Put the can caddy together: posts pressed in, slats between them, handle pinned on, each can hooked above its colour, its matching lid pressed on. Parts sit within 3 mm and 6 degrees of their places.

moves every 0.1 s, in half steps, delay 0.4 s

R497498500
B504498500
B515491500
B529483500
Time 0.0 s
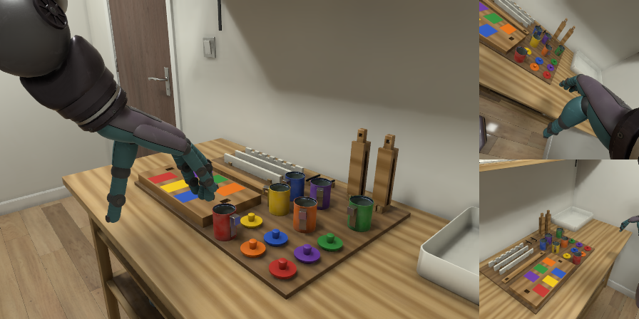C521 R475557352500600500581500558096t515488623i521606624m504606625r487607622l472604602e436449397

B541477499
B546474499
R503502500 B545474499
B538478500
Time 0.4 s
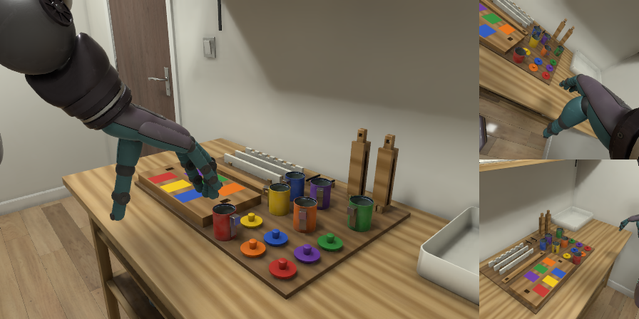C521 R478556352500600500581500558096t515488623i521606624m504606625r487607622l472604602e438449397

B527485500
B512493500
hold
hold
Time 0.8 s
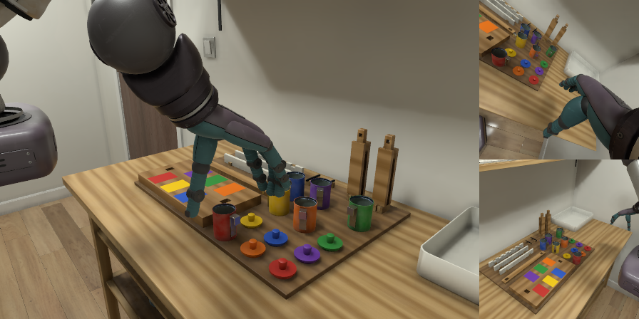C521 R502557355500600500581500558096t515488623i521606624m504606625r487607622l472604602e459449399

hold
hold
hold
hold
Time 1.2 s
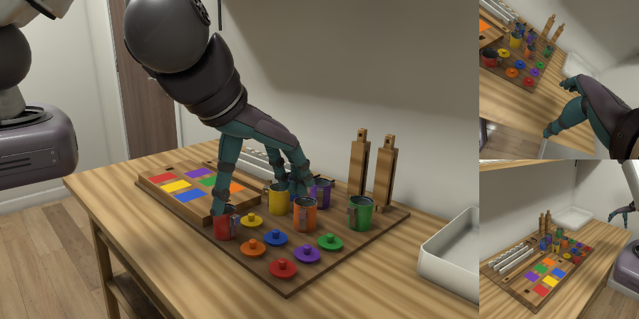C521 R506556355500600500581500558096t515488623i521606624m504606625r487607622l472604602e467449400

hold
hold
R497508500e500508500
R497524500e500524500
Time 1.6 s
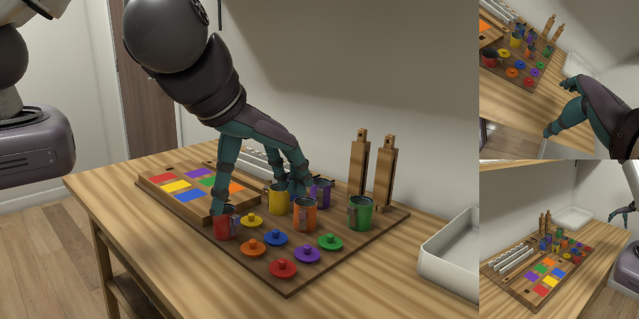C521 R507557355500600500581500558096t515488623i521606624m504606625r487607622l472604602e467449400

R497544500e503542500
R499556499e504554499
R499558499e504558499
R499554499e500554500
R497540500e494546503
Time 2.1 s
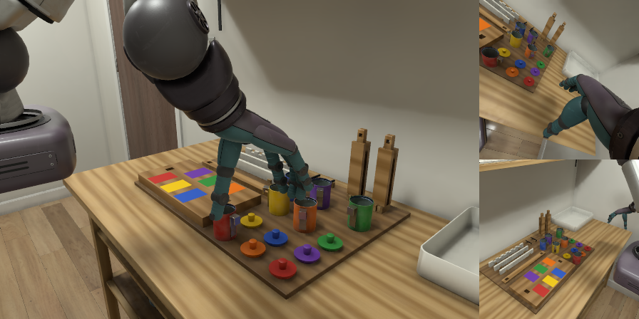C521 R507559355500600500581500558096t515488623i521606624m504606625r487607622l472604602e467451400

hold
hold
hold
R499500499
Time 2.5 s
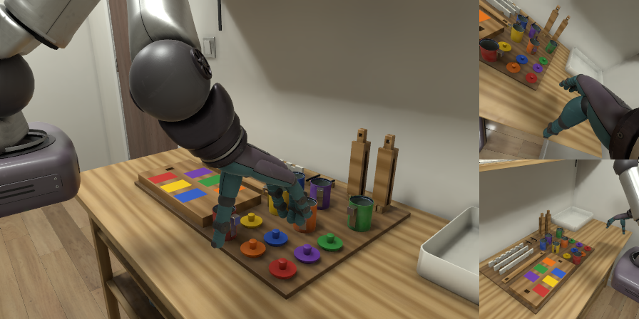C521 R507569355500600500581500558096t515488623i521606624m504606625r487607622l472604602e468460400

hold
hold
hold
Rr500498500
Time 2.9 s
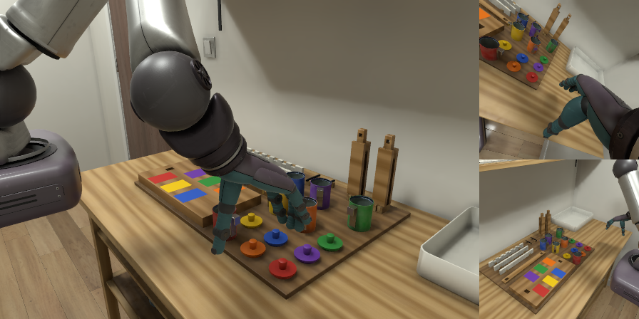C521 R507571355500600500581500558096t515488623i521606624m504606625r487607622l472604602e467463400

Ri501500500m501500500r500475500l501490505
Ri502500500m502500500r501445484l504460505
Ri502500500r502442458l507438483
Rr502464448l506450456
Rr501489464l503478457
Rr501499485l500499475
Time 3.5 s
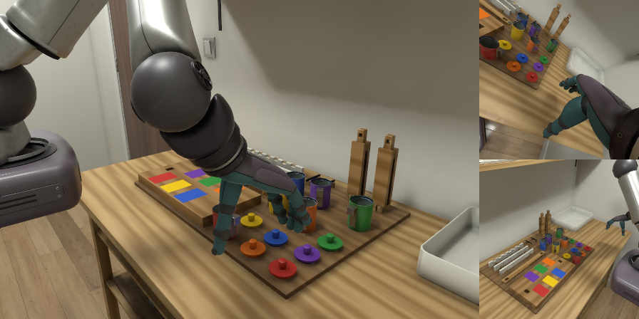C521 R507571355500600500581500558096t515488623i521606624m504606625r487599622l472602604e467464400

Rl500501494
R501498504t500506501i500491501m500493500l500501497
R513496523t500512501i500485501m500488500
R529494546t500513501i501487500m500488500
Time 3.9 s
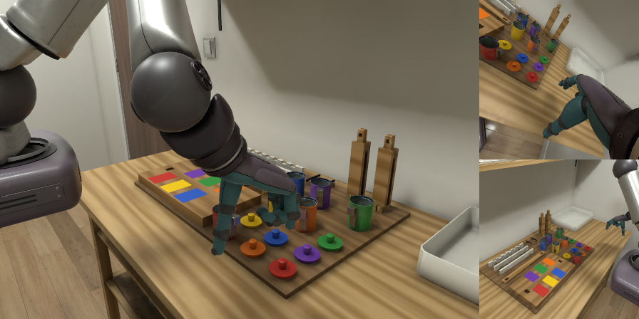C521 R507571355500600500581500558096t515488623i523606624m506606625r490540570l479538568e467464400

R547490574t500513500i501489500m500488500
R560488594501498499500t500513500i500488500m500488500
R567486605t500512500i500495500m500488500
R571486609t500505500i500495500m501495500
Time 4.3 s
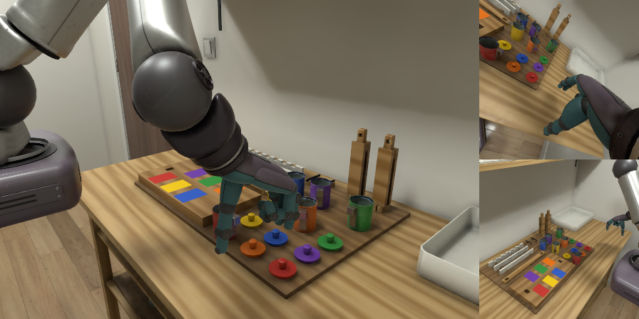C521 R507571356500600500581500558088t515494624i523596626m506599625r490540567l478539560e467463401

R569486610500500497500t500504500m501496500
R571486612t500507499i500494499m500496499r500500498l501500499
R569486610t500499500i500499500m500499500r500500499
R571486609501498499500t500509499i499495500m500495499r500500499l500500498e488518549
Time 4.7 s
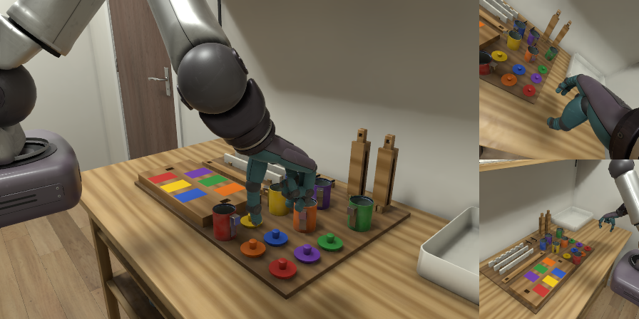C521 R517569371500600501581500559057t515511624i524582625m506584625r490540567l478539560e462462409

R571486609t500498500i500502500m500500501r500500501l500499500
R571486609502498496500i500502500m500501500l500500501
R571486609l500500501
R571484609m500501500
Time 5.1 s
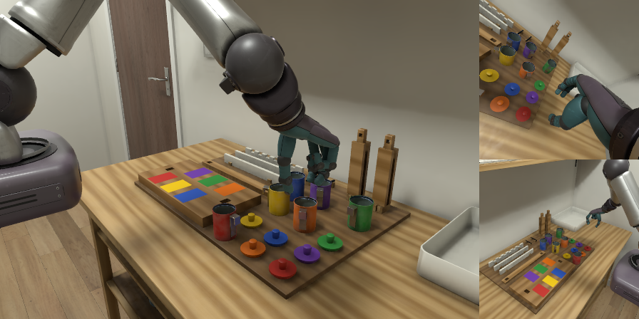C521 R530567390501600501581499559047t515516624i524578625m506579625r490540565l479539559e458463418

R572486610
R572486610501500499500
R571486609503500497500
R571486609
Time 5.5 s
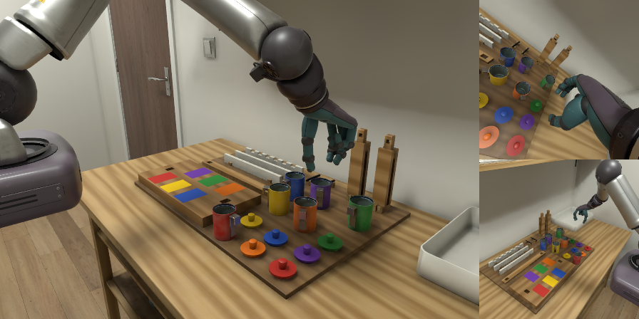C521 R543565410502600501580498560049t515515624i524579625m506579625r490540566l479539560e457467426

R571486609502498496500
R569486610
R571486609
R571486606
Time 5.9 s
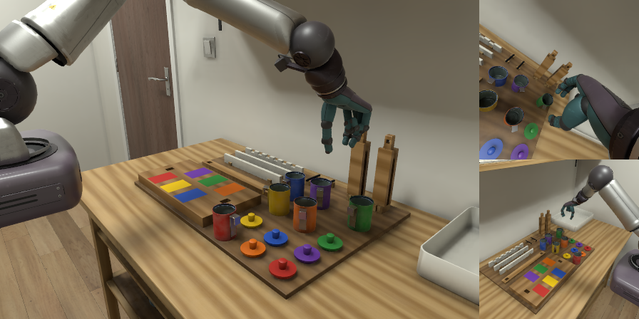C521 R556562429502600502580498560050t515514624i524579625m506580625r490540566l479539560e459473432

R567490599503500497500
R557498589
R541514562
R524526538
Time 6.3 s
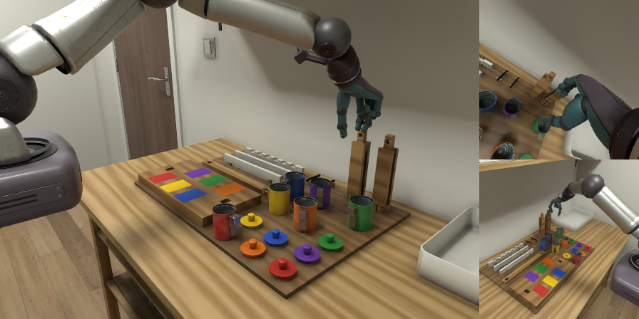C521 R569560449503600502579497561050t515514624i524579625m506580625r490540566l479539560e463484437

R511522515
hold
hold
R499500499
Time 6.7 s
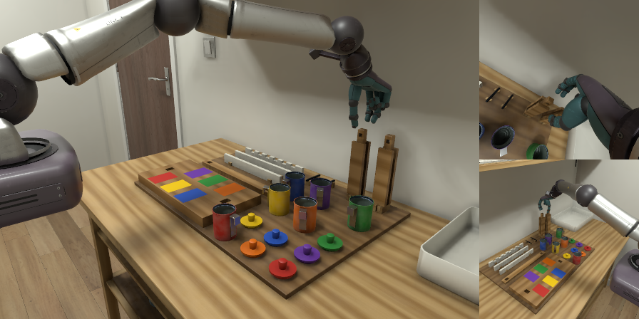C521 R579560465503600503579496561050t515514624i524579625m506580625r490540566l479539560e471496437

hold
R499504499500498500500
R496522498500496500500
R493542498500494500500
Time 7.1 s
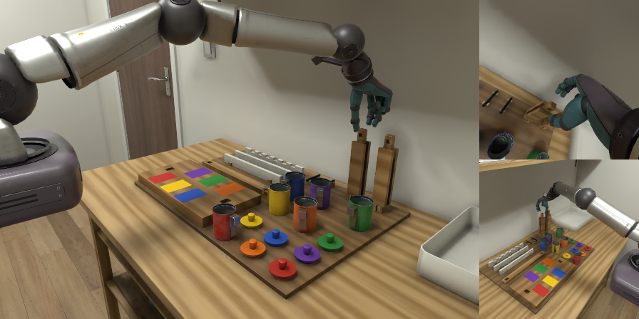C521 R581563467504600503579495561050t515514624i524579625m506580625r490540566l479539560e472499437

R494558497
R497562497
R497560497
R497552497
R497532497
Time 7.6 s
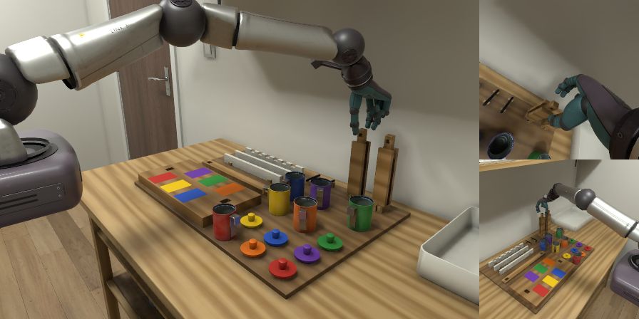C521 R581566467504600503578495562050t515514624i524579625m506580625r490540566l479539560e473501437

hold
R499502499
hold
hold
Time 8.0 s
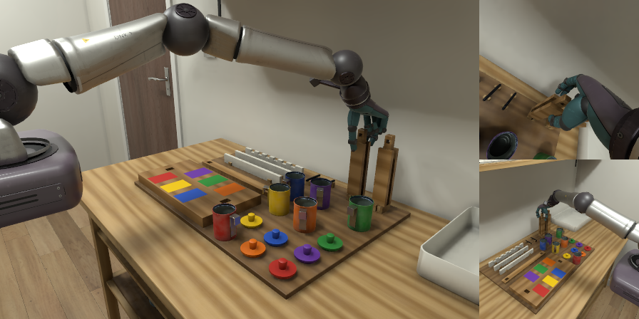C521 R580577467504600503578495563050t515514624i524579625m506580625r490540566l479539560e474505438

hold
hold
R497496497
hold
R497496497
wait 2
Rt500505500i500495500m500495500
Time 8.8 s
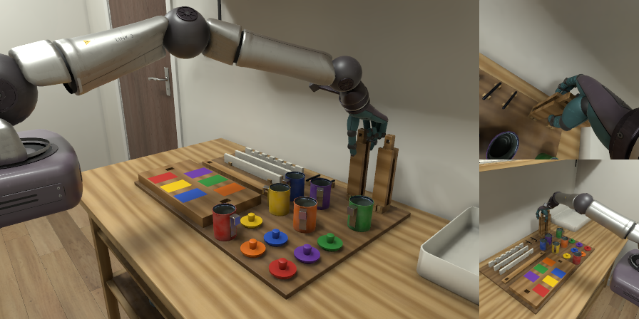C521 R580579467504600503578495563050t515514624i524579625m506580625r490540566l479539560e474506438

hold
Rt500505500i500495500m500495500
Rt500504500i500495500m500495500
Ri500495500m500495500
Rt500503500i500495500m500495500
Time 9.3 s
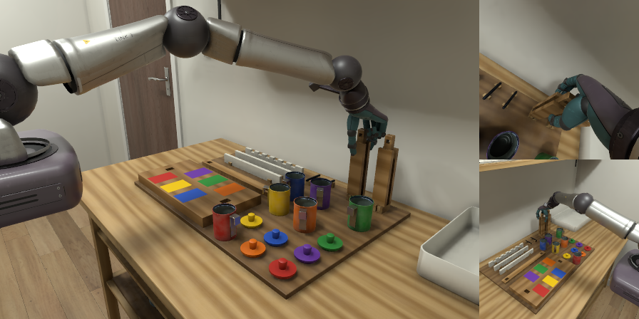C521 R580579467504600503578495563045t515517624i524577625m506577625r490540566l479539560e474506438

Rt500503500i500495500m500495500
Rt500503500i500495500m500495500
Rt500500501i500495500m500495500
Rt500503500i500499500m500499500
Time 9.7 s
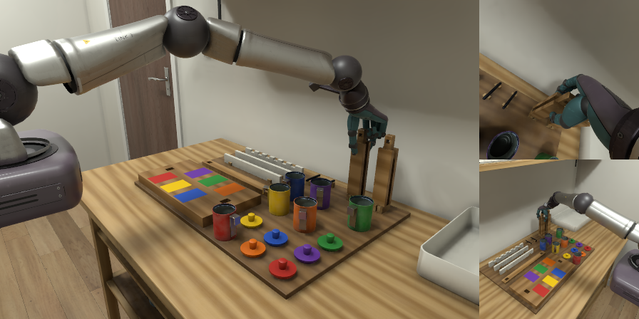C521 R580579467504600503578495563034t515521624i524570625m506571625r490540566l479539560e474506438

Rt501510498i499498499m500498498r500501498l500500498
Rt501516496i499496498m500496497r500500497l501500497
R497494497i499494498m499494497r500500497
R497474497t501514497i499492498m499492498r500500497l501501497
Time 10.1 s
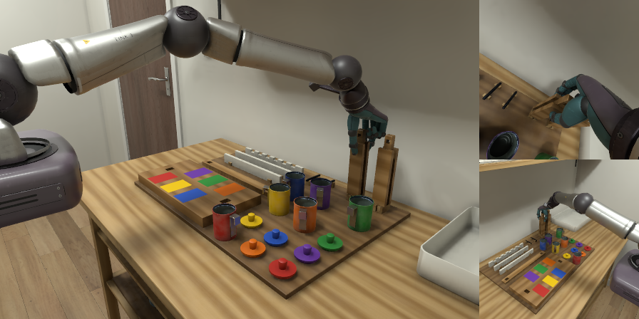C521 R580579467504600503578495563030t515521625i524566626m506566626r490540566l479539560e474506438

R496454498t501513497r500500497
R487444504503500500500r500500497l500500498
R471446510508500500500r500500497l500500498
R444454522515500502500
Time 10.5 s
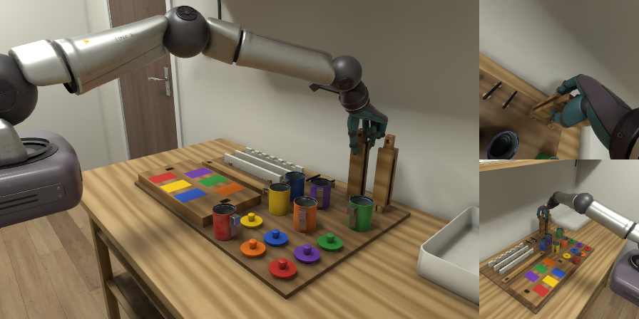C521 R580578467504600503578495563027t515525624i523567625m506567625r490540563l479539557e474506438

R418460532518500502500r500501497l500501498
R394468541520498501500
R379474543518498499500
R372482544517500498500t500514497r499501499l500501499
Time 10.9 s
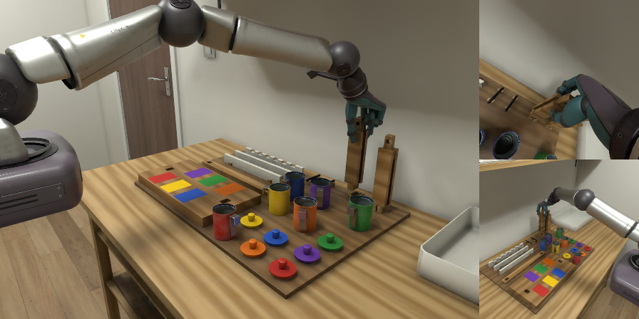C521 R578570468504600506578493563027t515524624i523566625m506566625r491540560l479540554e471500439

R369488544513500496500
R368492546509500495500
R367498544505500493500r500501499l500500499
R367502544502500490500e400452513
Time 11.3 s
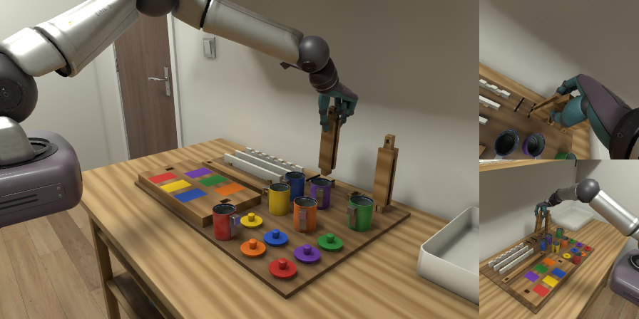C521 R560565476504598518577486562027t515524624i523566625m506566625r491541557l479541552e459486443

R368506543499500490500e396466517
R370508542498500489500e390478523
R368508540498502489500e383488524
R368510540496502490500e376498525
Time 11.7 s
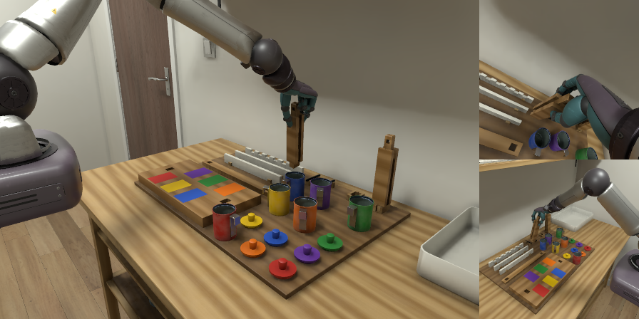C521 R537563485508597523577479561027t515524624i523566625m506566625r490542556l478542551e442472445

R368508540495502491500
R368508540493500493500
R368506537493500495500
R368502537493500498500
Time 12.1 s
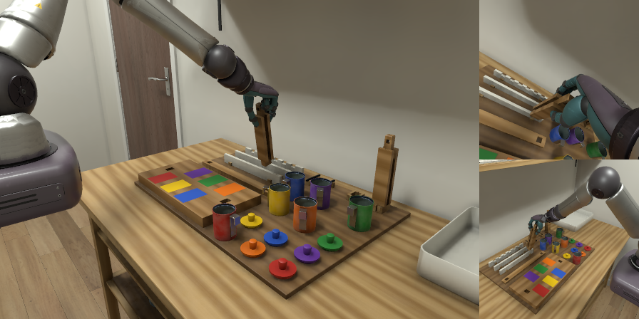C521 R514565493515596522576474560027t515524624i523566625m506566625r490542556l478542551e423467448

R370500536494500503500
R368496537493500507500
R368494534491500511500
R370490533489500515500
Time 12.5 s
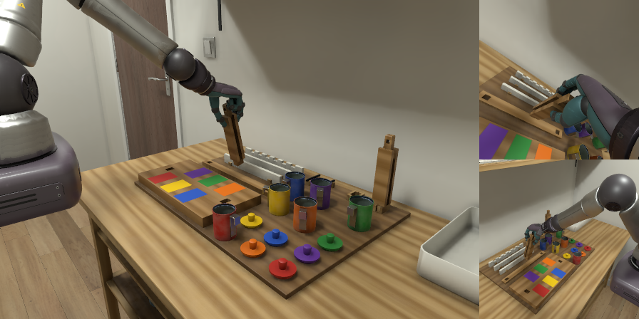C521 R491567500519596518575474561027t515524624i523566625m506566625r490542556l478542551e401468450

R373488533489500518500
R383490529488500519500
R398494526488498517500
R426510517488498511500e523488490
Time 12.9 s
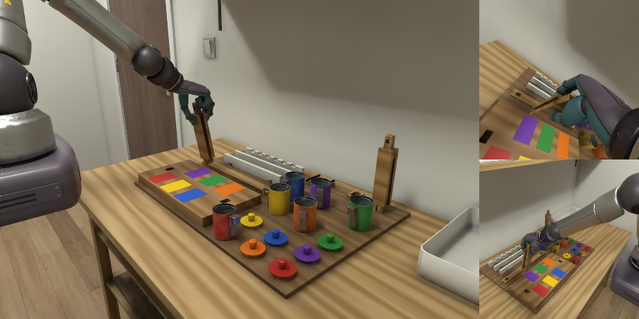C521 R468566507515598514576480562027t515524624i523566625m506566625r490542556l478542551e388464444

R454524510490498504500e508506509
R480524502493500501500
hold
hold
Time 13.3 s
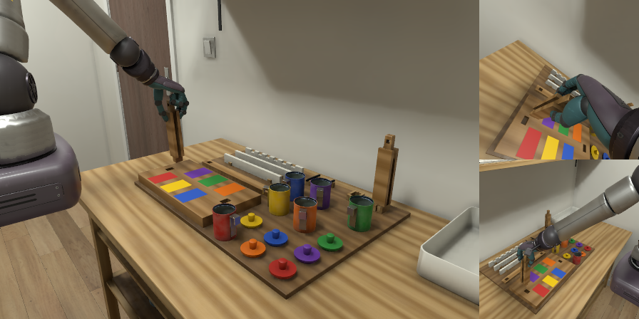C521 R448565512505600507577492563027t515524624i523566625m506566625r490542556l478542551e390456435

hold
hold
hold
R499500496499500501500
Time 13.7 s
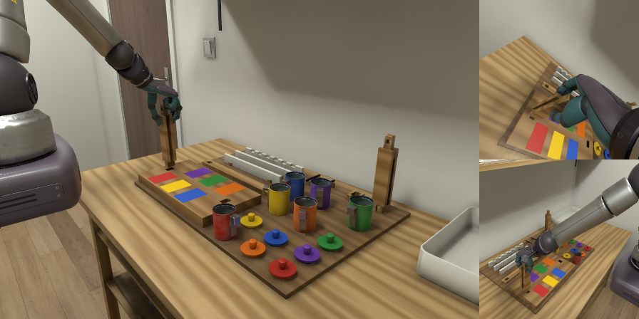C521 R444569513504600503577495563027t515524624i523566625m506566625r490542556l478542551e391457436

R499500496497500503500
R500500494497500503500
hold
hold
hold
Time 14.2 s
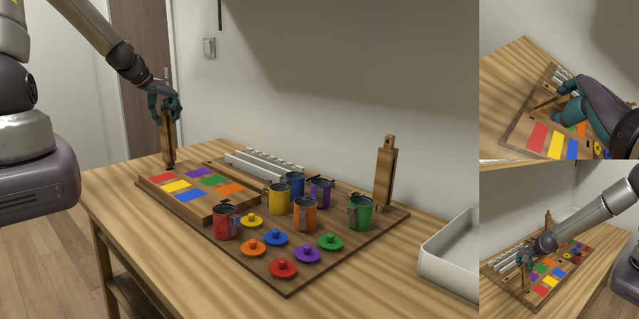C521 R444569513504600502577496564027t515524624i523566625m506566625r490542556l478542551e392457436

hold
hold
R500500497
hold
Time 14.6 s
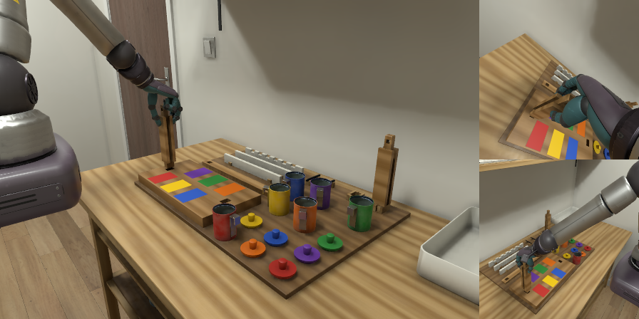C521 R444569512503600501577497564027t515524624i523566625m506566625r490542556l478542551e394456436

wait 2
R500496497
R500496497499500499500
R500498497
R500504497
R500514497
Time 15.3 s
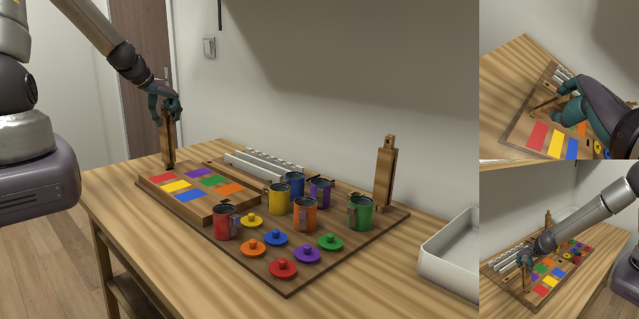C521 R444570512503600501577497564027t515524624i523566625m506566625r490542556l478542551e394456436

R500522497
R499520496
hold
hold
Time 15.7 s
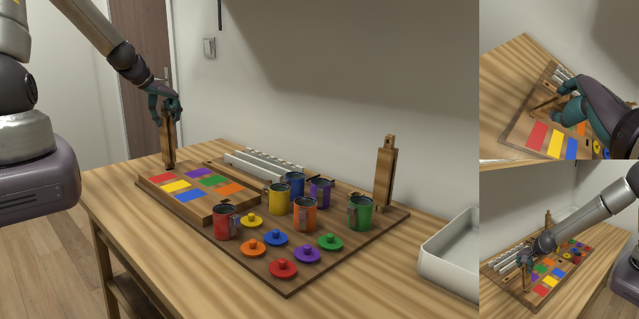C521 R444570512503600500577497564027t515524624i523566625m506566625r490542556l478542551e393457437

hold
R500506497t501518495i499492498m500491497
R500514497t503529490i499487496m500486494r500500501l501500501
R500522497499500501500t504534487i498484495m500484493r500501500
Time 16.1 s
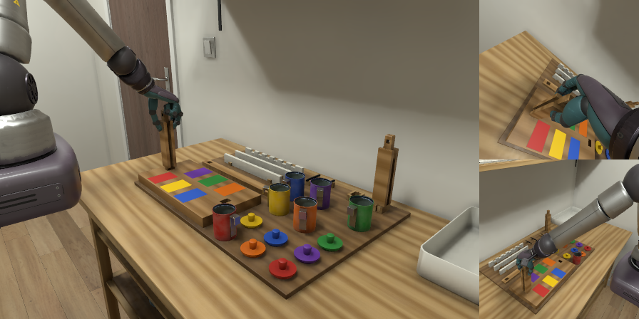C521 R444573512503600501577497564027t515524624i523566625m506566625r490542556l478542551e392459439

R499522499t504535487i498482495m499482493
R499520499
R499522496l500500499
R499524496i498483494
R499524496
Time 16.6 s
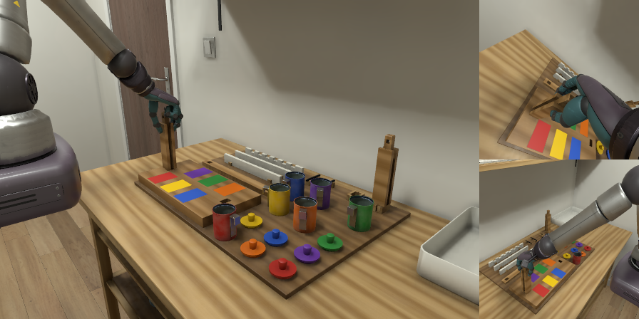C521 R444576512503600500577498564026t515525624i523566625m507566625r490543557l479542551e391460441

hold
R499520496
R499510496
R500500494
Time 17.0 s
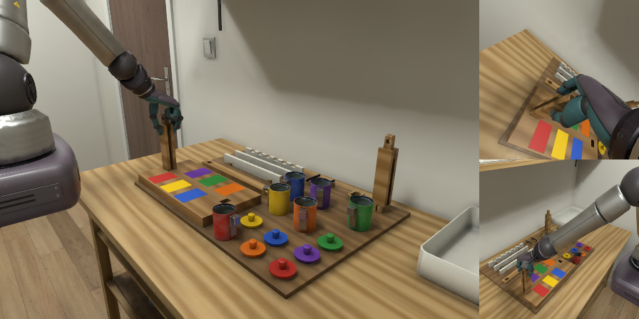C521 R444577512503600501577498564025t515525624i523565625m506565625r490543556l478542551e391461442

R500492494
R500488494
R499488496
hold
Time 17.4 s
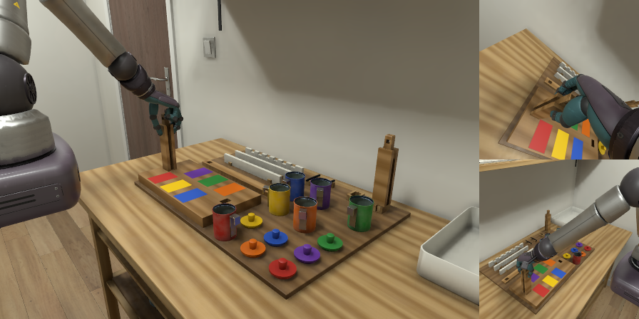C521 R444577513503600500577498563025t514525624i523565625m506565625r490543556l478542551e391461442

R500488497
hold
hold
R499496499t503527491i498487496m500487494
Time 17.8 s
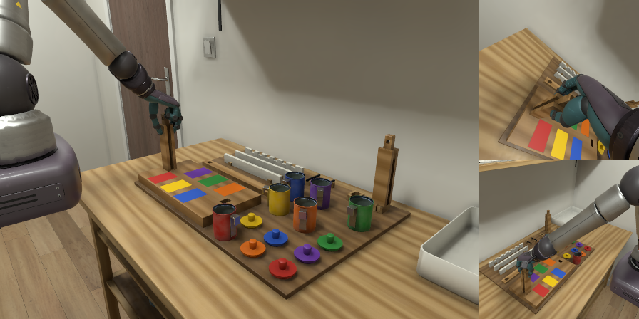C521 R444577512503600500577498564026t515525624i524565625m506566626r490543556l478542551e392460441

R499500499t501510498i499496499m500495498
Rt500499500i500501500m500501500
R500494497t500497500i500503500m499503500
R499474496t500496500i500505500m500505500
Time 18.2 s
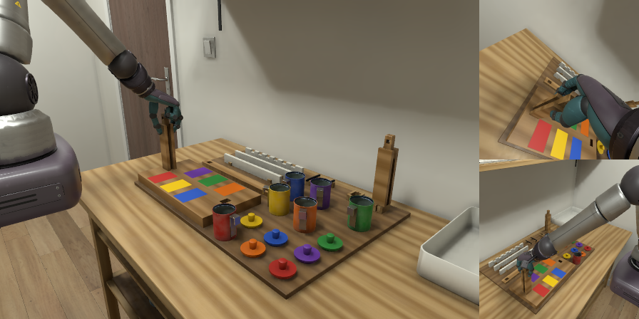C521 R444576512503600500577498564026t515524624i524565625m506565626r490543556l478542551e392460441

R500454494t500489499i500514499m500514499r500498503l500499503
R507442490t500491500i500511500m500511500r500499503
R519446482t500496500r500498507l501498506
R542462469m500501500r500500504l500499503
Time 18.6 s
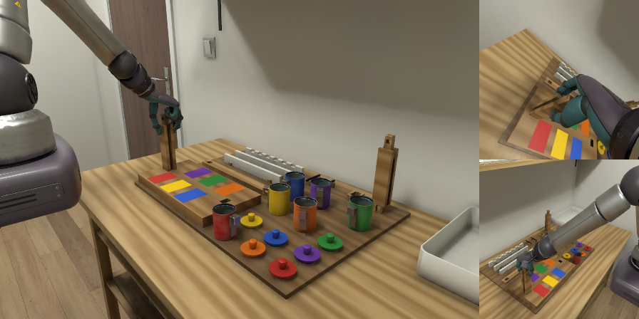C521 R444576512503600500577498564031t515522625i524567625m506567626r490543556l478542551e392460441

R568476456r500500504
R594488449r500500502l500500502
R610492448501500499500r500500502
R619494450501502499500
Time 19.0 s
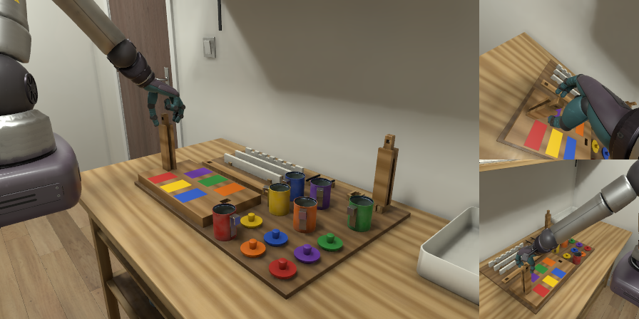C521 R445568511503600500577498564052t515513624i524580625m506579626r490541560l478540554e395455435

R624492451r500499501l500500502
R624492454
R625492455r500499501l501500501
R625492458
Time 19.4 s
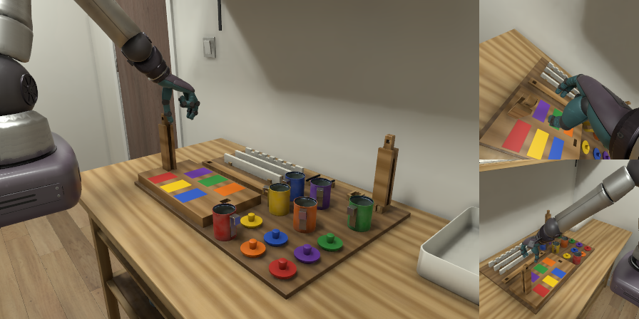C521 R460565504503600500577498564051t515514624i523580625m506579625r490541564l478539558e404452431

R625492458
R626494460
R626494460
R626494460503502500500
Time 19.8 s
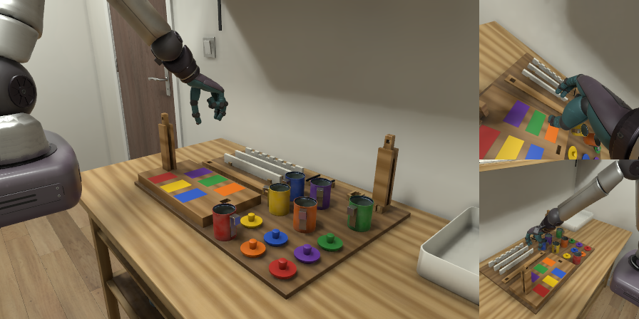C521 R481564496503600500578498563051t515514624i523580625m506579625r490540566l478539559e420451428

R626492460
R626492460
R626494460
R626494460e593546444
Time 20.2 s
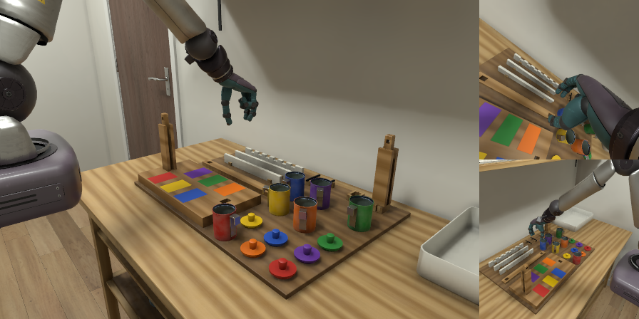C521 R503563490503600500578498563051t515514624i523580625m506579625r490540566l479539559e438452421

R625494458501502499500e587550444
R625492455
R624492454
R624492454
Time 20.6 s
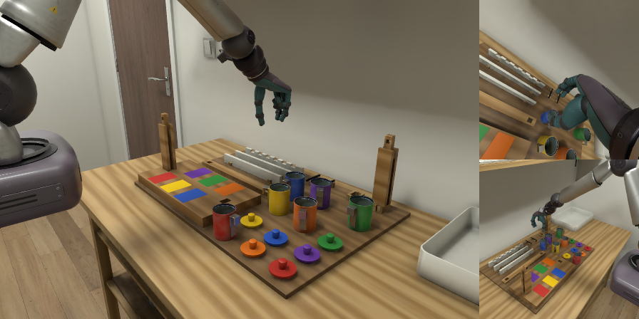C521 R525562483503600501578497562051t515514624i523580625m506579625r490540566l479539559e455458412

R621492454
R619492450501502499500
R618492445
R617490441503502497500
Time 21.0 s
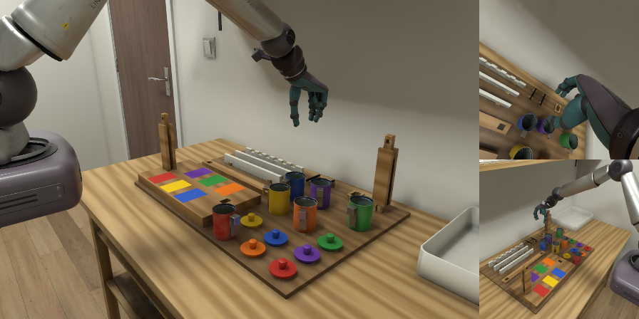C521 R548561476503600501579497562051t515514624i523580625m506579625r490540566l479539559e470467403

R611490438
R600492432503502497500
R583498434
R559512446501502499500
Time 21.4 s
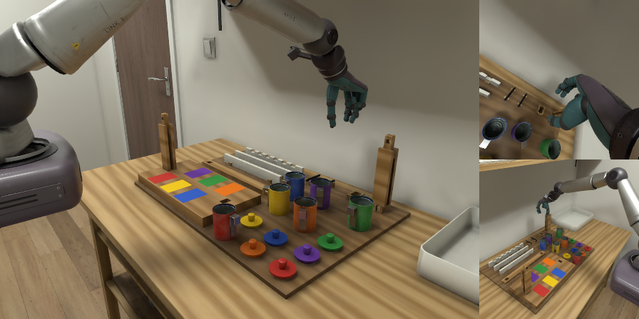C521 R569560467503600501579497561051t515514624i523580625m506579625r490540566l479539559e481480397

R534524466
R513522485
R503510494
hold
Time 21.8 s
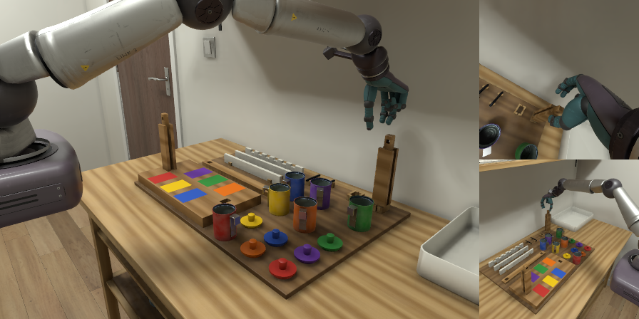C521 R588559456504600503579495561051t515514624i523580625m506579625r490540566l479539559e488494395

hold
hold
hold
hold
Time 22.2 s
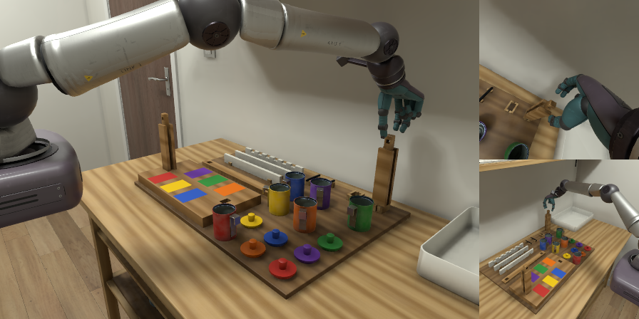C521 R592563452504600503580495560051t515514624i523580625m506579625r490540566l479539559e490500394

R494498503
hold
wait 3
R497522503
R498546504501500501500
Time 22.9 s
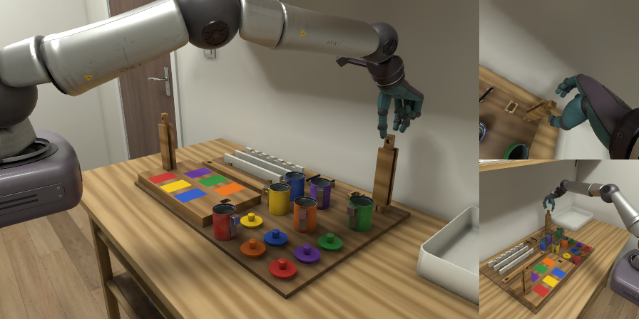C521 R592562452504600503580495560051t515514624i523580625m506579625r490540566l479539559e490500394

R497564503
R499564501
R497558500
R497550500
R497534500
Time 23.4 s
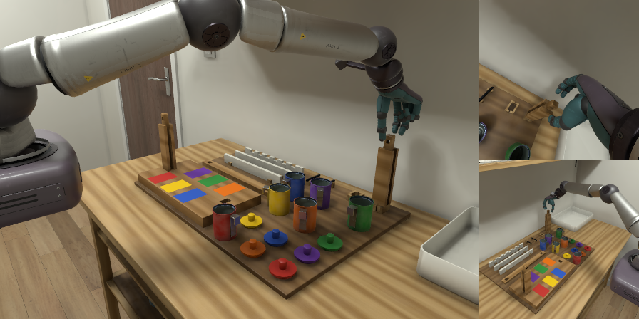C521 R592566453504600503580495560051t515514624i523580625m506579625r490540566l479539559e491501395

hold
hold
hold
hold
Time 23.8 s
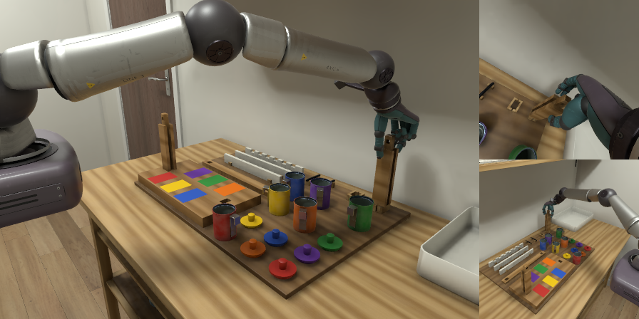C521 R592577453503600503580495560051t515514624i523580625m506579625r490540566l479539559e492507395

hold
Rt500505500i500495500m500495500
hold
Rt500505500i500495500m500495500
Rt500504500i500495500m500495500
Rt500504500i500495500m500495500
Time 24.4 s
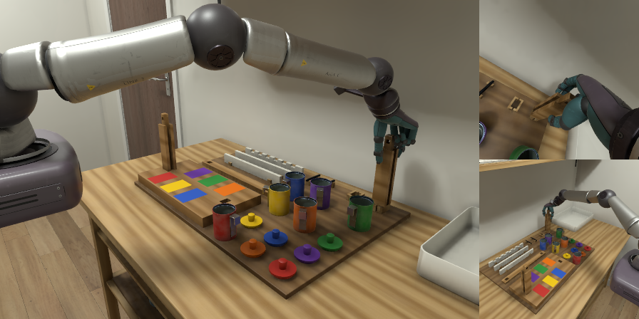C521 R592579453504600503580495560050t515514624i523580625m506579625r490540566l479539559e492508395

Rt500504500i500495500m500495500
Rt500504500i500495500m500495500
Rt500505500i500495500m500495500
Rt500501500i500495500m500499500
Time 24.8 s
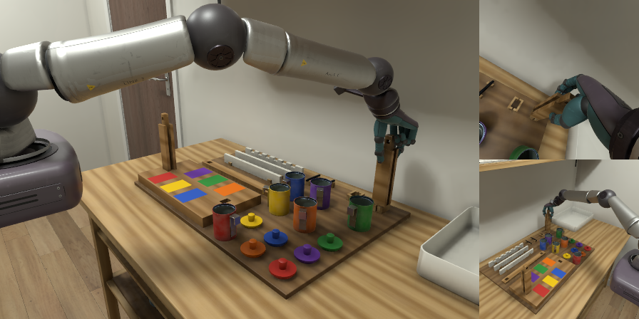C521 R592579453504600503580495560037t515520625i523572625m506572625r490540566l479539559e492508395

Rt500502499i500499499m500499499
Rt501508498i500497499m500496498r500500499l500500499
Rt501514497i499495499m500494498r500500497l500500497
Rt501516497i499493499m500493498
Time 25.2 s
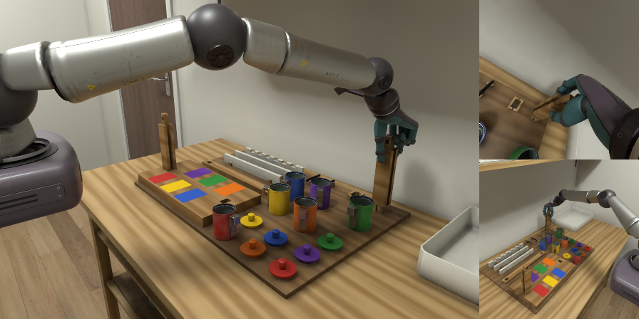C521 R592579453504600503580495560029t515523625i524567626m506567626r490540566l479539559e492508395

Ri499493498r500500497l501500497
R497486497m500492498r500500497
R496468498r500500497l501501498
R492448500i499493498r500500497l500500498
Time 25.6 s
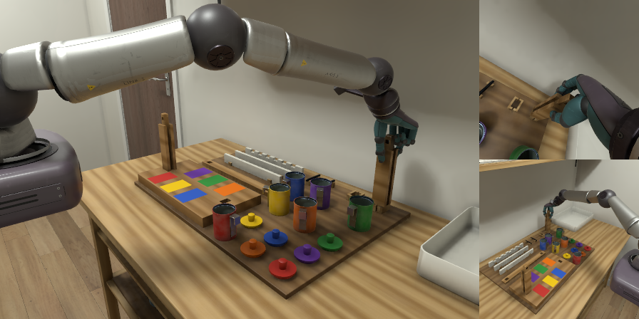C521 R592579453504600503580495560028t515524624i524567626m506567625r490540564l479539557e492508395

R484438504
R463434507t501515496r500501497l500500498
R433436507e472406469
R404440505
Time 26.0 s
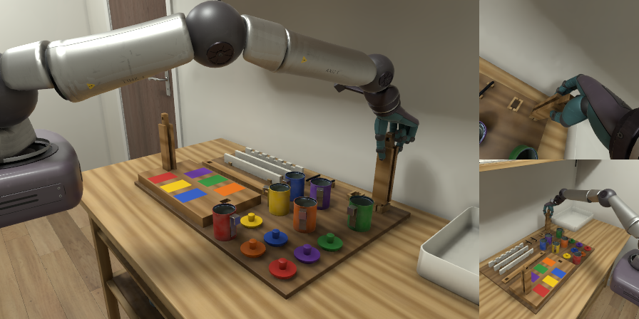C521 R592576453503600503580495560027t515524625i524566625m507567626r491540560l479540555e492507395

R385446497m499492497r499501499l500501499
R374456491
R370466484
R369476479r500501499l500501499
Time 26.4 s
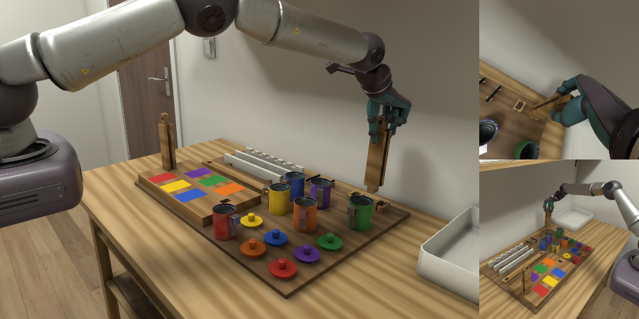C521 R585566454504600503580495560027t515524624i523566625m507567626r491541557l479540552e489495392

R368480478
R368486478499498501500
R368490481
R368496486
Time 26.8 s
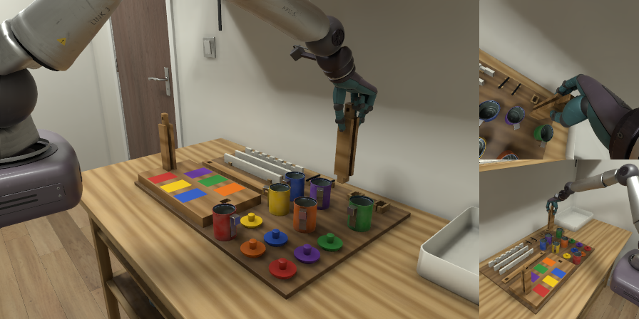C521 R564558453504600504580494560027t515524624i523566625m506567626r490541557l478541552e477473386

R367500492
R366506499501498501500
R367512503
R368518510
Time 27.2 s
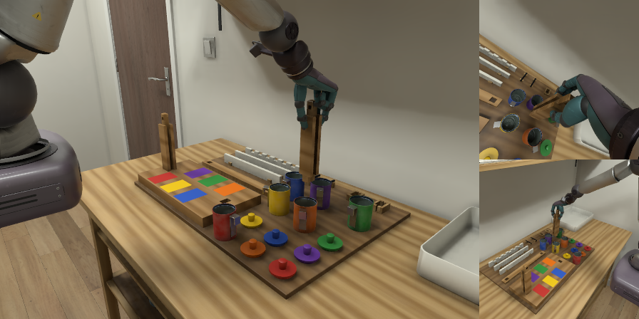C521 R541556449504600503579495561027t515524624i523566625m506567626r490542556l478542551e463458383

R372522518499498501500
R377528523499496501500
R386534524
R407540520
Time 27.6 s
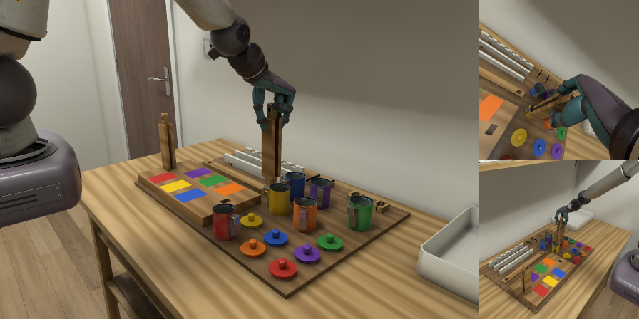C521 R518558449504600504579494561027t515524624i523566625m506567626r490542556l478542551e448448386

R439544513
R469538507
hold
hold
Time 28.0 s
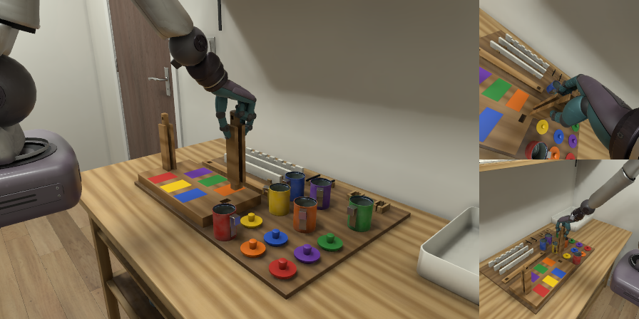C521 R497563453504600503578495562027t515524624i523566625m506567626r490542556l478542551e435443397

hold
R497498497
hold
R500500497
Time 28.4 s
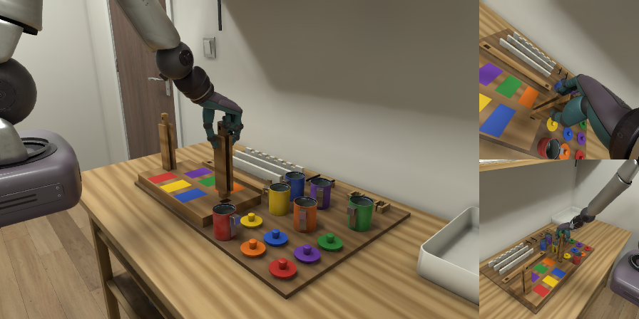C521 R491569455504600503578495562027t515524624i523566625m506567626r490542556l478542551e432444406

R502502496497500500500
R502504496496500501500
hold
hold
hold
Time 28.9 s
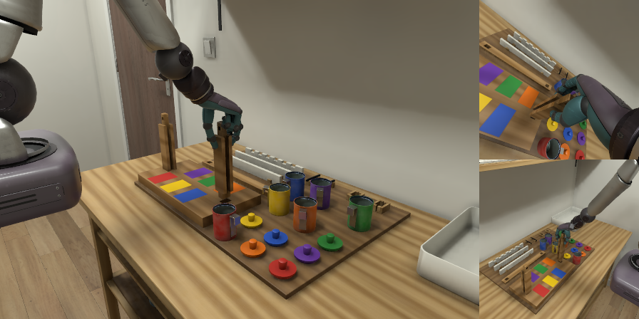C521 R491569455504600503578495563027t515524624i523566625m506567626r490542556l478542551e432444406

hold
hold
hold
R502500496
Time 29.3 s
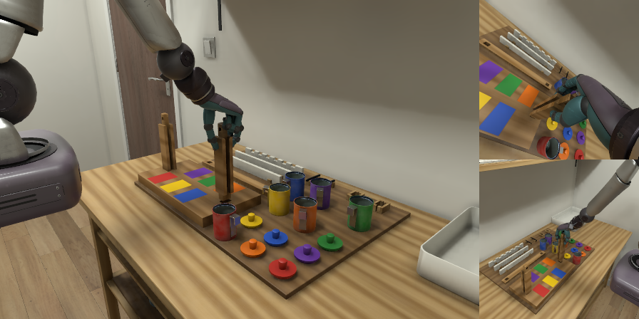C521 R491570455503600501578497563027t515524624i523566625m506567626r490542556l478542551e432444407

hold
hold
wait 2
R499496499
Rt500515496r500501500
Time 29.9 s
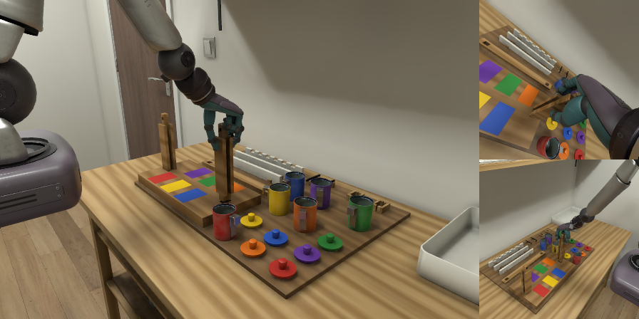C521 R491570454503600501578497563027t515524624i523566625m506567626r490542556l478542551e433445407

R499498499
R500504497
R500514497
R500524497
R499520499
hold
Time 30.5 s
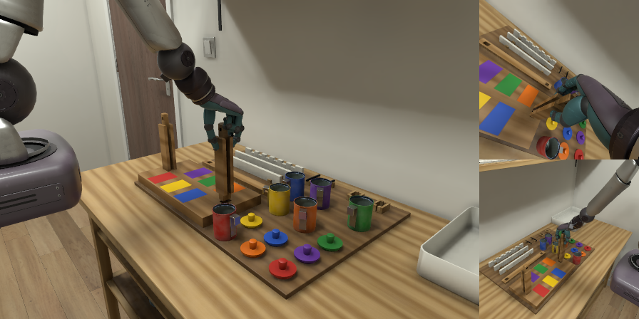C521 R491570454503600501578497563027t515524624i523566625m506567626r490543556l478542551e432444407

hold
hold
R499506499501502499500t501518495i499492498m500491496
R499516499500504500500t502529490i499486496m500486494l500500501
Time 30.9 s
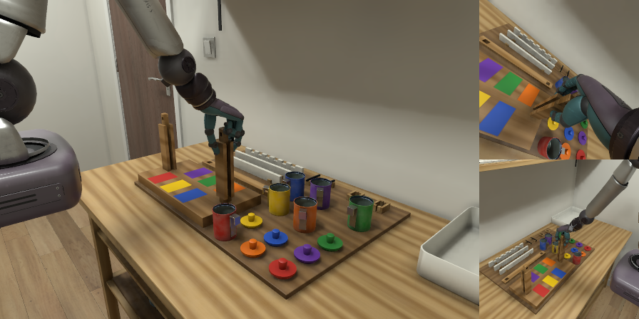C521 R492573454503600501578497563027t515524624i523566625m506567626r490543556l478542551e435446409

R499522499t503535487i498483494m500483492
R500524497500502500500i498483494m499482492
R500520497
R497524494t504535487l500500499
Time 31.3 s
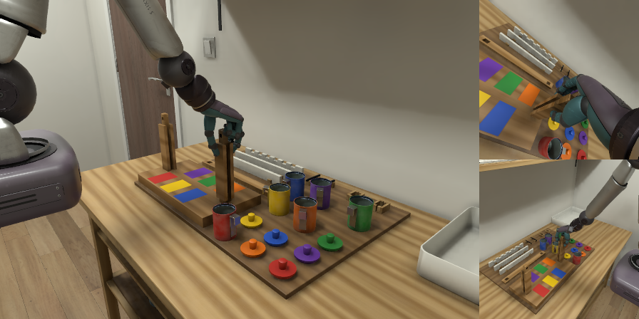C521 R491574455503600501578497562027t515524624i523566625m506566625r490543556l478542551e435446410

R497524494
R499524496
hold
R499520496
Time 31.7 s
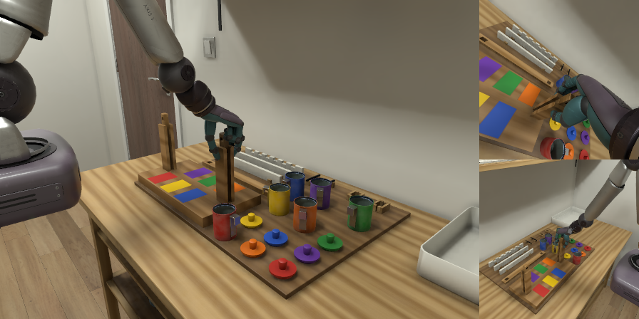C521 R492577455504600502579496561026t514525624i524565625m506566625r490543556l478542552e436448413

R499508496
R499500496
R499492496
R499486496
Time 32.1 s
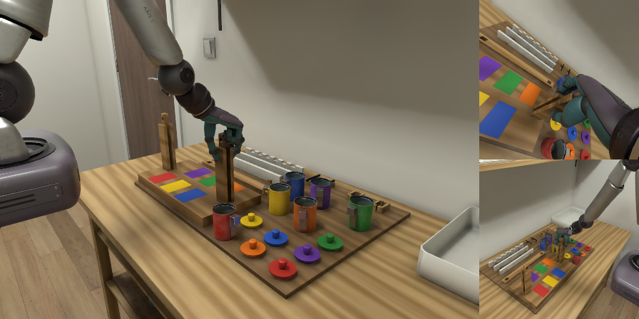C521 R491578455504600502579496561025t514524624i524564625m506565624r490543556l478542551e437448414

hold
hold
R500488497
hold
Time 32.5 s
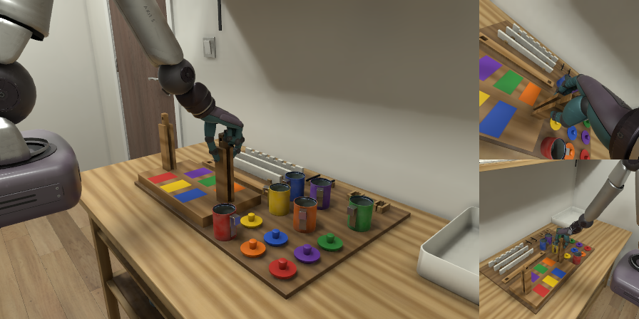C521 R491577455503600501579497561026t514524624i524565625m506566624r490543556l478542551e436448413

hold
R500496497t503528491i498487496m500487495
R500500497t501510498i499496499m500495499
R500500497t500499500i500501500m500501500
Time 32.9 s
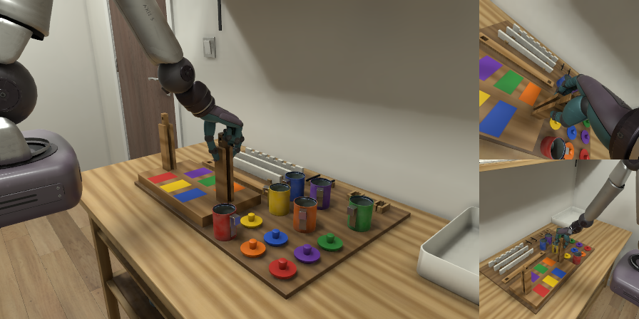C521 R491577455503600501579497561026t514524624i524565625m506566625r490543556l478542551e436448413

R500494497t500497500i500503500m499503500
R500476497t500496500i500505500m500505500
R499456499t501489499i500514500m500513500r500498503l501498504
R499444499t501491499i500511500m500510500r500497504l500499503
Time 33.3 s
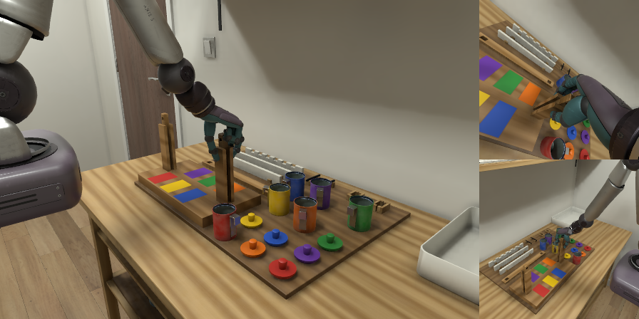C521 R491577454503600501579496561028t514523625i524565625m506566625r490543556l478542551e436448413

R497446497t501496500m500506500r500498506l501498506
R499464496l500500503
R499482496l500500503
Rt500501500r500500502l500500502
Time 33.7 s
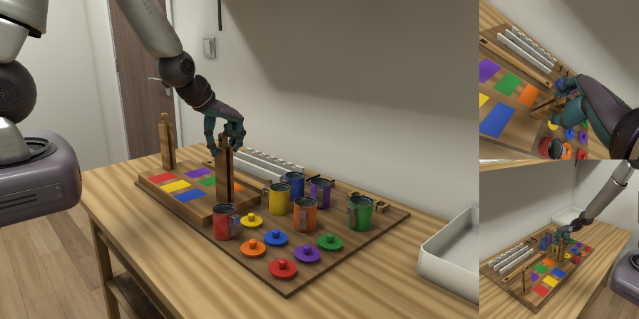C521 R492572455503600501579496561046t515515624i524576625m506576625r490542558l478540553e434446410

R499498499r500500502
Rr500500502
R496498501t500506500i500494500m500494500r500500502l501499502
R481498515t500512500i500488500m500488500
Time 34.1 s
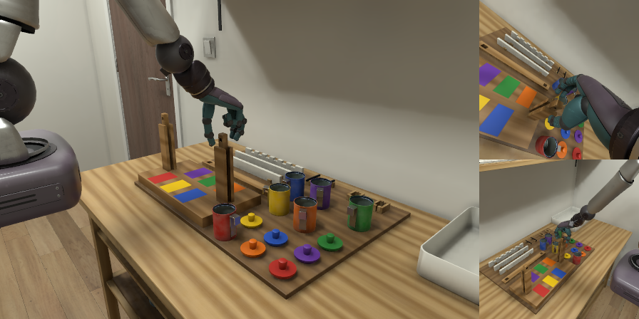C521 R491566454503600501579497561051t515513625i524579625m506579625r490540563l478540557e429443405

R465500535t500512500i500488500m500488500
R455512566499498501500t500503499i499499500m500498499
R455528590t501514497i499494499m500494498r500500498l500501498
R470544606t500502500i500498500m500498500r499500500l500501500
R487556610t501513497i499492498m500492498r500500499l500500498
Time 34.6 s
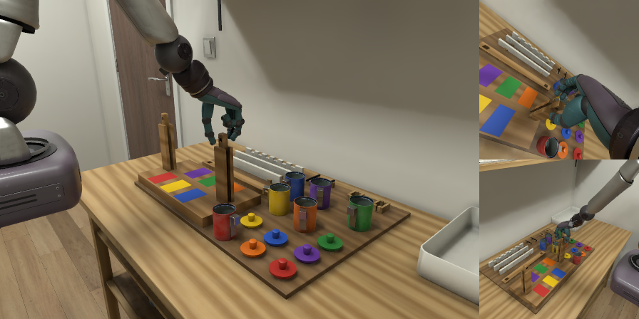C521 R490566456503600501579497561034t515522625i524571625m506570626r490540566l479539560e429443406

R503564609500500500500t499496501i500502501m500501501r500500501l500500501
R513570605501500501500t500507498i500497499m500497499r500500499l500500499
R521572603t499494502i501502501m500503501r500500501l500500501
R529572599
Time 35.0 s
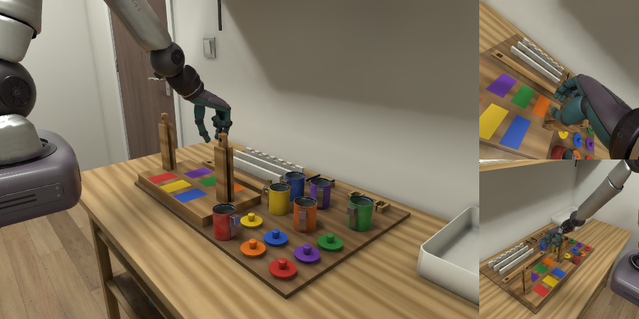C521 R483572472502600500578498562019t516531623i524565625m506565625r490540565l479539559e423447420

R534570599
R541566598500498500500
R556558596
R569548589
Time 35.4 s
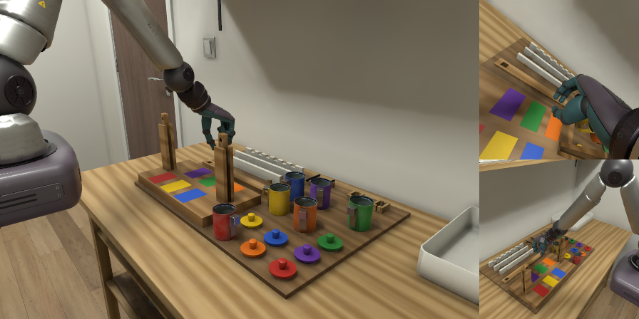C521 R486584491501600500578499562017t515532623i524564625m506564624r490540565l478539559e425459439

R579532571501500501500
R583518551
R568518530
R546524515
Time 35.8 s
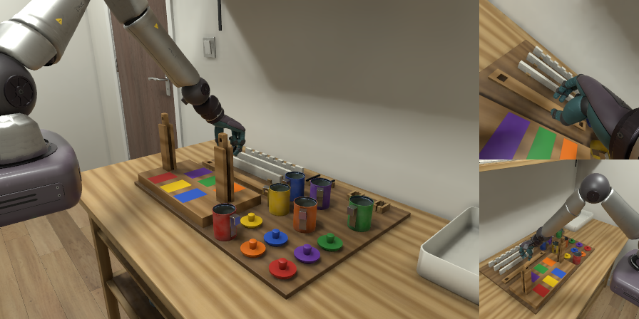C521 R494596509501600500578499563022t515528624i524565625m506565625r490540566l478539560e430474452

R521522505
hold
hold
hold
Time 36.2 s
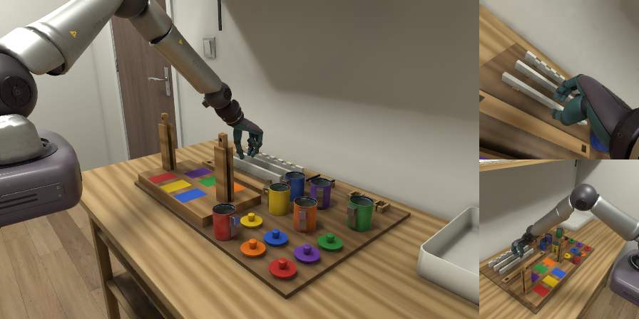C521 R507601518500600500578500563022t515528624i524565625m506565625r490540566l478539560e440485455

R500514497500498500500
R500530497
R500540497
R500536497
R500522497
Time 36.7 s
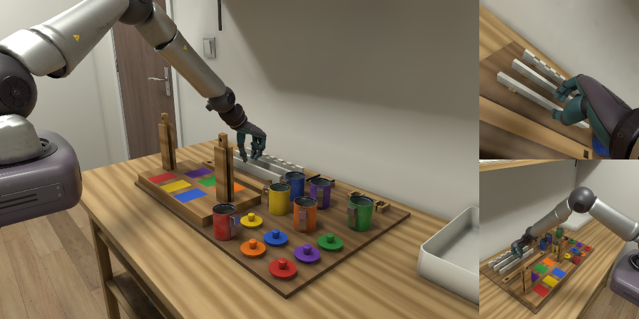C521 R509603518500600500578500563022t515528624i524565625m506565625r490540566l478539560e443489456

R500510497
hold
hold
hold
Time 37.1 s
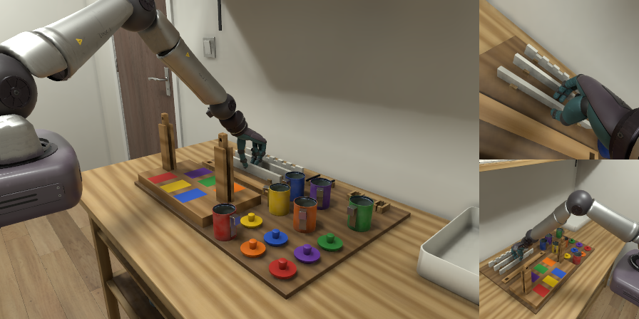C521 R509609518500600500577500563022t515528624i524565625m506565625r490540566l478539560e444493457

Rt500506500i500495500m500496501
hold
Rt500506500i500495500m500495500
Rt500505500i500495500m500494500
Rt500505500i500495500m500495500
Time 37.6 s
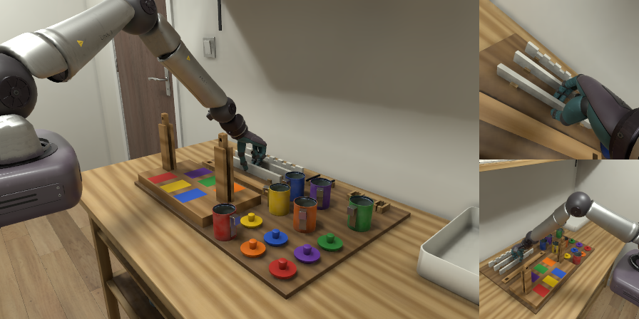C521 R509610518500600500577500563022t515528624i524565625m506565625r490540566l478539560e444494457

Rt500505500i499500500m501500500
Rt501504498i499497499m500497498
Rt501511496i499494498m500493497r500500498l501500498
Rt502517493i498489496m499489495r500500497
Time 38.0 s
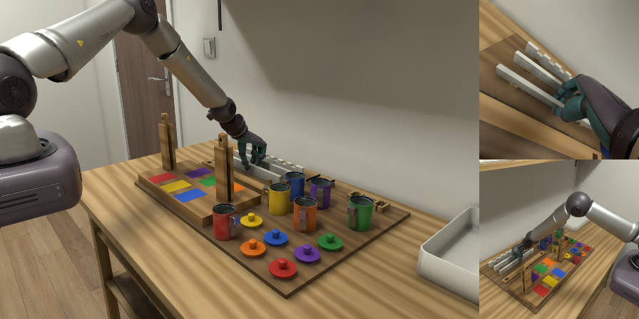C521 R509610518500600500577500563008t515536625i524559626m506559626r490540566l478539560e444494457

Rt502519493i498489496r500500497l501500497
R497486497m499490495r500500497
R497466497r500500497l501500497
R489440491499500501500r500500497
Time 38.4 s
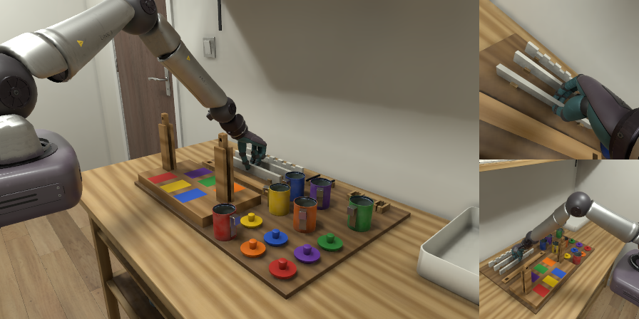C521 R509610518500600500577500563006t515537624i524558626m506558626r490540565l479539559e444494457

R477418481r500500497l500500498
R462406467497500506500r500501497l500500498
R448400458495500507500
R437398449493500510500r500501498l500501498
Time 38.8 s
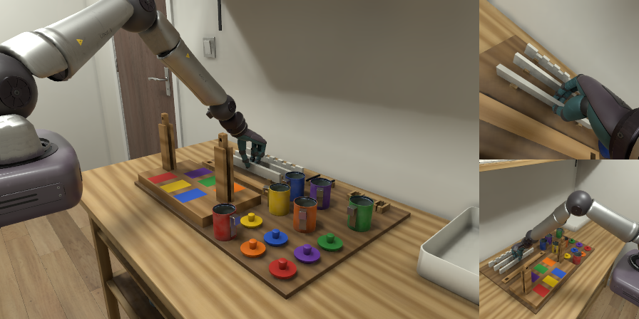C521 R509607518500600500577500563005t515538624i524558625m506558625r490540561l479539555e444493457

R431400444491500511500
R430404439491500511500
R429408438490500512500r499501499l500501499
R428410436490498512500
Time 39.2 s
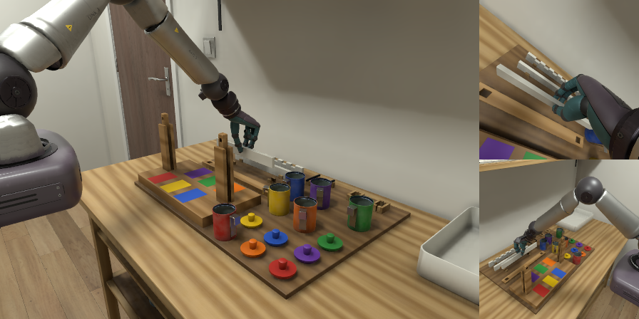C521 R502591513497600498577503563005t515538624i524558625m506558625r490541558l479539553e439479451

R426410435488498514500
R428410433490500512500r500502499l500501500
R428410433490500512500
R433418434491500511500
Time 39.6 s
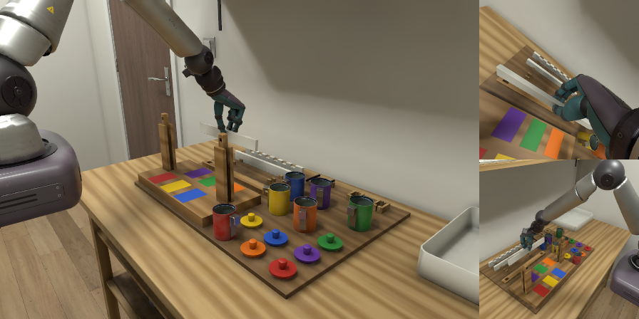C521 R489575503491599493577511563005t515538624i524558625m506558625r490541556l478541551e430463441

R442432440
R457458453494500505500
R472488466
R484508480
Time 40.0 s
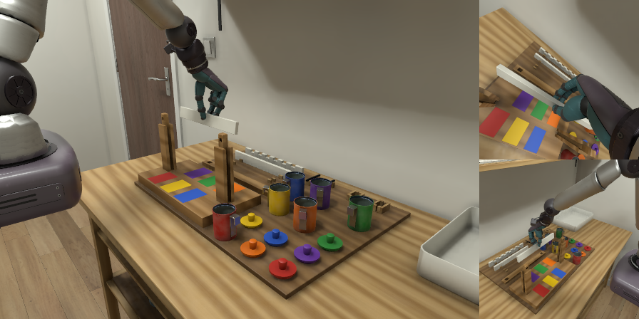C521 R476560492484598487576520562005t515538624i524558625m506558625r490543556l478542551e421450427

hold
hold
hold
hold
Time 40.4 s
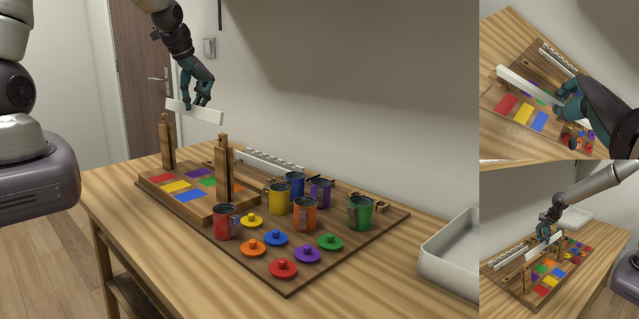C521 R469553484481597485575524561005t515538624i524558625m506558625r490543556l478542551e415444417

R500508497498498504500
R501520499498498507500
R503534497498500507500
R500544497
R499544496
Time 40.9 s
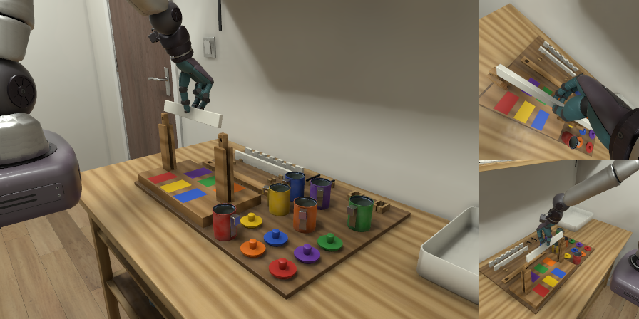C521 R468554483481597484575525561005t515538624i524558625m506558625r490543556l478542551e415444417

R499540496
R500528497
R501518499
R501508499
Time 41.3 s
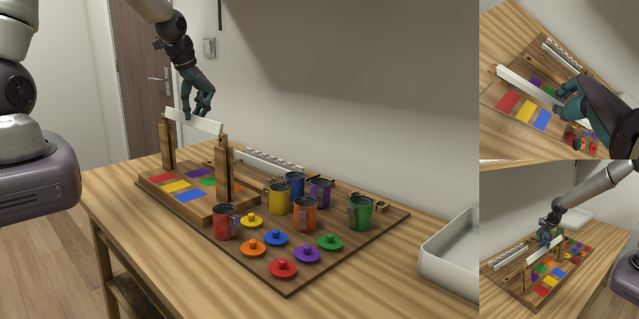C521 R468561483478596483574528561005t515538624i524558625m506558625r490543556l478542551e418446420

R503504500
R503500500501500499500
R501500499502500496500
R497502494509500489500
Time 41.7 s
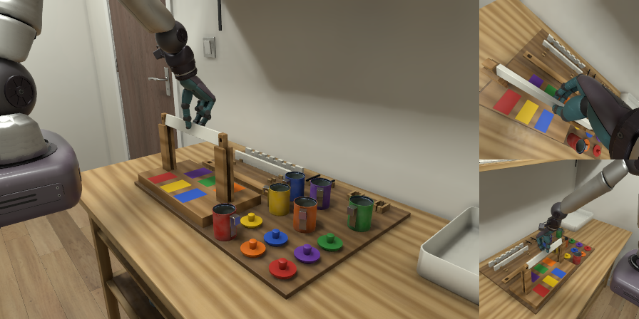C521 R468566483478596483574528561005t515538624i524558625m506558625r490543556l478542551e420448423

R492504491516500479500
R488506487524500473500
R485508487524500470500
R491506490518500478500
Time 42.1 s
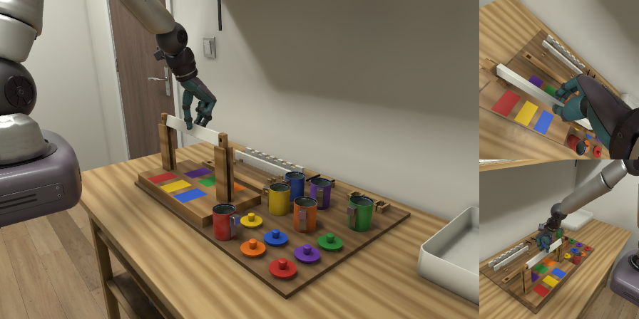C521 R469566484479596484574526561005t515538624i524558625m506558625r490543556l478542551e420448424

R495502494t501519492m500491496
hold
hold
hold
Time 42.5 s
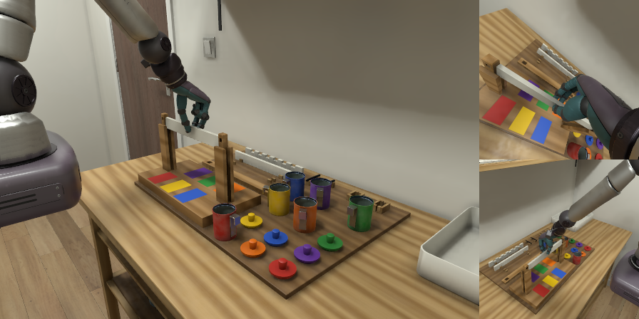C521 R468568483494600496577507564005t515538624i524558625m506558625r490543556l478542551e413447423

R499520496
R499542496
R499568496
R500578497501500499500
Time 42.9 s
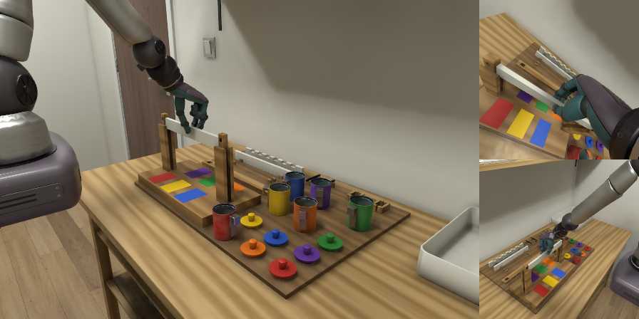C521 R468568483497600499577503564005t515538624i524558625m507558625r490543556l478542551e409447424

R497584497
R499584496
R499586496
R499584496504500499500
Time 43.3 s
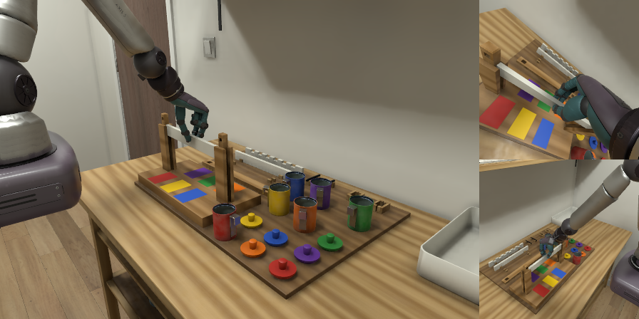C521 R467576483497600498577503564005t515538624i524558625m507558625r490543556l478542551e411450429

R499574496
R499560496
R499544496
R499532496
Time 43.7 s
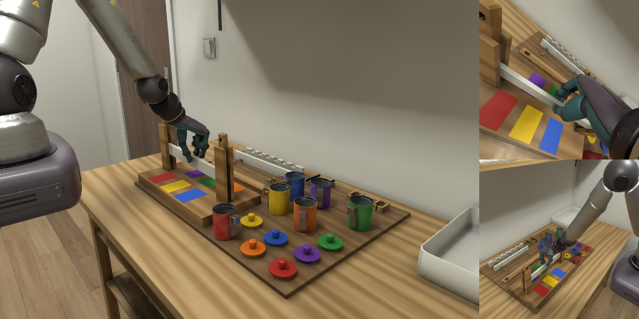C521 R467591482498600499577502564005t515538624i524558625m507558625r490543556l478542551e415459441

hold
hold
hold
hold
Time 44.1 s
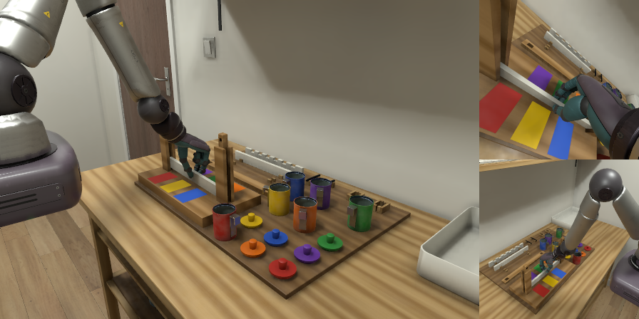C521 R467602482498600500577501564005t515538624i524558625m507558625r490543556l478542551e418468450

Rt500509497i499495498m499495498
R499500499t500501500i500500501m500499500
Rt500498500i500502500m500502500
R500496497t500496500i500504500m500504500
R500476497t500492500i500508499m500508500r500499502l500499501
R506454500t500492500r500496504l501498505
R522446515i500503500m500503500r500499505l500499503
R545454532499500499500r500499503l501498503
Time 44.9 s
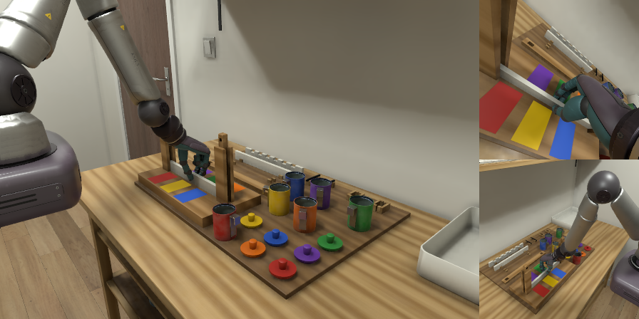C521 R467603482498600501577501564008t515536624i524559626m507559626r490543556l478542551e418470451

R571472557r500501504l501498503
R589490573
R596506586r500501503
R597516587501502499500r500500502l500500502
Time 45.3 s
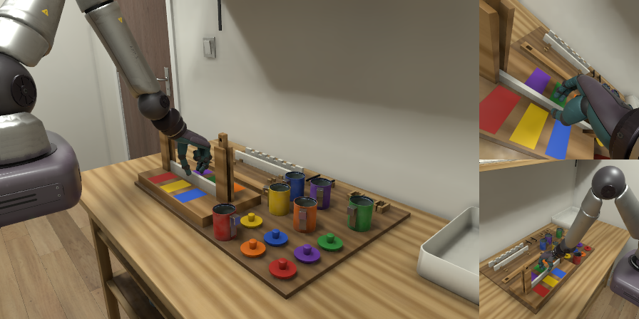C521 R468597483498600501577501564023t515528624i524567625m507566626r490540559l478540555e418465447

R598520589
R601518586r500499501
R604512583r500499501l500501501
R606506579
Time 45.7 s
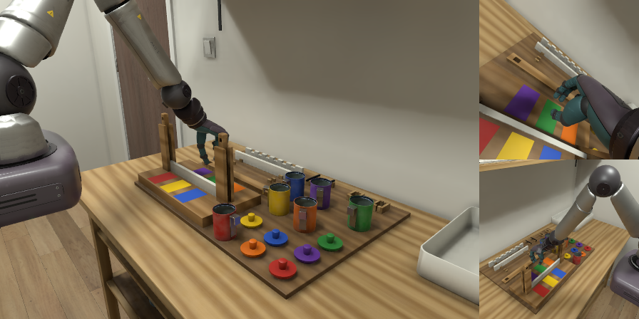C521 R482595495499600499577501564023t515528624i524566626m506566626r490541563l479538558e426468448

R603502573
R596506566
R572518548
R546528529
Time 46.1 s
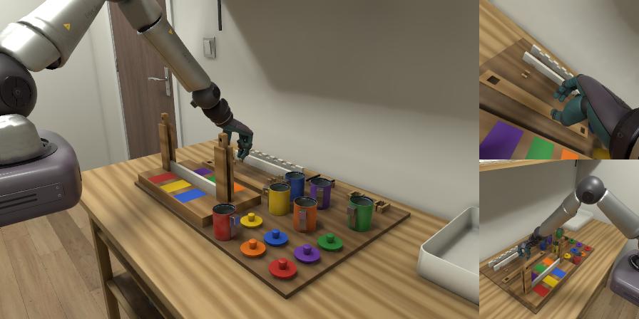C521 R500598511499600499578501563023t515528624i524566626m506566626r490541565l478538559e439479452

R519524512
hold
R501500499500500497500
hold
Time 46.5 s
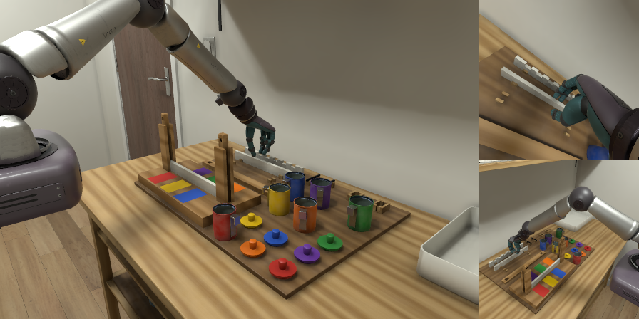C521 R517600523499600499578501563023t515528624i524566626m506566626r490540566l478539560e451492453

hold
hold
R497516497503500500500
R497532497
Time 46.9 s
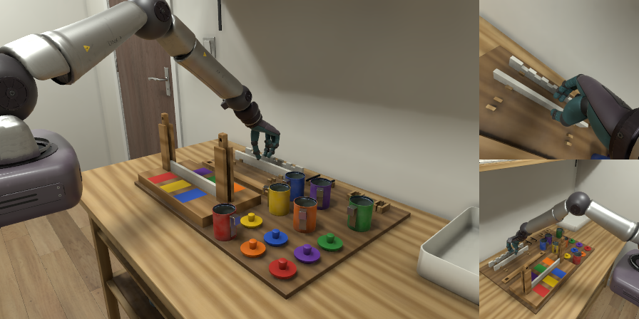C521 R520603525500600500578500563023t515528624i524566626m506566626r490540566l478539560e453497454

R499542499
R500536500
R499522499
R499508499
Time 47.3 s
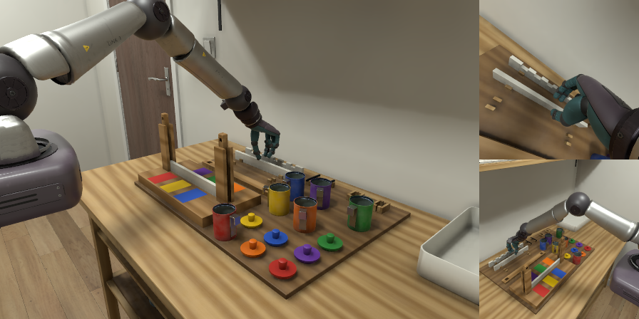C521 R520604525500600500578500563023t515528624i524566626m506566626r490540566l478539560e452497454

hold
hold
Rt500504501i500494500m500494500
hold
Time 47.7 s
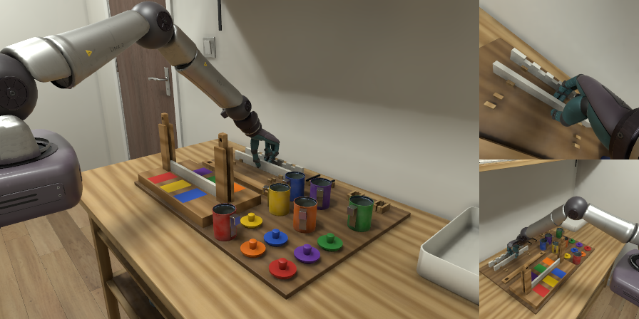C521 R520611525500600500578500563023t515528624i524566626m506566626r490540566l478539560e453502455

Rt500505500i500494500m500494500
Rt500506500i500494500m500494500
Rt500506500i500494500m500497500
Rt500506499i499499499m500500499
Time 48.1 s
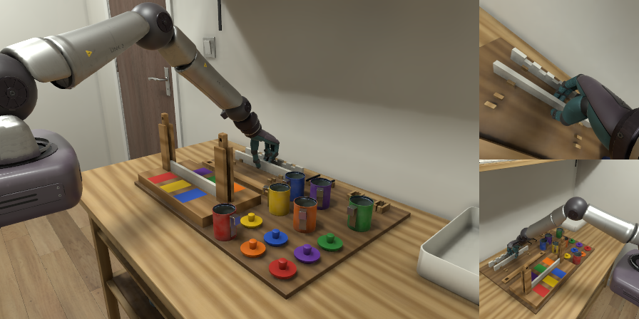C521 R520611525500600500578500563018t515529625i524563626m507563626r490540566l478539560e453502456

Rt500503499i499498499m500498499
R499500496t501508497i499493498m499493498l501500499
Rt502514495i498488497m499489496r500500497l501500497
Rt502520492i497486495m499488494
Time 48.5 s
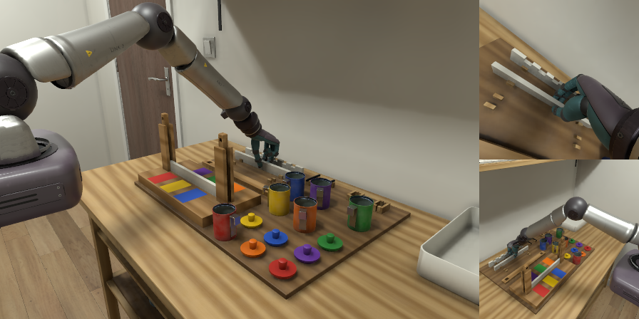C521 R520611525500600501578499563008t515535625i525558626m507559626r490540566l478539560e453502456

R499488496r500500497l501500497
R497468494m499489495r500500497l501500497
R491442490497500503500t502519493
R477420481495500507500r500500497l500500498
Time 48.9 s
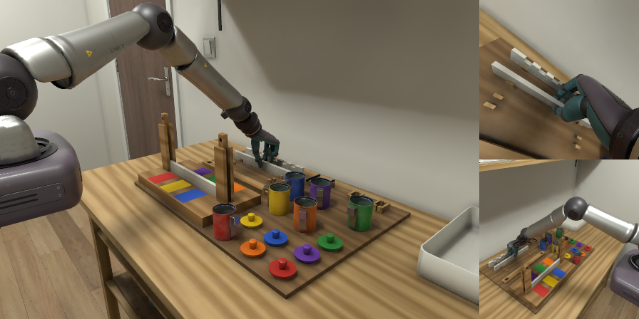C521 R520611525500600501578499563005t515537624i524557626m506557626r490540564l479539558e453502456

R459410467494500508500
R445408453493500510500m500490495r500501497l500500498
R433410442493500510500
R429412435493500510500
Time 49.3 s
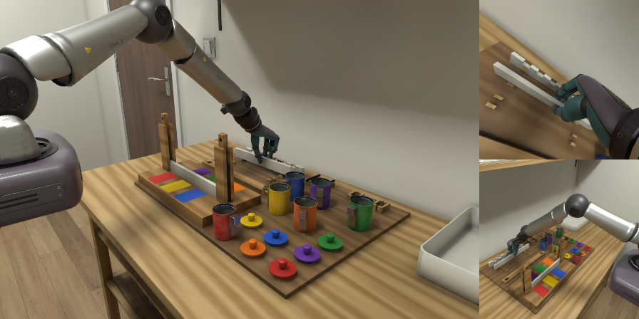C521 R519605524499600500578501563004t514537624i523556626m506557626r490540560l479539555e452499455

R425416431493500510500i498489496r499501499l500501499
R425420428493500510500
R422422428493500510500
R422422428494500508500r500501499l500501499
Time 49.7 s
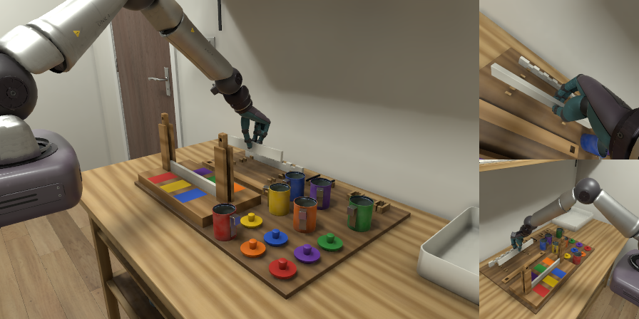C521 R509590516494600496577507563004t514537624i523556626m507557625r491541557l479539553e447482449

R422422428493500507500
R422422428493500507500
R422422428493500510500
R422422430493498510500
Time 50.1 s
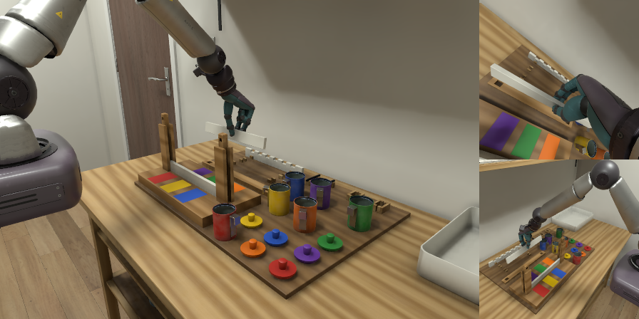C521 R496576504489599492577513562004t514537624i524556626m507557625r490542557l479540552e439465439

R428428436494498508500
R436438445494500505500
R449462457494500505500
R467492470
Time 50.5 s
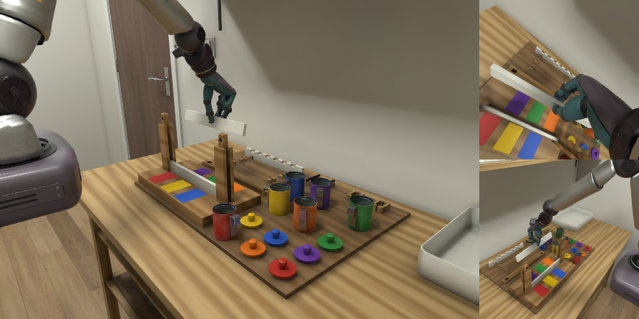C521 R482563492485598489576519562004t514537624i524556626m507557625r490542556l478541551e428452427

R482510484
R492510491
hold
hold
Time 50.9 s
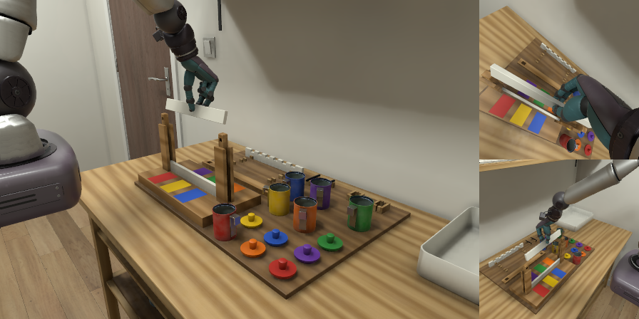C521 R471553483482597485575523562004t514537624i524556626m507557625r490542556l478541551e420444414

hold
R500500497504504499500
R500502497509506498500
R500510497509506498500
R500518497
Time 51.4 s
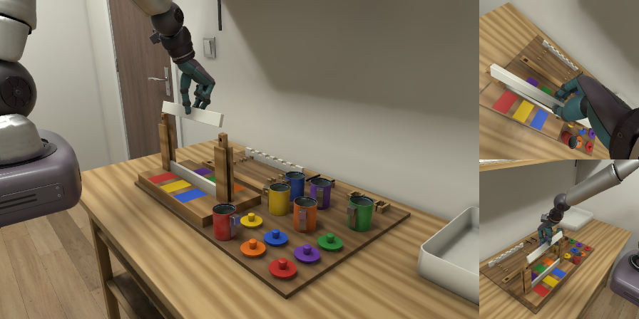C521 R469555482481597485575525561004t514537624i524556626m507557625r490542556l478541551e419444414

R500532497501502499500
R500540497
R499542496
R499538496
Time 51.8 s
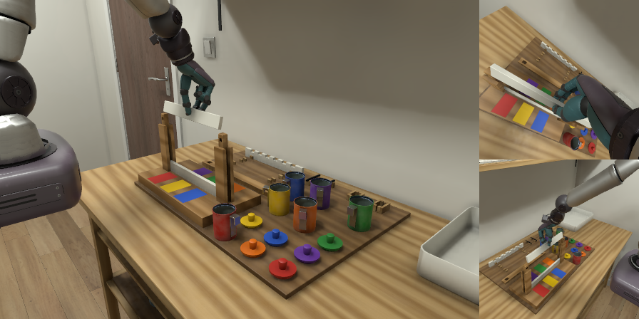C521 R469556482482598489577521560004t514537624i524556626m507557625r490542556l478541551e419444413

R499528496
R500518497
R501510499
R503504500
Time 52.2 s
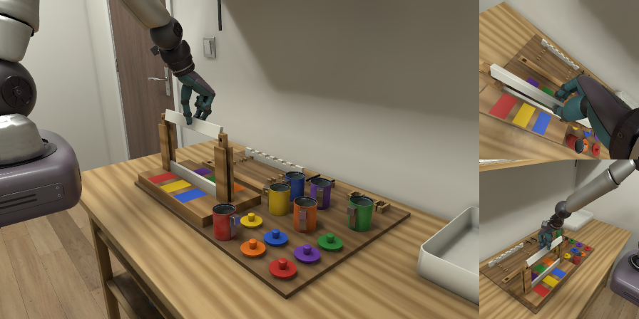C521 R469563482482598489577521560004t514537624i524556626m507557625r490542556l478541551e420445418

R503502500501500499500
R503500500504500496500
R499502496510500488500
R495504491516500479500
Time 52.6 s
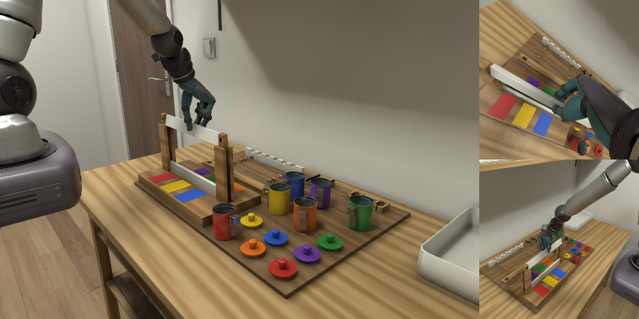C521 R470567482482598489578521560004t514537624i524556626m507557625r490542556l478541551e421447420

R488508487522500474500
R486510488524500473500
R491506490518500478500
hold
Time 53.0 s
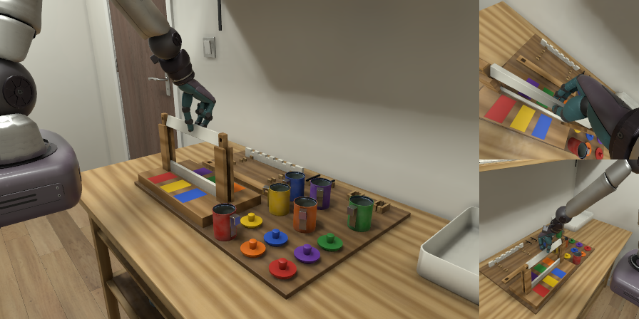C521 R470567483486599492578516560004t514537624i524556626m507556625r490542556l478541551e420447421

hold
hold
hold
R499520499
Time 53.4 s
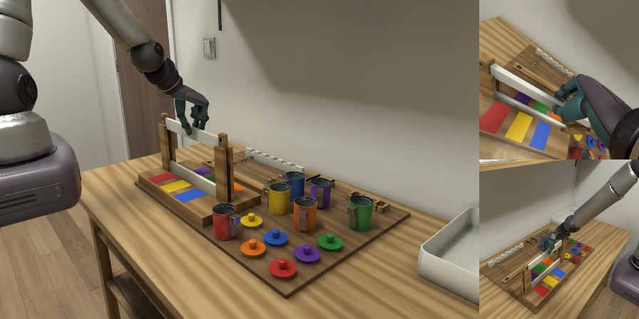C521 R469569482501600504579497561004t514537624i524556626m507557625r490542556l478541551e408448426

R497542497
R499566496501500499500
R499576496e498552575
R499582496e498562581
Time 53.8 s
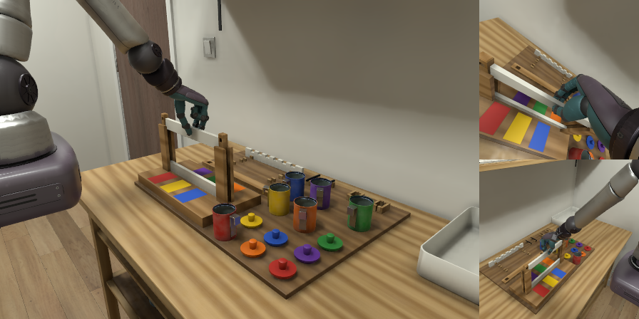C521 R469569481502600505579496561004t514537624i524556626m507557625r490542556l478541551e405449427

R499582496503500500500e501566578
R500572497
R500558497
R500542497501500499500
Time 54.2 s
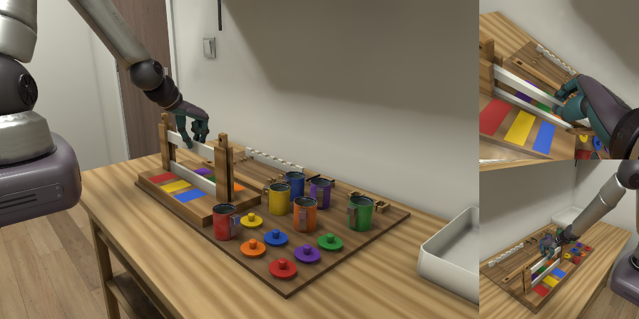C521 R469580481502600505579495561004t514537624i524556626m507557625r490542556l478541551e406454436

R499530496
R499518496
hold
hold
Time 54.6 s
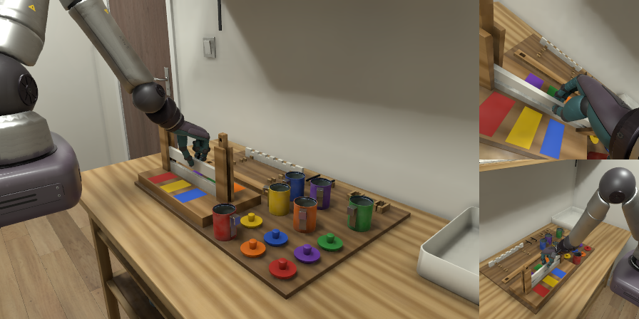C521 R469593481502600506579495561004t514537624i524556626m507557625r490542556l478541551e406465448

hold
R499502499t501510497i499495498m499495498
R499500499t501500500i500500501m500499500
Rt500498500i500502500m500502500
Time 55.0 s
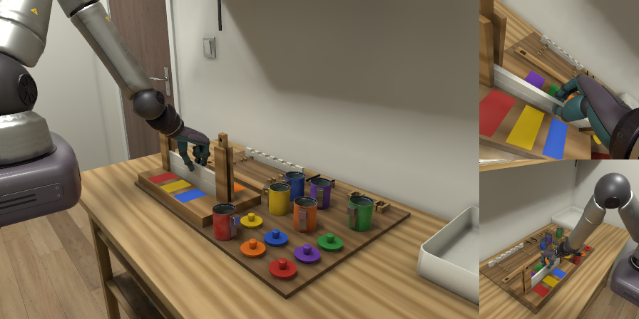C521 R469595481503600507579494561005t514536624i524556626m506557626r490542556l478541551e406468451

R500496497t500496500i500504500m500504500
R500476497t500492499i500511499m500509499r500499502l500499501
R503452500i500509499r500497503l501497503
R512434508t501496500i500505499r500499506l501499505
R525434521499498501500r500500504l500500504
R546452544496498501500i500499500m500500501r500500503l500499503
R565474568r500500502l500500502
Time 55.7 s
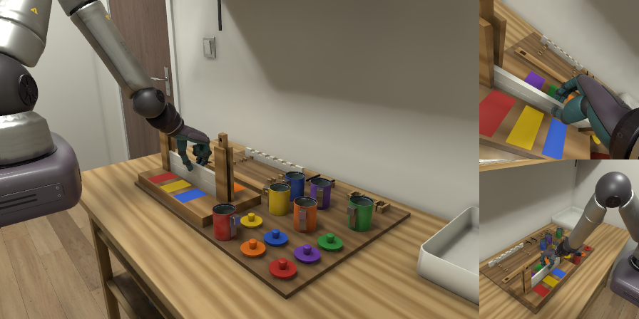C521 R469593481503600506579494561019t514530624i524564626m507564625r490541557l478540552e406468450

R577498584496500501500r500500502
R581512591496498501500r500500502l501500502
R581524591r500500502
R583528590499498501500r500500502l500500502
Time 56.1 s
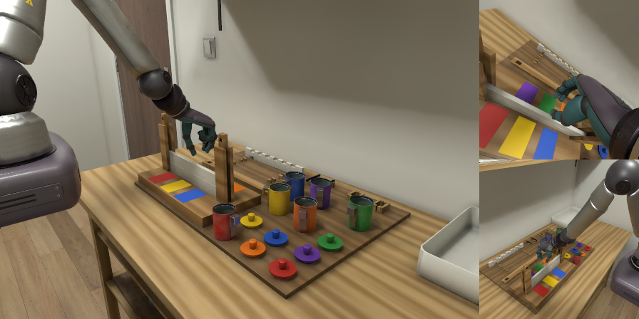C521 R474584486502600505579495562024t515527624i524566625m507567625r490540562l478539557e410460442

R584530588499500501500
R587530586499500501500
R592530581
R595528576500500500500
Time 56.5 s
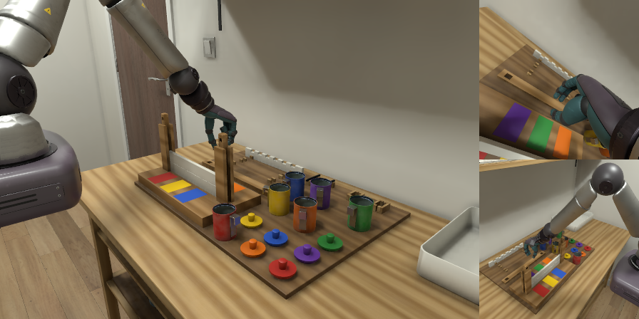C521 R488586503501600502578498562023t515528624i524566625m507566626r490540565l479539559e424465446

R599528572
R599528569500498500500
R599530563
R593532556
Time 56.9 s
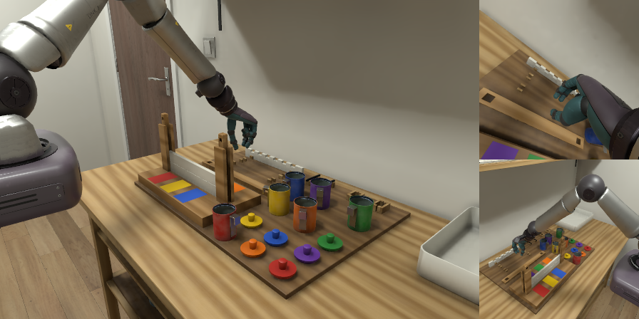C521 R504592518500600501578500562023t515528624i524566625m507566626r490540566l478539560e440477450

R568536538
R539540521501500499500
R515528508
R504514502
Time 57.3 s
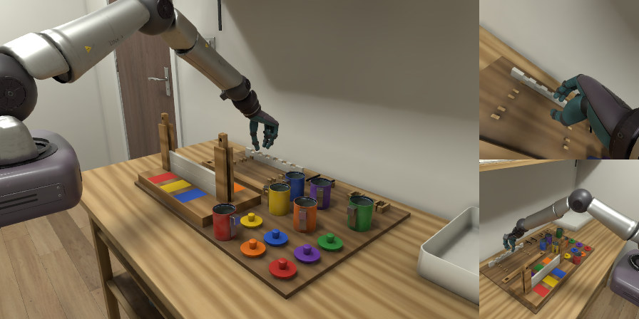C521 R521597530500600500578501563023t515528624i524566625m507566626r490540566l478539560e455494451

hold
hold
hold
R497520500
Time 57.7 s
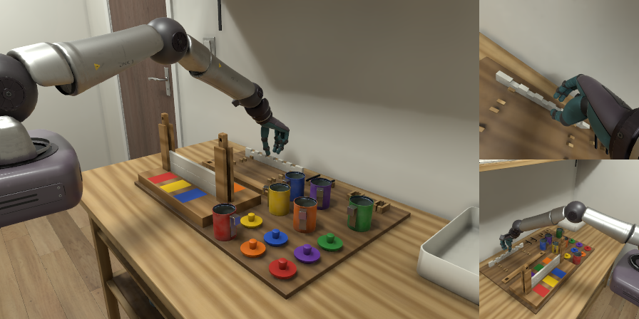C521 R529603534500600500578500563023t515528624i524566625m507566626r490540566l478539560e461510452

R497538500
R496550498
R497544497
R497528497
hold
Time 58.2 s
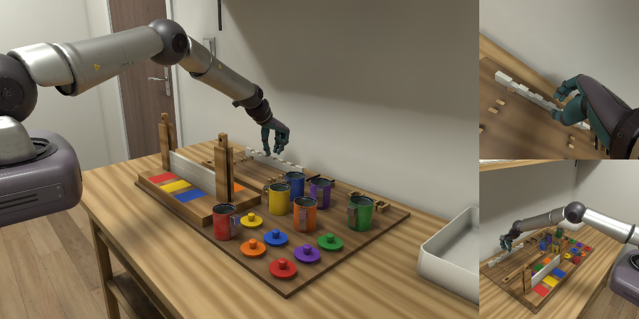C521 R529604534500600500578500563023t515528624i524566625m507566626r490540566l478539560e461511452

hold
hold
R500498497t500505500i500496500m500494499
hold
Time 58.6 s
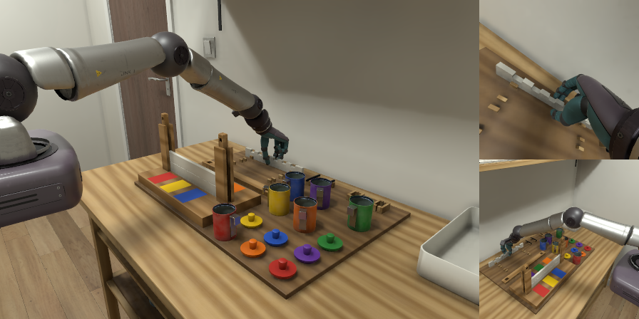C521 R528612535500600500578500563023t515528624i524566625m507566626r490540566l478539560e461518453

Rt500505500i500496500m500494500
Rt500504500i500496500m500495500
Rt500504500i500496500m500495500
Rt500504500i500495500m500494500
Rt500505500i500495500m499500500
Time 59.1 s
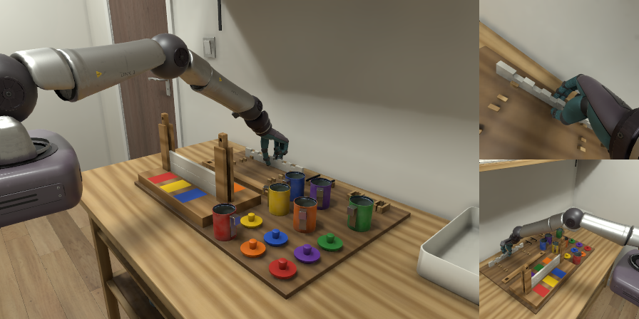C521 R529613535500600500578500563016t515531624i524563625m507562625r490540566l478539560e461518453

Rt499500500i500497500
Rt500508497i499497498m499494497r500500499l501500499
Rt501515494i498494497m500490496r500500497l501500497
R497496497t502521492i498491496m500488495
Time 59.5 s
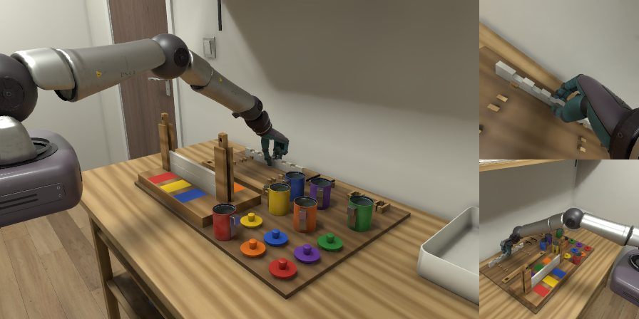C521 R529613535500600500578500563008t515535625i524558625m507557626r490540566l478539560e461518453

R497478497m499489495r500500497l501500497
R496456496t502519493r500500497l501500497
R487432482497500503500r500500497
R472418466494500508500r500500497l500500498e498406480
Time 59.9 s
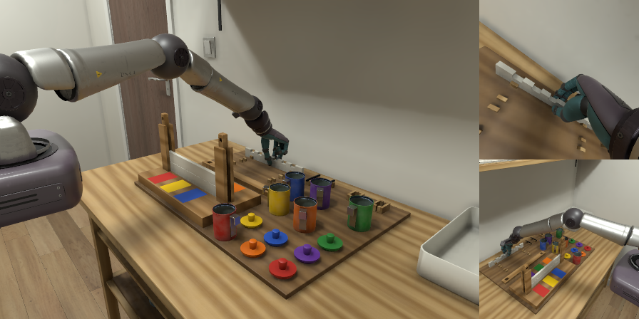C521 R529613535500600500578500563006t515536624i524557625m506557626r490540565l479539559e461518453

R452412451493500510500r500500497l500500498e491384473
R437414441493500510500
R426418432493500507500r500501498l500501498
R421422429494500508500
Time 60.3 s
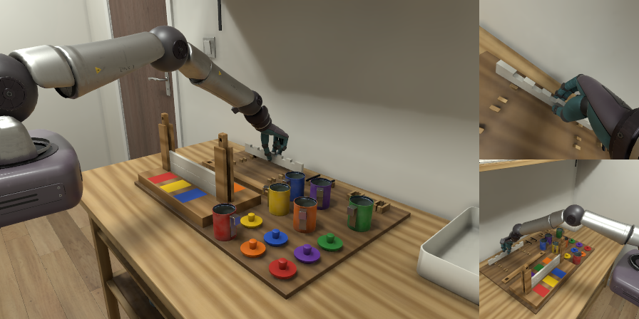C521 R528607534500600500578500563005t515537624i524557625m506556626r490540561l480539555e461512453

R417426427494500508500
R417430427494500508500r499501499l500501499
R417432427493500507500
R415432426493500507500
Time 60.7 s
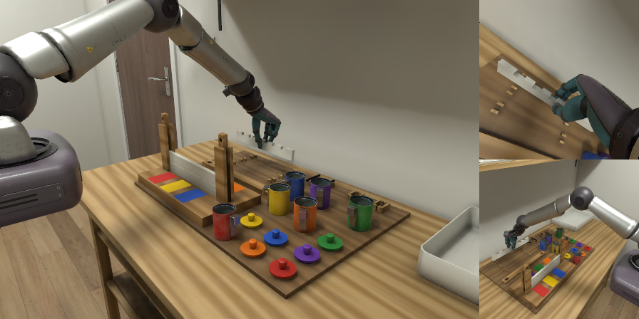C521 R518593525495600496577507563005t515537624i524557625m506556626r491540558l479539553e457490447

R414432427494500508500r500502499l500501500
R415432426494500508500
R417432427494500508500
R417432427493498507500
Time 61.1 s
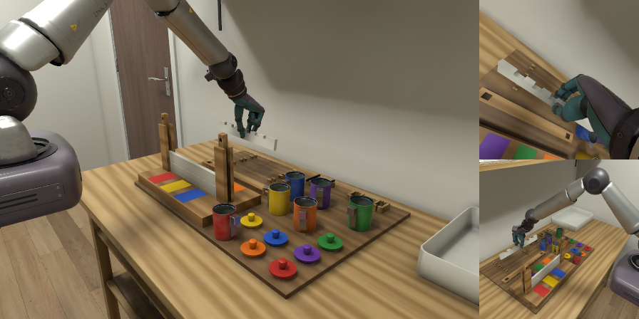C521 R504580513491599493577512562005t515537624i524557625m506556626r490541557l479541551e448471440

R415432429493498507500
R416434430494500508500
R425442436494500508500
R436456445495500507500
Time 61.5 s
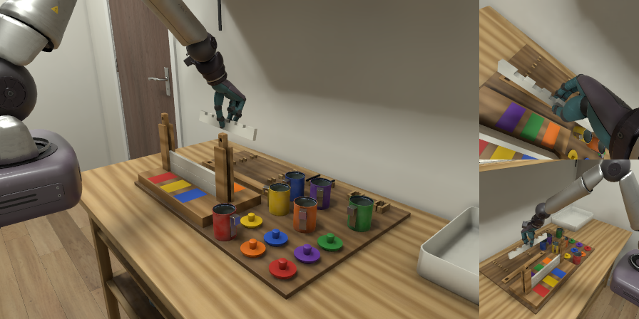C521 R489569500487599490577517562005t515537624i524557625m506556626r490543556l478542551e438457429

R455484460
R471506475497500503500
R485514487
hold
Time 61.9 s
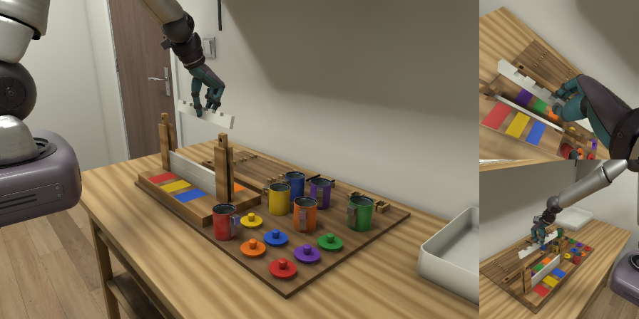C521 R474557488483598487576522562005t515537624i524557625m506556626r490543556l478542551e428446416

hold
hold
hold
hold
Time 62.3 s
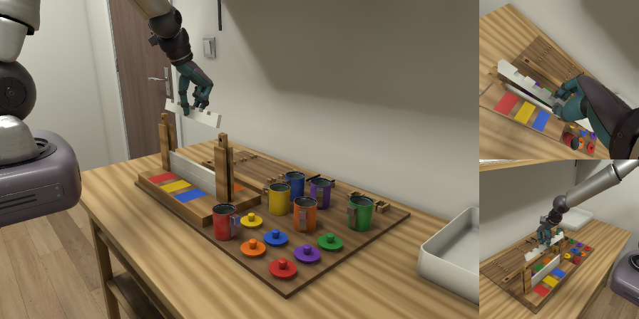C521 R468557483481597485575524561005t515537624i524557625m506556626r490543556l478542551e424444412

R500500497501496499500
R501504499504492496500
R500510497
R500518497t501519492i498490496
R500530497
R500542497
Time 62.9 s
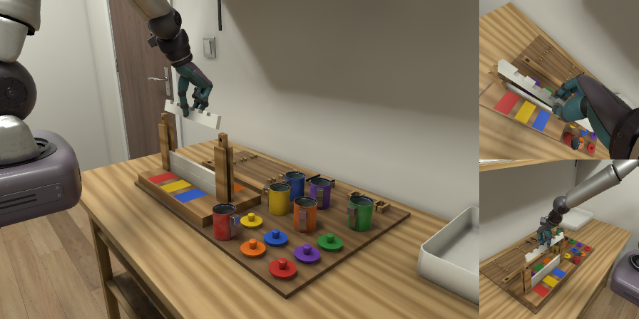C521 R468557483482597485575524562005t515537624i524557625m506556626r490543556l478542551e424444412

R500544497
R499538496
R499528496
R499518496
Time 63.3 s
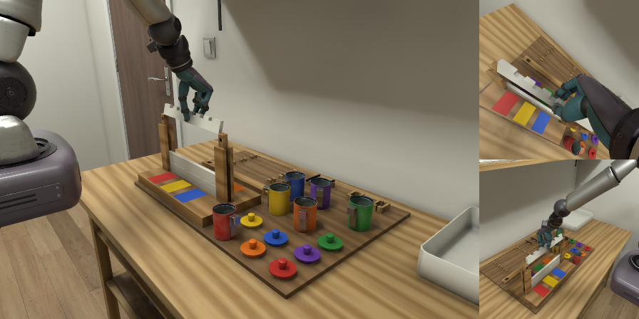C521 R468561483483598486573522564004t515537624i524557625m506556626r490543556l478542551e425445413

R501510499
R503504500
R504500502501500499500
R501500499503500494500
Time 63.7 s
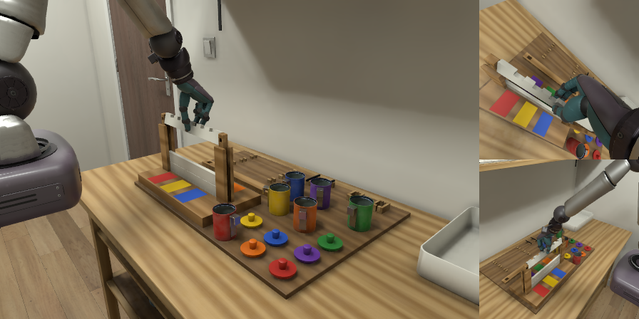C521 R468568483483598486573522564004t515537624i524557625m506556626r490543556l478542551e427447418

R499502496509500486500
R495506491516500479500
R492506491519500477500
R491510490519500477500
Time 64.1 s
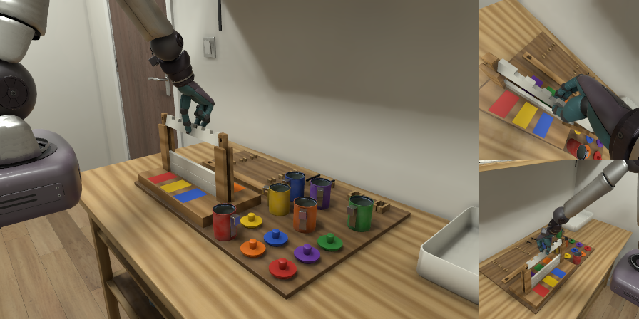C521 R468569484484598486574522564004t515537624i524557625m506556626r490543556l478542551e427448419

R492506491516500479500
R495500494513498485500
hold
R499498496503500497500
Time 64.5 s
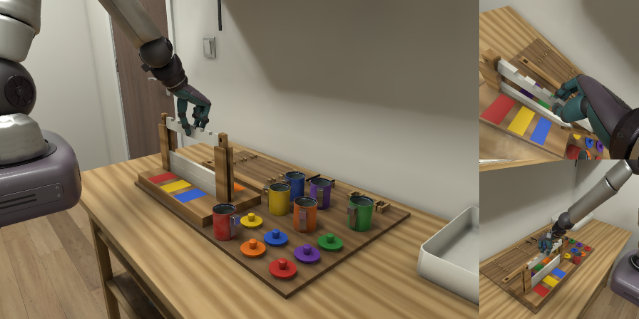C521 R468570483495600494575507565004t515536624i524556625m506556625r490543556l478542551e419447422

hold
hold
R500498497
R500502497t500519493
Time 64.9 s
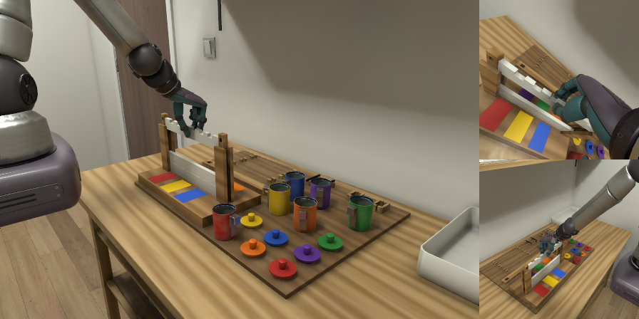C521 R467571483503600501575497566004t515536624i524556625m506556625r490543556l478542551e405450429

R500520497
R500542497e481536550
R500564497499500499500e473554574
R499572499
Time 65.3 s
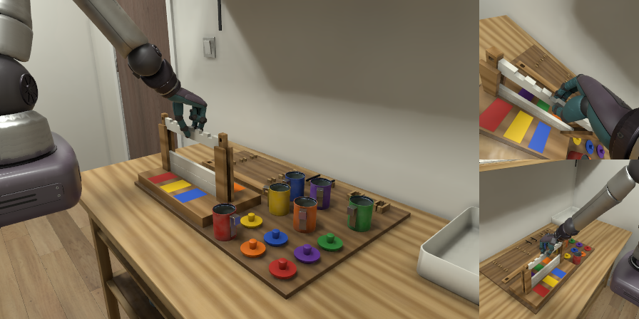C521 R467571483503600501575497566004t515536624i524556625m506556625r490543556l478542551e404450429

R499566496500500497500
R499554496
R499540496
R500528497
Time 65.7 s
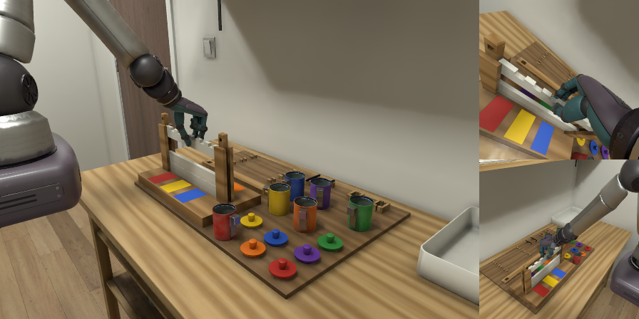C521 R467579483503600501575497566005t515536624i524556625m506556625r490543556l478542551e402455436

R500516497
hold
hold
Rt501518494m500491496
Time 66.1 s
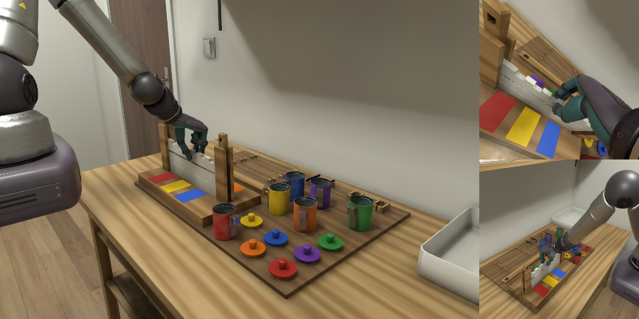C521 R467588483504600501575496566005t515536624i524556625m506556625r490543556l478542551e398465447

R499502496t500509497i499496498m500496498
R499500496t500499500i500501500m499500500
Rt500498500i500503500m499502500
R500496497t500496500i500504500m500504500
R499476496t500489500i501512501m500514500r500498502l500499502
R499452496t500484500i500516501m500519500r500499504l501498503
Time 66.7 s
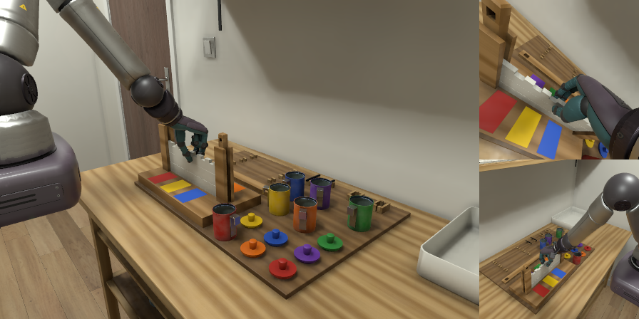C521 R468589483505600501575496566005t515536624i524557625m506556625r490543556l478542551e398467449

R500434492m500514500r500497504l501498505
R503434492r500499505l500499503
R518452505500502503500i500502500r500500504
R539474524i500501500r500500504l500500502
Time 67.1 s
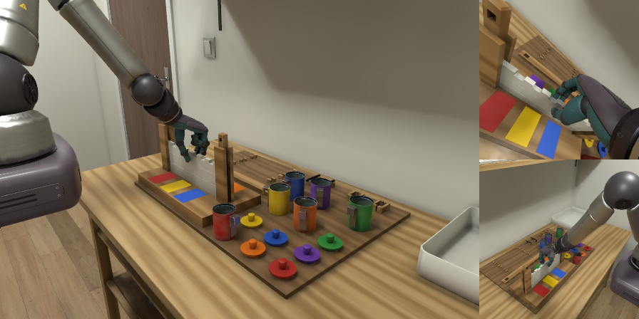C521 R467587483505600501575496566023t515527624i524566625m506566626r490542557l478541552e398466448

R563500548498502504500r500500502
R578522564500502503500r500500502
R586540573500502503500r500500502l501500502
R585550574500504503500
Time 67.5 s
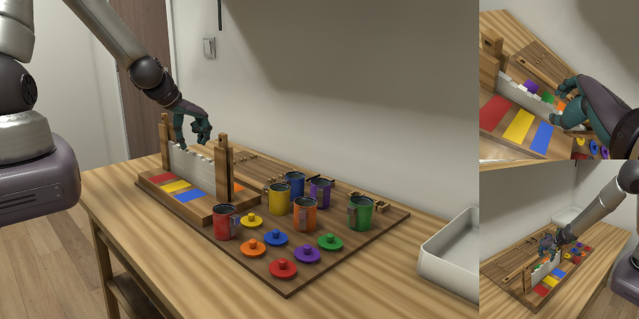C521 R469578483504600501576496565043t515518624i524575626m506576626r490541563l478539556e401456438

R579564568
R573576561l500500501
R559590549501502501500
R545594537
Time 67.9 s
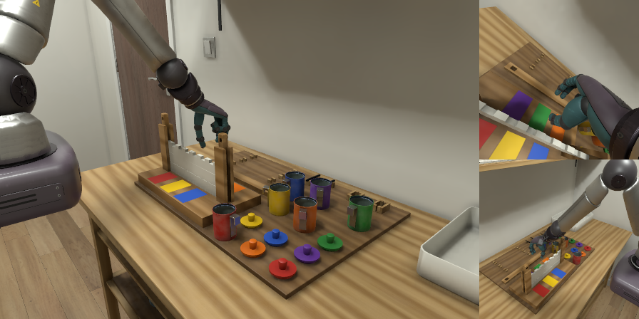C521 R482582494502600500576499565043t515517624i524575626m506576626r490540566l479539558e417459441

R526584522
R514566512
R506538503
hold
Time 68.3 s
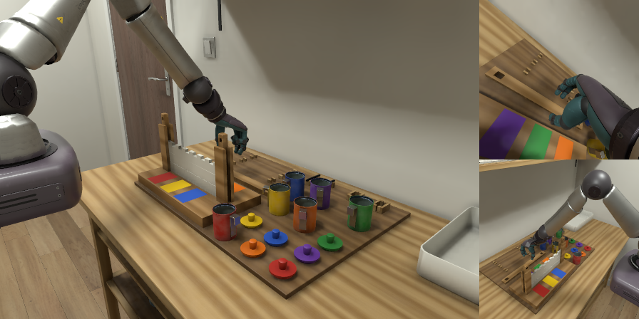C521 R495595505500600499578500563043t515517624i524575626m506576626r490540566l479539560e432472449

hold
R499500496500500500500
hold
hold
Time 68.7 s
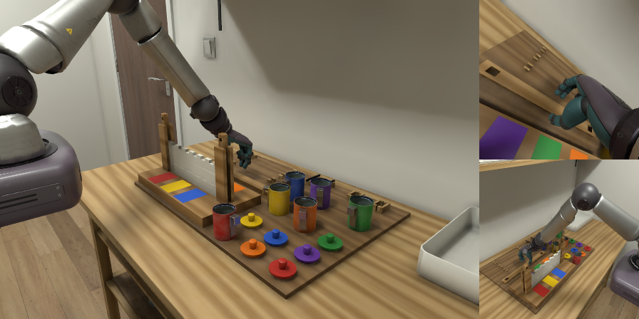C521 R497606507500600500578500563043t515517624i524575626m506576626r490540566l479539560e436483456

R499514499
R499528499499500501500
R499536499
R500532497
R500520497
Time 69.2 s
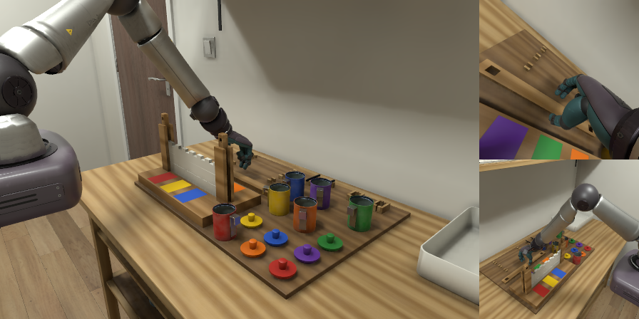C521 R497607507500600500578500563043t515517624i524575626m506576626r490540566l479539560e436484456

R499510499
hold
hold
hold
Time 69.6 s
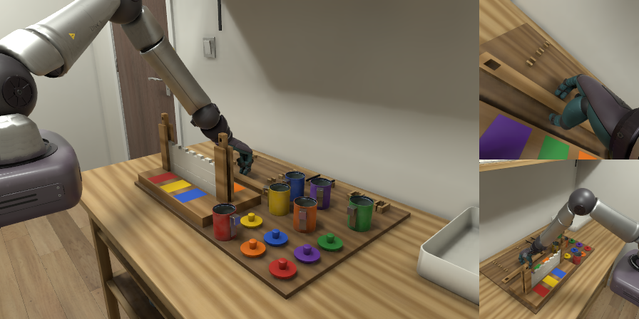C521 R497613507499600499578501563043t515517624i524575626m506576626r490540566l479539560e436488458

Rt500505500i500494500m501495500
hold
Ri500494500m500495500
Rt500504500i500494500m500494500
Ri500494500m500494500
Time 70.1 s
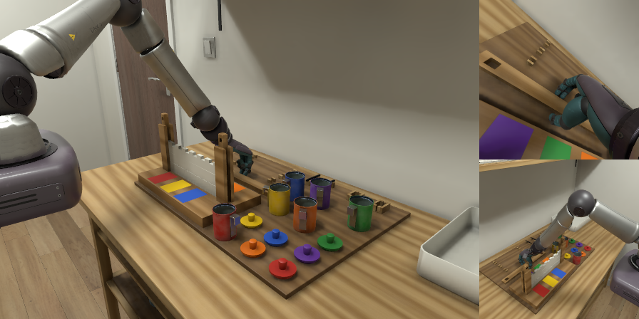C521 R497614507500600499578501563043t515517624i524575626m506576626r490540566l479539560e436490459

Rt500504500i500493499m500494499
Rt501502500i499497499m500498499
Rt501510498i499495498m500496498r500500498l500500498
Rt502517496i499493498m499494498r500500497
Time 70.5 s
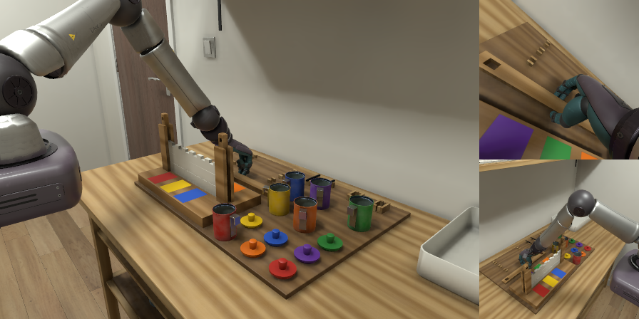C521 R497614508500600499578501563030t515523624i524568626m506569626r490540566l479539560e436490459

R500498497t502518495i499492498m499493497r500500497l501500497
R499486496t502518495i499491498m499492497r500500497
R493462493i499490498r500500497l501501498
R482432487t501517496r500500497l500500498
R468406478r500500497l500500498
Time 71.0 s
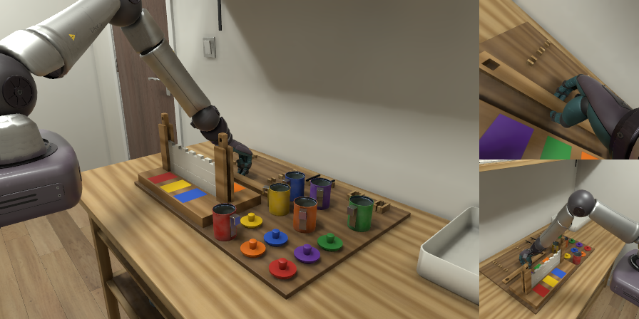C521 R497614507500600499578501563028t515524624i524566625m506567625r490540565l479539558e436490459

R457392469
R453384464m500492497r500501497l500501498
R453382461
R455380460
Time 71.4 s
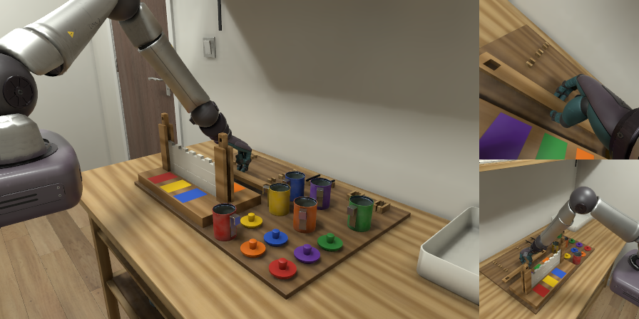C521 R496609507500600499578501563027t515525624i524566626m506567625r490540561l479540555e435485457

R454382459r499501498l500501498e476406403
R454382459500500500500e477412393
R451384456e475420387
R445390450
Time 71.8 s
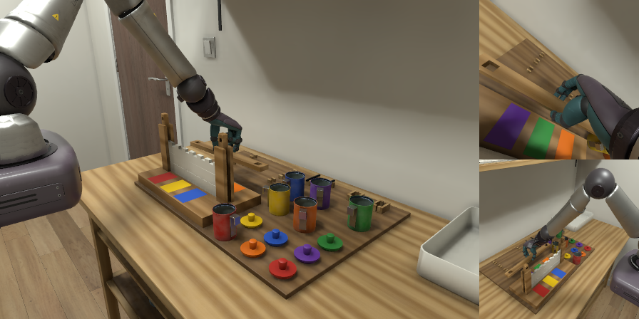C521 R489589501500600500578500563027t514524624i524566626m506567625r490541558l479540553e428468447

R440408447
R438434445
R445466453
R463500466
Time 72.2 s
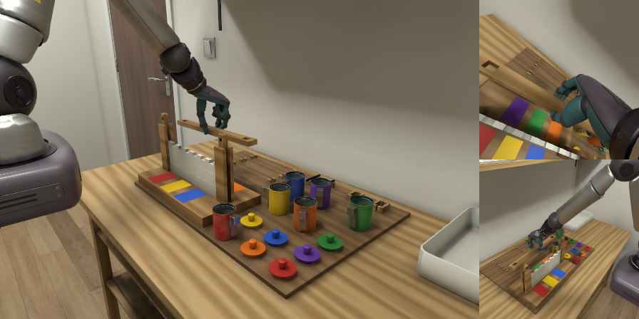C521 R481569494500600500578500563027t514524624i524566626m506567625r490542556l478541551e423452429

R478516479
hold
hold
hold
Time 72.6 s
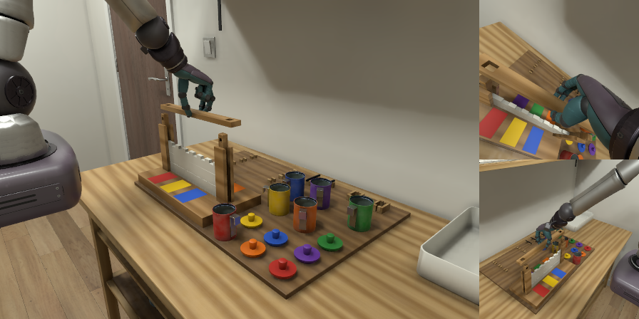C521 R470556485500600500578500563027t514524624i524566626m506567625r490542556l478541551e415443413

hold
hold
hold
R500500497501502501500
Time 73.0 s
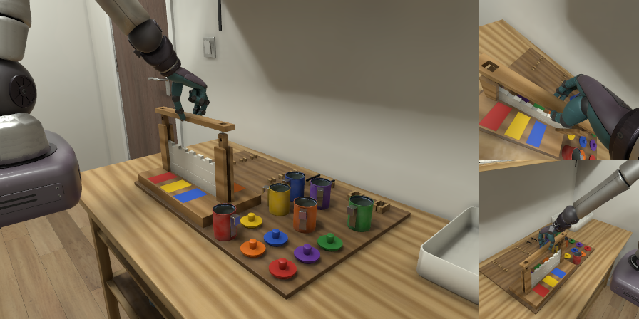C521 R468559483500600499578500563027t514524624i524566626m506567625r490542556l478541551e413443413

R499500496503502503500
hold
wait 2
R500496497501502501500
hold
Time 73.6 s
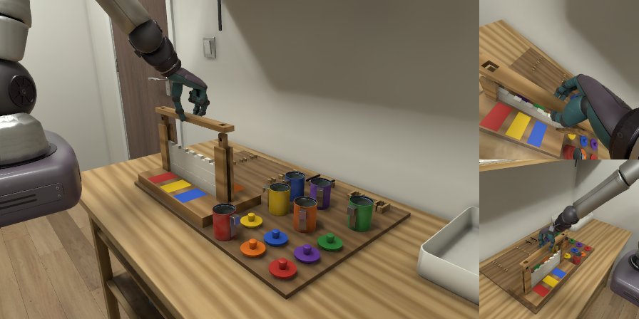C521 R468559483499600500578501562027t514524624i524566626m506567625r490542556l478541551e413443413

R500498497
R499504496
R499514496
R499520496
R500516497
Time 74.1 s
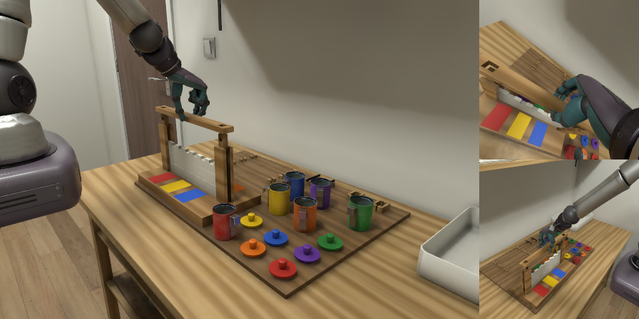C521 R468559483498600501579501562027t514524624i524566626m506567625r490542556l478541551e414443413

hold
hold
hold
R499488496
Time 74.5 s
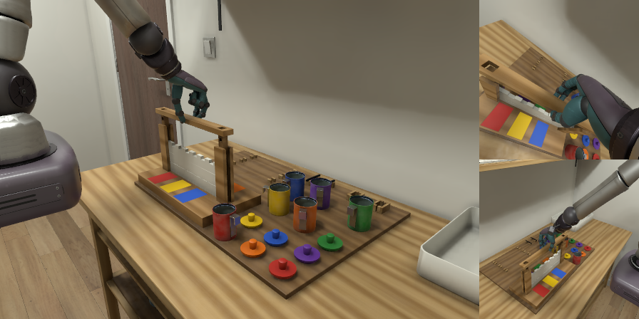C521 R467561483498600501579501562027t514524624i524566626m506567625r490542556l478541551e413444415

R499482496
R499480496
hold
hold
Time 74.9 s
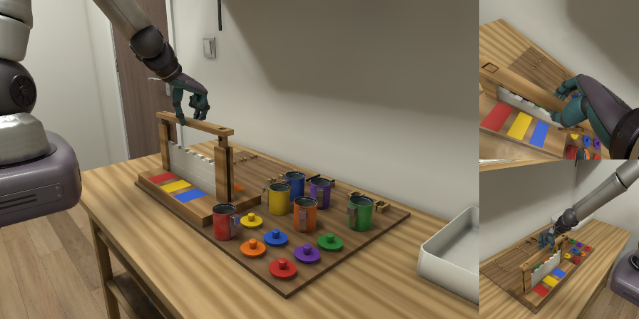C521 R468562483498600501579501562027t514524624i524566626m506567625r490542556l478541551e413444416

hold
R501496499
R501492499
hold
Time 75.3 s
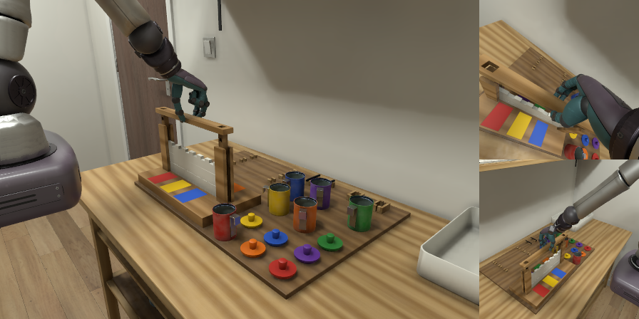C521 R467560483498600501579501561027t514524624i524566626m506567625r490542556l478541551e414443414

Rt503518495i498490497m500493498r500501500
hold
hold
R499496496501500499500
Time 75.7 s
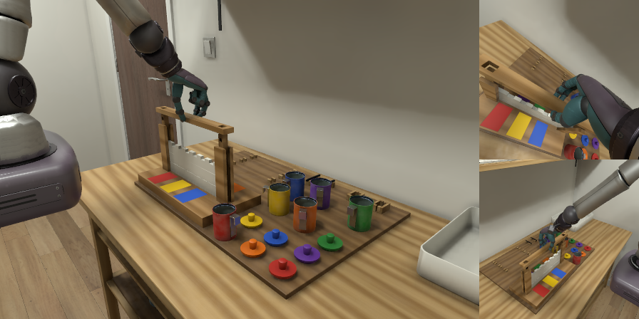C521 R468559483498600501579501561027t514524624i524566626m506567625r490542556l478541551e414443413

R499498496
R497510497
R499522496
R500522497
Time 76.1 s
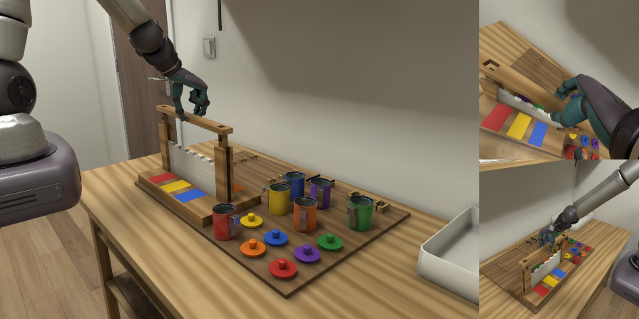C521 R468559483498600501579501561027t515524624i524566626m506567625r490542556l478541551e414443413

hold
hold
hold
R499496496
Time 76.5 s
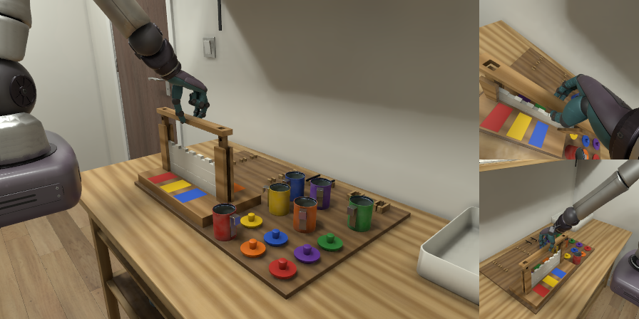C521 R468561483499600502579500562027t515524624i523566626m506566625r490543556l478541551e413444415

R499486496
R499484496t501517496
hold
hold
hold
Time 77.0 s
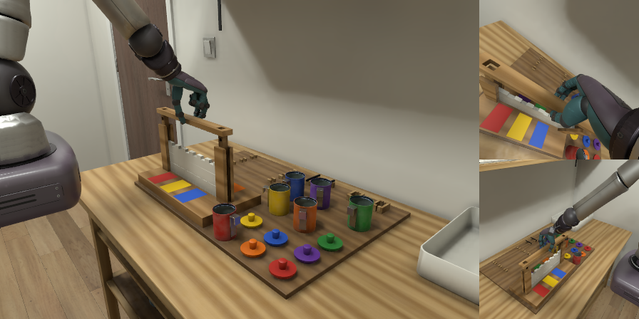C521 R468561483499600502579500561027t515524624i523566626m506566625r490543556l478541551e413444416

hold
R500498497
R500498497499500499500
hold
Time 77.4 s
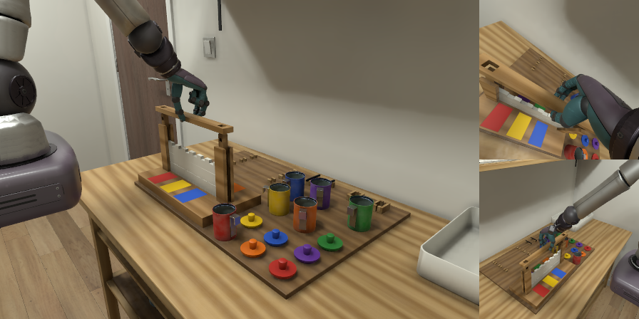C521 R467559483498600501579500561027t514524624i523566626m506566625r490543556l478541551e413443414

hold
hold
R500498497
hold
hold
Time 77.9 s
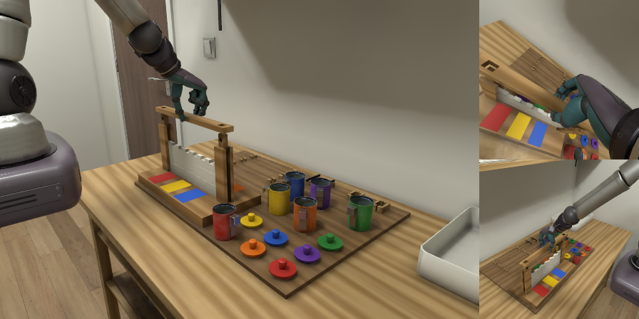C521 R468559483499600501579500561027t514524624i523566626m506566625r490543556l478541551e413443414

hold
R500500497
R500510497
R500522497
R499520496
hold
R499500496503500500500
hold
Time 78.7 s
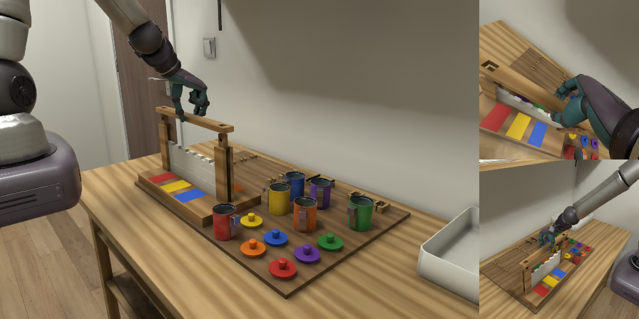C521 R468560483499600501579500562027t514524624i523566626m506566625r490543556l478541551e413443414

hold
hold
R500512497
R500526497
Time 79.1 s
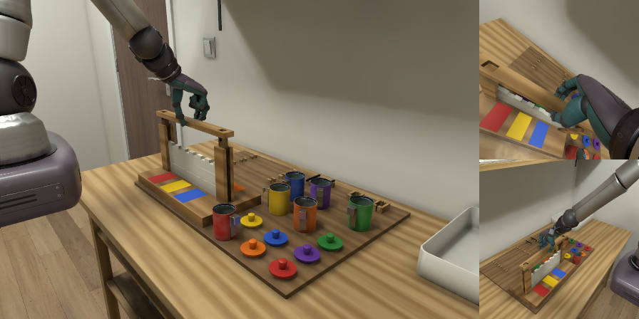C521 R468562483499600501579500562027t514524624i523566626m507567625r490543556l478541551e412444417

R500536497
R500534497
R499522496
hold
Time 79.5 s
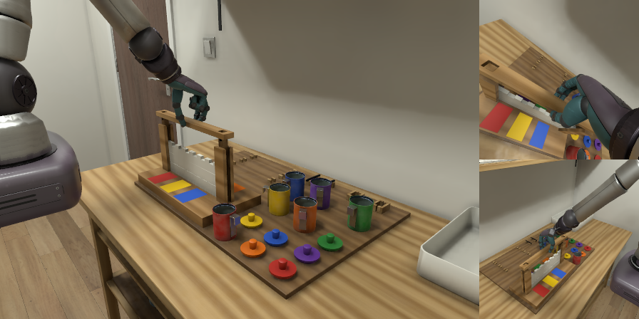C521 R468563483499600502579500562027t514524624i523566626m507567625r490543556l478541551e411445418

hold
hold
R500498497t502513497i499493498m500494498
Rt501505499i500498499m500498499
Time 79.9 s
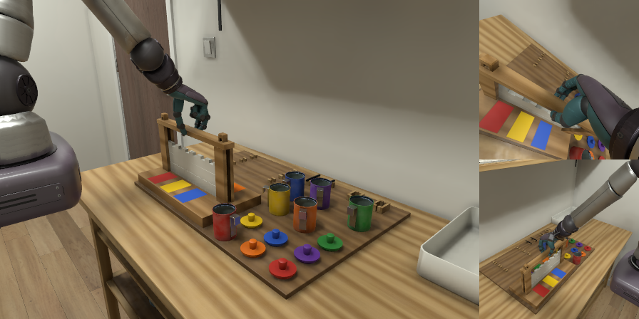C521 R468569483499600502579500562027t514524624i523566626m506567625r490543556l478541551e409448425

Rt500499500i500501500m500501500
R500494497t500497500i500503500m500503500
R500476497t500495500i500505500m500505500
R500456497t500493500i500509500m500509500r500500503l500500503
R500444497t500496500i500507500m500506500r500499504l500499503
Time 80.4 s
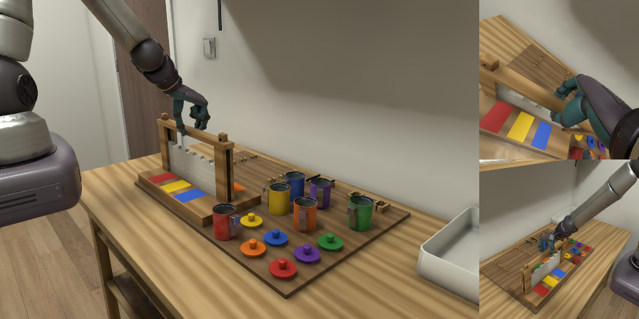C521 R468569483499600502579500562028t514524624i524567625m507567625r490543556l478541551e408448426

R499446496t501499500r500498507l501498506
R497462497l500499503
Rr500501503l500500503
Ri500499500r500500502l500500502
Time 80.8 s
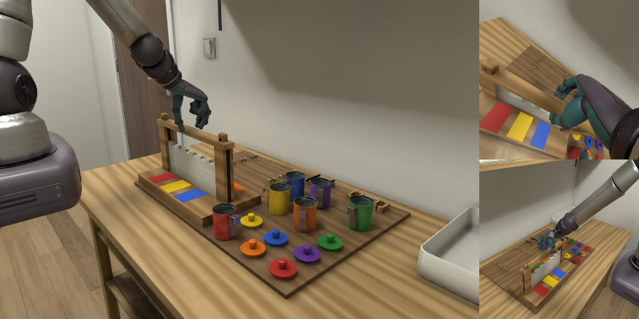C521 R468565483499600502579500562042t514517624i524574626m507575626r490542558l478541553e410446422

Rr500500502
hold
Rl501500501
Rt500497501i500505501m499496498
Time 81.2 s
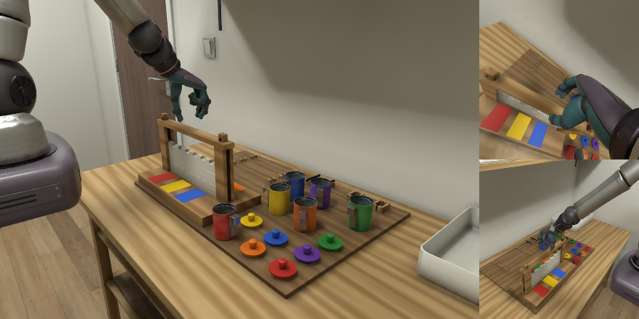C521 R467559483499600502579500562044t515517624i524576626m507576626r490541564l478540557e413443414

Rt500488502i497515502m498482487
Rt500478501i495523500m499470468
Rt500476498i493523497m500475459r500499501
Rt500483497i494514496m501488469
Rm501498483
Rm501500492l500499500
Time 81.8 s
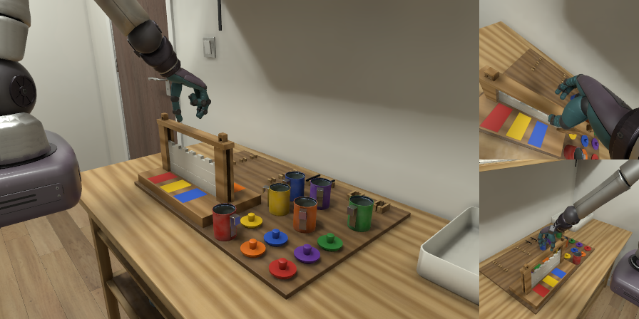C521 R467559483499600502579500562047t515513625i523583627m505568621r490541565l479540559e413443413

Ri500501500
hold
R509500498500502500500t500508501i500485502
R530504497501510501500t500511501i500488502
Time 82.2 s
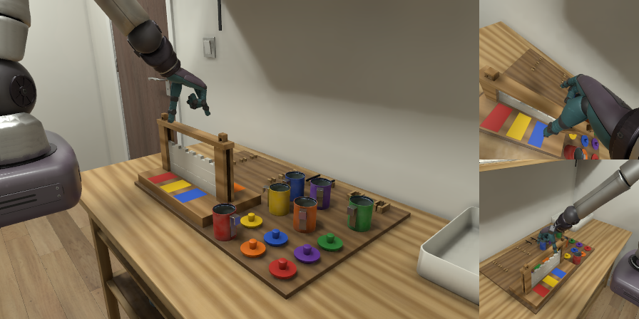C521 R467559483499600502579500562070t515489623i515605624m506544579r490540566l479540559e413443413

R557510499501520501500t500513500i500488499
R588516501503530503500t500511496i500489489
R608522501504536502500t500511490i500488484e547530554
R620528501504540502500t501512484i501490485
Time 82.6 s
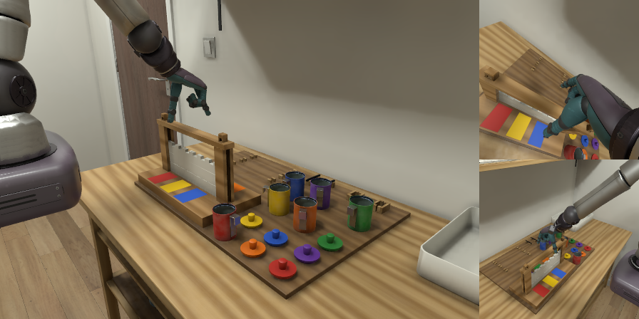C521 R468559483499600502579500561067t515490624i515601625m507544575r490540566l479539559e413443414

R623532498504542502500t501510486i502490492
R623536498504542502500t501512492i502489498
R622540499506540500500t500510497i501489500
R620546498504540499500t501511499i500495500
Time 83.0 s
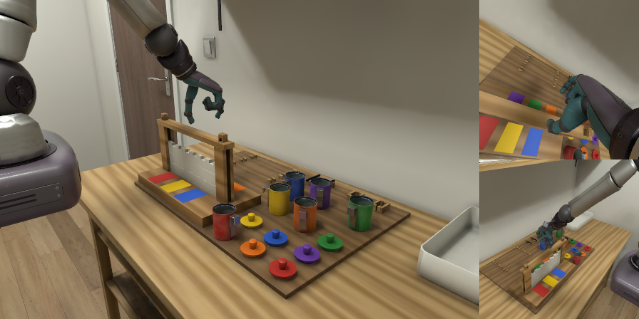C521 R481561484498600503587500549040t515507620i515581615m507544575r490540566l479539559e418446420

R618552498504540499500t500504500i500499499
R615556495504538499500t500498500i501497499m500500499r500500499
R612560495506538497500t500499500i500498500m499500500
R612564495506538497500t501502500
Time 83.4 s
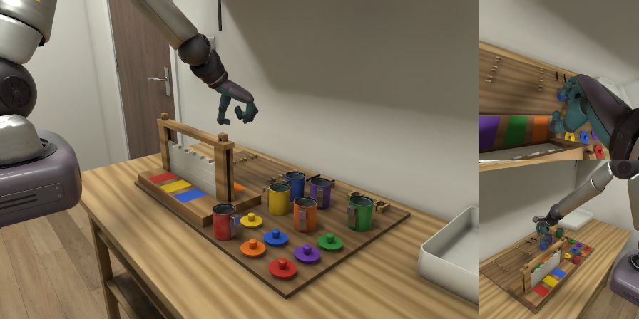C521 R502568484497600506597501525019t517522607i517568608m507544575r490540566l479539559e429454430

R608566496504540499500t501504500
R608568496504540499500t500501499i500498499
R606568494506540497500t500499500i500499500
R606570494506542497500t500501499i500498499
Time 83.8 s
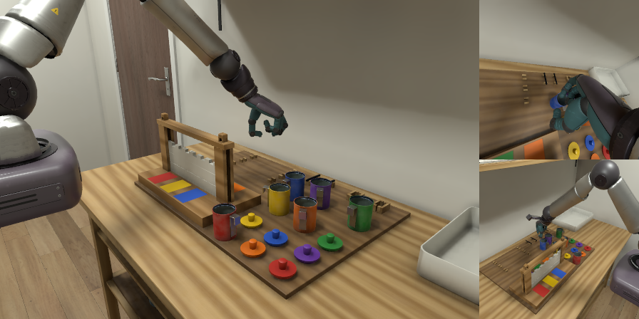C521 R523578484499600509600501502014t517525606i518565607m506544574r490540566l479539559e440467440

R604572494506542497500t500505498i501495498m501500497r500501498l500501498
R596574495504540496500t500509497i501493497r500500497l501500497
R582574495503534497500t500500501i500502501m500500501r500500501l500500501
R557566497503524497500l500500502
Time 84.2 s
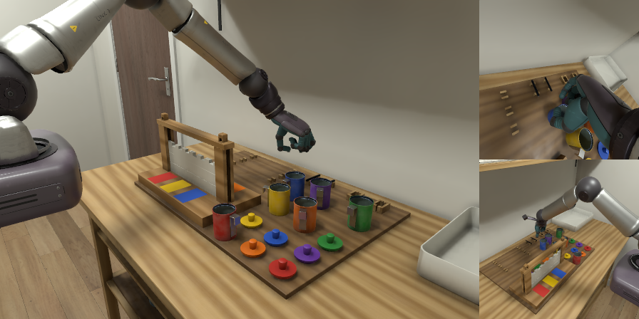C521 R542590484502599511598500478012t517527606i518564607m506544574r490540566l479539559e452484447

R533552497l500500502
R511530498
hold
hold
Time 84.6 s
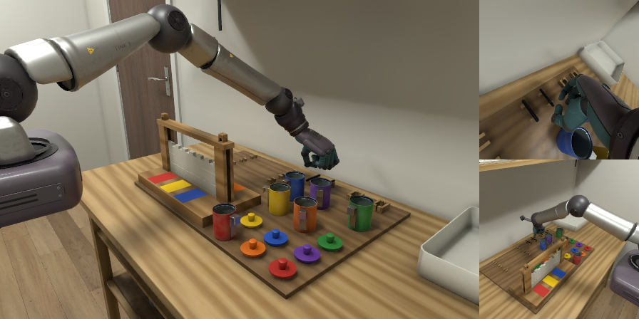C521 R560603483506599512589500455003t517533604i518560606m507543572r490540564l479539557e464507449

hold
hold
hold
R501496499
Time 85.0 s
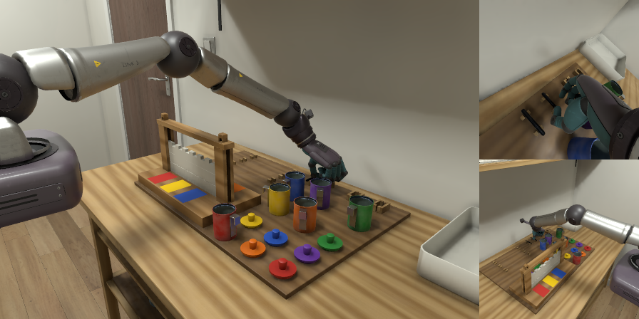C521 R564610483507599513587500450010t517529606i518565608m506544574r490540566l479539559e467517447

hold
R500496497500502500500
hold
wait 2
R499510501
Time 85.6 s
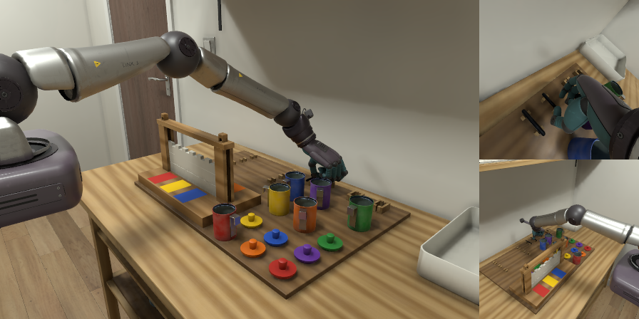C521 R564610483508599513587500450010t517529606i518565608m506544574r490540566l479539559e468517447

R497520506
R497528503503500500500
R497524500
R499514499
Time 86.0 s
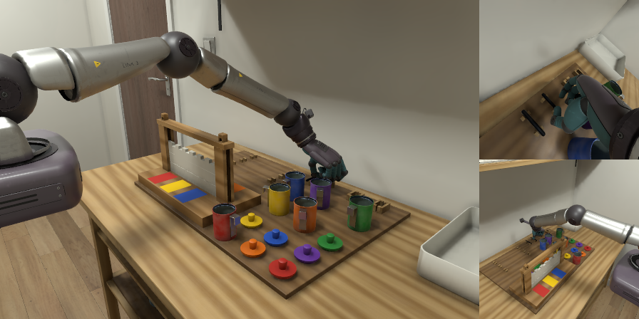C521 R564610483508599513586500450010t517529606i518565608m506544574r490540566l479539559e467517447

R499506499500500500500
hold
hold
hold
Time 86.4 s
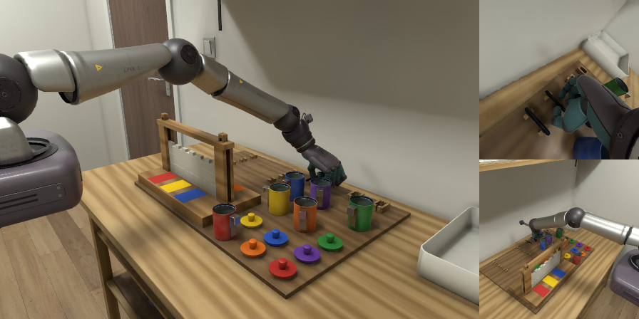C521 R564614484508599514586500450010t517529606i518565608m506544574r490540566l479539559e468521447

Rt500505500i500495500
hold
Ri500495500
Rt500497500i501495500
Ri501495500
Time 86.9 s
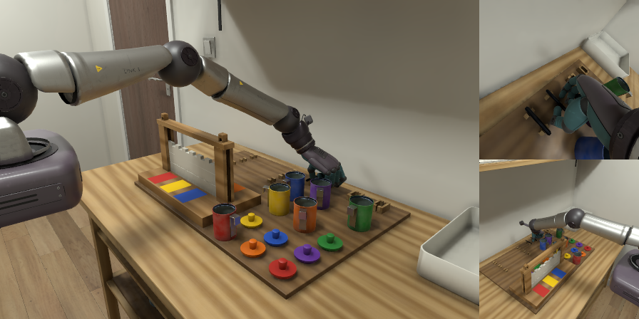C521 R564615484508599513586500449009t517529606i518564608m506544574r490540566l479539559e468522447

Ri501495500
Rt500499500i500495500
Ri499500500
Rt500503499i500498498m500500499r500500499l500500499
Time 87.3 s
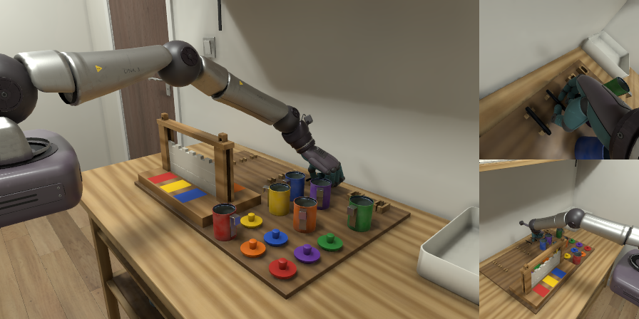C521 R564615484508599513586500449004t518532606i519558608m506543574r490540566l479539559e468522447

Rt500504499i501497498m500500497r500500497l501500497
hold
Rt500503499i501496498m500500497r500500497l501501497
Rt500503499i500496498m500500497r500500497
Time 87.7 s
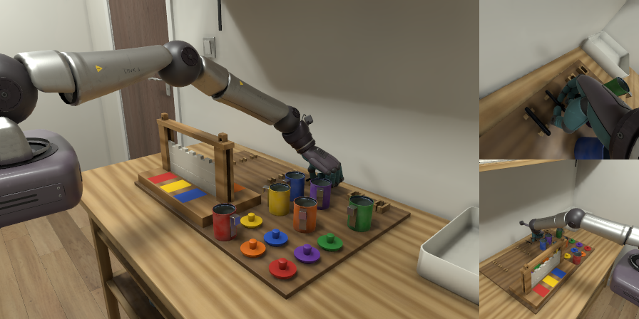C521 R564615484508599513586500449004t518530606i519555608m506543574r490540566l479539559e468522447

Ri500496499m500500497r500500497l500500498
Rm500500497r500500497l500500498
R497490497m500500497
R494480497m500500497r500501498l500501498
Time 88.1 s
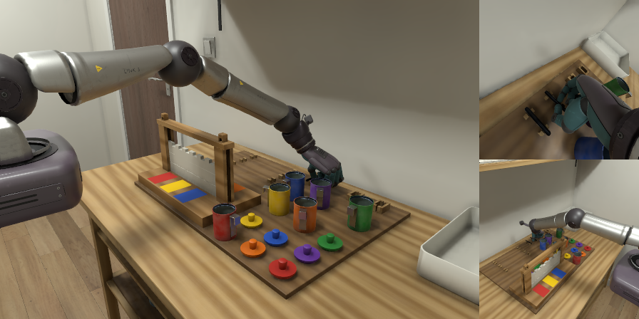C521 R564615484508599513586500449000t518534605i519553607m506544570r490540562l479540556e468522447

R477462502500502500500m500501498
R456450505500504500500e475434515
R430438513500506500500m500501499r499501499l500501500e449414525
R410432515500508500500e437406529
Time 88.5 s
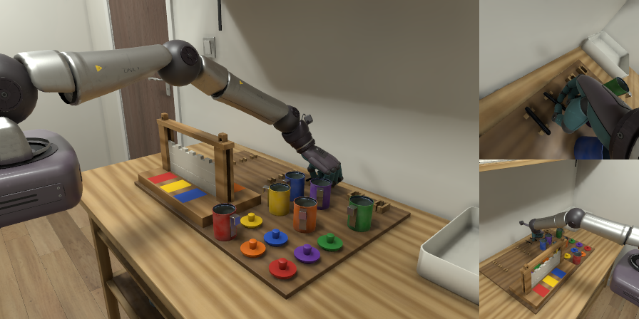C521 R564614484508599513586500449000t518535606i519553608m506544567r490540559l479540553e468522447

R397428516500508500500e422406531
R390426517500510500500
R388426517499510501500
R386428515499510501500
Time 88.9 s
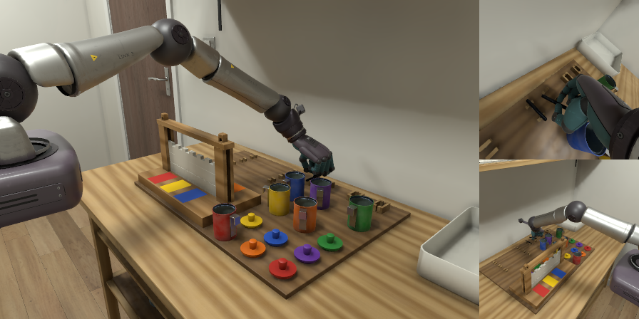C521 R556606486508599513585500448000t518535606i519553608m506545565r490541558l478541552e463511450

R385430514499508501500
R383432512499508501500
R382434514500508500500
R379438514500508500500
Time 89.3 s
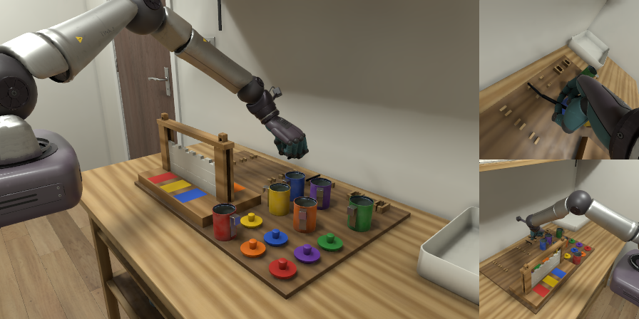C521 R537593489509599513582500443000t518535606i519553608m506545564r490541558l478541552e448494455

R378442512
R376446511499506501500
R375452509
R372458506499504501500
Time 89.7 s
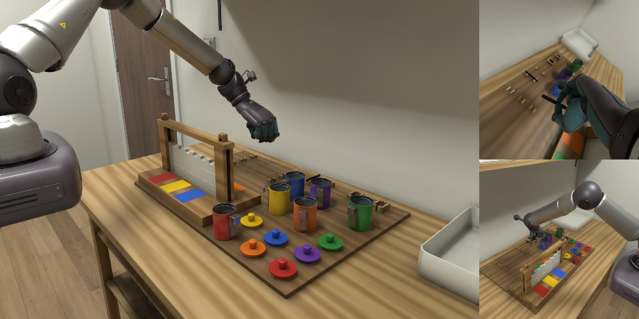C521 R516581492510599513579500439000t518535606i519553608m506545564r490541558l478541552e433481456

R370462506499504501500
R370466506500506500500
R369470509500508500500e440470471
R369472509500508500500e446476474
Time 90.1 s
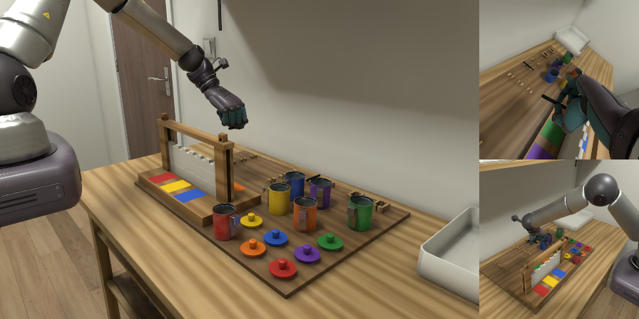C521 R495572495510599512577500437000t518535606i519553608m506545564r490541558l478541552e417471453

R369474512500510503500e449482477
R368476513500514503500
R368478516499516501500
R371482516500516500500
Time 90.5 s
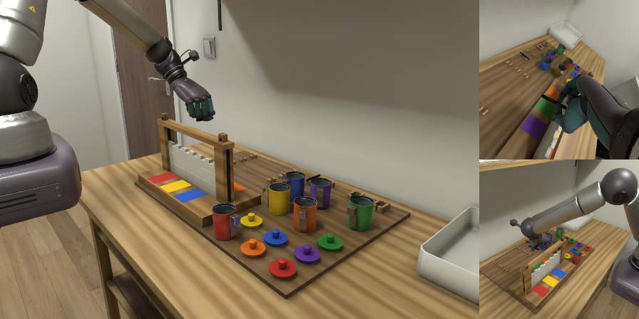C521 R472567496511599512575500434000t518535606i519553608m506545564r490541558l478541552e404465448

R386488515500516500500
R407498515500514500500
R443518512499510501500
R473538512499506501500
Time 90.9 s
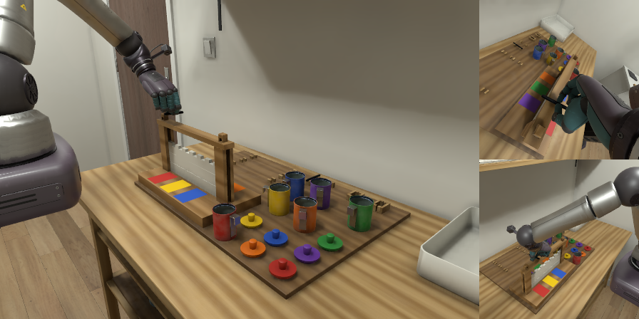C521 R449563499511599511569500428000t518535606i519553608m506545564r490541558l478541552e395462444

R494544508
R501538504
R503522500
hold
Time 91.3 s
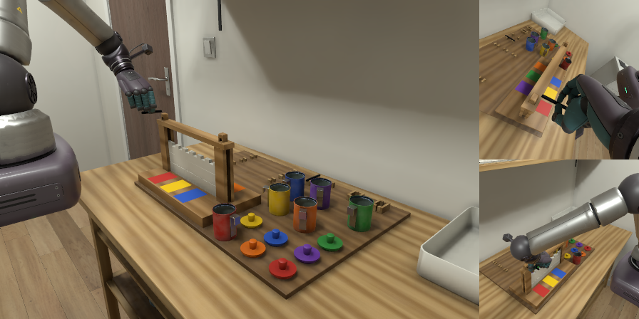C521 R434563502512599510564500423000t518535606i519553608m506545564r490541558l478541552e388464444

hold
hold
R500498494501496501500
R502498496501492501500
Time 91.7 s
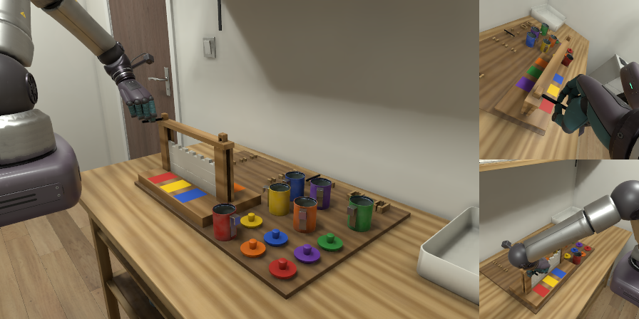C521 R434570503512599509563500422000t518535606i519553608m506545564r490541558l478541552e388469448

R508498500503492500500
R517498509
R522498515
R523500516
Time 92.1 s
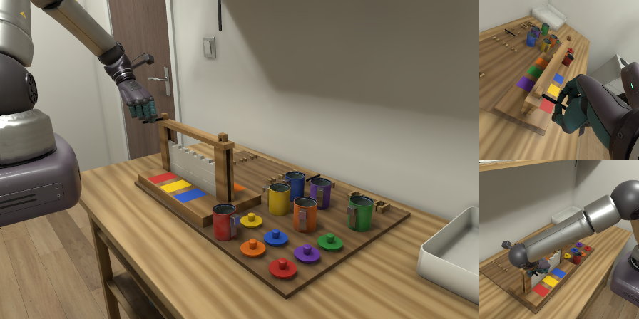C521 R434570503511599510564500423000t518535606i519553608m506545564r490541558l478541552e388469448

R522500515
R521500514
R514498509
hold
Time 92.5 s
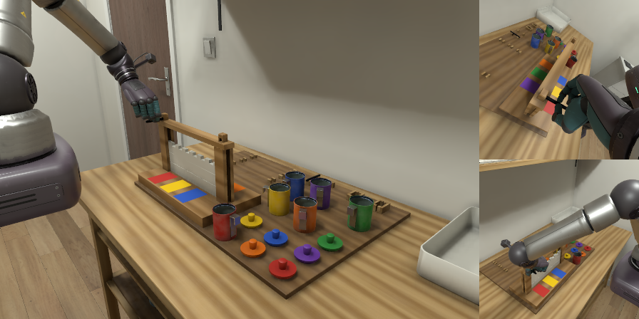C521 R437570505511599511566501425000t518535606i519553608m506545564r490541558l478541552e389468448

hold
R500500497
hold
hold
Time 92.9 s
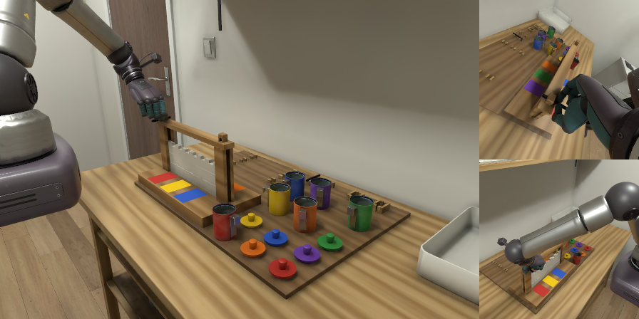C521 R440570508511599511566501425000t518535606i519553608m506545564r490541558l478541552e391470451

hold
Rt500501500i501498499
Rt500500501i500499500
Rt500498500i500502500
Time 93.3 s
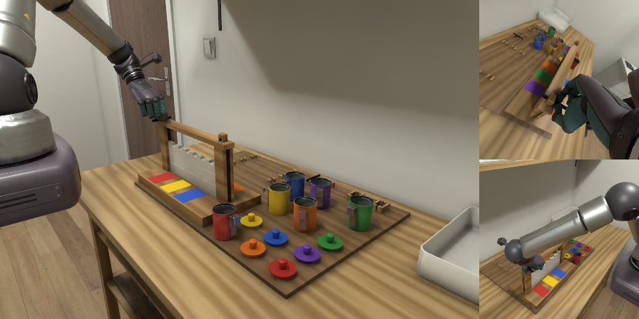C521 R440570508511599511566501425000t518535606i519553608m506545564r490541558l478541552e391470451

Rt500495500i499505500
Rt500493500i499510500m500500502r500500502l500500502
Rt500496500m500499505r501498503
Rt500501500m500500506r501497504l501497503
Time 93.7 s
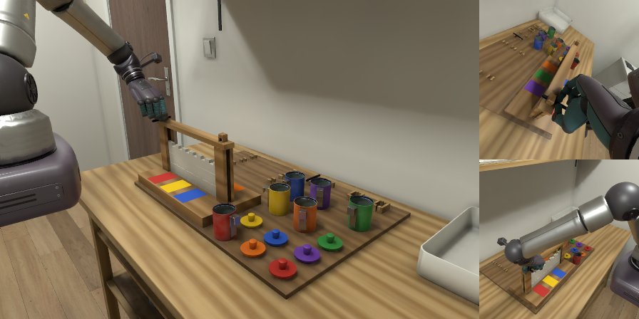C521 R440570508511599511566501425000t518535606i519553608m506545564r490541558l478541552e391470451

Rm500500506r500498503l501498503
R496498496m500499505l500500503
R490498493m500499503r500500502l500500503
R485498487
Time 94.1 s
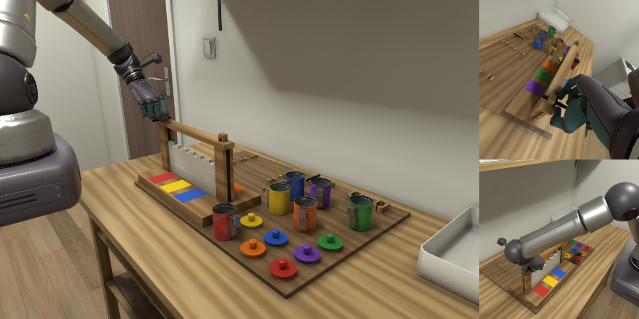C521 R440570508511599511566501425010t518528606i518562608m506544568r490540560l478541554e391471451

R484498485
R486498488r500501501l500500501
hold
Rr500501501
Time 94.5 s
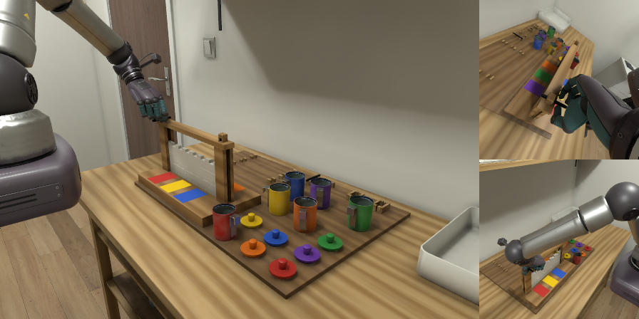C521 R439570507511599511566501425007t518531606i518563608m506543574r490539563l478539558e391470451

Rr500501501
Rr500501501
hold
Rt499505500i500495500
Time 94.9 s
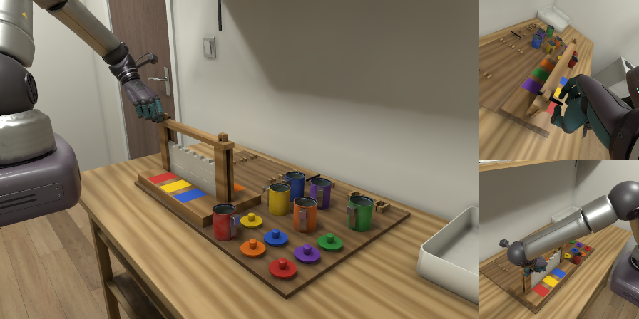C521 R437570506511599511566501425007t518531606i518563608m506543574r490540565l478539559e389469449

hold
Rt500504500i501495500
Ri501495500
Rt500501500i500495500
Rt500497500i500495499
Rt500498500i500499499
Rt501502498i501498498m500500499r500500498l501500499
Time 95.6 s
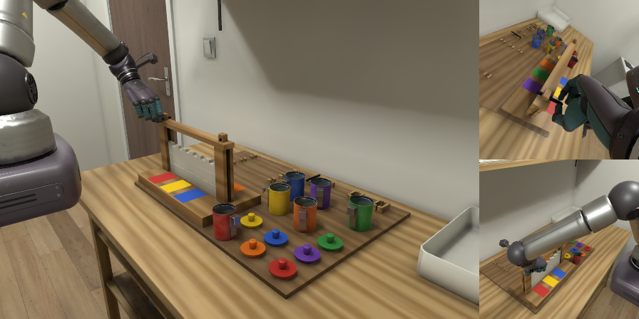C521 R437570506511599511566501425001t517535606i518558608m506543574r490540566l478539559e389469449

R501498499t501504498i501497498m500500497r500500497l501500497
R507498502t500504499
R510498505m500500497r500500497l500500497
R512498508i500496498m500500497r500500497
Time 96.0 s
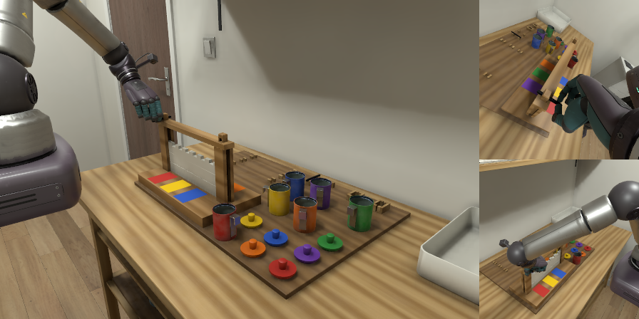C521 R437570506511599511566501425000t517534606i519554608m506543574r490540566l478539559e389469449

R511498506m500500497l500500498
Rm500500497r500500497l500501498
hold
Rm500500497r499501498l500501498
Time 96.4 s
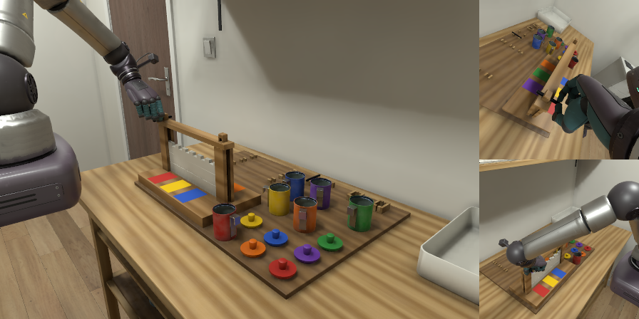C521 R438570507511599511566501425000t518536606i519554607m506543570r490540562l479539556e390470450

hold
hold
Rm500501499r500502499
hold
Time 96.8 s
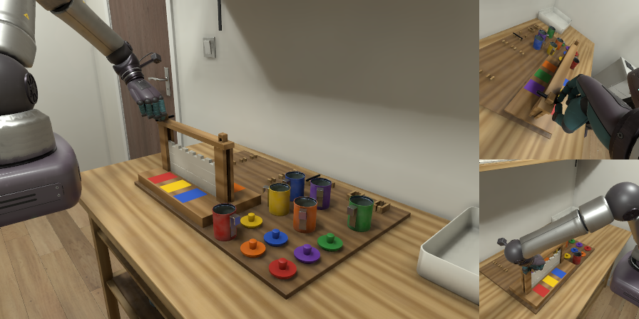C521 R440570508511599511566501425000t517535606i519554608m507544567r491540559l479540554e391470451

R499500496
hold
hold
hold
Rt500502499i500498499
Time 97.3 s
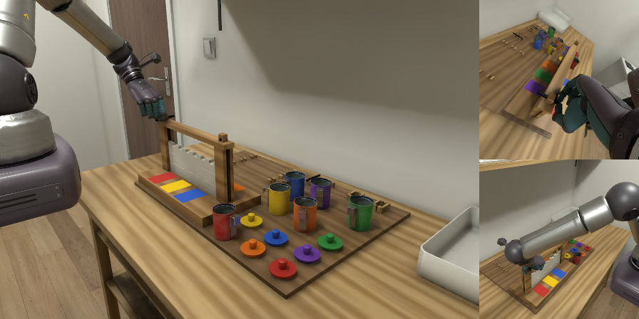C521 R440570508511599511566501425000t517535606i519554608m507544564r490542557l478541552e391470451

Rt500499500i500500501
Rt500498500i500502500
R500500497t500495500i499505500
Rt500492501i499511499m500500502r500500502l500500502
Rt500495501i499509500m500499506r500498504l500499504
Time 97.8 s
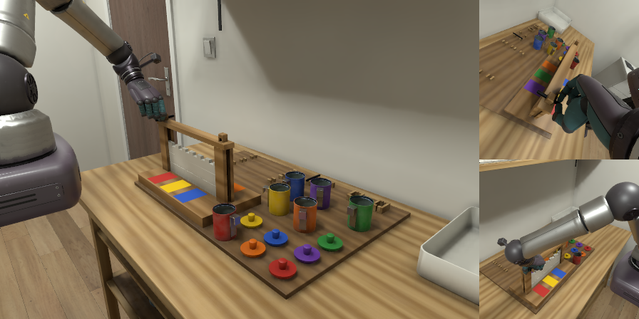C521 R439570508511599511566501425000t517535606i519554607m507544564r490543557l478541552e391470451

Rt500499500m500499507r500500504
Rm500500506r500498505l500500503
R496488496t500501500m500500504r500499505
R491466490l501500502
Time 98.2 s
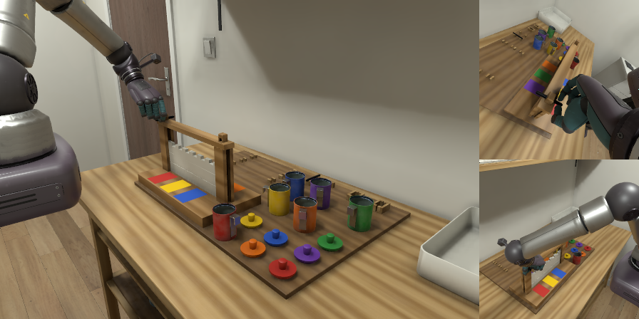C521 R439570507511599511566501425007t517530606i518559607m507544564r490543558l478541553e391470451

R492448486m500500502
R498438483
R522450480501498499500l500499501
R553472481503494497500
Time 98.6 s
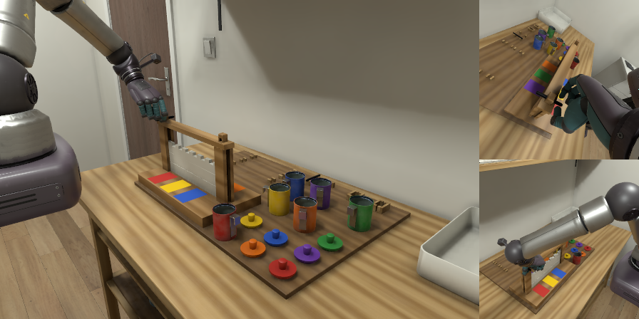C521 R439570507511599511566501425010t517529606i518565608m507544572r490540564l478540557e391470450

R586498481503492494500
R608520482503492494500
R618534483503492494500
R622544485504492496500
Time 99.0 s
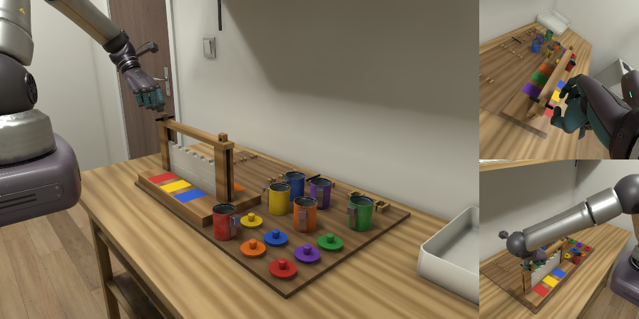C521 R439561505511599511566501425010t517529607i518565608m507544574r490540566l479540559e391465446

R622548485504494496500
R621550486504494496500
R621552486504494496500
R619554488504494496500e565540532
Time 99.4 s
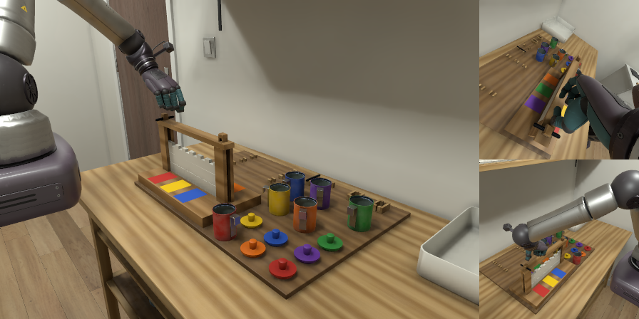C521 R456563503513598514570500429010t517529607i518565608m507544574r490540566l478539559e396465446

R619556488504496496500
R618556486504496496500
R618556486504496496500
R618554486504494496500
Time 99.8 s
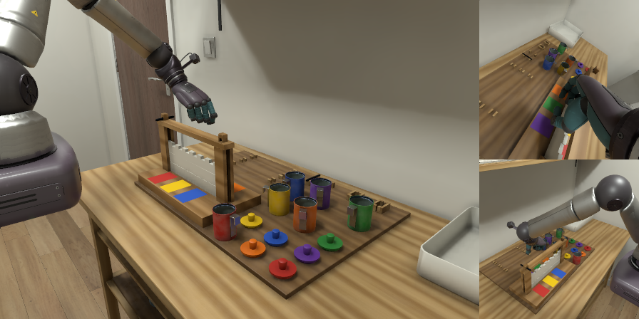C521 R478572501515598516573500431010t517529607i518565608m507544574r490540566l478539559e405470452

R619554488
R619552488503496497500
R619552488503496497500
R621550486503496497500
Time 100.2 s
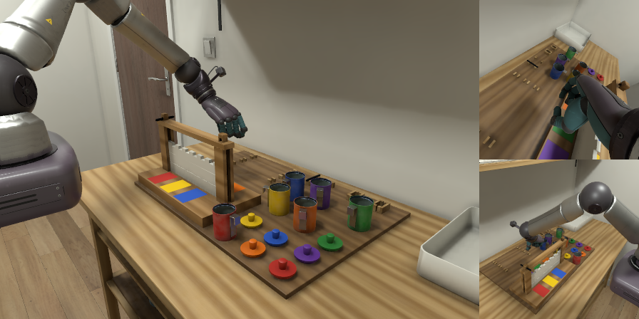C521 R499582499516597518575500433010t517529607i518565608m507544574r490540566l478539559e417478458

R621548486503496497500
R624546487503496497500
R621546486503496497500
R615548486
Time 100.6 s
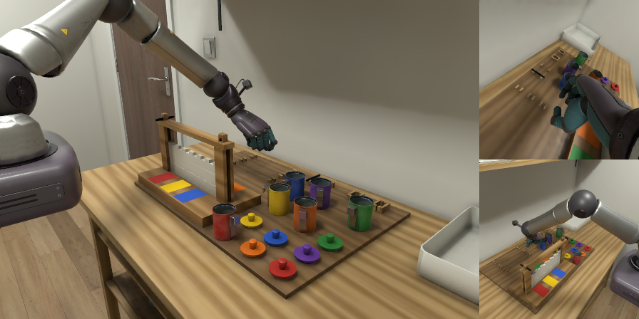C521 R520592497517596520576500435010t517529607i518565608m507544574r490540566l478539559e432489460

R595548488503498497500
R564550490
R533540494
R511524498
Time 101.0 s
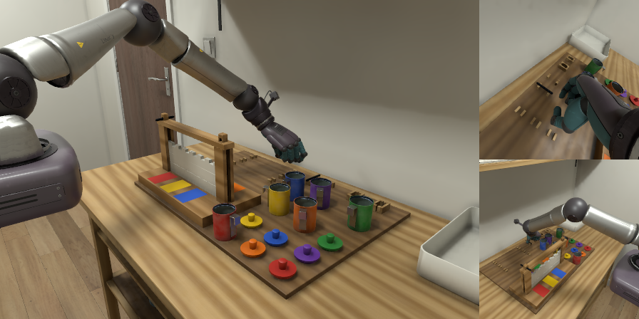C521 R542600496518596521578500437010t517529607i518565608m507544574r490540566l478539559e448502459

hold
hold
hold
hold
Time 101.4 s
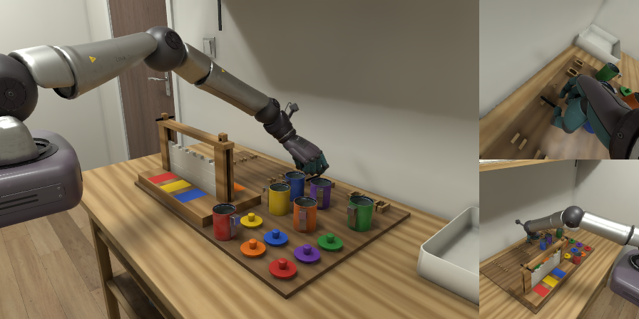C521 R555609494518596522578500438010t517529607i518565608m507544574r490540566l478539559e458515455

hold
R499496499
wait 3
R500508500503496500500
R500520503503494500500
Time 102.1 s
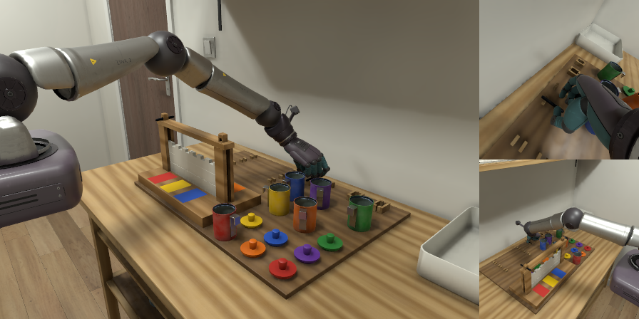C521 R555610494518596523578500438010t517529607i518565608m507544574r490540566l478539559e459517455

R501526501
R500524500
hold
R500506497
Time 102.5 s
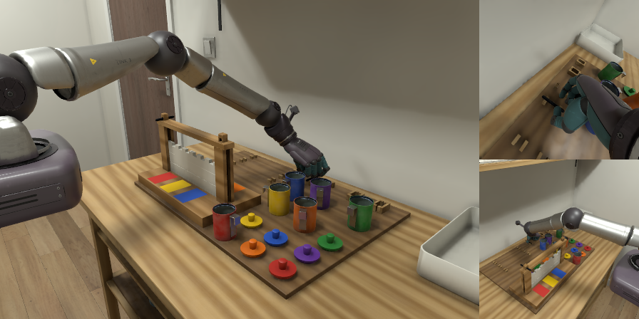C521 R555611495518595524579500439010t517529607i518565608m507544574r490540566l478539559e459517455

R500500497
hold
hold
Rt500505500i500495500
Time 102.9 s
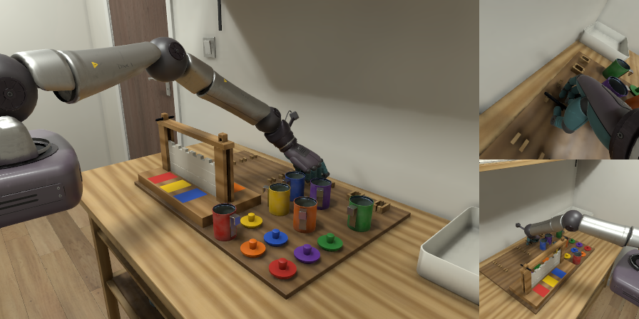C521 R556615495518595524580500440010t517529607i518565608m507544574r490540566l478539559e459520455

hold
Ri501495500
Ri501495500
Rt500502500i501495500
Ri500495500
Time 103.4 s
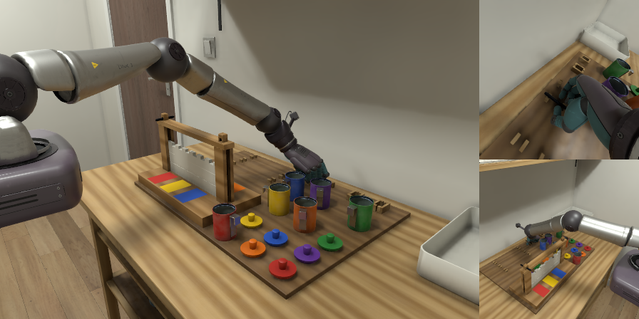C521 R556615495518595524580500440006t518531607i518562608m507544574r490540566l478539559e460520454

Rt499503500i500495500
Rt500499500i500499500
Rt500501498i501498498m500500499r500500499
Rt500503497i501497497m500500497r500500497l501500497
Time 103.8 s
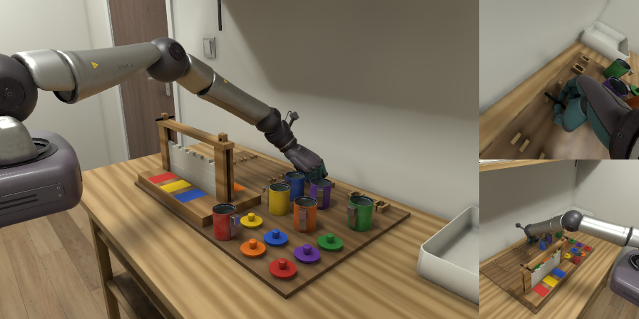C521 R556615495518595524580500440000t518535607i519556608m507544574r490540566l478539559e460520455

R499498499
R499488499t499503499i500497499m500500497r500500497
R497476497t499501500i500498500m500500497r500500497l500501498
R493454487m500500497
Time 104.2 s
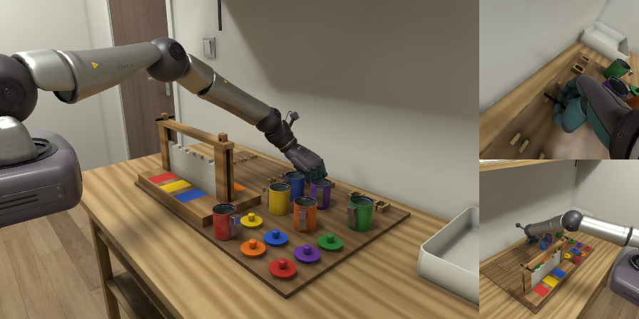C521 R556615495518595524580500440000t518535606i519554608m507544574r490540565l478539559e460520454

R487434474t500502500r500501498
R471416456500502500500i501498499e472396499
R454406442500504500500
R438406432500506500500
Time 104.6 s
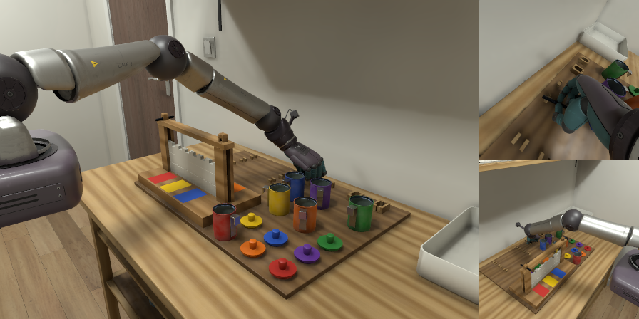C521 R555613495518595524580500440000t517535606i519554608m507544569r490540561l479540555e459519455

R426408429500508500500
R421414426499508501500
R418418426499508501500t501503499i500497498
R415422423499510501500i500496498m500500499l500501499
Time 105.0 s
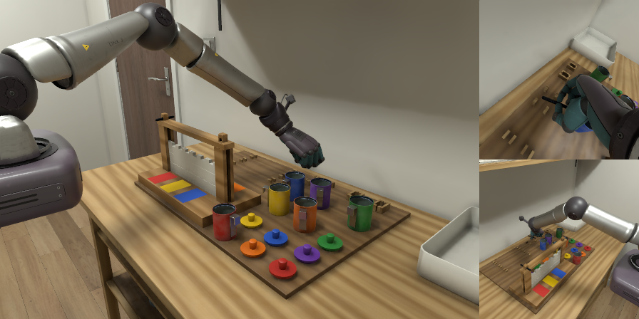C521 R550599488518595524579500439000t517536606i520554608m507544568r490541560l479540555e454503455

R412426426499510501500t501504499m500500498r500501499
R410428426499510501500t501504498m500501498r500501498l500501498
R408430424500510500500m500501498e421418453
R407434426500510500500
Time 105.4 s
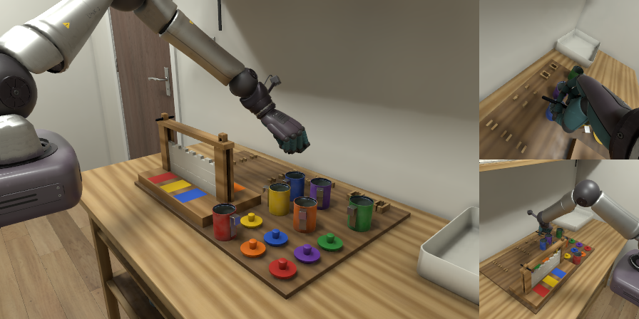C521 R536584475519595523576500435000t518536606i519554608m507544568r490541560l479540555e441482453

R402438427500510500500m500500499r499500499
R398444431499510501500
R391450435499512501500
R385460440499512501500
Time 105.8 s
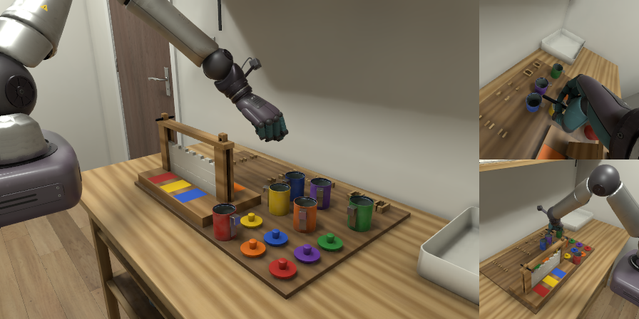C521 R520571463521595522572500431000t518536606i519554608m507545566r490542558l478541553e427467447

R382474446500512500500
R390492460499510499500e436470445
R406512472497508500500
R440532488
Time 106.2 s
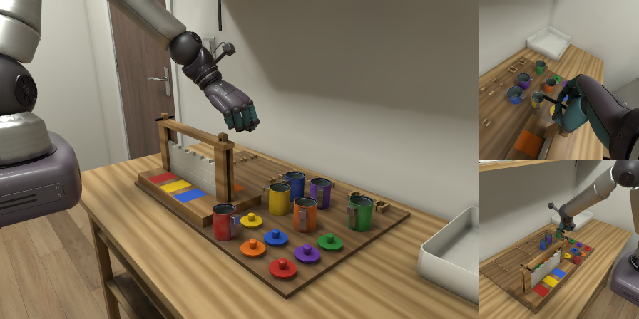C521 R502562451522595521568501427000t518536606i519554608m507545565r489542558l478541553e412455436

R469548499499504501500
R493550504t500503499
R501540501t500502499i500497498m500500501r500500501l501499501
R503524500m500499502r500500502
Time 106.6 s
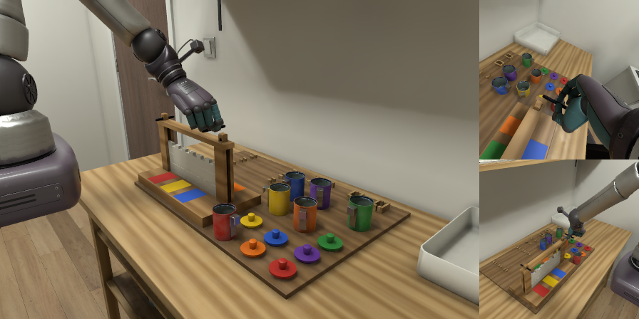C521 R484561445523595519564500423000t518536606i519554608m507545565r489542558l478541553e399449426

Rt501502499l501499502
Rm500500502
hold
hold
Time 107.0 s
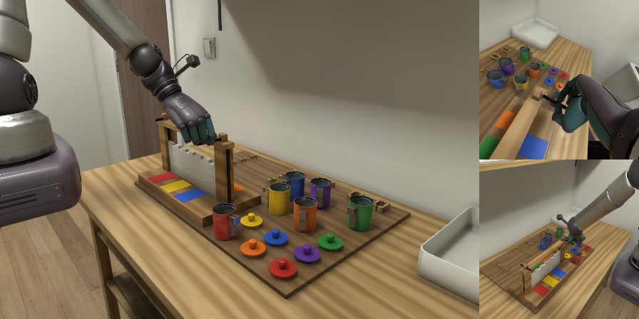C521 R482569445523596518563500422000t518536607i519553608m507544565r490542558l478541553e398453433

R499494499503490500500
R499492499503484500500
hold
R500498497500492500500
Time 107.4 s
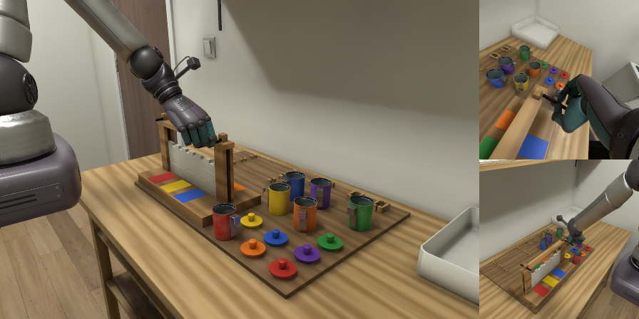C521 R482570445523596518563500422000t518535607i519553608m507544568r490542560l479540555e398454434

R501502499
R500504497
R500504497
hold
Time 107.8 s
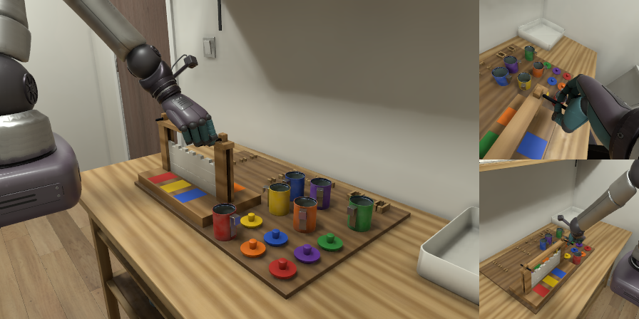C521 R481569446522595521568501427000t518535607i519553608m507544568r490542560l479540555e398453432

hold
hold
hold
hold
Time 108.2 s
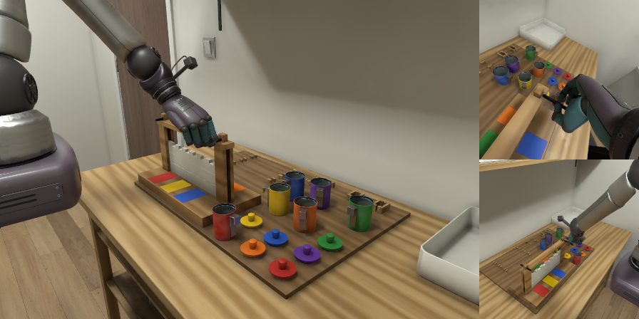C521 R482570446521595521569501427000t518535607i519553608m507544568r490542560l479540555e398453433

hold
hold
R502500496
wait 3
R496496496
R495494494
R496496496
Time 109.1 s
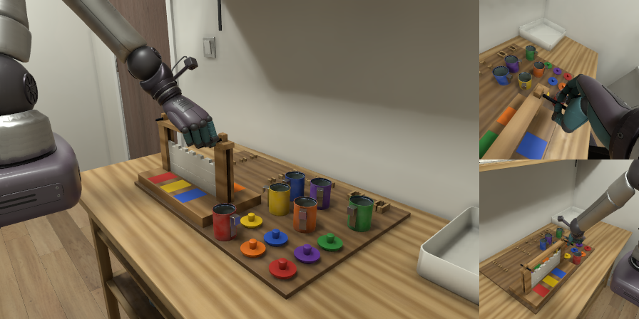C521 R482570446521595521569501427000t518535607i519553608m507544568r490542560l479540555e398453433

R500500497
R507502505
R515502511
R521500514
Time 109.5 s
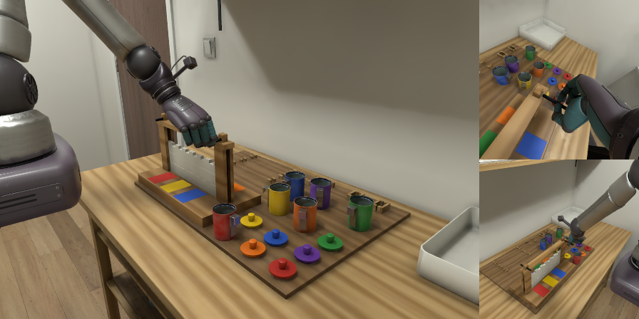C521 R481570445521595521569501427000t519535607i519553608m507544568r490542560l479540555e397453433

R523498516
R522498515
R518500513
R512500508
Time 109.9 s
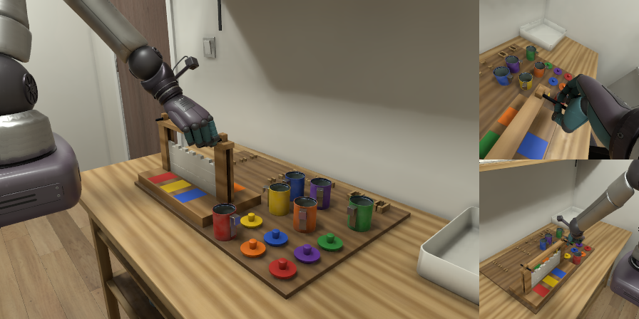C521 R483570446521595521569501427000t519535607i519553608m507544568r490542560l479540555e398453433

hold
hold
Rt500503499
Ri501497498
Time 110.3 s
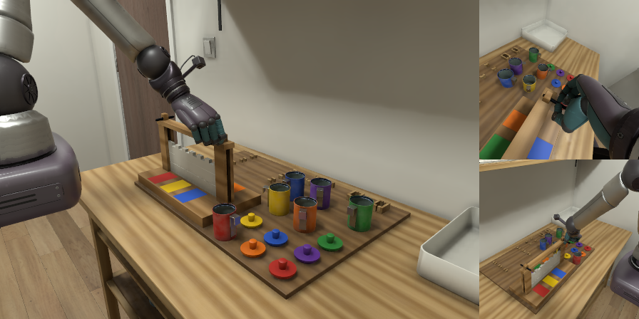C521 R486570449521595521569501427000t519535606i519553608m507544568r490542560l479540555e401454435

Ri501497499m500500499
Rt500501500i500499500m500500499
Rt500499500i499501500m500500501
Rt500496500i499503500m500500501
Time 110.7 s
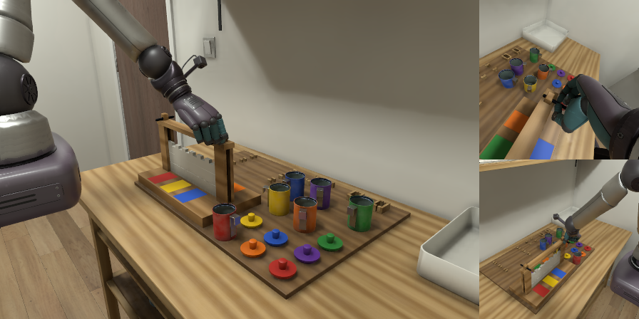C521 R487570450521595521569501427000t518535606i519553608m507544568r490542560l479540555e401455436

Rt500494500i499505500
Rt500494501i499509500m500500502r500500502l500500502
Rt499499500i499506500m500499504l500500503
Rr500500502
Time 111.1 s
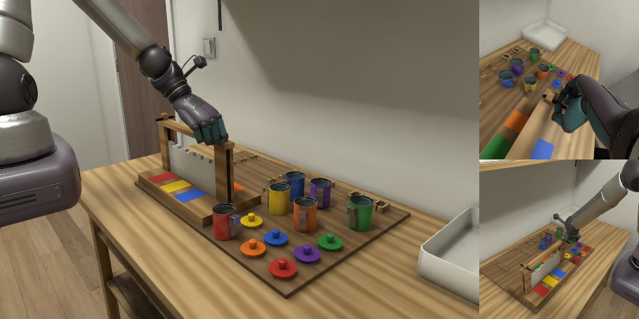C521 R487570450521595521569501427000t518535606i519554608m507544568r490542560l479540555e401455436

Rm499500504r500500502l500500502
R493498493r500500502
R486498488r500500502
R482498487l501500501
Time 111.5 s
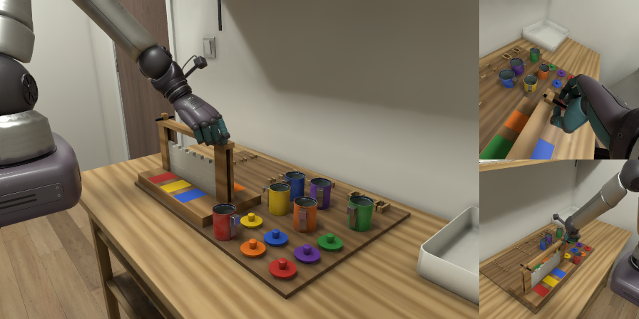C521 R487570450521595521569501427008t518530606i518562608m507543571r490542562l478540557e401455436

R485500487r500499501
R489500491l501499501
R495500494r500499501
hold
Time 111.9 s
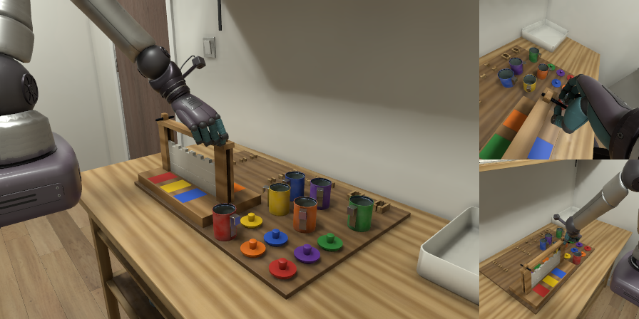C521 R486570449521595521569501427007t518531606i518563608m506543574r490542564l478540558e401454435

hold
Rt500505500i501495500
hold
Ri501495500
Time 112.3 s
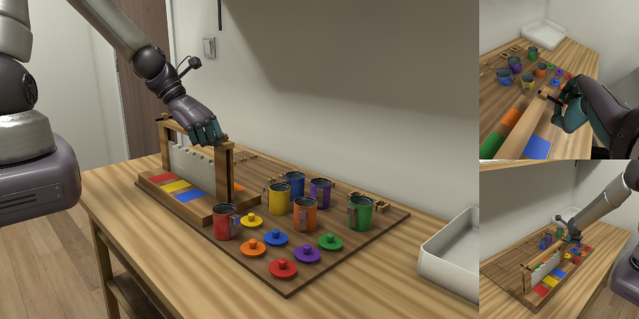C521 R484570448521595521569501427007t518531606i518563608m506543574r490540566l479539560e399454435

Ri500495500
Rt500501500i500495500
Rt500501500i500495499
Rt500498500i500499499
Rt500501499i500497498m500500499r500500499l500500499
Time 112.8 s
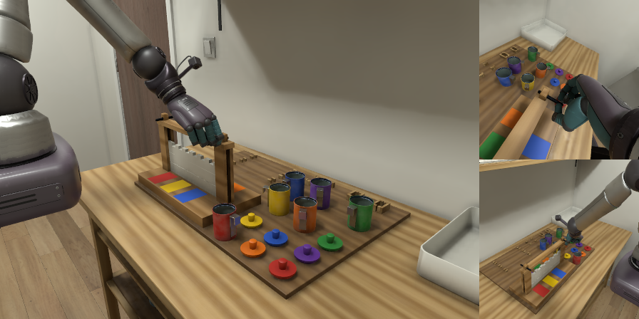C521 R484570448521595521569501427000t518536606i519558608m506544574r490540566l479539560e399454435

Rt501502498i501497498m500500497r500500497l500500497
R506500503t501504498i501496498l501500497
R512500508m500500497r500500497
R517498512t500504499m500500497r500500497l501501497
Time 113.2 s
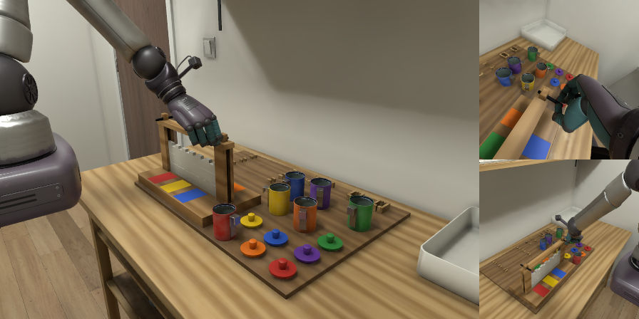C521 R484570448521595521569501427000t518535606i519555608m506543574r490540566l479539560e399454435

R517498512m500500497
R512500508m500500497r500500497l500500498
Rm500500497r500501498l500501498
hold
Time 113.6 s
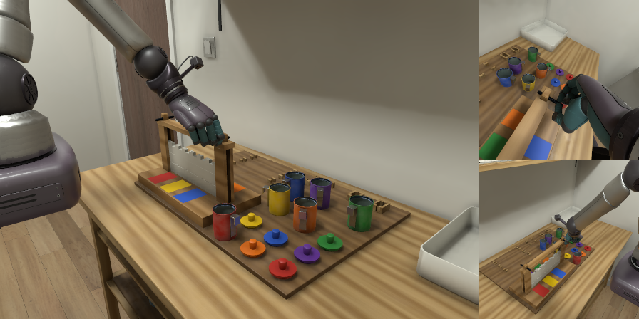C521 R485570449521595521569501427000t518536606i519554608m506544570r490540562l479539556e400454435

Rt500503499m500501498r500501499
hold
Rr500501499
R500500500
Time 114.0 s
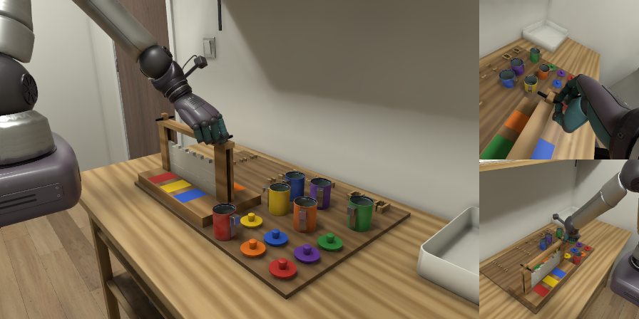C521 R487570450521595521569501427000t518536606i519554608m506544566r490541559l479541553e401455436

R501500501
hold
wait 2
Ri500497499
Rt500501500i500499500
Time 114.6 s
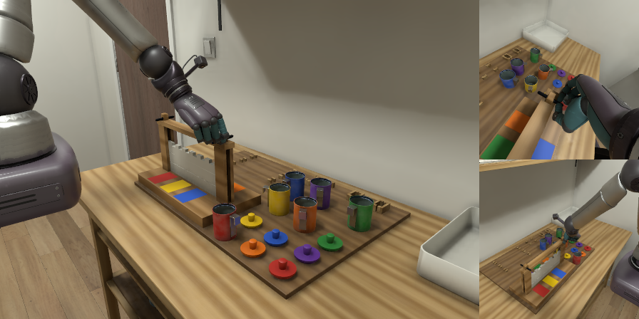C521 R487570450521595521569501427000t517536606i519554608m506545565r490542558l479541553e401455436

Rt500499500i500501500
Rt500496500i500503500
Rt500494500i500505500
Rt500492501i499510500m500499504r500500502l500499502
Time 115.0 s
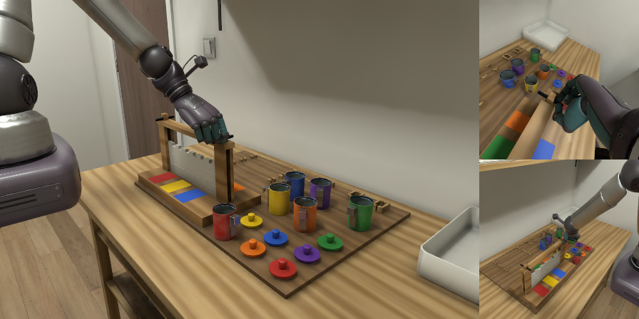C521 R487570450521595521569501427000t517536606i519554608m506545565r490542558l479541553e401455436

Rt500496501i499507500m500499507
Rm500499507r500498506l500499505
R499496496m500500505
R496486493r500499505l500500504
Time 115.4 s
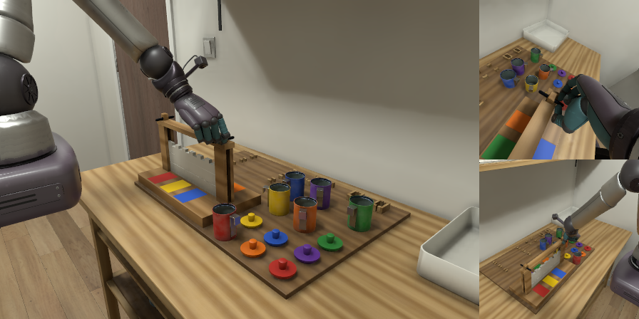C521 R487570451521595521569501427005t517532606i519559608m506545565r490542558l479541553e401455436

R493472490m500500502r500500502
R489458488r500500502
R486450485
R486452488
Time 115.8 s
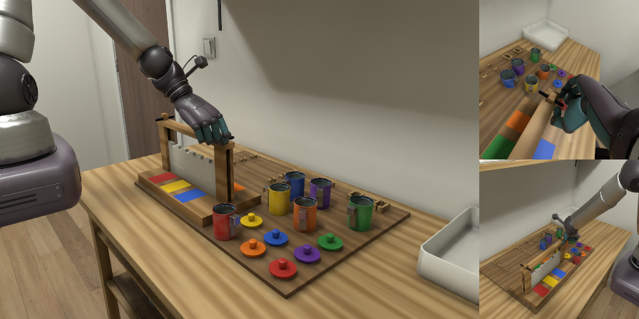C521 R487570451521595521569501427010t517529607i518564608m506543573r490540564l478539558e401455436

R491460490
R495476494
hold
hold
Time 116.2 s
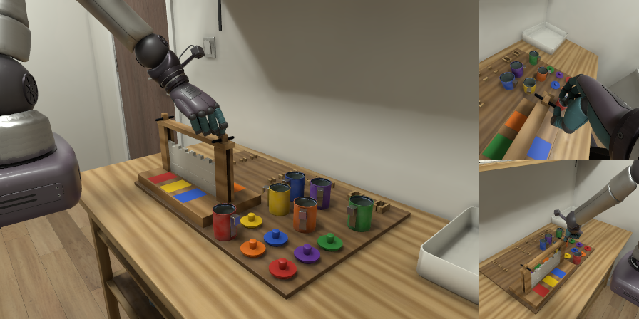C521 R485563449521595521569501427010t517529607i518565608m506543574r490540566l478540559e400451430

R500498497
hold
hold
Rt501498504i499504506m500500504
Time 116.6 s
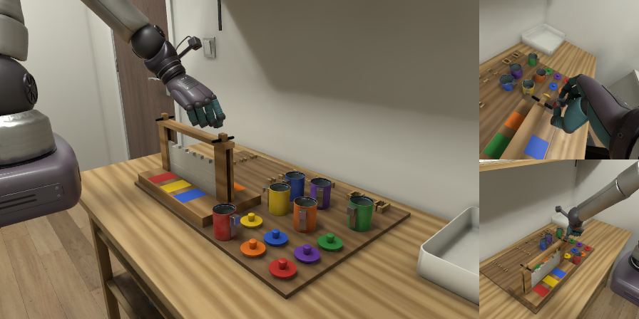C521 R484559448521595521569501427010t517529607i518565608m506543574r490540566l478540559e399448424

Rt501487514i498517515m499504521
Rt500472517i501531516m498526542
Rt499468512i504533508m500549543
Rt498473502i507521501m499556526
Rt497486498m502535507
Ri503502499m501518500
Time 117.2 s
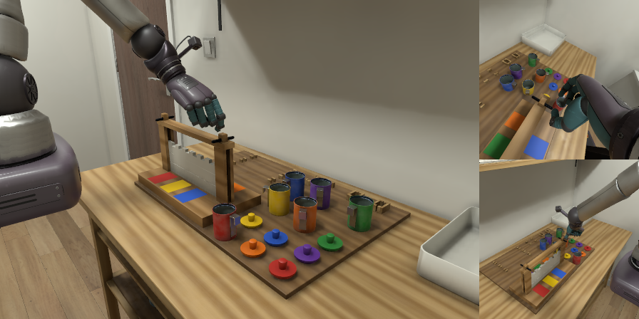C521 R485559448521595521569501427025t518521617i516577621m506544589r490540566l478540559e399448424

hold
Rt500499500
R503498494499498501500t500513501i501494500m500490500
R516498488494494505500t500517501i501491500m500488500
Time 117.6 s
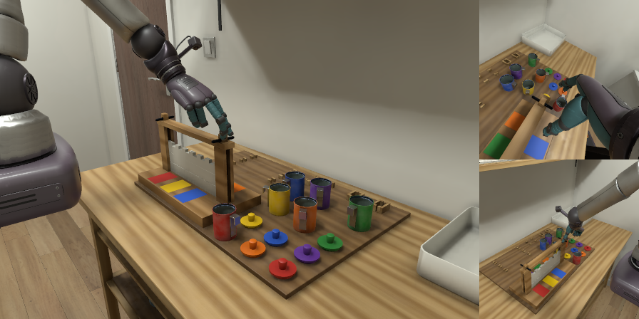C521 R485559448521595521569501427096t516489623i523605625m505602625r490540566l478540559e399448424

R533496480488490511500i500491500m500488500
R552494471482484516500i500491499m500488500
R565494467478478520500t500504500i500500499m500498500
R572496466475476523500t500510500i500498500m500497500r500500498l501500499
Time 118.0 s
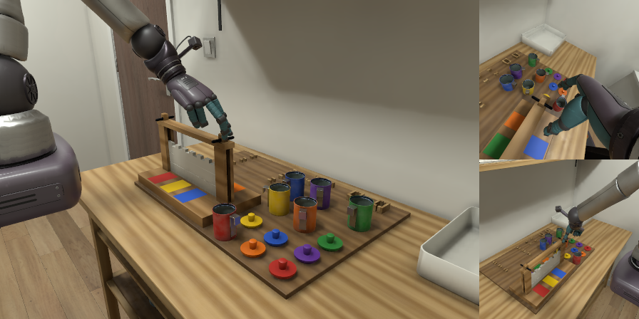C521 R485559448521596521569500428088t515496624i524598626m506600625r490540566l478540559e399448424

R575500469472474523500t500502500i500499500m501500500r499500500l501499500
R577504475471474521500t500504500i500495500m500496500r500500499
R580510481471474519500t500498500i500495500m500496500r500500501l500500501
R583516489470474517500t500503500i500499500m500498500r500501500l500501500
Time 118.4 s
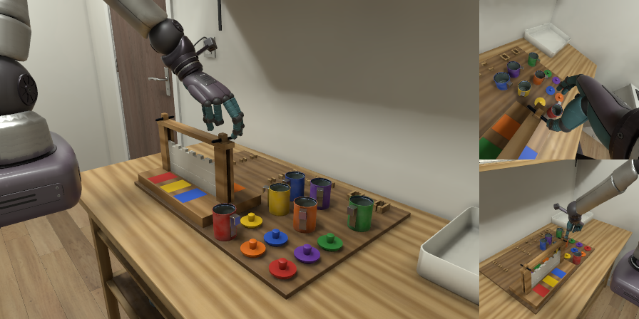C521 R493558443509599511576500435068t515507624i524590625m506590625r490540566l478540559e406447424

R585524498468474516500t500498500i500499500m500498500l500501500
R589534511468474516500l500499500
R591546519467474514500l500499500
R587554520468474513500
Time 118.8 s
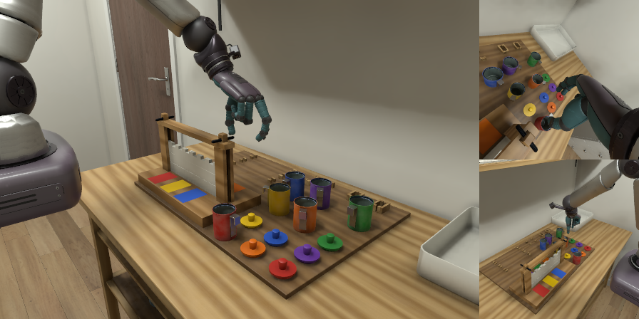C521 R507559439496600494585501448060t515510624i524585625m506586625r490540566l479539560e419450427

R577560516467474511500
R565560503466474510500r500499500
R554562491466474507500
R543562479466474507500
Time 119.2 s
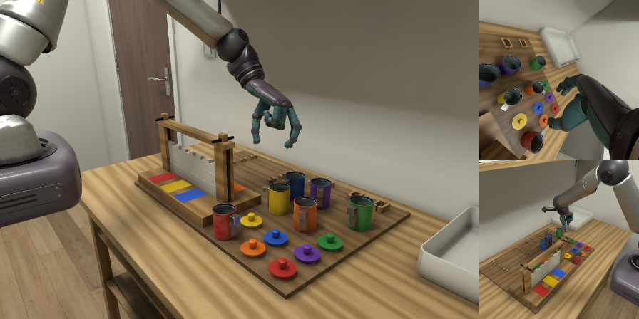C521 R522566440488596473592500462061t515509624i524585625m506585625r490541566l479539560e433460436

R537564472467476506500
R528566466469476504500e529568528
R520566465472478502500
R511562474479484501500
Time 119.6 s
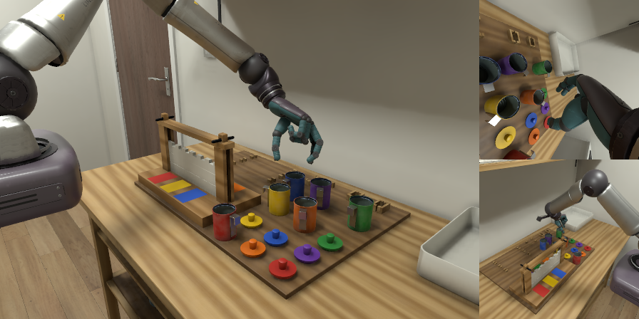C521 R534576440488587452597500477061t515509624i524585625m506585625r490540566l479539559e445474445

R506552483487490501500
R503532492
hold
hold
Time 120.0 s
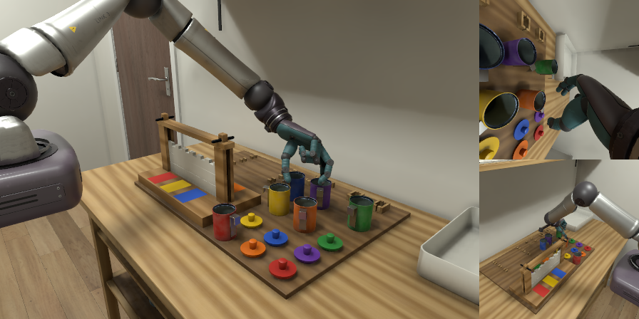C521 R539587434494576435600500490061t515509624i524585625m506585625r490540566l479539559e450486450

hold
R497518497501498499500
R497538500501496499500
R496550498
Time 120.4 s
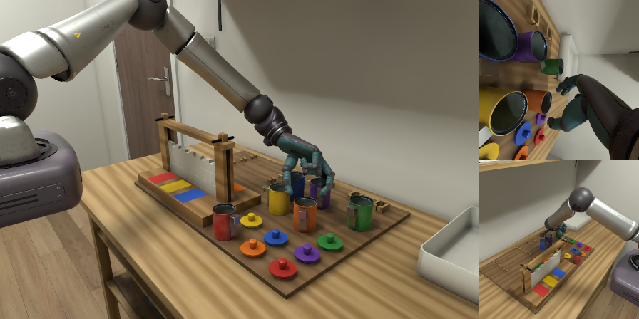C521 R539593433495573432600500493061t515509624i524585625m506585625r490540566l479539559e451492452

R497544500
R499528499
hold
R500502497
R500500497500500500500
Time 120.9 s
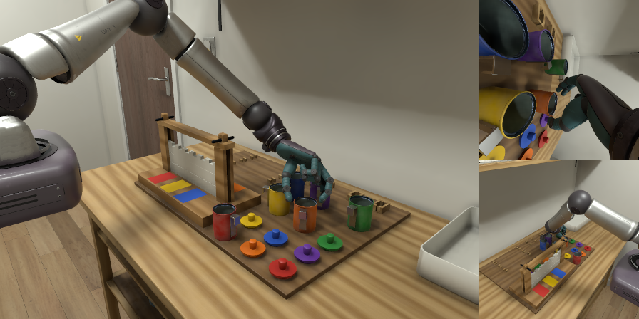C521 R539598433497573432600500495061t515509624i524585625m506585625r490540566l479539559e451496454

hold
Rt500506500i500495500m500495500
hold
Ri500495500m500495500
Rt500504500i500495500m500495500
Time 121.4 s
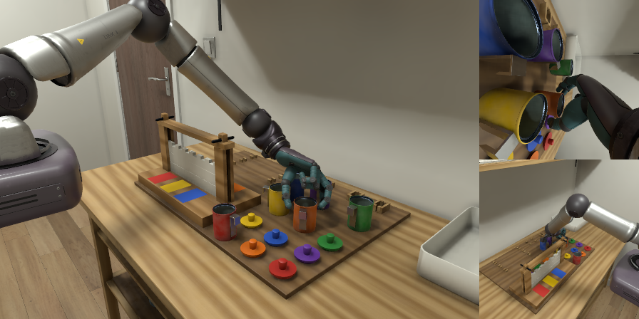C521 R539602433497573432600500495061t515509624i524585625m506585625r490540566l479539559e452499455

Rt500499500i500495500m500495500
Rt500501500i500499500m500499500
Rt501507500i500499500m500499499r500501499l500501499
Rt501513499i499498500m500498499r500500497l501500497
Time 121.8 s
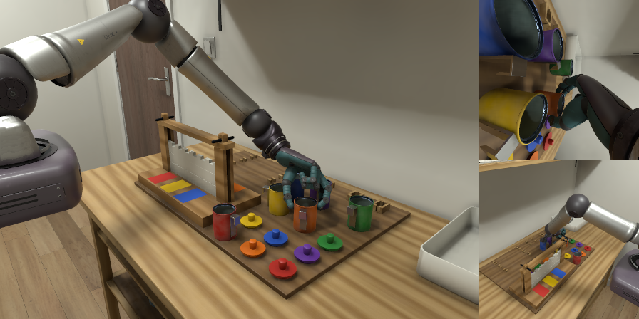C521 R539602433497573432600500495052t515514624i524581625m506580625r490540566l479539559e452499455

R499494499t501513499i499496500m500496499l501501497
R497472500t501512499i499494500m500493499r500500497
R493444504500502500500i500493499r500500497l501501498
R485412516500508500500l500500498
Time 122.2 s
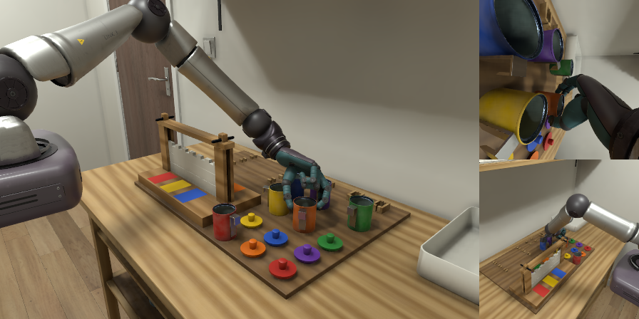C521 R539602433497573432600500495050t515514624i524579625m506579625r490540565l478539559e452499455

R475392529500514500500t500512498r500500497l500500498
R460390548500522500500
R449400563500530500500r500501497l500501498
R437428582500536500500
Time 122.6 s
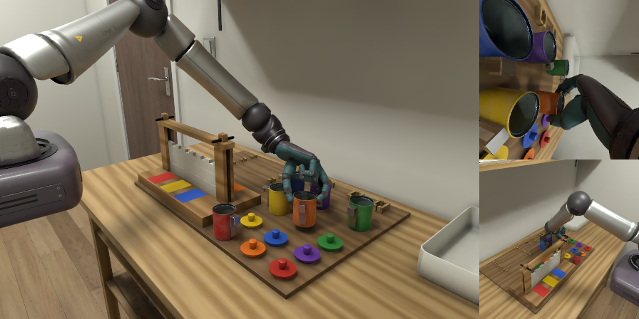C521 R539596434496573432600500494048t515515625i524578626m506578625r490540561l479540555e451496454

R428456593500542500500
R421486600500544503500r500501499l500501498
R417506601500544503500
R411514598500540503500
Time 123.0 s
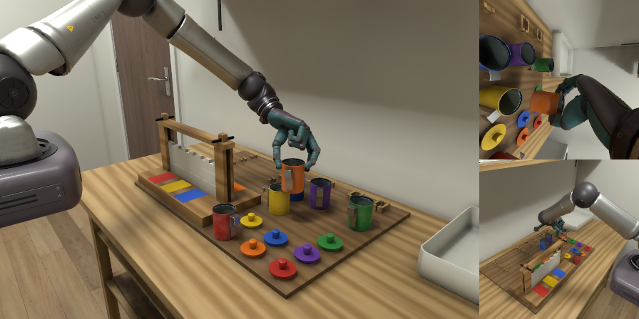C521 R531578443488574433598499481048t515515624i524578625m506578625r490541558l478541553e445485452

R407516591500534500500r499501499
R400512571500526500500
R399510547500516500500
R412512516e464484508
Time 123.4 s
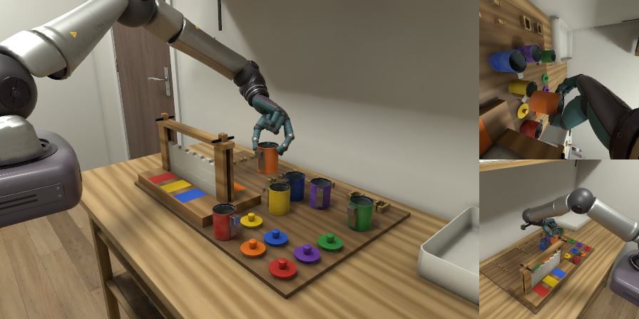C521 R517575461471574439590500457048t515515624i524578625m506578625r490542557l478542551e443490456

R432514492
R461512484
hold
hold
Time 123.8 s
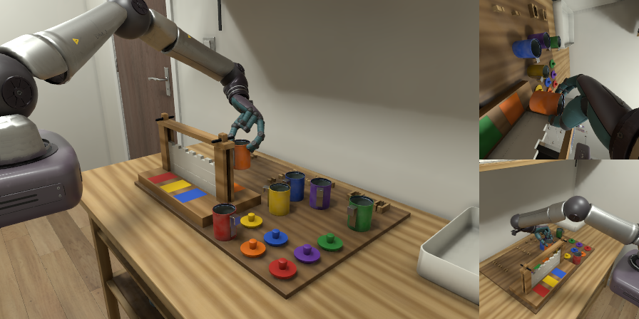C521 R500577473463574444583499444048t515515624i524578625m506578625r490542556l478542551e439496461

hold
hold
R492502491500502500500
R485504487499504501500
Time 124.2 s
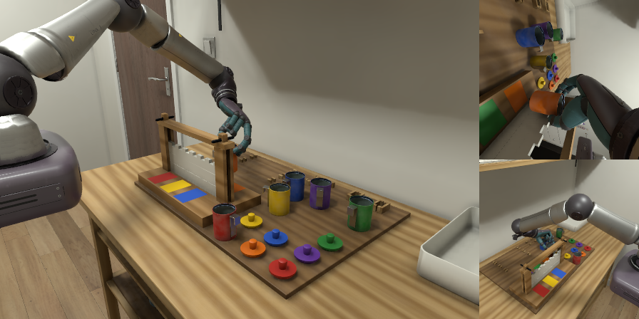C521 R493579472462574444583499444048t515515624i524578625m506578625r490542556l478542551e435493461

R485510487
R489512488
R491512490
R492510491
R495512494
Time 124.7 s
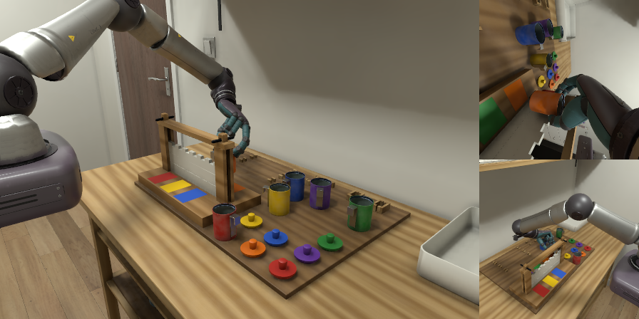C521 R492580471461573444582499443048t515515624i524578625m506578625r490542556l478542551e435492461

R497520494
R499526496
R500528497
R500520497
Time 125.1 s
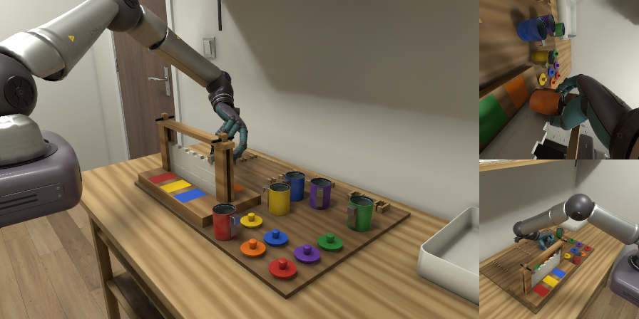C521 R490582470461573444582500442048t515515624i524578625m506578625r490542556l478542551e434492461

hold
hold
hold
R499500496t500509499i499496500m500495499r500501500
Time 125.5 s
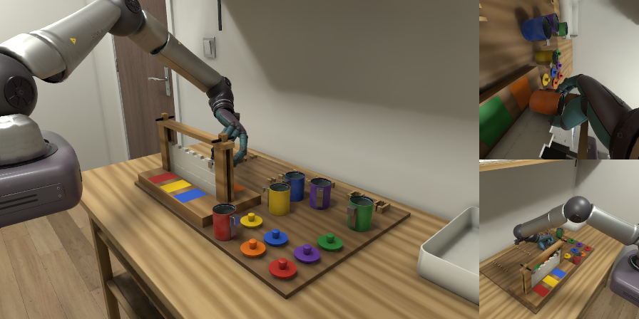C521 R490587470461573444582500442048t515515624i524578625m506578625r490542556l478542551e435495462

R500502497t500503500i500498500m500498500r500501500
Rt500499500i500501500m500501500r500499500
R500496497t500497500i500503500m500503500r500499500
R504476502t500495500i500505500m500505500
R515452508501498499500t500495500i500506500m500506500r500499504l500499504
R535440511501494499500i500503500m500504500l500499503
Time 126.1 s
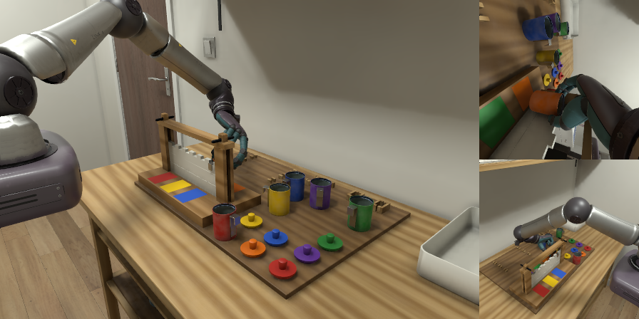C521 R490588470461573444582500442049t515514624i524579625m506579626r490543556l478542551e435496462

R556446508501486499500t500499500m500501500r500499507l501498506
R581466499501474499500l500499503
R599482490504464499500r500500504l500500503
R614498482504458499500r500500502l500500502
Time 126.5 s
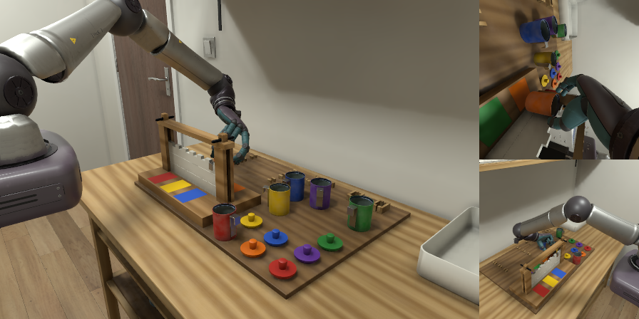C521 R492583471462573444582499443060t515509624i524585625m506585626r490541559l478541553e435495462

R623506477504454499500r500500502
R627516475503454497500
R626522474504454499500l501500501
R624528472504454499500
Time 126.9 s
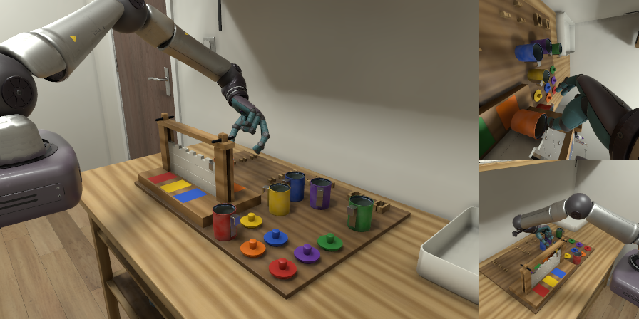C521 R507577471471574440590500456061t515509624i524585625m506585626r490540564l478540557e438493460

R620532468504454499500
R613538466506454497500
R603542467507456499500
R576548476504466499500
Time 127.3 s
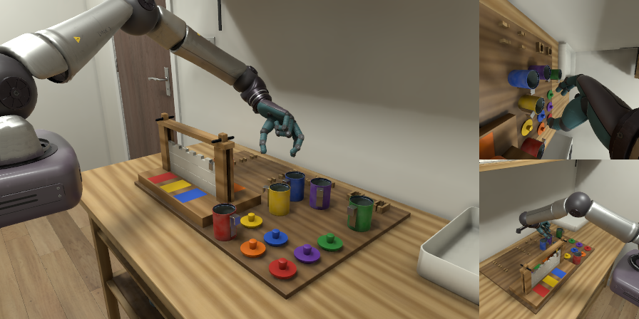C521 R529580467488575435598500482061t515509624i524585625m506585626r490540566l479539559e445495457

R547548483503478500500
R520536492
hold
R502504496
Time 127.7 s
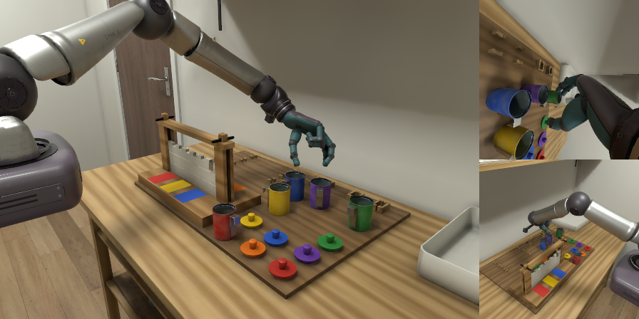C521 R550587462505577437600500509061t515509624i524585625m506585626r490540566l479540559e453497454

R499500496501500499500
hold
hold
R499516499
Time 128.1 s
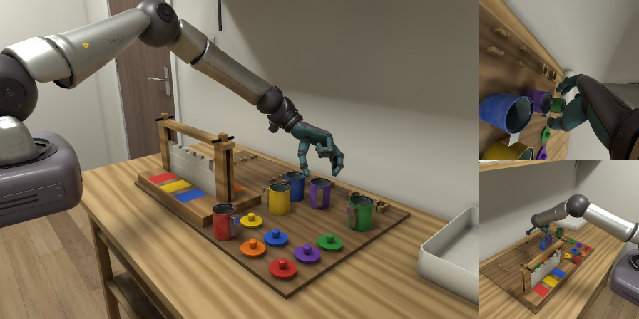C521 R554593461509577437599501515061t515509624i524585625m506585626r490540566l479540559e456501453

R500536500501500499500
R499548499
R499546499
R500528497
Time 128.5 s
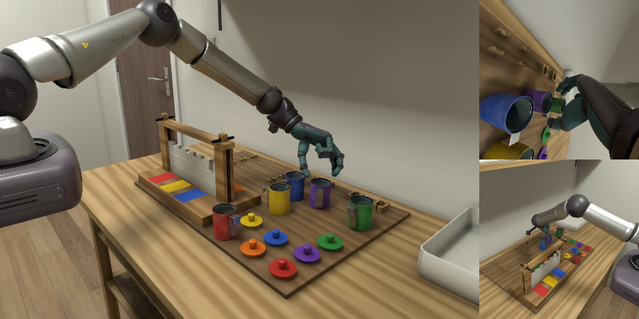C521 R554593461510578438599500515061t515509624i524585625m506585626r490540566l479540559e456501453

R499514499
R500502497
hold
hold
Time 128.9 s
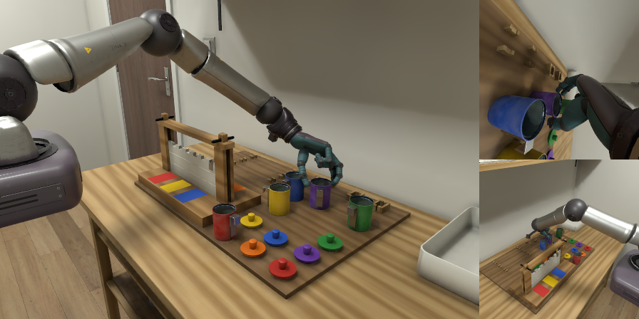C521 R554601461510578438599499515061t515509624i524585625m506585626r490540566l479540559e457506454

Rt500505500i500495500m500495500
hold
Rt500505500i500495500m500495500
Rt500504500i500495500m500495500
Rt500504500i500495500m500494500
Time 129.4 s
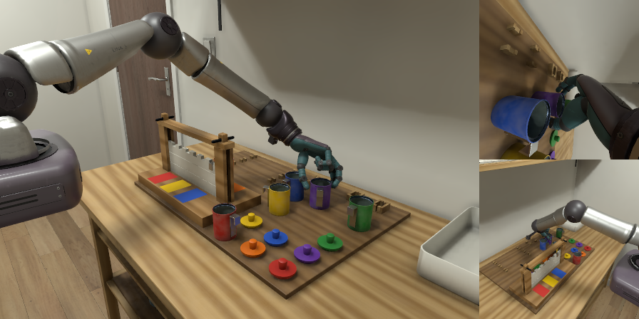C521 R554602461510578438599499515061t515509624i524585625m506585626r490540566l479540559e457507454

Rt500502500i499499500m500499500
Rt501507500i499499500m500498499r500500499l500500499
Rt501512498i499496499m500496498r500500497l500500497
R500494497
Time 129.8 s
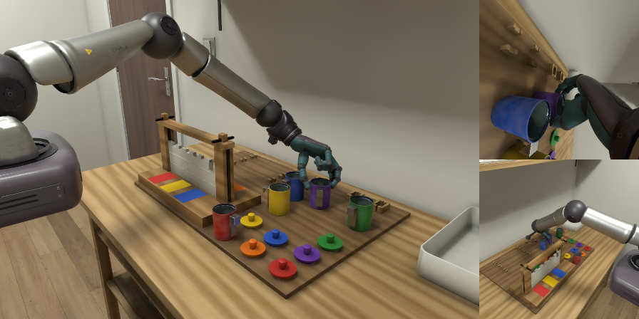C521 R554602461510578438599499515050t515513624i524579626m506578626r490540566l479540559e457507454

R501474499t501512498i500493499m500493498r500500497l501500498
R504448499t500512499m500493499r500500497l501501498
R505416506500502500500l501501498
R502398514500504500500r500500497l500500498
R481396526500508500500l500500498
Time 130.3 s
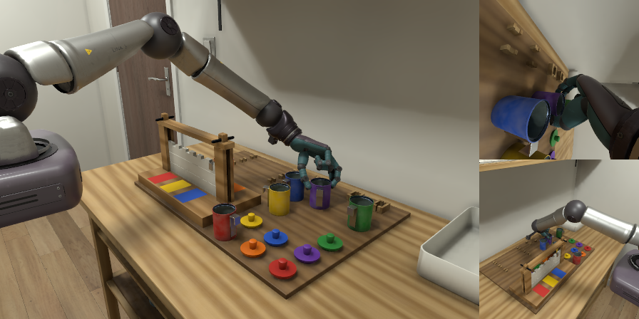C521 R554602461510578438599499515049t515515624i524579625m506578625r490540564l479540557e457507454

R453408538500512500500r500501497l500500498
R422432548500514500500
R400456551500516500500r500501498l500501498
R389478551500518500500e447480522
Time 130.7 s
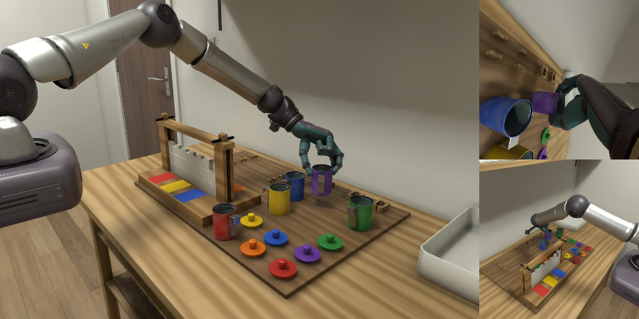C521 R555590462509578438599499514048t515514624i524578625m506578625r490540561l479540554e456500452

R386492551500518500500
R385502549499518501500r500501499
R383510548499518501500
R383512548499518501500
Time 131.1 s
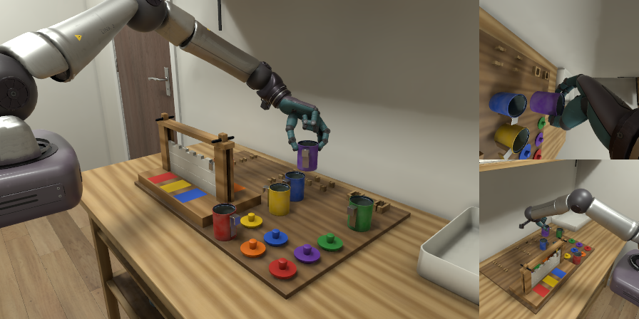C521 R543577470505578438600499507048t515514624i524578625m506578625r490541558l479541552e448492454

R385512549500518500500
R386508551500520500500
R386508551501522501500
R386506554501524501500
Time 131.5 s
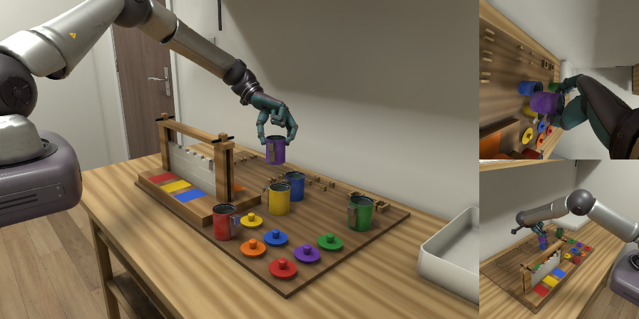C521 R523576479498578437600499496048t515514624i524578625m506578625r490542557l478541551e439490458

R389502556500524503500
R391496559499528501500
R396492561499532501500
R403490551500532500500
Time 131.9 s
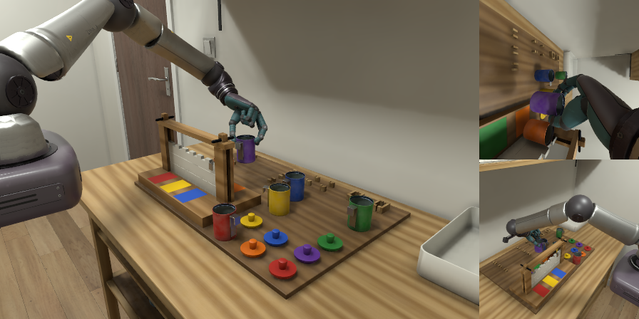C521 R503578488491578438599499484048t515514624i524578625m506578625r490542556l478541551e430493463

R414492536500528500500
R429500511500520500500
R447508492
R467508487500506503500
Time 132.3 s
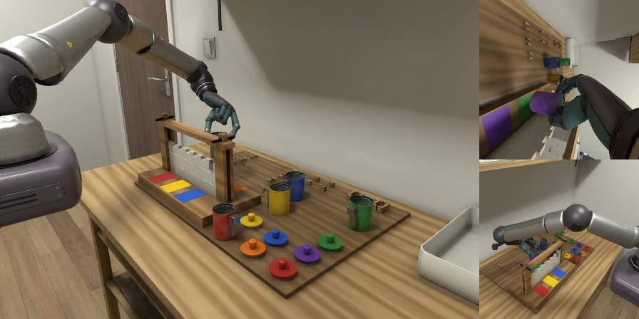C521 R483579499481578440595499468048t515514624i524578625m506578625r490542556l478541551e426500466

R485504489
hold
R500498494500500500500
hold
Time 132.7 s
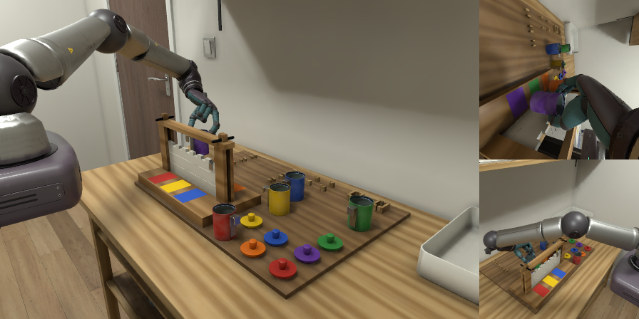C521 R470579504473578443590499456048t515514624i524578625m506578625r490542556l478541551e423504468

hold
R492502491
R485506487
R484510485
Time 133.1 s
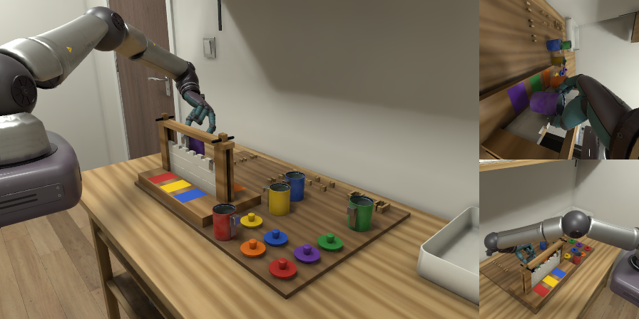C521 R468579503472578444589500455048t515514624i524578625m506578625r490542556l478541551e422503468

R489512488
R492510491
R492510491
R493512493
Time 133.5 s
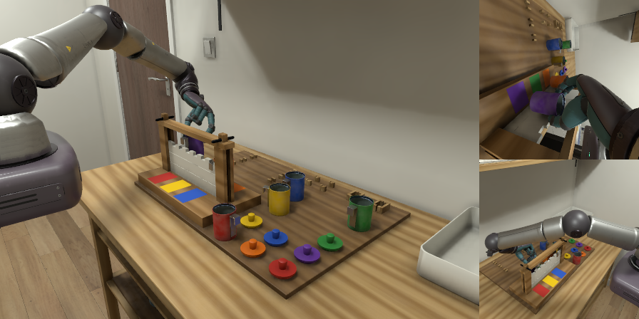C521 R467580502472578444589499455048t515514624i524578625m506578625r490542556l478541551e421502468

R497518494
R500526497
R500528497
R500520497
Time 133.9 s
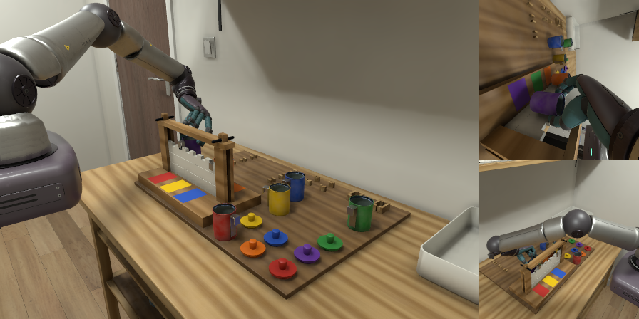C521 R465582501472578443589499455048t515514624i524578625m506578625r490542556l478541551e420501468

hold
hold
hold
R500500497t500509499i499495500m500495499r500501499
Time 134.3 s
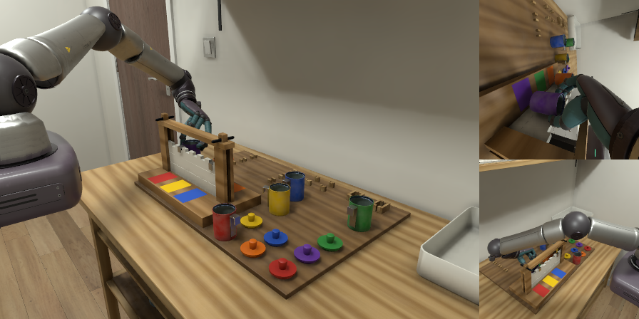C521 R465586501472578443589499455048t515515624i524578625m507578625r490542556l478541551e420503468

R500502497t500503500i500498500m500498500r500501500
Rt500499500i500501500m500501500r500499500
R500496497t500497500i500503500m500503500r500499500
R507474502t500495500i500505500m500505500
R517452506501500499500t500495500i500506500m500506500r500499504l500500503
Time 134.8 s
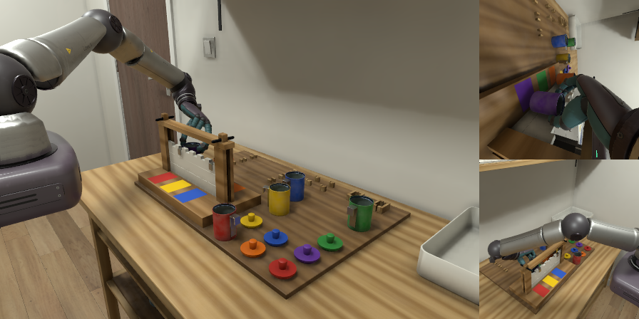C521 R465587501472578444589499455049t515514624i524578626m507578625r490543556l478541551e420504469

R535442503504504496500t500497500i500504500l500499503
R551448491509508495500r500499507l501498506
R575466469516514491500l500499503
R596482447522518488500r499500504l500500503
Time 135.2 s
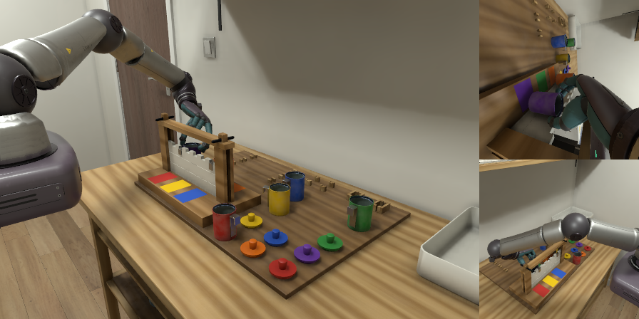C521 R466586501472578443589499455057t515510624i524582626m507582626r491542556l478541551e420504469

R610492431526522484500l500500502
R616498423528524483500r500500502l501499503
R615500421528524480500t500501500l500500501
R614504417525524480500l500500501
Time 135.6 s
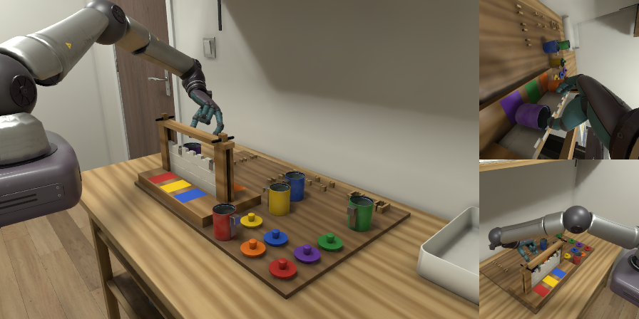C521 R475578499472582450587499450062t515508624i524585626m507585626r491540564l478540557e424499466

R611506417525522480500
R611508414522522480500
R608510414522522480500
R605512411521522478500
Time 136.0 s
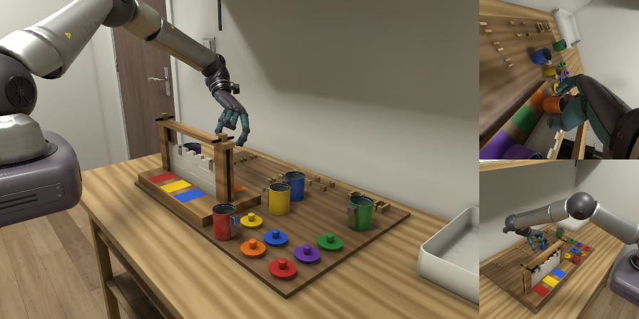C521 R496578487476591468579499438062t515508624i524585626m507585626r490540566l479539559e431490461

R605512411521520478500
R605512411518520478500e553500472
R604514412518520478500
R604516412516522477500
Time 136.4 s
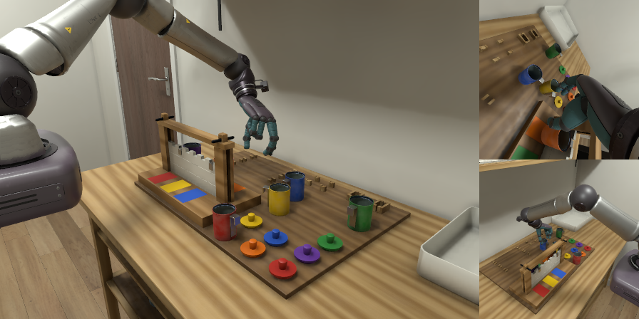C521 R515581473483597484569500428061t515509624i524585626m507585626r490540566l478539559e439486456

R604514412518522475500
R605512414517522474500
R607510415517522474500
R608512417515524472500
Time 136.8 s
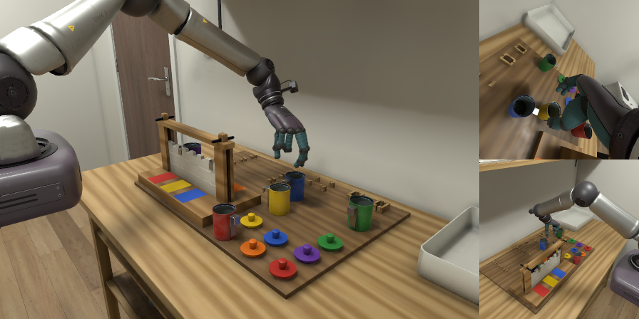C521 R534583459495600496560500420061t515509624i524585626m507585626r490540566l478539559e448485451

R602512422514522471500
R593518427512522472500
R569528448511516479500
R544534465506510486500
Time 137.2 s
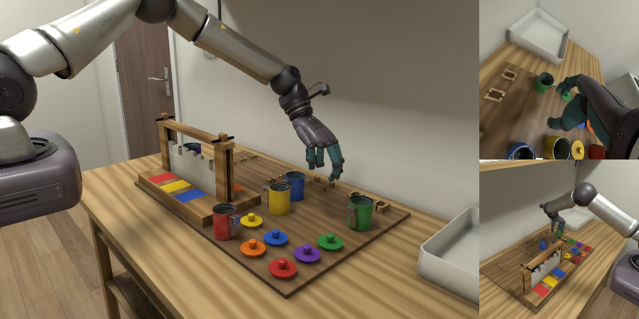C521 R554586444510599505548500412061t515509624i524585626m507585626r490540566l478539559e457489447

R520528484
hold
hold
hold
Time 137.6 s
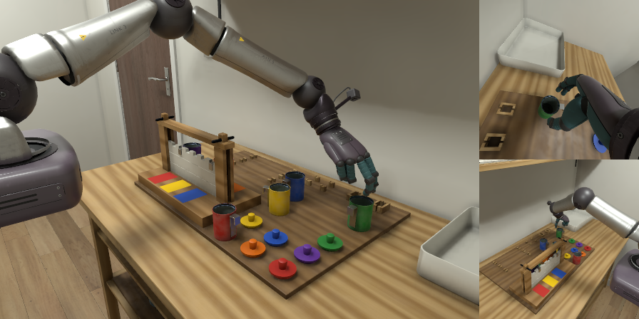C521 R570590433525596510537500407061t515509624i524585626m507585626r490540566l478539559e466497443

hold
hold
hold
R497498500
hold
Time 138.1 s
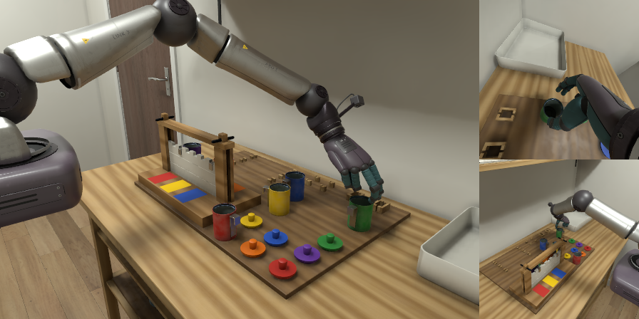C521 R571592432527596510536500407061t515509624i524585626m507585626r490540566l478539559e468500442

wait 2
R500518500
R500536500503498500500
R500550500
R499546499
R497530500
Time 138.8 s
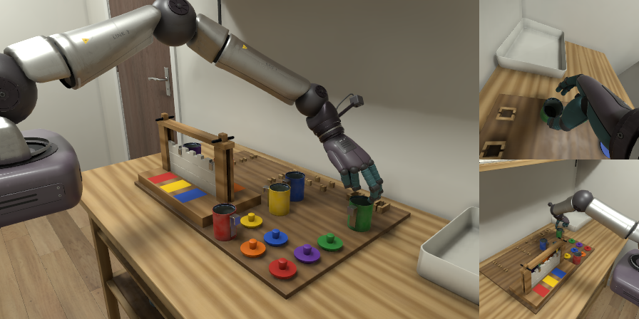C521 R571592432527596510536500407061t515509624i524585626m507585626r490540566l478539559e468500442

hold
R499502499
hold
hold
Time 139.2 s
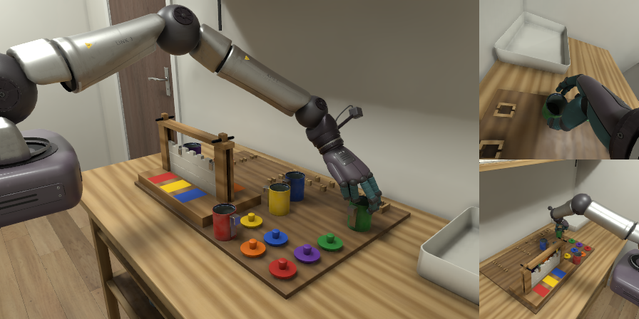C521 R571600433527596512537501407061t515509624i524585626m507585626r490540566l478539559e469505443

hold
Rt500505500i499495500m500495500
hold
Rt500505500i500495500m500495500
Rt500504500i500495500m500494500
Rt500504500i500495500m500494500
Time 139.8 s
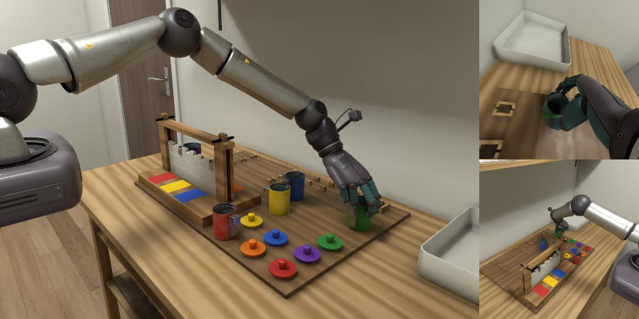C521 R571601433527596512537501407061t515509624i524585626m507585626r490540566l478539559e469506443

Rt500501500i500499500m500499500
Rt500506500i500499500m500499499r500500499l501500499
Rt501511499i500497500m500497499r500500497l501500497
R499494499t501512498i500495499m500495498
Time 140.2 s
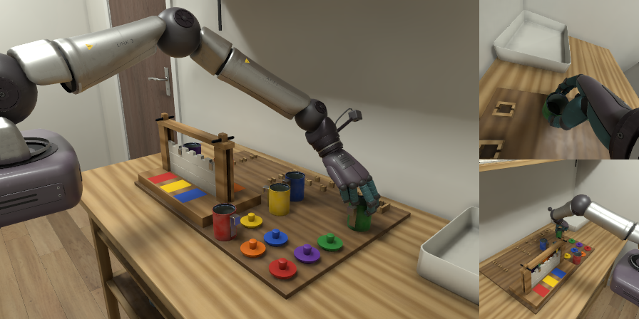C521 R571601433527596512537501407050t515514625i524579626m507579626r490540566l478539559e469506443

R493478498r500500497l500500497
R480458496t500512498i499492499m499492498r500500497
R451448494l500500498
R421454491m500493499r500500497l501501498
R404476499
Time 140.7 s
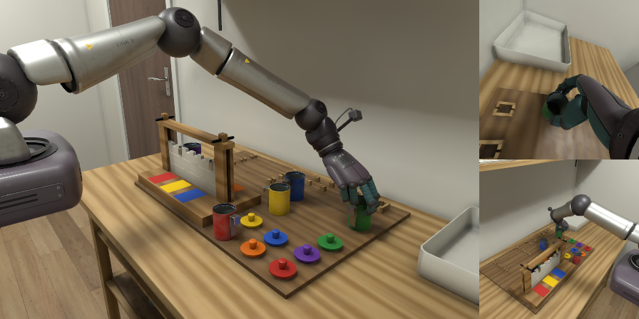C521 R571601433527596512537501407048t515515624i524579626m507578625r490540563l479539557e469506443

R406498505r500501497l500501498
R429522509
R457534507
R482530501t501512499r499501498l500501499
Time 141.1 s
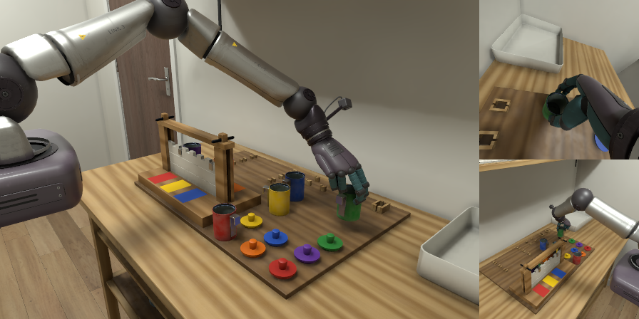C521 R562593432527595512537501407048t515515624i524578625m506578625r491540560l479540554e463497445

R493516498
hold
hold
Rt501514498i500494499r500501499l500500499
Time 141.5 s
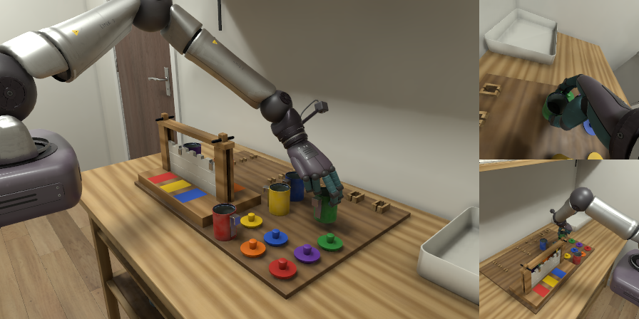C521 R551597434527595512537501407048t515515624i524578625m507578625r491541558l479541552e454493451

R500500497
R500506497e507504496
R500512497e509508498
R500516497e508514500
R500516497t502513499e506514503
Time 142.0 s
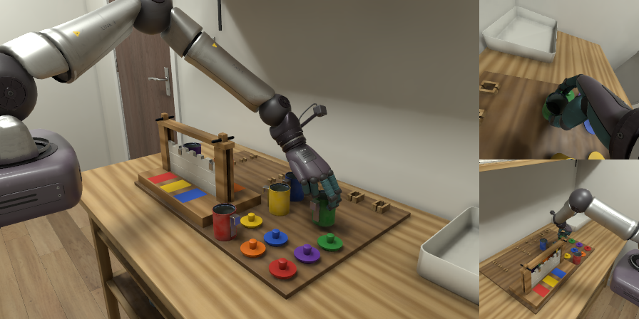C521 R550598434527595512537501407048t515514624i524577625m507577625r490542556l478542551e454494451

Re504512502
R499504499
hold
hold
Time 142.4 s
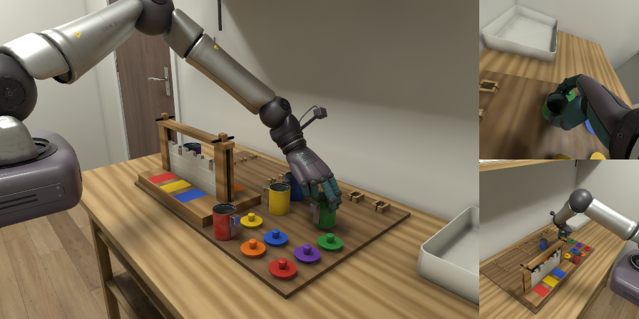C521 R551600434527595512537501407048t515515624i524578625m507577625r490543556l478542551e455495451

hold
Rt500510499i499495500m500496500
Rt500503500i500498500m500498500
Rt500499500i500501500m500501500
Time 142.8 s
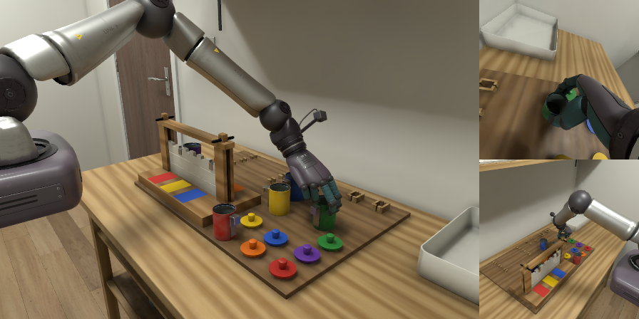C521 R551601434527595512537501407048t516515625i524578625m507577625r490543556l478542551e455496451

Rt500497500i500503500m500503500
R500500497t500495500i500505500m500505500
Rt500494500i500506500m500506500r500500503l500499504
Rt500497500i500504500r500499503l500499503
Rr500498507l501498505
R499494499r500499504l501499502
R499478499t499500500r500500504l500500502
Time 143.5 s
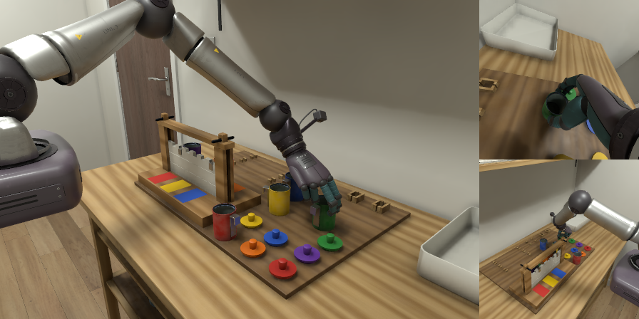C521 R550602434527596512537501407055t516511625i524581626m507581626r490543556l478542551e455496451

R499456499r500500502l500500502
R500432497r500500502
R500420497r500500502
R500424497l500500502
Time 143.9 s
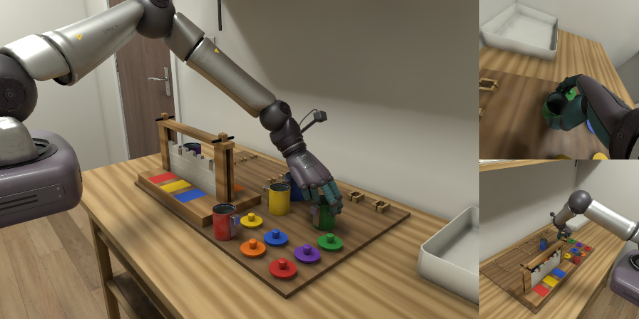C521 R551602434527595512537501407062t516508625i524585626m507585626r490541562l478540556e455496451

R499440499
R499464499r500499501l501500501
hold
hold
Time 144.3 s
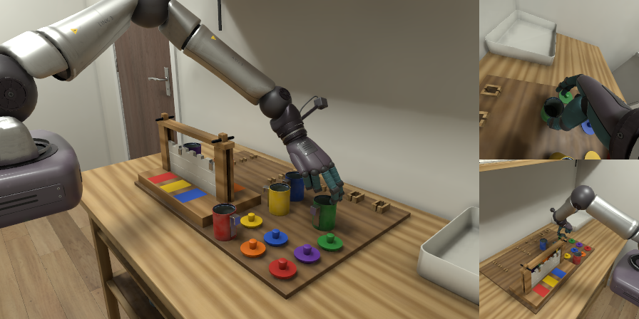C521 R551592434527595512537501407062t515508625i524585626m507585626r490541564l478540558e453489450

hold
B500499500
B500491500
B501476500
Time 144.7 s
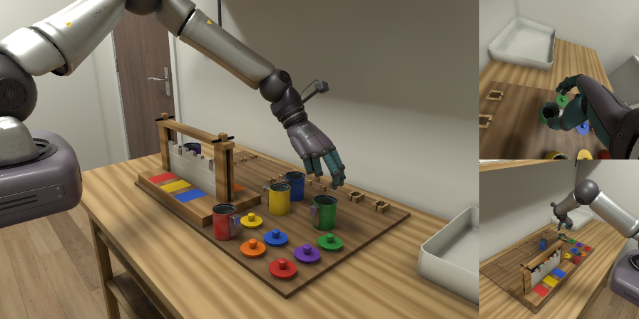C521 R550584434527596512537501407062t515508625i524585626m507585626r490540566l479540559e451484448

Rt500501500 B502460500
B503449500
B503446500
B503451500
B503462499
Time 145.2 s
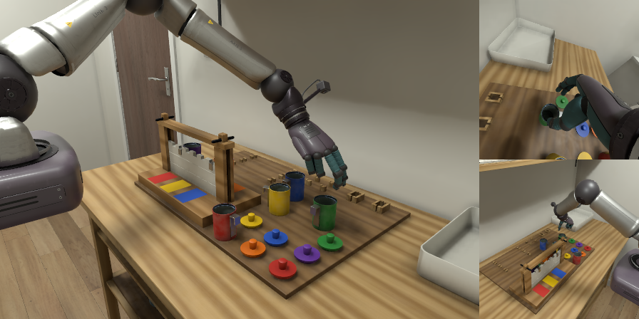C521 R552584431528595511537500407062t515508625i524585626m507585626r490540566l479540559e454484445

B502478499
hold
hold
hold
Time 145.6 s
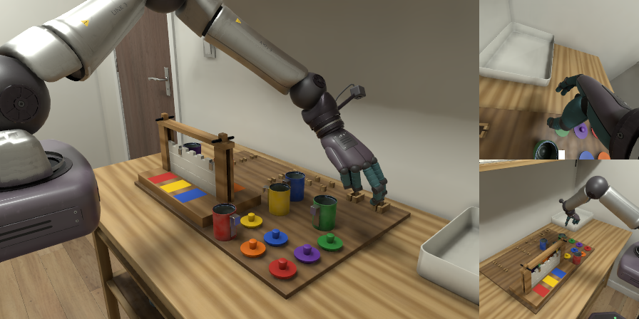C521 R567584413527596512537501407061t515509625i524585626m507585626r490540566l479540559e467484428

hold
hold
hold
hold
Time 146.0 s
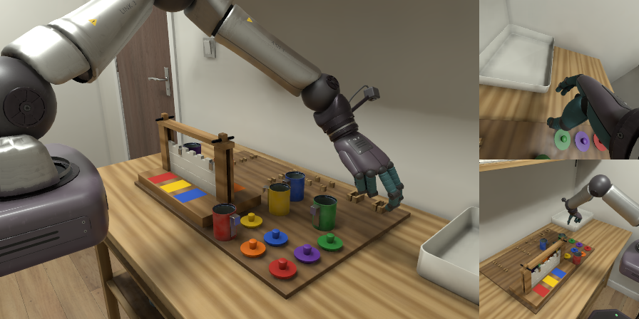C521 R570584409527596512537501407061t515509625i524585626m507585626r490540566l479540559e471484424

hold
R493498507498492504500
R484496515497484508500
R472494517494472511500
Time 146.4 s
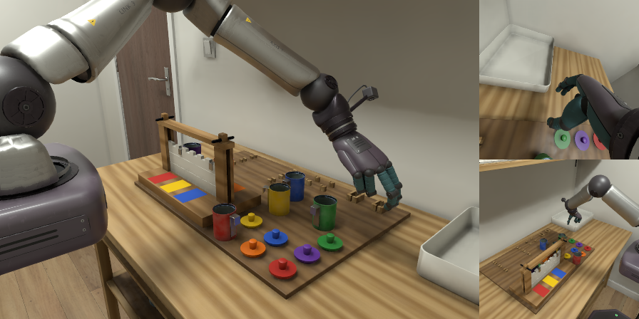C521 R570584409527596512537501407061t515509625i524585626m507585626r490540566l479540559e471484424

R465494516491466514500
R460494510491460517500
R459496508489460518500
R457496504488460517500
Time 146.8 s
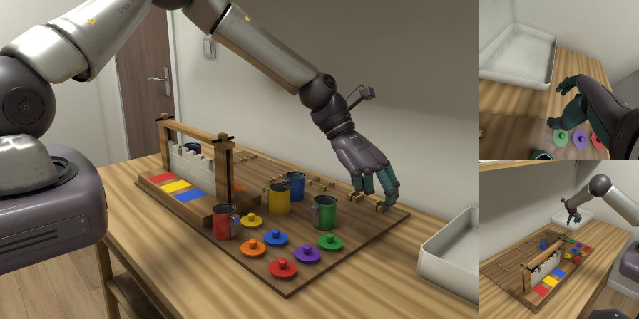C521 R569584411524596512542501409061t515509625i524585626m507585626r490540566l479540559e471484423

R456498503487460515500
R456496503485458514500
R455498501484458515500
R456498503482458513500
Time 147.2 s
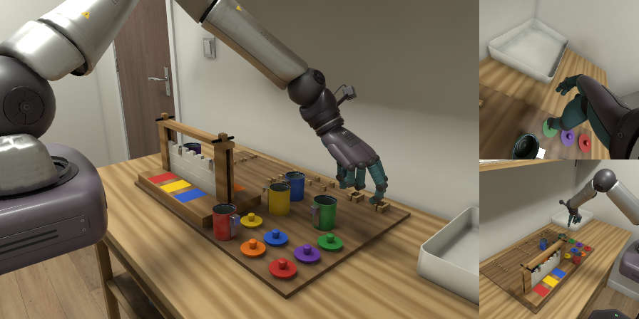C521 R561583413512599510562501422061t515509625i524585626m507585626r490540566l479540559e468477421

R455498501483460511500
R455498501483460511500
R453498500481460509500
R453498500481458509500
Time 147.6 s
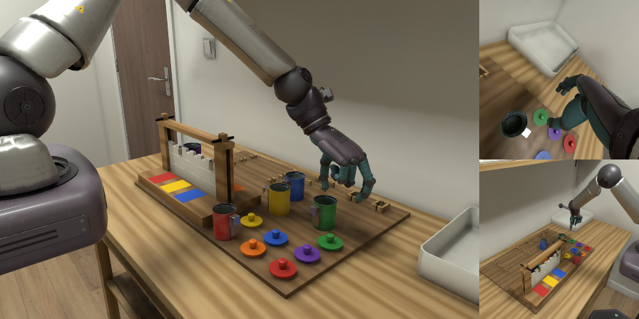C521 R553583414501600502580501440061t515509625i524585626m507585626r490540566l479540559e465472418

R453500500481458506500
R452500501480458505500
R452500501480460505500
R450500502480460502500
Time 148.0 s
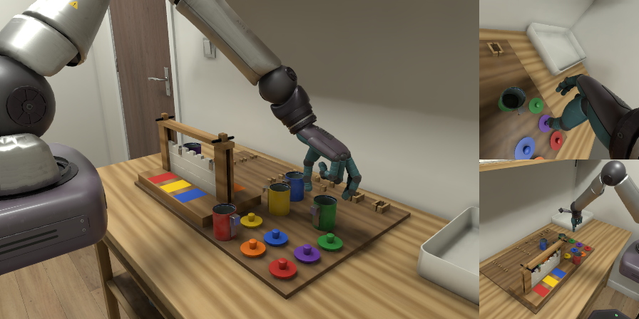C521 R545583414496599491592500461061t515509625i524585626m507585626r490540566l479540559e460468417

R449500501480460502500
R448502502480458499500
R446500504480460499500
R445502505479460498500
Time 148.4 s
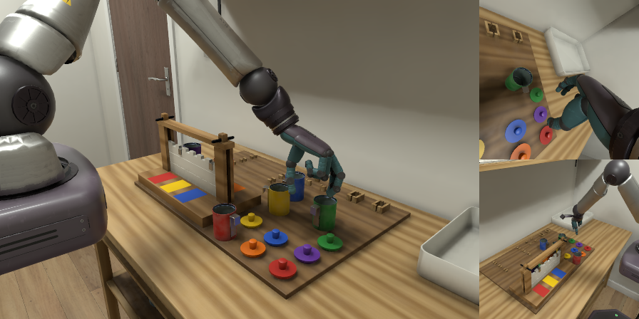C521 R537583414497597478599500485061t515509625i524585626m507585626r490540566l479540559e454466418

R445502505479460498500
R443504506479458495500
R442504508480458494500
R439504510482458492500
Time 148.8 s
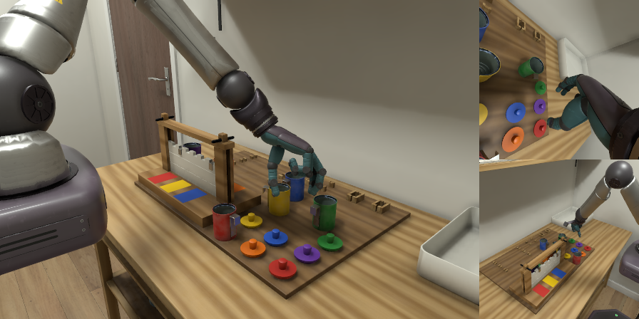C521 R528583414504594466599500510061t515509625i524585626m507585626r490540566l479540559e444466422

R434506512482460492500
R433506513481460491500
R430508516482460489500
R427508521483460488500e342608499
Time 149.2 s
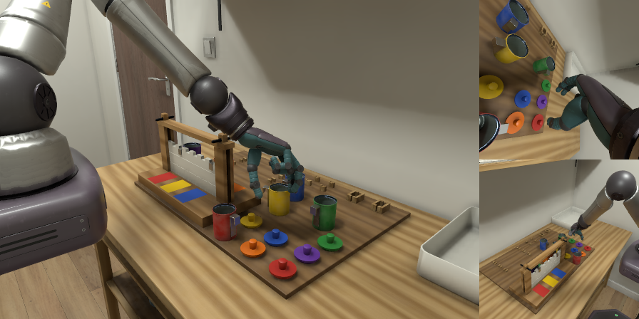C521 R519584416516589457594500535061t515509625i524585626m507585626r490540566l479540559e428471429

R423510525485460487500e342612480
R420516531485462487500
R424522532488464487500
R441534527492474491500
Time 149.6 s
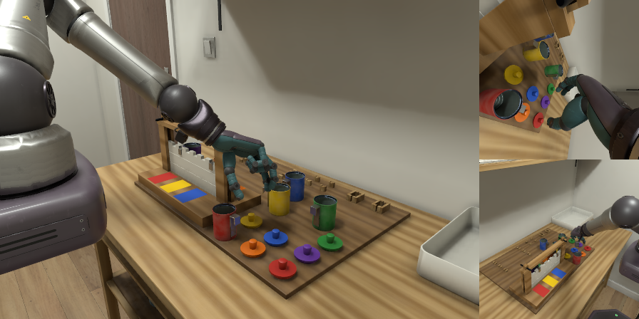C521 R507585419533582453582500557061t515509625i524585626m507585626r490540566l479540559e404485434

R461540517495484494500
R481532506
hold
hold
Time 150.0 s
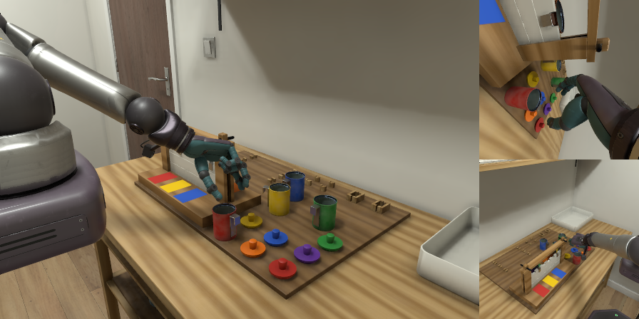C521 R494587425550575456567500574061t515509625i524585626m507585626r490540566l479540559e377503429

hold
hold
R500500500500498500500
R501502499
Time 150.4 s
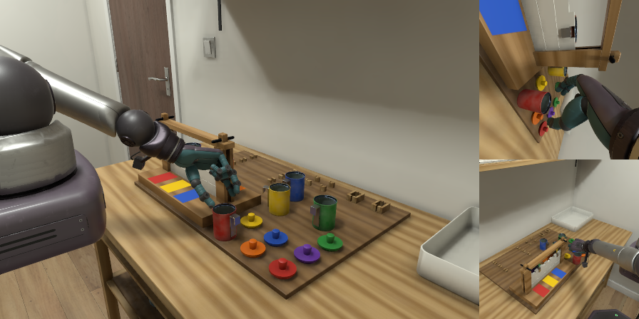C521 R491592426553573457563500577061t515509625i524585626m507585626r490540566l479540559e370513425

R502520496500500500500
R505538493
R503550494
R502548496
R500532497
hold
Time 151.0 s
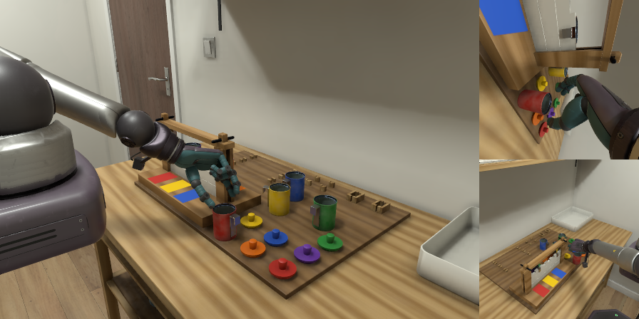C521 R491593426553573457563500578061t515509625i524585626m507585626r490540566l479540559e369514425

hold
hold
hold
hold
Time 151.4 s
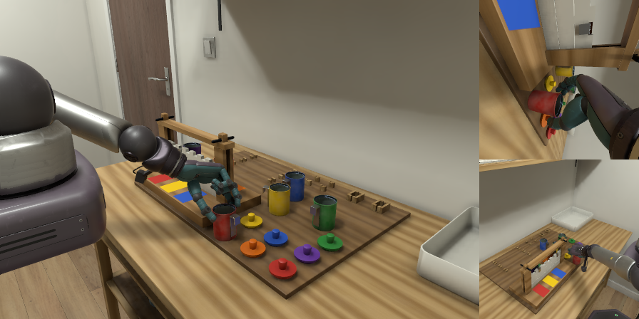C521 R491601426553573457563500577061t515509625i524585626m507585626r490540566l479540559e369524426

R501500499
hold
R503500497
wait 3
Rt500504500i499495500m500495500
hold
Rt500504500m500495500
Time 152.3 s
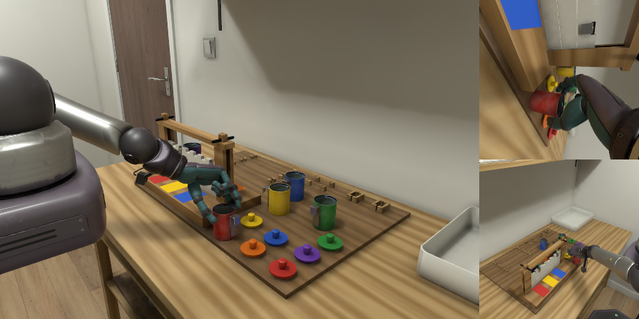C521 R492602426553573457563500577061t515509625i524585626m507585626r490540566l479540559e369524426

Rt500504500i500495500m500494500
Ri500495500m500494500
Rt500499500i500495500m500498500
Rt500504499i500499499m500499499
Rt501510499i500499500m499497499r500501498l500500499
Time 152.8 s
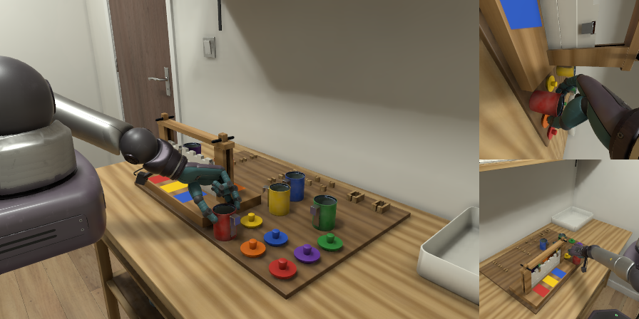C521 R492602426553573457563500577053t515512625i523580626m507580626r490540566l479540559e369525426

R500496500t501514498i500497499m499496498r500500497l500500497
R501478499i500495500m500495499r500500497
R501456499t500512499i499493499m500493499r500500497l501500498
R500426497t500511499i499492499r500500497l501501498
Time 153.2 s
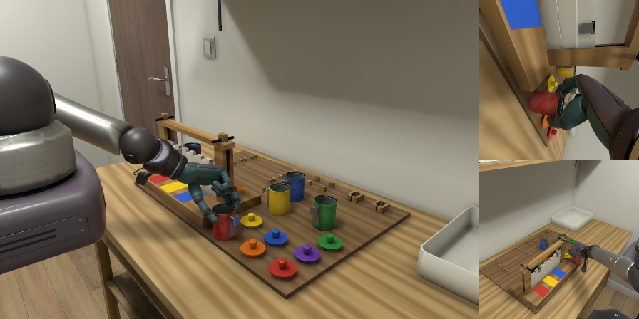C521 R492602426553573457563500577050t515512625i524577626m507577626r490540566l479540559e369525426

R499406499r500500497l501501498e509382486
R500390497i500494499r500500497l500500498e518356475
R500386497500502500500r500501497l500500498e526340460
R502384496e539324442
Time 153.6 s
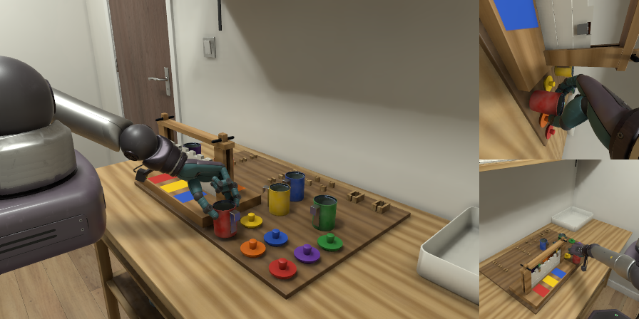C521 R492599426553573457563500577048t515515624i524579625m506578625r490540562l479540556e370521426

R500384497t500513499r500501498l500501498e553314419
R502388496e565318399
R502396496500500500500e572336387
R502416496r499501499l500501499e565376396
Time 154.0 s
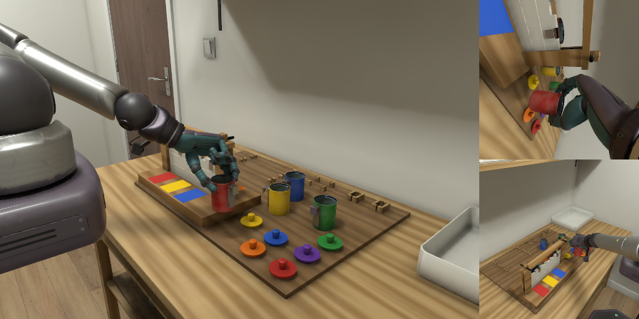C521 R491581426553573457563500577048t515514624i524577625m506577626r490540559l479540553e372498423

R501438499e551414417
R499464499
hold
hold
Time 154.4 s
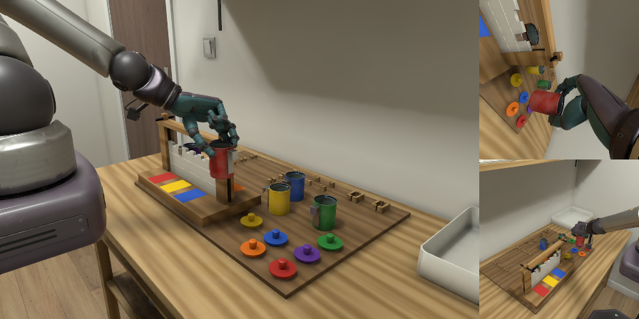C521 R491561426552573457564500577047t515514625i524578625m506576626r490541557l479541552e382466407

hold
hold
hold
hold
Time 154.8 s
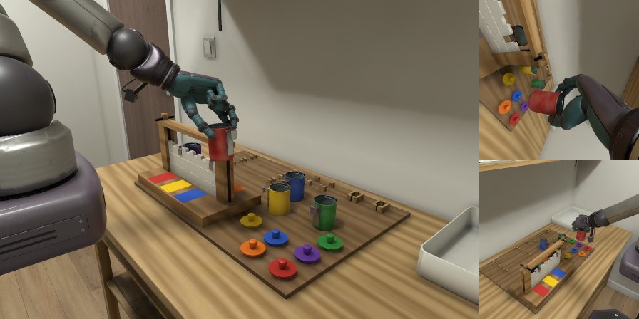C521 R491553426553573457564500577047t515515625i524578625m506576626r490542556l478542551e389455396

R502500496
hold
hold
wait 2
Rt502512498i498493499r500501499
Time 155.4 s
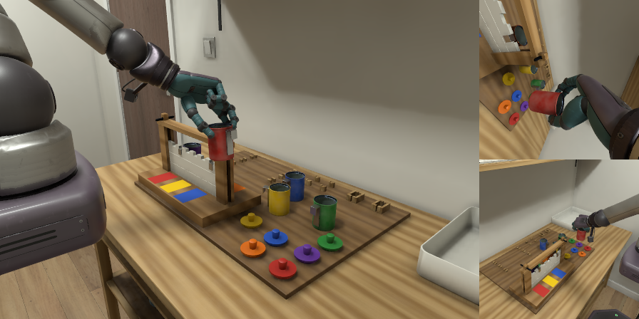C521 R491553426553573457564500577047t515515625i524578625m506576626r490542556l478542551e389455396

R500502500500502500500
R497504500500506500500
R496506501500510500500
R494508500500512500500
R492512500500516500500
R490514501500522500500
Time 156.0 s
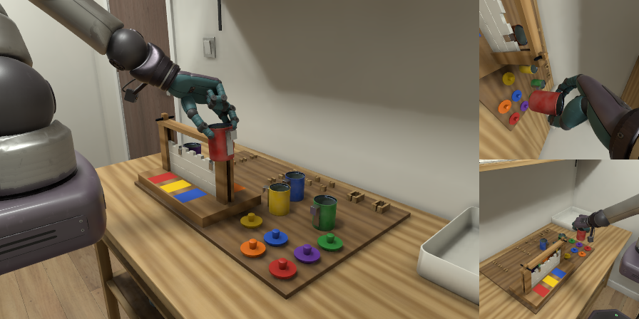C521 R491554426552573456564500577047t516514624i523578625m506576626r490543556l478542551e389455396

R486518505500526500500t499512499i500493500
R483522505500532500500
R480526508500538500500
R476530509500544500500
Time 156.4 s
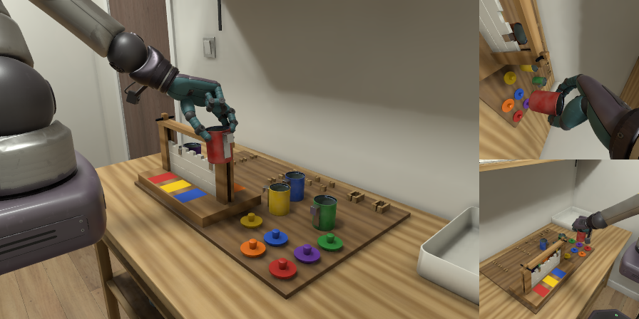C521 R490555426549573452570500571047t516514624i523578625m506576626r490543556l478542551e390455397

R473532512501550501500
R467536514501556501500
R465536516500564500500
R460538518500570500500
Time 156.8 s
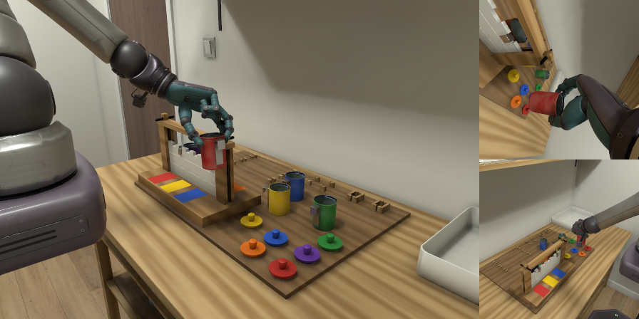C521 R487559427538573443583499556047t514514624i524577626m506576626r490543556l478542551e392457403

R458538522500576500500e522564577
R455540525500580503500e528568578
R454538526500586503500
R452538528501594501500
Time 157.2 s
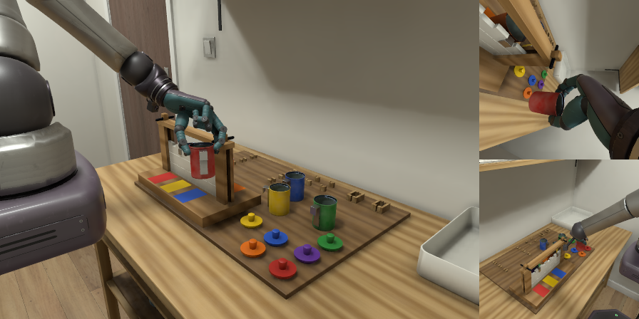C521 R480566429517573434597499524047t514514624i524577626m506576626r490543556l478542551e395463413

R449536533501604501500
R443536539501618501500
R440534544501630501500e604554551
R440530547501636501500e609536535
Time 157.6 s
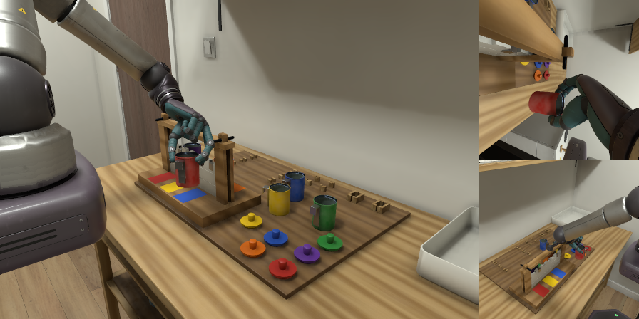C521 R471573434483573434597500475047t514514624i524577626m506576626r490543556l478542551e399475426

R443524547500634503500t502513499i498494499m501495499e605512517
R444518549500634503500e595490500
R447514552501634501500e583472486
R447510555500636500500e568454473
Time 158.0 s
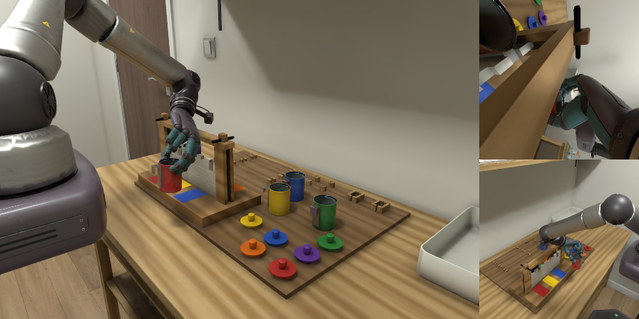C521 R459580443445574462557500418047t514514624i524577626m506576626r490543556l478542551e413486437

R448506559500636500500e553438460
R449502560501634501500e539428451
R452496560501628501500t500512498i500493499e522424444
R458492558500618500500e508426444
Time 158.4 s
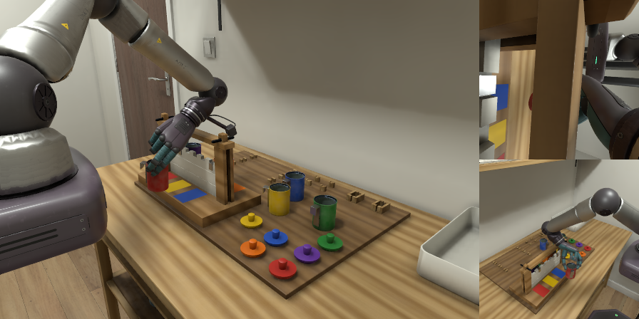C521 R448583454433573514480500402047t516515625i523578626m507576626r490543556l478542551e429486438

R465490551500606500500e495434447
R473490547499594499500e485444454
R477488540499582499500e475456461
R482488536499570499500e464464467
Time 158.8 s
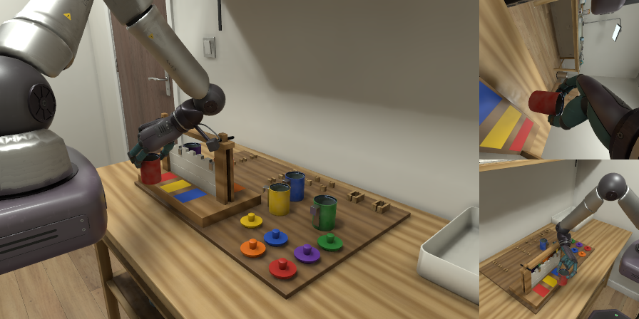C521 R440584467462573557417500445047t515514625i523578625m507576626r490543556l478542551e437475431

R485486531499562499500e457474474
R490486528499556499500e451478480
R492486527500550500500e451482482
R495488524501546499500e453486484
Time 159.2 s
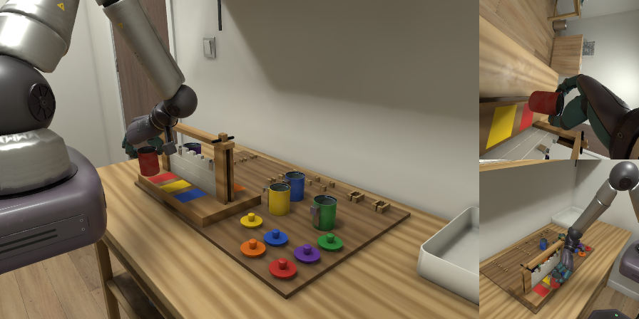C521 R437582477497573568400500497047t515514624i523578625m507576626r490543556l478542551e435465423

R495488521501542499500e455488484
R496488520500540497500e458490484
R498486518499536499500e461490484
R498488515500532500500
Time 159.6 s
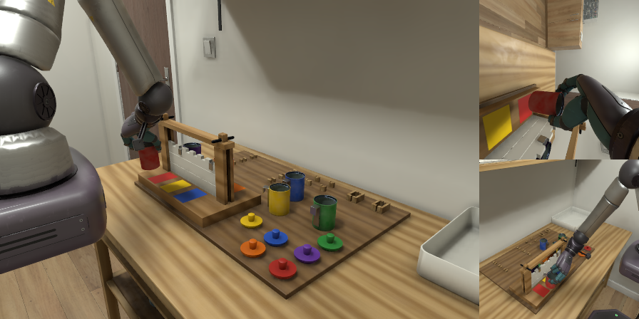C521 R436580483520573565404500529047t515514624i523578625m507576626r490543556l478542551e427461419

R499488514500528500500
R500490511501524499500
R501492510501520499500
R501492507501516499500
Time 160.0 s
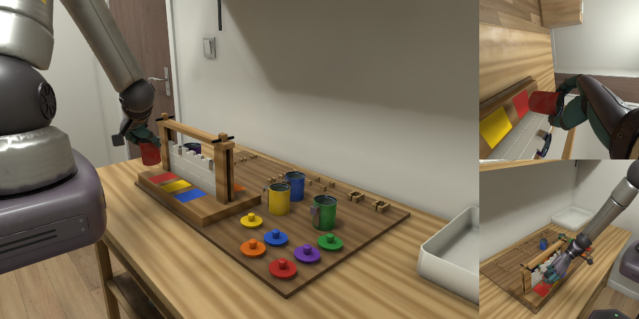C521 R436578487535574558414500551047t515514624i523578625m507576626r490543556l478542551e420459416

R501494504500512500500
R500494503500510500500
hold
R499496501
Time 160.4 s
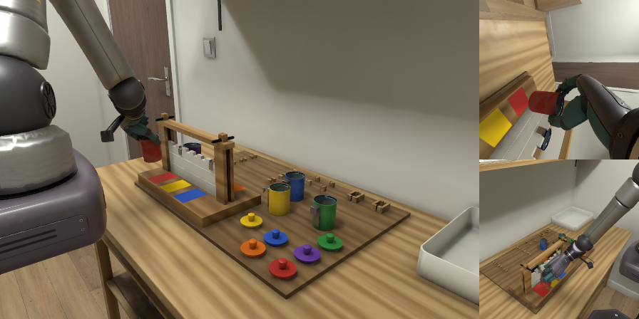C521 R436577489543573553422500563047t515514624i523578625m507576626r490543556l478542551e415458415

R500498500500502500500
hold
hold
hold
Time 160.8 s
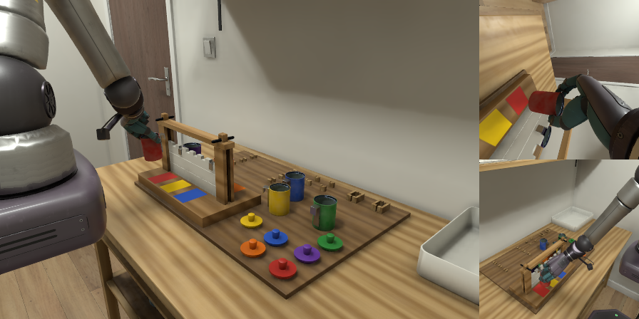C521 R437577490546573550426500567047t515514624i523578625m507576626r490543556l478542551e414458414

hold
hold
R500496497
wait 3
R508504503
R518508513
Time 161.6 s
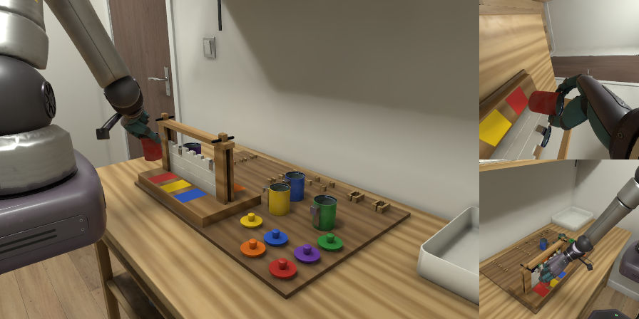C521 R437577490546573550426500568047t515514624i523578625m507576626r490543556l478542551e413458414

R527514521
R529514522
R522512515
R511504506501500499500
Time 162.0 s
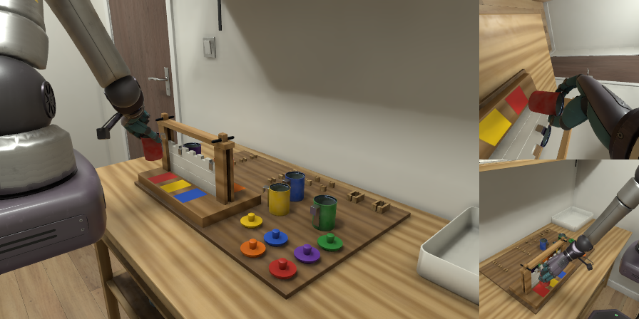C521 R437577491546573550426500568047t515514624i523578625m507576626r490543556l478542551e414458414

hold
hold
hold
R510502505495500510500
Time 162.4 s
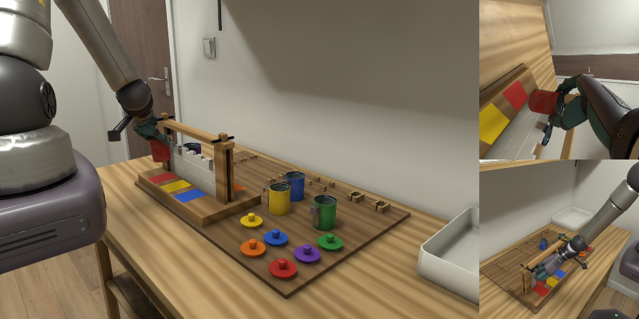C521 R442579495546573550426500568047t515514624i523578625m507576626r490543556l478542551e417461418

R518504511492500515500
R522508512492500515500e560502509
R515510508e545506510
R508510506e528508510
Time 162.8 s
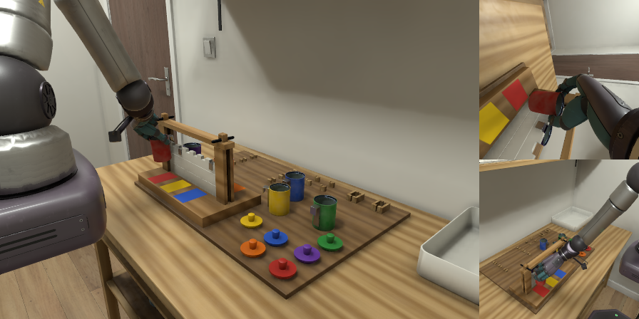C521 R442579495546573550426500567047t515514624i523578625m507576626r490543556l478542551e416461418

R506510503
R504514502
R501520499
R501524499
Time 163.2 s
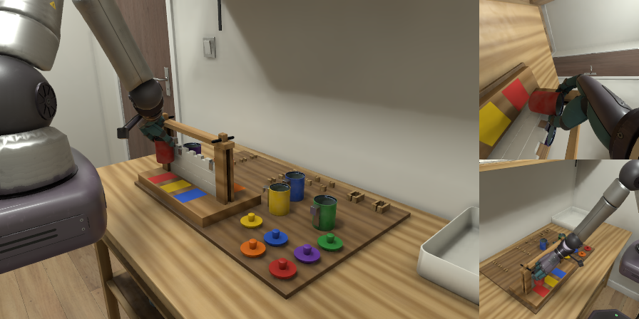C521 R445581497541578547426498568047t515514624i523578625m507576626r490543556l478542551e425461420

R500526497
R500518497
hold
hold
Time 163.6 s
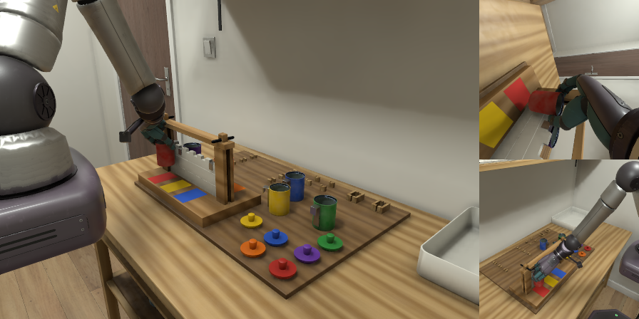C521 R445584497540578547426498567047t515515624i523578625m507576626r490543556l478542551e426463422

hold
R500500497t500506499i500497499m500497499
R500502497t501500500i500499500m500499500
Rt500498500i500502500m500502500
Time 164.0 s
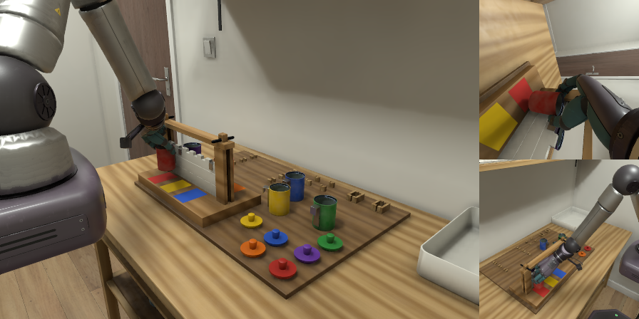C521 R445587497540578547426498567047t515515624i523578625m507576626r490543556l478542551e426466424

R500498497t500496500i500504500m500504500
R495478494t500494500i500507500m500510500r500499502l500499501
R486454488t500496500i500505500m500508500r500498506l501497503
R481422482m499504500r500499504l500499504
R480402481r500499503l500499503
R485388487t500501500r500499505l501499505e521428405
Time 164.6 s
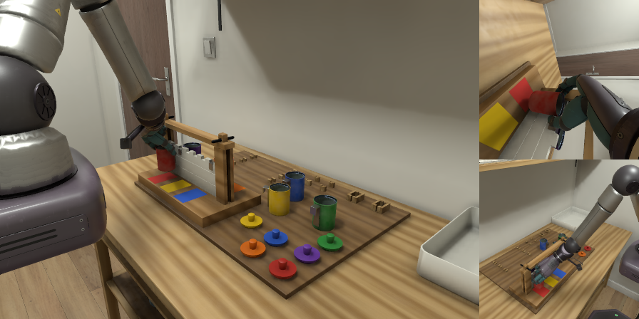C521 R445588497541578547426498567052t515512624i524580625m507578626r490543556l478542551e426466425

R492390491l501499504e543436403
R499406496r500500504l501500504e551452417
R502428496e545468437
R500458497l500500501e527482464
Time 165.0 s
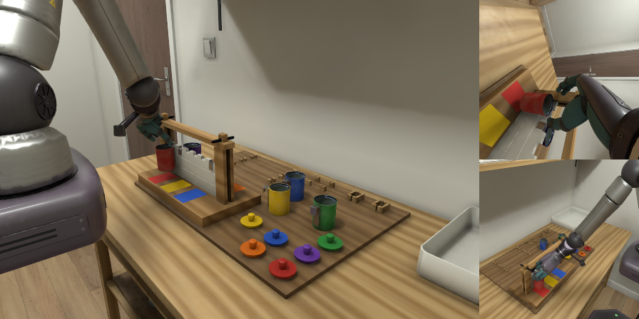C521 R443577495540578547426497567062t515508624i524585625m506585626r490541560l478540555e426458415

Re513494485
R499494499
hold
hold
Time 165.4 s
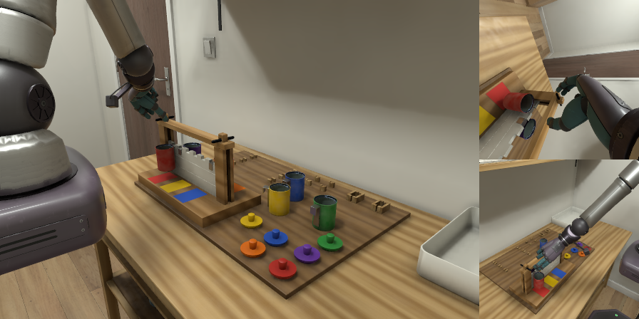C521 R442560494541578547426498567061t515509624i524585625m506585626r490540566l479539559e434448400

hold
R500498497501500499500
R501496501502496496500
R504496507503492492500
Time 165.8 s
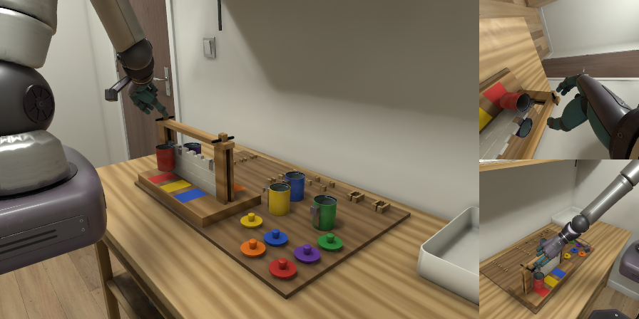C521 R442558494540578547426498567061t515509624i524585625m506585626r490540566l479539560e435447398

R508492512505486487500
R512490516508482482500e511506509
R515488522511476476500e517506509
R516486526512472472500e518508513
R519484532515468467500e519510515
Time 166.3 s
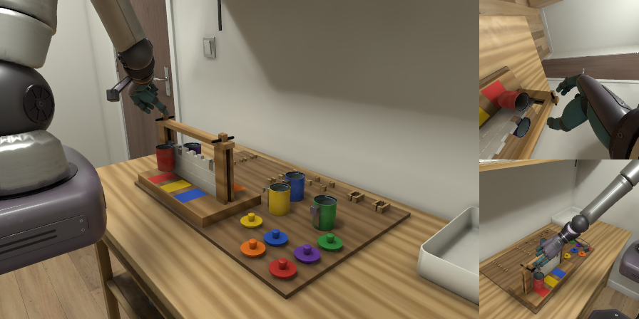C521 R442557495542577549424499565061t515509624i524585625m506585626r490540566l479539560e435447399

R523480536517464462500e521512516
R524478541520458457500e525514515
R528474542522454453500e528514515
R528474542526452449500e532516517
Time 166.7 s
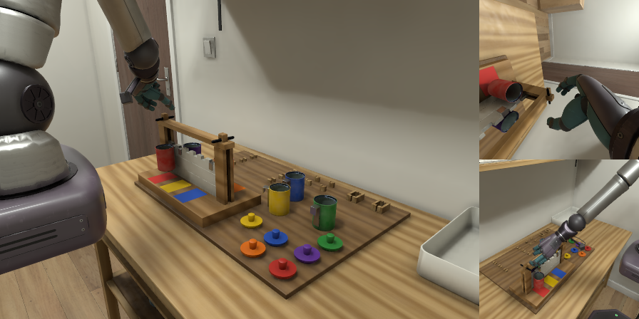C521 R445555500544567560416507554061t515509624i524585625m506585626r490540566l479539560e438448400

R529470544528450444500e535518517
R529470544531446439500e538520517
R532466544534444436500e539522516
R532466538535442432500e545524516
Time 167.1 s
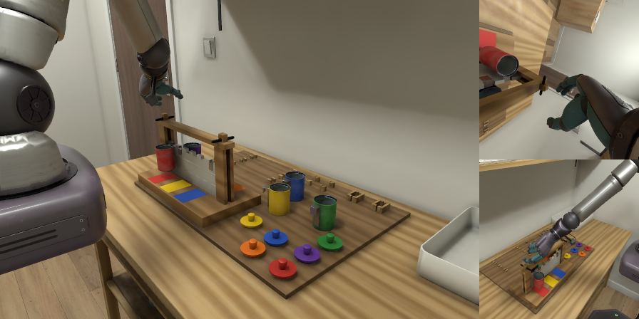C521 R449551508542547578409526533061t515509624i524585625m506585626r490540566l479539560e442450403

R535464535540442428500e548524513
R536466530543440425500e552526512
R537468523544438424500e555528509
R538470514547438421500e556530505
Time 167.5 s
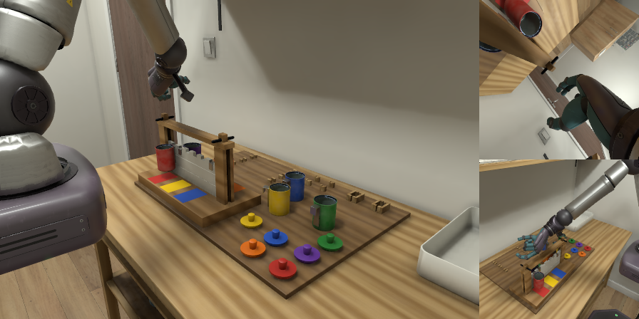C521 R454544517525518595417554511061t515509624i524585625m506585626r490540566l479539560e448454405

R541474503548438420500e558532501
R544478495551438417500e559532500
R549484485551438417500e561534495
R551490475553438416500e563536491
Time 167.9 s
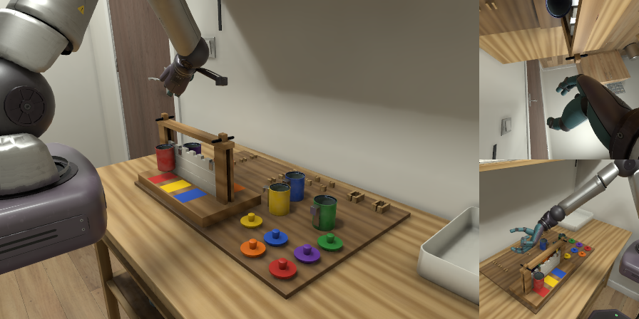C521 R459538523490490599447584503061t515509624i524585625m506585626r490540566l479539560e456458407

R557500464553440416500e564538487
R561506454554440417500e564538484
R569512445554440417500e562538481
R575520436553440419500e562540478
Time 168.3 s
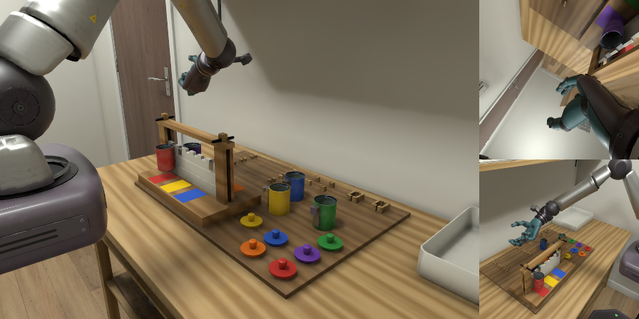C521 R465534522446478581490598520061t515509624i524585625m506585626r490540566l479539560e467463407

R581528428551440420500e560540474
R588534421548442423500e559540470
R593538415547442427500e557542467
R597542410545442428500e555542465
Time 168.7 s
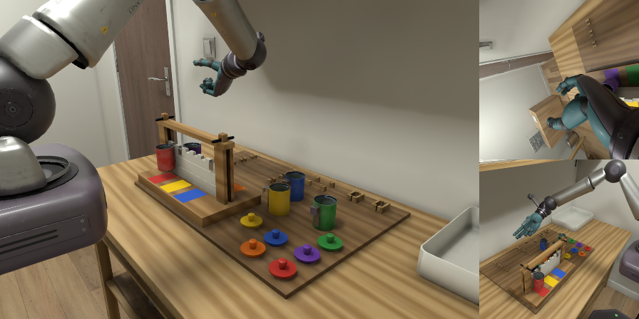C521 R475536513413493550523582552061t515509624i524585625m506585626r490540566l479539560e478469404

R600544405542444431500e551540464
R603546402539446434500e548540461
R603546399535448438500e544538459
R605546398531448442500e543540461
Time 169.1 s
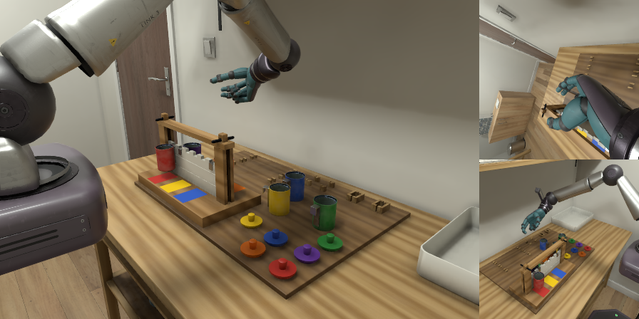C521 R490544498405526519530549582061t515509624i524585625m506585626r490540566l479539560e488476399

R602544398529450446500e540540461
R599544398525452450500e535538462
R593542400523456454500e531536460
R587538403519458458500e528534463
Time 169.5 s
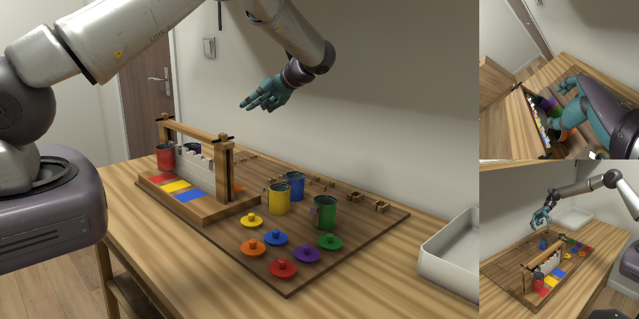C521 R509553481420560500514518597061t515509624i524585625m506585626r490540566l479539560e496483392

R582534406517460462500
R574530410514464468500
R567526416511466471500
R560524423509470475500e514526474
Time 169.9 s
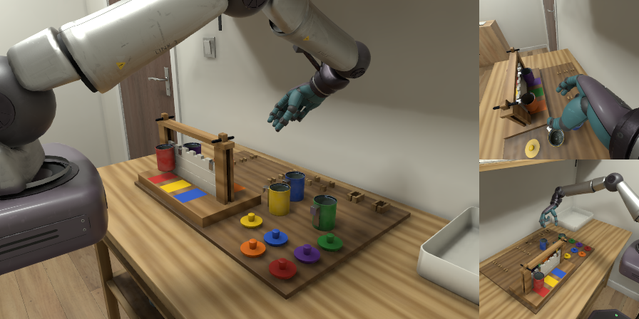C521 R527562463443582491489503599061t515509624i524585625m506585626r490540566l479539560e502489384

R552522430508474476500e515524472
R544518438508478482500e512522475
R536514448505482485500e509518481
R527510459503484489500
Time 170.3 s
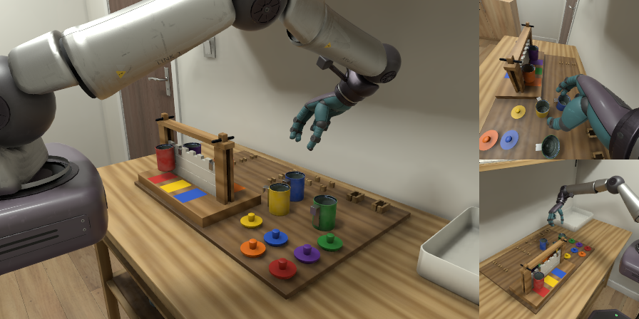C521 R541568447462592488467499594061t515509624i524585625m506585626r490540566l479539560e506493378

R520506468502488490500
R512504478502492493500
hold
hold
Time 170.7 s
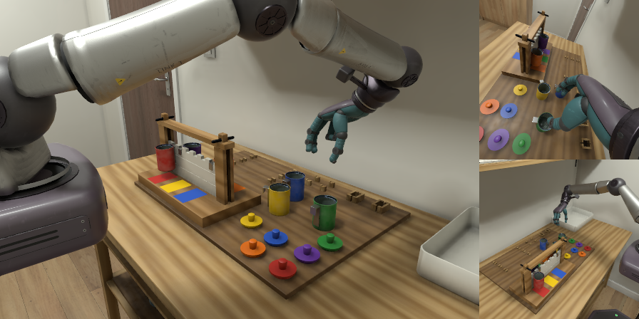C521 R549571437474596488455499589061t515509624i524585625m506585626r490540566l479539560e508496373

hold
hold
hold
hold
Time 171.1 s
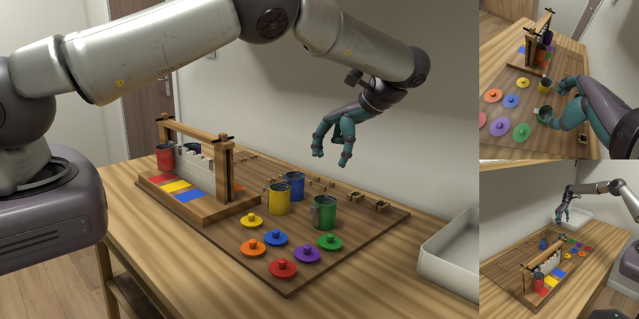C521 R552572434479597488451500587061t515509624i524585625m506585626r490540566l479539560e509497372

R494500500
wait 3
R499502499
R499520499
R499546499
R499574499
R500590500
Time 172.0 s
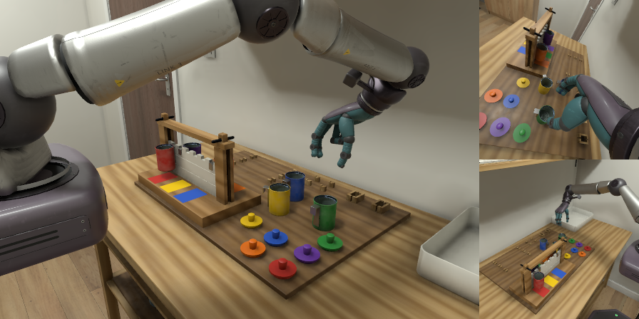C521 R551572434479597488451500587061t515509624i524585625m506585626r490540566l479539560e509497371

R497584500
R497566500
R497536500
hold
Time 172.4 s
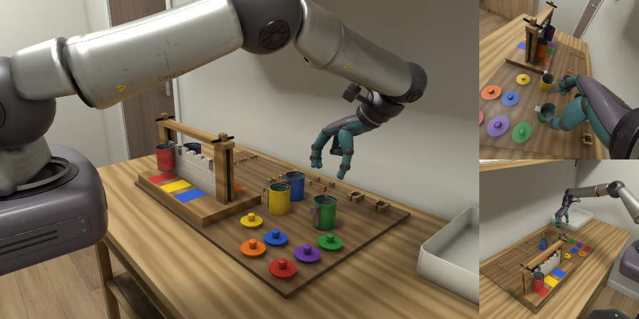C521 R552581433479597488451500587061t515509624i524585625m506585626r490540566l479539560e510501372

R499502499
hold
hold
R497518500500498500500
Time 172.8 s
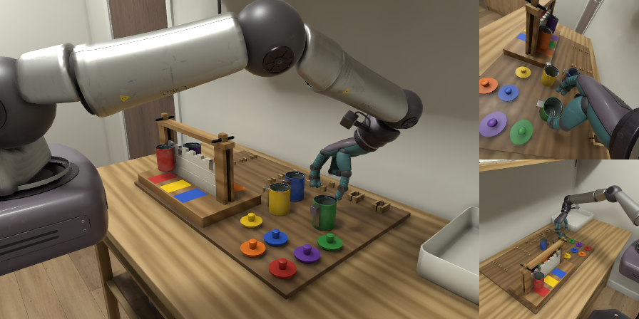C521 R552592434478597488451500587061t515509624i524585625m506585626r490540566l479539560e512508373

R496538501500496500500
R496552501
R499546501
R499530499
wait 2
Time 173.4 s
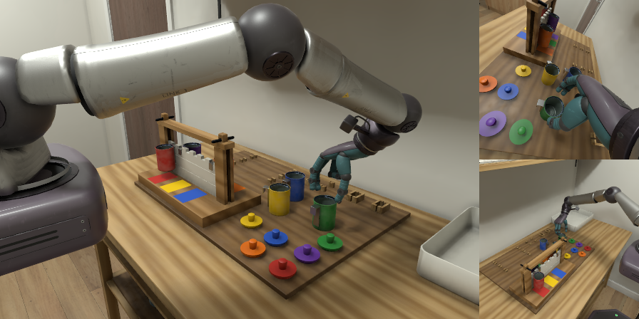C521 R551595434479597488450500587061t515509624i524585625m506585626r490540566l479539560e512510374

hold
Rt500505500i500495500m500495499
hold
Rt500505500i500495500m500495500
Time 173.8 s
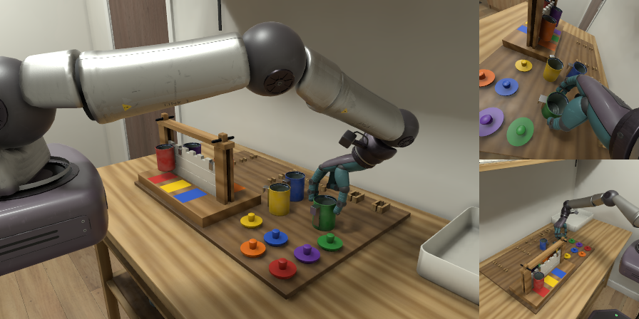C521 R551602434479597487449500586061t515509624i524585625m506585626r490540566l479539560e512515375

Rt499504500i500495500m500496500
Rt499504500i500495500m500495500
Rt500499500i500499500m501500500
Rt501505500i500499500m500499500l500500499
Rt501510499i500497500m500497499r500500497l500500497
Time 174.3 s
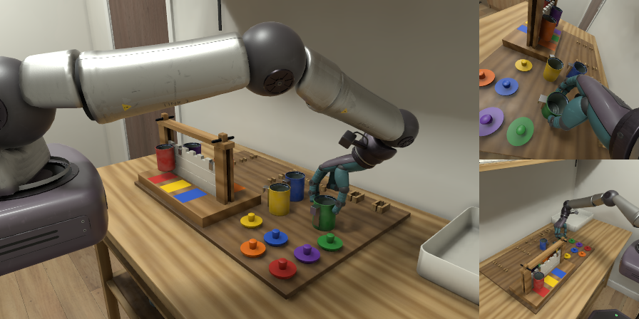C521 R551602434479597487449500586052t516513624i524580625m506581625r490540566l479539560e512515375

R497494500t501513499i499495500m500495499l501500497
R495474507t501511499i499495499r500500497
R491450517t501512499i499493499m500493499r500500497l501501498
R477426537l501501498
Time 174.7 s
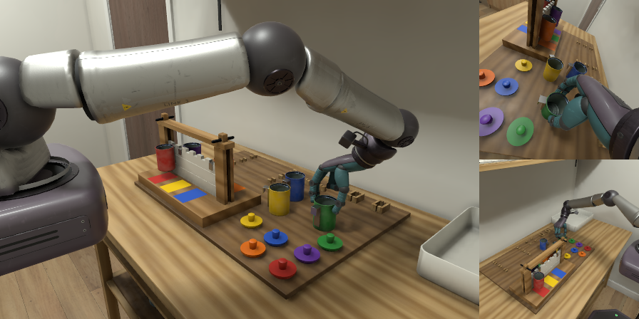C521 R551601434479597487449500586050t515514624i524578625m506579625r490540566l478539559e512515375

R461414558r500500497l500500498
R445412576r500500497l500500498
R434416585
R423426588r500501497l500501498
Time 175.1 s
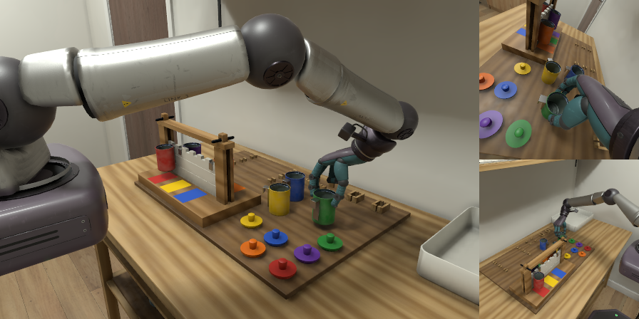C521 R551596436479597487450500586048t516515625i524578625m506579625r490540562l479540556e512512375

R416436589
R406448587
R402458588501500501500r500501499l500501499
R396466588
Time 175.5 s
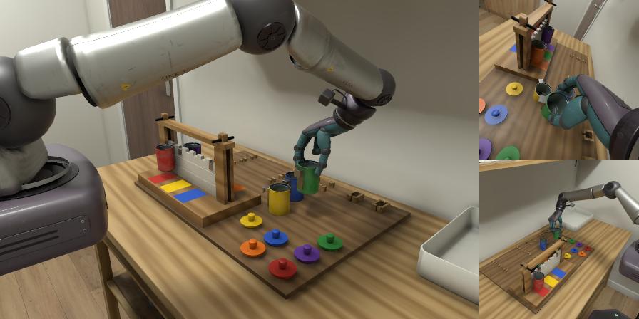C521 R542582449479597487449500586048t516515625i524577625m506578625r490540559l479540553e509501379

R395474586
R391480582r499502499
R388488579
R384500575
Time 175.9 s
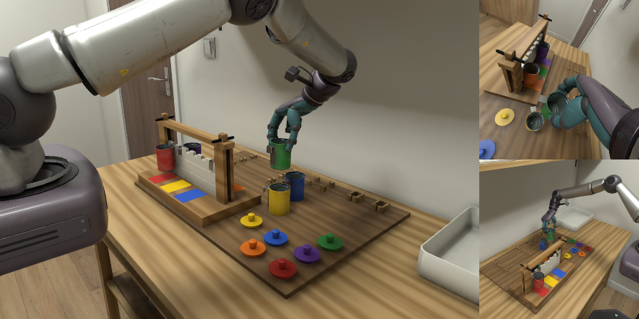C521 R526573465479597487449500586048t516515625i524577625m506578625r490541557l478541552e504491384

R383514568501498501500
R383528551
R388540530
R408538503
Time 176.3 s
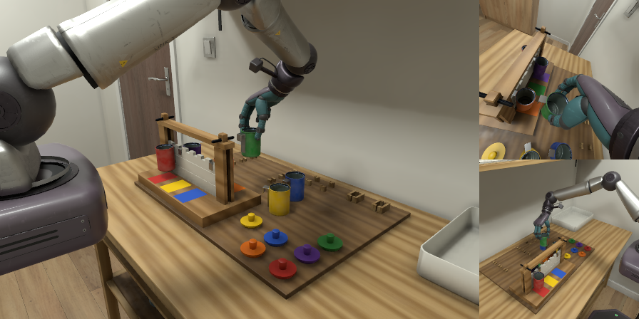C521 R507570480478597487449500586048t516515625i524577625m506578625r490543556l478542551e498486392

R433530486
R462516483
R483506488
hold
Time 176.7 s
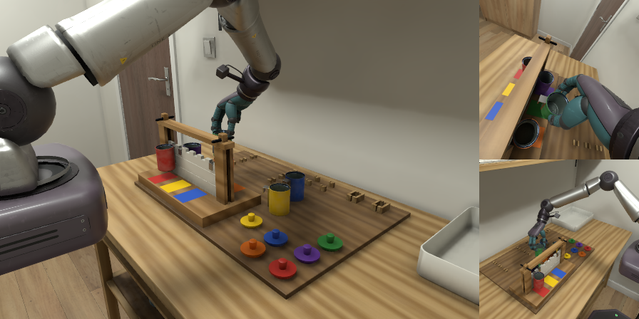C521 R487576489478597487448500586048t516515625i524577625m506578625r490543556l478542551e494484399

hold
hold
hold
hold
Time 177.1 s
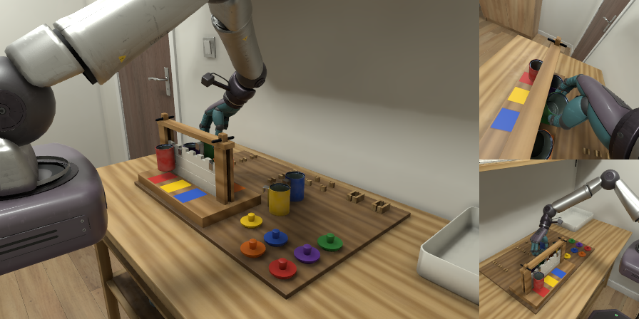C521 R480579487478597487449500586048t516515625i524577625m506578625r490543556l478542551e493483398

R502498496
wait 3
R493502493
R486506488500500497500
R483510488
R486512488
R491512490
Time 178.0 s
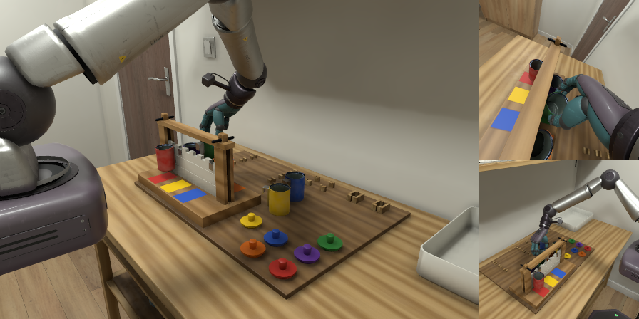C521 R480579487478597487449499586048t516515625i524577625m506578625r490543556l478542551e493483398

R492510491
R495514494
R496518496
R499526496
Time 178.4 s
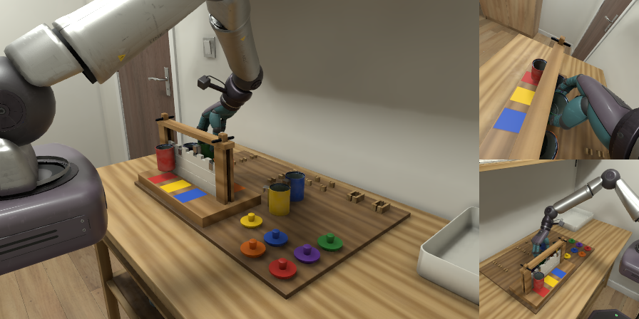C521 R478581485479597487449500586048t516515625i524577625m506578625r490543556l478542551e493482397

R500526497
R500520497
hold
hold
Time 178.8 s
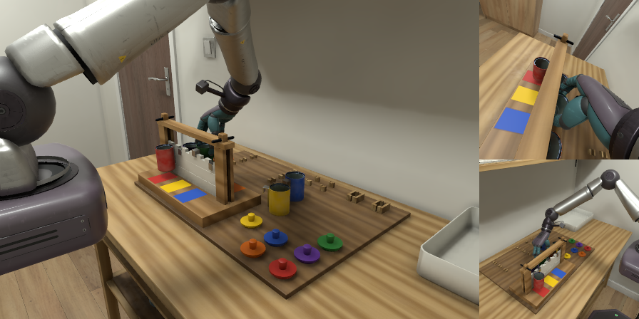C521 R477583484479597487449500586048t515515625i524577625m506578625r490543556l478542551e494483398

hold
R500500497t501510499i500496500m500496499
Rt500503500i500499500m500498500
Rt500499500i500501500m500501500
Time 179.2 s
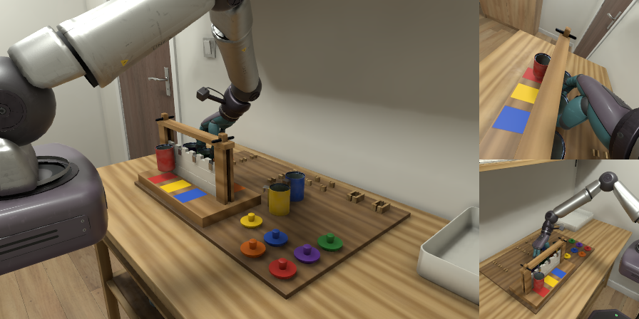C521 R477587485479597487449500586048t515515625i524577625m506578625r490543556l478542551e495486399

R501496499t500497500i500503500m500503500
R506478503t500495500i500505500m500505500
R515456508t500494500i500506500m500506500r500498504l501498502
R534444510t500496500m500503500r500499503l501497503
R552448506t500499500i500502500r500498507l500498505
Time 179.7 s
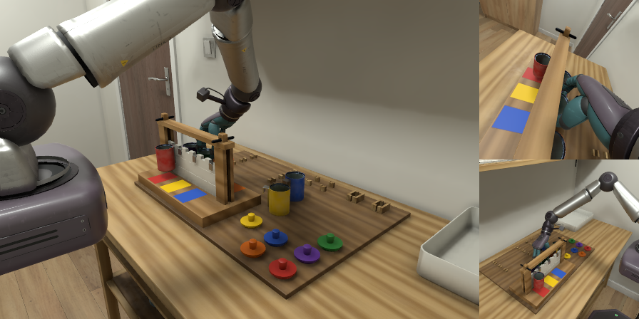C521 R477587485479597487449500586050t515514625i524578626m506579625r490543556l478542551e495486399

R582468498500504500500r500500504
R604488486500506500500r500500504l501500503
R620508476500508500500r500500502l501500502
R624518470501506501500r500500502
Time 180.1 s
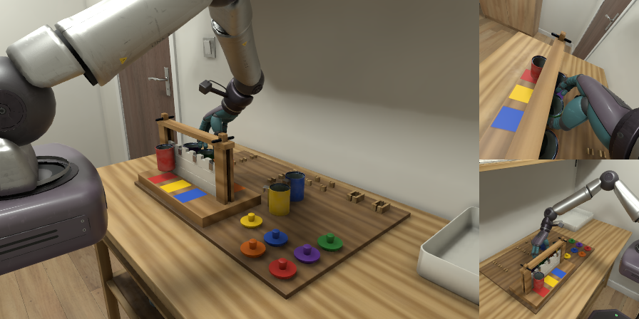C521 R480582486479597487449500586061t515508625i524585626m506585625r490542559l479540553e494484398

R624524467500508500500r500500502l500500502
R623528462500508500500
R622528461500508500500r500499501
R620528459500508500500
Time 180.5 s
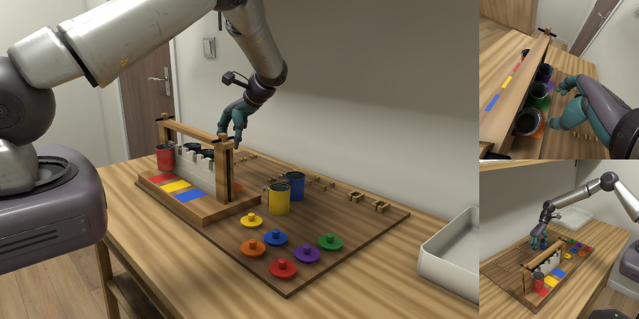C521 R496579485479597488451500587061t515509625i524585626m506585625r490541564l479539558e497487396

R615526459500508500500
R605528463500508500500
R578534472
R547540481
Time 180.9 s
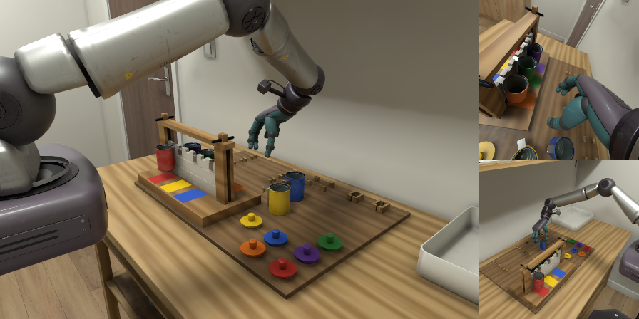C521 R518583479478597489455500589061t515509625i524585626m506585625r490541566l478539559e502497394

R520530489
R506514495
hold
hold
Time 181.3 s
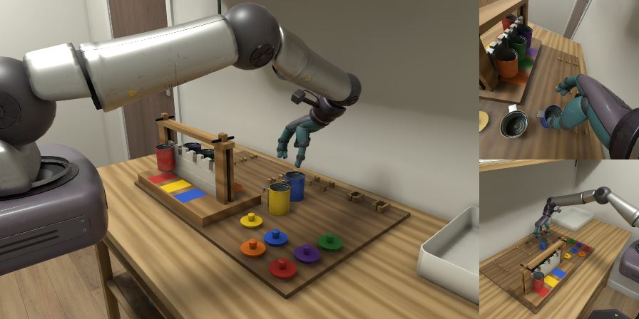C521 R537588473477597490459499591061t515509625i524585626m506585625r490540566l479539559e506509394

hold
hold
hold
R497498500
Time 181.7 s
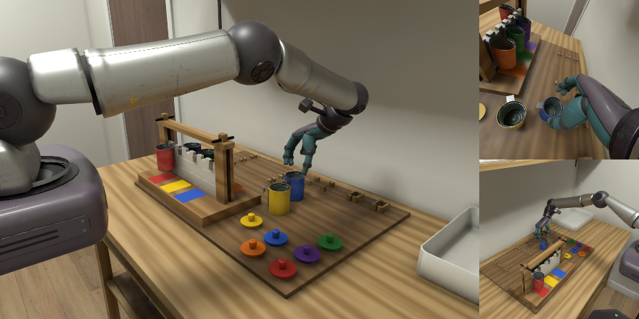C521 R540592472477597490459500591061t515509625i524585626m506585625r490540566l479539559e506514395

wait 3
R497518497499502499500
R496538498
R496550498499502499500
R499546499
R499530499
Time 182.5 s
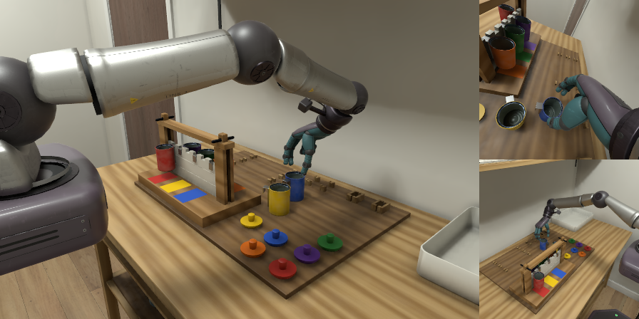C521 R540592472477597490459500591061t515509625i524585626m506585625r490540566l479539559e506514396

hold
hold
hold
Rt500504500i500495500m500495500
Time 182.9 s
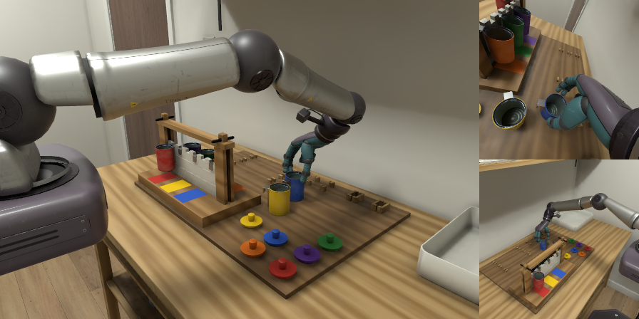C521 R539600472477597490460501592061t515509625i524585626m506585625r490540566l479539559e506518396

hold
Ri500495500m500495500
Rt500504500i500495500m500495500
Ri500495500m500495500
Rt500499500i500495500m500495500
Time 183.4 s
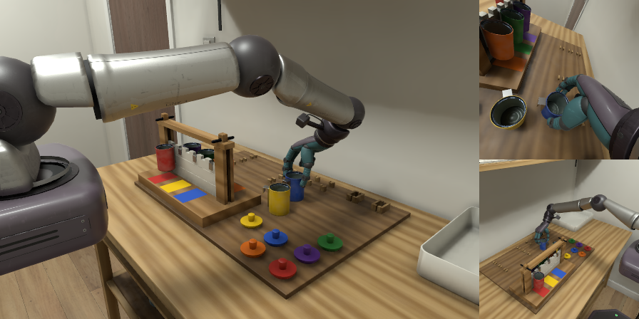C521 R539602472478597490460501592059t515509625i524584626m506584625r490540566l479539559e506519397

Rt500503499i500499499m500499499
Rt500509499i499498499m500498499r500500498l500501498
Rt501515499i499497500m500497499r500500497l501500497
Rt501512499i499495500m500495499r500500497l501501497
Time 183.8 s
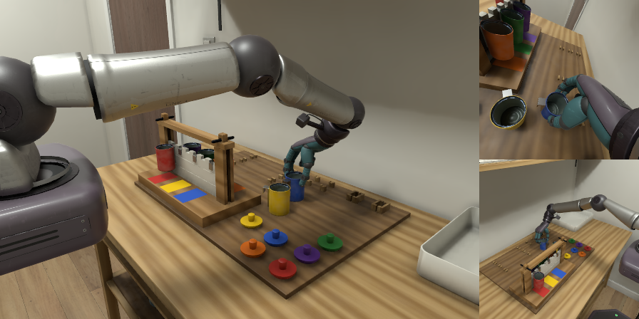C521 R539602472478597490460501592050t515513625i524578626m506577626r490540566l479539559e506519397

R499494499t501512499i500492500m500493499r500500497l501501497
R497472500501504499500i500492499r500500497
R496444504501510499500r500500497l500500498
R488412511500520500500
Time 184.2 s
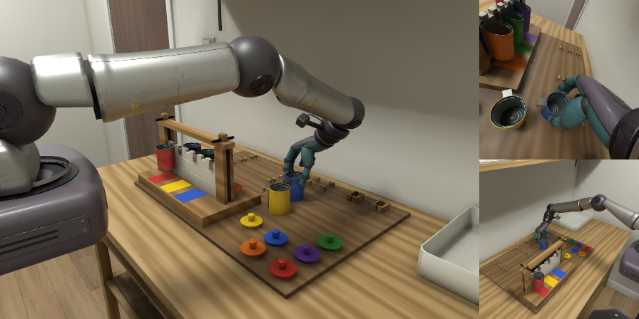C521 R539602472478597490460501592048t515514624i524578625m506577625r490540564l479539558e506519397

R484392518500530500500r500501497l500500498
R477380519500540500500
R471376516500544500500
R466380510500546500500i499494499r500501498l500501498
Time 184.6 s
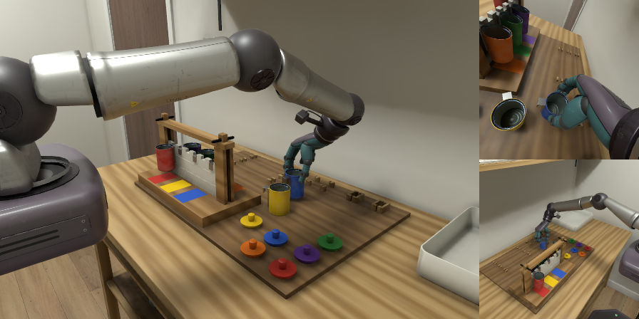C521 R539598473478597490462500593048t515514625i524577626m506576626r490540560l479540555e506515395

R462386506500544500500
R456396500500544500500
R452404492501546501500r500502499l500501500
R445414485501546501500
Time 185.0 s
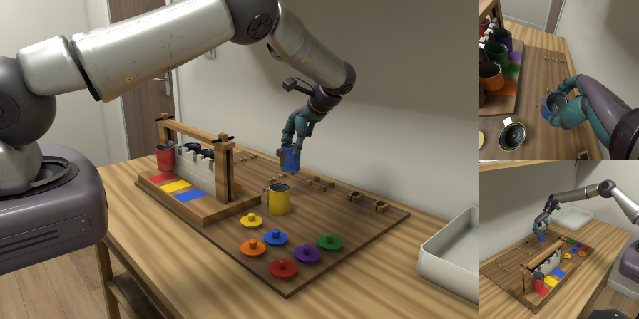C521 R536578476476597495483501599048t515514625i524577626m506576626r490541558l479540553e503495390

R440424476500546500500
R435432471500544500500
R431442463500544500500
R425452455500544500500
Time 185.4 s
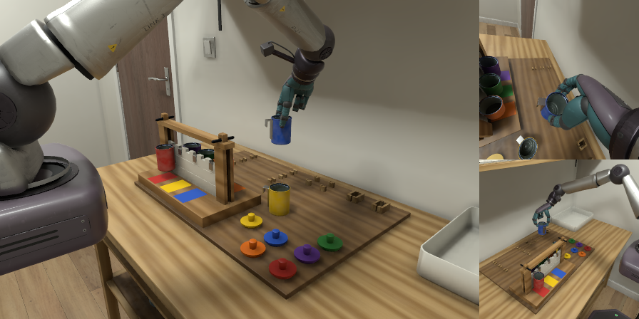C521 R529560477476597502510501599048t515514625i524577625m506576626r490542556l478541551e494474383

R419460447500546500500
R410472438500546500500
R408482433499546501500
R408492433499544501500
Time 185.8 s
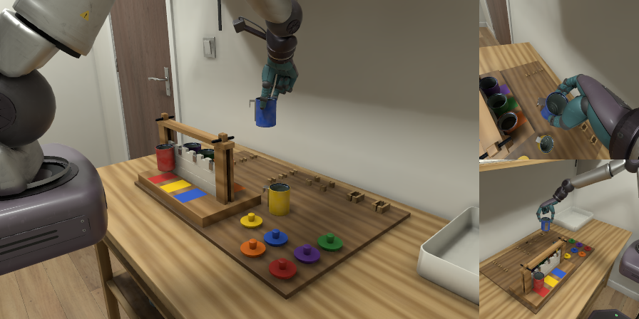C521 R518548473477597509537500593048t515514625i524577625m506576626r490544556l478542551e478457378

R415498437499544501500
R427504448499540499500
R439506458500538500500
R448508467500536500500
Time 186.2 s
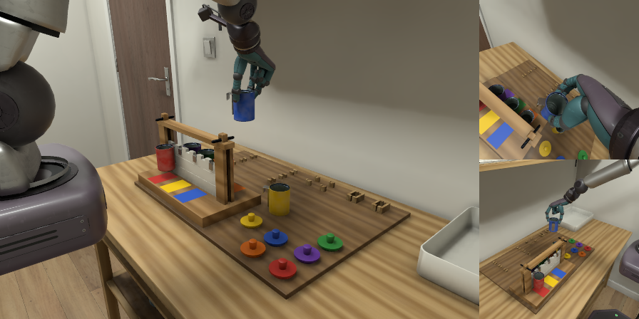C521 R503542464480597515562500579048t515514625i524577625m506576626r490544556l478542551e455444373

R456508473499534501500
R458510479499534501500
R461512481500536500500
R460516483500540500500
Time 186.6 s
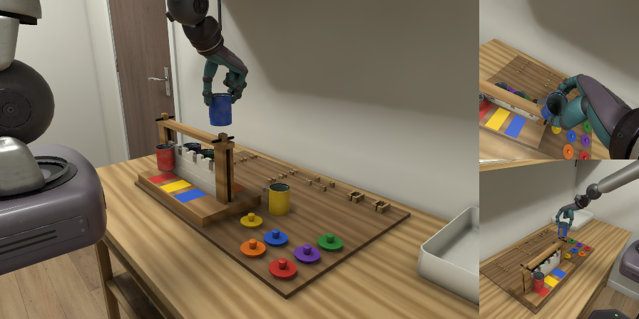C521 R490543455485597519579500561048t515514625i524577625m506576626r490544556l478542551e436439369

R461518484501544499500
R464520487501546499500
R466522490501546499500
R468524494500546500500
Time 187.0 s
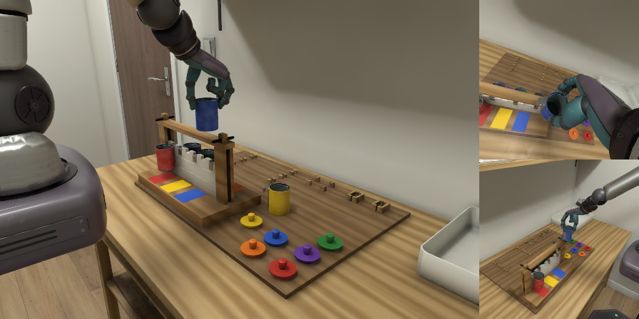C521 R482545451488597521590501543048t515514625i524577625m506576626r490544556l478542551e429439367

R469526496500546500500e485506549
R472526499500546500500
R473528500500546500500
R476528503500546500500
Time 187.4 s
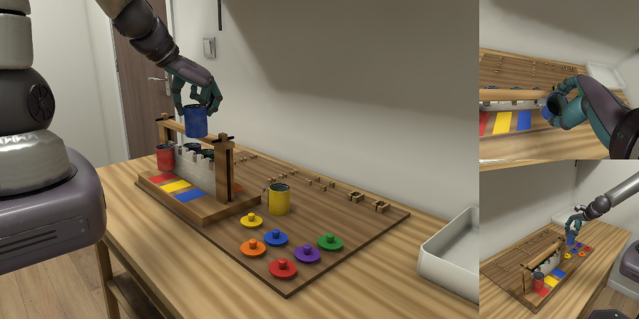C521 R476548449495597524598501518048t515514625i524577625m506576626r490544556l478542551e428439368

R477530505500546500500
R479530506500546500500
R480530508500546500500
R481530509500544500500
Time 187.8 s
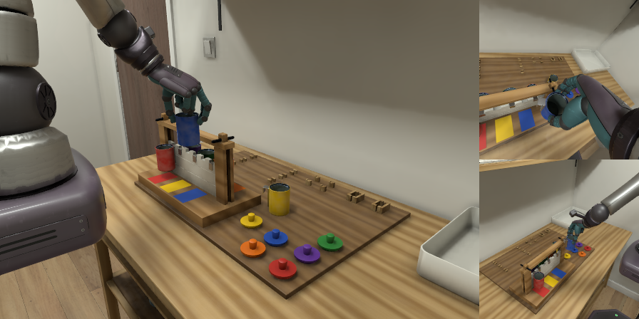C521 R471553449502597525599500490048t515514625i524577625m506576626r490544556l478542551e425440377

R484532512500544500500
R487532512500544500500
R488532514500546500500
R488532514500546500500
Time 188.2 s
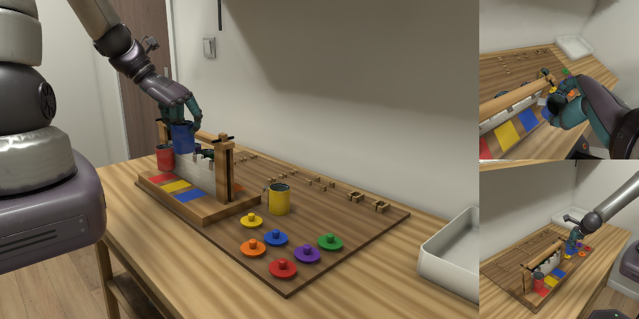C521 R467558450509597523593500462048t515514625i524577625m506576626r490544556l478542551e423443389

R488532517501546501500
R489534518501544501500
R492532518500542500500
R492532518499542501500
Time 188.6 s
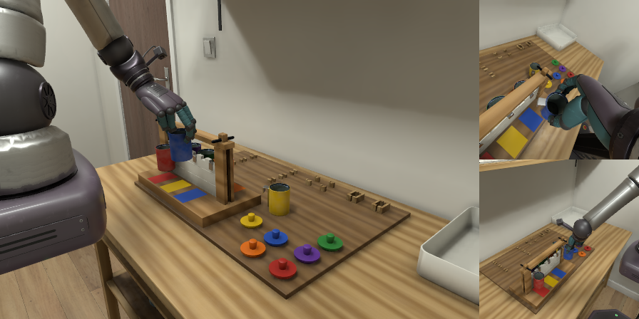C521 R465564453515597520579500439048t515514625i524577625m506576626r490544556l478542551e420448401

R499532520500538500500
R506532524501534501500
R519530526500526500500
R528528531501516501500
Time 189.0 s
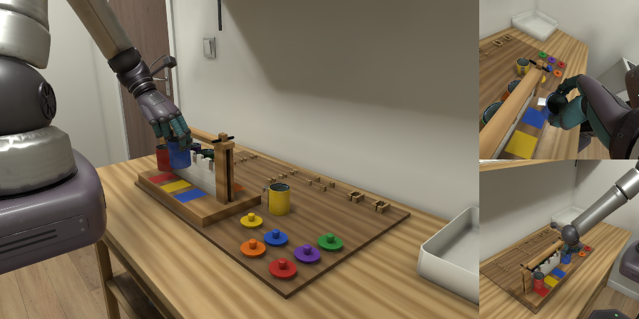C521 R463570456520597515559500420048t515514625i524577625m506576626r490544556l478542551e419455412

R527520524500508500500
R518510513
hold
hold
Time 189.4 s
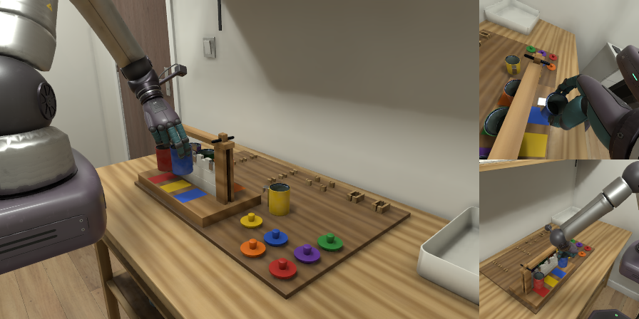C521 R464576460523597510541500409048t515514625i524577625m506576626r490544556l478542551e421463421

hold
R506504500503500500500
R510508505503502500500
R513512505
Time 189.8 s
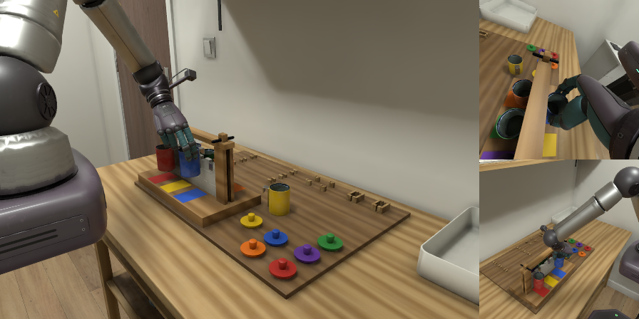C521 R468579464523597509538500407048t515514625i524577625m506576626r490544556l478542551e423467425

R510512505
R507510505
R507510505
R504514502
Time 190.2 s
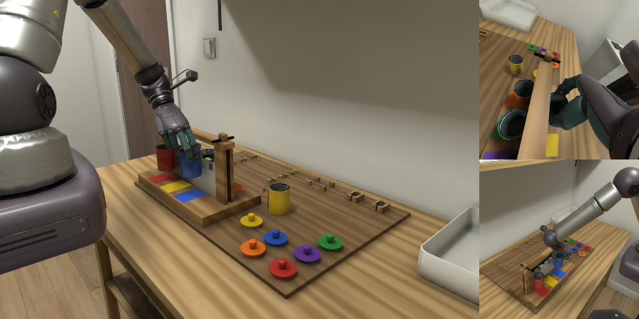C521 R469580464523597510537501407048t515514625i524577625m506576626r490544556l478542551e423467425

R503520500
R500524497
R500526497
R500520497
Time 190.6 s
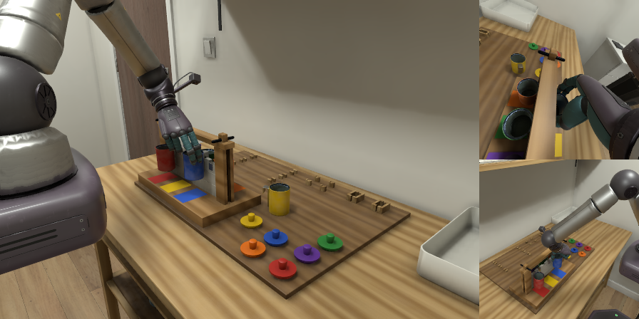C521 R470582465523597510537501407048t515514625i524577625m506576626r490544556l478542551e424469427

Re491510508
hold
hold
hold
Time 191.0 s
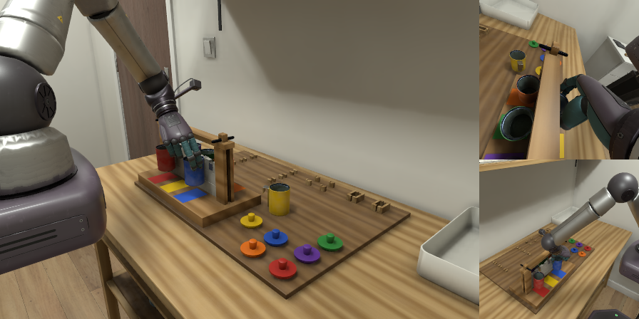C521 R470586465523597510537501407048t515514625i524577625m506576626r490544556l478542551e424472429

R499500499t502509499i500495500m500495499
Rt501503500i500498500m500498500
Rt500499500i500501500m500501500
R500496497t500497500i500503500m500503500
R493476493t500495500i500505500m500505500
R488454484t500494500i500507500m500508500r500498504l501498502
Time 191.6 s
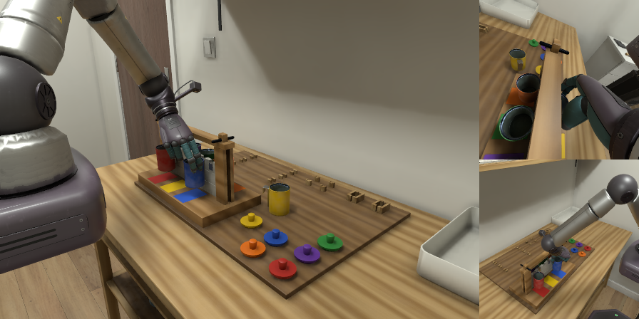C521 R470587465523597510537501407048t515514625i524577626m506577626r490544556l478542551e423473430

R485444475500494500500t500497500i500505500m500505500r500499503l500499503
R490452466500488503500t500500499r500498506l501498505
R505472458501478504500t500501500l500499503
R519490453501470507500r499500504
R530500447502462509500r500500502l500500502
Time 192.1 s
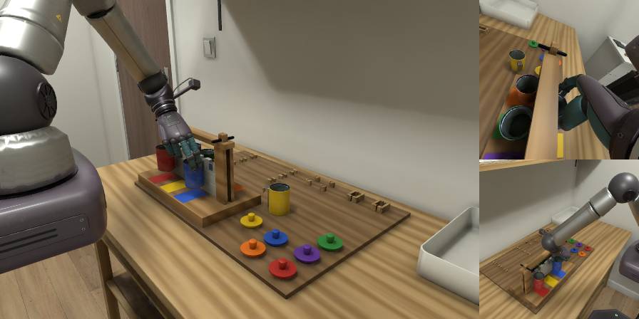C521 R469584465523597510537501407059t515508625i524583626m506583626r490543557l478541552e422470428

R535504446502458509500r500500502
R536502448502456509500r500500502
R536502450501454507500r500500502l501500502
R537500455500454506500r500499501
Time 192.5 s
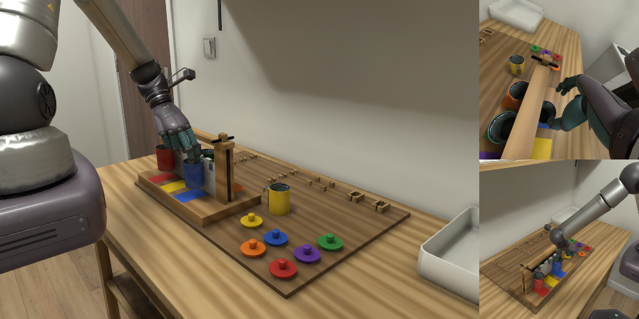C521 R469578459519597513547503412062t515508624i524585626m506585626r490541563l478540556e422462421

R536498459500454506500r500499501
R537496463500454506500
R537494466500454506500
R538492470498454504500
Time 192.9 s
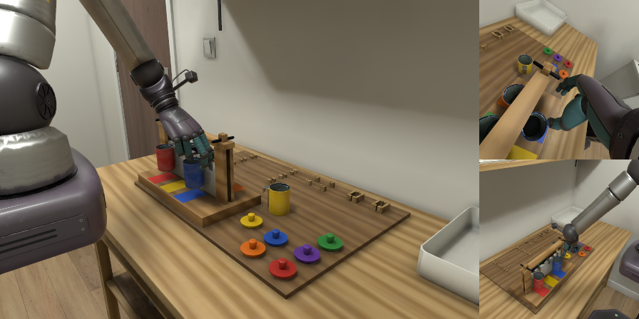C521 R475579450510598518568507427062t515508625i524585626m506585626r490541565l478539558e424456413

R539492475500454503500
R539490480500454503500
R539488483500454503500e529486470
R537486487500454503500
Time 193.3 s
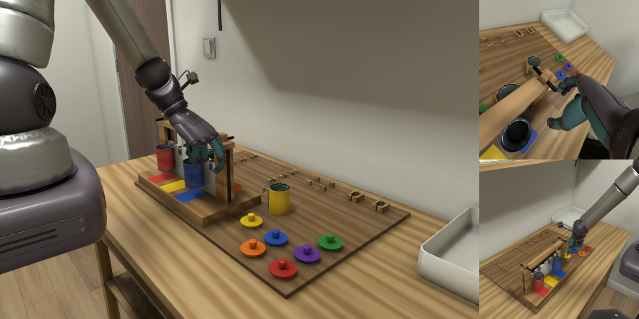C521 R481579444501598519586509449062t515508625i524585626m506585626r490540566l479539559e427452407

R539484492501454501500
R540482496503456500500
R540482499503456500500
R541484503503456500500
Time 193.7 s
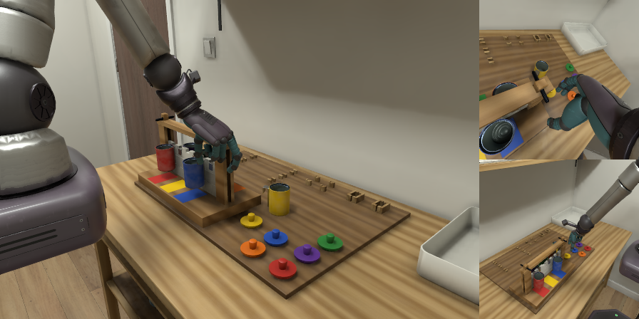C521 R488578440493598518596511475062t515508625i524585626m506585626r490540566l479539559e431449402

R542488505503454500500
R545494507506454500500
R548498508508456500500
R548502510510460502500
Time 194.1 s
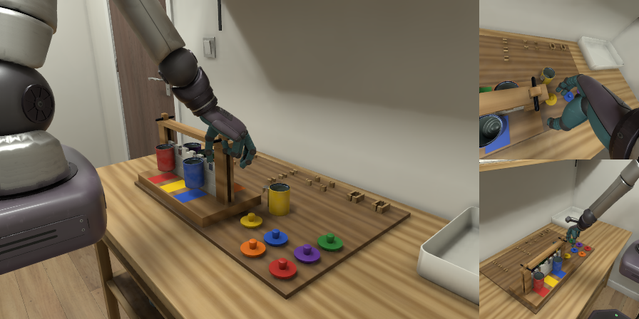C521 R495575440487598516599512502062t515508625i524585626m506585626r490540566l479539559e437447397

R546506509510462502500
R545512510510466502500
R545516510513468502500
R542518513514470503500
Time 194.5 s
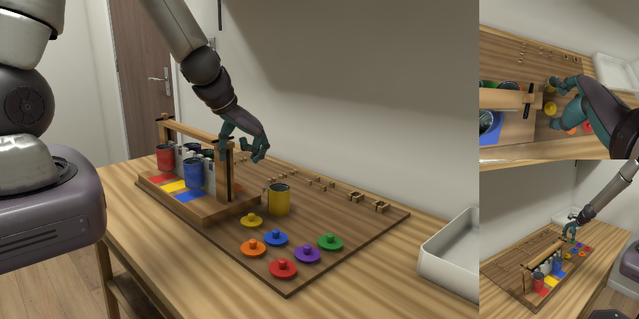C521 R502574441483598514595512530062t515508625i524585626m506585626r490540566l479539559e449447392

R549524518515470505500
R559530522518468505500e665638342
R565540527522468507500e656678345
R568548530527468508500e630708364
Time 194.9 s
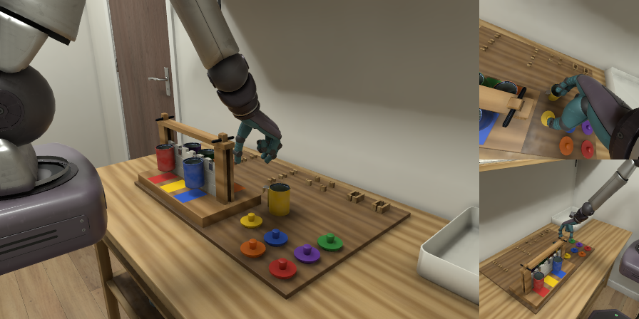C521 R510576444479597515585511551062t515508625i524585626m506585626r490540566l479539559e468451380

R556556525525474507500e592692402
R536558516522484504500
R517546506514492501500
R504526502
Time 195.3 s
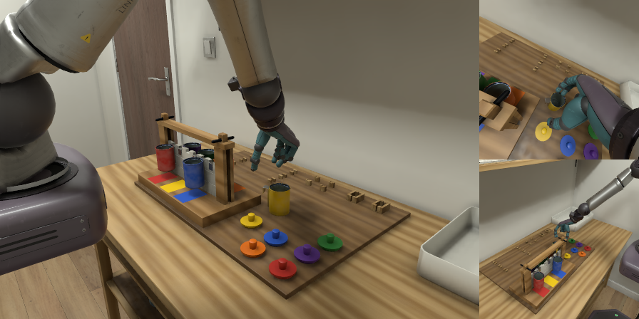C521 R519582448472594519574508567062t515508625i524585626m506585626r490540566l479539559e496472355

hold
hold
hold
hold
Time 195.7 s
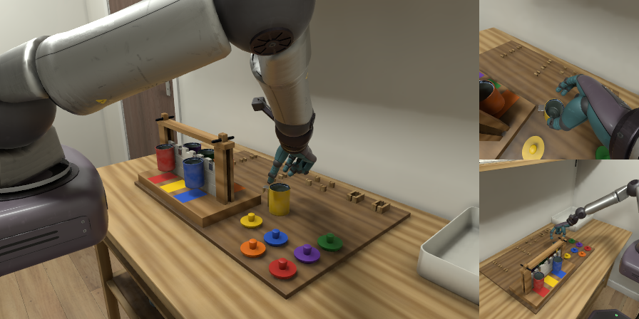C521 R527591452466590527565501576062t515508625i524585626m506585626r490540566l479539559e508500341

hold
R497520500
R496538501
R497550503
R499546501
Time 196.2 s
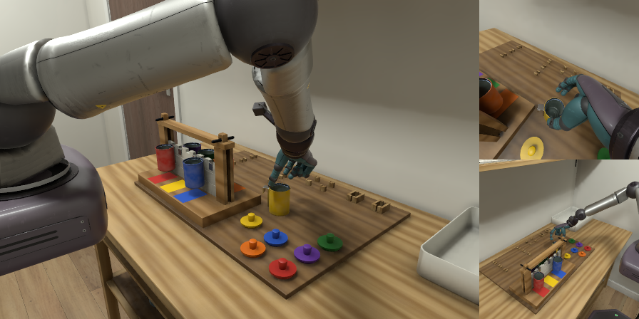C521 R527593452467590528565500576062t515508625i524585626m506585626r490540566l479539559e509502341

R499530499
hold
hold
hold
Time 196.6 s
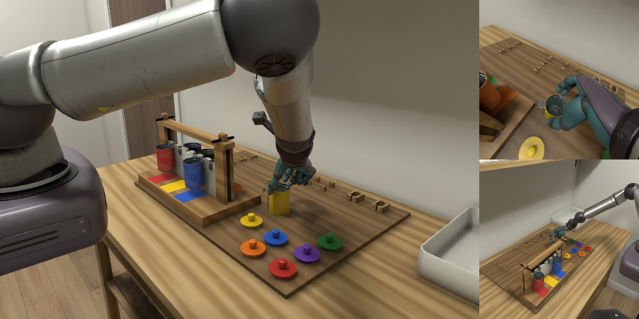C521 R527599452467590528565500576062t515508625i524585626m506585626r490540566l479539559e510504343

Rt500504500i500496500m500495500
hold
Rt500504500i500496500m500495500
Rt500504500i500496500m500494500
Rt500504500i500495500m500494500
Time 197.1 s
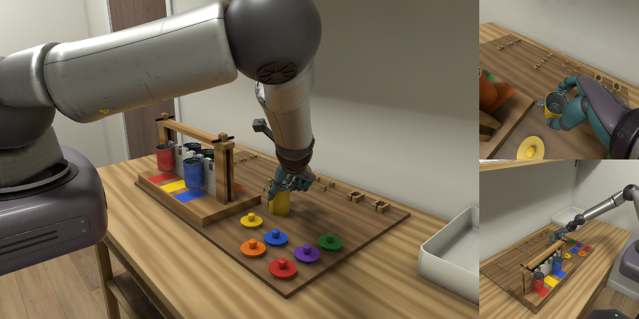C521 R527602452467590528565500576061t515508625i524585626m506585626r490540566l479539559e511506344

Rt500499500i500494500m500499500
Ri500494499m500500499
Rt500504500i500499500m500497499
Rt501511499i499498500m500495499r500500498l500500499
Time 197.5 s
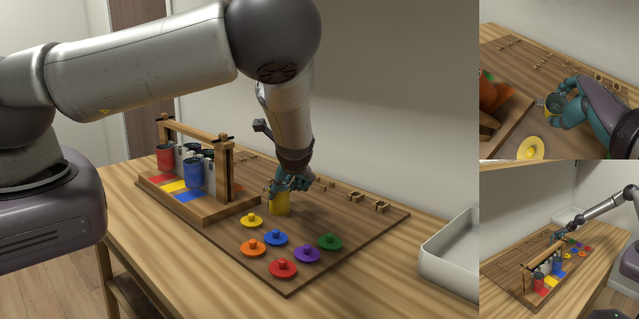C521 R527602452467590528565500576051t515513625i524579626m506578626r490540566l479539559e510506344

Rt501515498i499496499m500493498r500500497l500500497
R497494500r500500497
R496472504500504500500i499493499m500492499r500500497l501500497
R491444511500510500500r500500497
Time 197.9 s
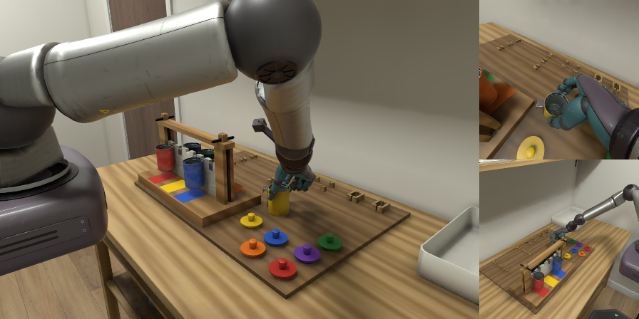C521 R527602452467590528565500576050t515512625i524577626m506576625r490540566l479539559e510506344

R482414522500520500500r500500497l501501498
R475396532500528500500m500493498r500500497l500500498
R465382538500536500500
R460376539499540499500i500494499r500501497l500500498
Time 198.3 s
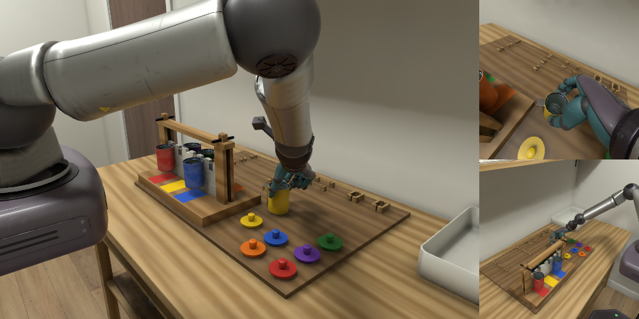C521 R527599452467590528566500575048t515513624i524577625m506576626r490540562l479540556e510504345

R455372536499542499500
R452374533499544499500
R449390525500540500500r499501499l500501499
R450408519501534499500
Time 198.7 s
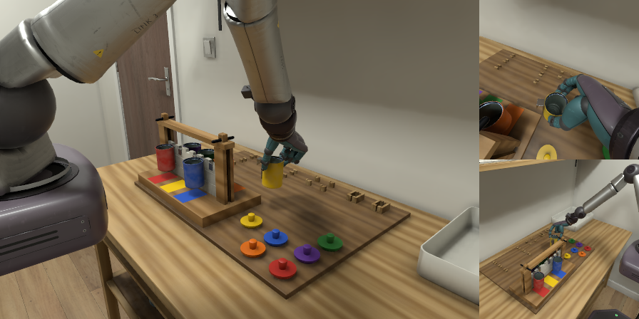C521 R522582458472590533578501563048t515513624i524576626m506575626r490540559l479540553e499476361

R451426512500530500500
R452438507500528500500r500502499l500501499
R450448502500526500500
R449456498500524500500
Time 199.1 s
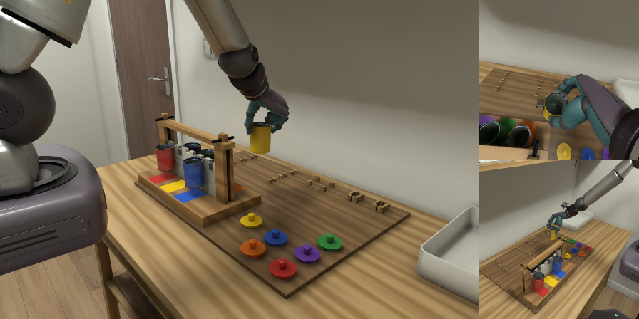C521 R514561464482590539591500542048t515513624i524576625m506575625r490541557l479541552e468452381

R448458497500522500500
R445466494500522500500e401492505
R441472489499522499500e407496496
R438480483499522499500e414498490
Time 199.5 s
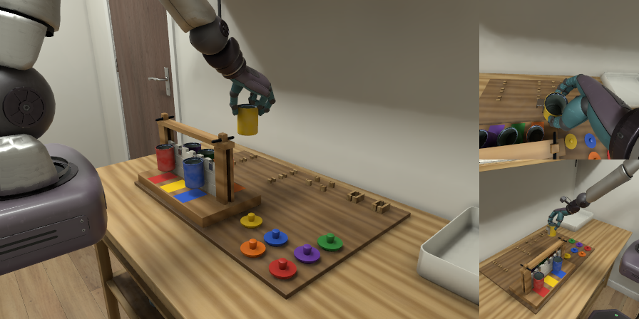C521 R506551466489590542597500526048t515513624i524576625m506575625r490543556l478542551e445445388

R436482480500522500500e423498481
R426490476500524500500e429498473
R412500470500526500500e435498465
R401510469500530500500e443498462
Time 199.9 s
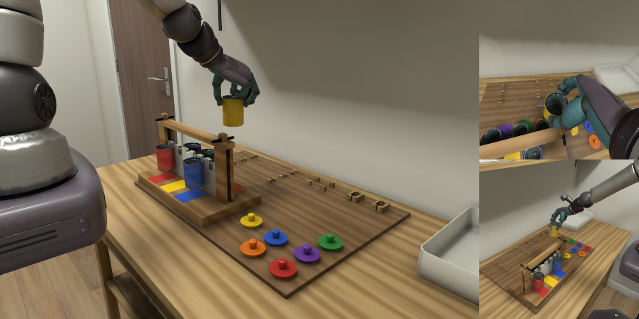C521 R497545465494590543599500512048t515513624i524576625m506575625r490543556l478542551e427443389

R398520472500538500500e444506478
R402528479500544500500e442514499
R411534492500546500500e448520523
R422538501500546500500e462522541
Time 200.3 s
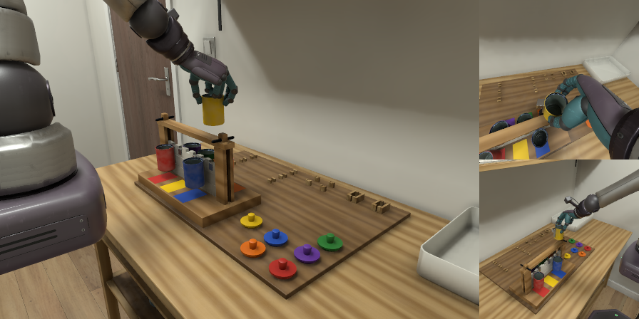C521 R484544461501590543600500497048t515513624i524576625m506575625r490543556l478542551e414443384

R435542509500546500500e468528557
R443546515500546500500
R450548519499546501500
R455548525499546501500
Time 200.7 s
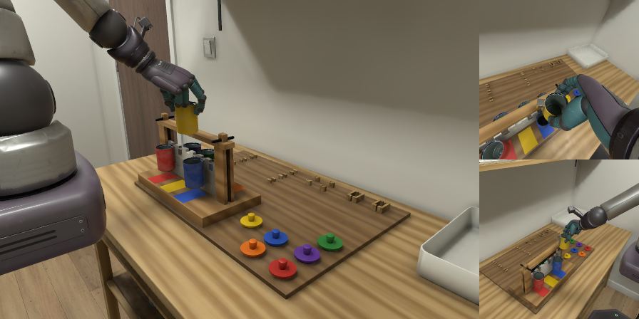C521 R468549458512590542596500472048t515513624i524576625m506575625r490543556l478542551e404444383

R461548528500546503500e454562577
R466548531501546501500
R472548534501546501500
R476550536500546500500
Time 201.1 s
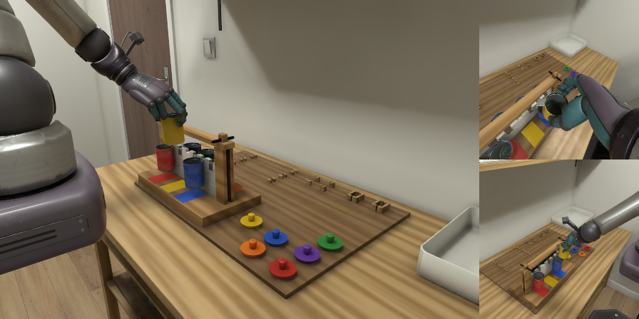C521 R458557461524590537584499446048t515513624i524576625m506575625r490543556l478542551e397450393

R479550539499546501500
R484548539499544501500
R495546542501538501500e501578572
R507544543501532501500e500580565
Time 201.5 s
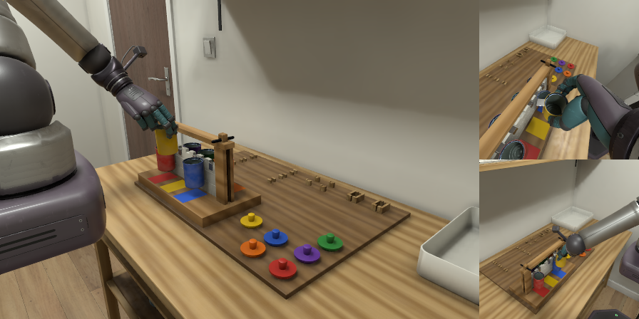C521 R453565466534590529566500425048t515513624i524576625m506575625r490543556l478542551e390462407

R521538540501520501500
R527530535500510500500
R522516521500504500500
hold
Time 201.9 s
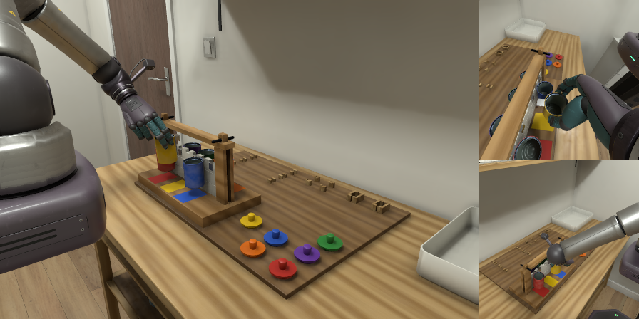C521 R451574473540590519544500410048t515513624i524576625m506575625r490543556l478542551e389475421

hold
hold
R507502499503500500500
R511508500
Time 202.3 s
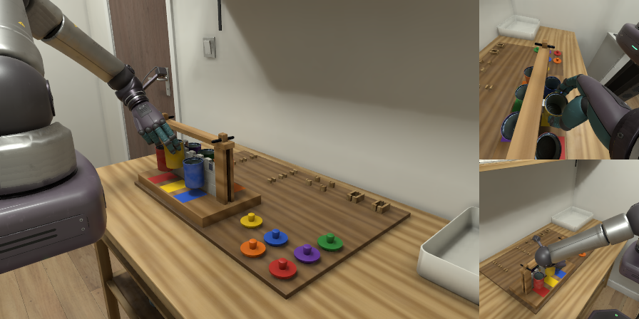C521 R455579479541590516537499407048t515513624i524576625m506575625r490543556l478542551e391485429

R513512502
R510514505501498501500
R507510505
R507510505
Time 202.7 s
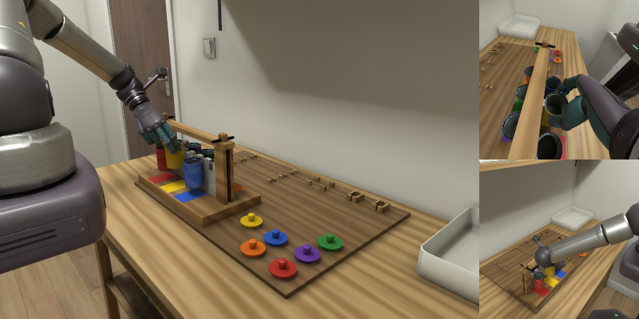C521 R455579479541590516537500407048t515513624i524576625m506575625r490543556l478542551e391485429

R504512502
R503520500
R500524497
R502526496
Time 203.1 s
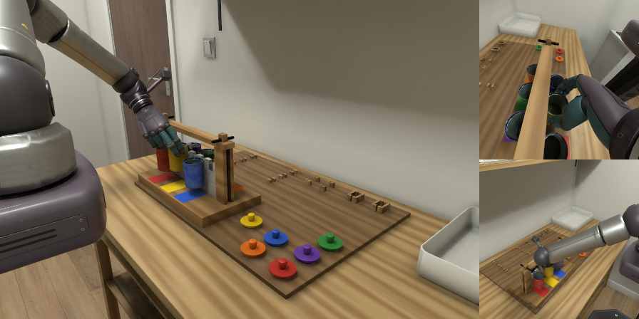C521 R457582481540590517538501407048t515513624i524576625m506575625r490543556l478542551e392486430

R500518497
hold
R500502497
Rm500492498
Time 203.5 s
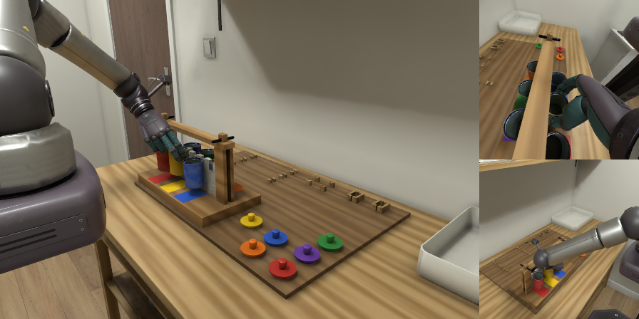C521 R457585481540590517538501407048t514513624i524576625m506575625r490543556l478542551e393488432

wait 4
R503500497
hold
hold
Rt501507500i500498500m500496499
R500502497t501500500i500501500m500499500
Rt500498500i500502500m500502500
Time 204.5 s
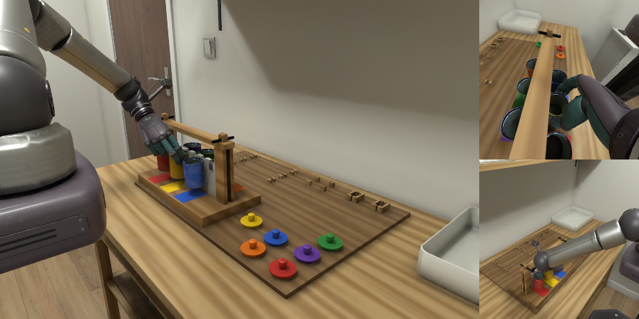C521 R457587481540590517538501407048t514513624i524576625m506575625r490543556l478542551e393490432

R500498497t500496500i500504500m500504500
R495478494t500494500i500508500m500509500r500499502l500499501
R488454487t500496500m500508500r500497504l501497503
R481444482t501500500m500505500r500499505l500499504
R480446481m500501500r500499503l500499503
R485466487r500500502l501499505
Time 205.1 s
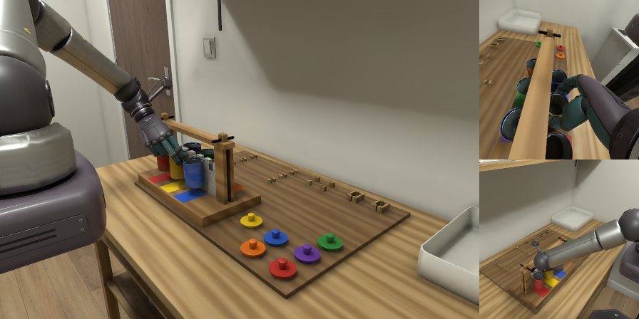C521 R457588480540590517538501407053t514510624i524578625m506578625r490543556l478542551e393490433

Rt500501500r500500502
Rr500500502l501500504
R500498497r500500502l500500502
Rr500500502
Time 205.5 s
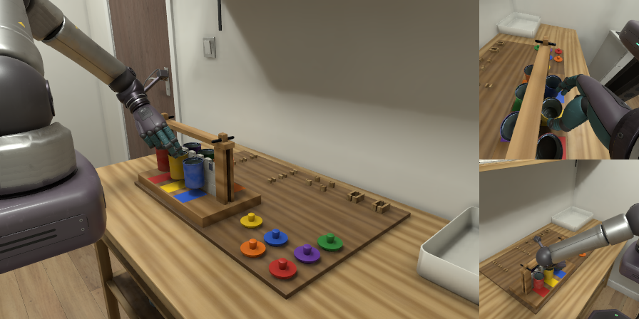C521 R455580478540590518538501407062t515507624i524585625m506585625r490541561l478540555e391484428

Rr500500502
Rt500498500i499503500m500495499
Rt500492501i496510501m499479490r500499501
Rt500485500i494516500m499466472r500499501
Rt500483498i493516498m500468457
Rt500488498i495509497m503482466
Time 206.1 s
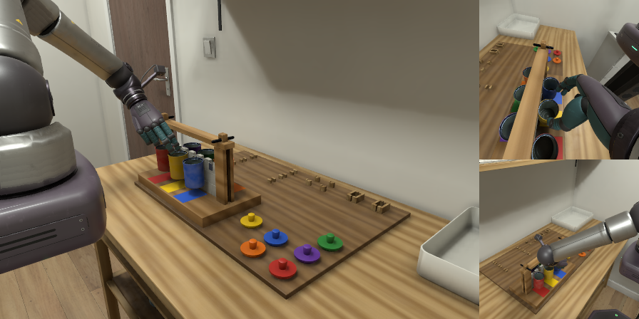C521 R454578478540590517538501407062t515508624i524585625m506585625r490541565l479539560e390483427

Rm501494483
Rm500498493
Rm500500495
R503498494t500505501i499495500
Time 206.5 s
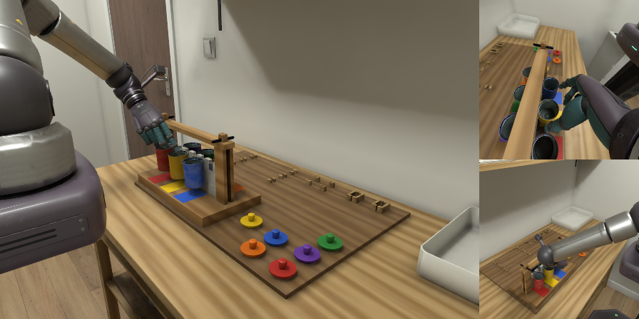C521 R454578478540590517538501407067t515494624i518602625m505549596r490540566l479539560e390483427

R514496476t500512501i499489500
R530494456t500515501
R548492428499498501500t500513500i500495498
R563490412500496503500t500512500i500492499
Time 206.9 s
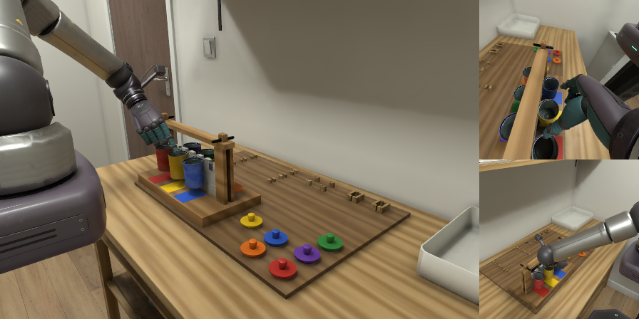C521 R454578478540590517538501407070t515488623i516601625m506543576r490540566l479539560e390483427

R571494399498494504500t500513500i500488500
R575500395498494504500t500512500i500487500
R576506394497492503500t500511500i500488500
R578514396496490504500t500509500i500490500
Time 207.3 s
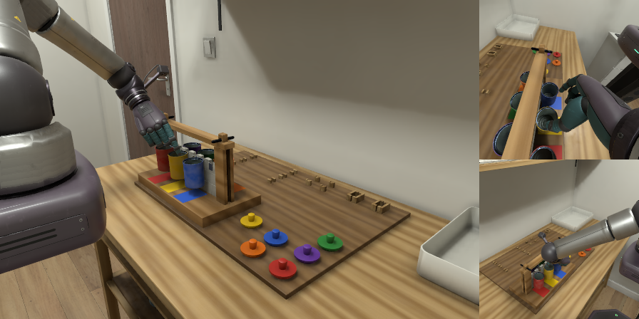C521 R458577472540590517538501408049t515503624i515590625m506544575r490540566l479539560e391479425

R578522398495488507500t500508500i500495500
R579532400495486507500t500502500i500497500
R580540404494486508500t500499500
R581546408494486508500t501503499i501494499m500500499r500500499l500501499e562510532
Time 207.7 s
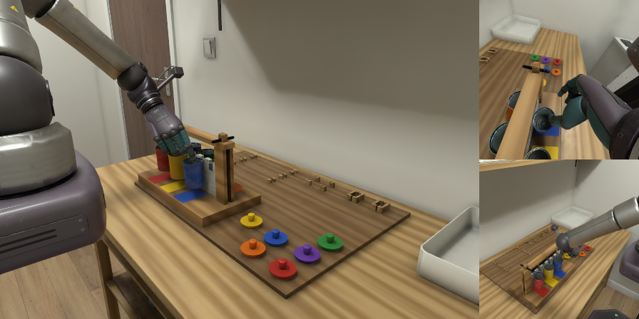C521 R471577454537591518542501409026t515518624i515575625m506544575r490540566l479539560e394472421

R587548417494486508500t501500500i500499500m499500500r500501500l500501500e575518540
R592550426495486507500t500504499i500497499m500500499e585528544
R602548436497488506500t500499500i500502500m500500501r500500501
R605546446497492503500t500503500i500497500m500500499r500499500
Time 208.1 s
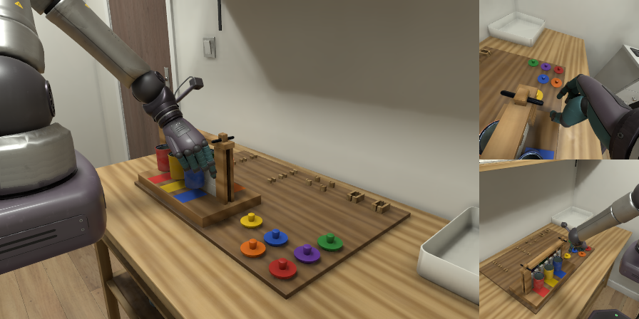C521 R485583437531593518549501413018t515523624i515569625m506544574r490540566l479539560e401470423

R606546459499494501500t500507499i501493499m500500497r500500497l501500498
R599546469t500510498i501490498r500500497
R576546479t499497501i499504501m500500502r500500501l500499501
R546544488500500500500m500500502l500500502
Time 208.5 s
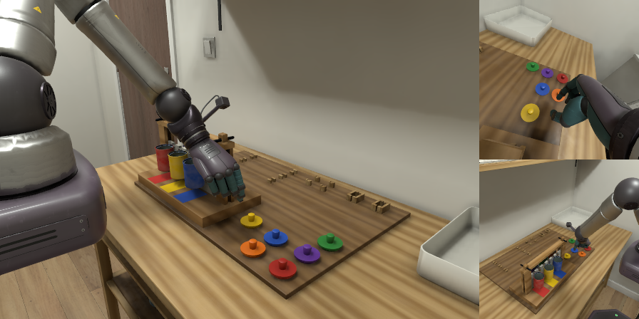C521 R500592424525595518556500417014t515526624i515566625m506544574r490541566l478540559e415474430

R519532494m500500502
Rm500500501
hold
Rt501500500
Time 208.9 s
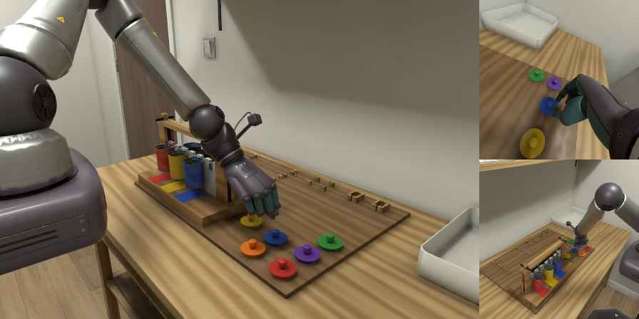C521 R518600418524595517558500419005t515532623i516561624m506544572r490540564l479539558e432483436

hold
R501500499
R501512499
R501526499
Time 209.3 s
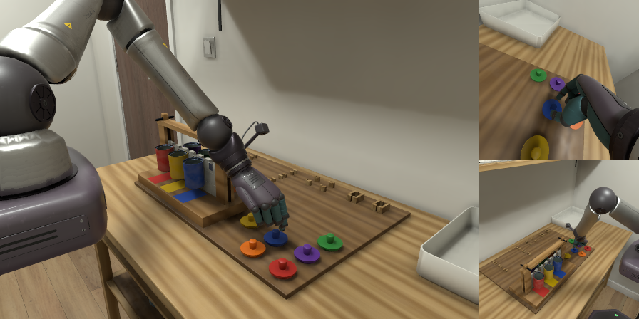C521 R520604418524595517558500419015t515525625i515568626m506544574r490540566l479540560e435487438

R500532500
R500530500
R499520499
hold
hold
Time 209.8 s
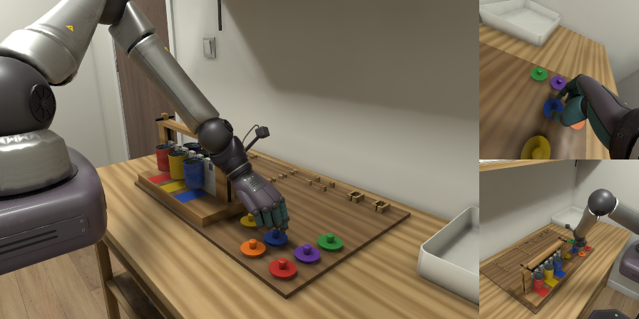C521 R520607418524595517558500419015t515525625i515568626m506544574r490540566l479540560e435489439

hold
Rt500506500i501494500
hold
Rt500506500i501494500
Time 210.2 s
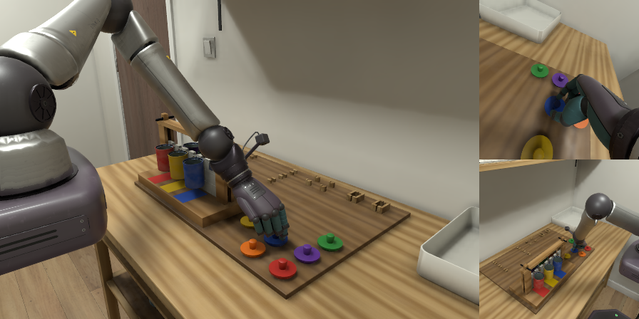C521 R520610418524595517558500419015t515525625i515568626m506544574r490540566l479540560e436493441

Rt500505500i500494500
Rt500505500i500494500
Rt500504499i500496499
Rt501509497i502491496m500500498r500500498l500500498
R500500497t501514495i502486494m500500497r500500497
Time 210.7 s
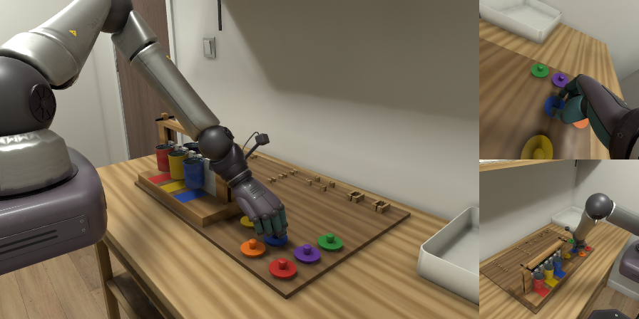C521 R520610418524595517558500419006t515531625i516562626m506544574r490540566l479540560e436493441

R499494499t501515495i502486495m500500497r500500497l501500497
R494474503t501515495i502486495m500500497r500500497
R484448509m500500497r500500497l501500498
R467420520m500500497r500500497l500500498e459422464
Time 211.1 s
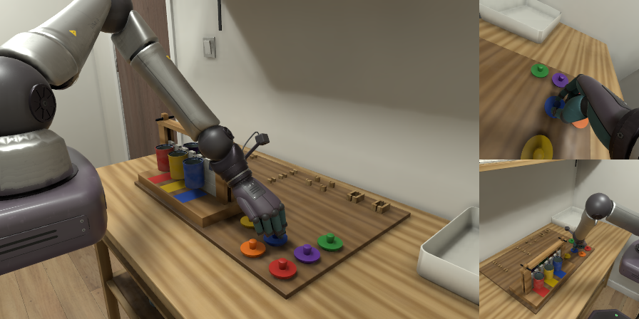C521 R520610418524595517558500419004t515532625i516560625m506544573r490540565l479540559e436493441

R449404531500498500500m500500497r500500497l500500498e442408452
R430400540500496500500
R416406545500494500500m500500497r500501497l500501498
R401422546500492500500
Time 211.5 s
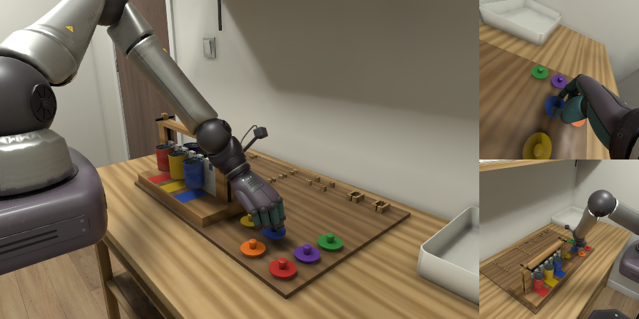C521 R519605419524595517558500419003t515533624i516560625m507544569r490540561l479540556e434489440

R391438547501490499500m500500497l500501498
R382456546500488497500
R379470552500486497500m500501498r499501499l500501498
R382474560501484499500e424478447
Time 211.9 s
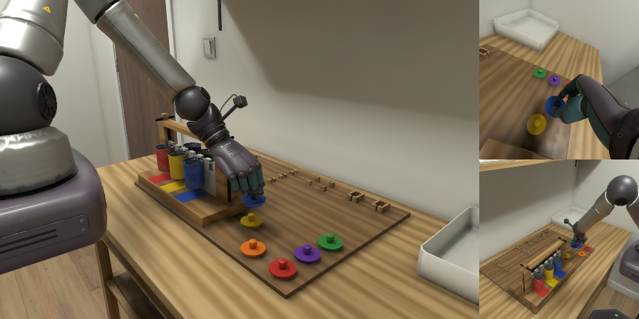C521 R507588427524595518560500420003t515533624i516560625m507544566r490540558l479540553e422473430

R390474572501482499500e440480449
R402468585501482499500r500502499
R417466593501482499500
R438470595501484499500
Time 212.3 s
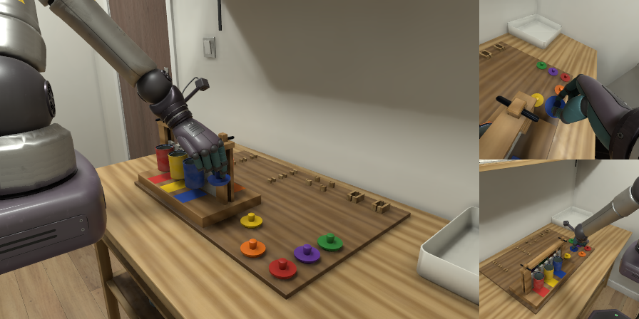C521 R486581436524595520566499425004t515533624i516560625m507545563r490541557l478541551e404466420

R464482588501488499500
R493500569500492500500
R515512552
R519514526
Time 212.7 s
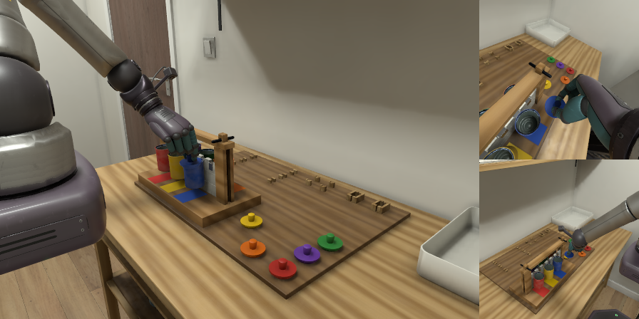C521 R469575451522595523574499433004t515533624i516560625m507545563r490543556l478542551e395463412

R512508510
hold
hold
hold
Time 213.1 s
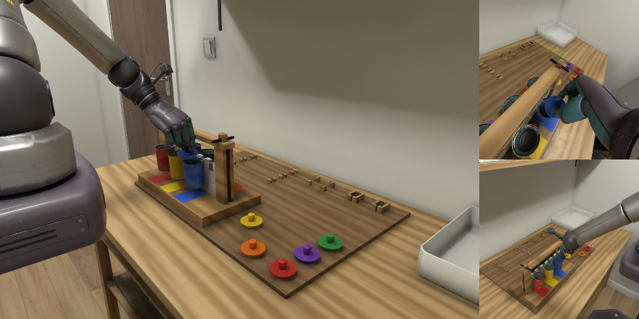C521 R468575463522595524577499436004t515533624i516560625m507545563r490543556l478542551e394466415

R504506502503498500500
R507512505
R507520505
R504522502
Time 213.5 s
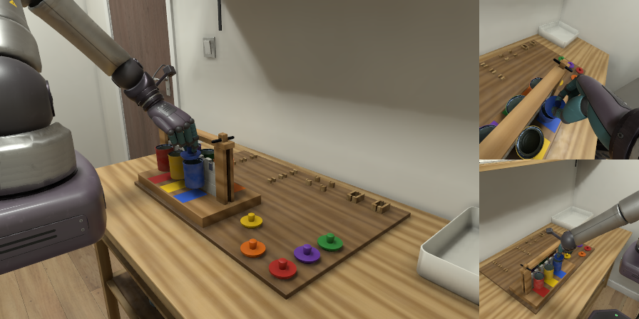C521 R469576464521595524577499436004t515533624i516560625m507545563r490543556l478542551e395467417

R501518499
hold
hold
hold
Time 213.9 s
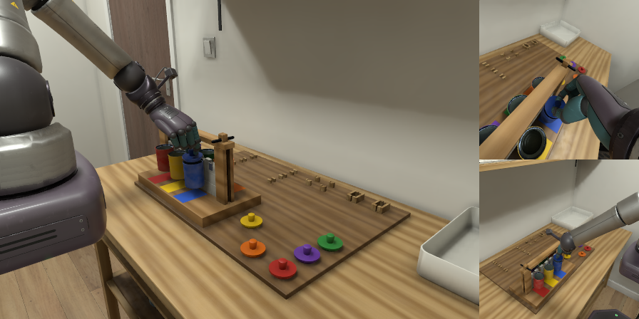C521 R470578465521594525577500437004t515533624i516560625m507545563r490543556l478542551e395469419

R500506497
R500514497
R501518499
R501520499
R503524500
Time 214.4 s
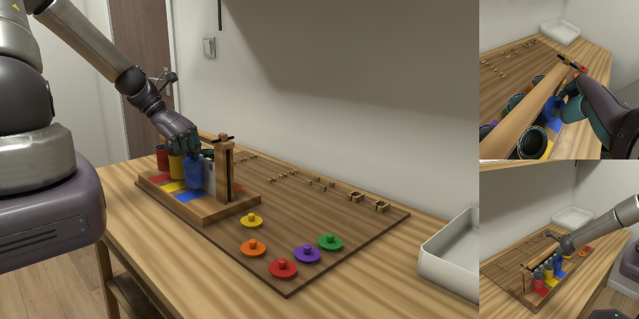C521 R470580465521594525577500437004t515533624i516560625m507545563r490543556l478542551e395470420

R503526500
R503526500
R504526502
R504518502
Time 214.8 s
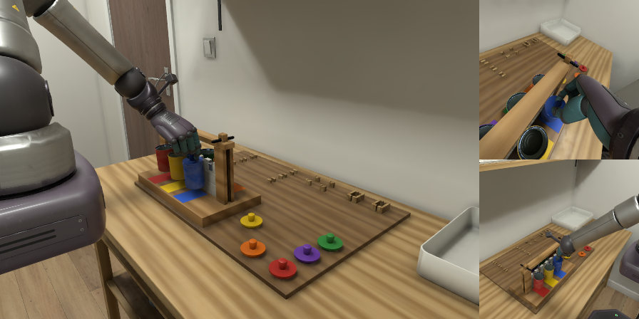C521 R470582465521594526577500437004t515533624i516559625m507545563r490543556l478542551e395471421

R503510500
R503504500
R501500499
hold
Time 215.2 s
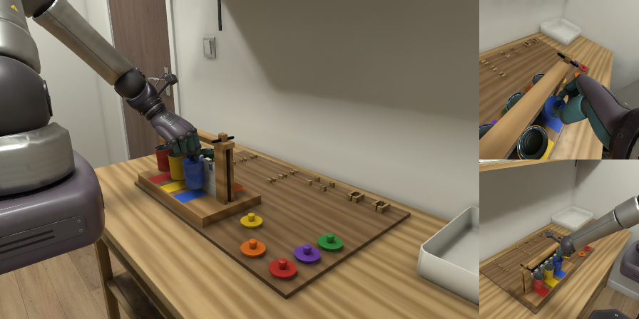C521 R470582465521594526578500437004t516533624i516559625m507545563r490543556l478542551e395471421

hold
hold
Rt501507498i501493498
Rt500501500i500500501
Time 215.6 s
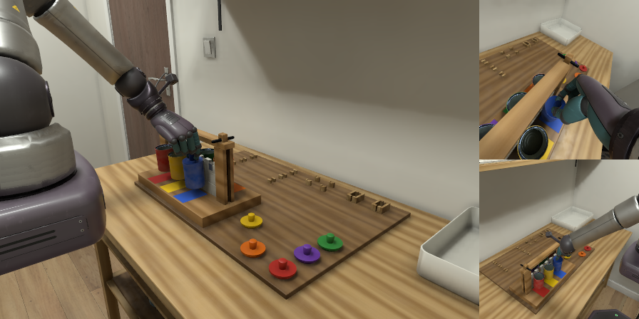C521 R470581465521594526578500437004t515533624i516559625m507545563r490543556l478542551e395471421

Rt500498500i500502500
Rt500496500i500504500
Rt500493500i499507500m500500502r500499502l500499501
Rt500492500i499509500m500501504r500496503l501498505
Rt500492501i499509500m500500505r500499505l500499504
Ri499507500m499498507r500499504l501498504
R496490496i500505500r500501505l500499504
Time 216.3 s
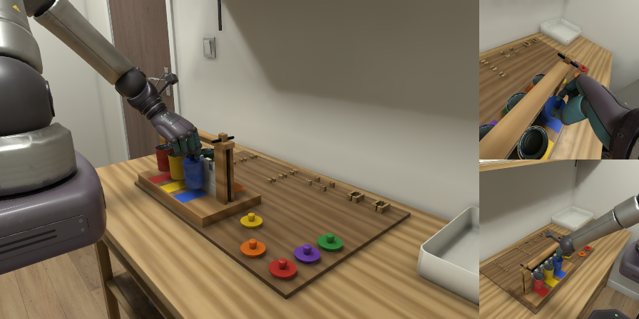C521 R470581465521594526577500437008t515531624i516562625m507545563r490543556l478542551e395471421

R493468493t500499500i500504500m500499505r500499506l501499504
R492452483500502500500t500507499i501495500m500500502r500500503
R494448467500506500500t501513497i501489498m500500499r500500499l500501499
R508466449500512500500t500501500i500498500m500500501r500500501l500500501
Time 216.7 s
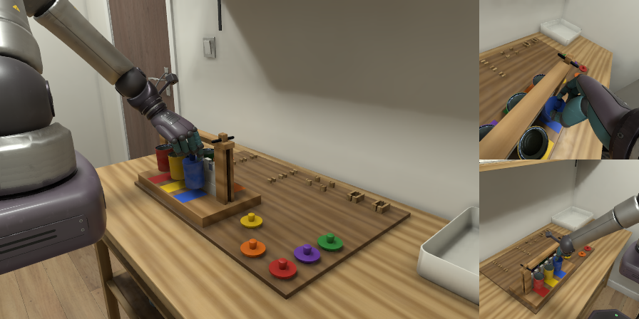C521 R470581465521594526577500437017t515524624i515570625m506544570r490541561l479539556e395471421

R530490432500518500500t499500500i499500500r500500501l500500501e516480488
R551514417499524501500t499494501i499503501
R566528406499530501500t500496501
R572534401499532501500
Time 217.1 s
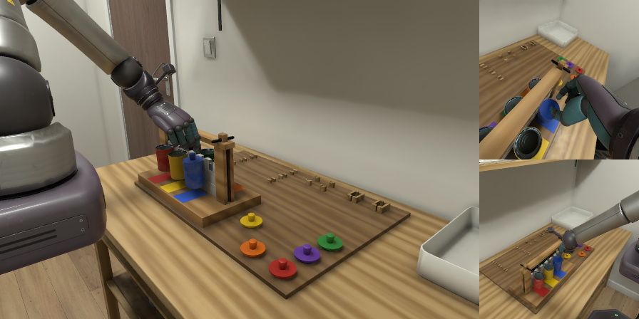C521 R469574462522594525576500435007t516532623i516565624m506543572r490540564l479539558e395466416

R573538400500534500500
R573542400499532501500
R573544400499532501500
R573546402500532503500
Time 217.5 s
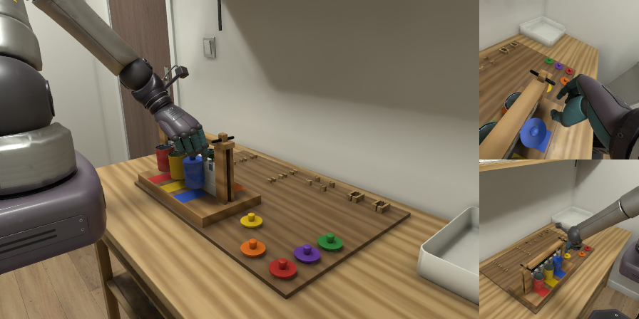C521 R478576448524595521566500425015t515526624i515568625m506543574r490540566l479539559e398464416

R573546402501532501500
R575546401500532500500
R575544401499532501500e593536539
R575540401499530501500e605534531
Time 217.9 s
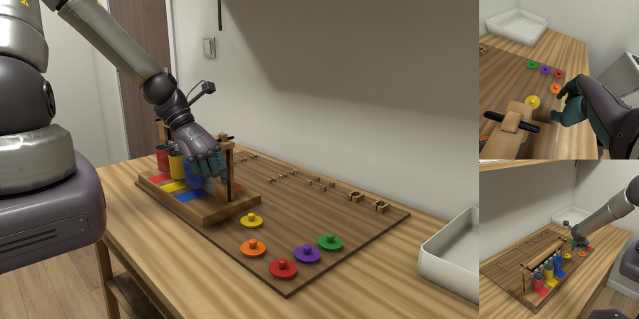C521 R491584430527595516550500413016t515525625i515568625m506543574r490540566l479539559e406468423

R576536400500530503500
R575534401500530500500
R573532405500528500500
R560536423500522500500
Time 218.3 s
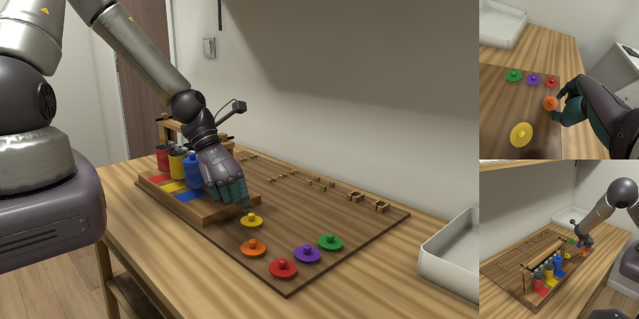C521 R504592413529595510532500405016t515525625i515568625m506543574r490540566l479539559e420475431

R540540444499514501500
R520536468500508500500
R506522486
hold
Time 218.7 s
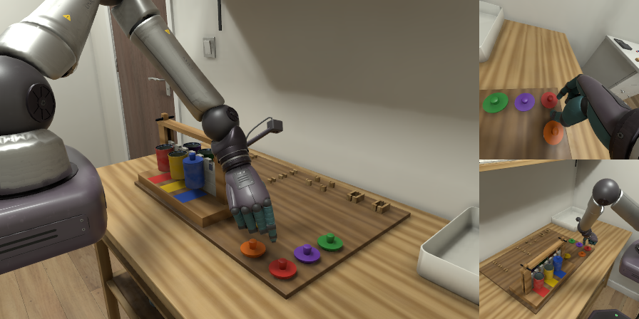C521 R517598397530595505515500401016t515525625i515568625m506543574r490540566l479539559e439480434

R500500497
hold
hold
R501512499
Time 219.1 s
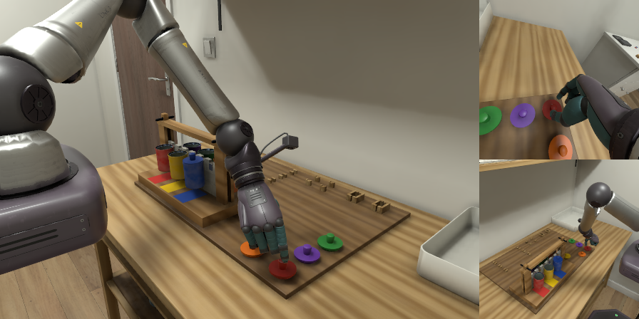C521 R521604391530595503510500401016t515525625i515568625m506543574r490540566l479539559e449486436

R503526500
R501534501
R500532500501500501500
R499520499
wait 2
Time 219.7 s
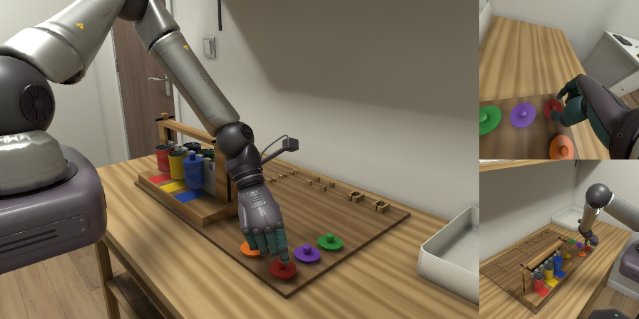C521 R521606391530595503510500400016t515525625i515568625m506543574r490540566l479539559e449488436

hold
Rt500506500i500496500
hold
Rt500506500i500496500
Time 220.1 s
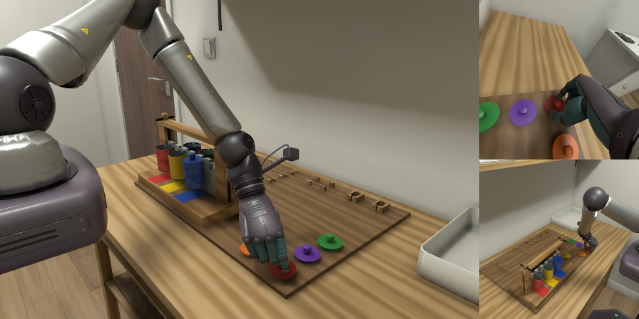C521 R521610392529596503510500401016t515525625i515568625m506543574r490540566l479539559e451492437

Rt500505500i500496500
Rt500505500i500496500
Rt500505500i501496500
Rt500503499i500497499
Rt500508497i501492497m500500498r500500498l500500499
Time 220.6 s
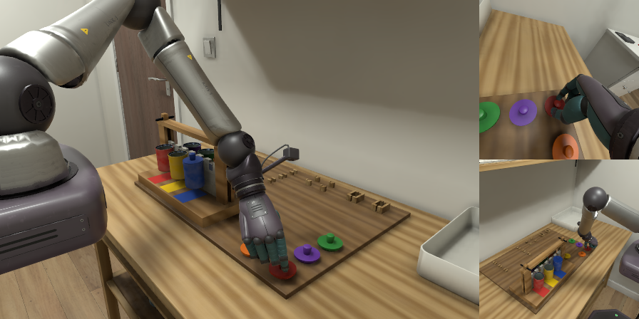C521 R521610392529596503510500401007t515531625i515564625m506543574r490540566l479539559e451492437

Rt501513495i502487495m500500497r500500497l501500497
Rt501514495i502487496m500500497r500500497
R496490501m500500497r500500497l501501497
R491474508m500500497r500500497
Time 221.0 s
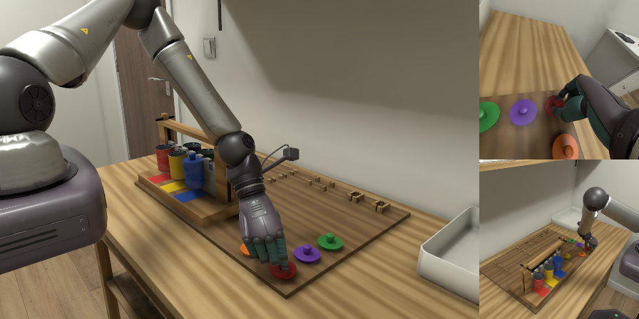C521 R521610392529596503510500401004t515534625i515563625m506543574r490540566l479539559e451492437

R478456526500496500500i502487496m500500497r500500497l500500498
R461446547500490500500m500500497r500500497l500500498
R444442563500486500500e413446488
R432440577501484499500m500500497r500501497l500501498e402444482
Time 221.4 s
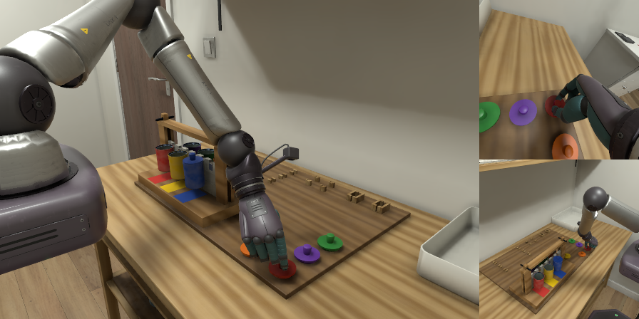C521 R521609392529596503510500400003t515535624i515562625m506544570r490540562l479540556e451491437

R426440582500484497500e398444475
R424440586499482499500m500500497l500501498e398448469
R422442586500482500500m500501498r499501499
R420442587500480500500
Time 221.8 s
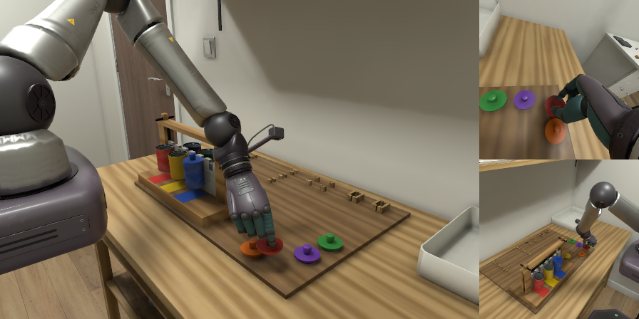C521 R514600401529596505516500401003t515535624i515562625m507544567r490540559l479540553e441484436

R419446586500480500500
R416450586500480500500t502512496m500501499r500502499l500501500
R413456586501480499500
R410458586501478499500
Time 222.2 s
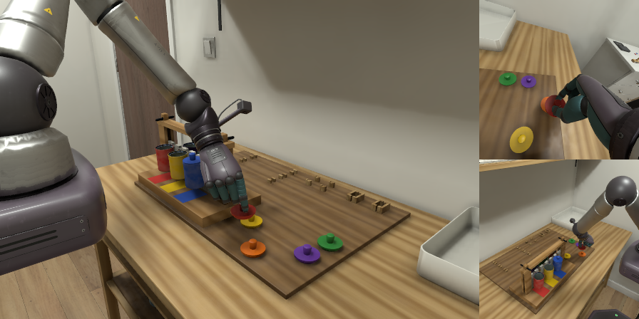C521 R501590416529595508526500404003t515535624i515562625m507544563r490542556l478541551e423474431

R407464585501476499500
R406470584500476500500
R405476585500476500500e456492473
R405480588500476500500e461496479
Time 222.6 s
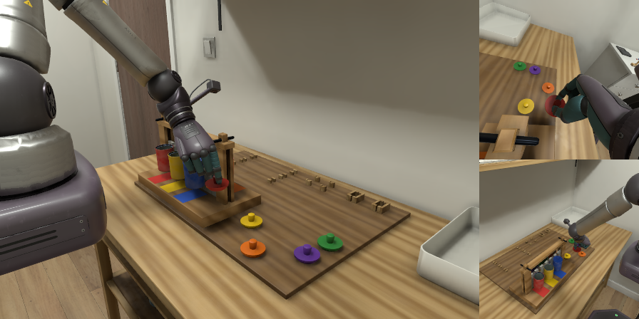C521 R486581432528595512538500407003t516535624i515562625m507545563r490543556l478542551e408468423

R406482590501474499500
R411484593501474499500
R415486597501474499500
R421486603500476500500
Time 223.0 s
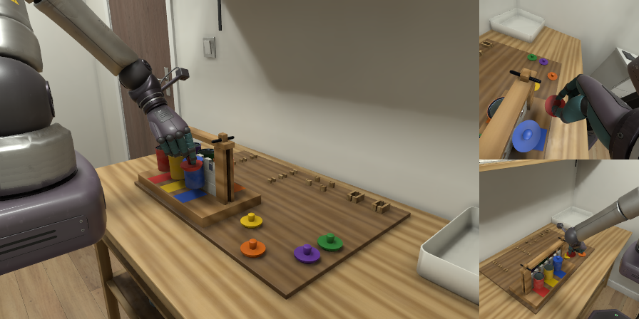C521 R469576448527595515551500414003t516535624i515562625m507546562r490543556l478542551e398465417

R426490606500476500500
R433490611501476501500
R446496607503478500500
R463502602503480500500
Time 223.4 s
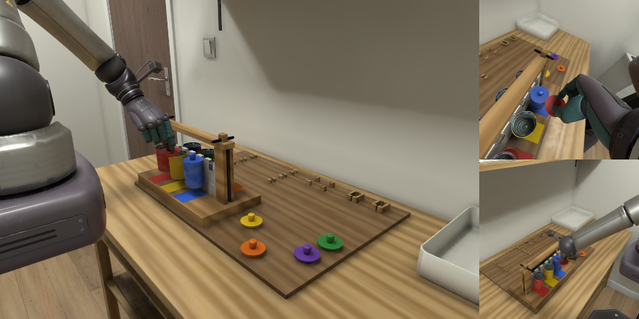C521 R454573465525595520564499423003t516535624i515562625m507546562r490543556l478542551e392467415

R487512583501486499500
R509520563500490500500
R518520538
R516512518
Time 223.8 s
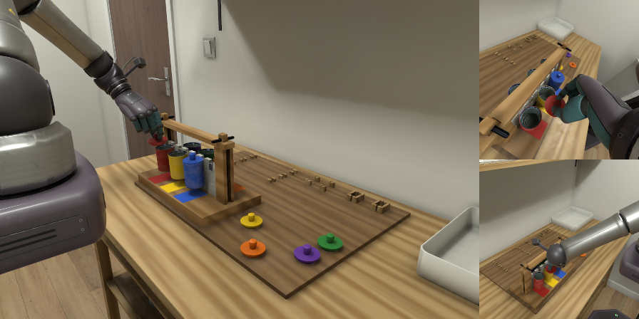C521 R442572484522595523574499432003t516535624i515562625m507546562r490543556l478542551e389472419

hold
R501498499503500500500
hold
hold
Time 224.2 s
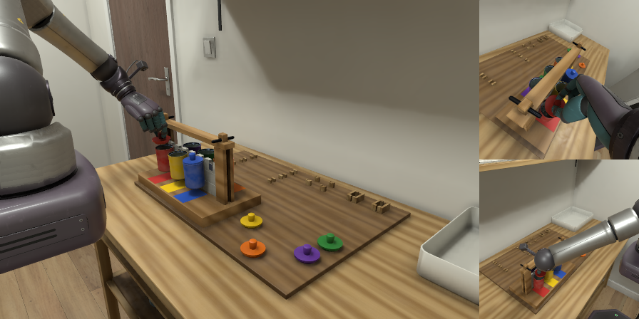C521 R443575495521595524577499436003t516535624i515562625m507546562r490543556l478542551e391480426

R501506499
R504514502501500501500
R504522502
R503522500
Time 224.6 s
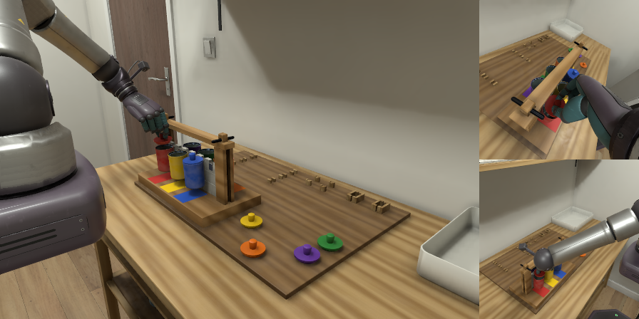C521 R444576496521595525577500436003t516535624i515562625m507546562r490543556l478542551e391480426

hold
R500506497
hold
hold
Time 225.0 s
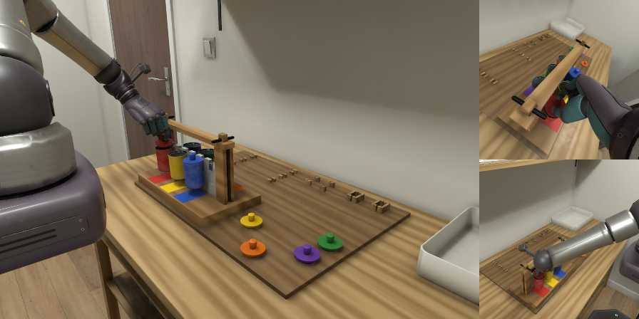C521 R444578496520595525577500436003t516535624i515562625m507546562r490543556l478542551e391482427

hold
R500506497
R500514497
R501520499
R500518500
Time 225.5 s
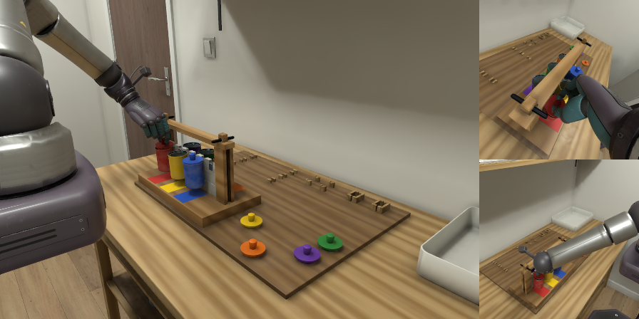C521 R444580496520595525577501436003t516535624i515562625m507546562r490543556l478542551e391483428

R501520499
R503524500
R503524500
R504520502
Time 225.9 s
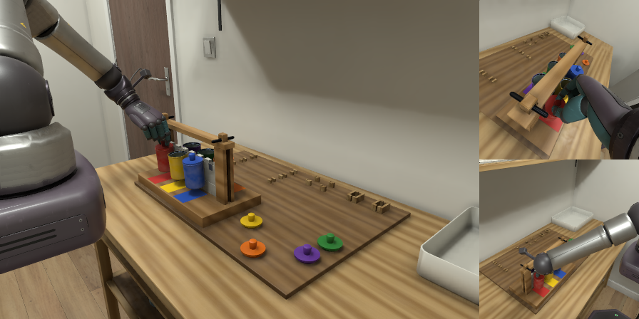C521 R444581496520595525577500437003t516535624i515561625m507546562r490543556l478542551e391484428

R504514502
R504506502
R503502500
R501498499
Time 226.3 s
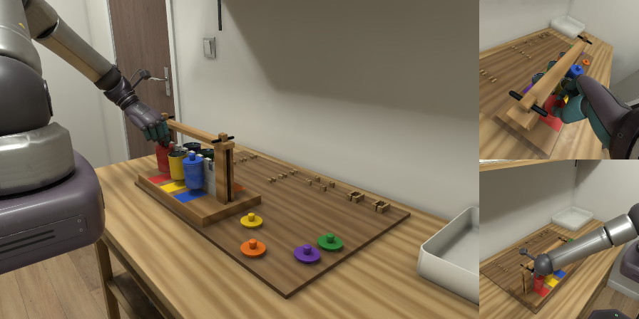C521 R444582496521594526577500437003t516535624i516561625m507546562r490543556l478542551e391484429

R501496499
hold
hold
hold
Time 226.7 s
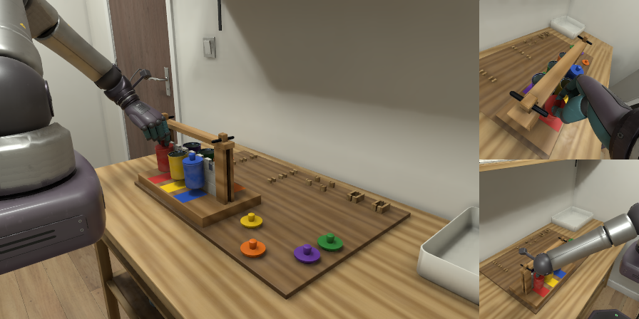C521 R444581496520595525577500436003t516535624i515561625m507546562r490543556l478542551e391484429

Rt500507498i501494498
Rt499500500i500499500
Rt500498500i500502500
Rt500496500i500504500
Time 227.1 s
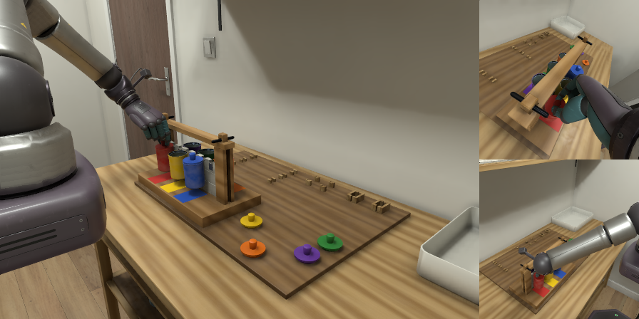C521 R444581496520595525577500436004t516535624i515561625m507546562r490543556l478542551e391484428

R500500497t500493500i500506500m500500502r500499502l500499501
Rt500493500m500497504r500496504l501498505
Ri500502500m500498507r500499505l500499503
Rm500498508r500499503l501498503
R499488496m499500506r500501504l501498503
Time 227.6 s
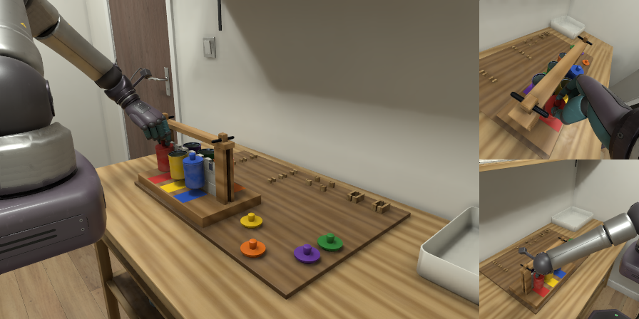C521 R444581497520595525577501436009t515531624i515565625m507546562r490543556l478542551e391484428

R493466493m500500502
R488438487m500501502r500501503
R481412482r500500502l500500502
R484394482
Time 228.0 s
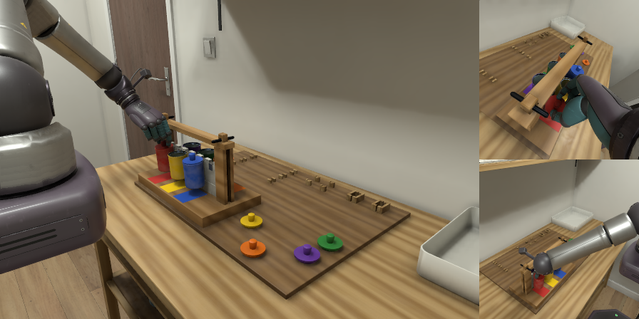C521 R444581496520595525577501436015t515526624i515568625m507543571r490541561l478539555e391484428

R491386490r500499501
R496398496m500500501r500499501l500501501
R500418497
R500444497
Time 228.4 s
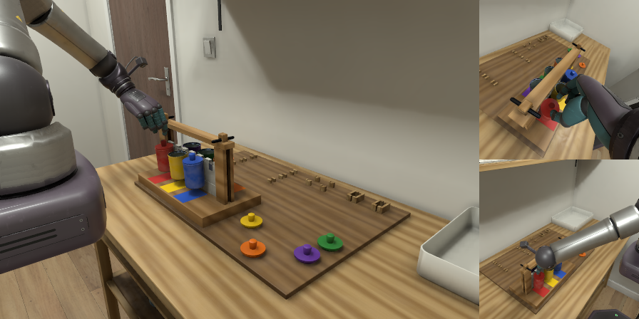C521 R442570495520595526577501437015t515525624i515568625m507543573r490541565l479538558e391478424

hold
R500490497
hold
hold
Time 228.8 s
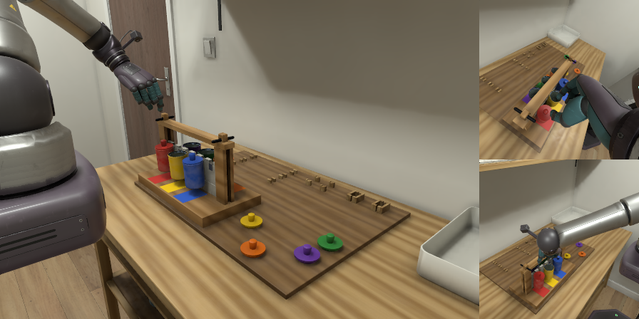C521 R441553494520595525577501437015t515525624i515568625m507543574r490540566l478539560e392469418

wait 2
R507500496e508498503
R519502494500500497500e514498506
R534504493499500496500e519498509
R550506489497502494500e525498512
R564510487496502493500e532498514
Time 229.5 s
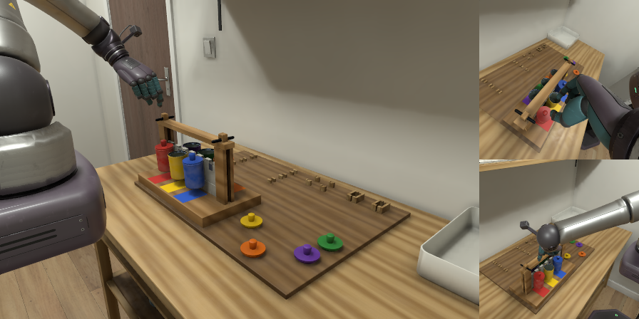C521 R441551494520595525577500436015t515525624i515568625m507543574r490540566l478539560e392468417

R579512482496500493500e540496517
R591516478495500491500e547494516
R600516473493498490500e556494516
R609518468493498490500e564494517
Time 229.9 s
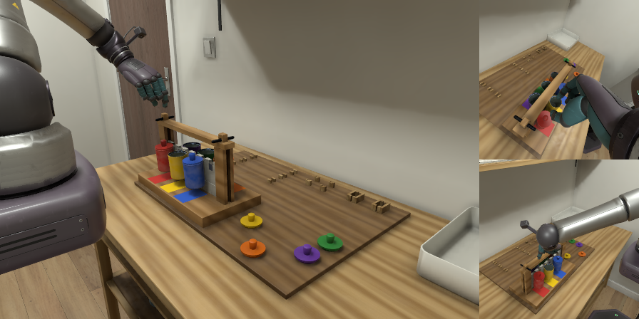C521 R446552493522594524577498436015t515525624i515568625m507543574r490540566l478539560e396467418

R615520462492496491500e570492514
R619522458492494491500e576490512
R621524454490492493500e583490508
R619526450490490493500e589490502
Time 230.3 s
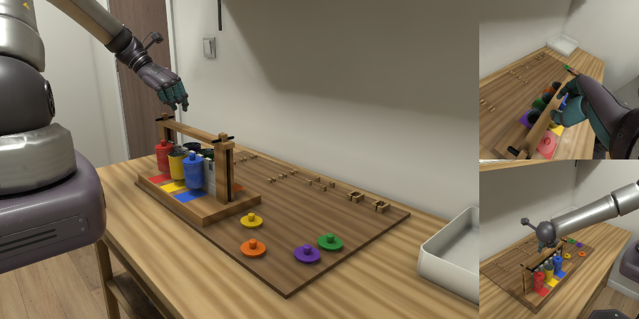C521 R461555490527594521577492436015t515525624i515568625m507543574r490540566l478539560e404466420

R617528444490486495500e592488494
R611528441492484497500e594488487
R604528439493482498500e596486480
R596530439493480501500e594488473
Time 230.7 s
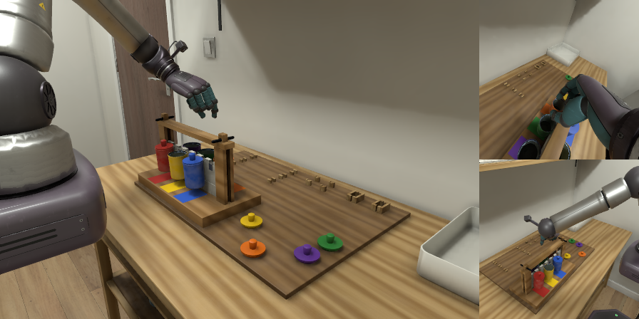C521 R482559483531593517578485439015t515525624i515568625m507543574r490540566l478539560e417464422

R586530440494476503500e595486464
R575528439496474504500e592486456
R565526440497472506500e590486450
R553524443498470507500e583486442
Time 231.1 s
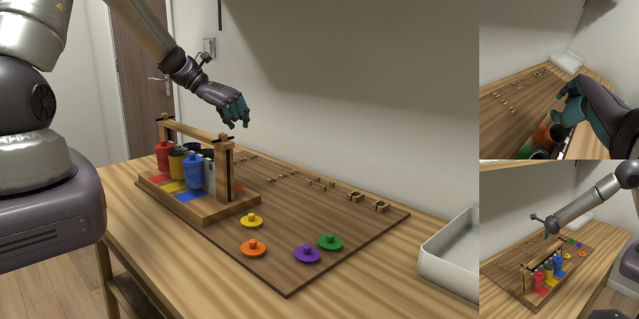C521 R502564473532594514583480448015t515525624i515568625m507543574r490540566l478539560e433462420

R540524446500470508500e578486437
R529522449501468510500e571486432
R518516451502468511500e564486428
R509512454505468512500e558486424
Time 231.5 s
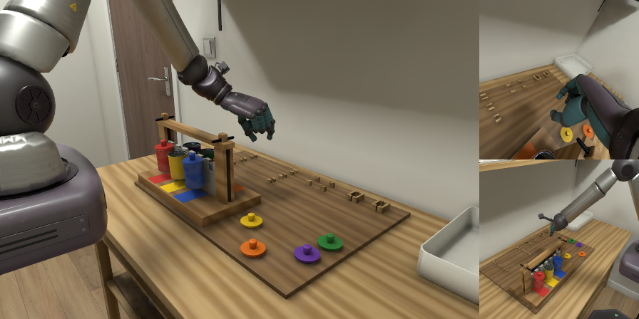C521 R516570463528595515590480461015t515525624i515568625m507543574r490540566l478539560e450460413

R499510455505468512500e550488424
R492506459505466512500e541488424
R484502463504468510500e534490425
R479500465505468509500e528490428
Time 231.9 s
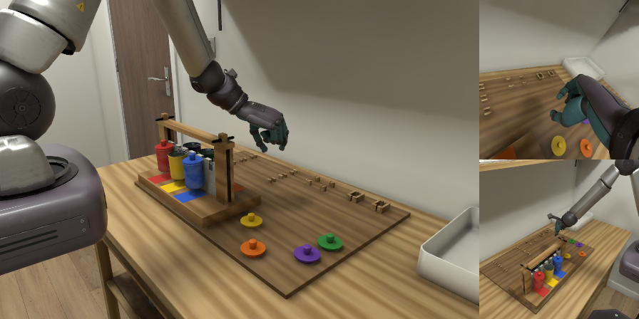C521 R522574455519596520597485479015t515525624i515568625m507543574r490540566l478539560e463457401

R474498466505470509500e523490430
R472496466504470507500e515490434
R470496468504474507500e511492438
R470494471503476506500e507494442
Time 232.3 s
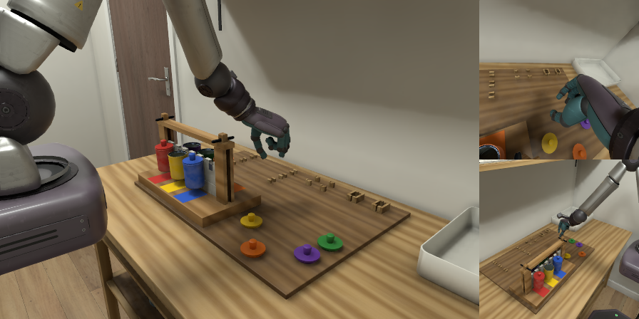C521 R521575448508597525600492499015t515525624i515568625m507543574r490540566l478539560e470455388

R471494472503478506500e505494449
R474494475501480504500
R474496478501482504500
R477496481500484503500
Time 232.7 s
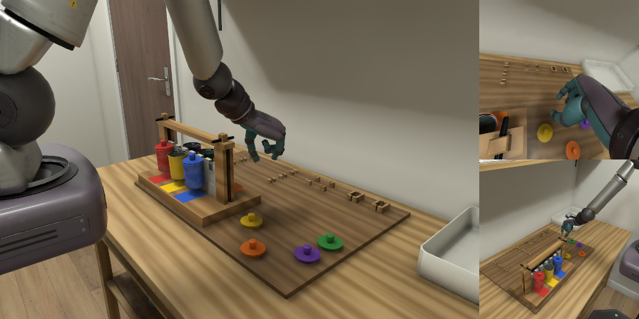C521 R516575443499596528599497516015t515525624i515568625m507543574r490540566l478539560e473453376

R481496485501488501500
R486496488501490501500
R490498493
R495498494
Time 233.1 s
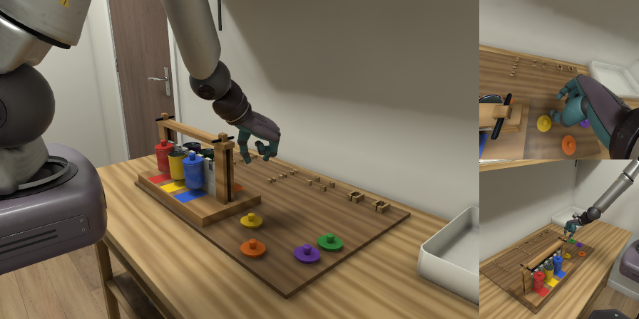C521 R511574439493596528596499529015t515525624i515568625m507543574r490540566l478539560e473452368

hold
hold
hold
R499522499e533524491
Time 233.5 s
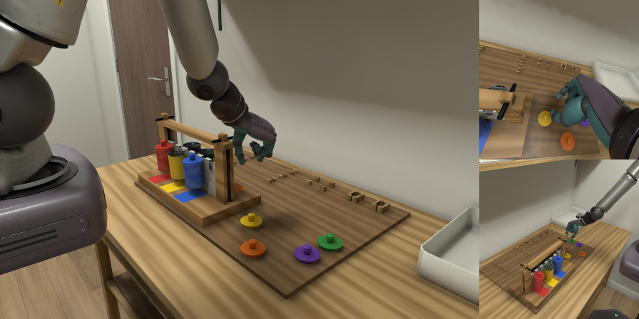C521 R508574437490596528594500535015t515525624i515568625m507543574r490540566l478539560e473452364

R499548499e570552482
R499580499e615592468
R500598497e635628454
R499608499e635654449
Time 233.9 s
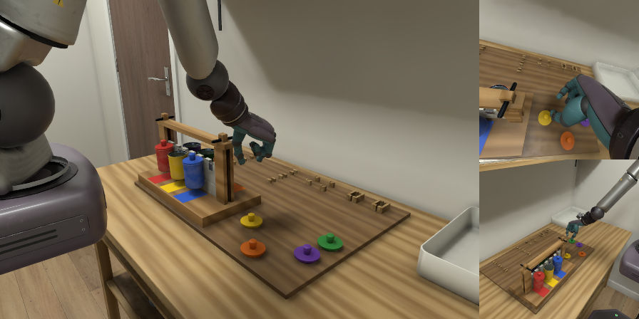C521 R508574436490596528594500535015t515525624i515568625m507543574r490540566l478539560e473451364

R499606499e611652461
R497588500e579628471
R499566499e553602475
R496538498e531564480
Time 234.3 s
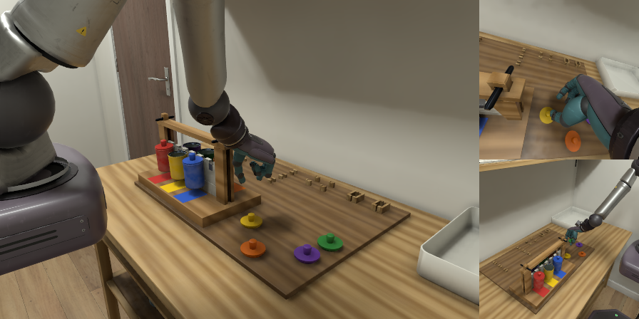C521 R508588436489596527594500535015t515525624i515568625m507543574r490540566l478539560e489465360

hold
hold
hold
hold
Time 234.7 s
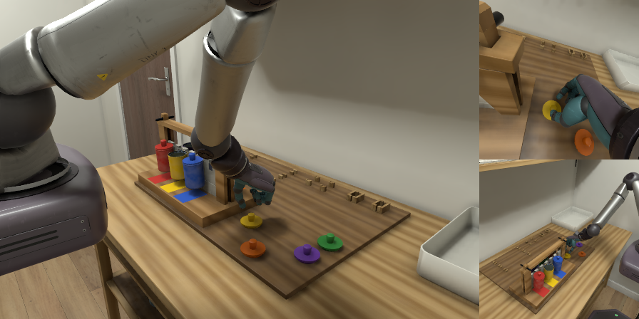C521 R508603436489596528594500535015t515525624i515568625m507543574r490540566l478539560e505488353

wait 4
R500514500
R500528500
R500536500500498500500
R499532499
R499520499
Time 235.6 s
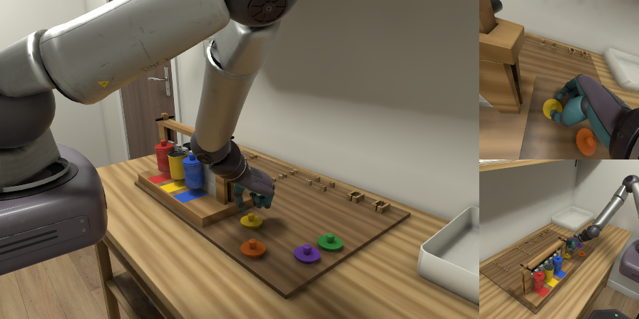C521 R508604436490595528594500535015t515525624i515568625m507543574r490540566l478539560e507492352

R499510499
hold
hold
hold
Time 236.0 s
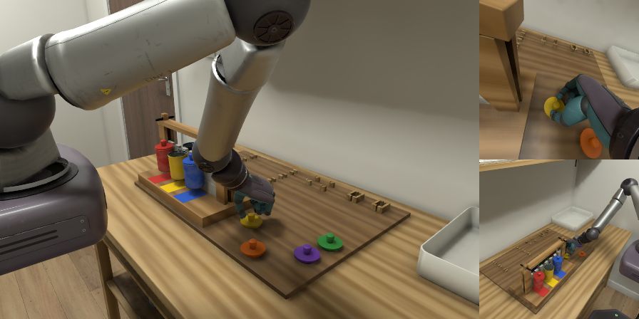C521 R508609437489596528593500536015t515525624i515568625m507543574r490540566l478539560e509498352

Rt500504500i500497500
hold
Ri500496500
Rt500503500i500496500
Rt500503500i500496500
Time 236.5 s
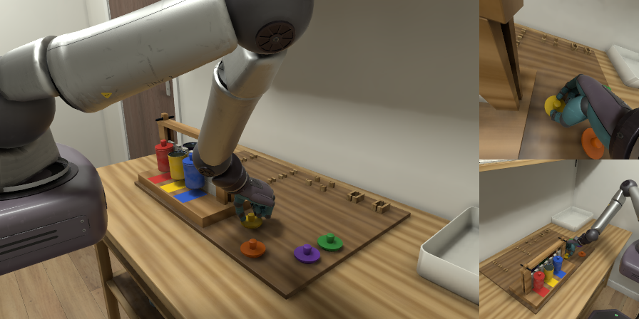C521 R508611437489596528593500536015t515525624i515568625m507543574r490540566l478539560e510499352

Ri500496500
Rt499503500i500496500
Ri499500500
Rt500503499i500496499m500500499
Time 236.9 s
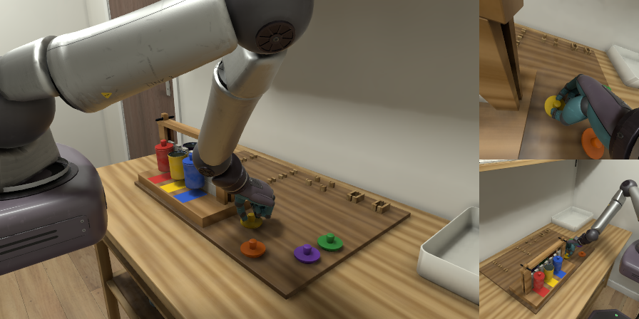C521 R508611437489596528593500536008t515530624i516563625m507543574r490540566l478539560e510499352

Rt501508498i501491497m500500497r500500498l501500497
Rt502512496i503486495r500500497
Rm500500497r500500497
R500484500501502501500t501513496i502487496m500500497r500500497l501500497
R500458500504504507500m500500497r500500497
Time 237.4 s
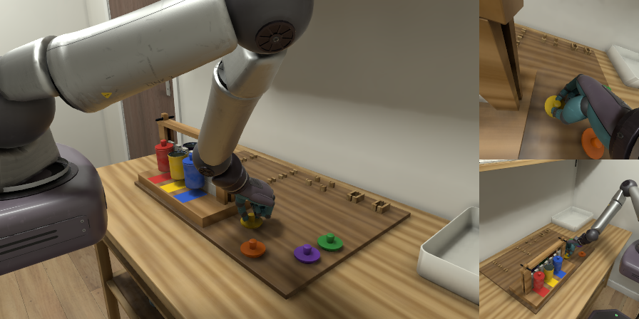C521 R508611437489596528593500536005t515532624i515562626m507543574r490540566l478539560e510499352

R504426502508506514500m500500497r500500497l500500498e468424480
R506402503513508523500m500500497r500500497l500500498e452400468
R508386506519512529500e436388466
R505380509523514533500t502513496m500500497r500501498l500501498e425384472
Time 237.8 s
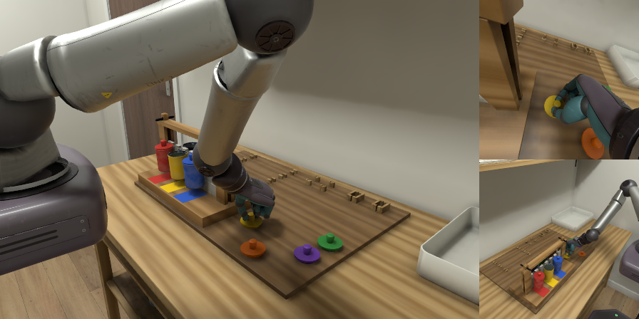C521 R508610437489595528593500536004t516533624i517560625m507544570r490540562l479539556e510499352

R502378511524514535500e414380487
R498380513524516535500e402378509
R491384514526516534500m500501498r499501499l500501499e388378535
R485388516526518534500e373380563
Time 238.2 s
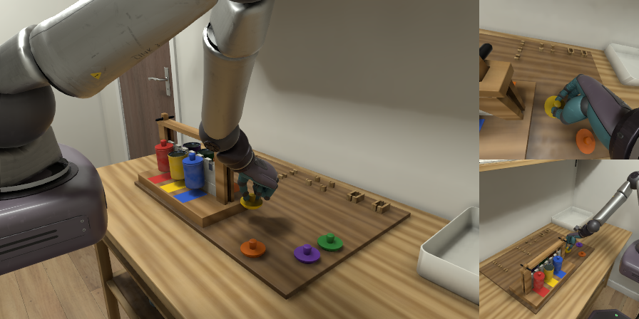C521 R509595437480592535595509531004t515533624i516559625m507544567r490540559l479539553e502484347

R478394520524518532500e368394575
R469400526526520531500r500501499l500501499e377418564
R456412529524522529500e396444541
R441428533521522529500e417462519
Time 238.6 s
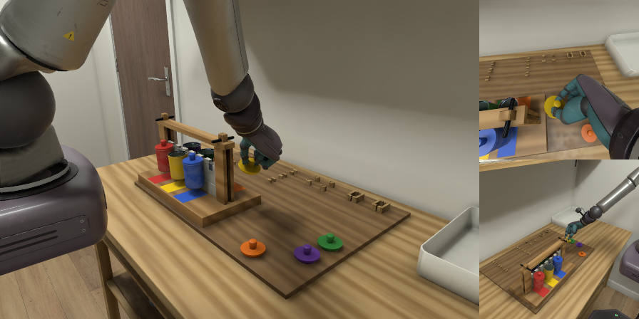C521 R508574440466580550594525524004t516533624i516559625m507544564r490541557l479541552e486463347

R428450537516522526500e442474508
R419476539509520522500
R414494539506520519500
R422508534502516514500
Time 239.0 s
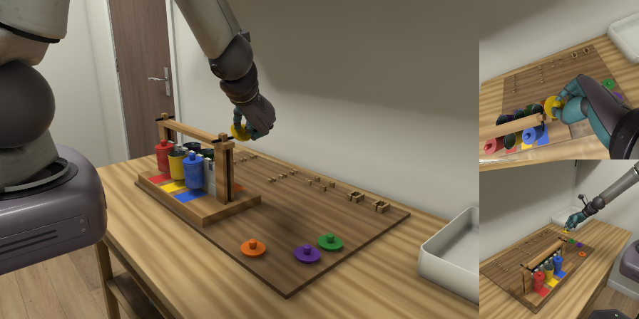C521 R503556445460564566590539518004t516533624i516559625m507545563r490542556l478542551e465447358

R434514529498514510500
R444516525494512505500
R447516522494512503500
R451514521494510503500
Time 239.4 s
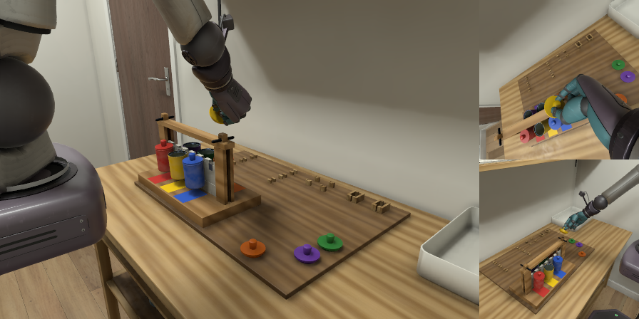C521 R490549453461553575586550510004t516533624i516559625m507545563r490542556l478542551e456443360

R455512519493510501500
R463512516492510500500
R467510514490510498500
R468510513489510497500
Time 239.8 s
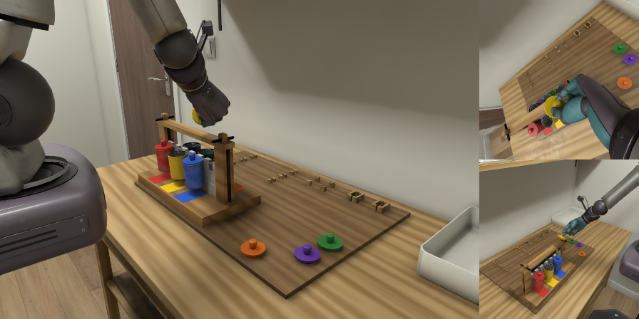C521 R479552458465553577584554502004t516533624i516559625m507545563r490542556l478542551e449441368

R468510516489508497500
R468510516490508498500
R470510514489508497500
R470512514486510497500
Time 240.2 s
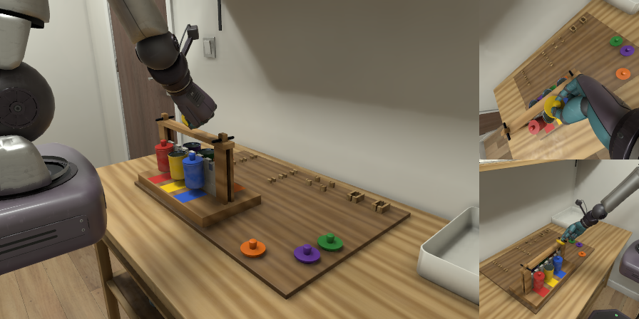C521 R473555461469556577584554494004t516533624i516559625m507545563r490542556l478542551e440441377

R468514516483512494500
R468514519482512492500
R467514520479512492500
R464518523472514490500e415532546
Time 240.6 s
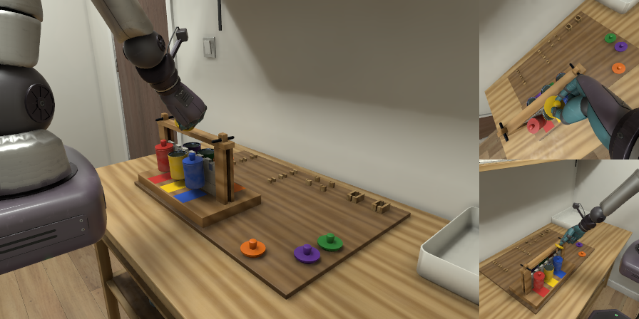C521 R468557464474562574584552486004t516533624i516559625m507545563r490542556l478542551e429441383

R461520525465518489500
R459522527460518486500
R464524525458518487500
R469524523458516487500
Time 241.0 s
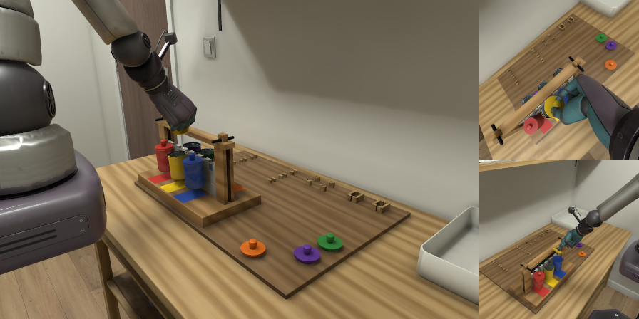C521 R462560467482571568585547475004t516533624i516559625m507545563r490542556l478542551e416444390

R474524522458516487500
R476522522457516488500
R481522520459516488500
R485524519462514489500
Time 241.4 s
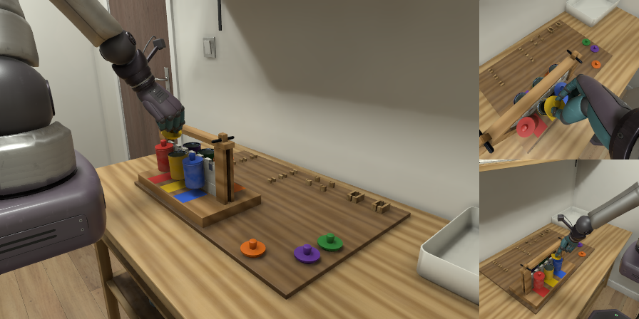C521 R456565472494585552584533456004t516533624i516559625m507545563r490542556l478542551e402452400

R494524520474510486500
R506526519491508484500
R516524518506504480500
R519522515515502481500
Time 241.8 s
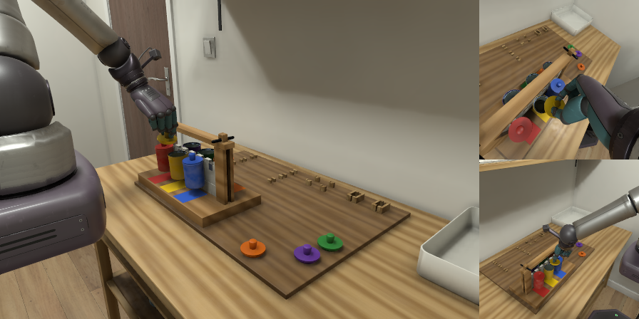C521 R452569475505596528581513442004t516533624i516559625m507545563r490542556l478542551e396462412

R515516511515500486500
R510508505509500492500
hold
R501498499
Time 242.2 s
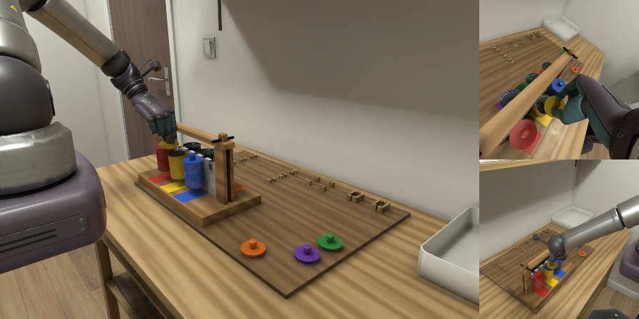C521 R453574478515597518578500437004t516533624i516559625m507545563r490542556l478542551e392472420

hold
hold
hold
hold
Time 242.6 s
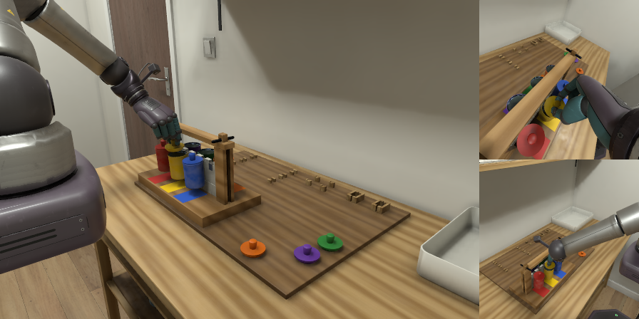C521 R455576480521595524578499437004t516533624i516559625m507545563r490542556l478542551e389475421

R502498496
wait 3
R506506500503500500500
R510514502504500502500
R508522500
R504524499
R500518497
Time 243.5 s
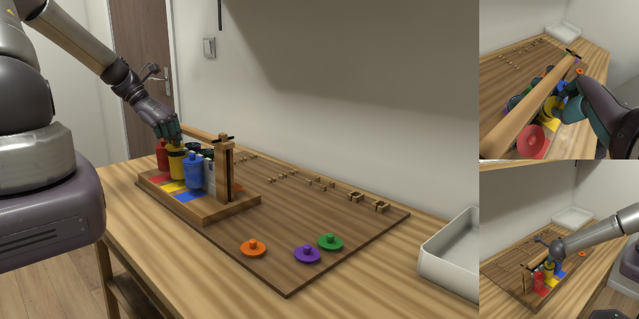C521 R456576480521595524578499437004t516533624i516559625m507545563r490542556l478542551e389475420

R500508497
hold
hold
R501506499
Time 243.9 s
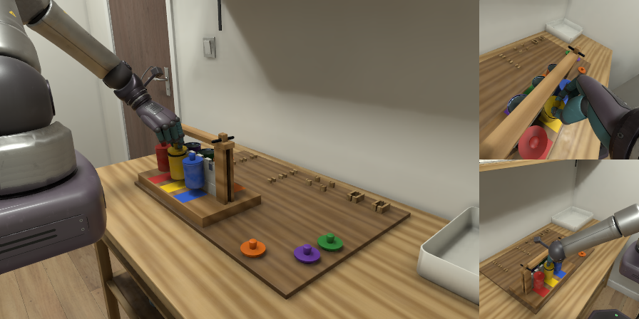C521 R457579481521594526578500437004t516533624i516559625m507545563r490542556l478542551e389476422

R501514499
R501520499
R501520499
R501524499
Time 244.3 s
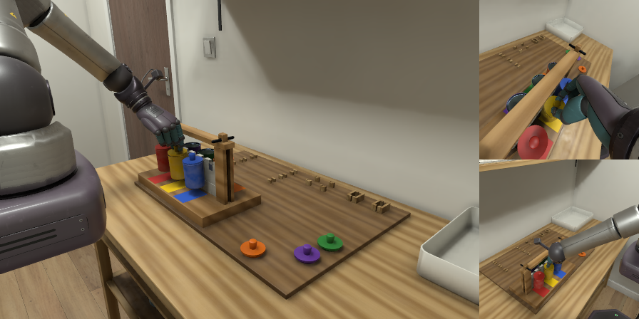C521 R457580481521594526578500437004t516533624i516559625m507545563r490542556l478542551e389477423

R503528500
hold
hold
R504518502
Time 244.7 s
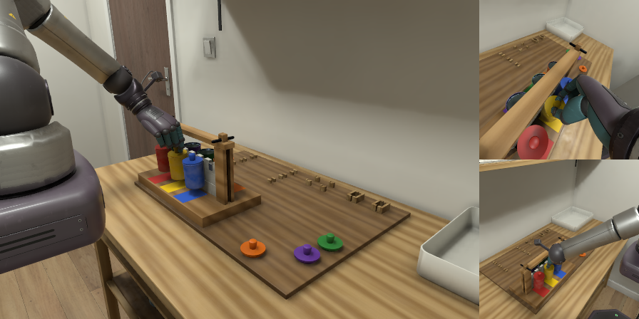C521 R457582481521594526578500437004t516533624i516559625m507545563r490542556l478542551e389478423

R504510502
R503504500
R501502499
R501500499
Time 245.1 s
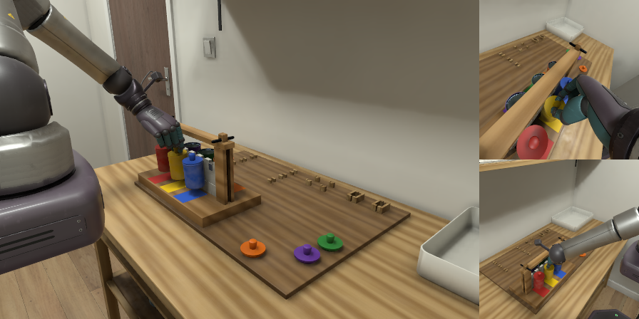C521 R457582480521594527578500437004t516532624i516558625m507545563r490542556l478542551e389478424

hold
hold
Rt500510498i501491497
Rt500503499i500497499
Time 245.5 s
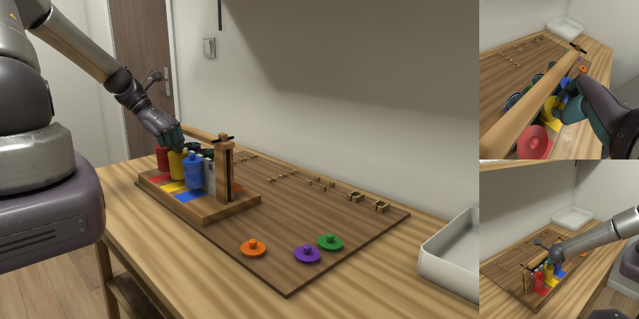C521 R457582481521594526578500437004t516532624i516559625m507545563r490542556l478542551e389478423

Rt500499500i500501500
R501502499t501497500i500503500
Rt501495500i500505500
Rt500493500i500508500m500498503r500500503l500498504
Rt499493500i499509500m500499507r500499504l500499503
Rt499493501i499509501r500500505l501498505
R500496497t499495501i499507501m499500506r500500504l501500503
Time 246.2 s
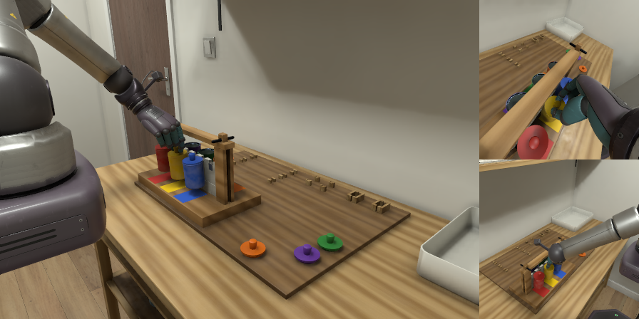C521 R457581481521594526578500437007t516530624i516561625m507545563r490542556l478542551e389478423

R495478494t499501500i500502500m499500505r500499506l501499505
R491454487t500509499i501493499m500500502r500498503l500499502
R494428470501496501500t501515497i502486497m500500497r500500498l500500499
R505416452501492504500t501514497i501487497m500500497r500500497l501500497
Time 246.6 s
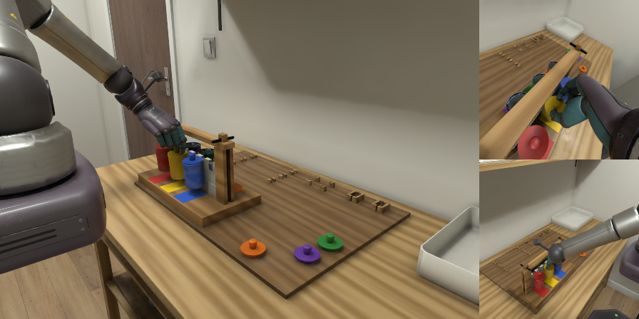C521 R457581481521594526578500437017t516524624i515568625m507544570r490542561l478540555e389478423

R531414433502484509500t500494501i499505501m500500502r500500502l500500502
R553422421502478511500i498510503m500500502r500500502l500499503
R574432412501472513500t499490502m500500502r500500502l500500502
R584442411501468513500m500500502r500500502l501500501
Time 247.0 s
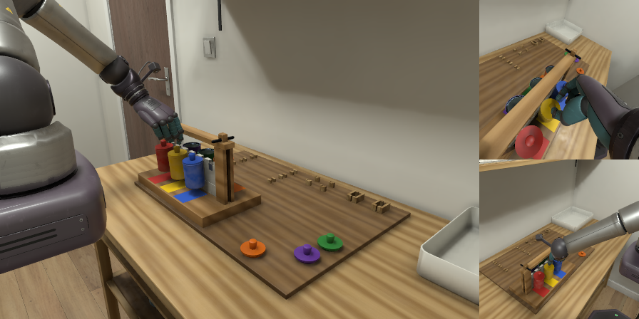C521 R456573478520594527578501438003t516534622i517560623m506543571r490541563l478539557e389473419

R593456412500464511500
R600472413500462508500
R605490416497460506500
R608504422497460506500
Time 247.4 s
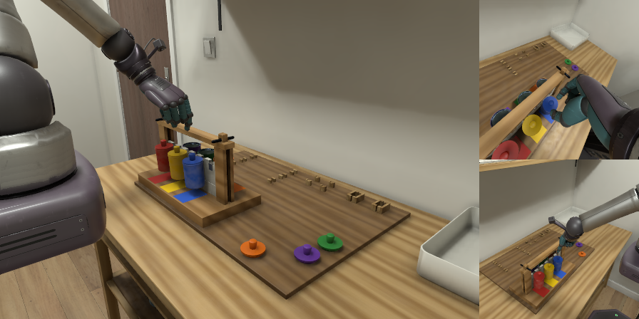C521 R465560465509595530586507449015t515526624i515568626m506543573r490541565l478539559e396457405

R603516432497462503500
R597524440499464501500
R588530448497466500500
R580532454499470499500
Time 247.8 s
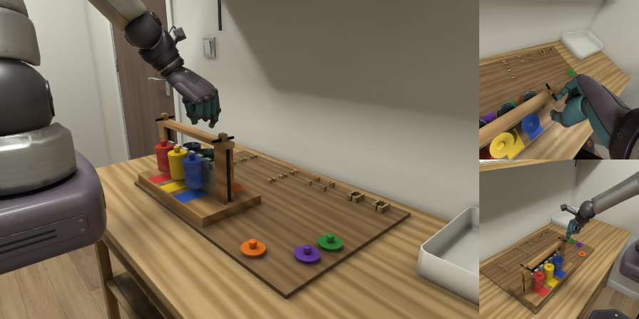C521 R482556450497596529595512471015t515525624i515569626m506543574r490541566l479539560e411446392

R574532459499474499500
R570534460499474499500
R571536462499474496500
R570538460500474497500
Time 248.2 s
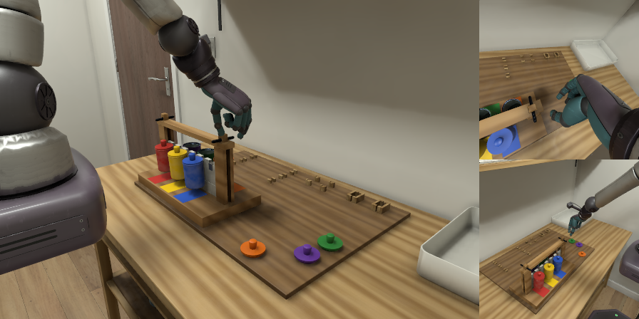C521 R498560440489596526599513492015t515525624i515569626m506543574r490541566l479539560e425443390

R570540460502474496500
R571542459502474496500
R572546458503474494500
R577554454505472493500
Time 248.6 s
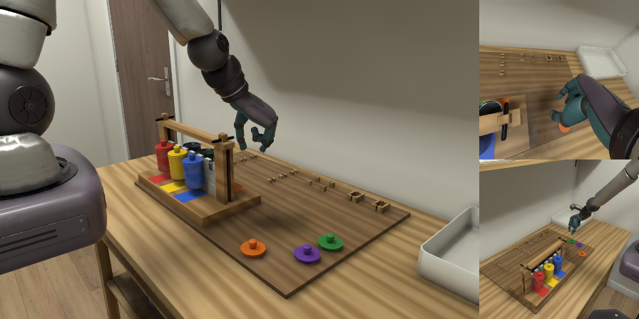C521 R511567434486596523599512508015t515525624i515569626m506543574r490541566l479539560e442444389

R584564450506468492500
R591574446509464492500
R593580444512464489500
R588582448513466491500
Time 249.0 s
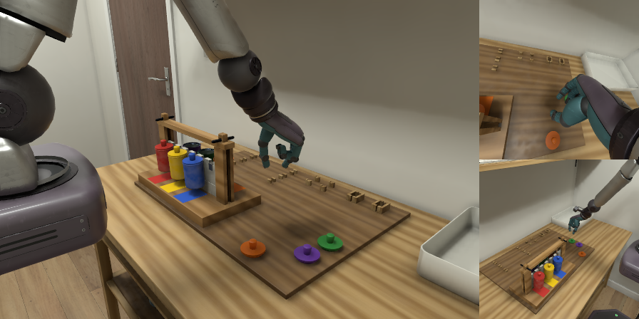C521 R523575427485597521597510524015t515525624i515569626m506543574r490541566l479539560e462448381

R577582454513470491500
R564578460512476495500
R546570471504484499500
R526554481500490503500
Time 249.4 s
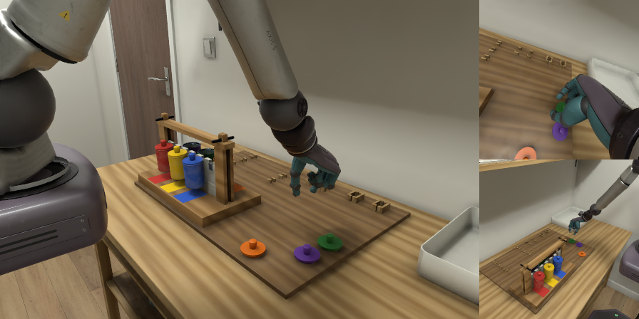C521 R539588419485596522589503545015t515525624i515569626m506543574r490541566l479539560e486461361

R510532493
hold
hold
hold
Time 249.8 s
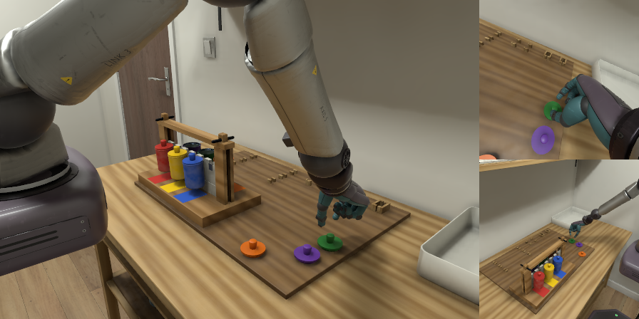C521 R549601413484596525582499557015t515525624i515569626m506543574r490541566l479539560e501488332

hold
hold
hold
R497500503
hold
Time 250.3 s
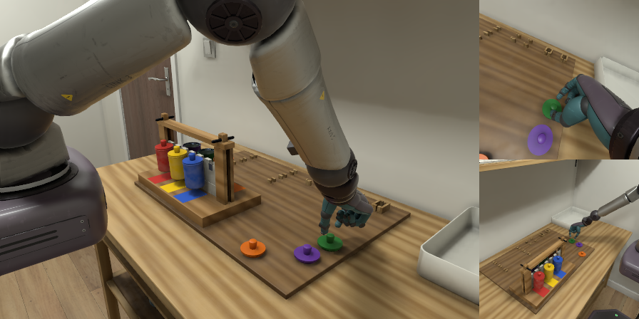C521 R550604412483596524581500558015t515525624i515569626m506543574r490541566l479539560e502496327

hold
R497498500
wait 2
R497512500
R499526501
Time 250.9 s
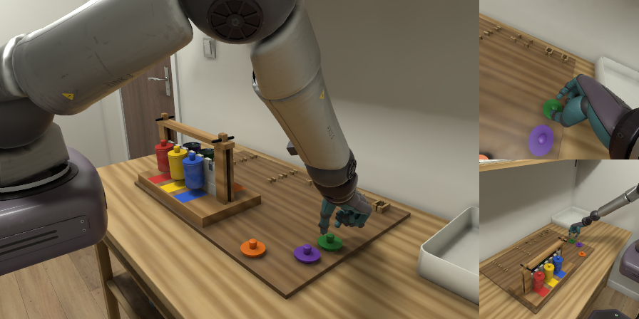C521 R550604413483596524581500558015t515525624i515569626m506543574r490541566l479539560e502495328

R499534501
R497530500
R497520500
hold
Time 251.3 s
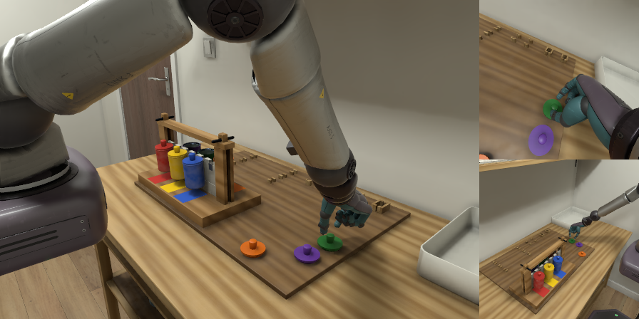C521 R550604412483596524581500558015t515525624i515569626m506543574r490541566l479539560e502495328

hold
hold
Rt500505500i500494500
hold
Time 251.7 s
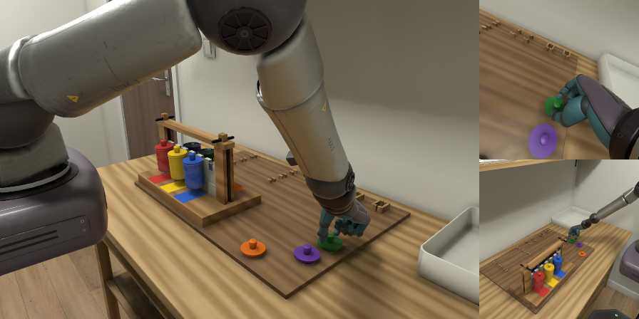C521 R550610413483595524581500558015t515525624i515569626m506543574r490541566l479539560e504498330

Rt500505500i500494500
R497498500t500504500i501494500
Rt500503500i501494500
Rt500501500i501497499
Rt500505499i501494498m500500499r500500499l500500499
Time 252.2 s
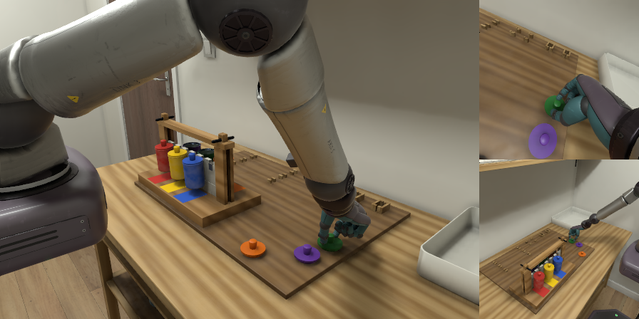C521 R550610413483596524581500558010t515529624i515564626m506543574r490541566l479539560e504498331

Rt501510497i502489496m500500497r500500497l500500498
R497496500t501515495i502486495l501500497
R493482507500496500500m500500497r500500497
R485466516500492500500i502486495m500500497r500500497l501500497
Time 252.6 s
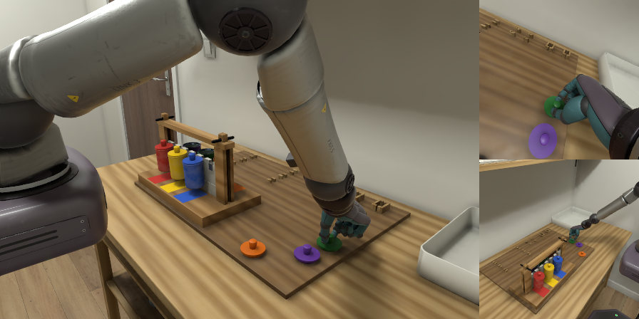C521 R550610413483596524581500558006t515531625i516560626m506543574r490541566l479539560e504498331

R467454536500482500500m500500497r500500497
R451450556500472500500m500500497r500500497l500500498
R436448575500462500500t502514496m500500497r500500497l500500498e502534479
R429446585501458501500
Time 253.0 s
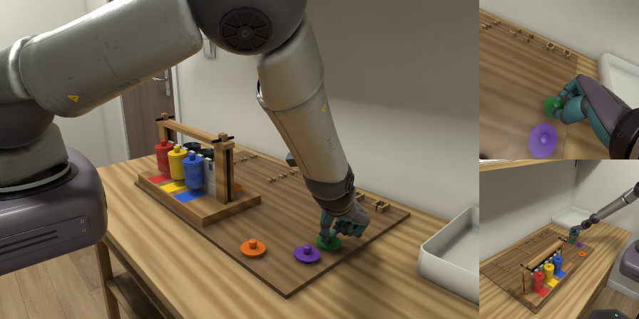C521 R550610413483596524581500559004t515532624i516559625m507543571r490541563l479539557e504498330

R424442589501456501500m500500497r500501497l500501498
R424442592501454501500
R424442592501454501500
R424444592501454501500m500501498r499501499l500501499e523530539
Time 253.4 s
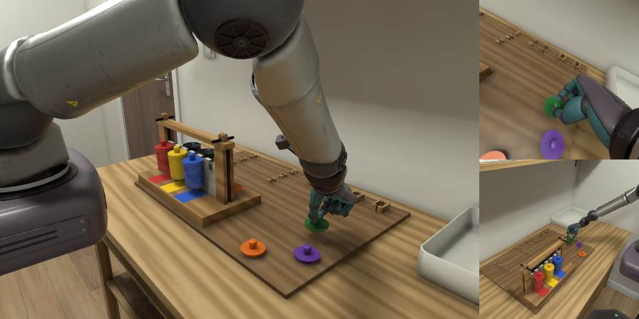C521 R543602421479596521572500570004t515532624i516559625m507543567r490540560l479539554e503499327

R424442592501456501500e524526549
R426444593500456503500e526526563
R428446593500456503500r500502499l500501499e525524575
R430450595500454503500e524522584
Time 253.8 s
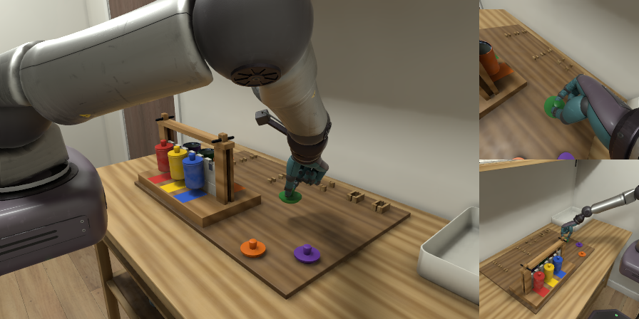C521 R530592437474595515550500587004t515532624i516559625m507544565r491541557l479540552e506504329

R427456595501454501500e520522593
R424460595501456501500e517524601
R420468593501456501500e513528608
R417474593500456503500e505524612
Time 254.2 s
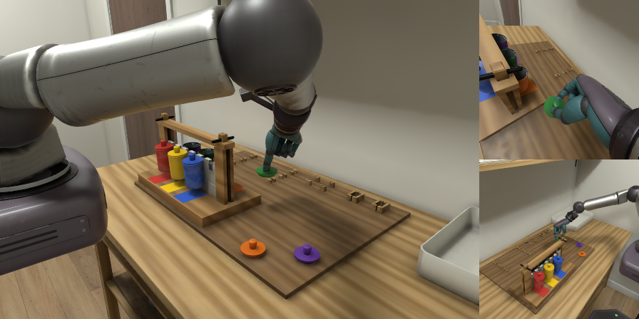C521 R517582453470595507525501597004t516532624i516559625m507545563r490542556l478541551e510508339

R414480590500456503500e498522619
R410484586501456501500e491522617
R414494569500462500500e487522601
R419502548500470500500
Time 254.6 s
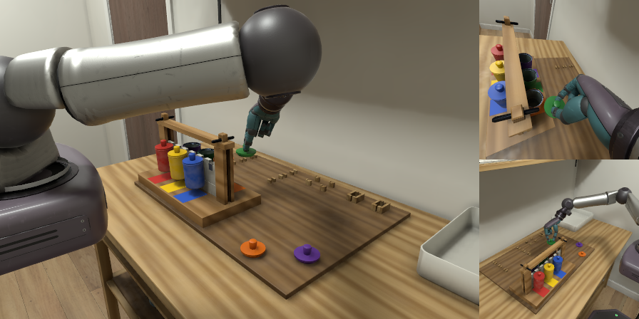C521 R504575470468595499498501600004t516532624i516559625m507545563r490544556l478542550e513512356

R433514519500480500500
R448518497
R469516487
hold
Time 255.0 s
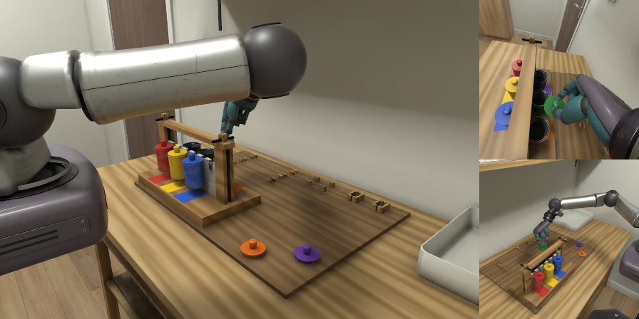C521 R489573485469594490471501596004t516532624i516559625m507545563r490544556l478542550e512516376

hold
hold
hold
hold
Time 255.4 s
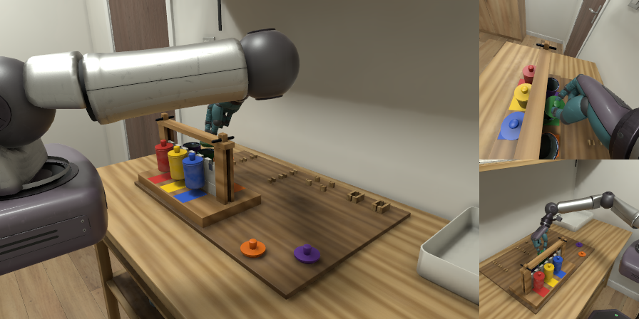C521 R479575486470594487463501593004t516532624i516559625m507545563r490544556l478542550e511517381

hold
R500498494
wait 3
Rt503514496
hold
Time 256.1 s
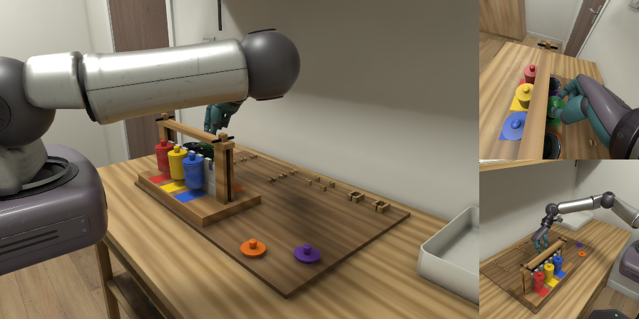C521 R479576486469594487463501593004t516532624i516559625m507545563r490544556l478542550e512517380

hold
R496504496499498499500
R490512493
R490520493
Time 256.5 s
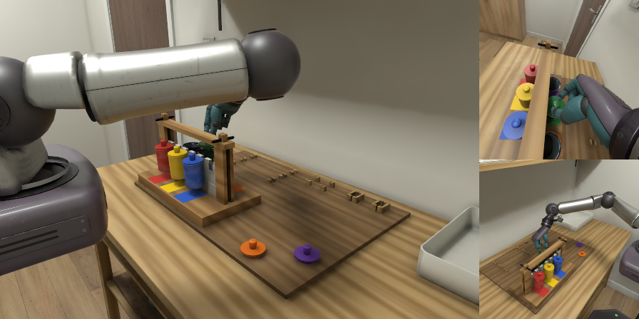C521 R479576486469594487463501593004t516532624i516559625m507545563r490544556l478542550e512517380

R495522494
R499516496
R500508497
hold
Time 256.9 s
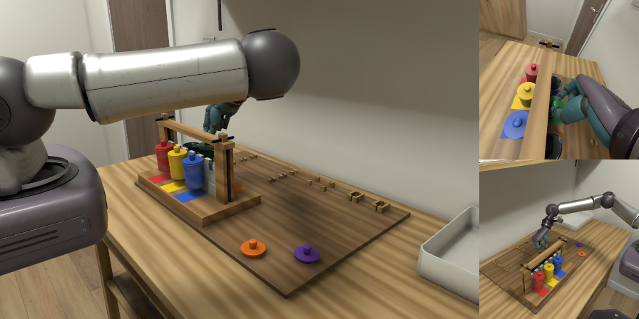C521 R478577485470594486462501593004t517532624i516559625m507545563r490544556l478542550e512517380

hold
hold
R499506499
R497514497t500514495
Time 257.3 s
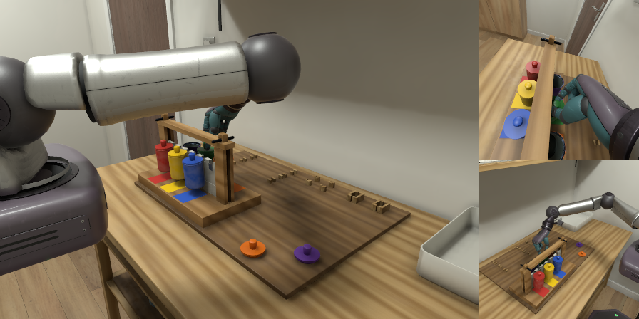C521 R478580485470594486462501593004t517533624i516559625m507545563r490544556l478542550e512519380

R497520497
R496522496e501518499
R496524496
R497526494
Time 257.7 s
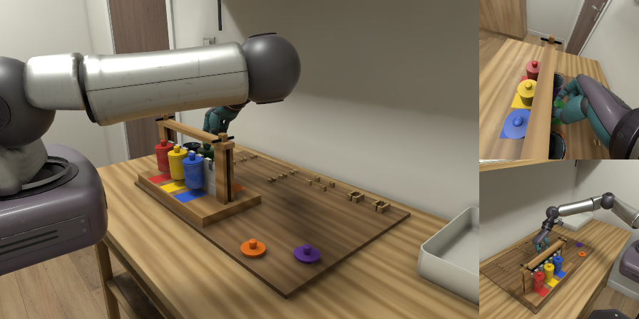C521 R478581485470594486462501593004t517533624i516559625m507545563r490544556l478542550e512519380

R496526493t500513496i502485495
hold
R495516494
R495510494
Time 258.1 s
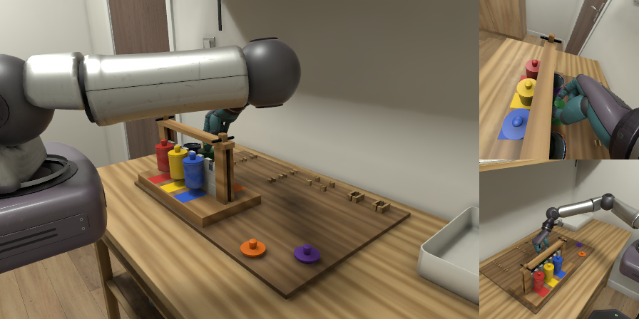C521 R478582485470595487463501593004t517533623i516559625m507545563r490544556l478542550e512520380

R495504494
R497500494
R497500494
hold
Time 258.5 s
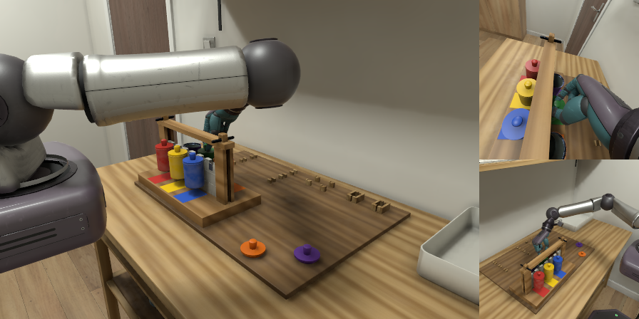C521 R478582485470595487463501593004t517532624i516559625m507545563r490544556l478542550e512521380

hold
hold
Rt501512497i502487496
Rt500505499i501494498
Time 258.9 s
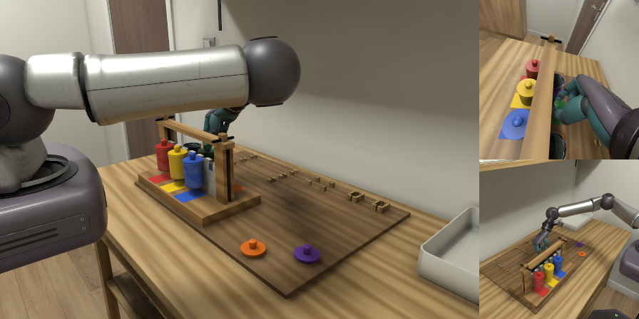C521 R478581485470594487462501593004t516532624i516559625m507545563r490544556l478542550e512520380

Rt500499500i500501500
Rt500498500i500503500
Rt500496500i499504500
Rt500493500i499509500m500499503r500499502l500499501
Rt499491500i499510500m500499507r500498506l501498505
Rt499492500i499510500m500500505r500499504l500499504
Rt499493501i499507500m500500503r500498506l500500504
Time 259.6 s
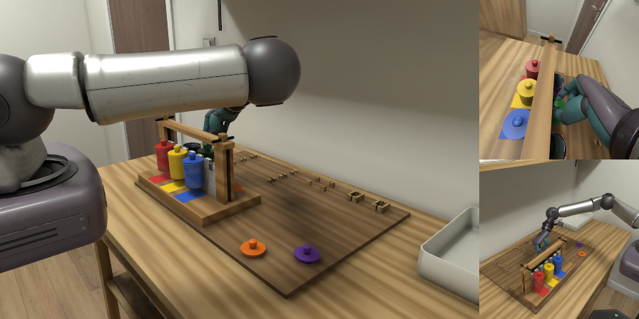C521 R478581485470594487463501593006t516531624i516560625m507545563r490544556l478542550e512520380

R503484500t499500501i499502500m499500506r500498506l501499505
R507462505t500507499i501494499m500500504r500499504l501499504
R520448504t501515498i502487498m500500499r500501498l501500499
R533450497500496500500t501515497i502485497r500500497e499490499
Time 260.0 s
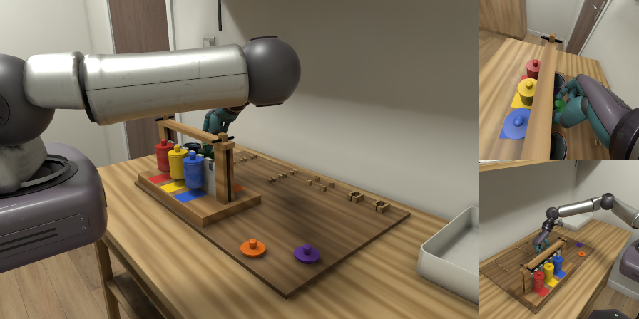C521 R478581485470594487462501593017t516524624i515569625m507544568r490542560l478540554e512520380

R552470477500492500500t500497501i499504501m500500502r500500502l500500502e503506486
R567494455500486500500t499491502m500500502r500500502l500500502e507518469
R579514430501482499500m500500502r500500502l500500502e512530457
R583526416501478499500m500500502r500500501l500500501
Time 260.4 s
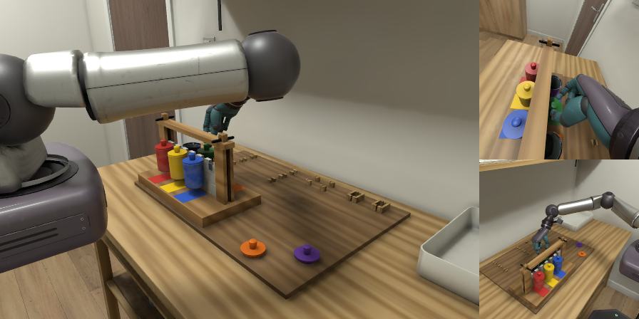C521 R479577486470594486462501593010t515529623i516565624m507543572r490540565l479539558e512517381

R583530407501474499500
R580532401500470500500
R571534397500468500500e506530454
R564536392500466500500e503528453
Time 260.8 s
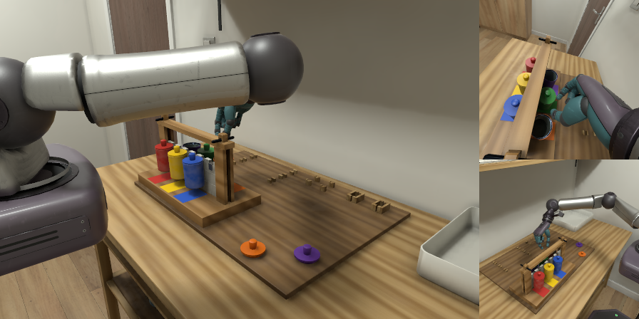C521 R490574479472595485456501590014t515526624i515568625m507543572r490540565l479539559e513519376

R551538387501464499500
R541538383501462499500
R526538378501462499500e498518439
R513540376500464500500e497522438
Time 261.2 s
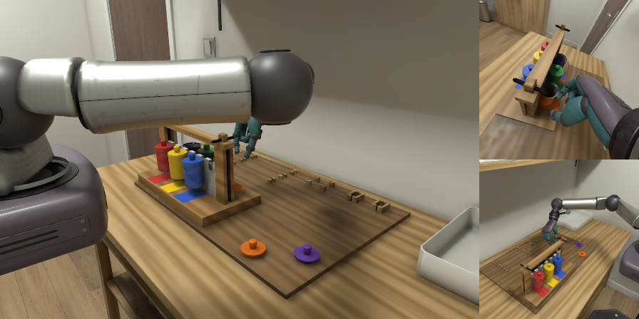C521 R504580463475595481442501581016t515525624i515569625m507543574r490540566l479539560e514524367

R498542377500466500500e492524426
R485544378500468500500
R475546382500470500500
R470548388500472500500
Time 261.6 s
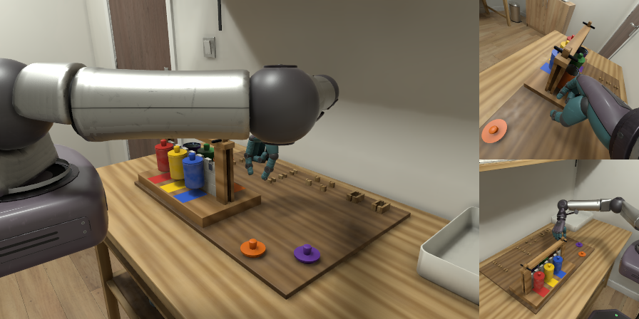C521 R513587442480595477425500566016t515525624i515569625m507543574r490540566l479539560e514528357

R474548415500478500500
R480548445500486500500e490524468
R488538473
hold
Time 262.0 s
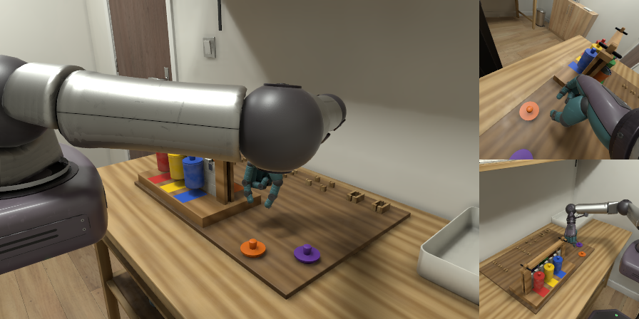C521 R511595421485596475414500550016t515525624i515569625m507543574r490540566l479539560e512531343

hold
hold
hold
hold
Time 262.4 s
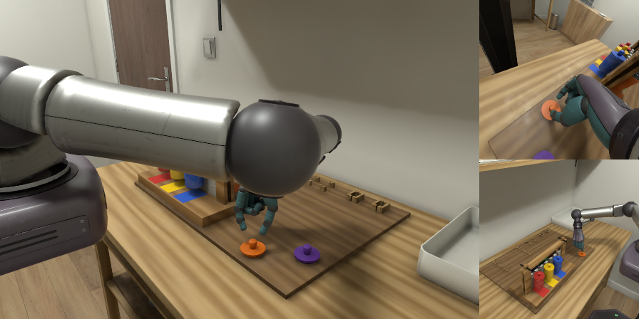C521 R508603409488596473409500541016t515525624i515569625m507543574r490540566l479539560e510534335

hold
R497500503
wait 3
R499512499
R501526499500500497500
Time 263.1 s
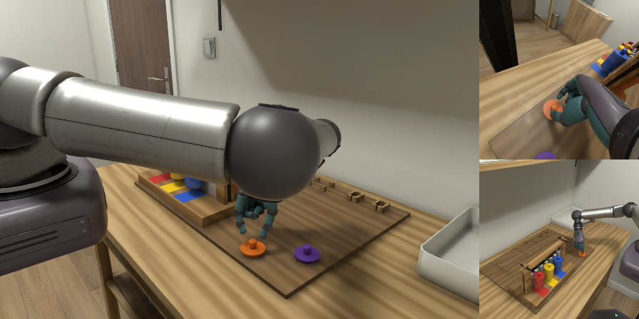C521 R508604409488596473409500541016t515525624i515569625m507543574r490540566l479539560e510535335

R501534499
R500532500
R499520499
hold
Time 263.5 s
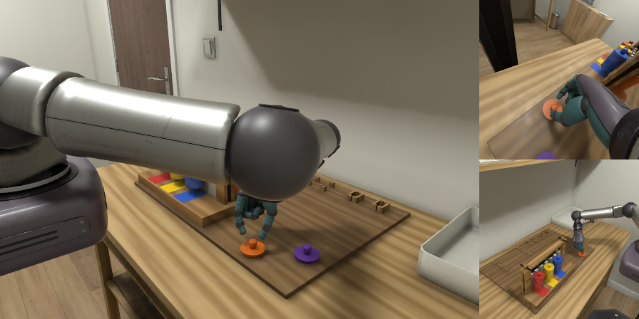C521 R508605409488596473409500541016t515525624i515569625m507543574r490540566l479539560e510535335

hold
hold
Rt500506500i500497500
hold
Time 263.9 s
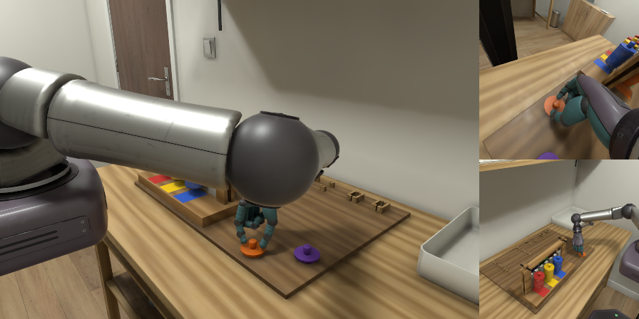C521 R508610409489596473409501541016t515525624i515569625m507543574r490540566l479539560e510537336

Rt500506500i500496500
Rt500505500i500496500
Rt500505500i500496500
Rt500505500i500496500
R497500500t500502499i500499500
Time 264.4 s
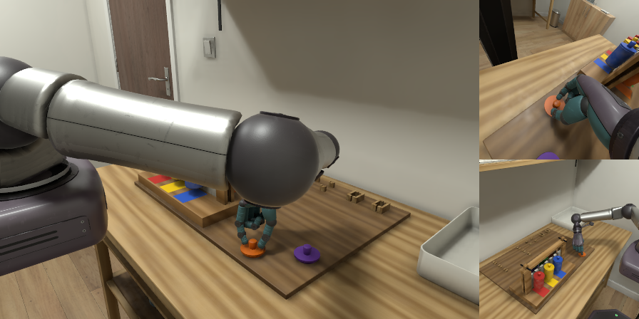C521 R508610409489596473409501541009t515530625i515566625m507543574r490540566l479539560e510537336

Rt501507497i501493498m500500498r500500498l500500499
Rt501512496i502488496m500500497r500500497l501500497
Rt501514495i502487495m500500497r500500497
R499496501i502487496m500500497r500500497l501501497
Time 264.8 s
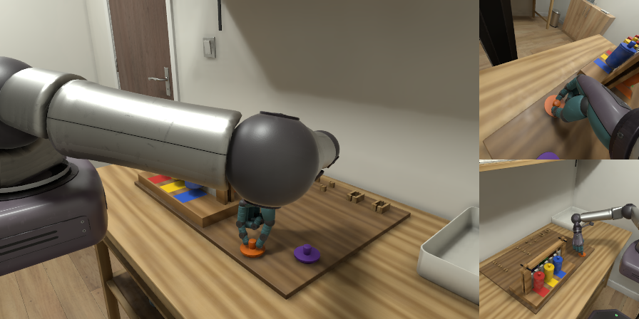C521 R508610409489596473409501541004t515534625i515563626m507543574r490540566l479539560e510537336

R500480508m500500497r500500497
R501462521t501513496m500500497r500500497l500500498e505490514
R502446547500502500500m500500497r500500497l500500498
R503438574500504500500
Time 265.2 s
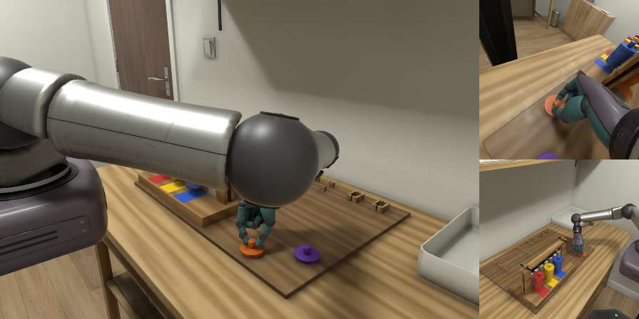C521 R508610409489596473409501541002t515535624i515562625m507543571r490540563l479539557e510537336

R505432596499508501500m500500497r500501497l500501498
R507430608499510501500e515478587
R507430613500512500500m500500497l500501498
R505432615500516500500m500501498r499501499
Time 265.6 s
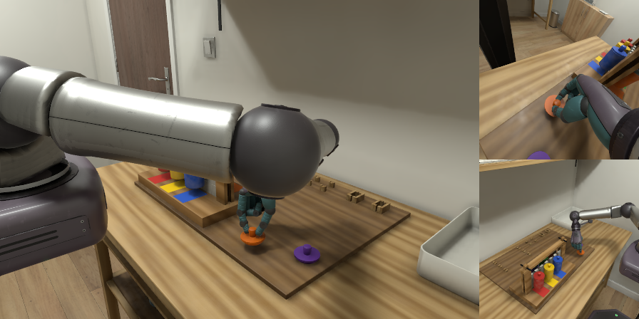C521 R508604414489596473409501542002t515535624i515562625m507544567r490540560l479540554e511536338

R505438618500520500500
R502442620499524501500
R494446620499528501500m500501499r500501499e494484590
R483446620499530501500e491486582
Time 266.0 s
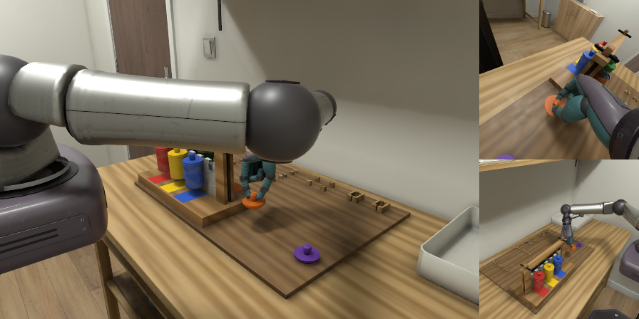C521 R510592433486595473412501547002t515535624i515562625m507544564r490541557l479541552e514531353

R463448610500530500500e489484565
R444450598500528500500e490478551
R429460574500522500500e493480534
R425474545501518501500
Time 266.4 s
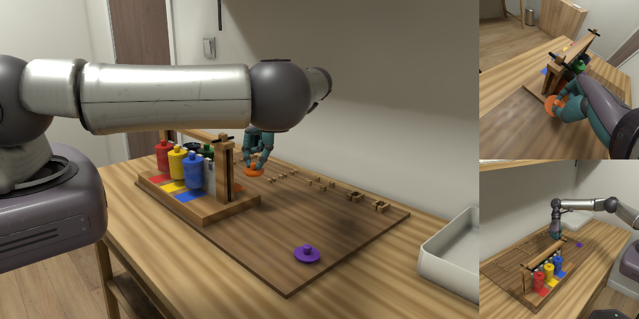C521 R510582454482595474420501560003t515535624i515562625m507545563r490542556l478541551e514526369

R431494514
R448510491
R468514486500502500500
R485508489
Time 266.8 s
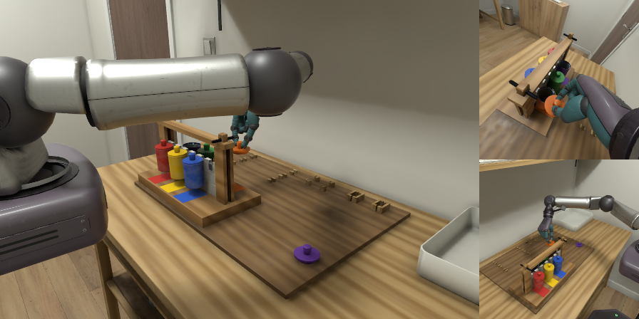C521 R500574471477595477430501572003t515535624i515562625m507545563r490542556l478541551e512523379

hold
hold
hold
hold
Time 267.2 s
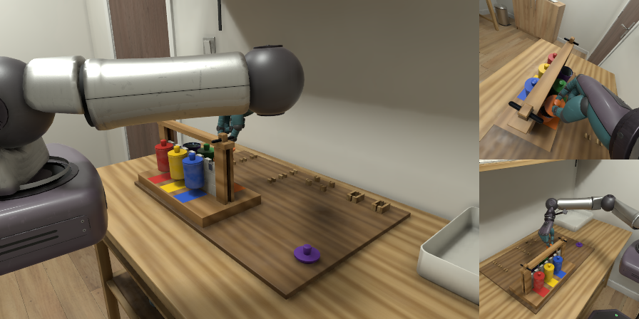C521 R492575471476595478433501574003t515535624i515562625m507545563r490542556l478541551e513522377

hold
hold
R500498497
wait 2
R496506493
R492514488
R492522488
R496522493
R497516497
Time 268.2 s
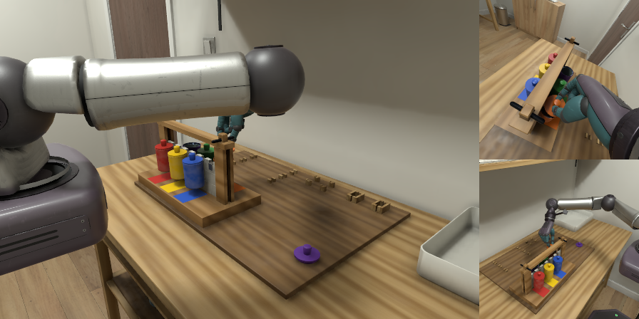C521 R492575471476595478433500574003t515535624i515562625m507545563r490542556l478541551e513522377

hold
hold
hold
R499506496
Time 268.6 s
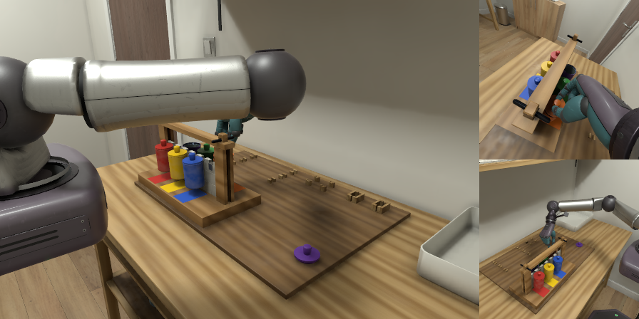C521 R491579469476595478433501574003t515535624i515562625m507545563r490542556l478541551e513524375

R499514496
R497520497
R497520497
R497522497
R496524496499500499500
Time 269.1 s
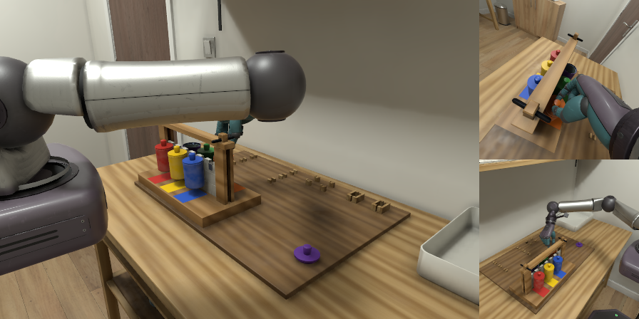C521 R491580469476595478433500574003t515535624i515562625m507545563r490542556l478541551e513524375

R496524496
R495522494499500499500e500516497
R496514496e500516494
R496508496
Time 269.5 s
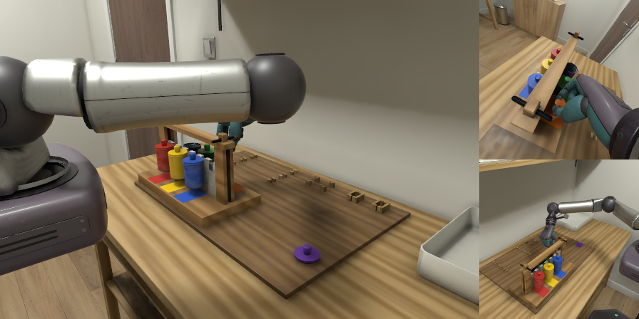C521 R491582469476595478433500574003t515536624i515562625m507545563r490542556l478541551e513525375

R496502496
R497498497
hold
R497498497
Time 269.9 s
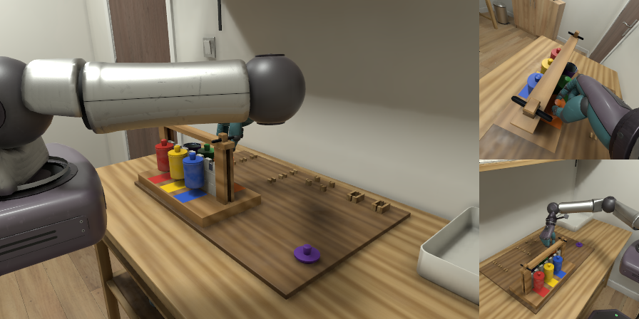C521 R491582469477595479433500574003t515536624i516562625m507545563r490542556l478541551e513526375

hold
hold
hold
Rt501507498i501494498
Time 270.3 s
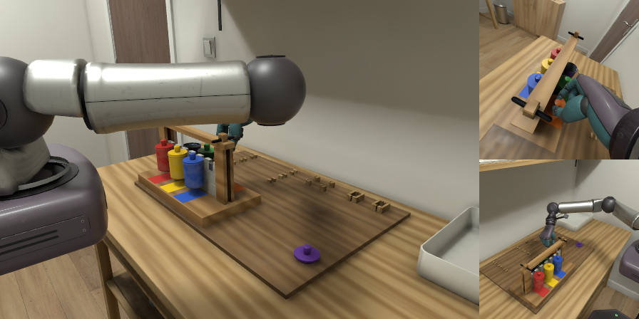C521 R491581469477595478433501574003t515536624i515562625m507545563r490542556l478541551e513526375

Rt501500500i500499500
Rt500498500i500502500
Rt500496500i500504500
Rt500492500i500506500m500500502r500499502l500499502
Rt500491500i500506500m500499506r500497503l500499504
Rt500492500r500499506l500499503
Rt500497500m499500506r500499504l501499505
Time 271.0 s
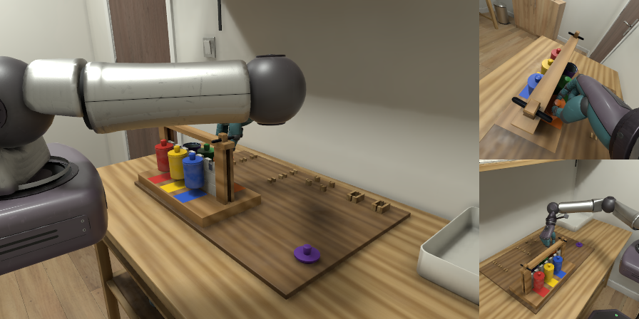C521 R491581469477595478433501574005t515534624i515563625m507545563r490542556l478541551e513525375

R503486500i499499500m499499507r500500506l501499505
R507464505t501506500i500497500m500499505
R521448505t501511498i501491498m500499500r500501500l500500499
R535446500500496500500t501515497i502487497m500500497r500500497
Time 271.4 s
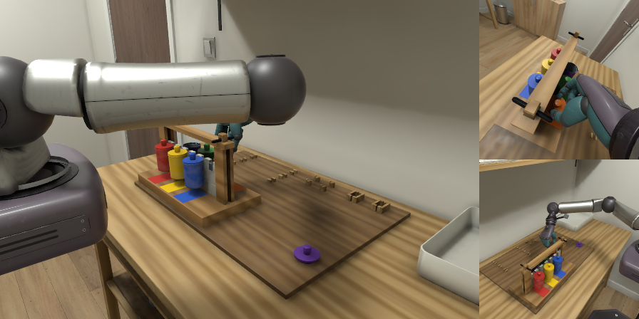C521 R491581469477595478433501574017t515525624i515570625m507544568r490540560l478540554e513525375

R557464482500490500500t499496501i499502501m500500501r500500501l500500501
R575488458500486500500t499491502r500500502l500500502e501506499
R588514433501482499500r500500502
R587528414501480499500i500502500r500500501
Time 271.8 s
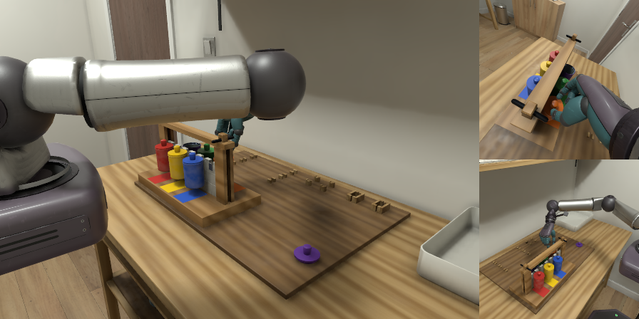C521 R492577470477595478433501574010t515530624i516566625m506543573r490540565l479539559e513523376

R579538403501480499500
R569544395500480500500e508524449
R562550391500482500500
R557552390500482500500
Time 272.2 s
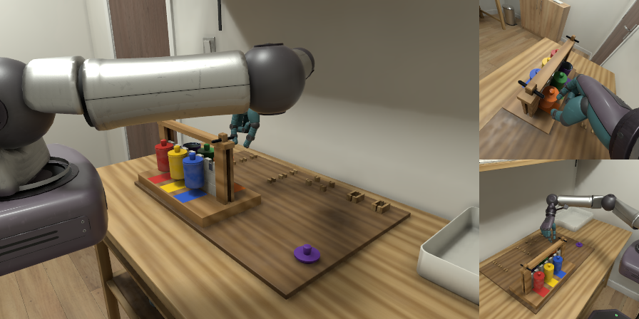C521 R504573464479595477428501569013t515527624i515568626m507543574r490540565l478539559e513522375

R554552387501482499500e501524442
R550552386501482499500e501526445
R547550383500482500500e497524443
R544548383500484500500e496520446
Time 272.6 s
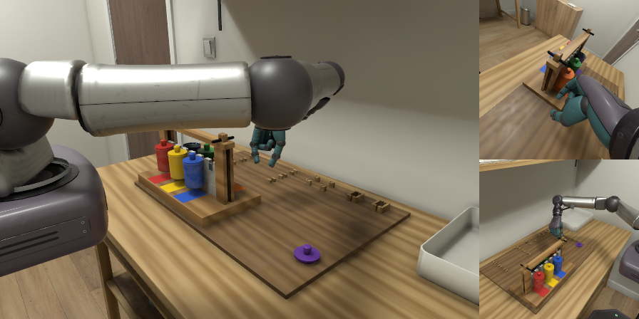C521 R517581447482595475420500560015t515526624i515568625m507543574r490540566l478539559e514526366

R543546384500484500500e492516444
R540546387501484499500e492516447
R532546405500486500500e493516463
R520548433499490499500e494520476
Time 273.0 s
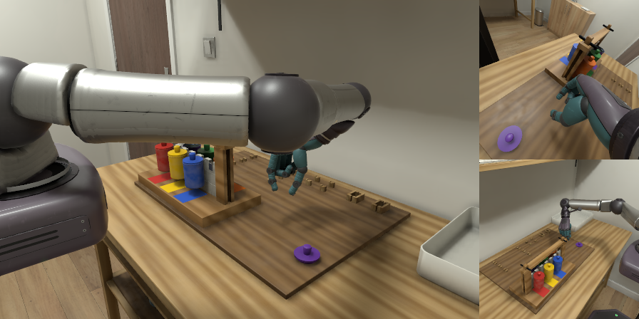C521 R527590427485595474414500551015t515526624i515568625m507543574r490540566l478539559e514530355

R508540465
R502524485
hold
R499500499500500500500
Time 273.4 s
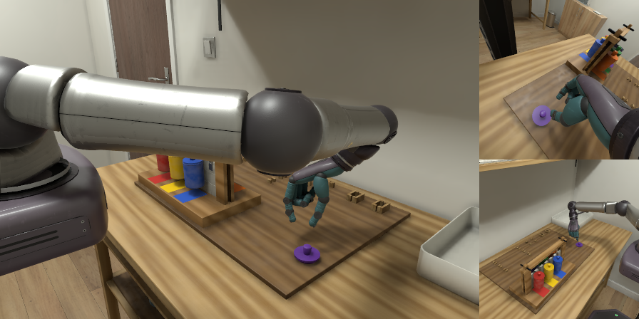C521 R534599407487596474410500543015t515526624i515568625m507543574r490540566l478539559e513533346

hold
hold
R497514503
R498528504
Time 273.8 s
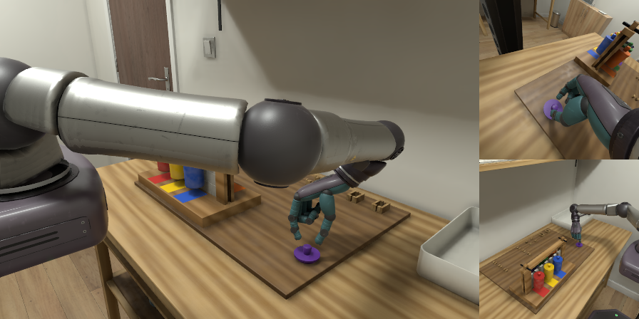C521 R536604403488596473409500541015t515526624i515568625m507543574r490540566l478539559e512535344

R497536503
R499532501
R497522500
hold
hold
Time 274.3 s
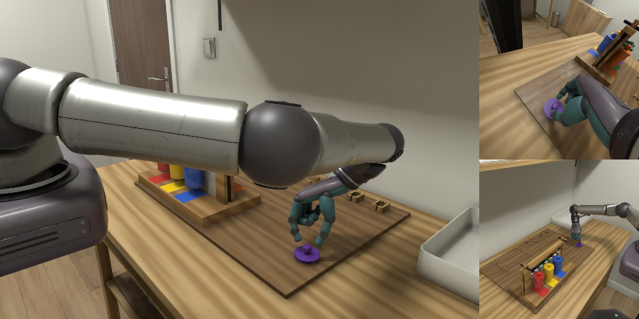C521 R536606403488596473409500541015t515526624i515568625m507543574r490540566l478539559e512536345

hold
hold
hold
R499498501t501499500
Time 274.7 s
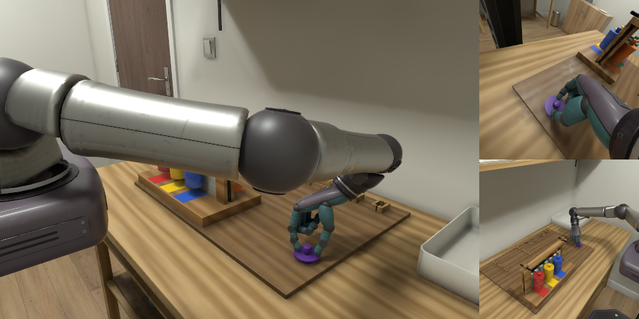C521 R536611403488595473409500541015t515526624i515568625m507543574r490540566l478539559e512538346

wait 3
R497498500t500505500i500496500
hold
Rt500505500i500496500
Rt499504500i500496500
Rt499504500i500496500
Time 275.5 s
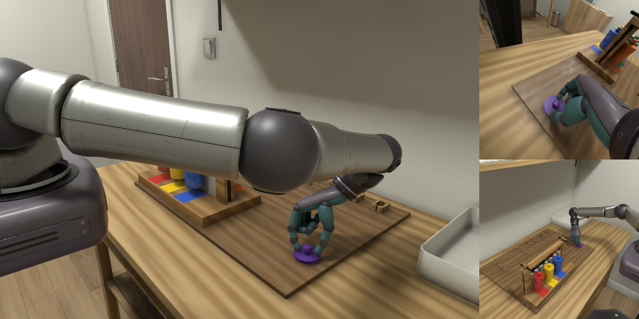C521 R536611404488596473409500541015t516525624i515568625m507543574r490540566l478539559e512538346

Rt499504500i500495500
Rt500501500i500499500
Rt501506498i501494498m500500499r500500499
Rt502511496i502489496m500500497r500500497l501500497
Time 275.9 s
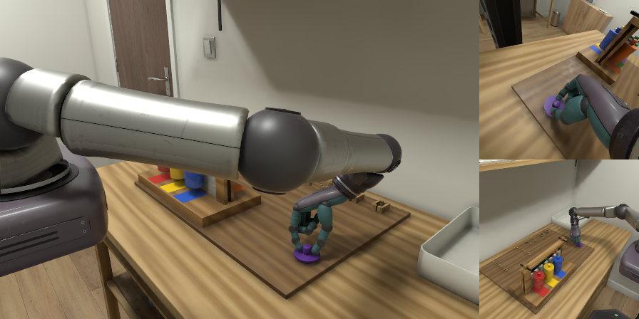C521 R536611404488596473409500541007t515531624i515563625m507543574r490540566l478539559e512538346

Rt501514495i502486495
R499496501i502487496m500500497r500500497
R495482510m500500497r500500497l501500498
R492466524t501513496m500500497l501501498
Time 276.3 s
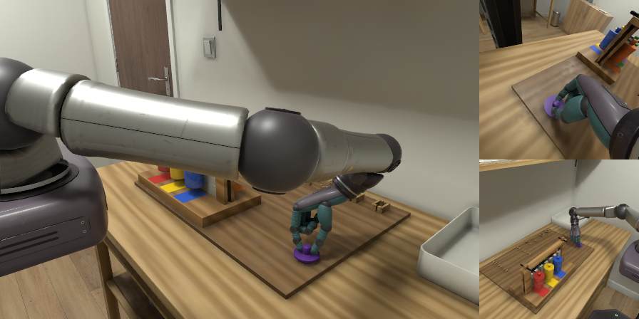C521 R536611404488596473409500541004t515533624i516561625m507543574r490540565l478539559e512538346

R485456552500502500500m500500497r500500497l500500498
R481452580500504500500i502487495m500500497l500500498e507488548
R473450604500506500500m500500497r500501497l500500498e506490563
R470448615500506500500e505488577
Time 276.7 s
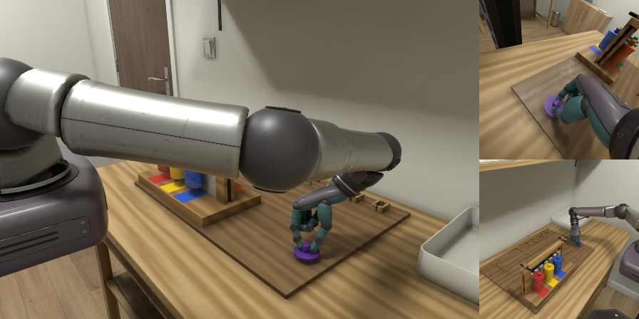C521 R535609404488596473409500541003t515534624i516560625m507544569r490540561l479540556e512538347

R465448622500508500500m500500497l500501498e502482582
R464446623500508500500r499501499e499480588
R460446622500510500500e495482583
R458446620500510500500i502487496m500501499r500501499l500501499e490482583
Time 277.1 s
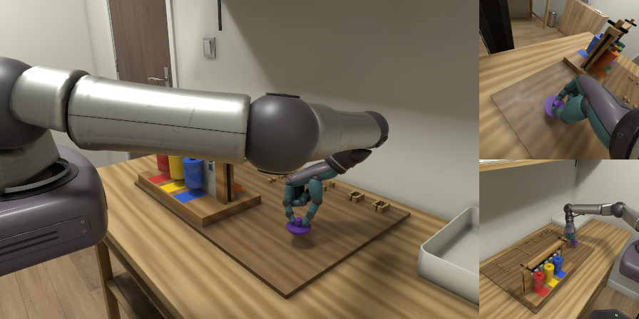C521 R532601419487595473410500543003t515534624i516560625m507544566r490541558l479540553e514535353

R454448618500512500500e487482583
R451448618501514499500e485478582
R444452617500518500500r499501499e483482579
R439454614500520500500e480484570
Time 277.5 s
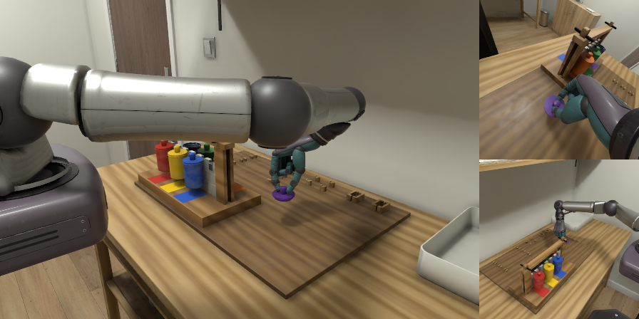C521 R526592440486595473412500548003t515534624i516560625m507544563r490542557l478541551e514532368

R429456609500524500500e482484557
R422460604500528500500e484484547
R413464597500532500500e489486538
R407468594500534500500
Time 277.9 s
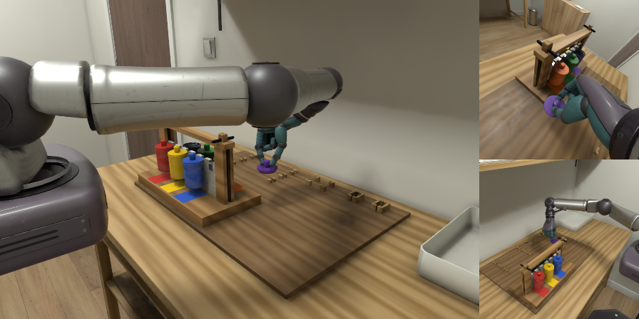C521 R518583461483595474417500556004t515534624i516560625m507545563r490542556l478542551e512528382

R403472590500536500500
R399476585501538501500
R393482582501540501500e491486522
R391486576501542501500
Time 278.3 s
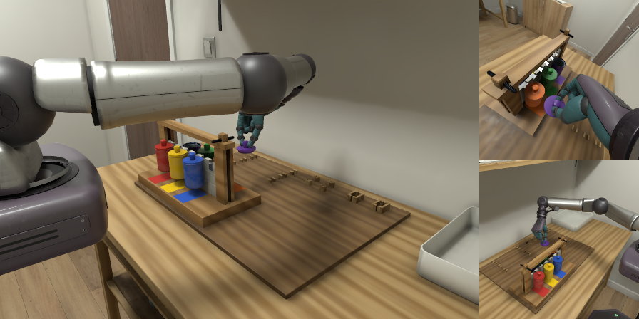C521 R504577480479595477428501569004t515534624i516560625m507545563r489543556l478542551e509525392

R394494562501538501500
R401504543501534501500
R420516514500524500500
R438522492
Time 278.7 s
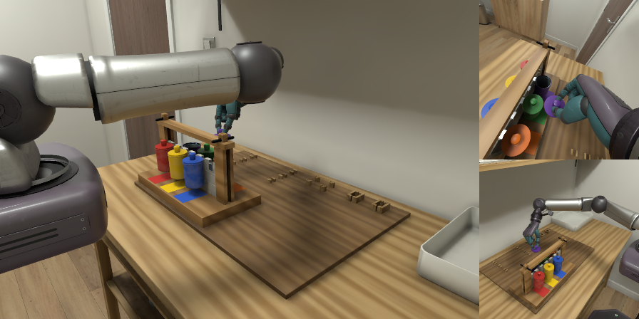C521 R486573496474595482445501583004t515534624i516560625m507545563r489543556l478542551e507522396

R465518483
R483510488501502501500
hold
hold
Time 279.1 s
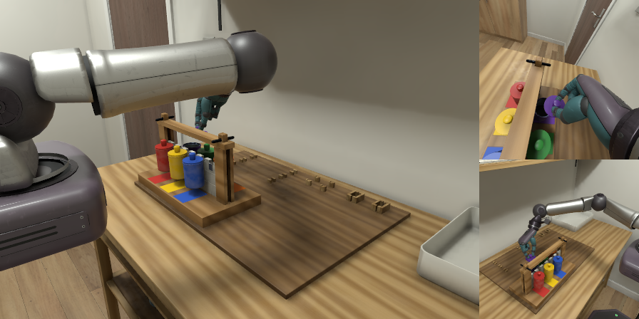C521 R469574504471595486461501592004t515534624i516560625m507545563r489543556l478542551e505518398

R500498497
hold
hold
R502498496
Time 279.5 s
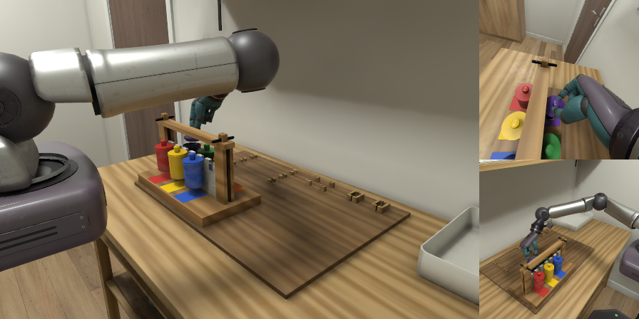C521 R466576502470595487463501593004t515534624i516560625m507545563r489543556l478542551e506517397

hold
R502498496
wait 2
R495504491499500499500
R489510488
R489518488
R493522493
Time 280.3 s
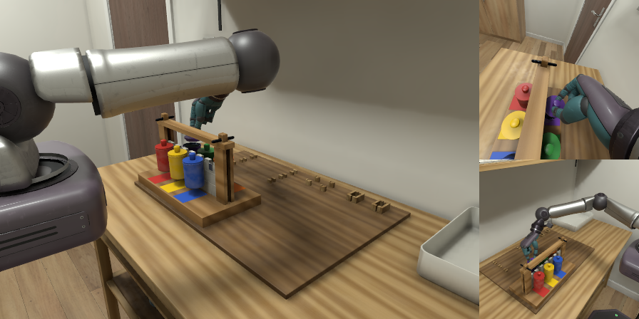C521 R467576502470594487463501593004t515534624i516560625m507545563r489543556l478542551e506517397

R497518494
hold
hold
hold
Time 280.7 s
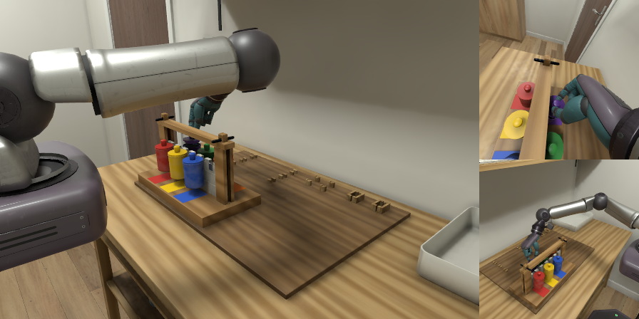C521 R465578501470595487463502593004t515534624i516560625m507545563r489543556l478542551e506517396

R499506496
R497514497
R496520496
R496520496
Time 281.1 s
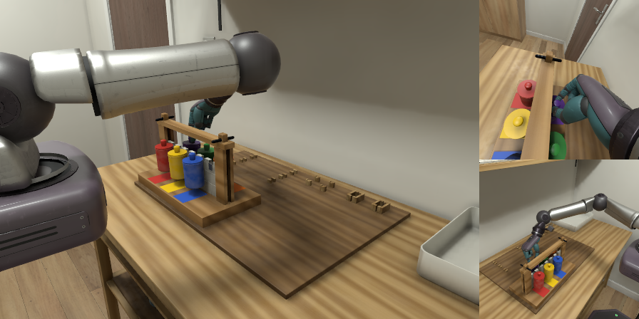C521 R465580500470595486463502593004t515534624i516560625m507545563r489543556l478542551e506518396

R495524494
R493526493
R493526493
R492524491
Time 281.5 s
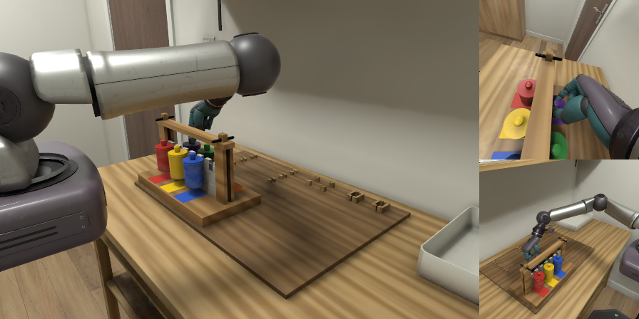C521 R465581501470595487463501593004t515534624i516560625m507545563r489543556l478542551e506519396

R492518491
R492510491
R495504494497498500500
R496500496
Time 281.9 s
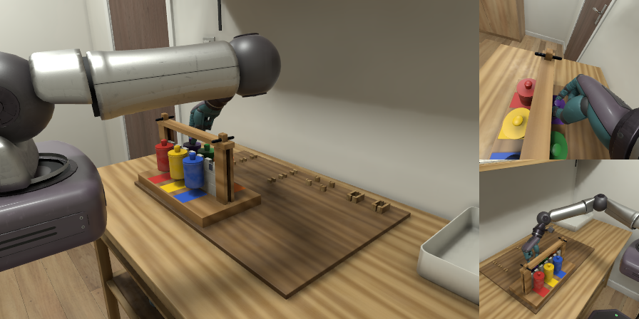C521 R466582501470595488463501593003t515534624i516561625m507545563r489543556l478542551e506519396

hold
hold
hold
Rt501507498i501493498
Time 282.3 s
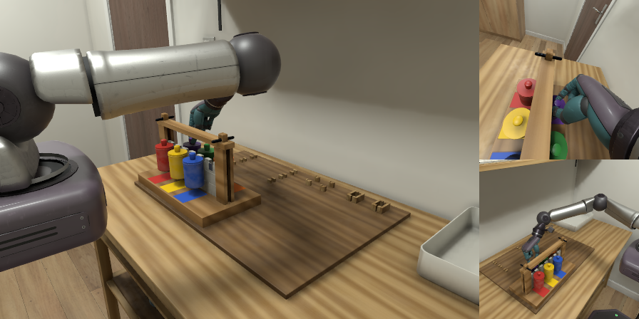C521 R465581501471595487463501593003t515534624i515561625m507545563r489543556l478542551e506518396

Rt501500500i500499500
Rt500498500i500502500
Rt500496500i500504500
Rt500493500i499507500m500500502r500499502l500499501
R499500496t500492500i499508500m500497504r501497503l501497503
Rt501492501i500507500m499499507r500498506l501498505
Rt501494501i500506500m499500504r500499504
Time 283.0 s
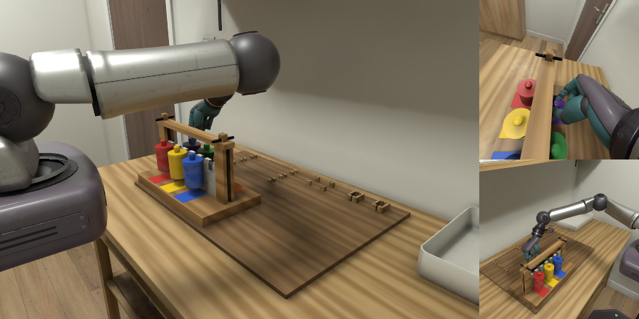C521 R465581501471595486462502593005t515532624i515561625m507545563r489543556l478542551e506518397

R501488499m500500503r500500503l500500502
R506466503t500503500i500498500m500500505r500500505l500500504e499492501
R511448509t500511498i501491499m500500503r500500502l501500502e497488503
R517444512t501516496i502486497m500501498r500501498l501501499
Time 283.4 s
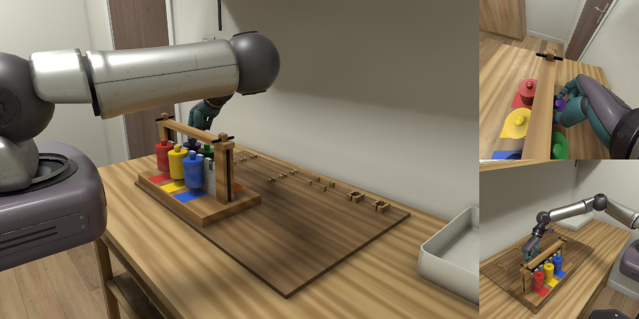C521 R465581500471595486462502593015t515525624i515568625m507543567r490540559l479539554e506518397

R515456511t500498501i500501501m500501502r500500502l500500502
R510472505t499492502m500500502r500500502l500500502
Rm500500502
Rm500500501r500500501
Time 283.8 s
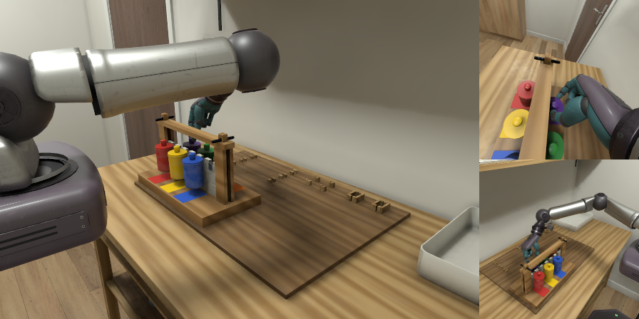C521 R466577501471595486462502593013t515527624i516568625m506543572r490540565l479539558e506517397

Ri499500500
hold
R503488500t500490500i499510500
R506468503t500478500i500522500
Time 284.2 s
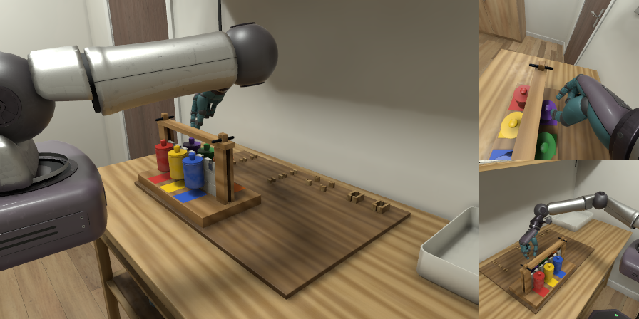C521 R468571503471595486462502593015t515526624i516568626m506543573r490540565l479539559e505515398

R512442508t500469500i500532499
R517416512t501473498i501526497
R521400514e485462514
R519396515t500494498e482462516
R517408512e482466516
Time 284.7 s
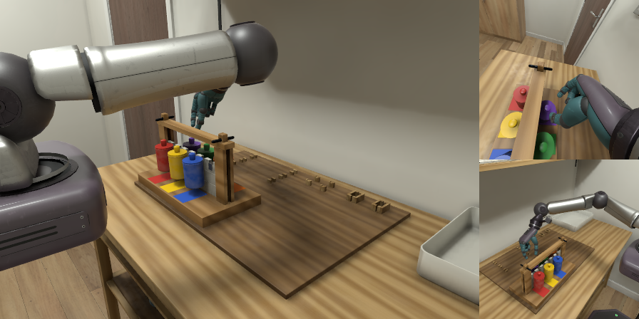C521 R469570503471595486462502593031t515515625i515579626m506543574r490540566l479539559e505514398

R514424509e484470515
R510450505e488482514
Re494494508
R501490499
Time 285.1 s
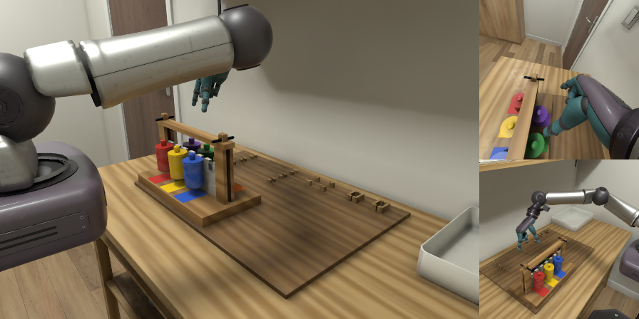C521 R472554506471595486462502593068t515489623i516601625m506543574r490540566l479539559e503507400

hold
hold
hold
hold
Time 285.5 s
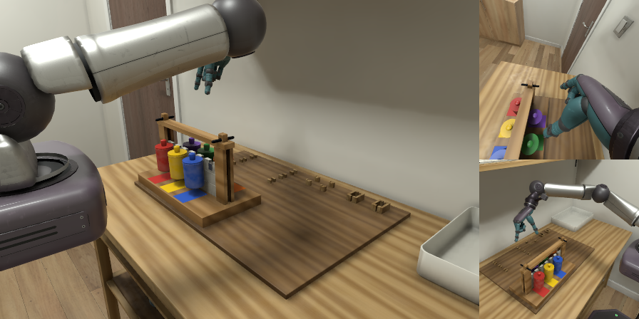C521 R474544508471595486462502593069t515488623i516601625m506543574r490540566l479539559e501503402

hold
hold
hold
hold
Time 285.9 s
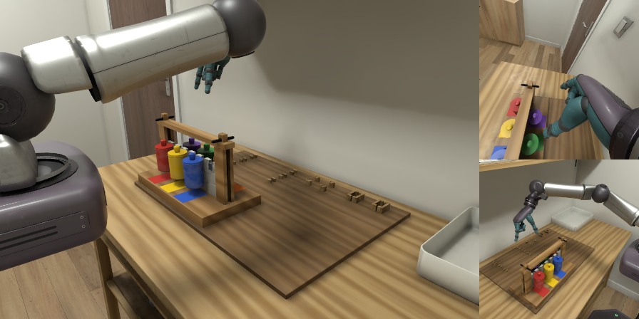C521 R474544508471595486462502593069t515488623i516601625m506543574r490540566l479539559e501503402

hold
hold
hold
hold
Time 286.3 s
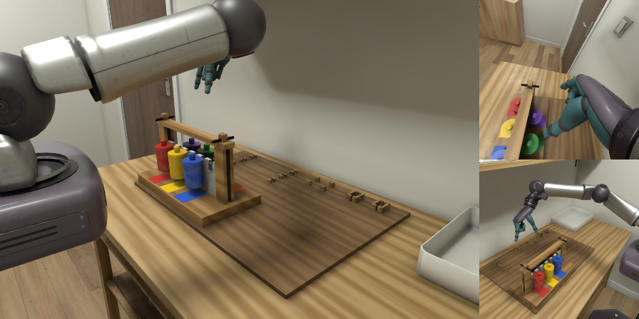C521 R474544508471595486462502593069t515488623i516601625m506543574r490540566l479539559e501503402

done
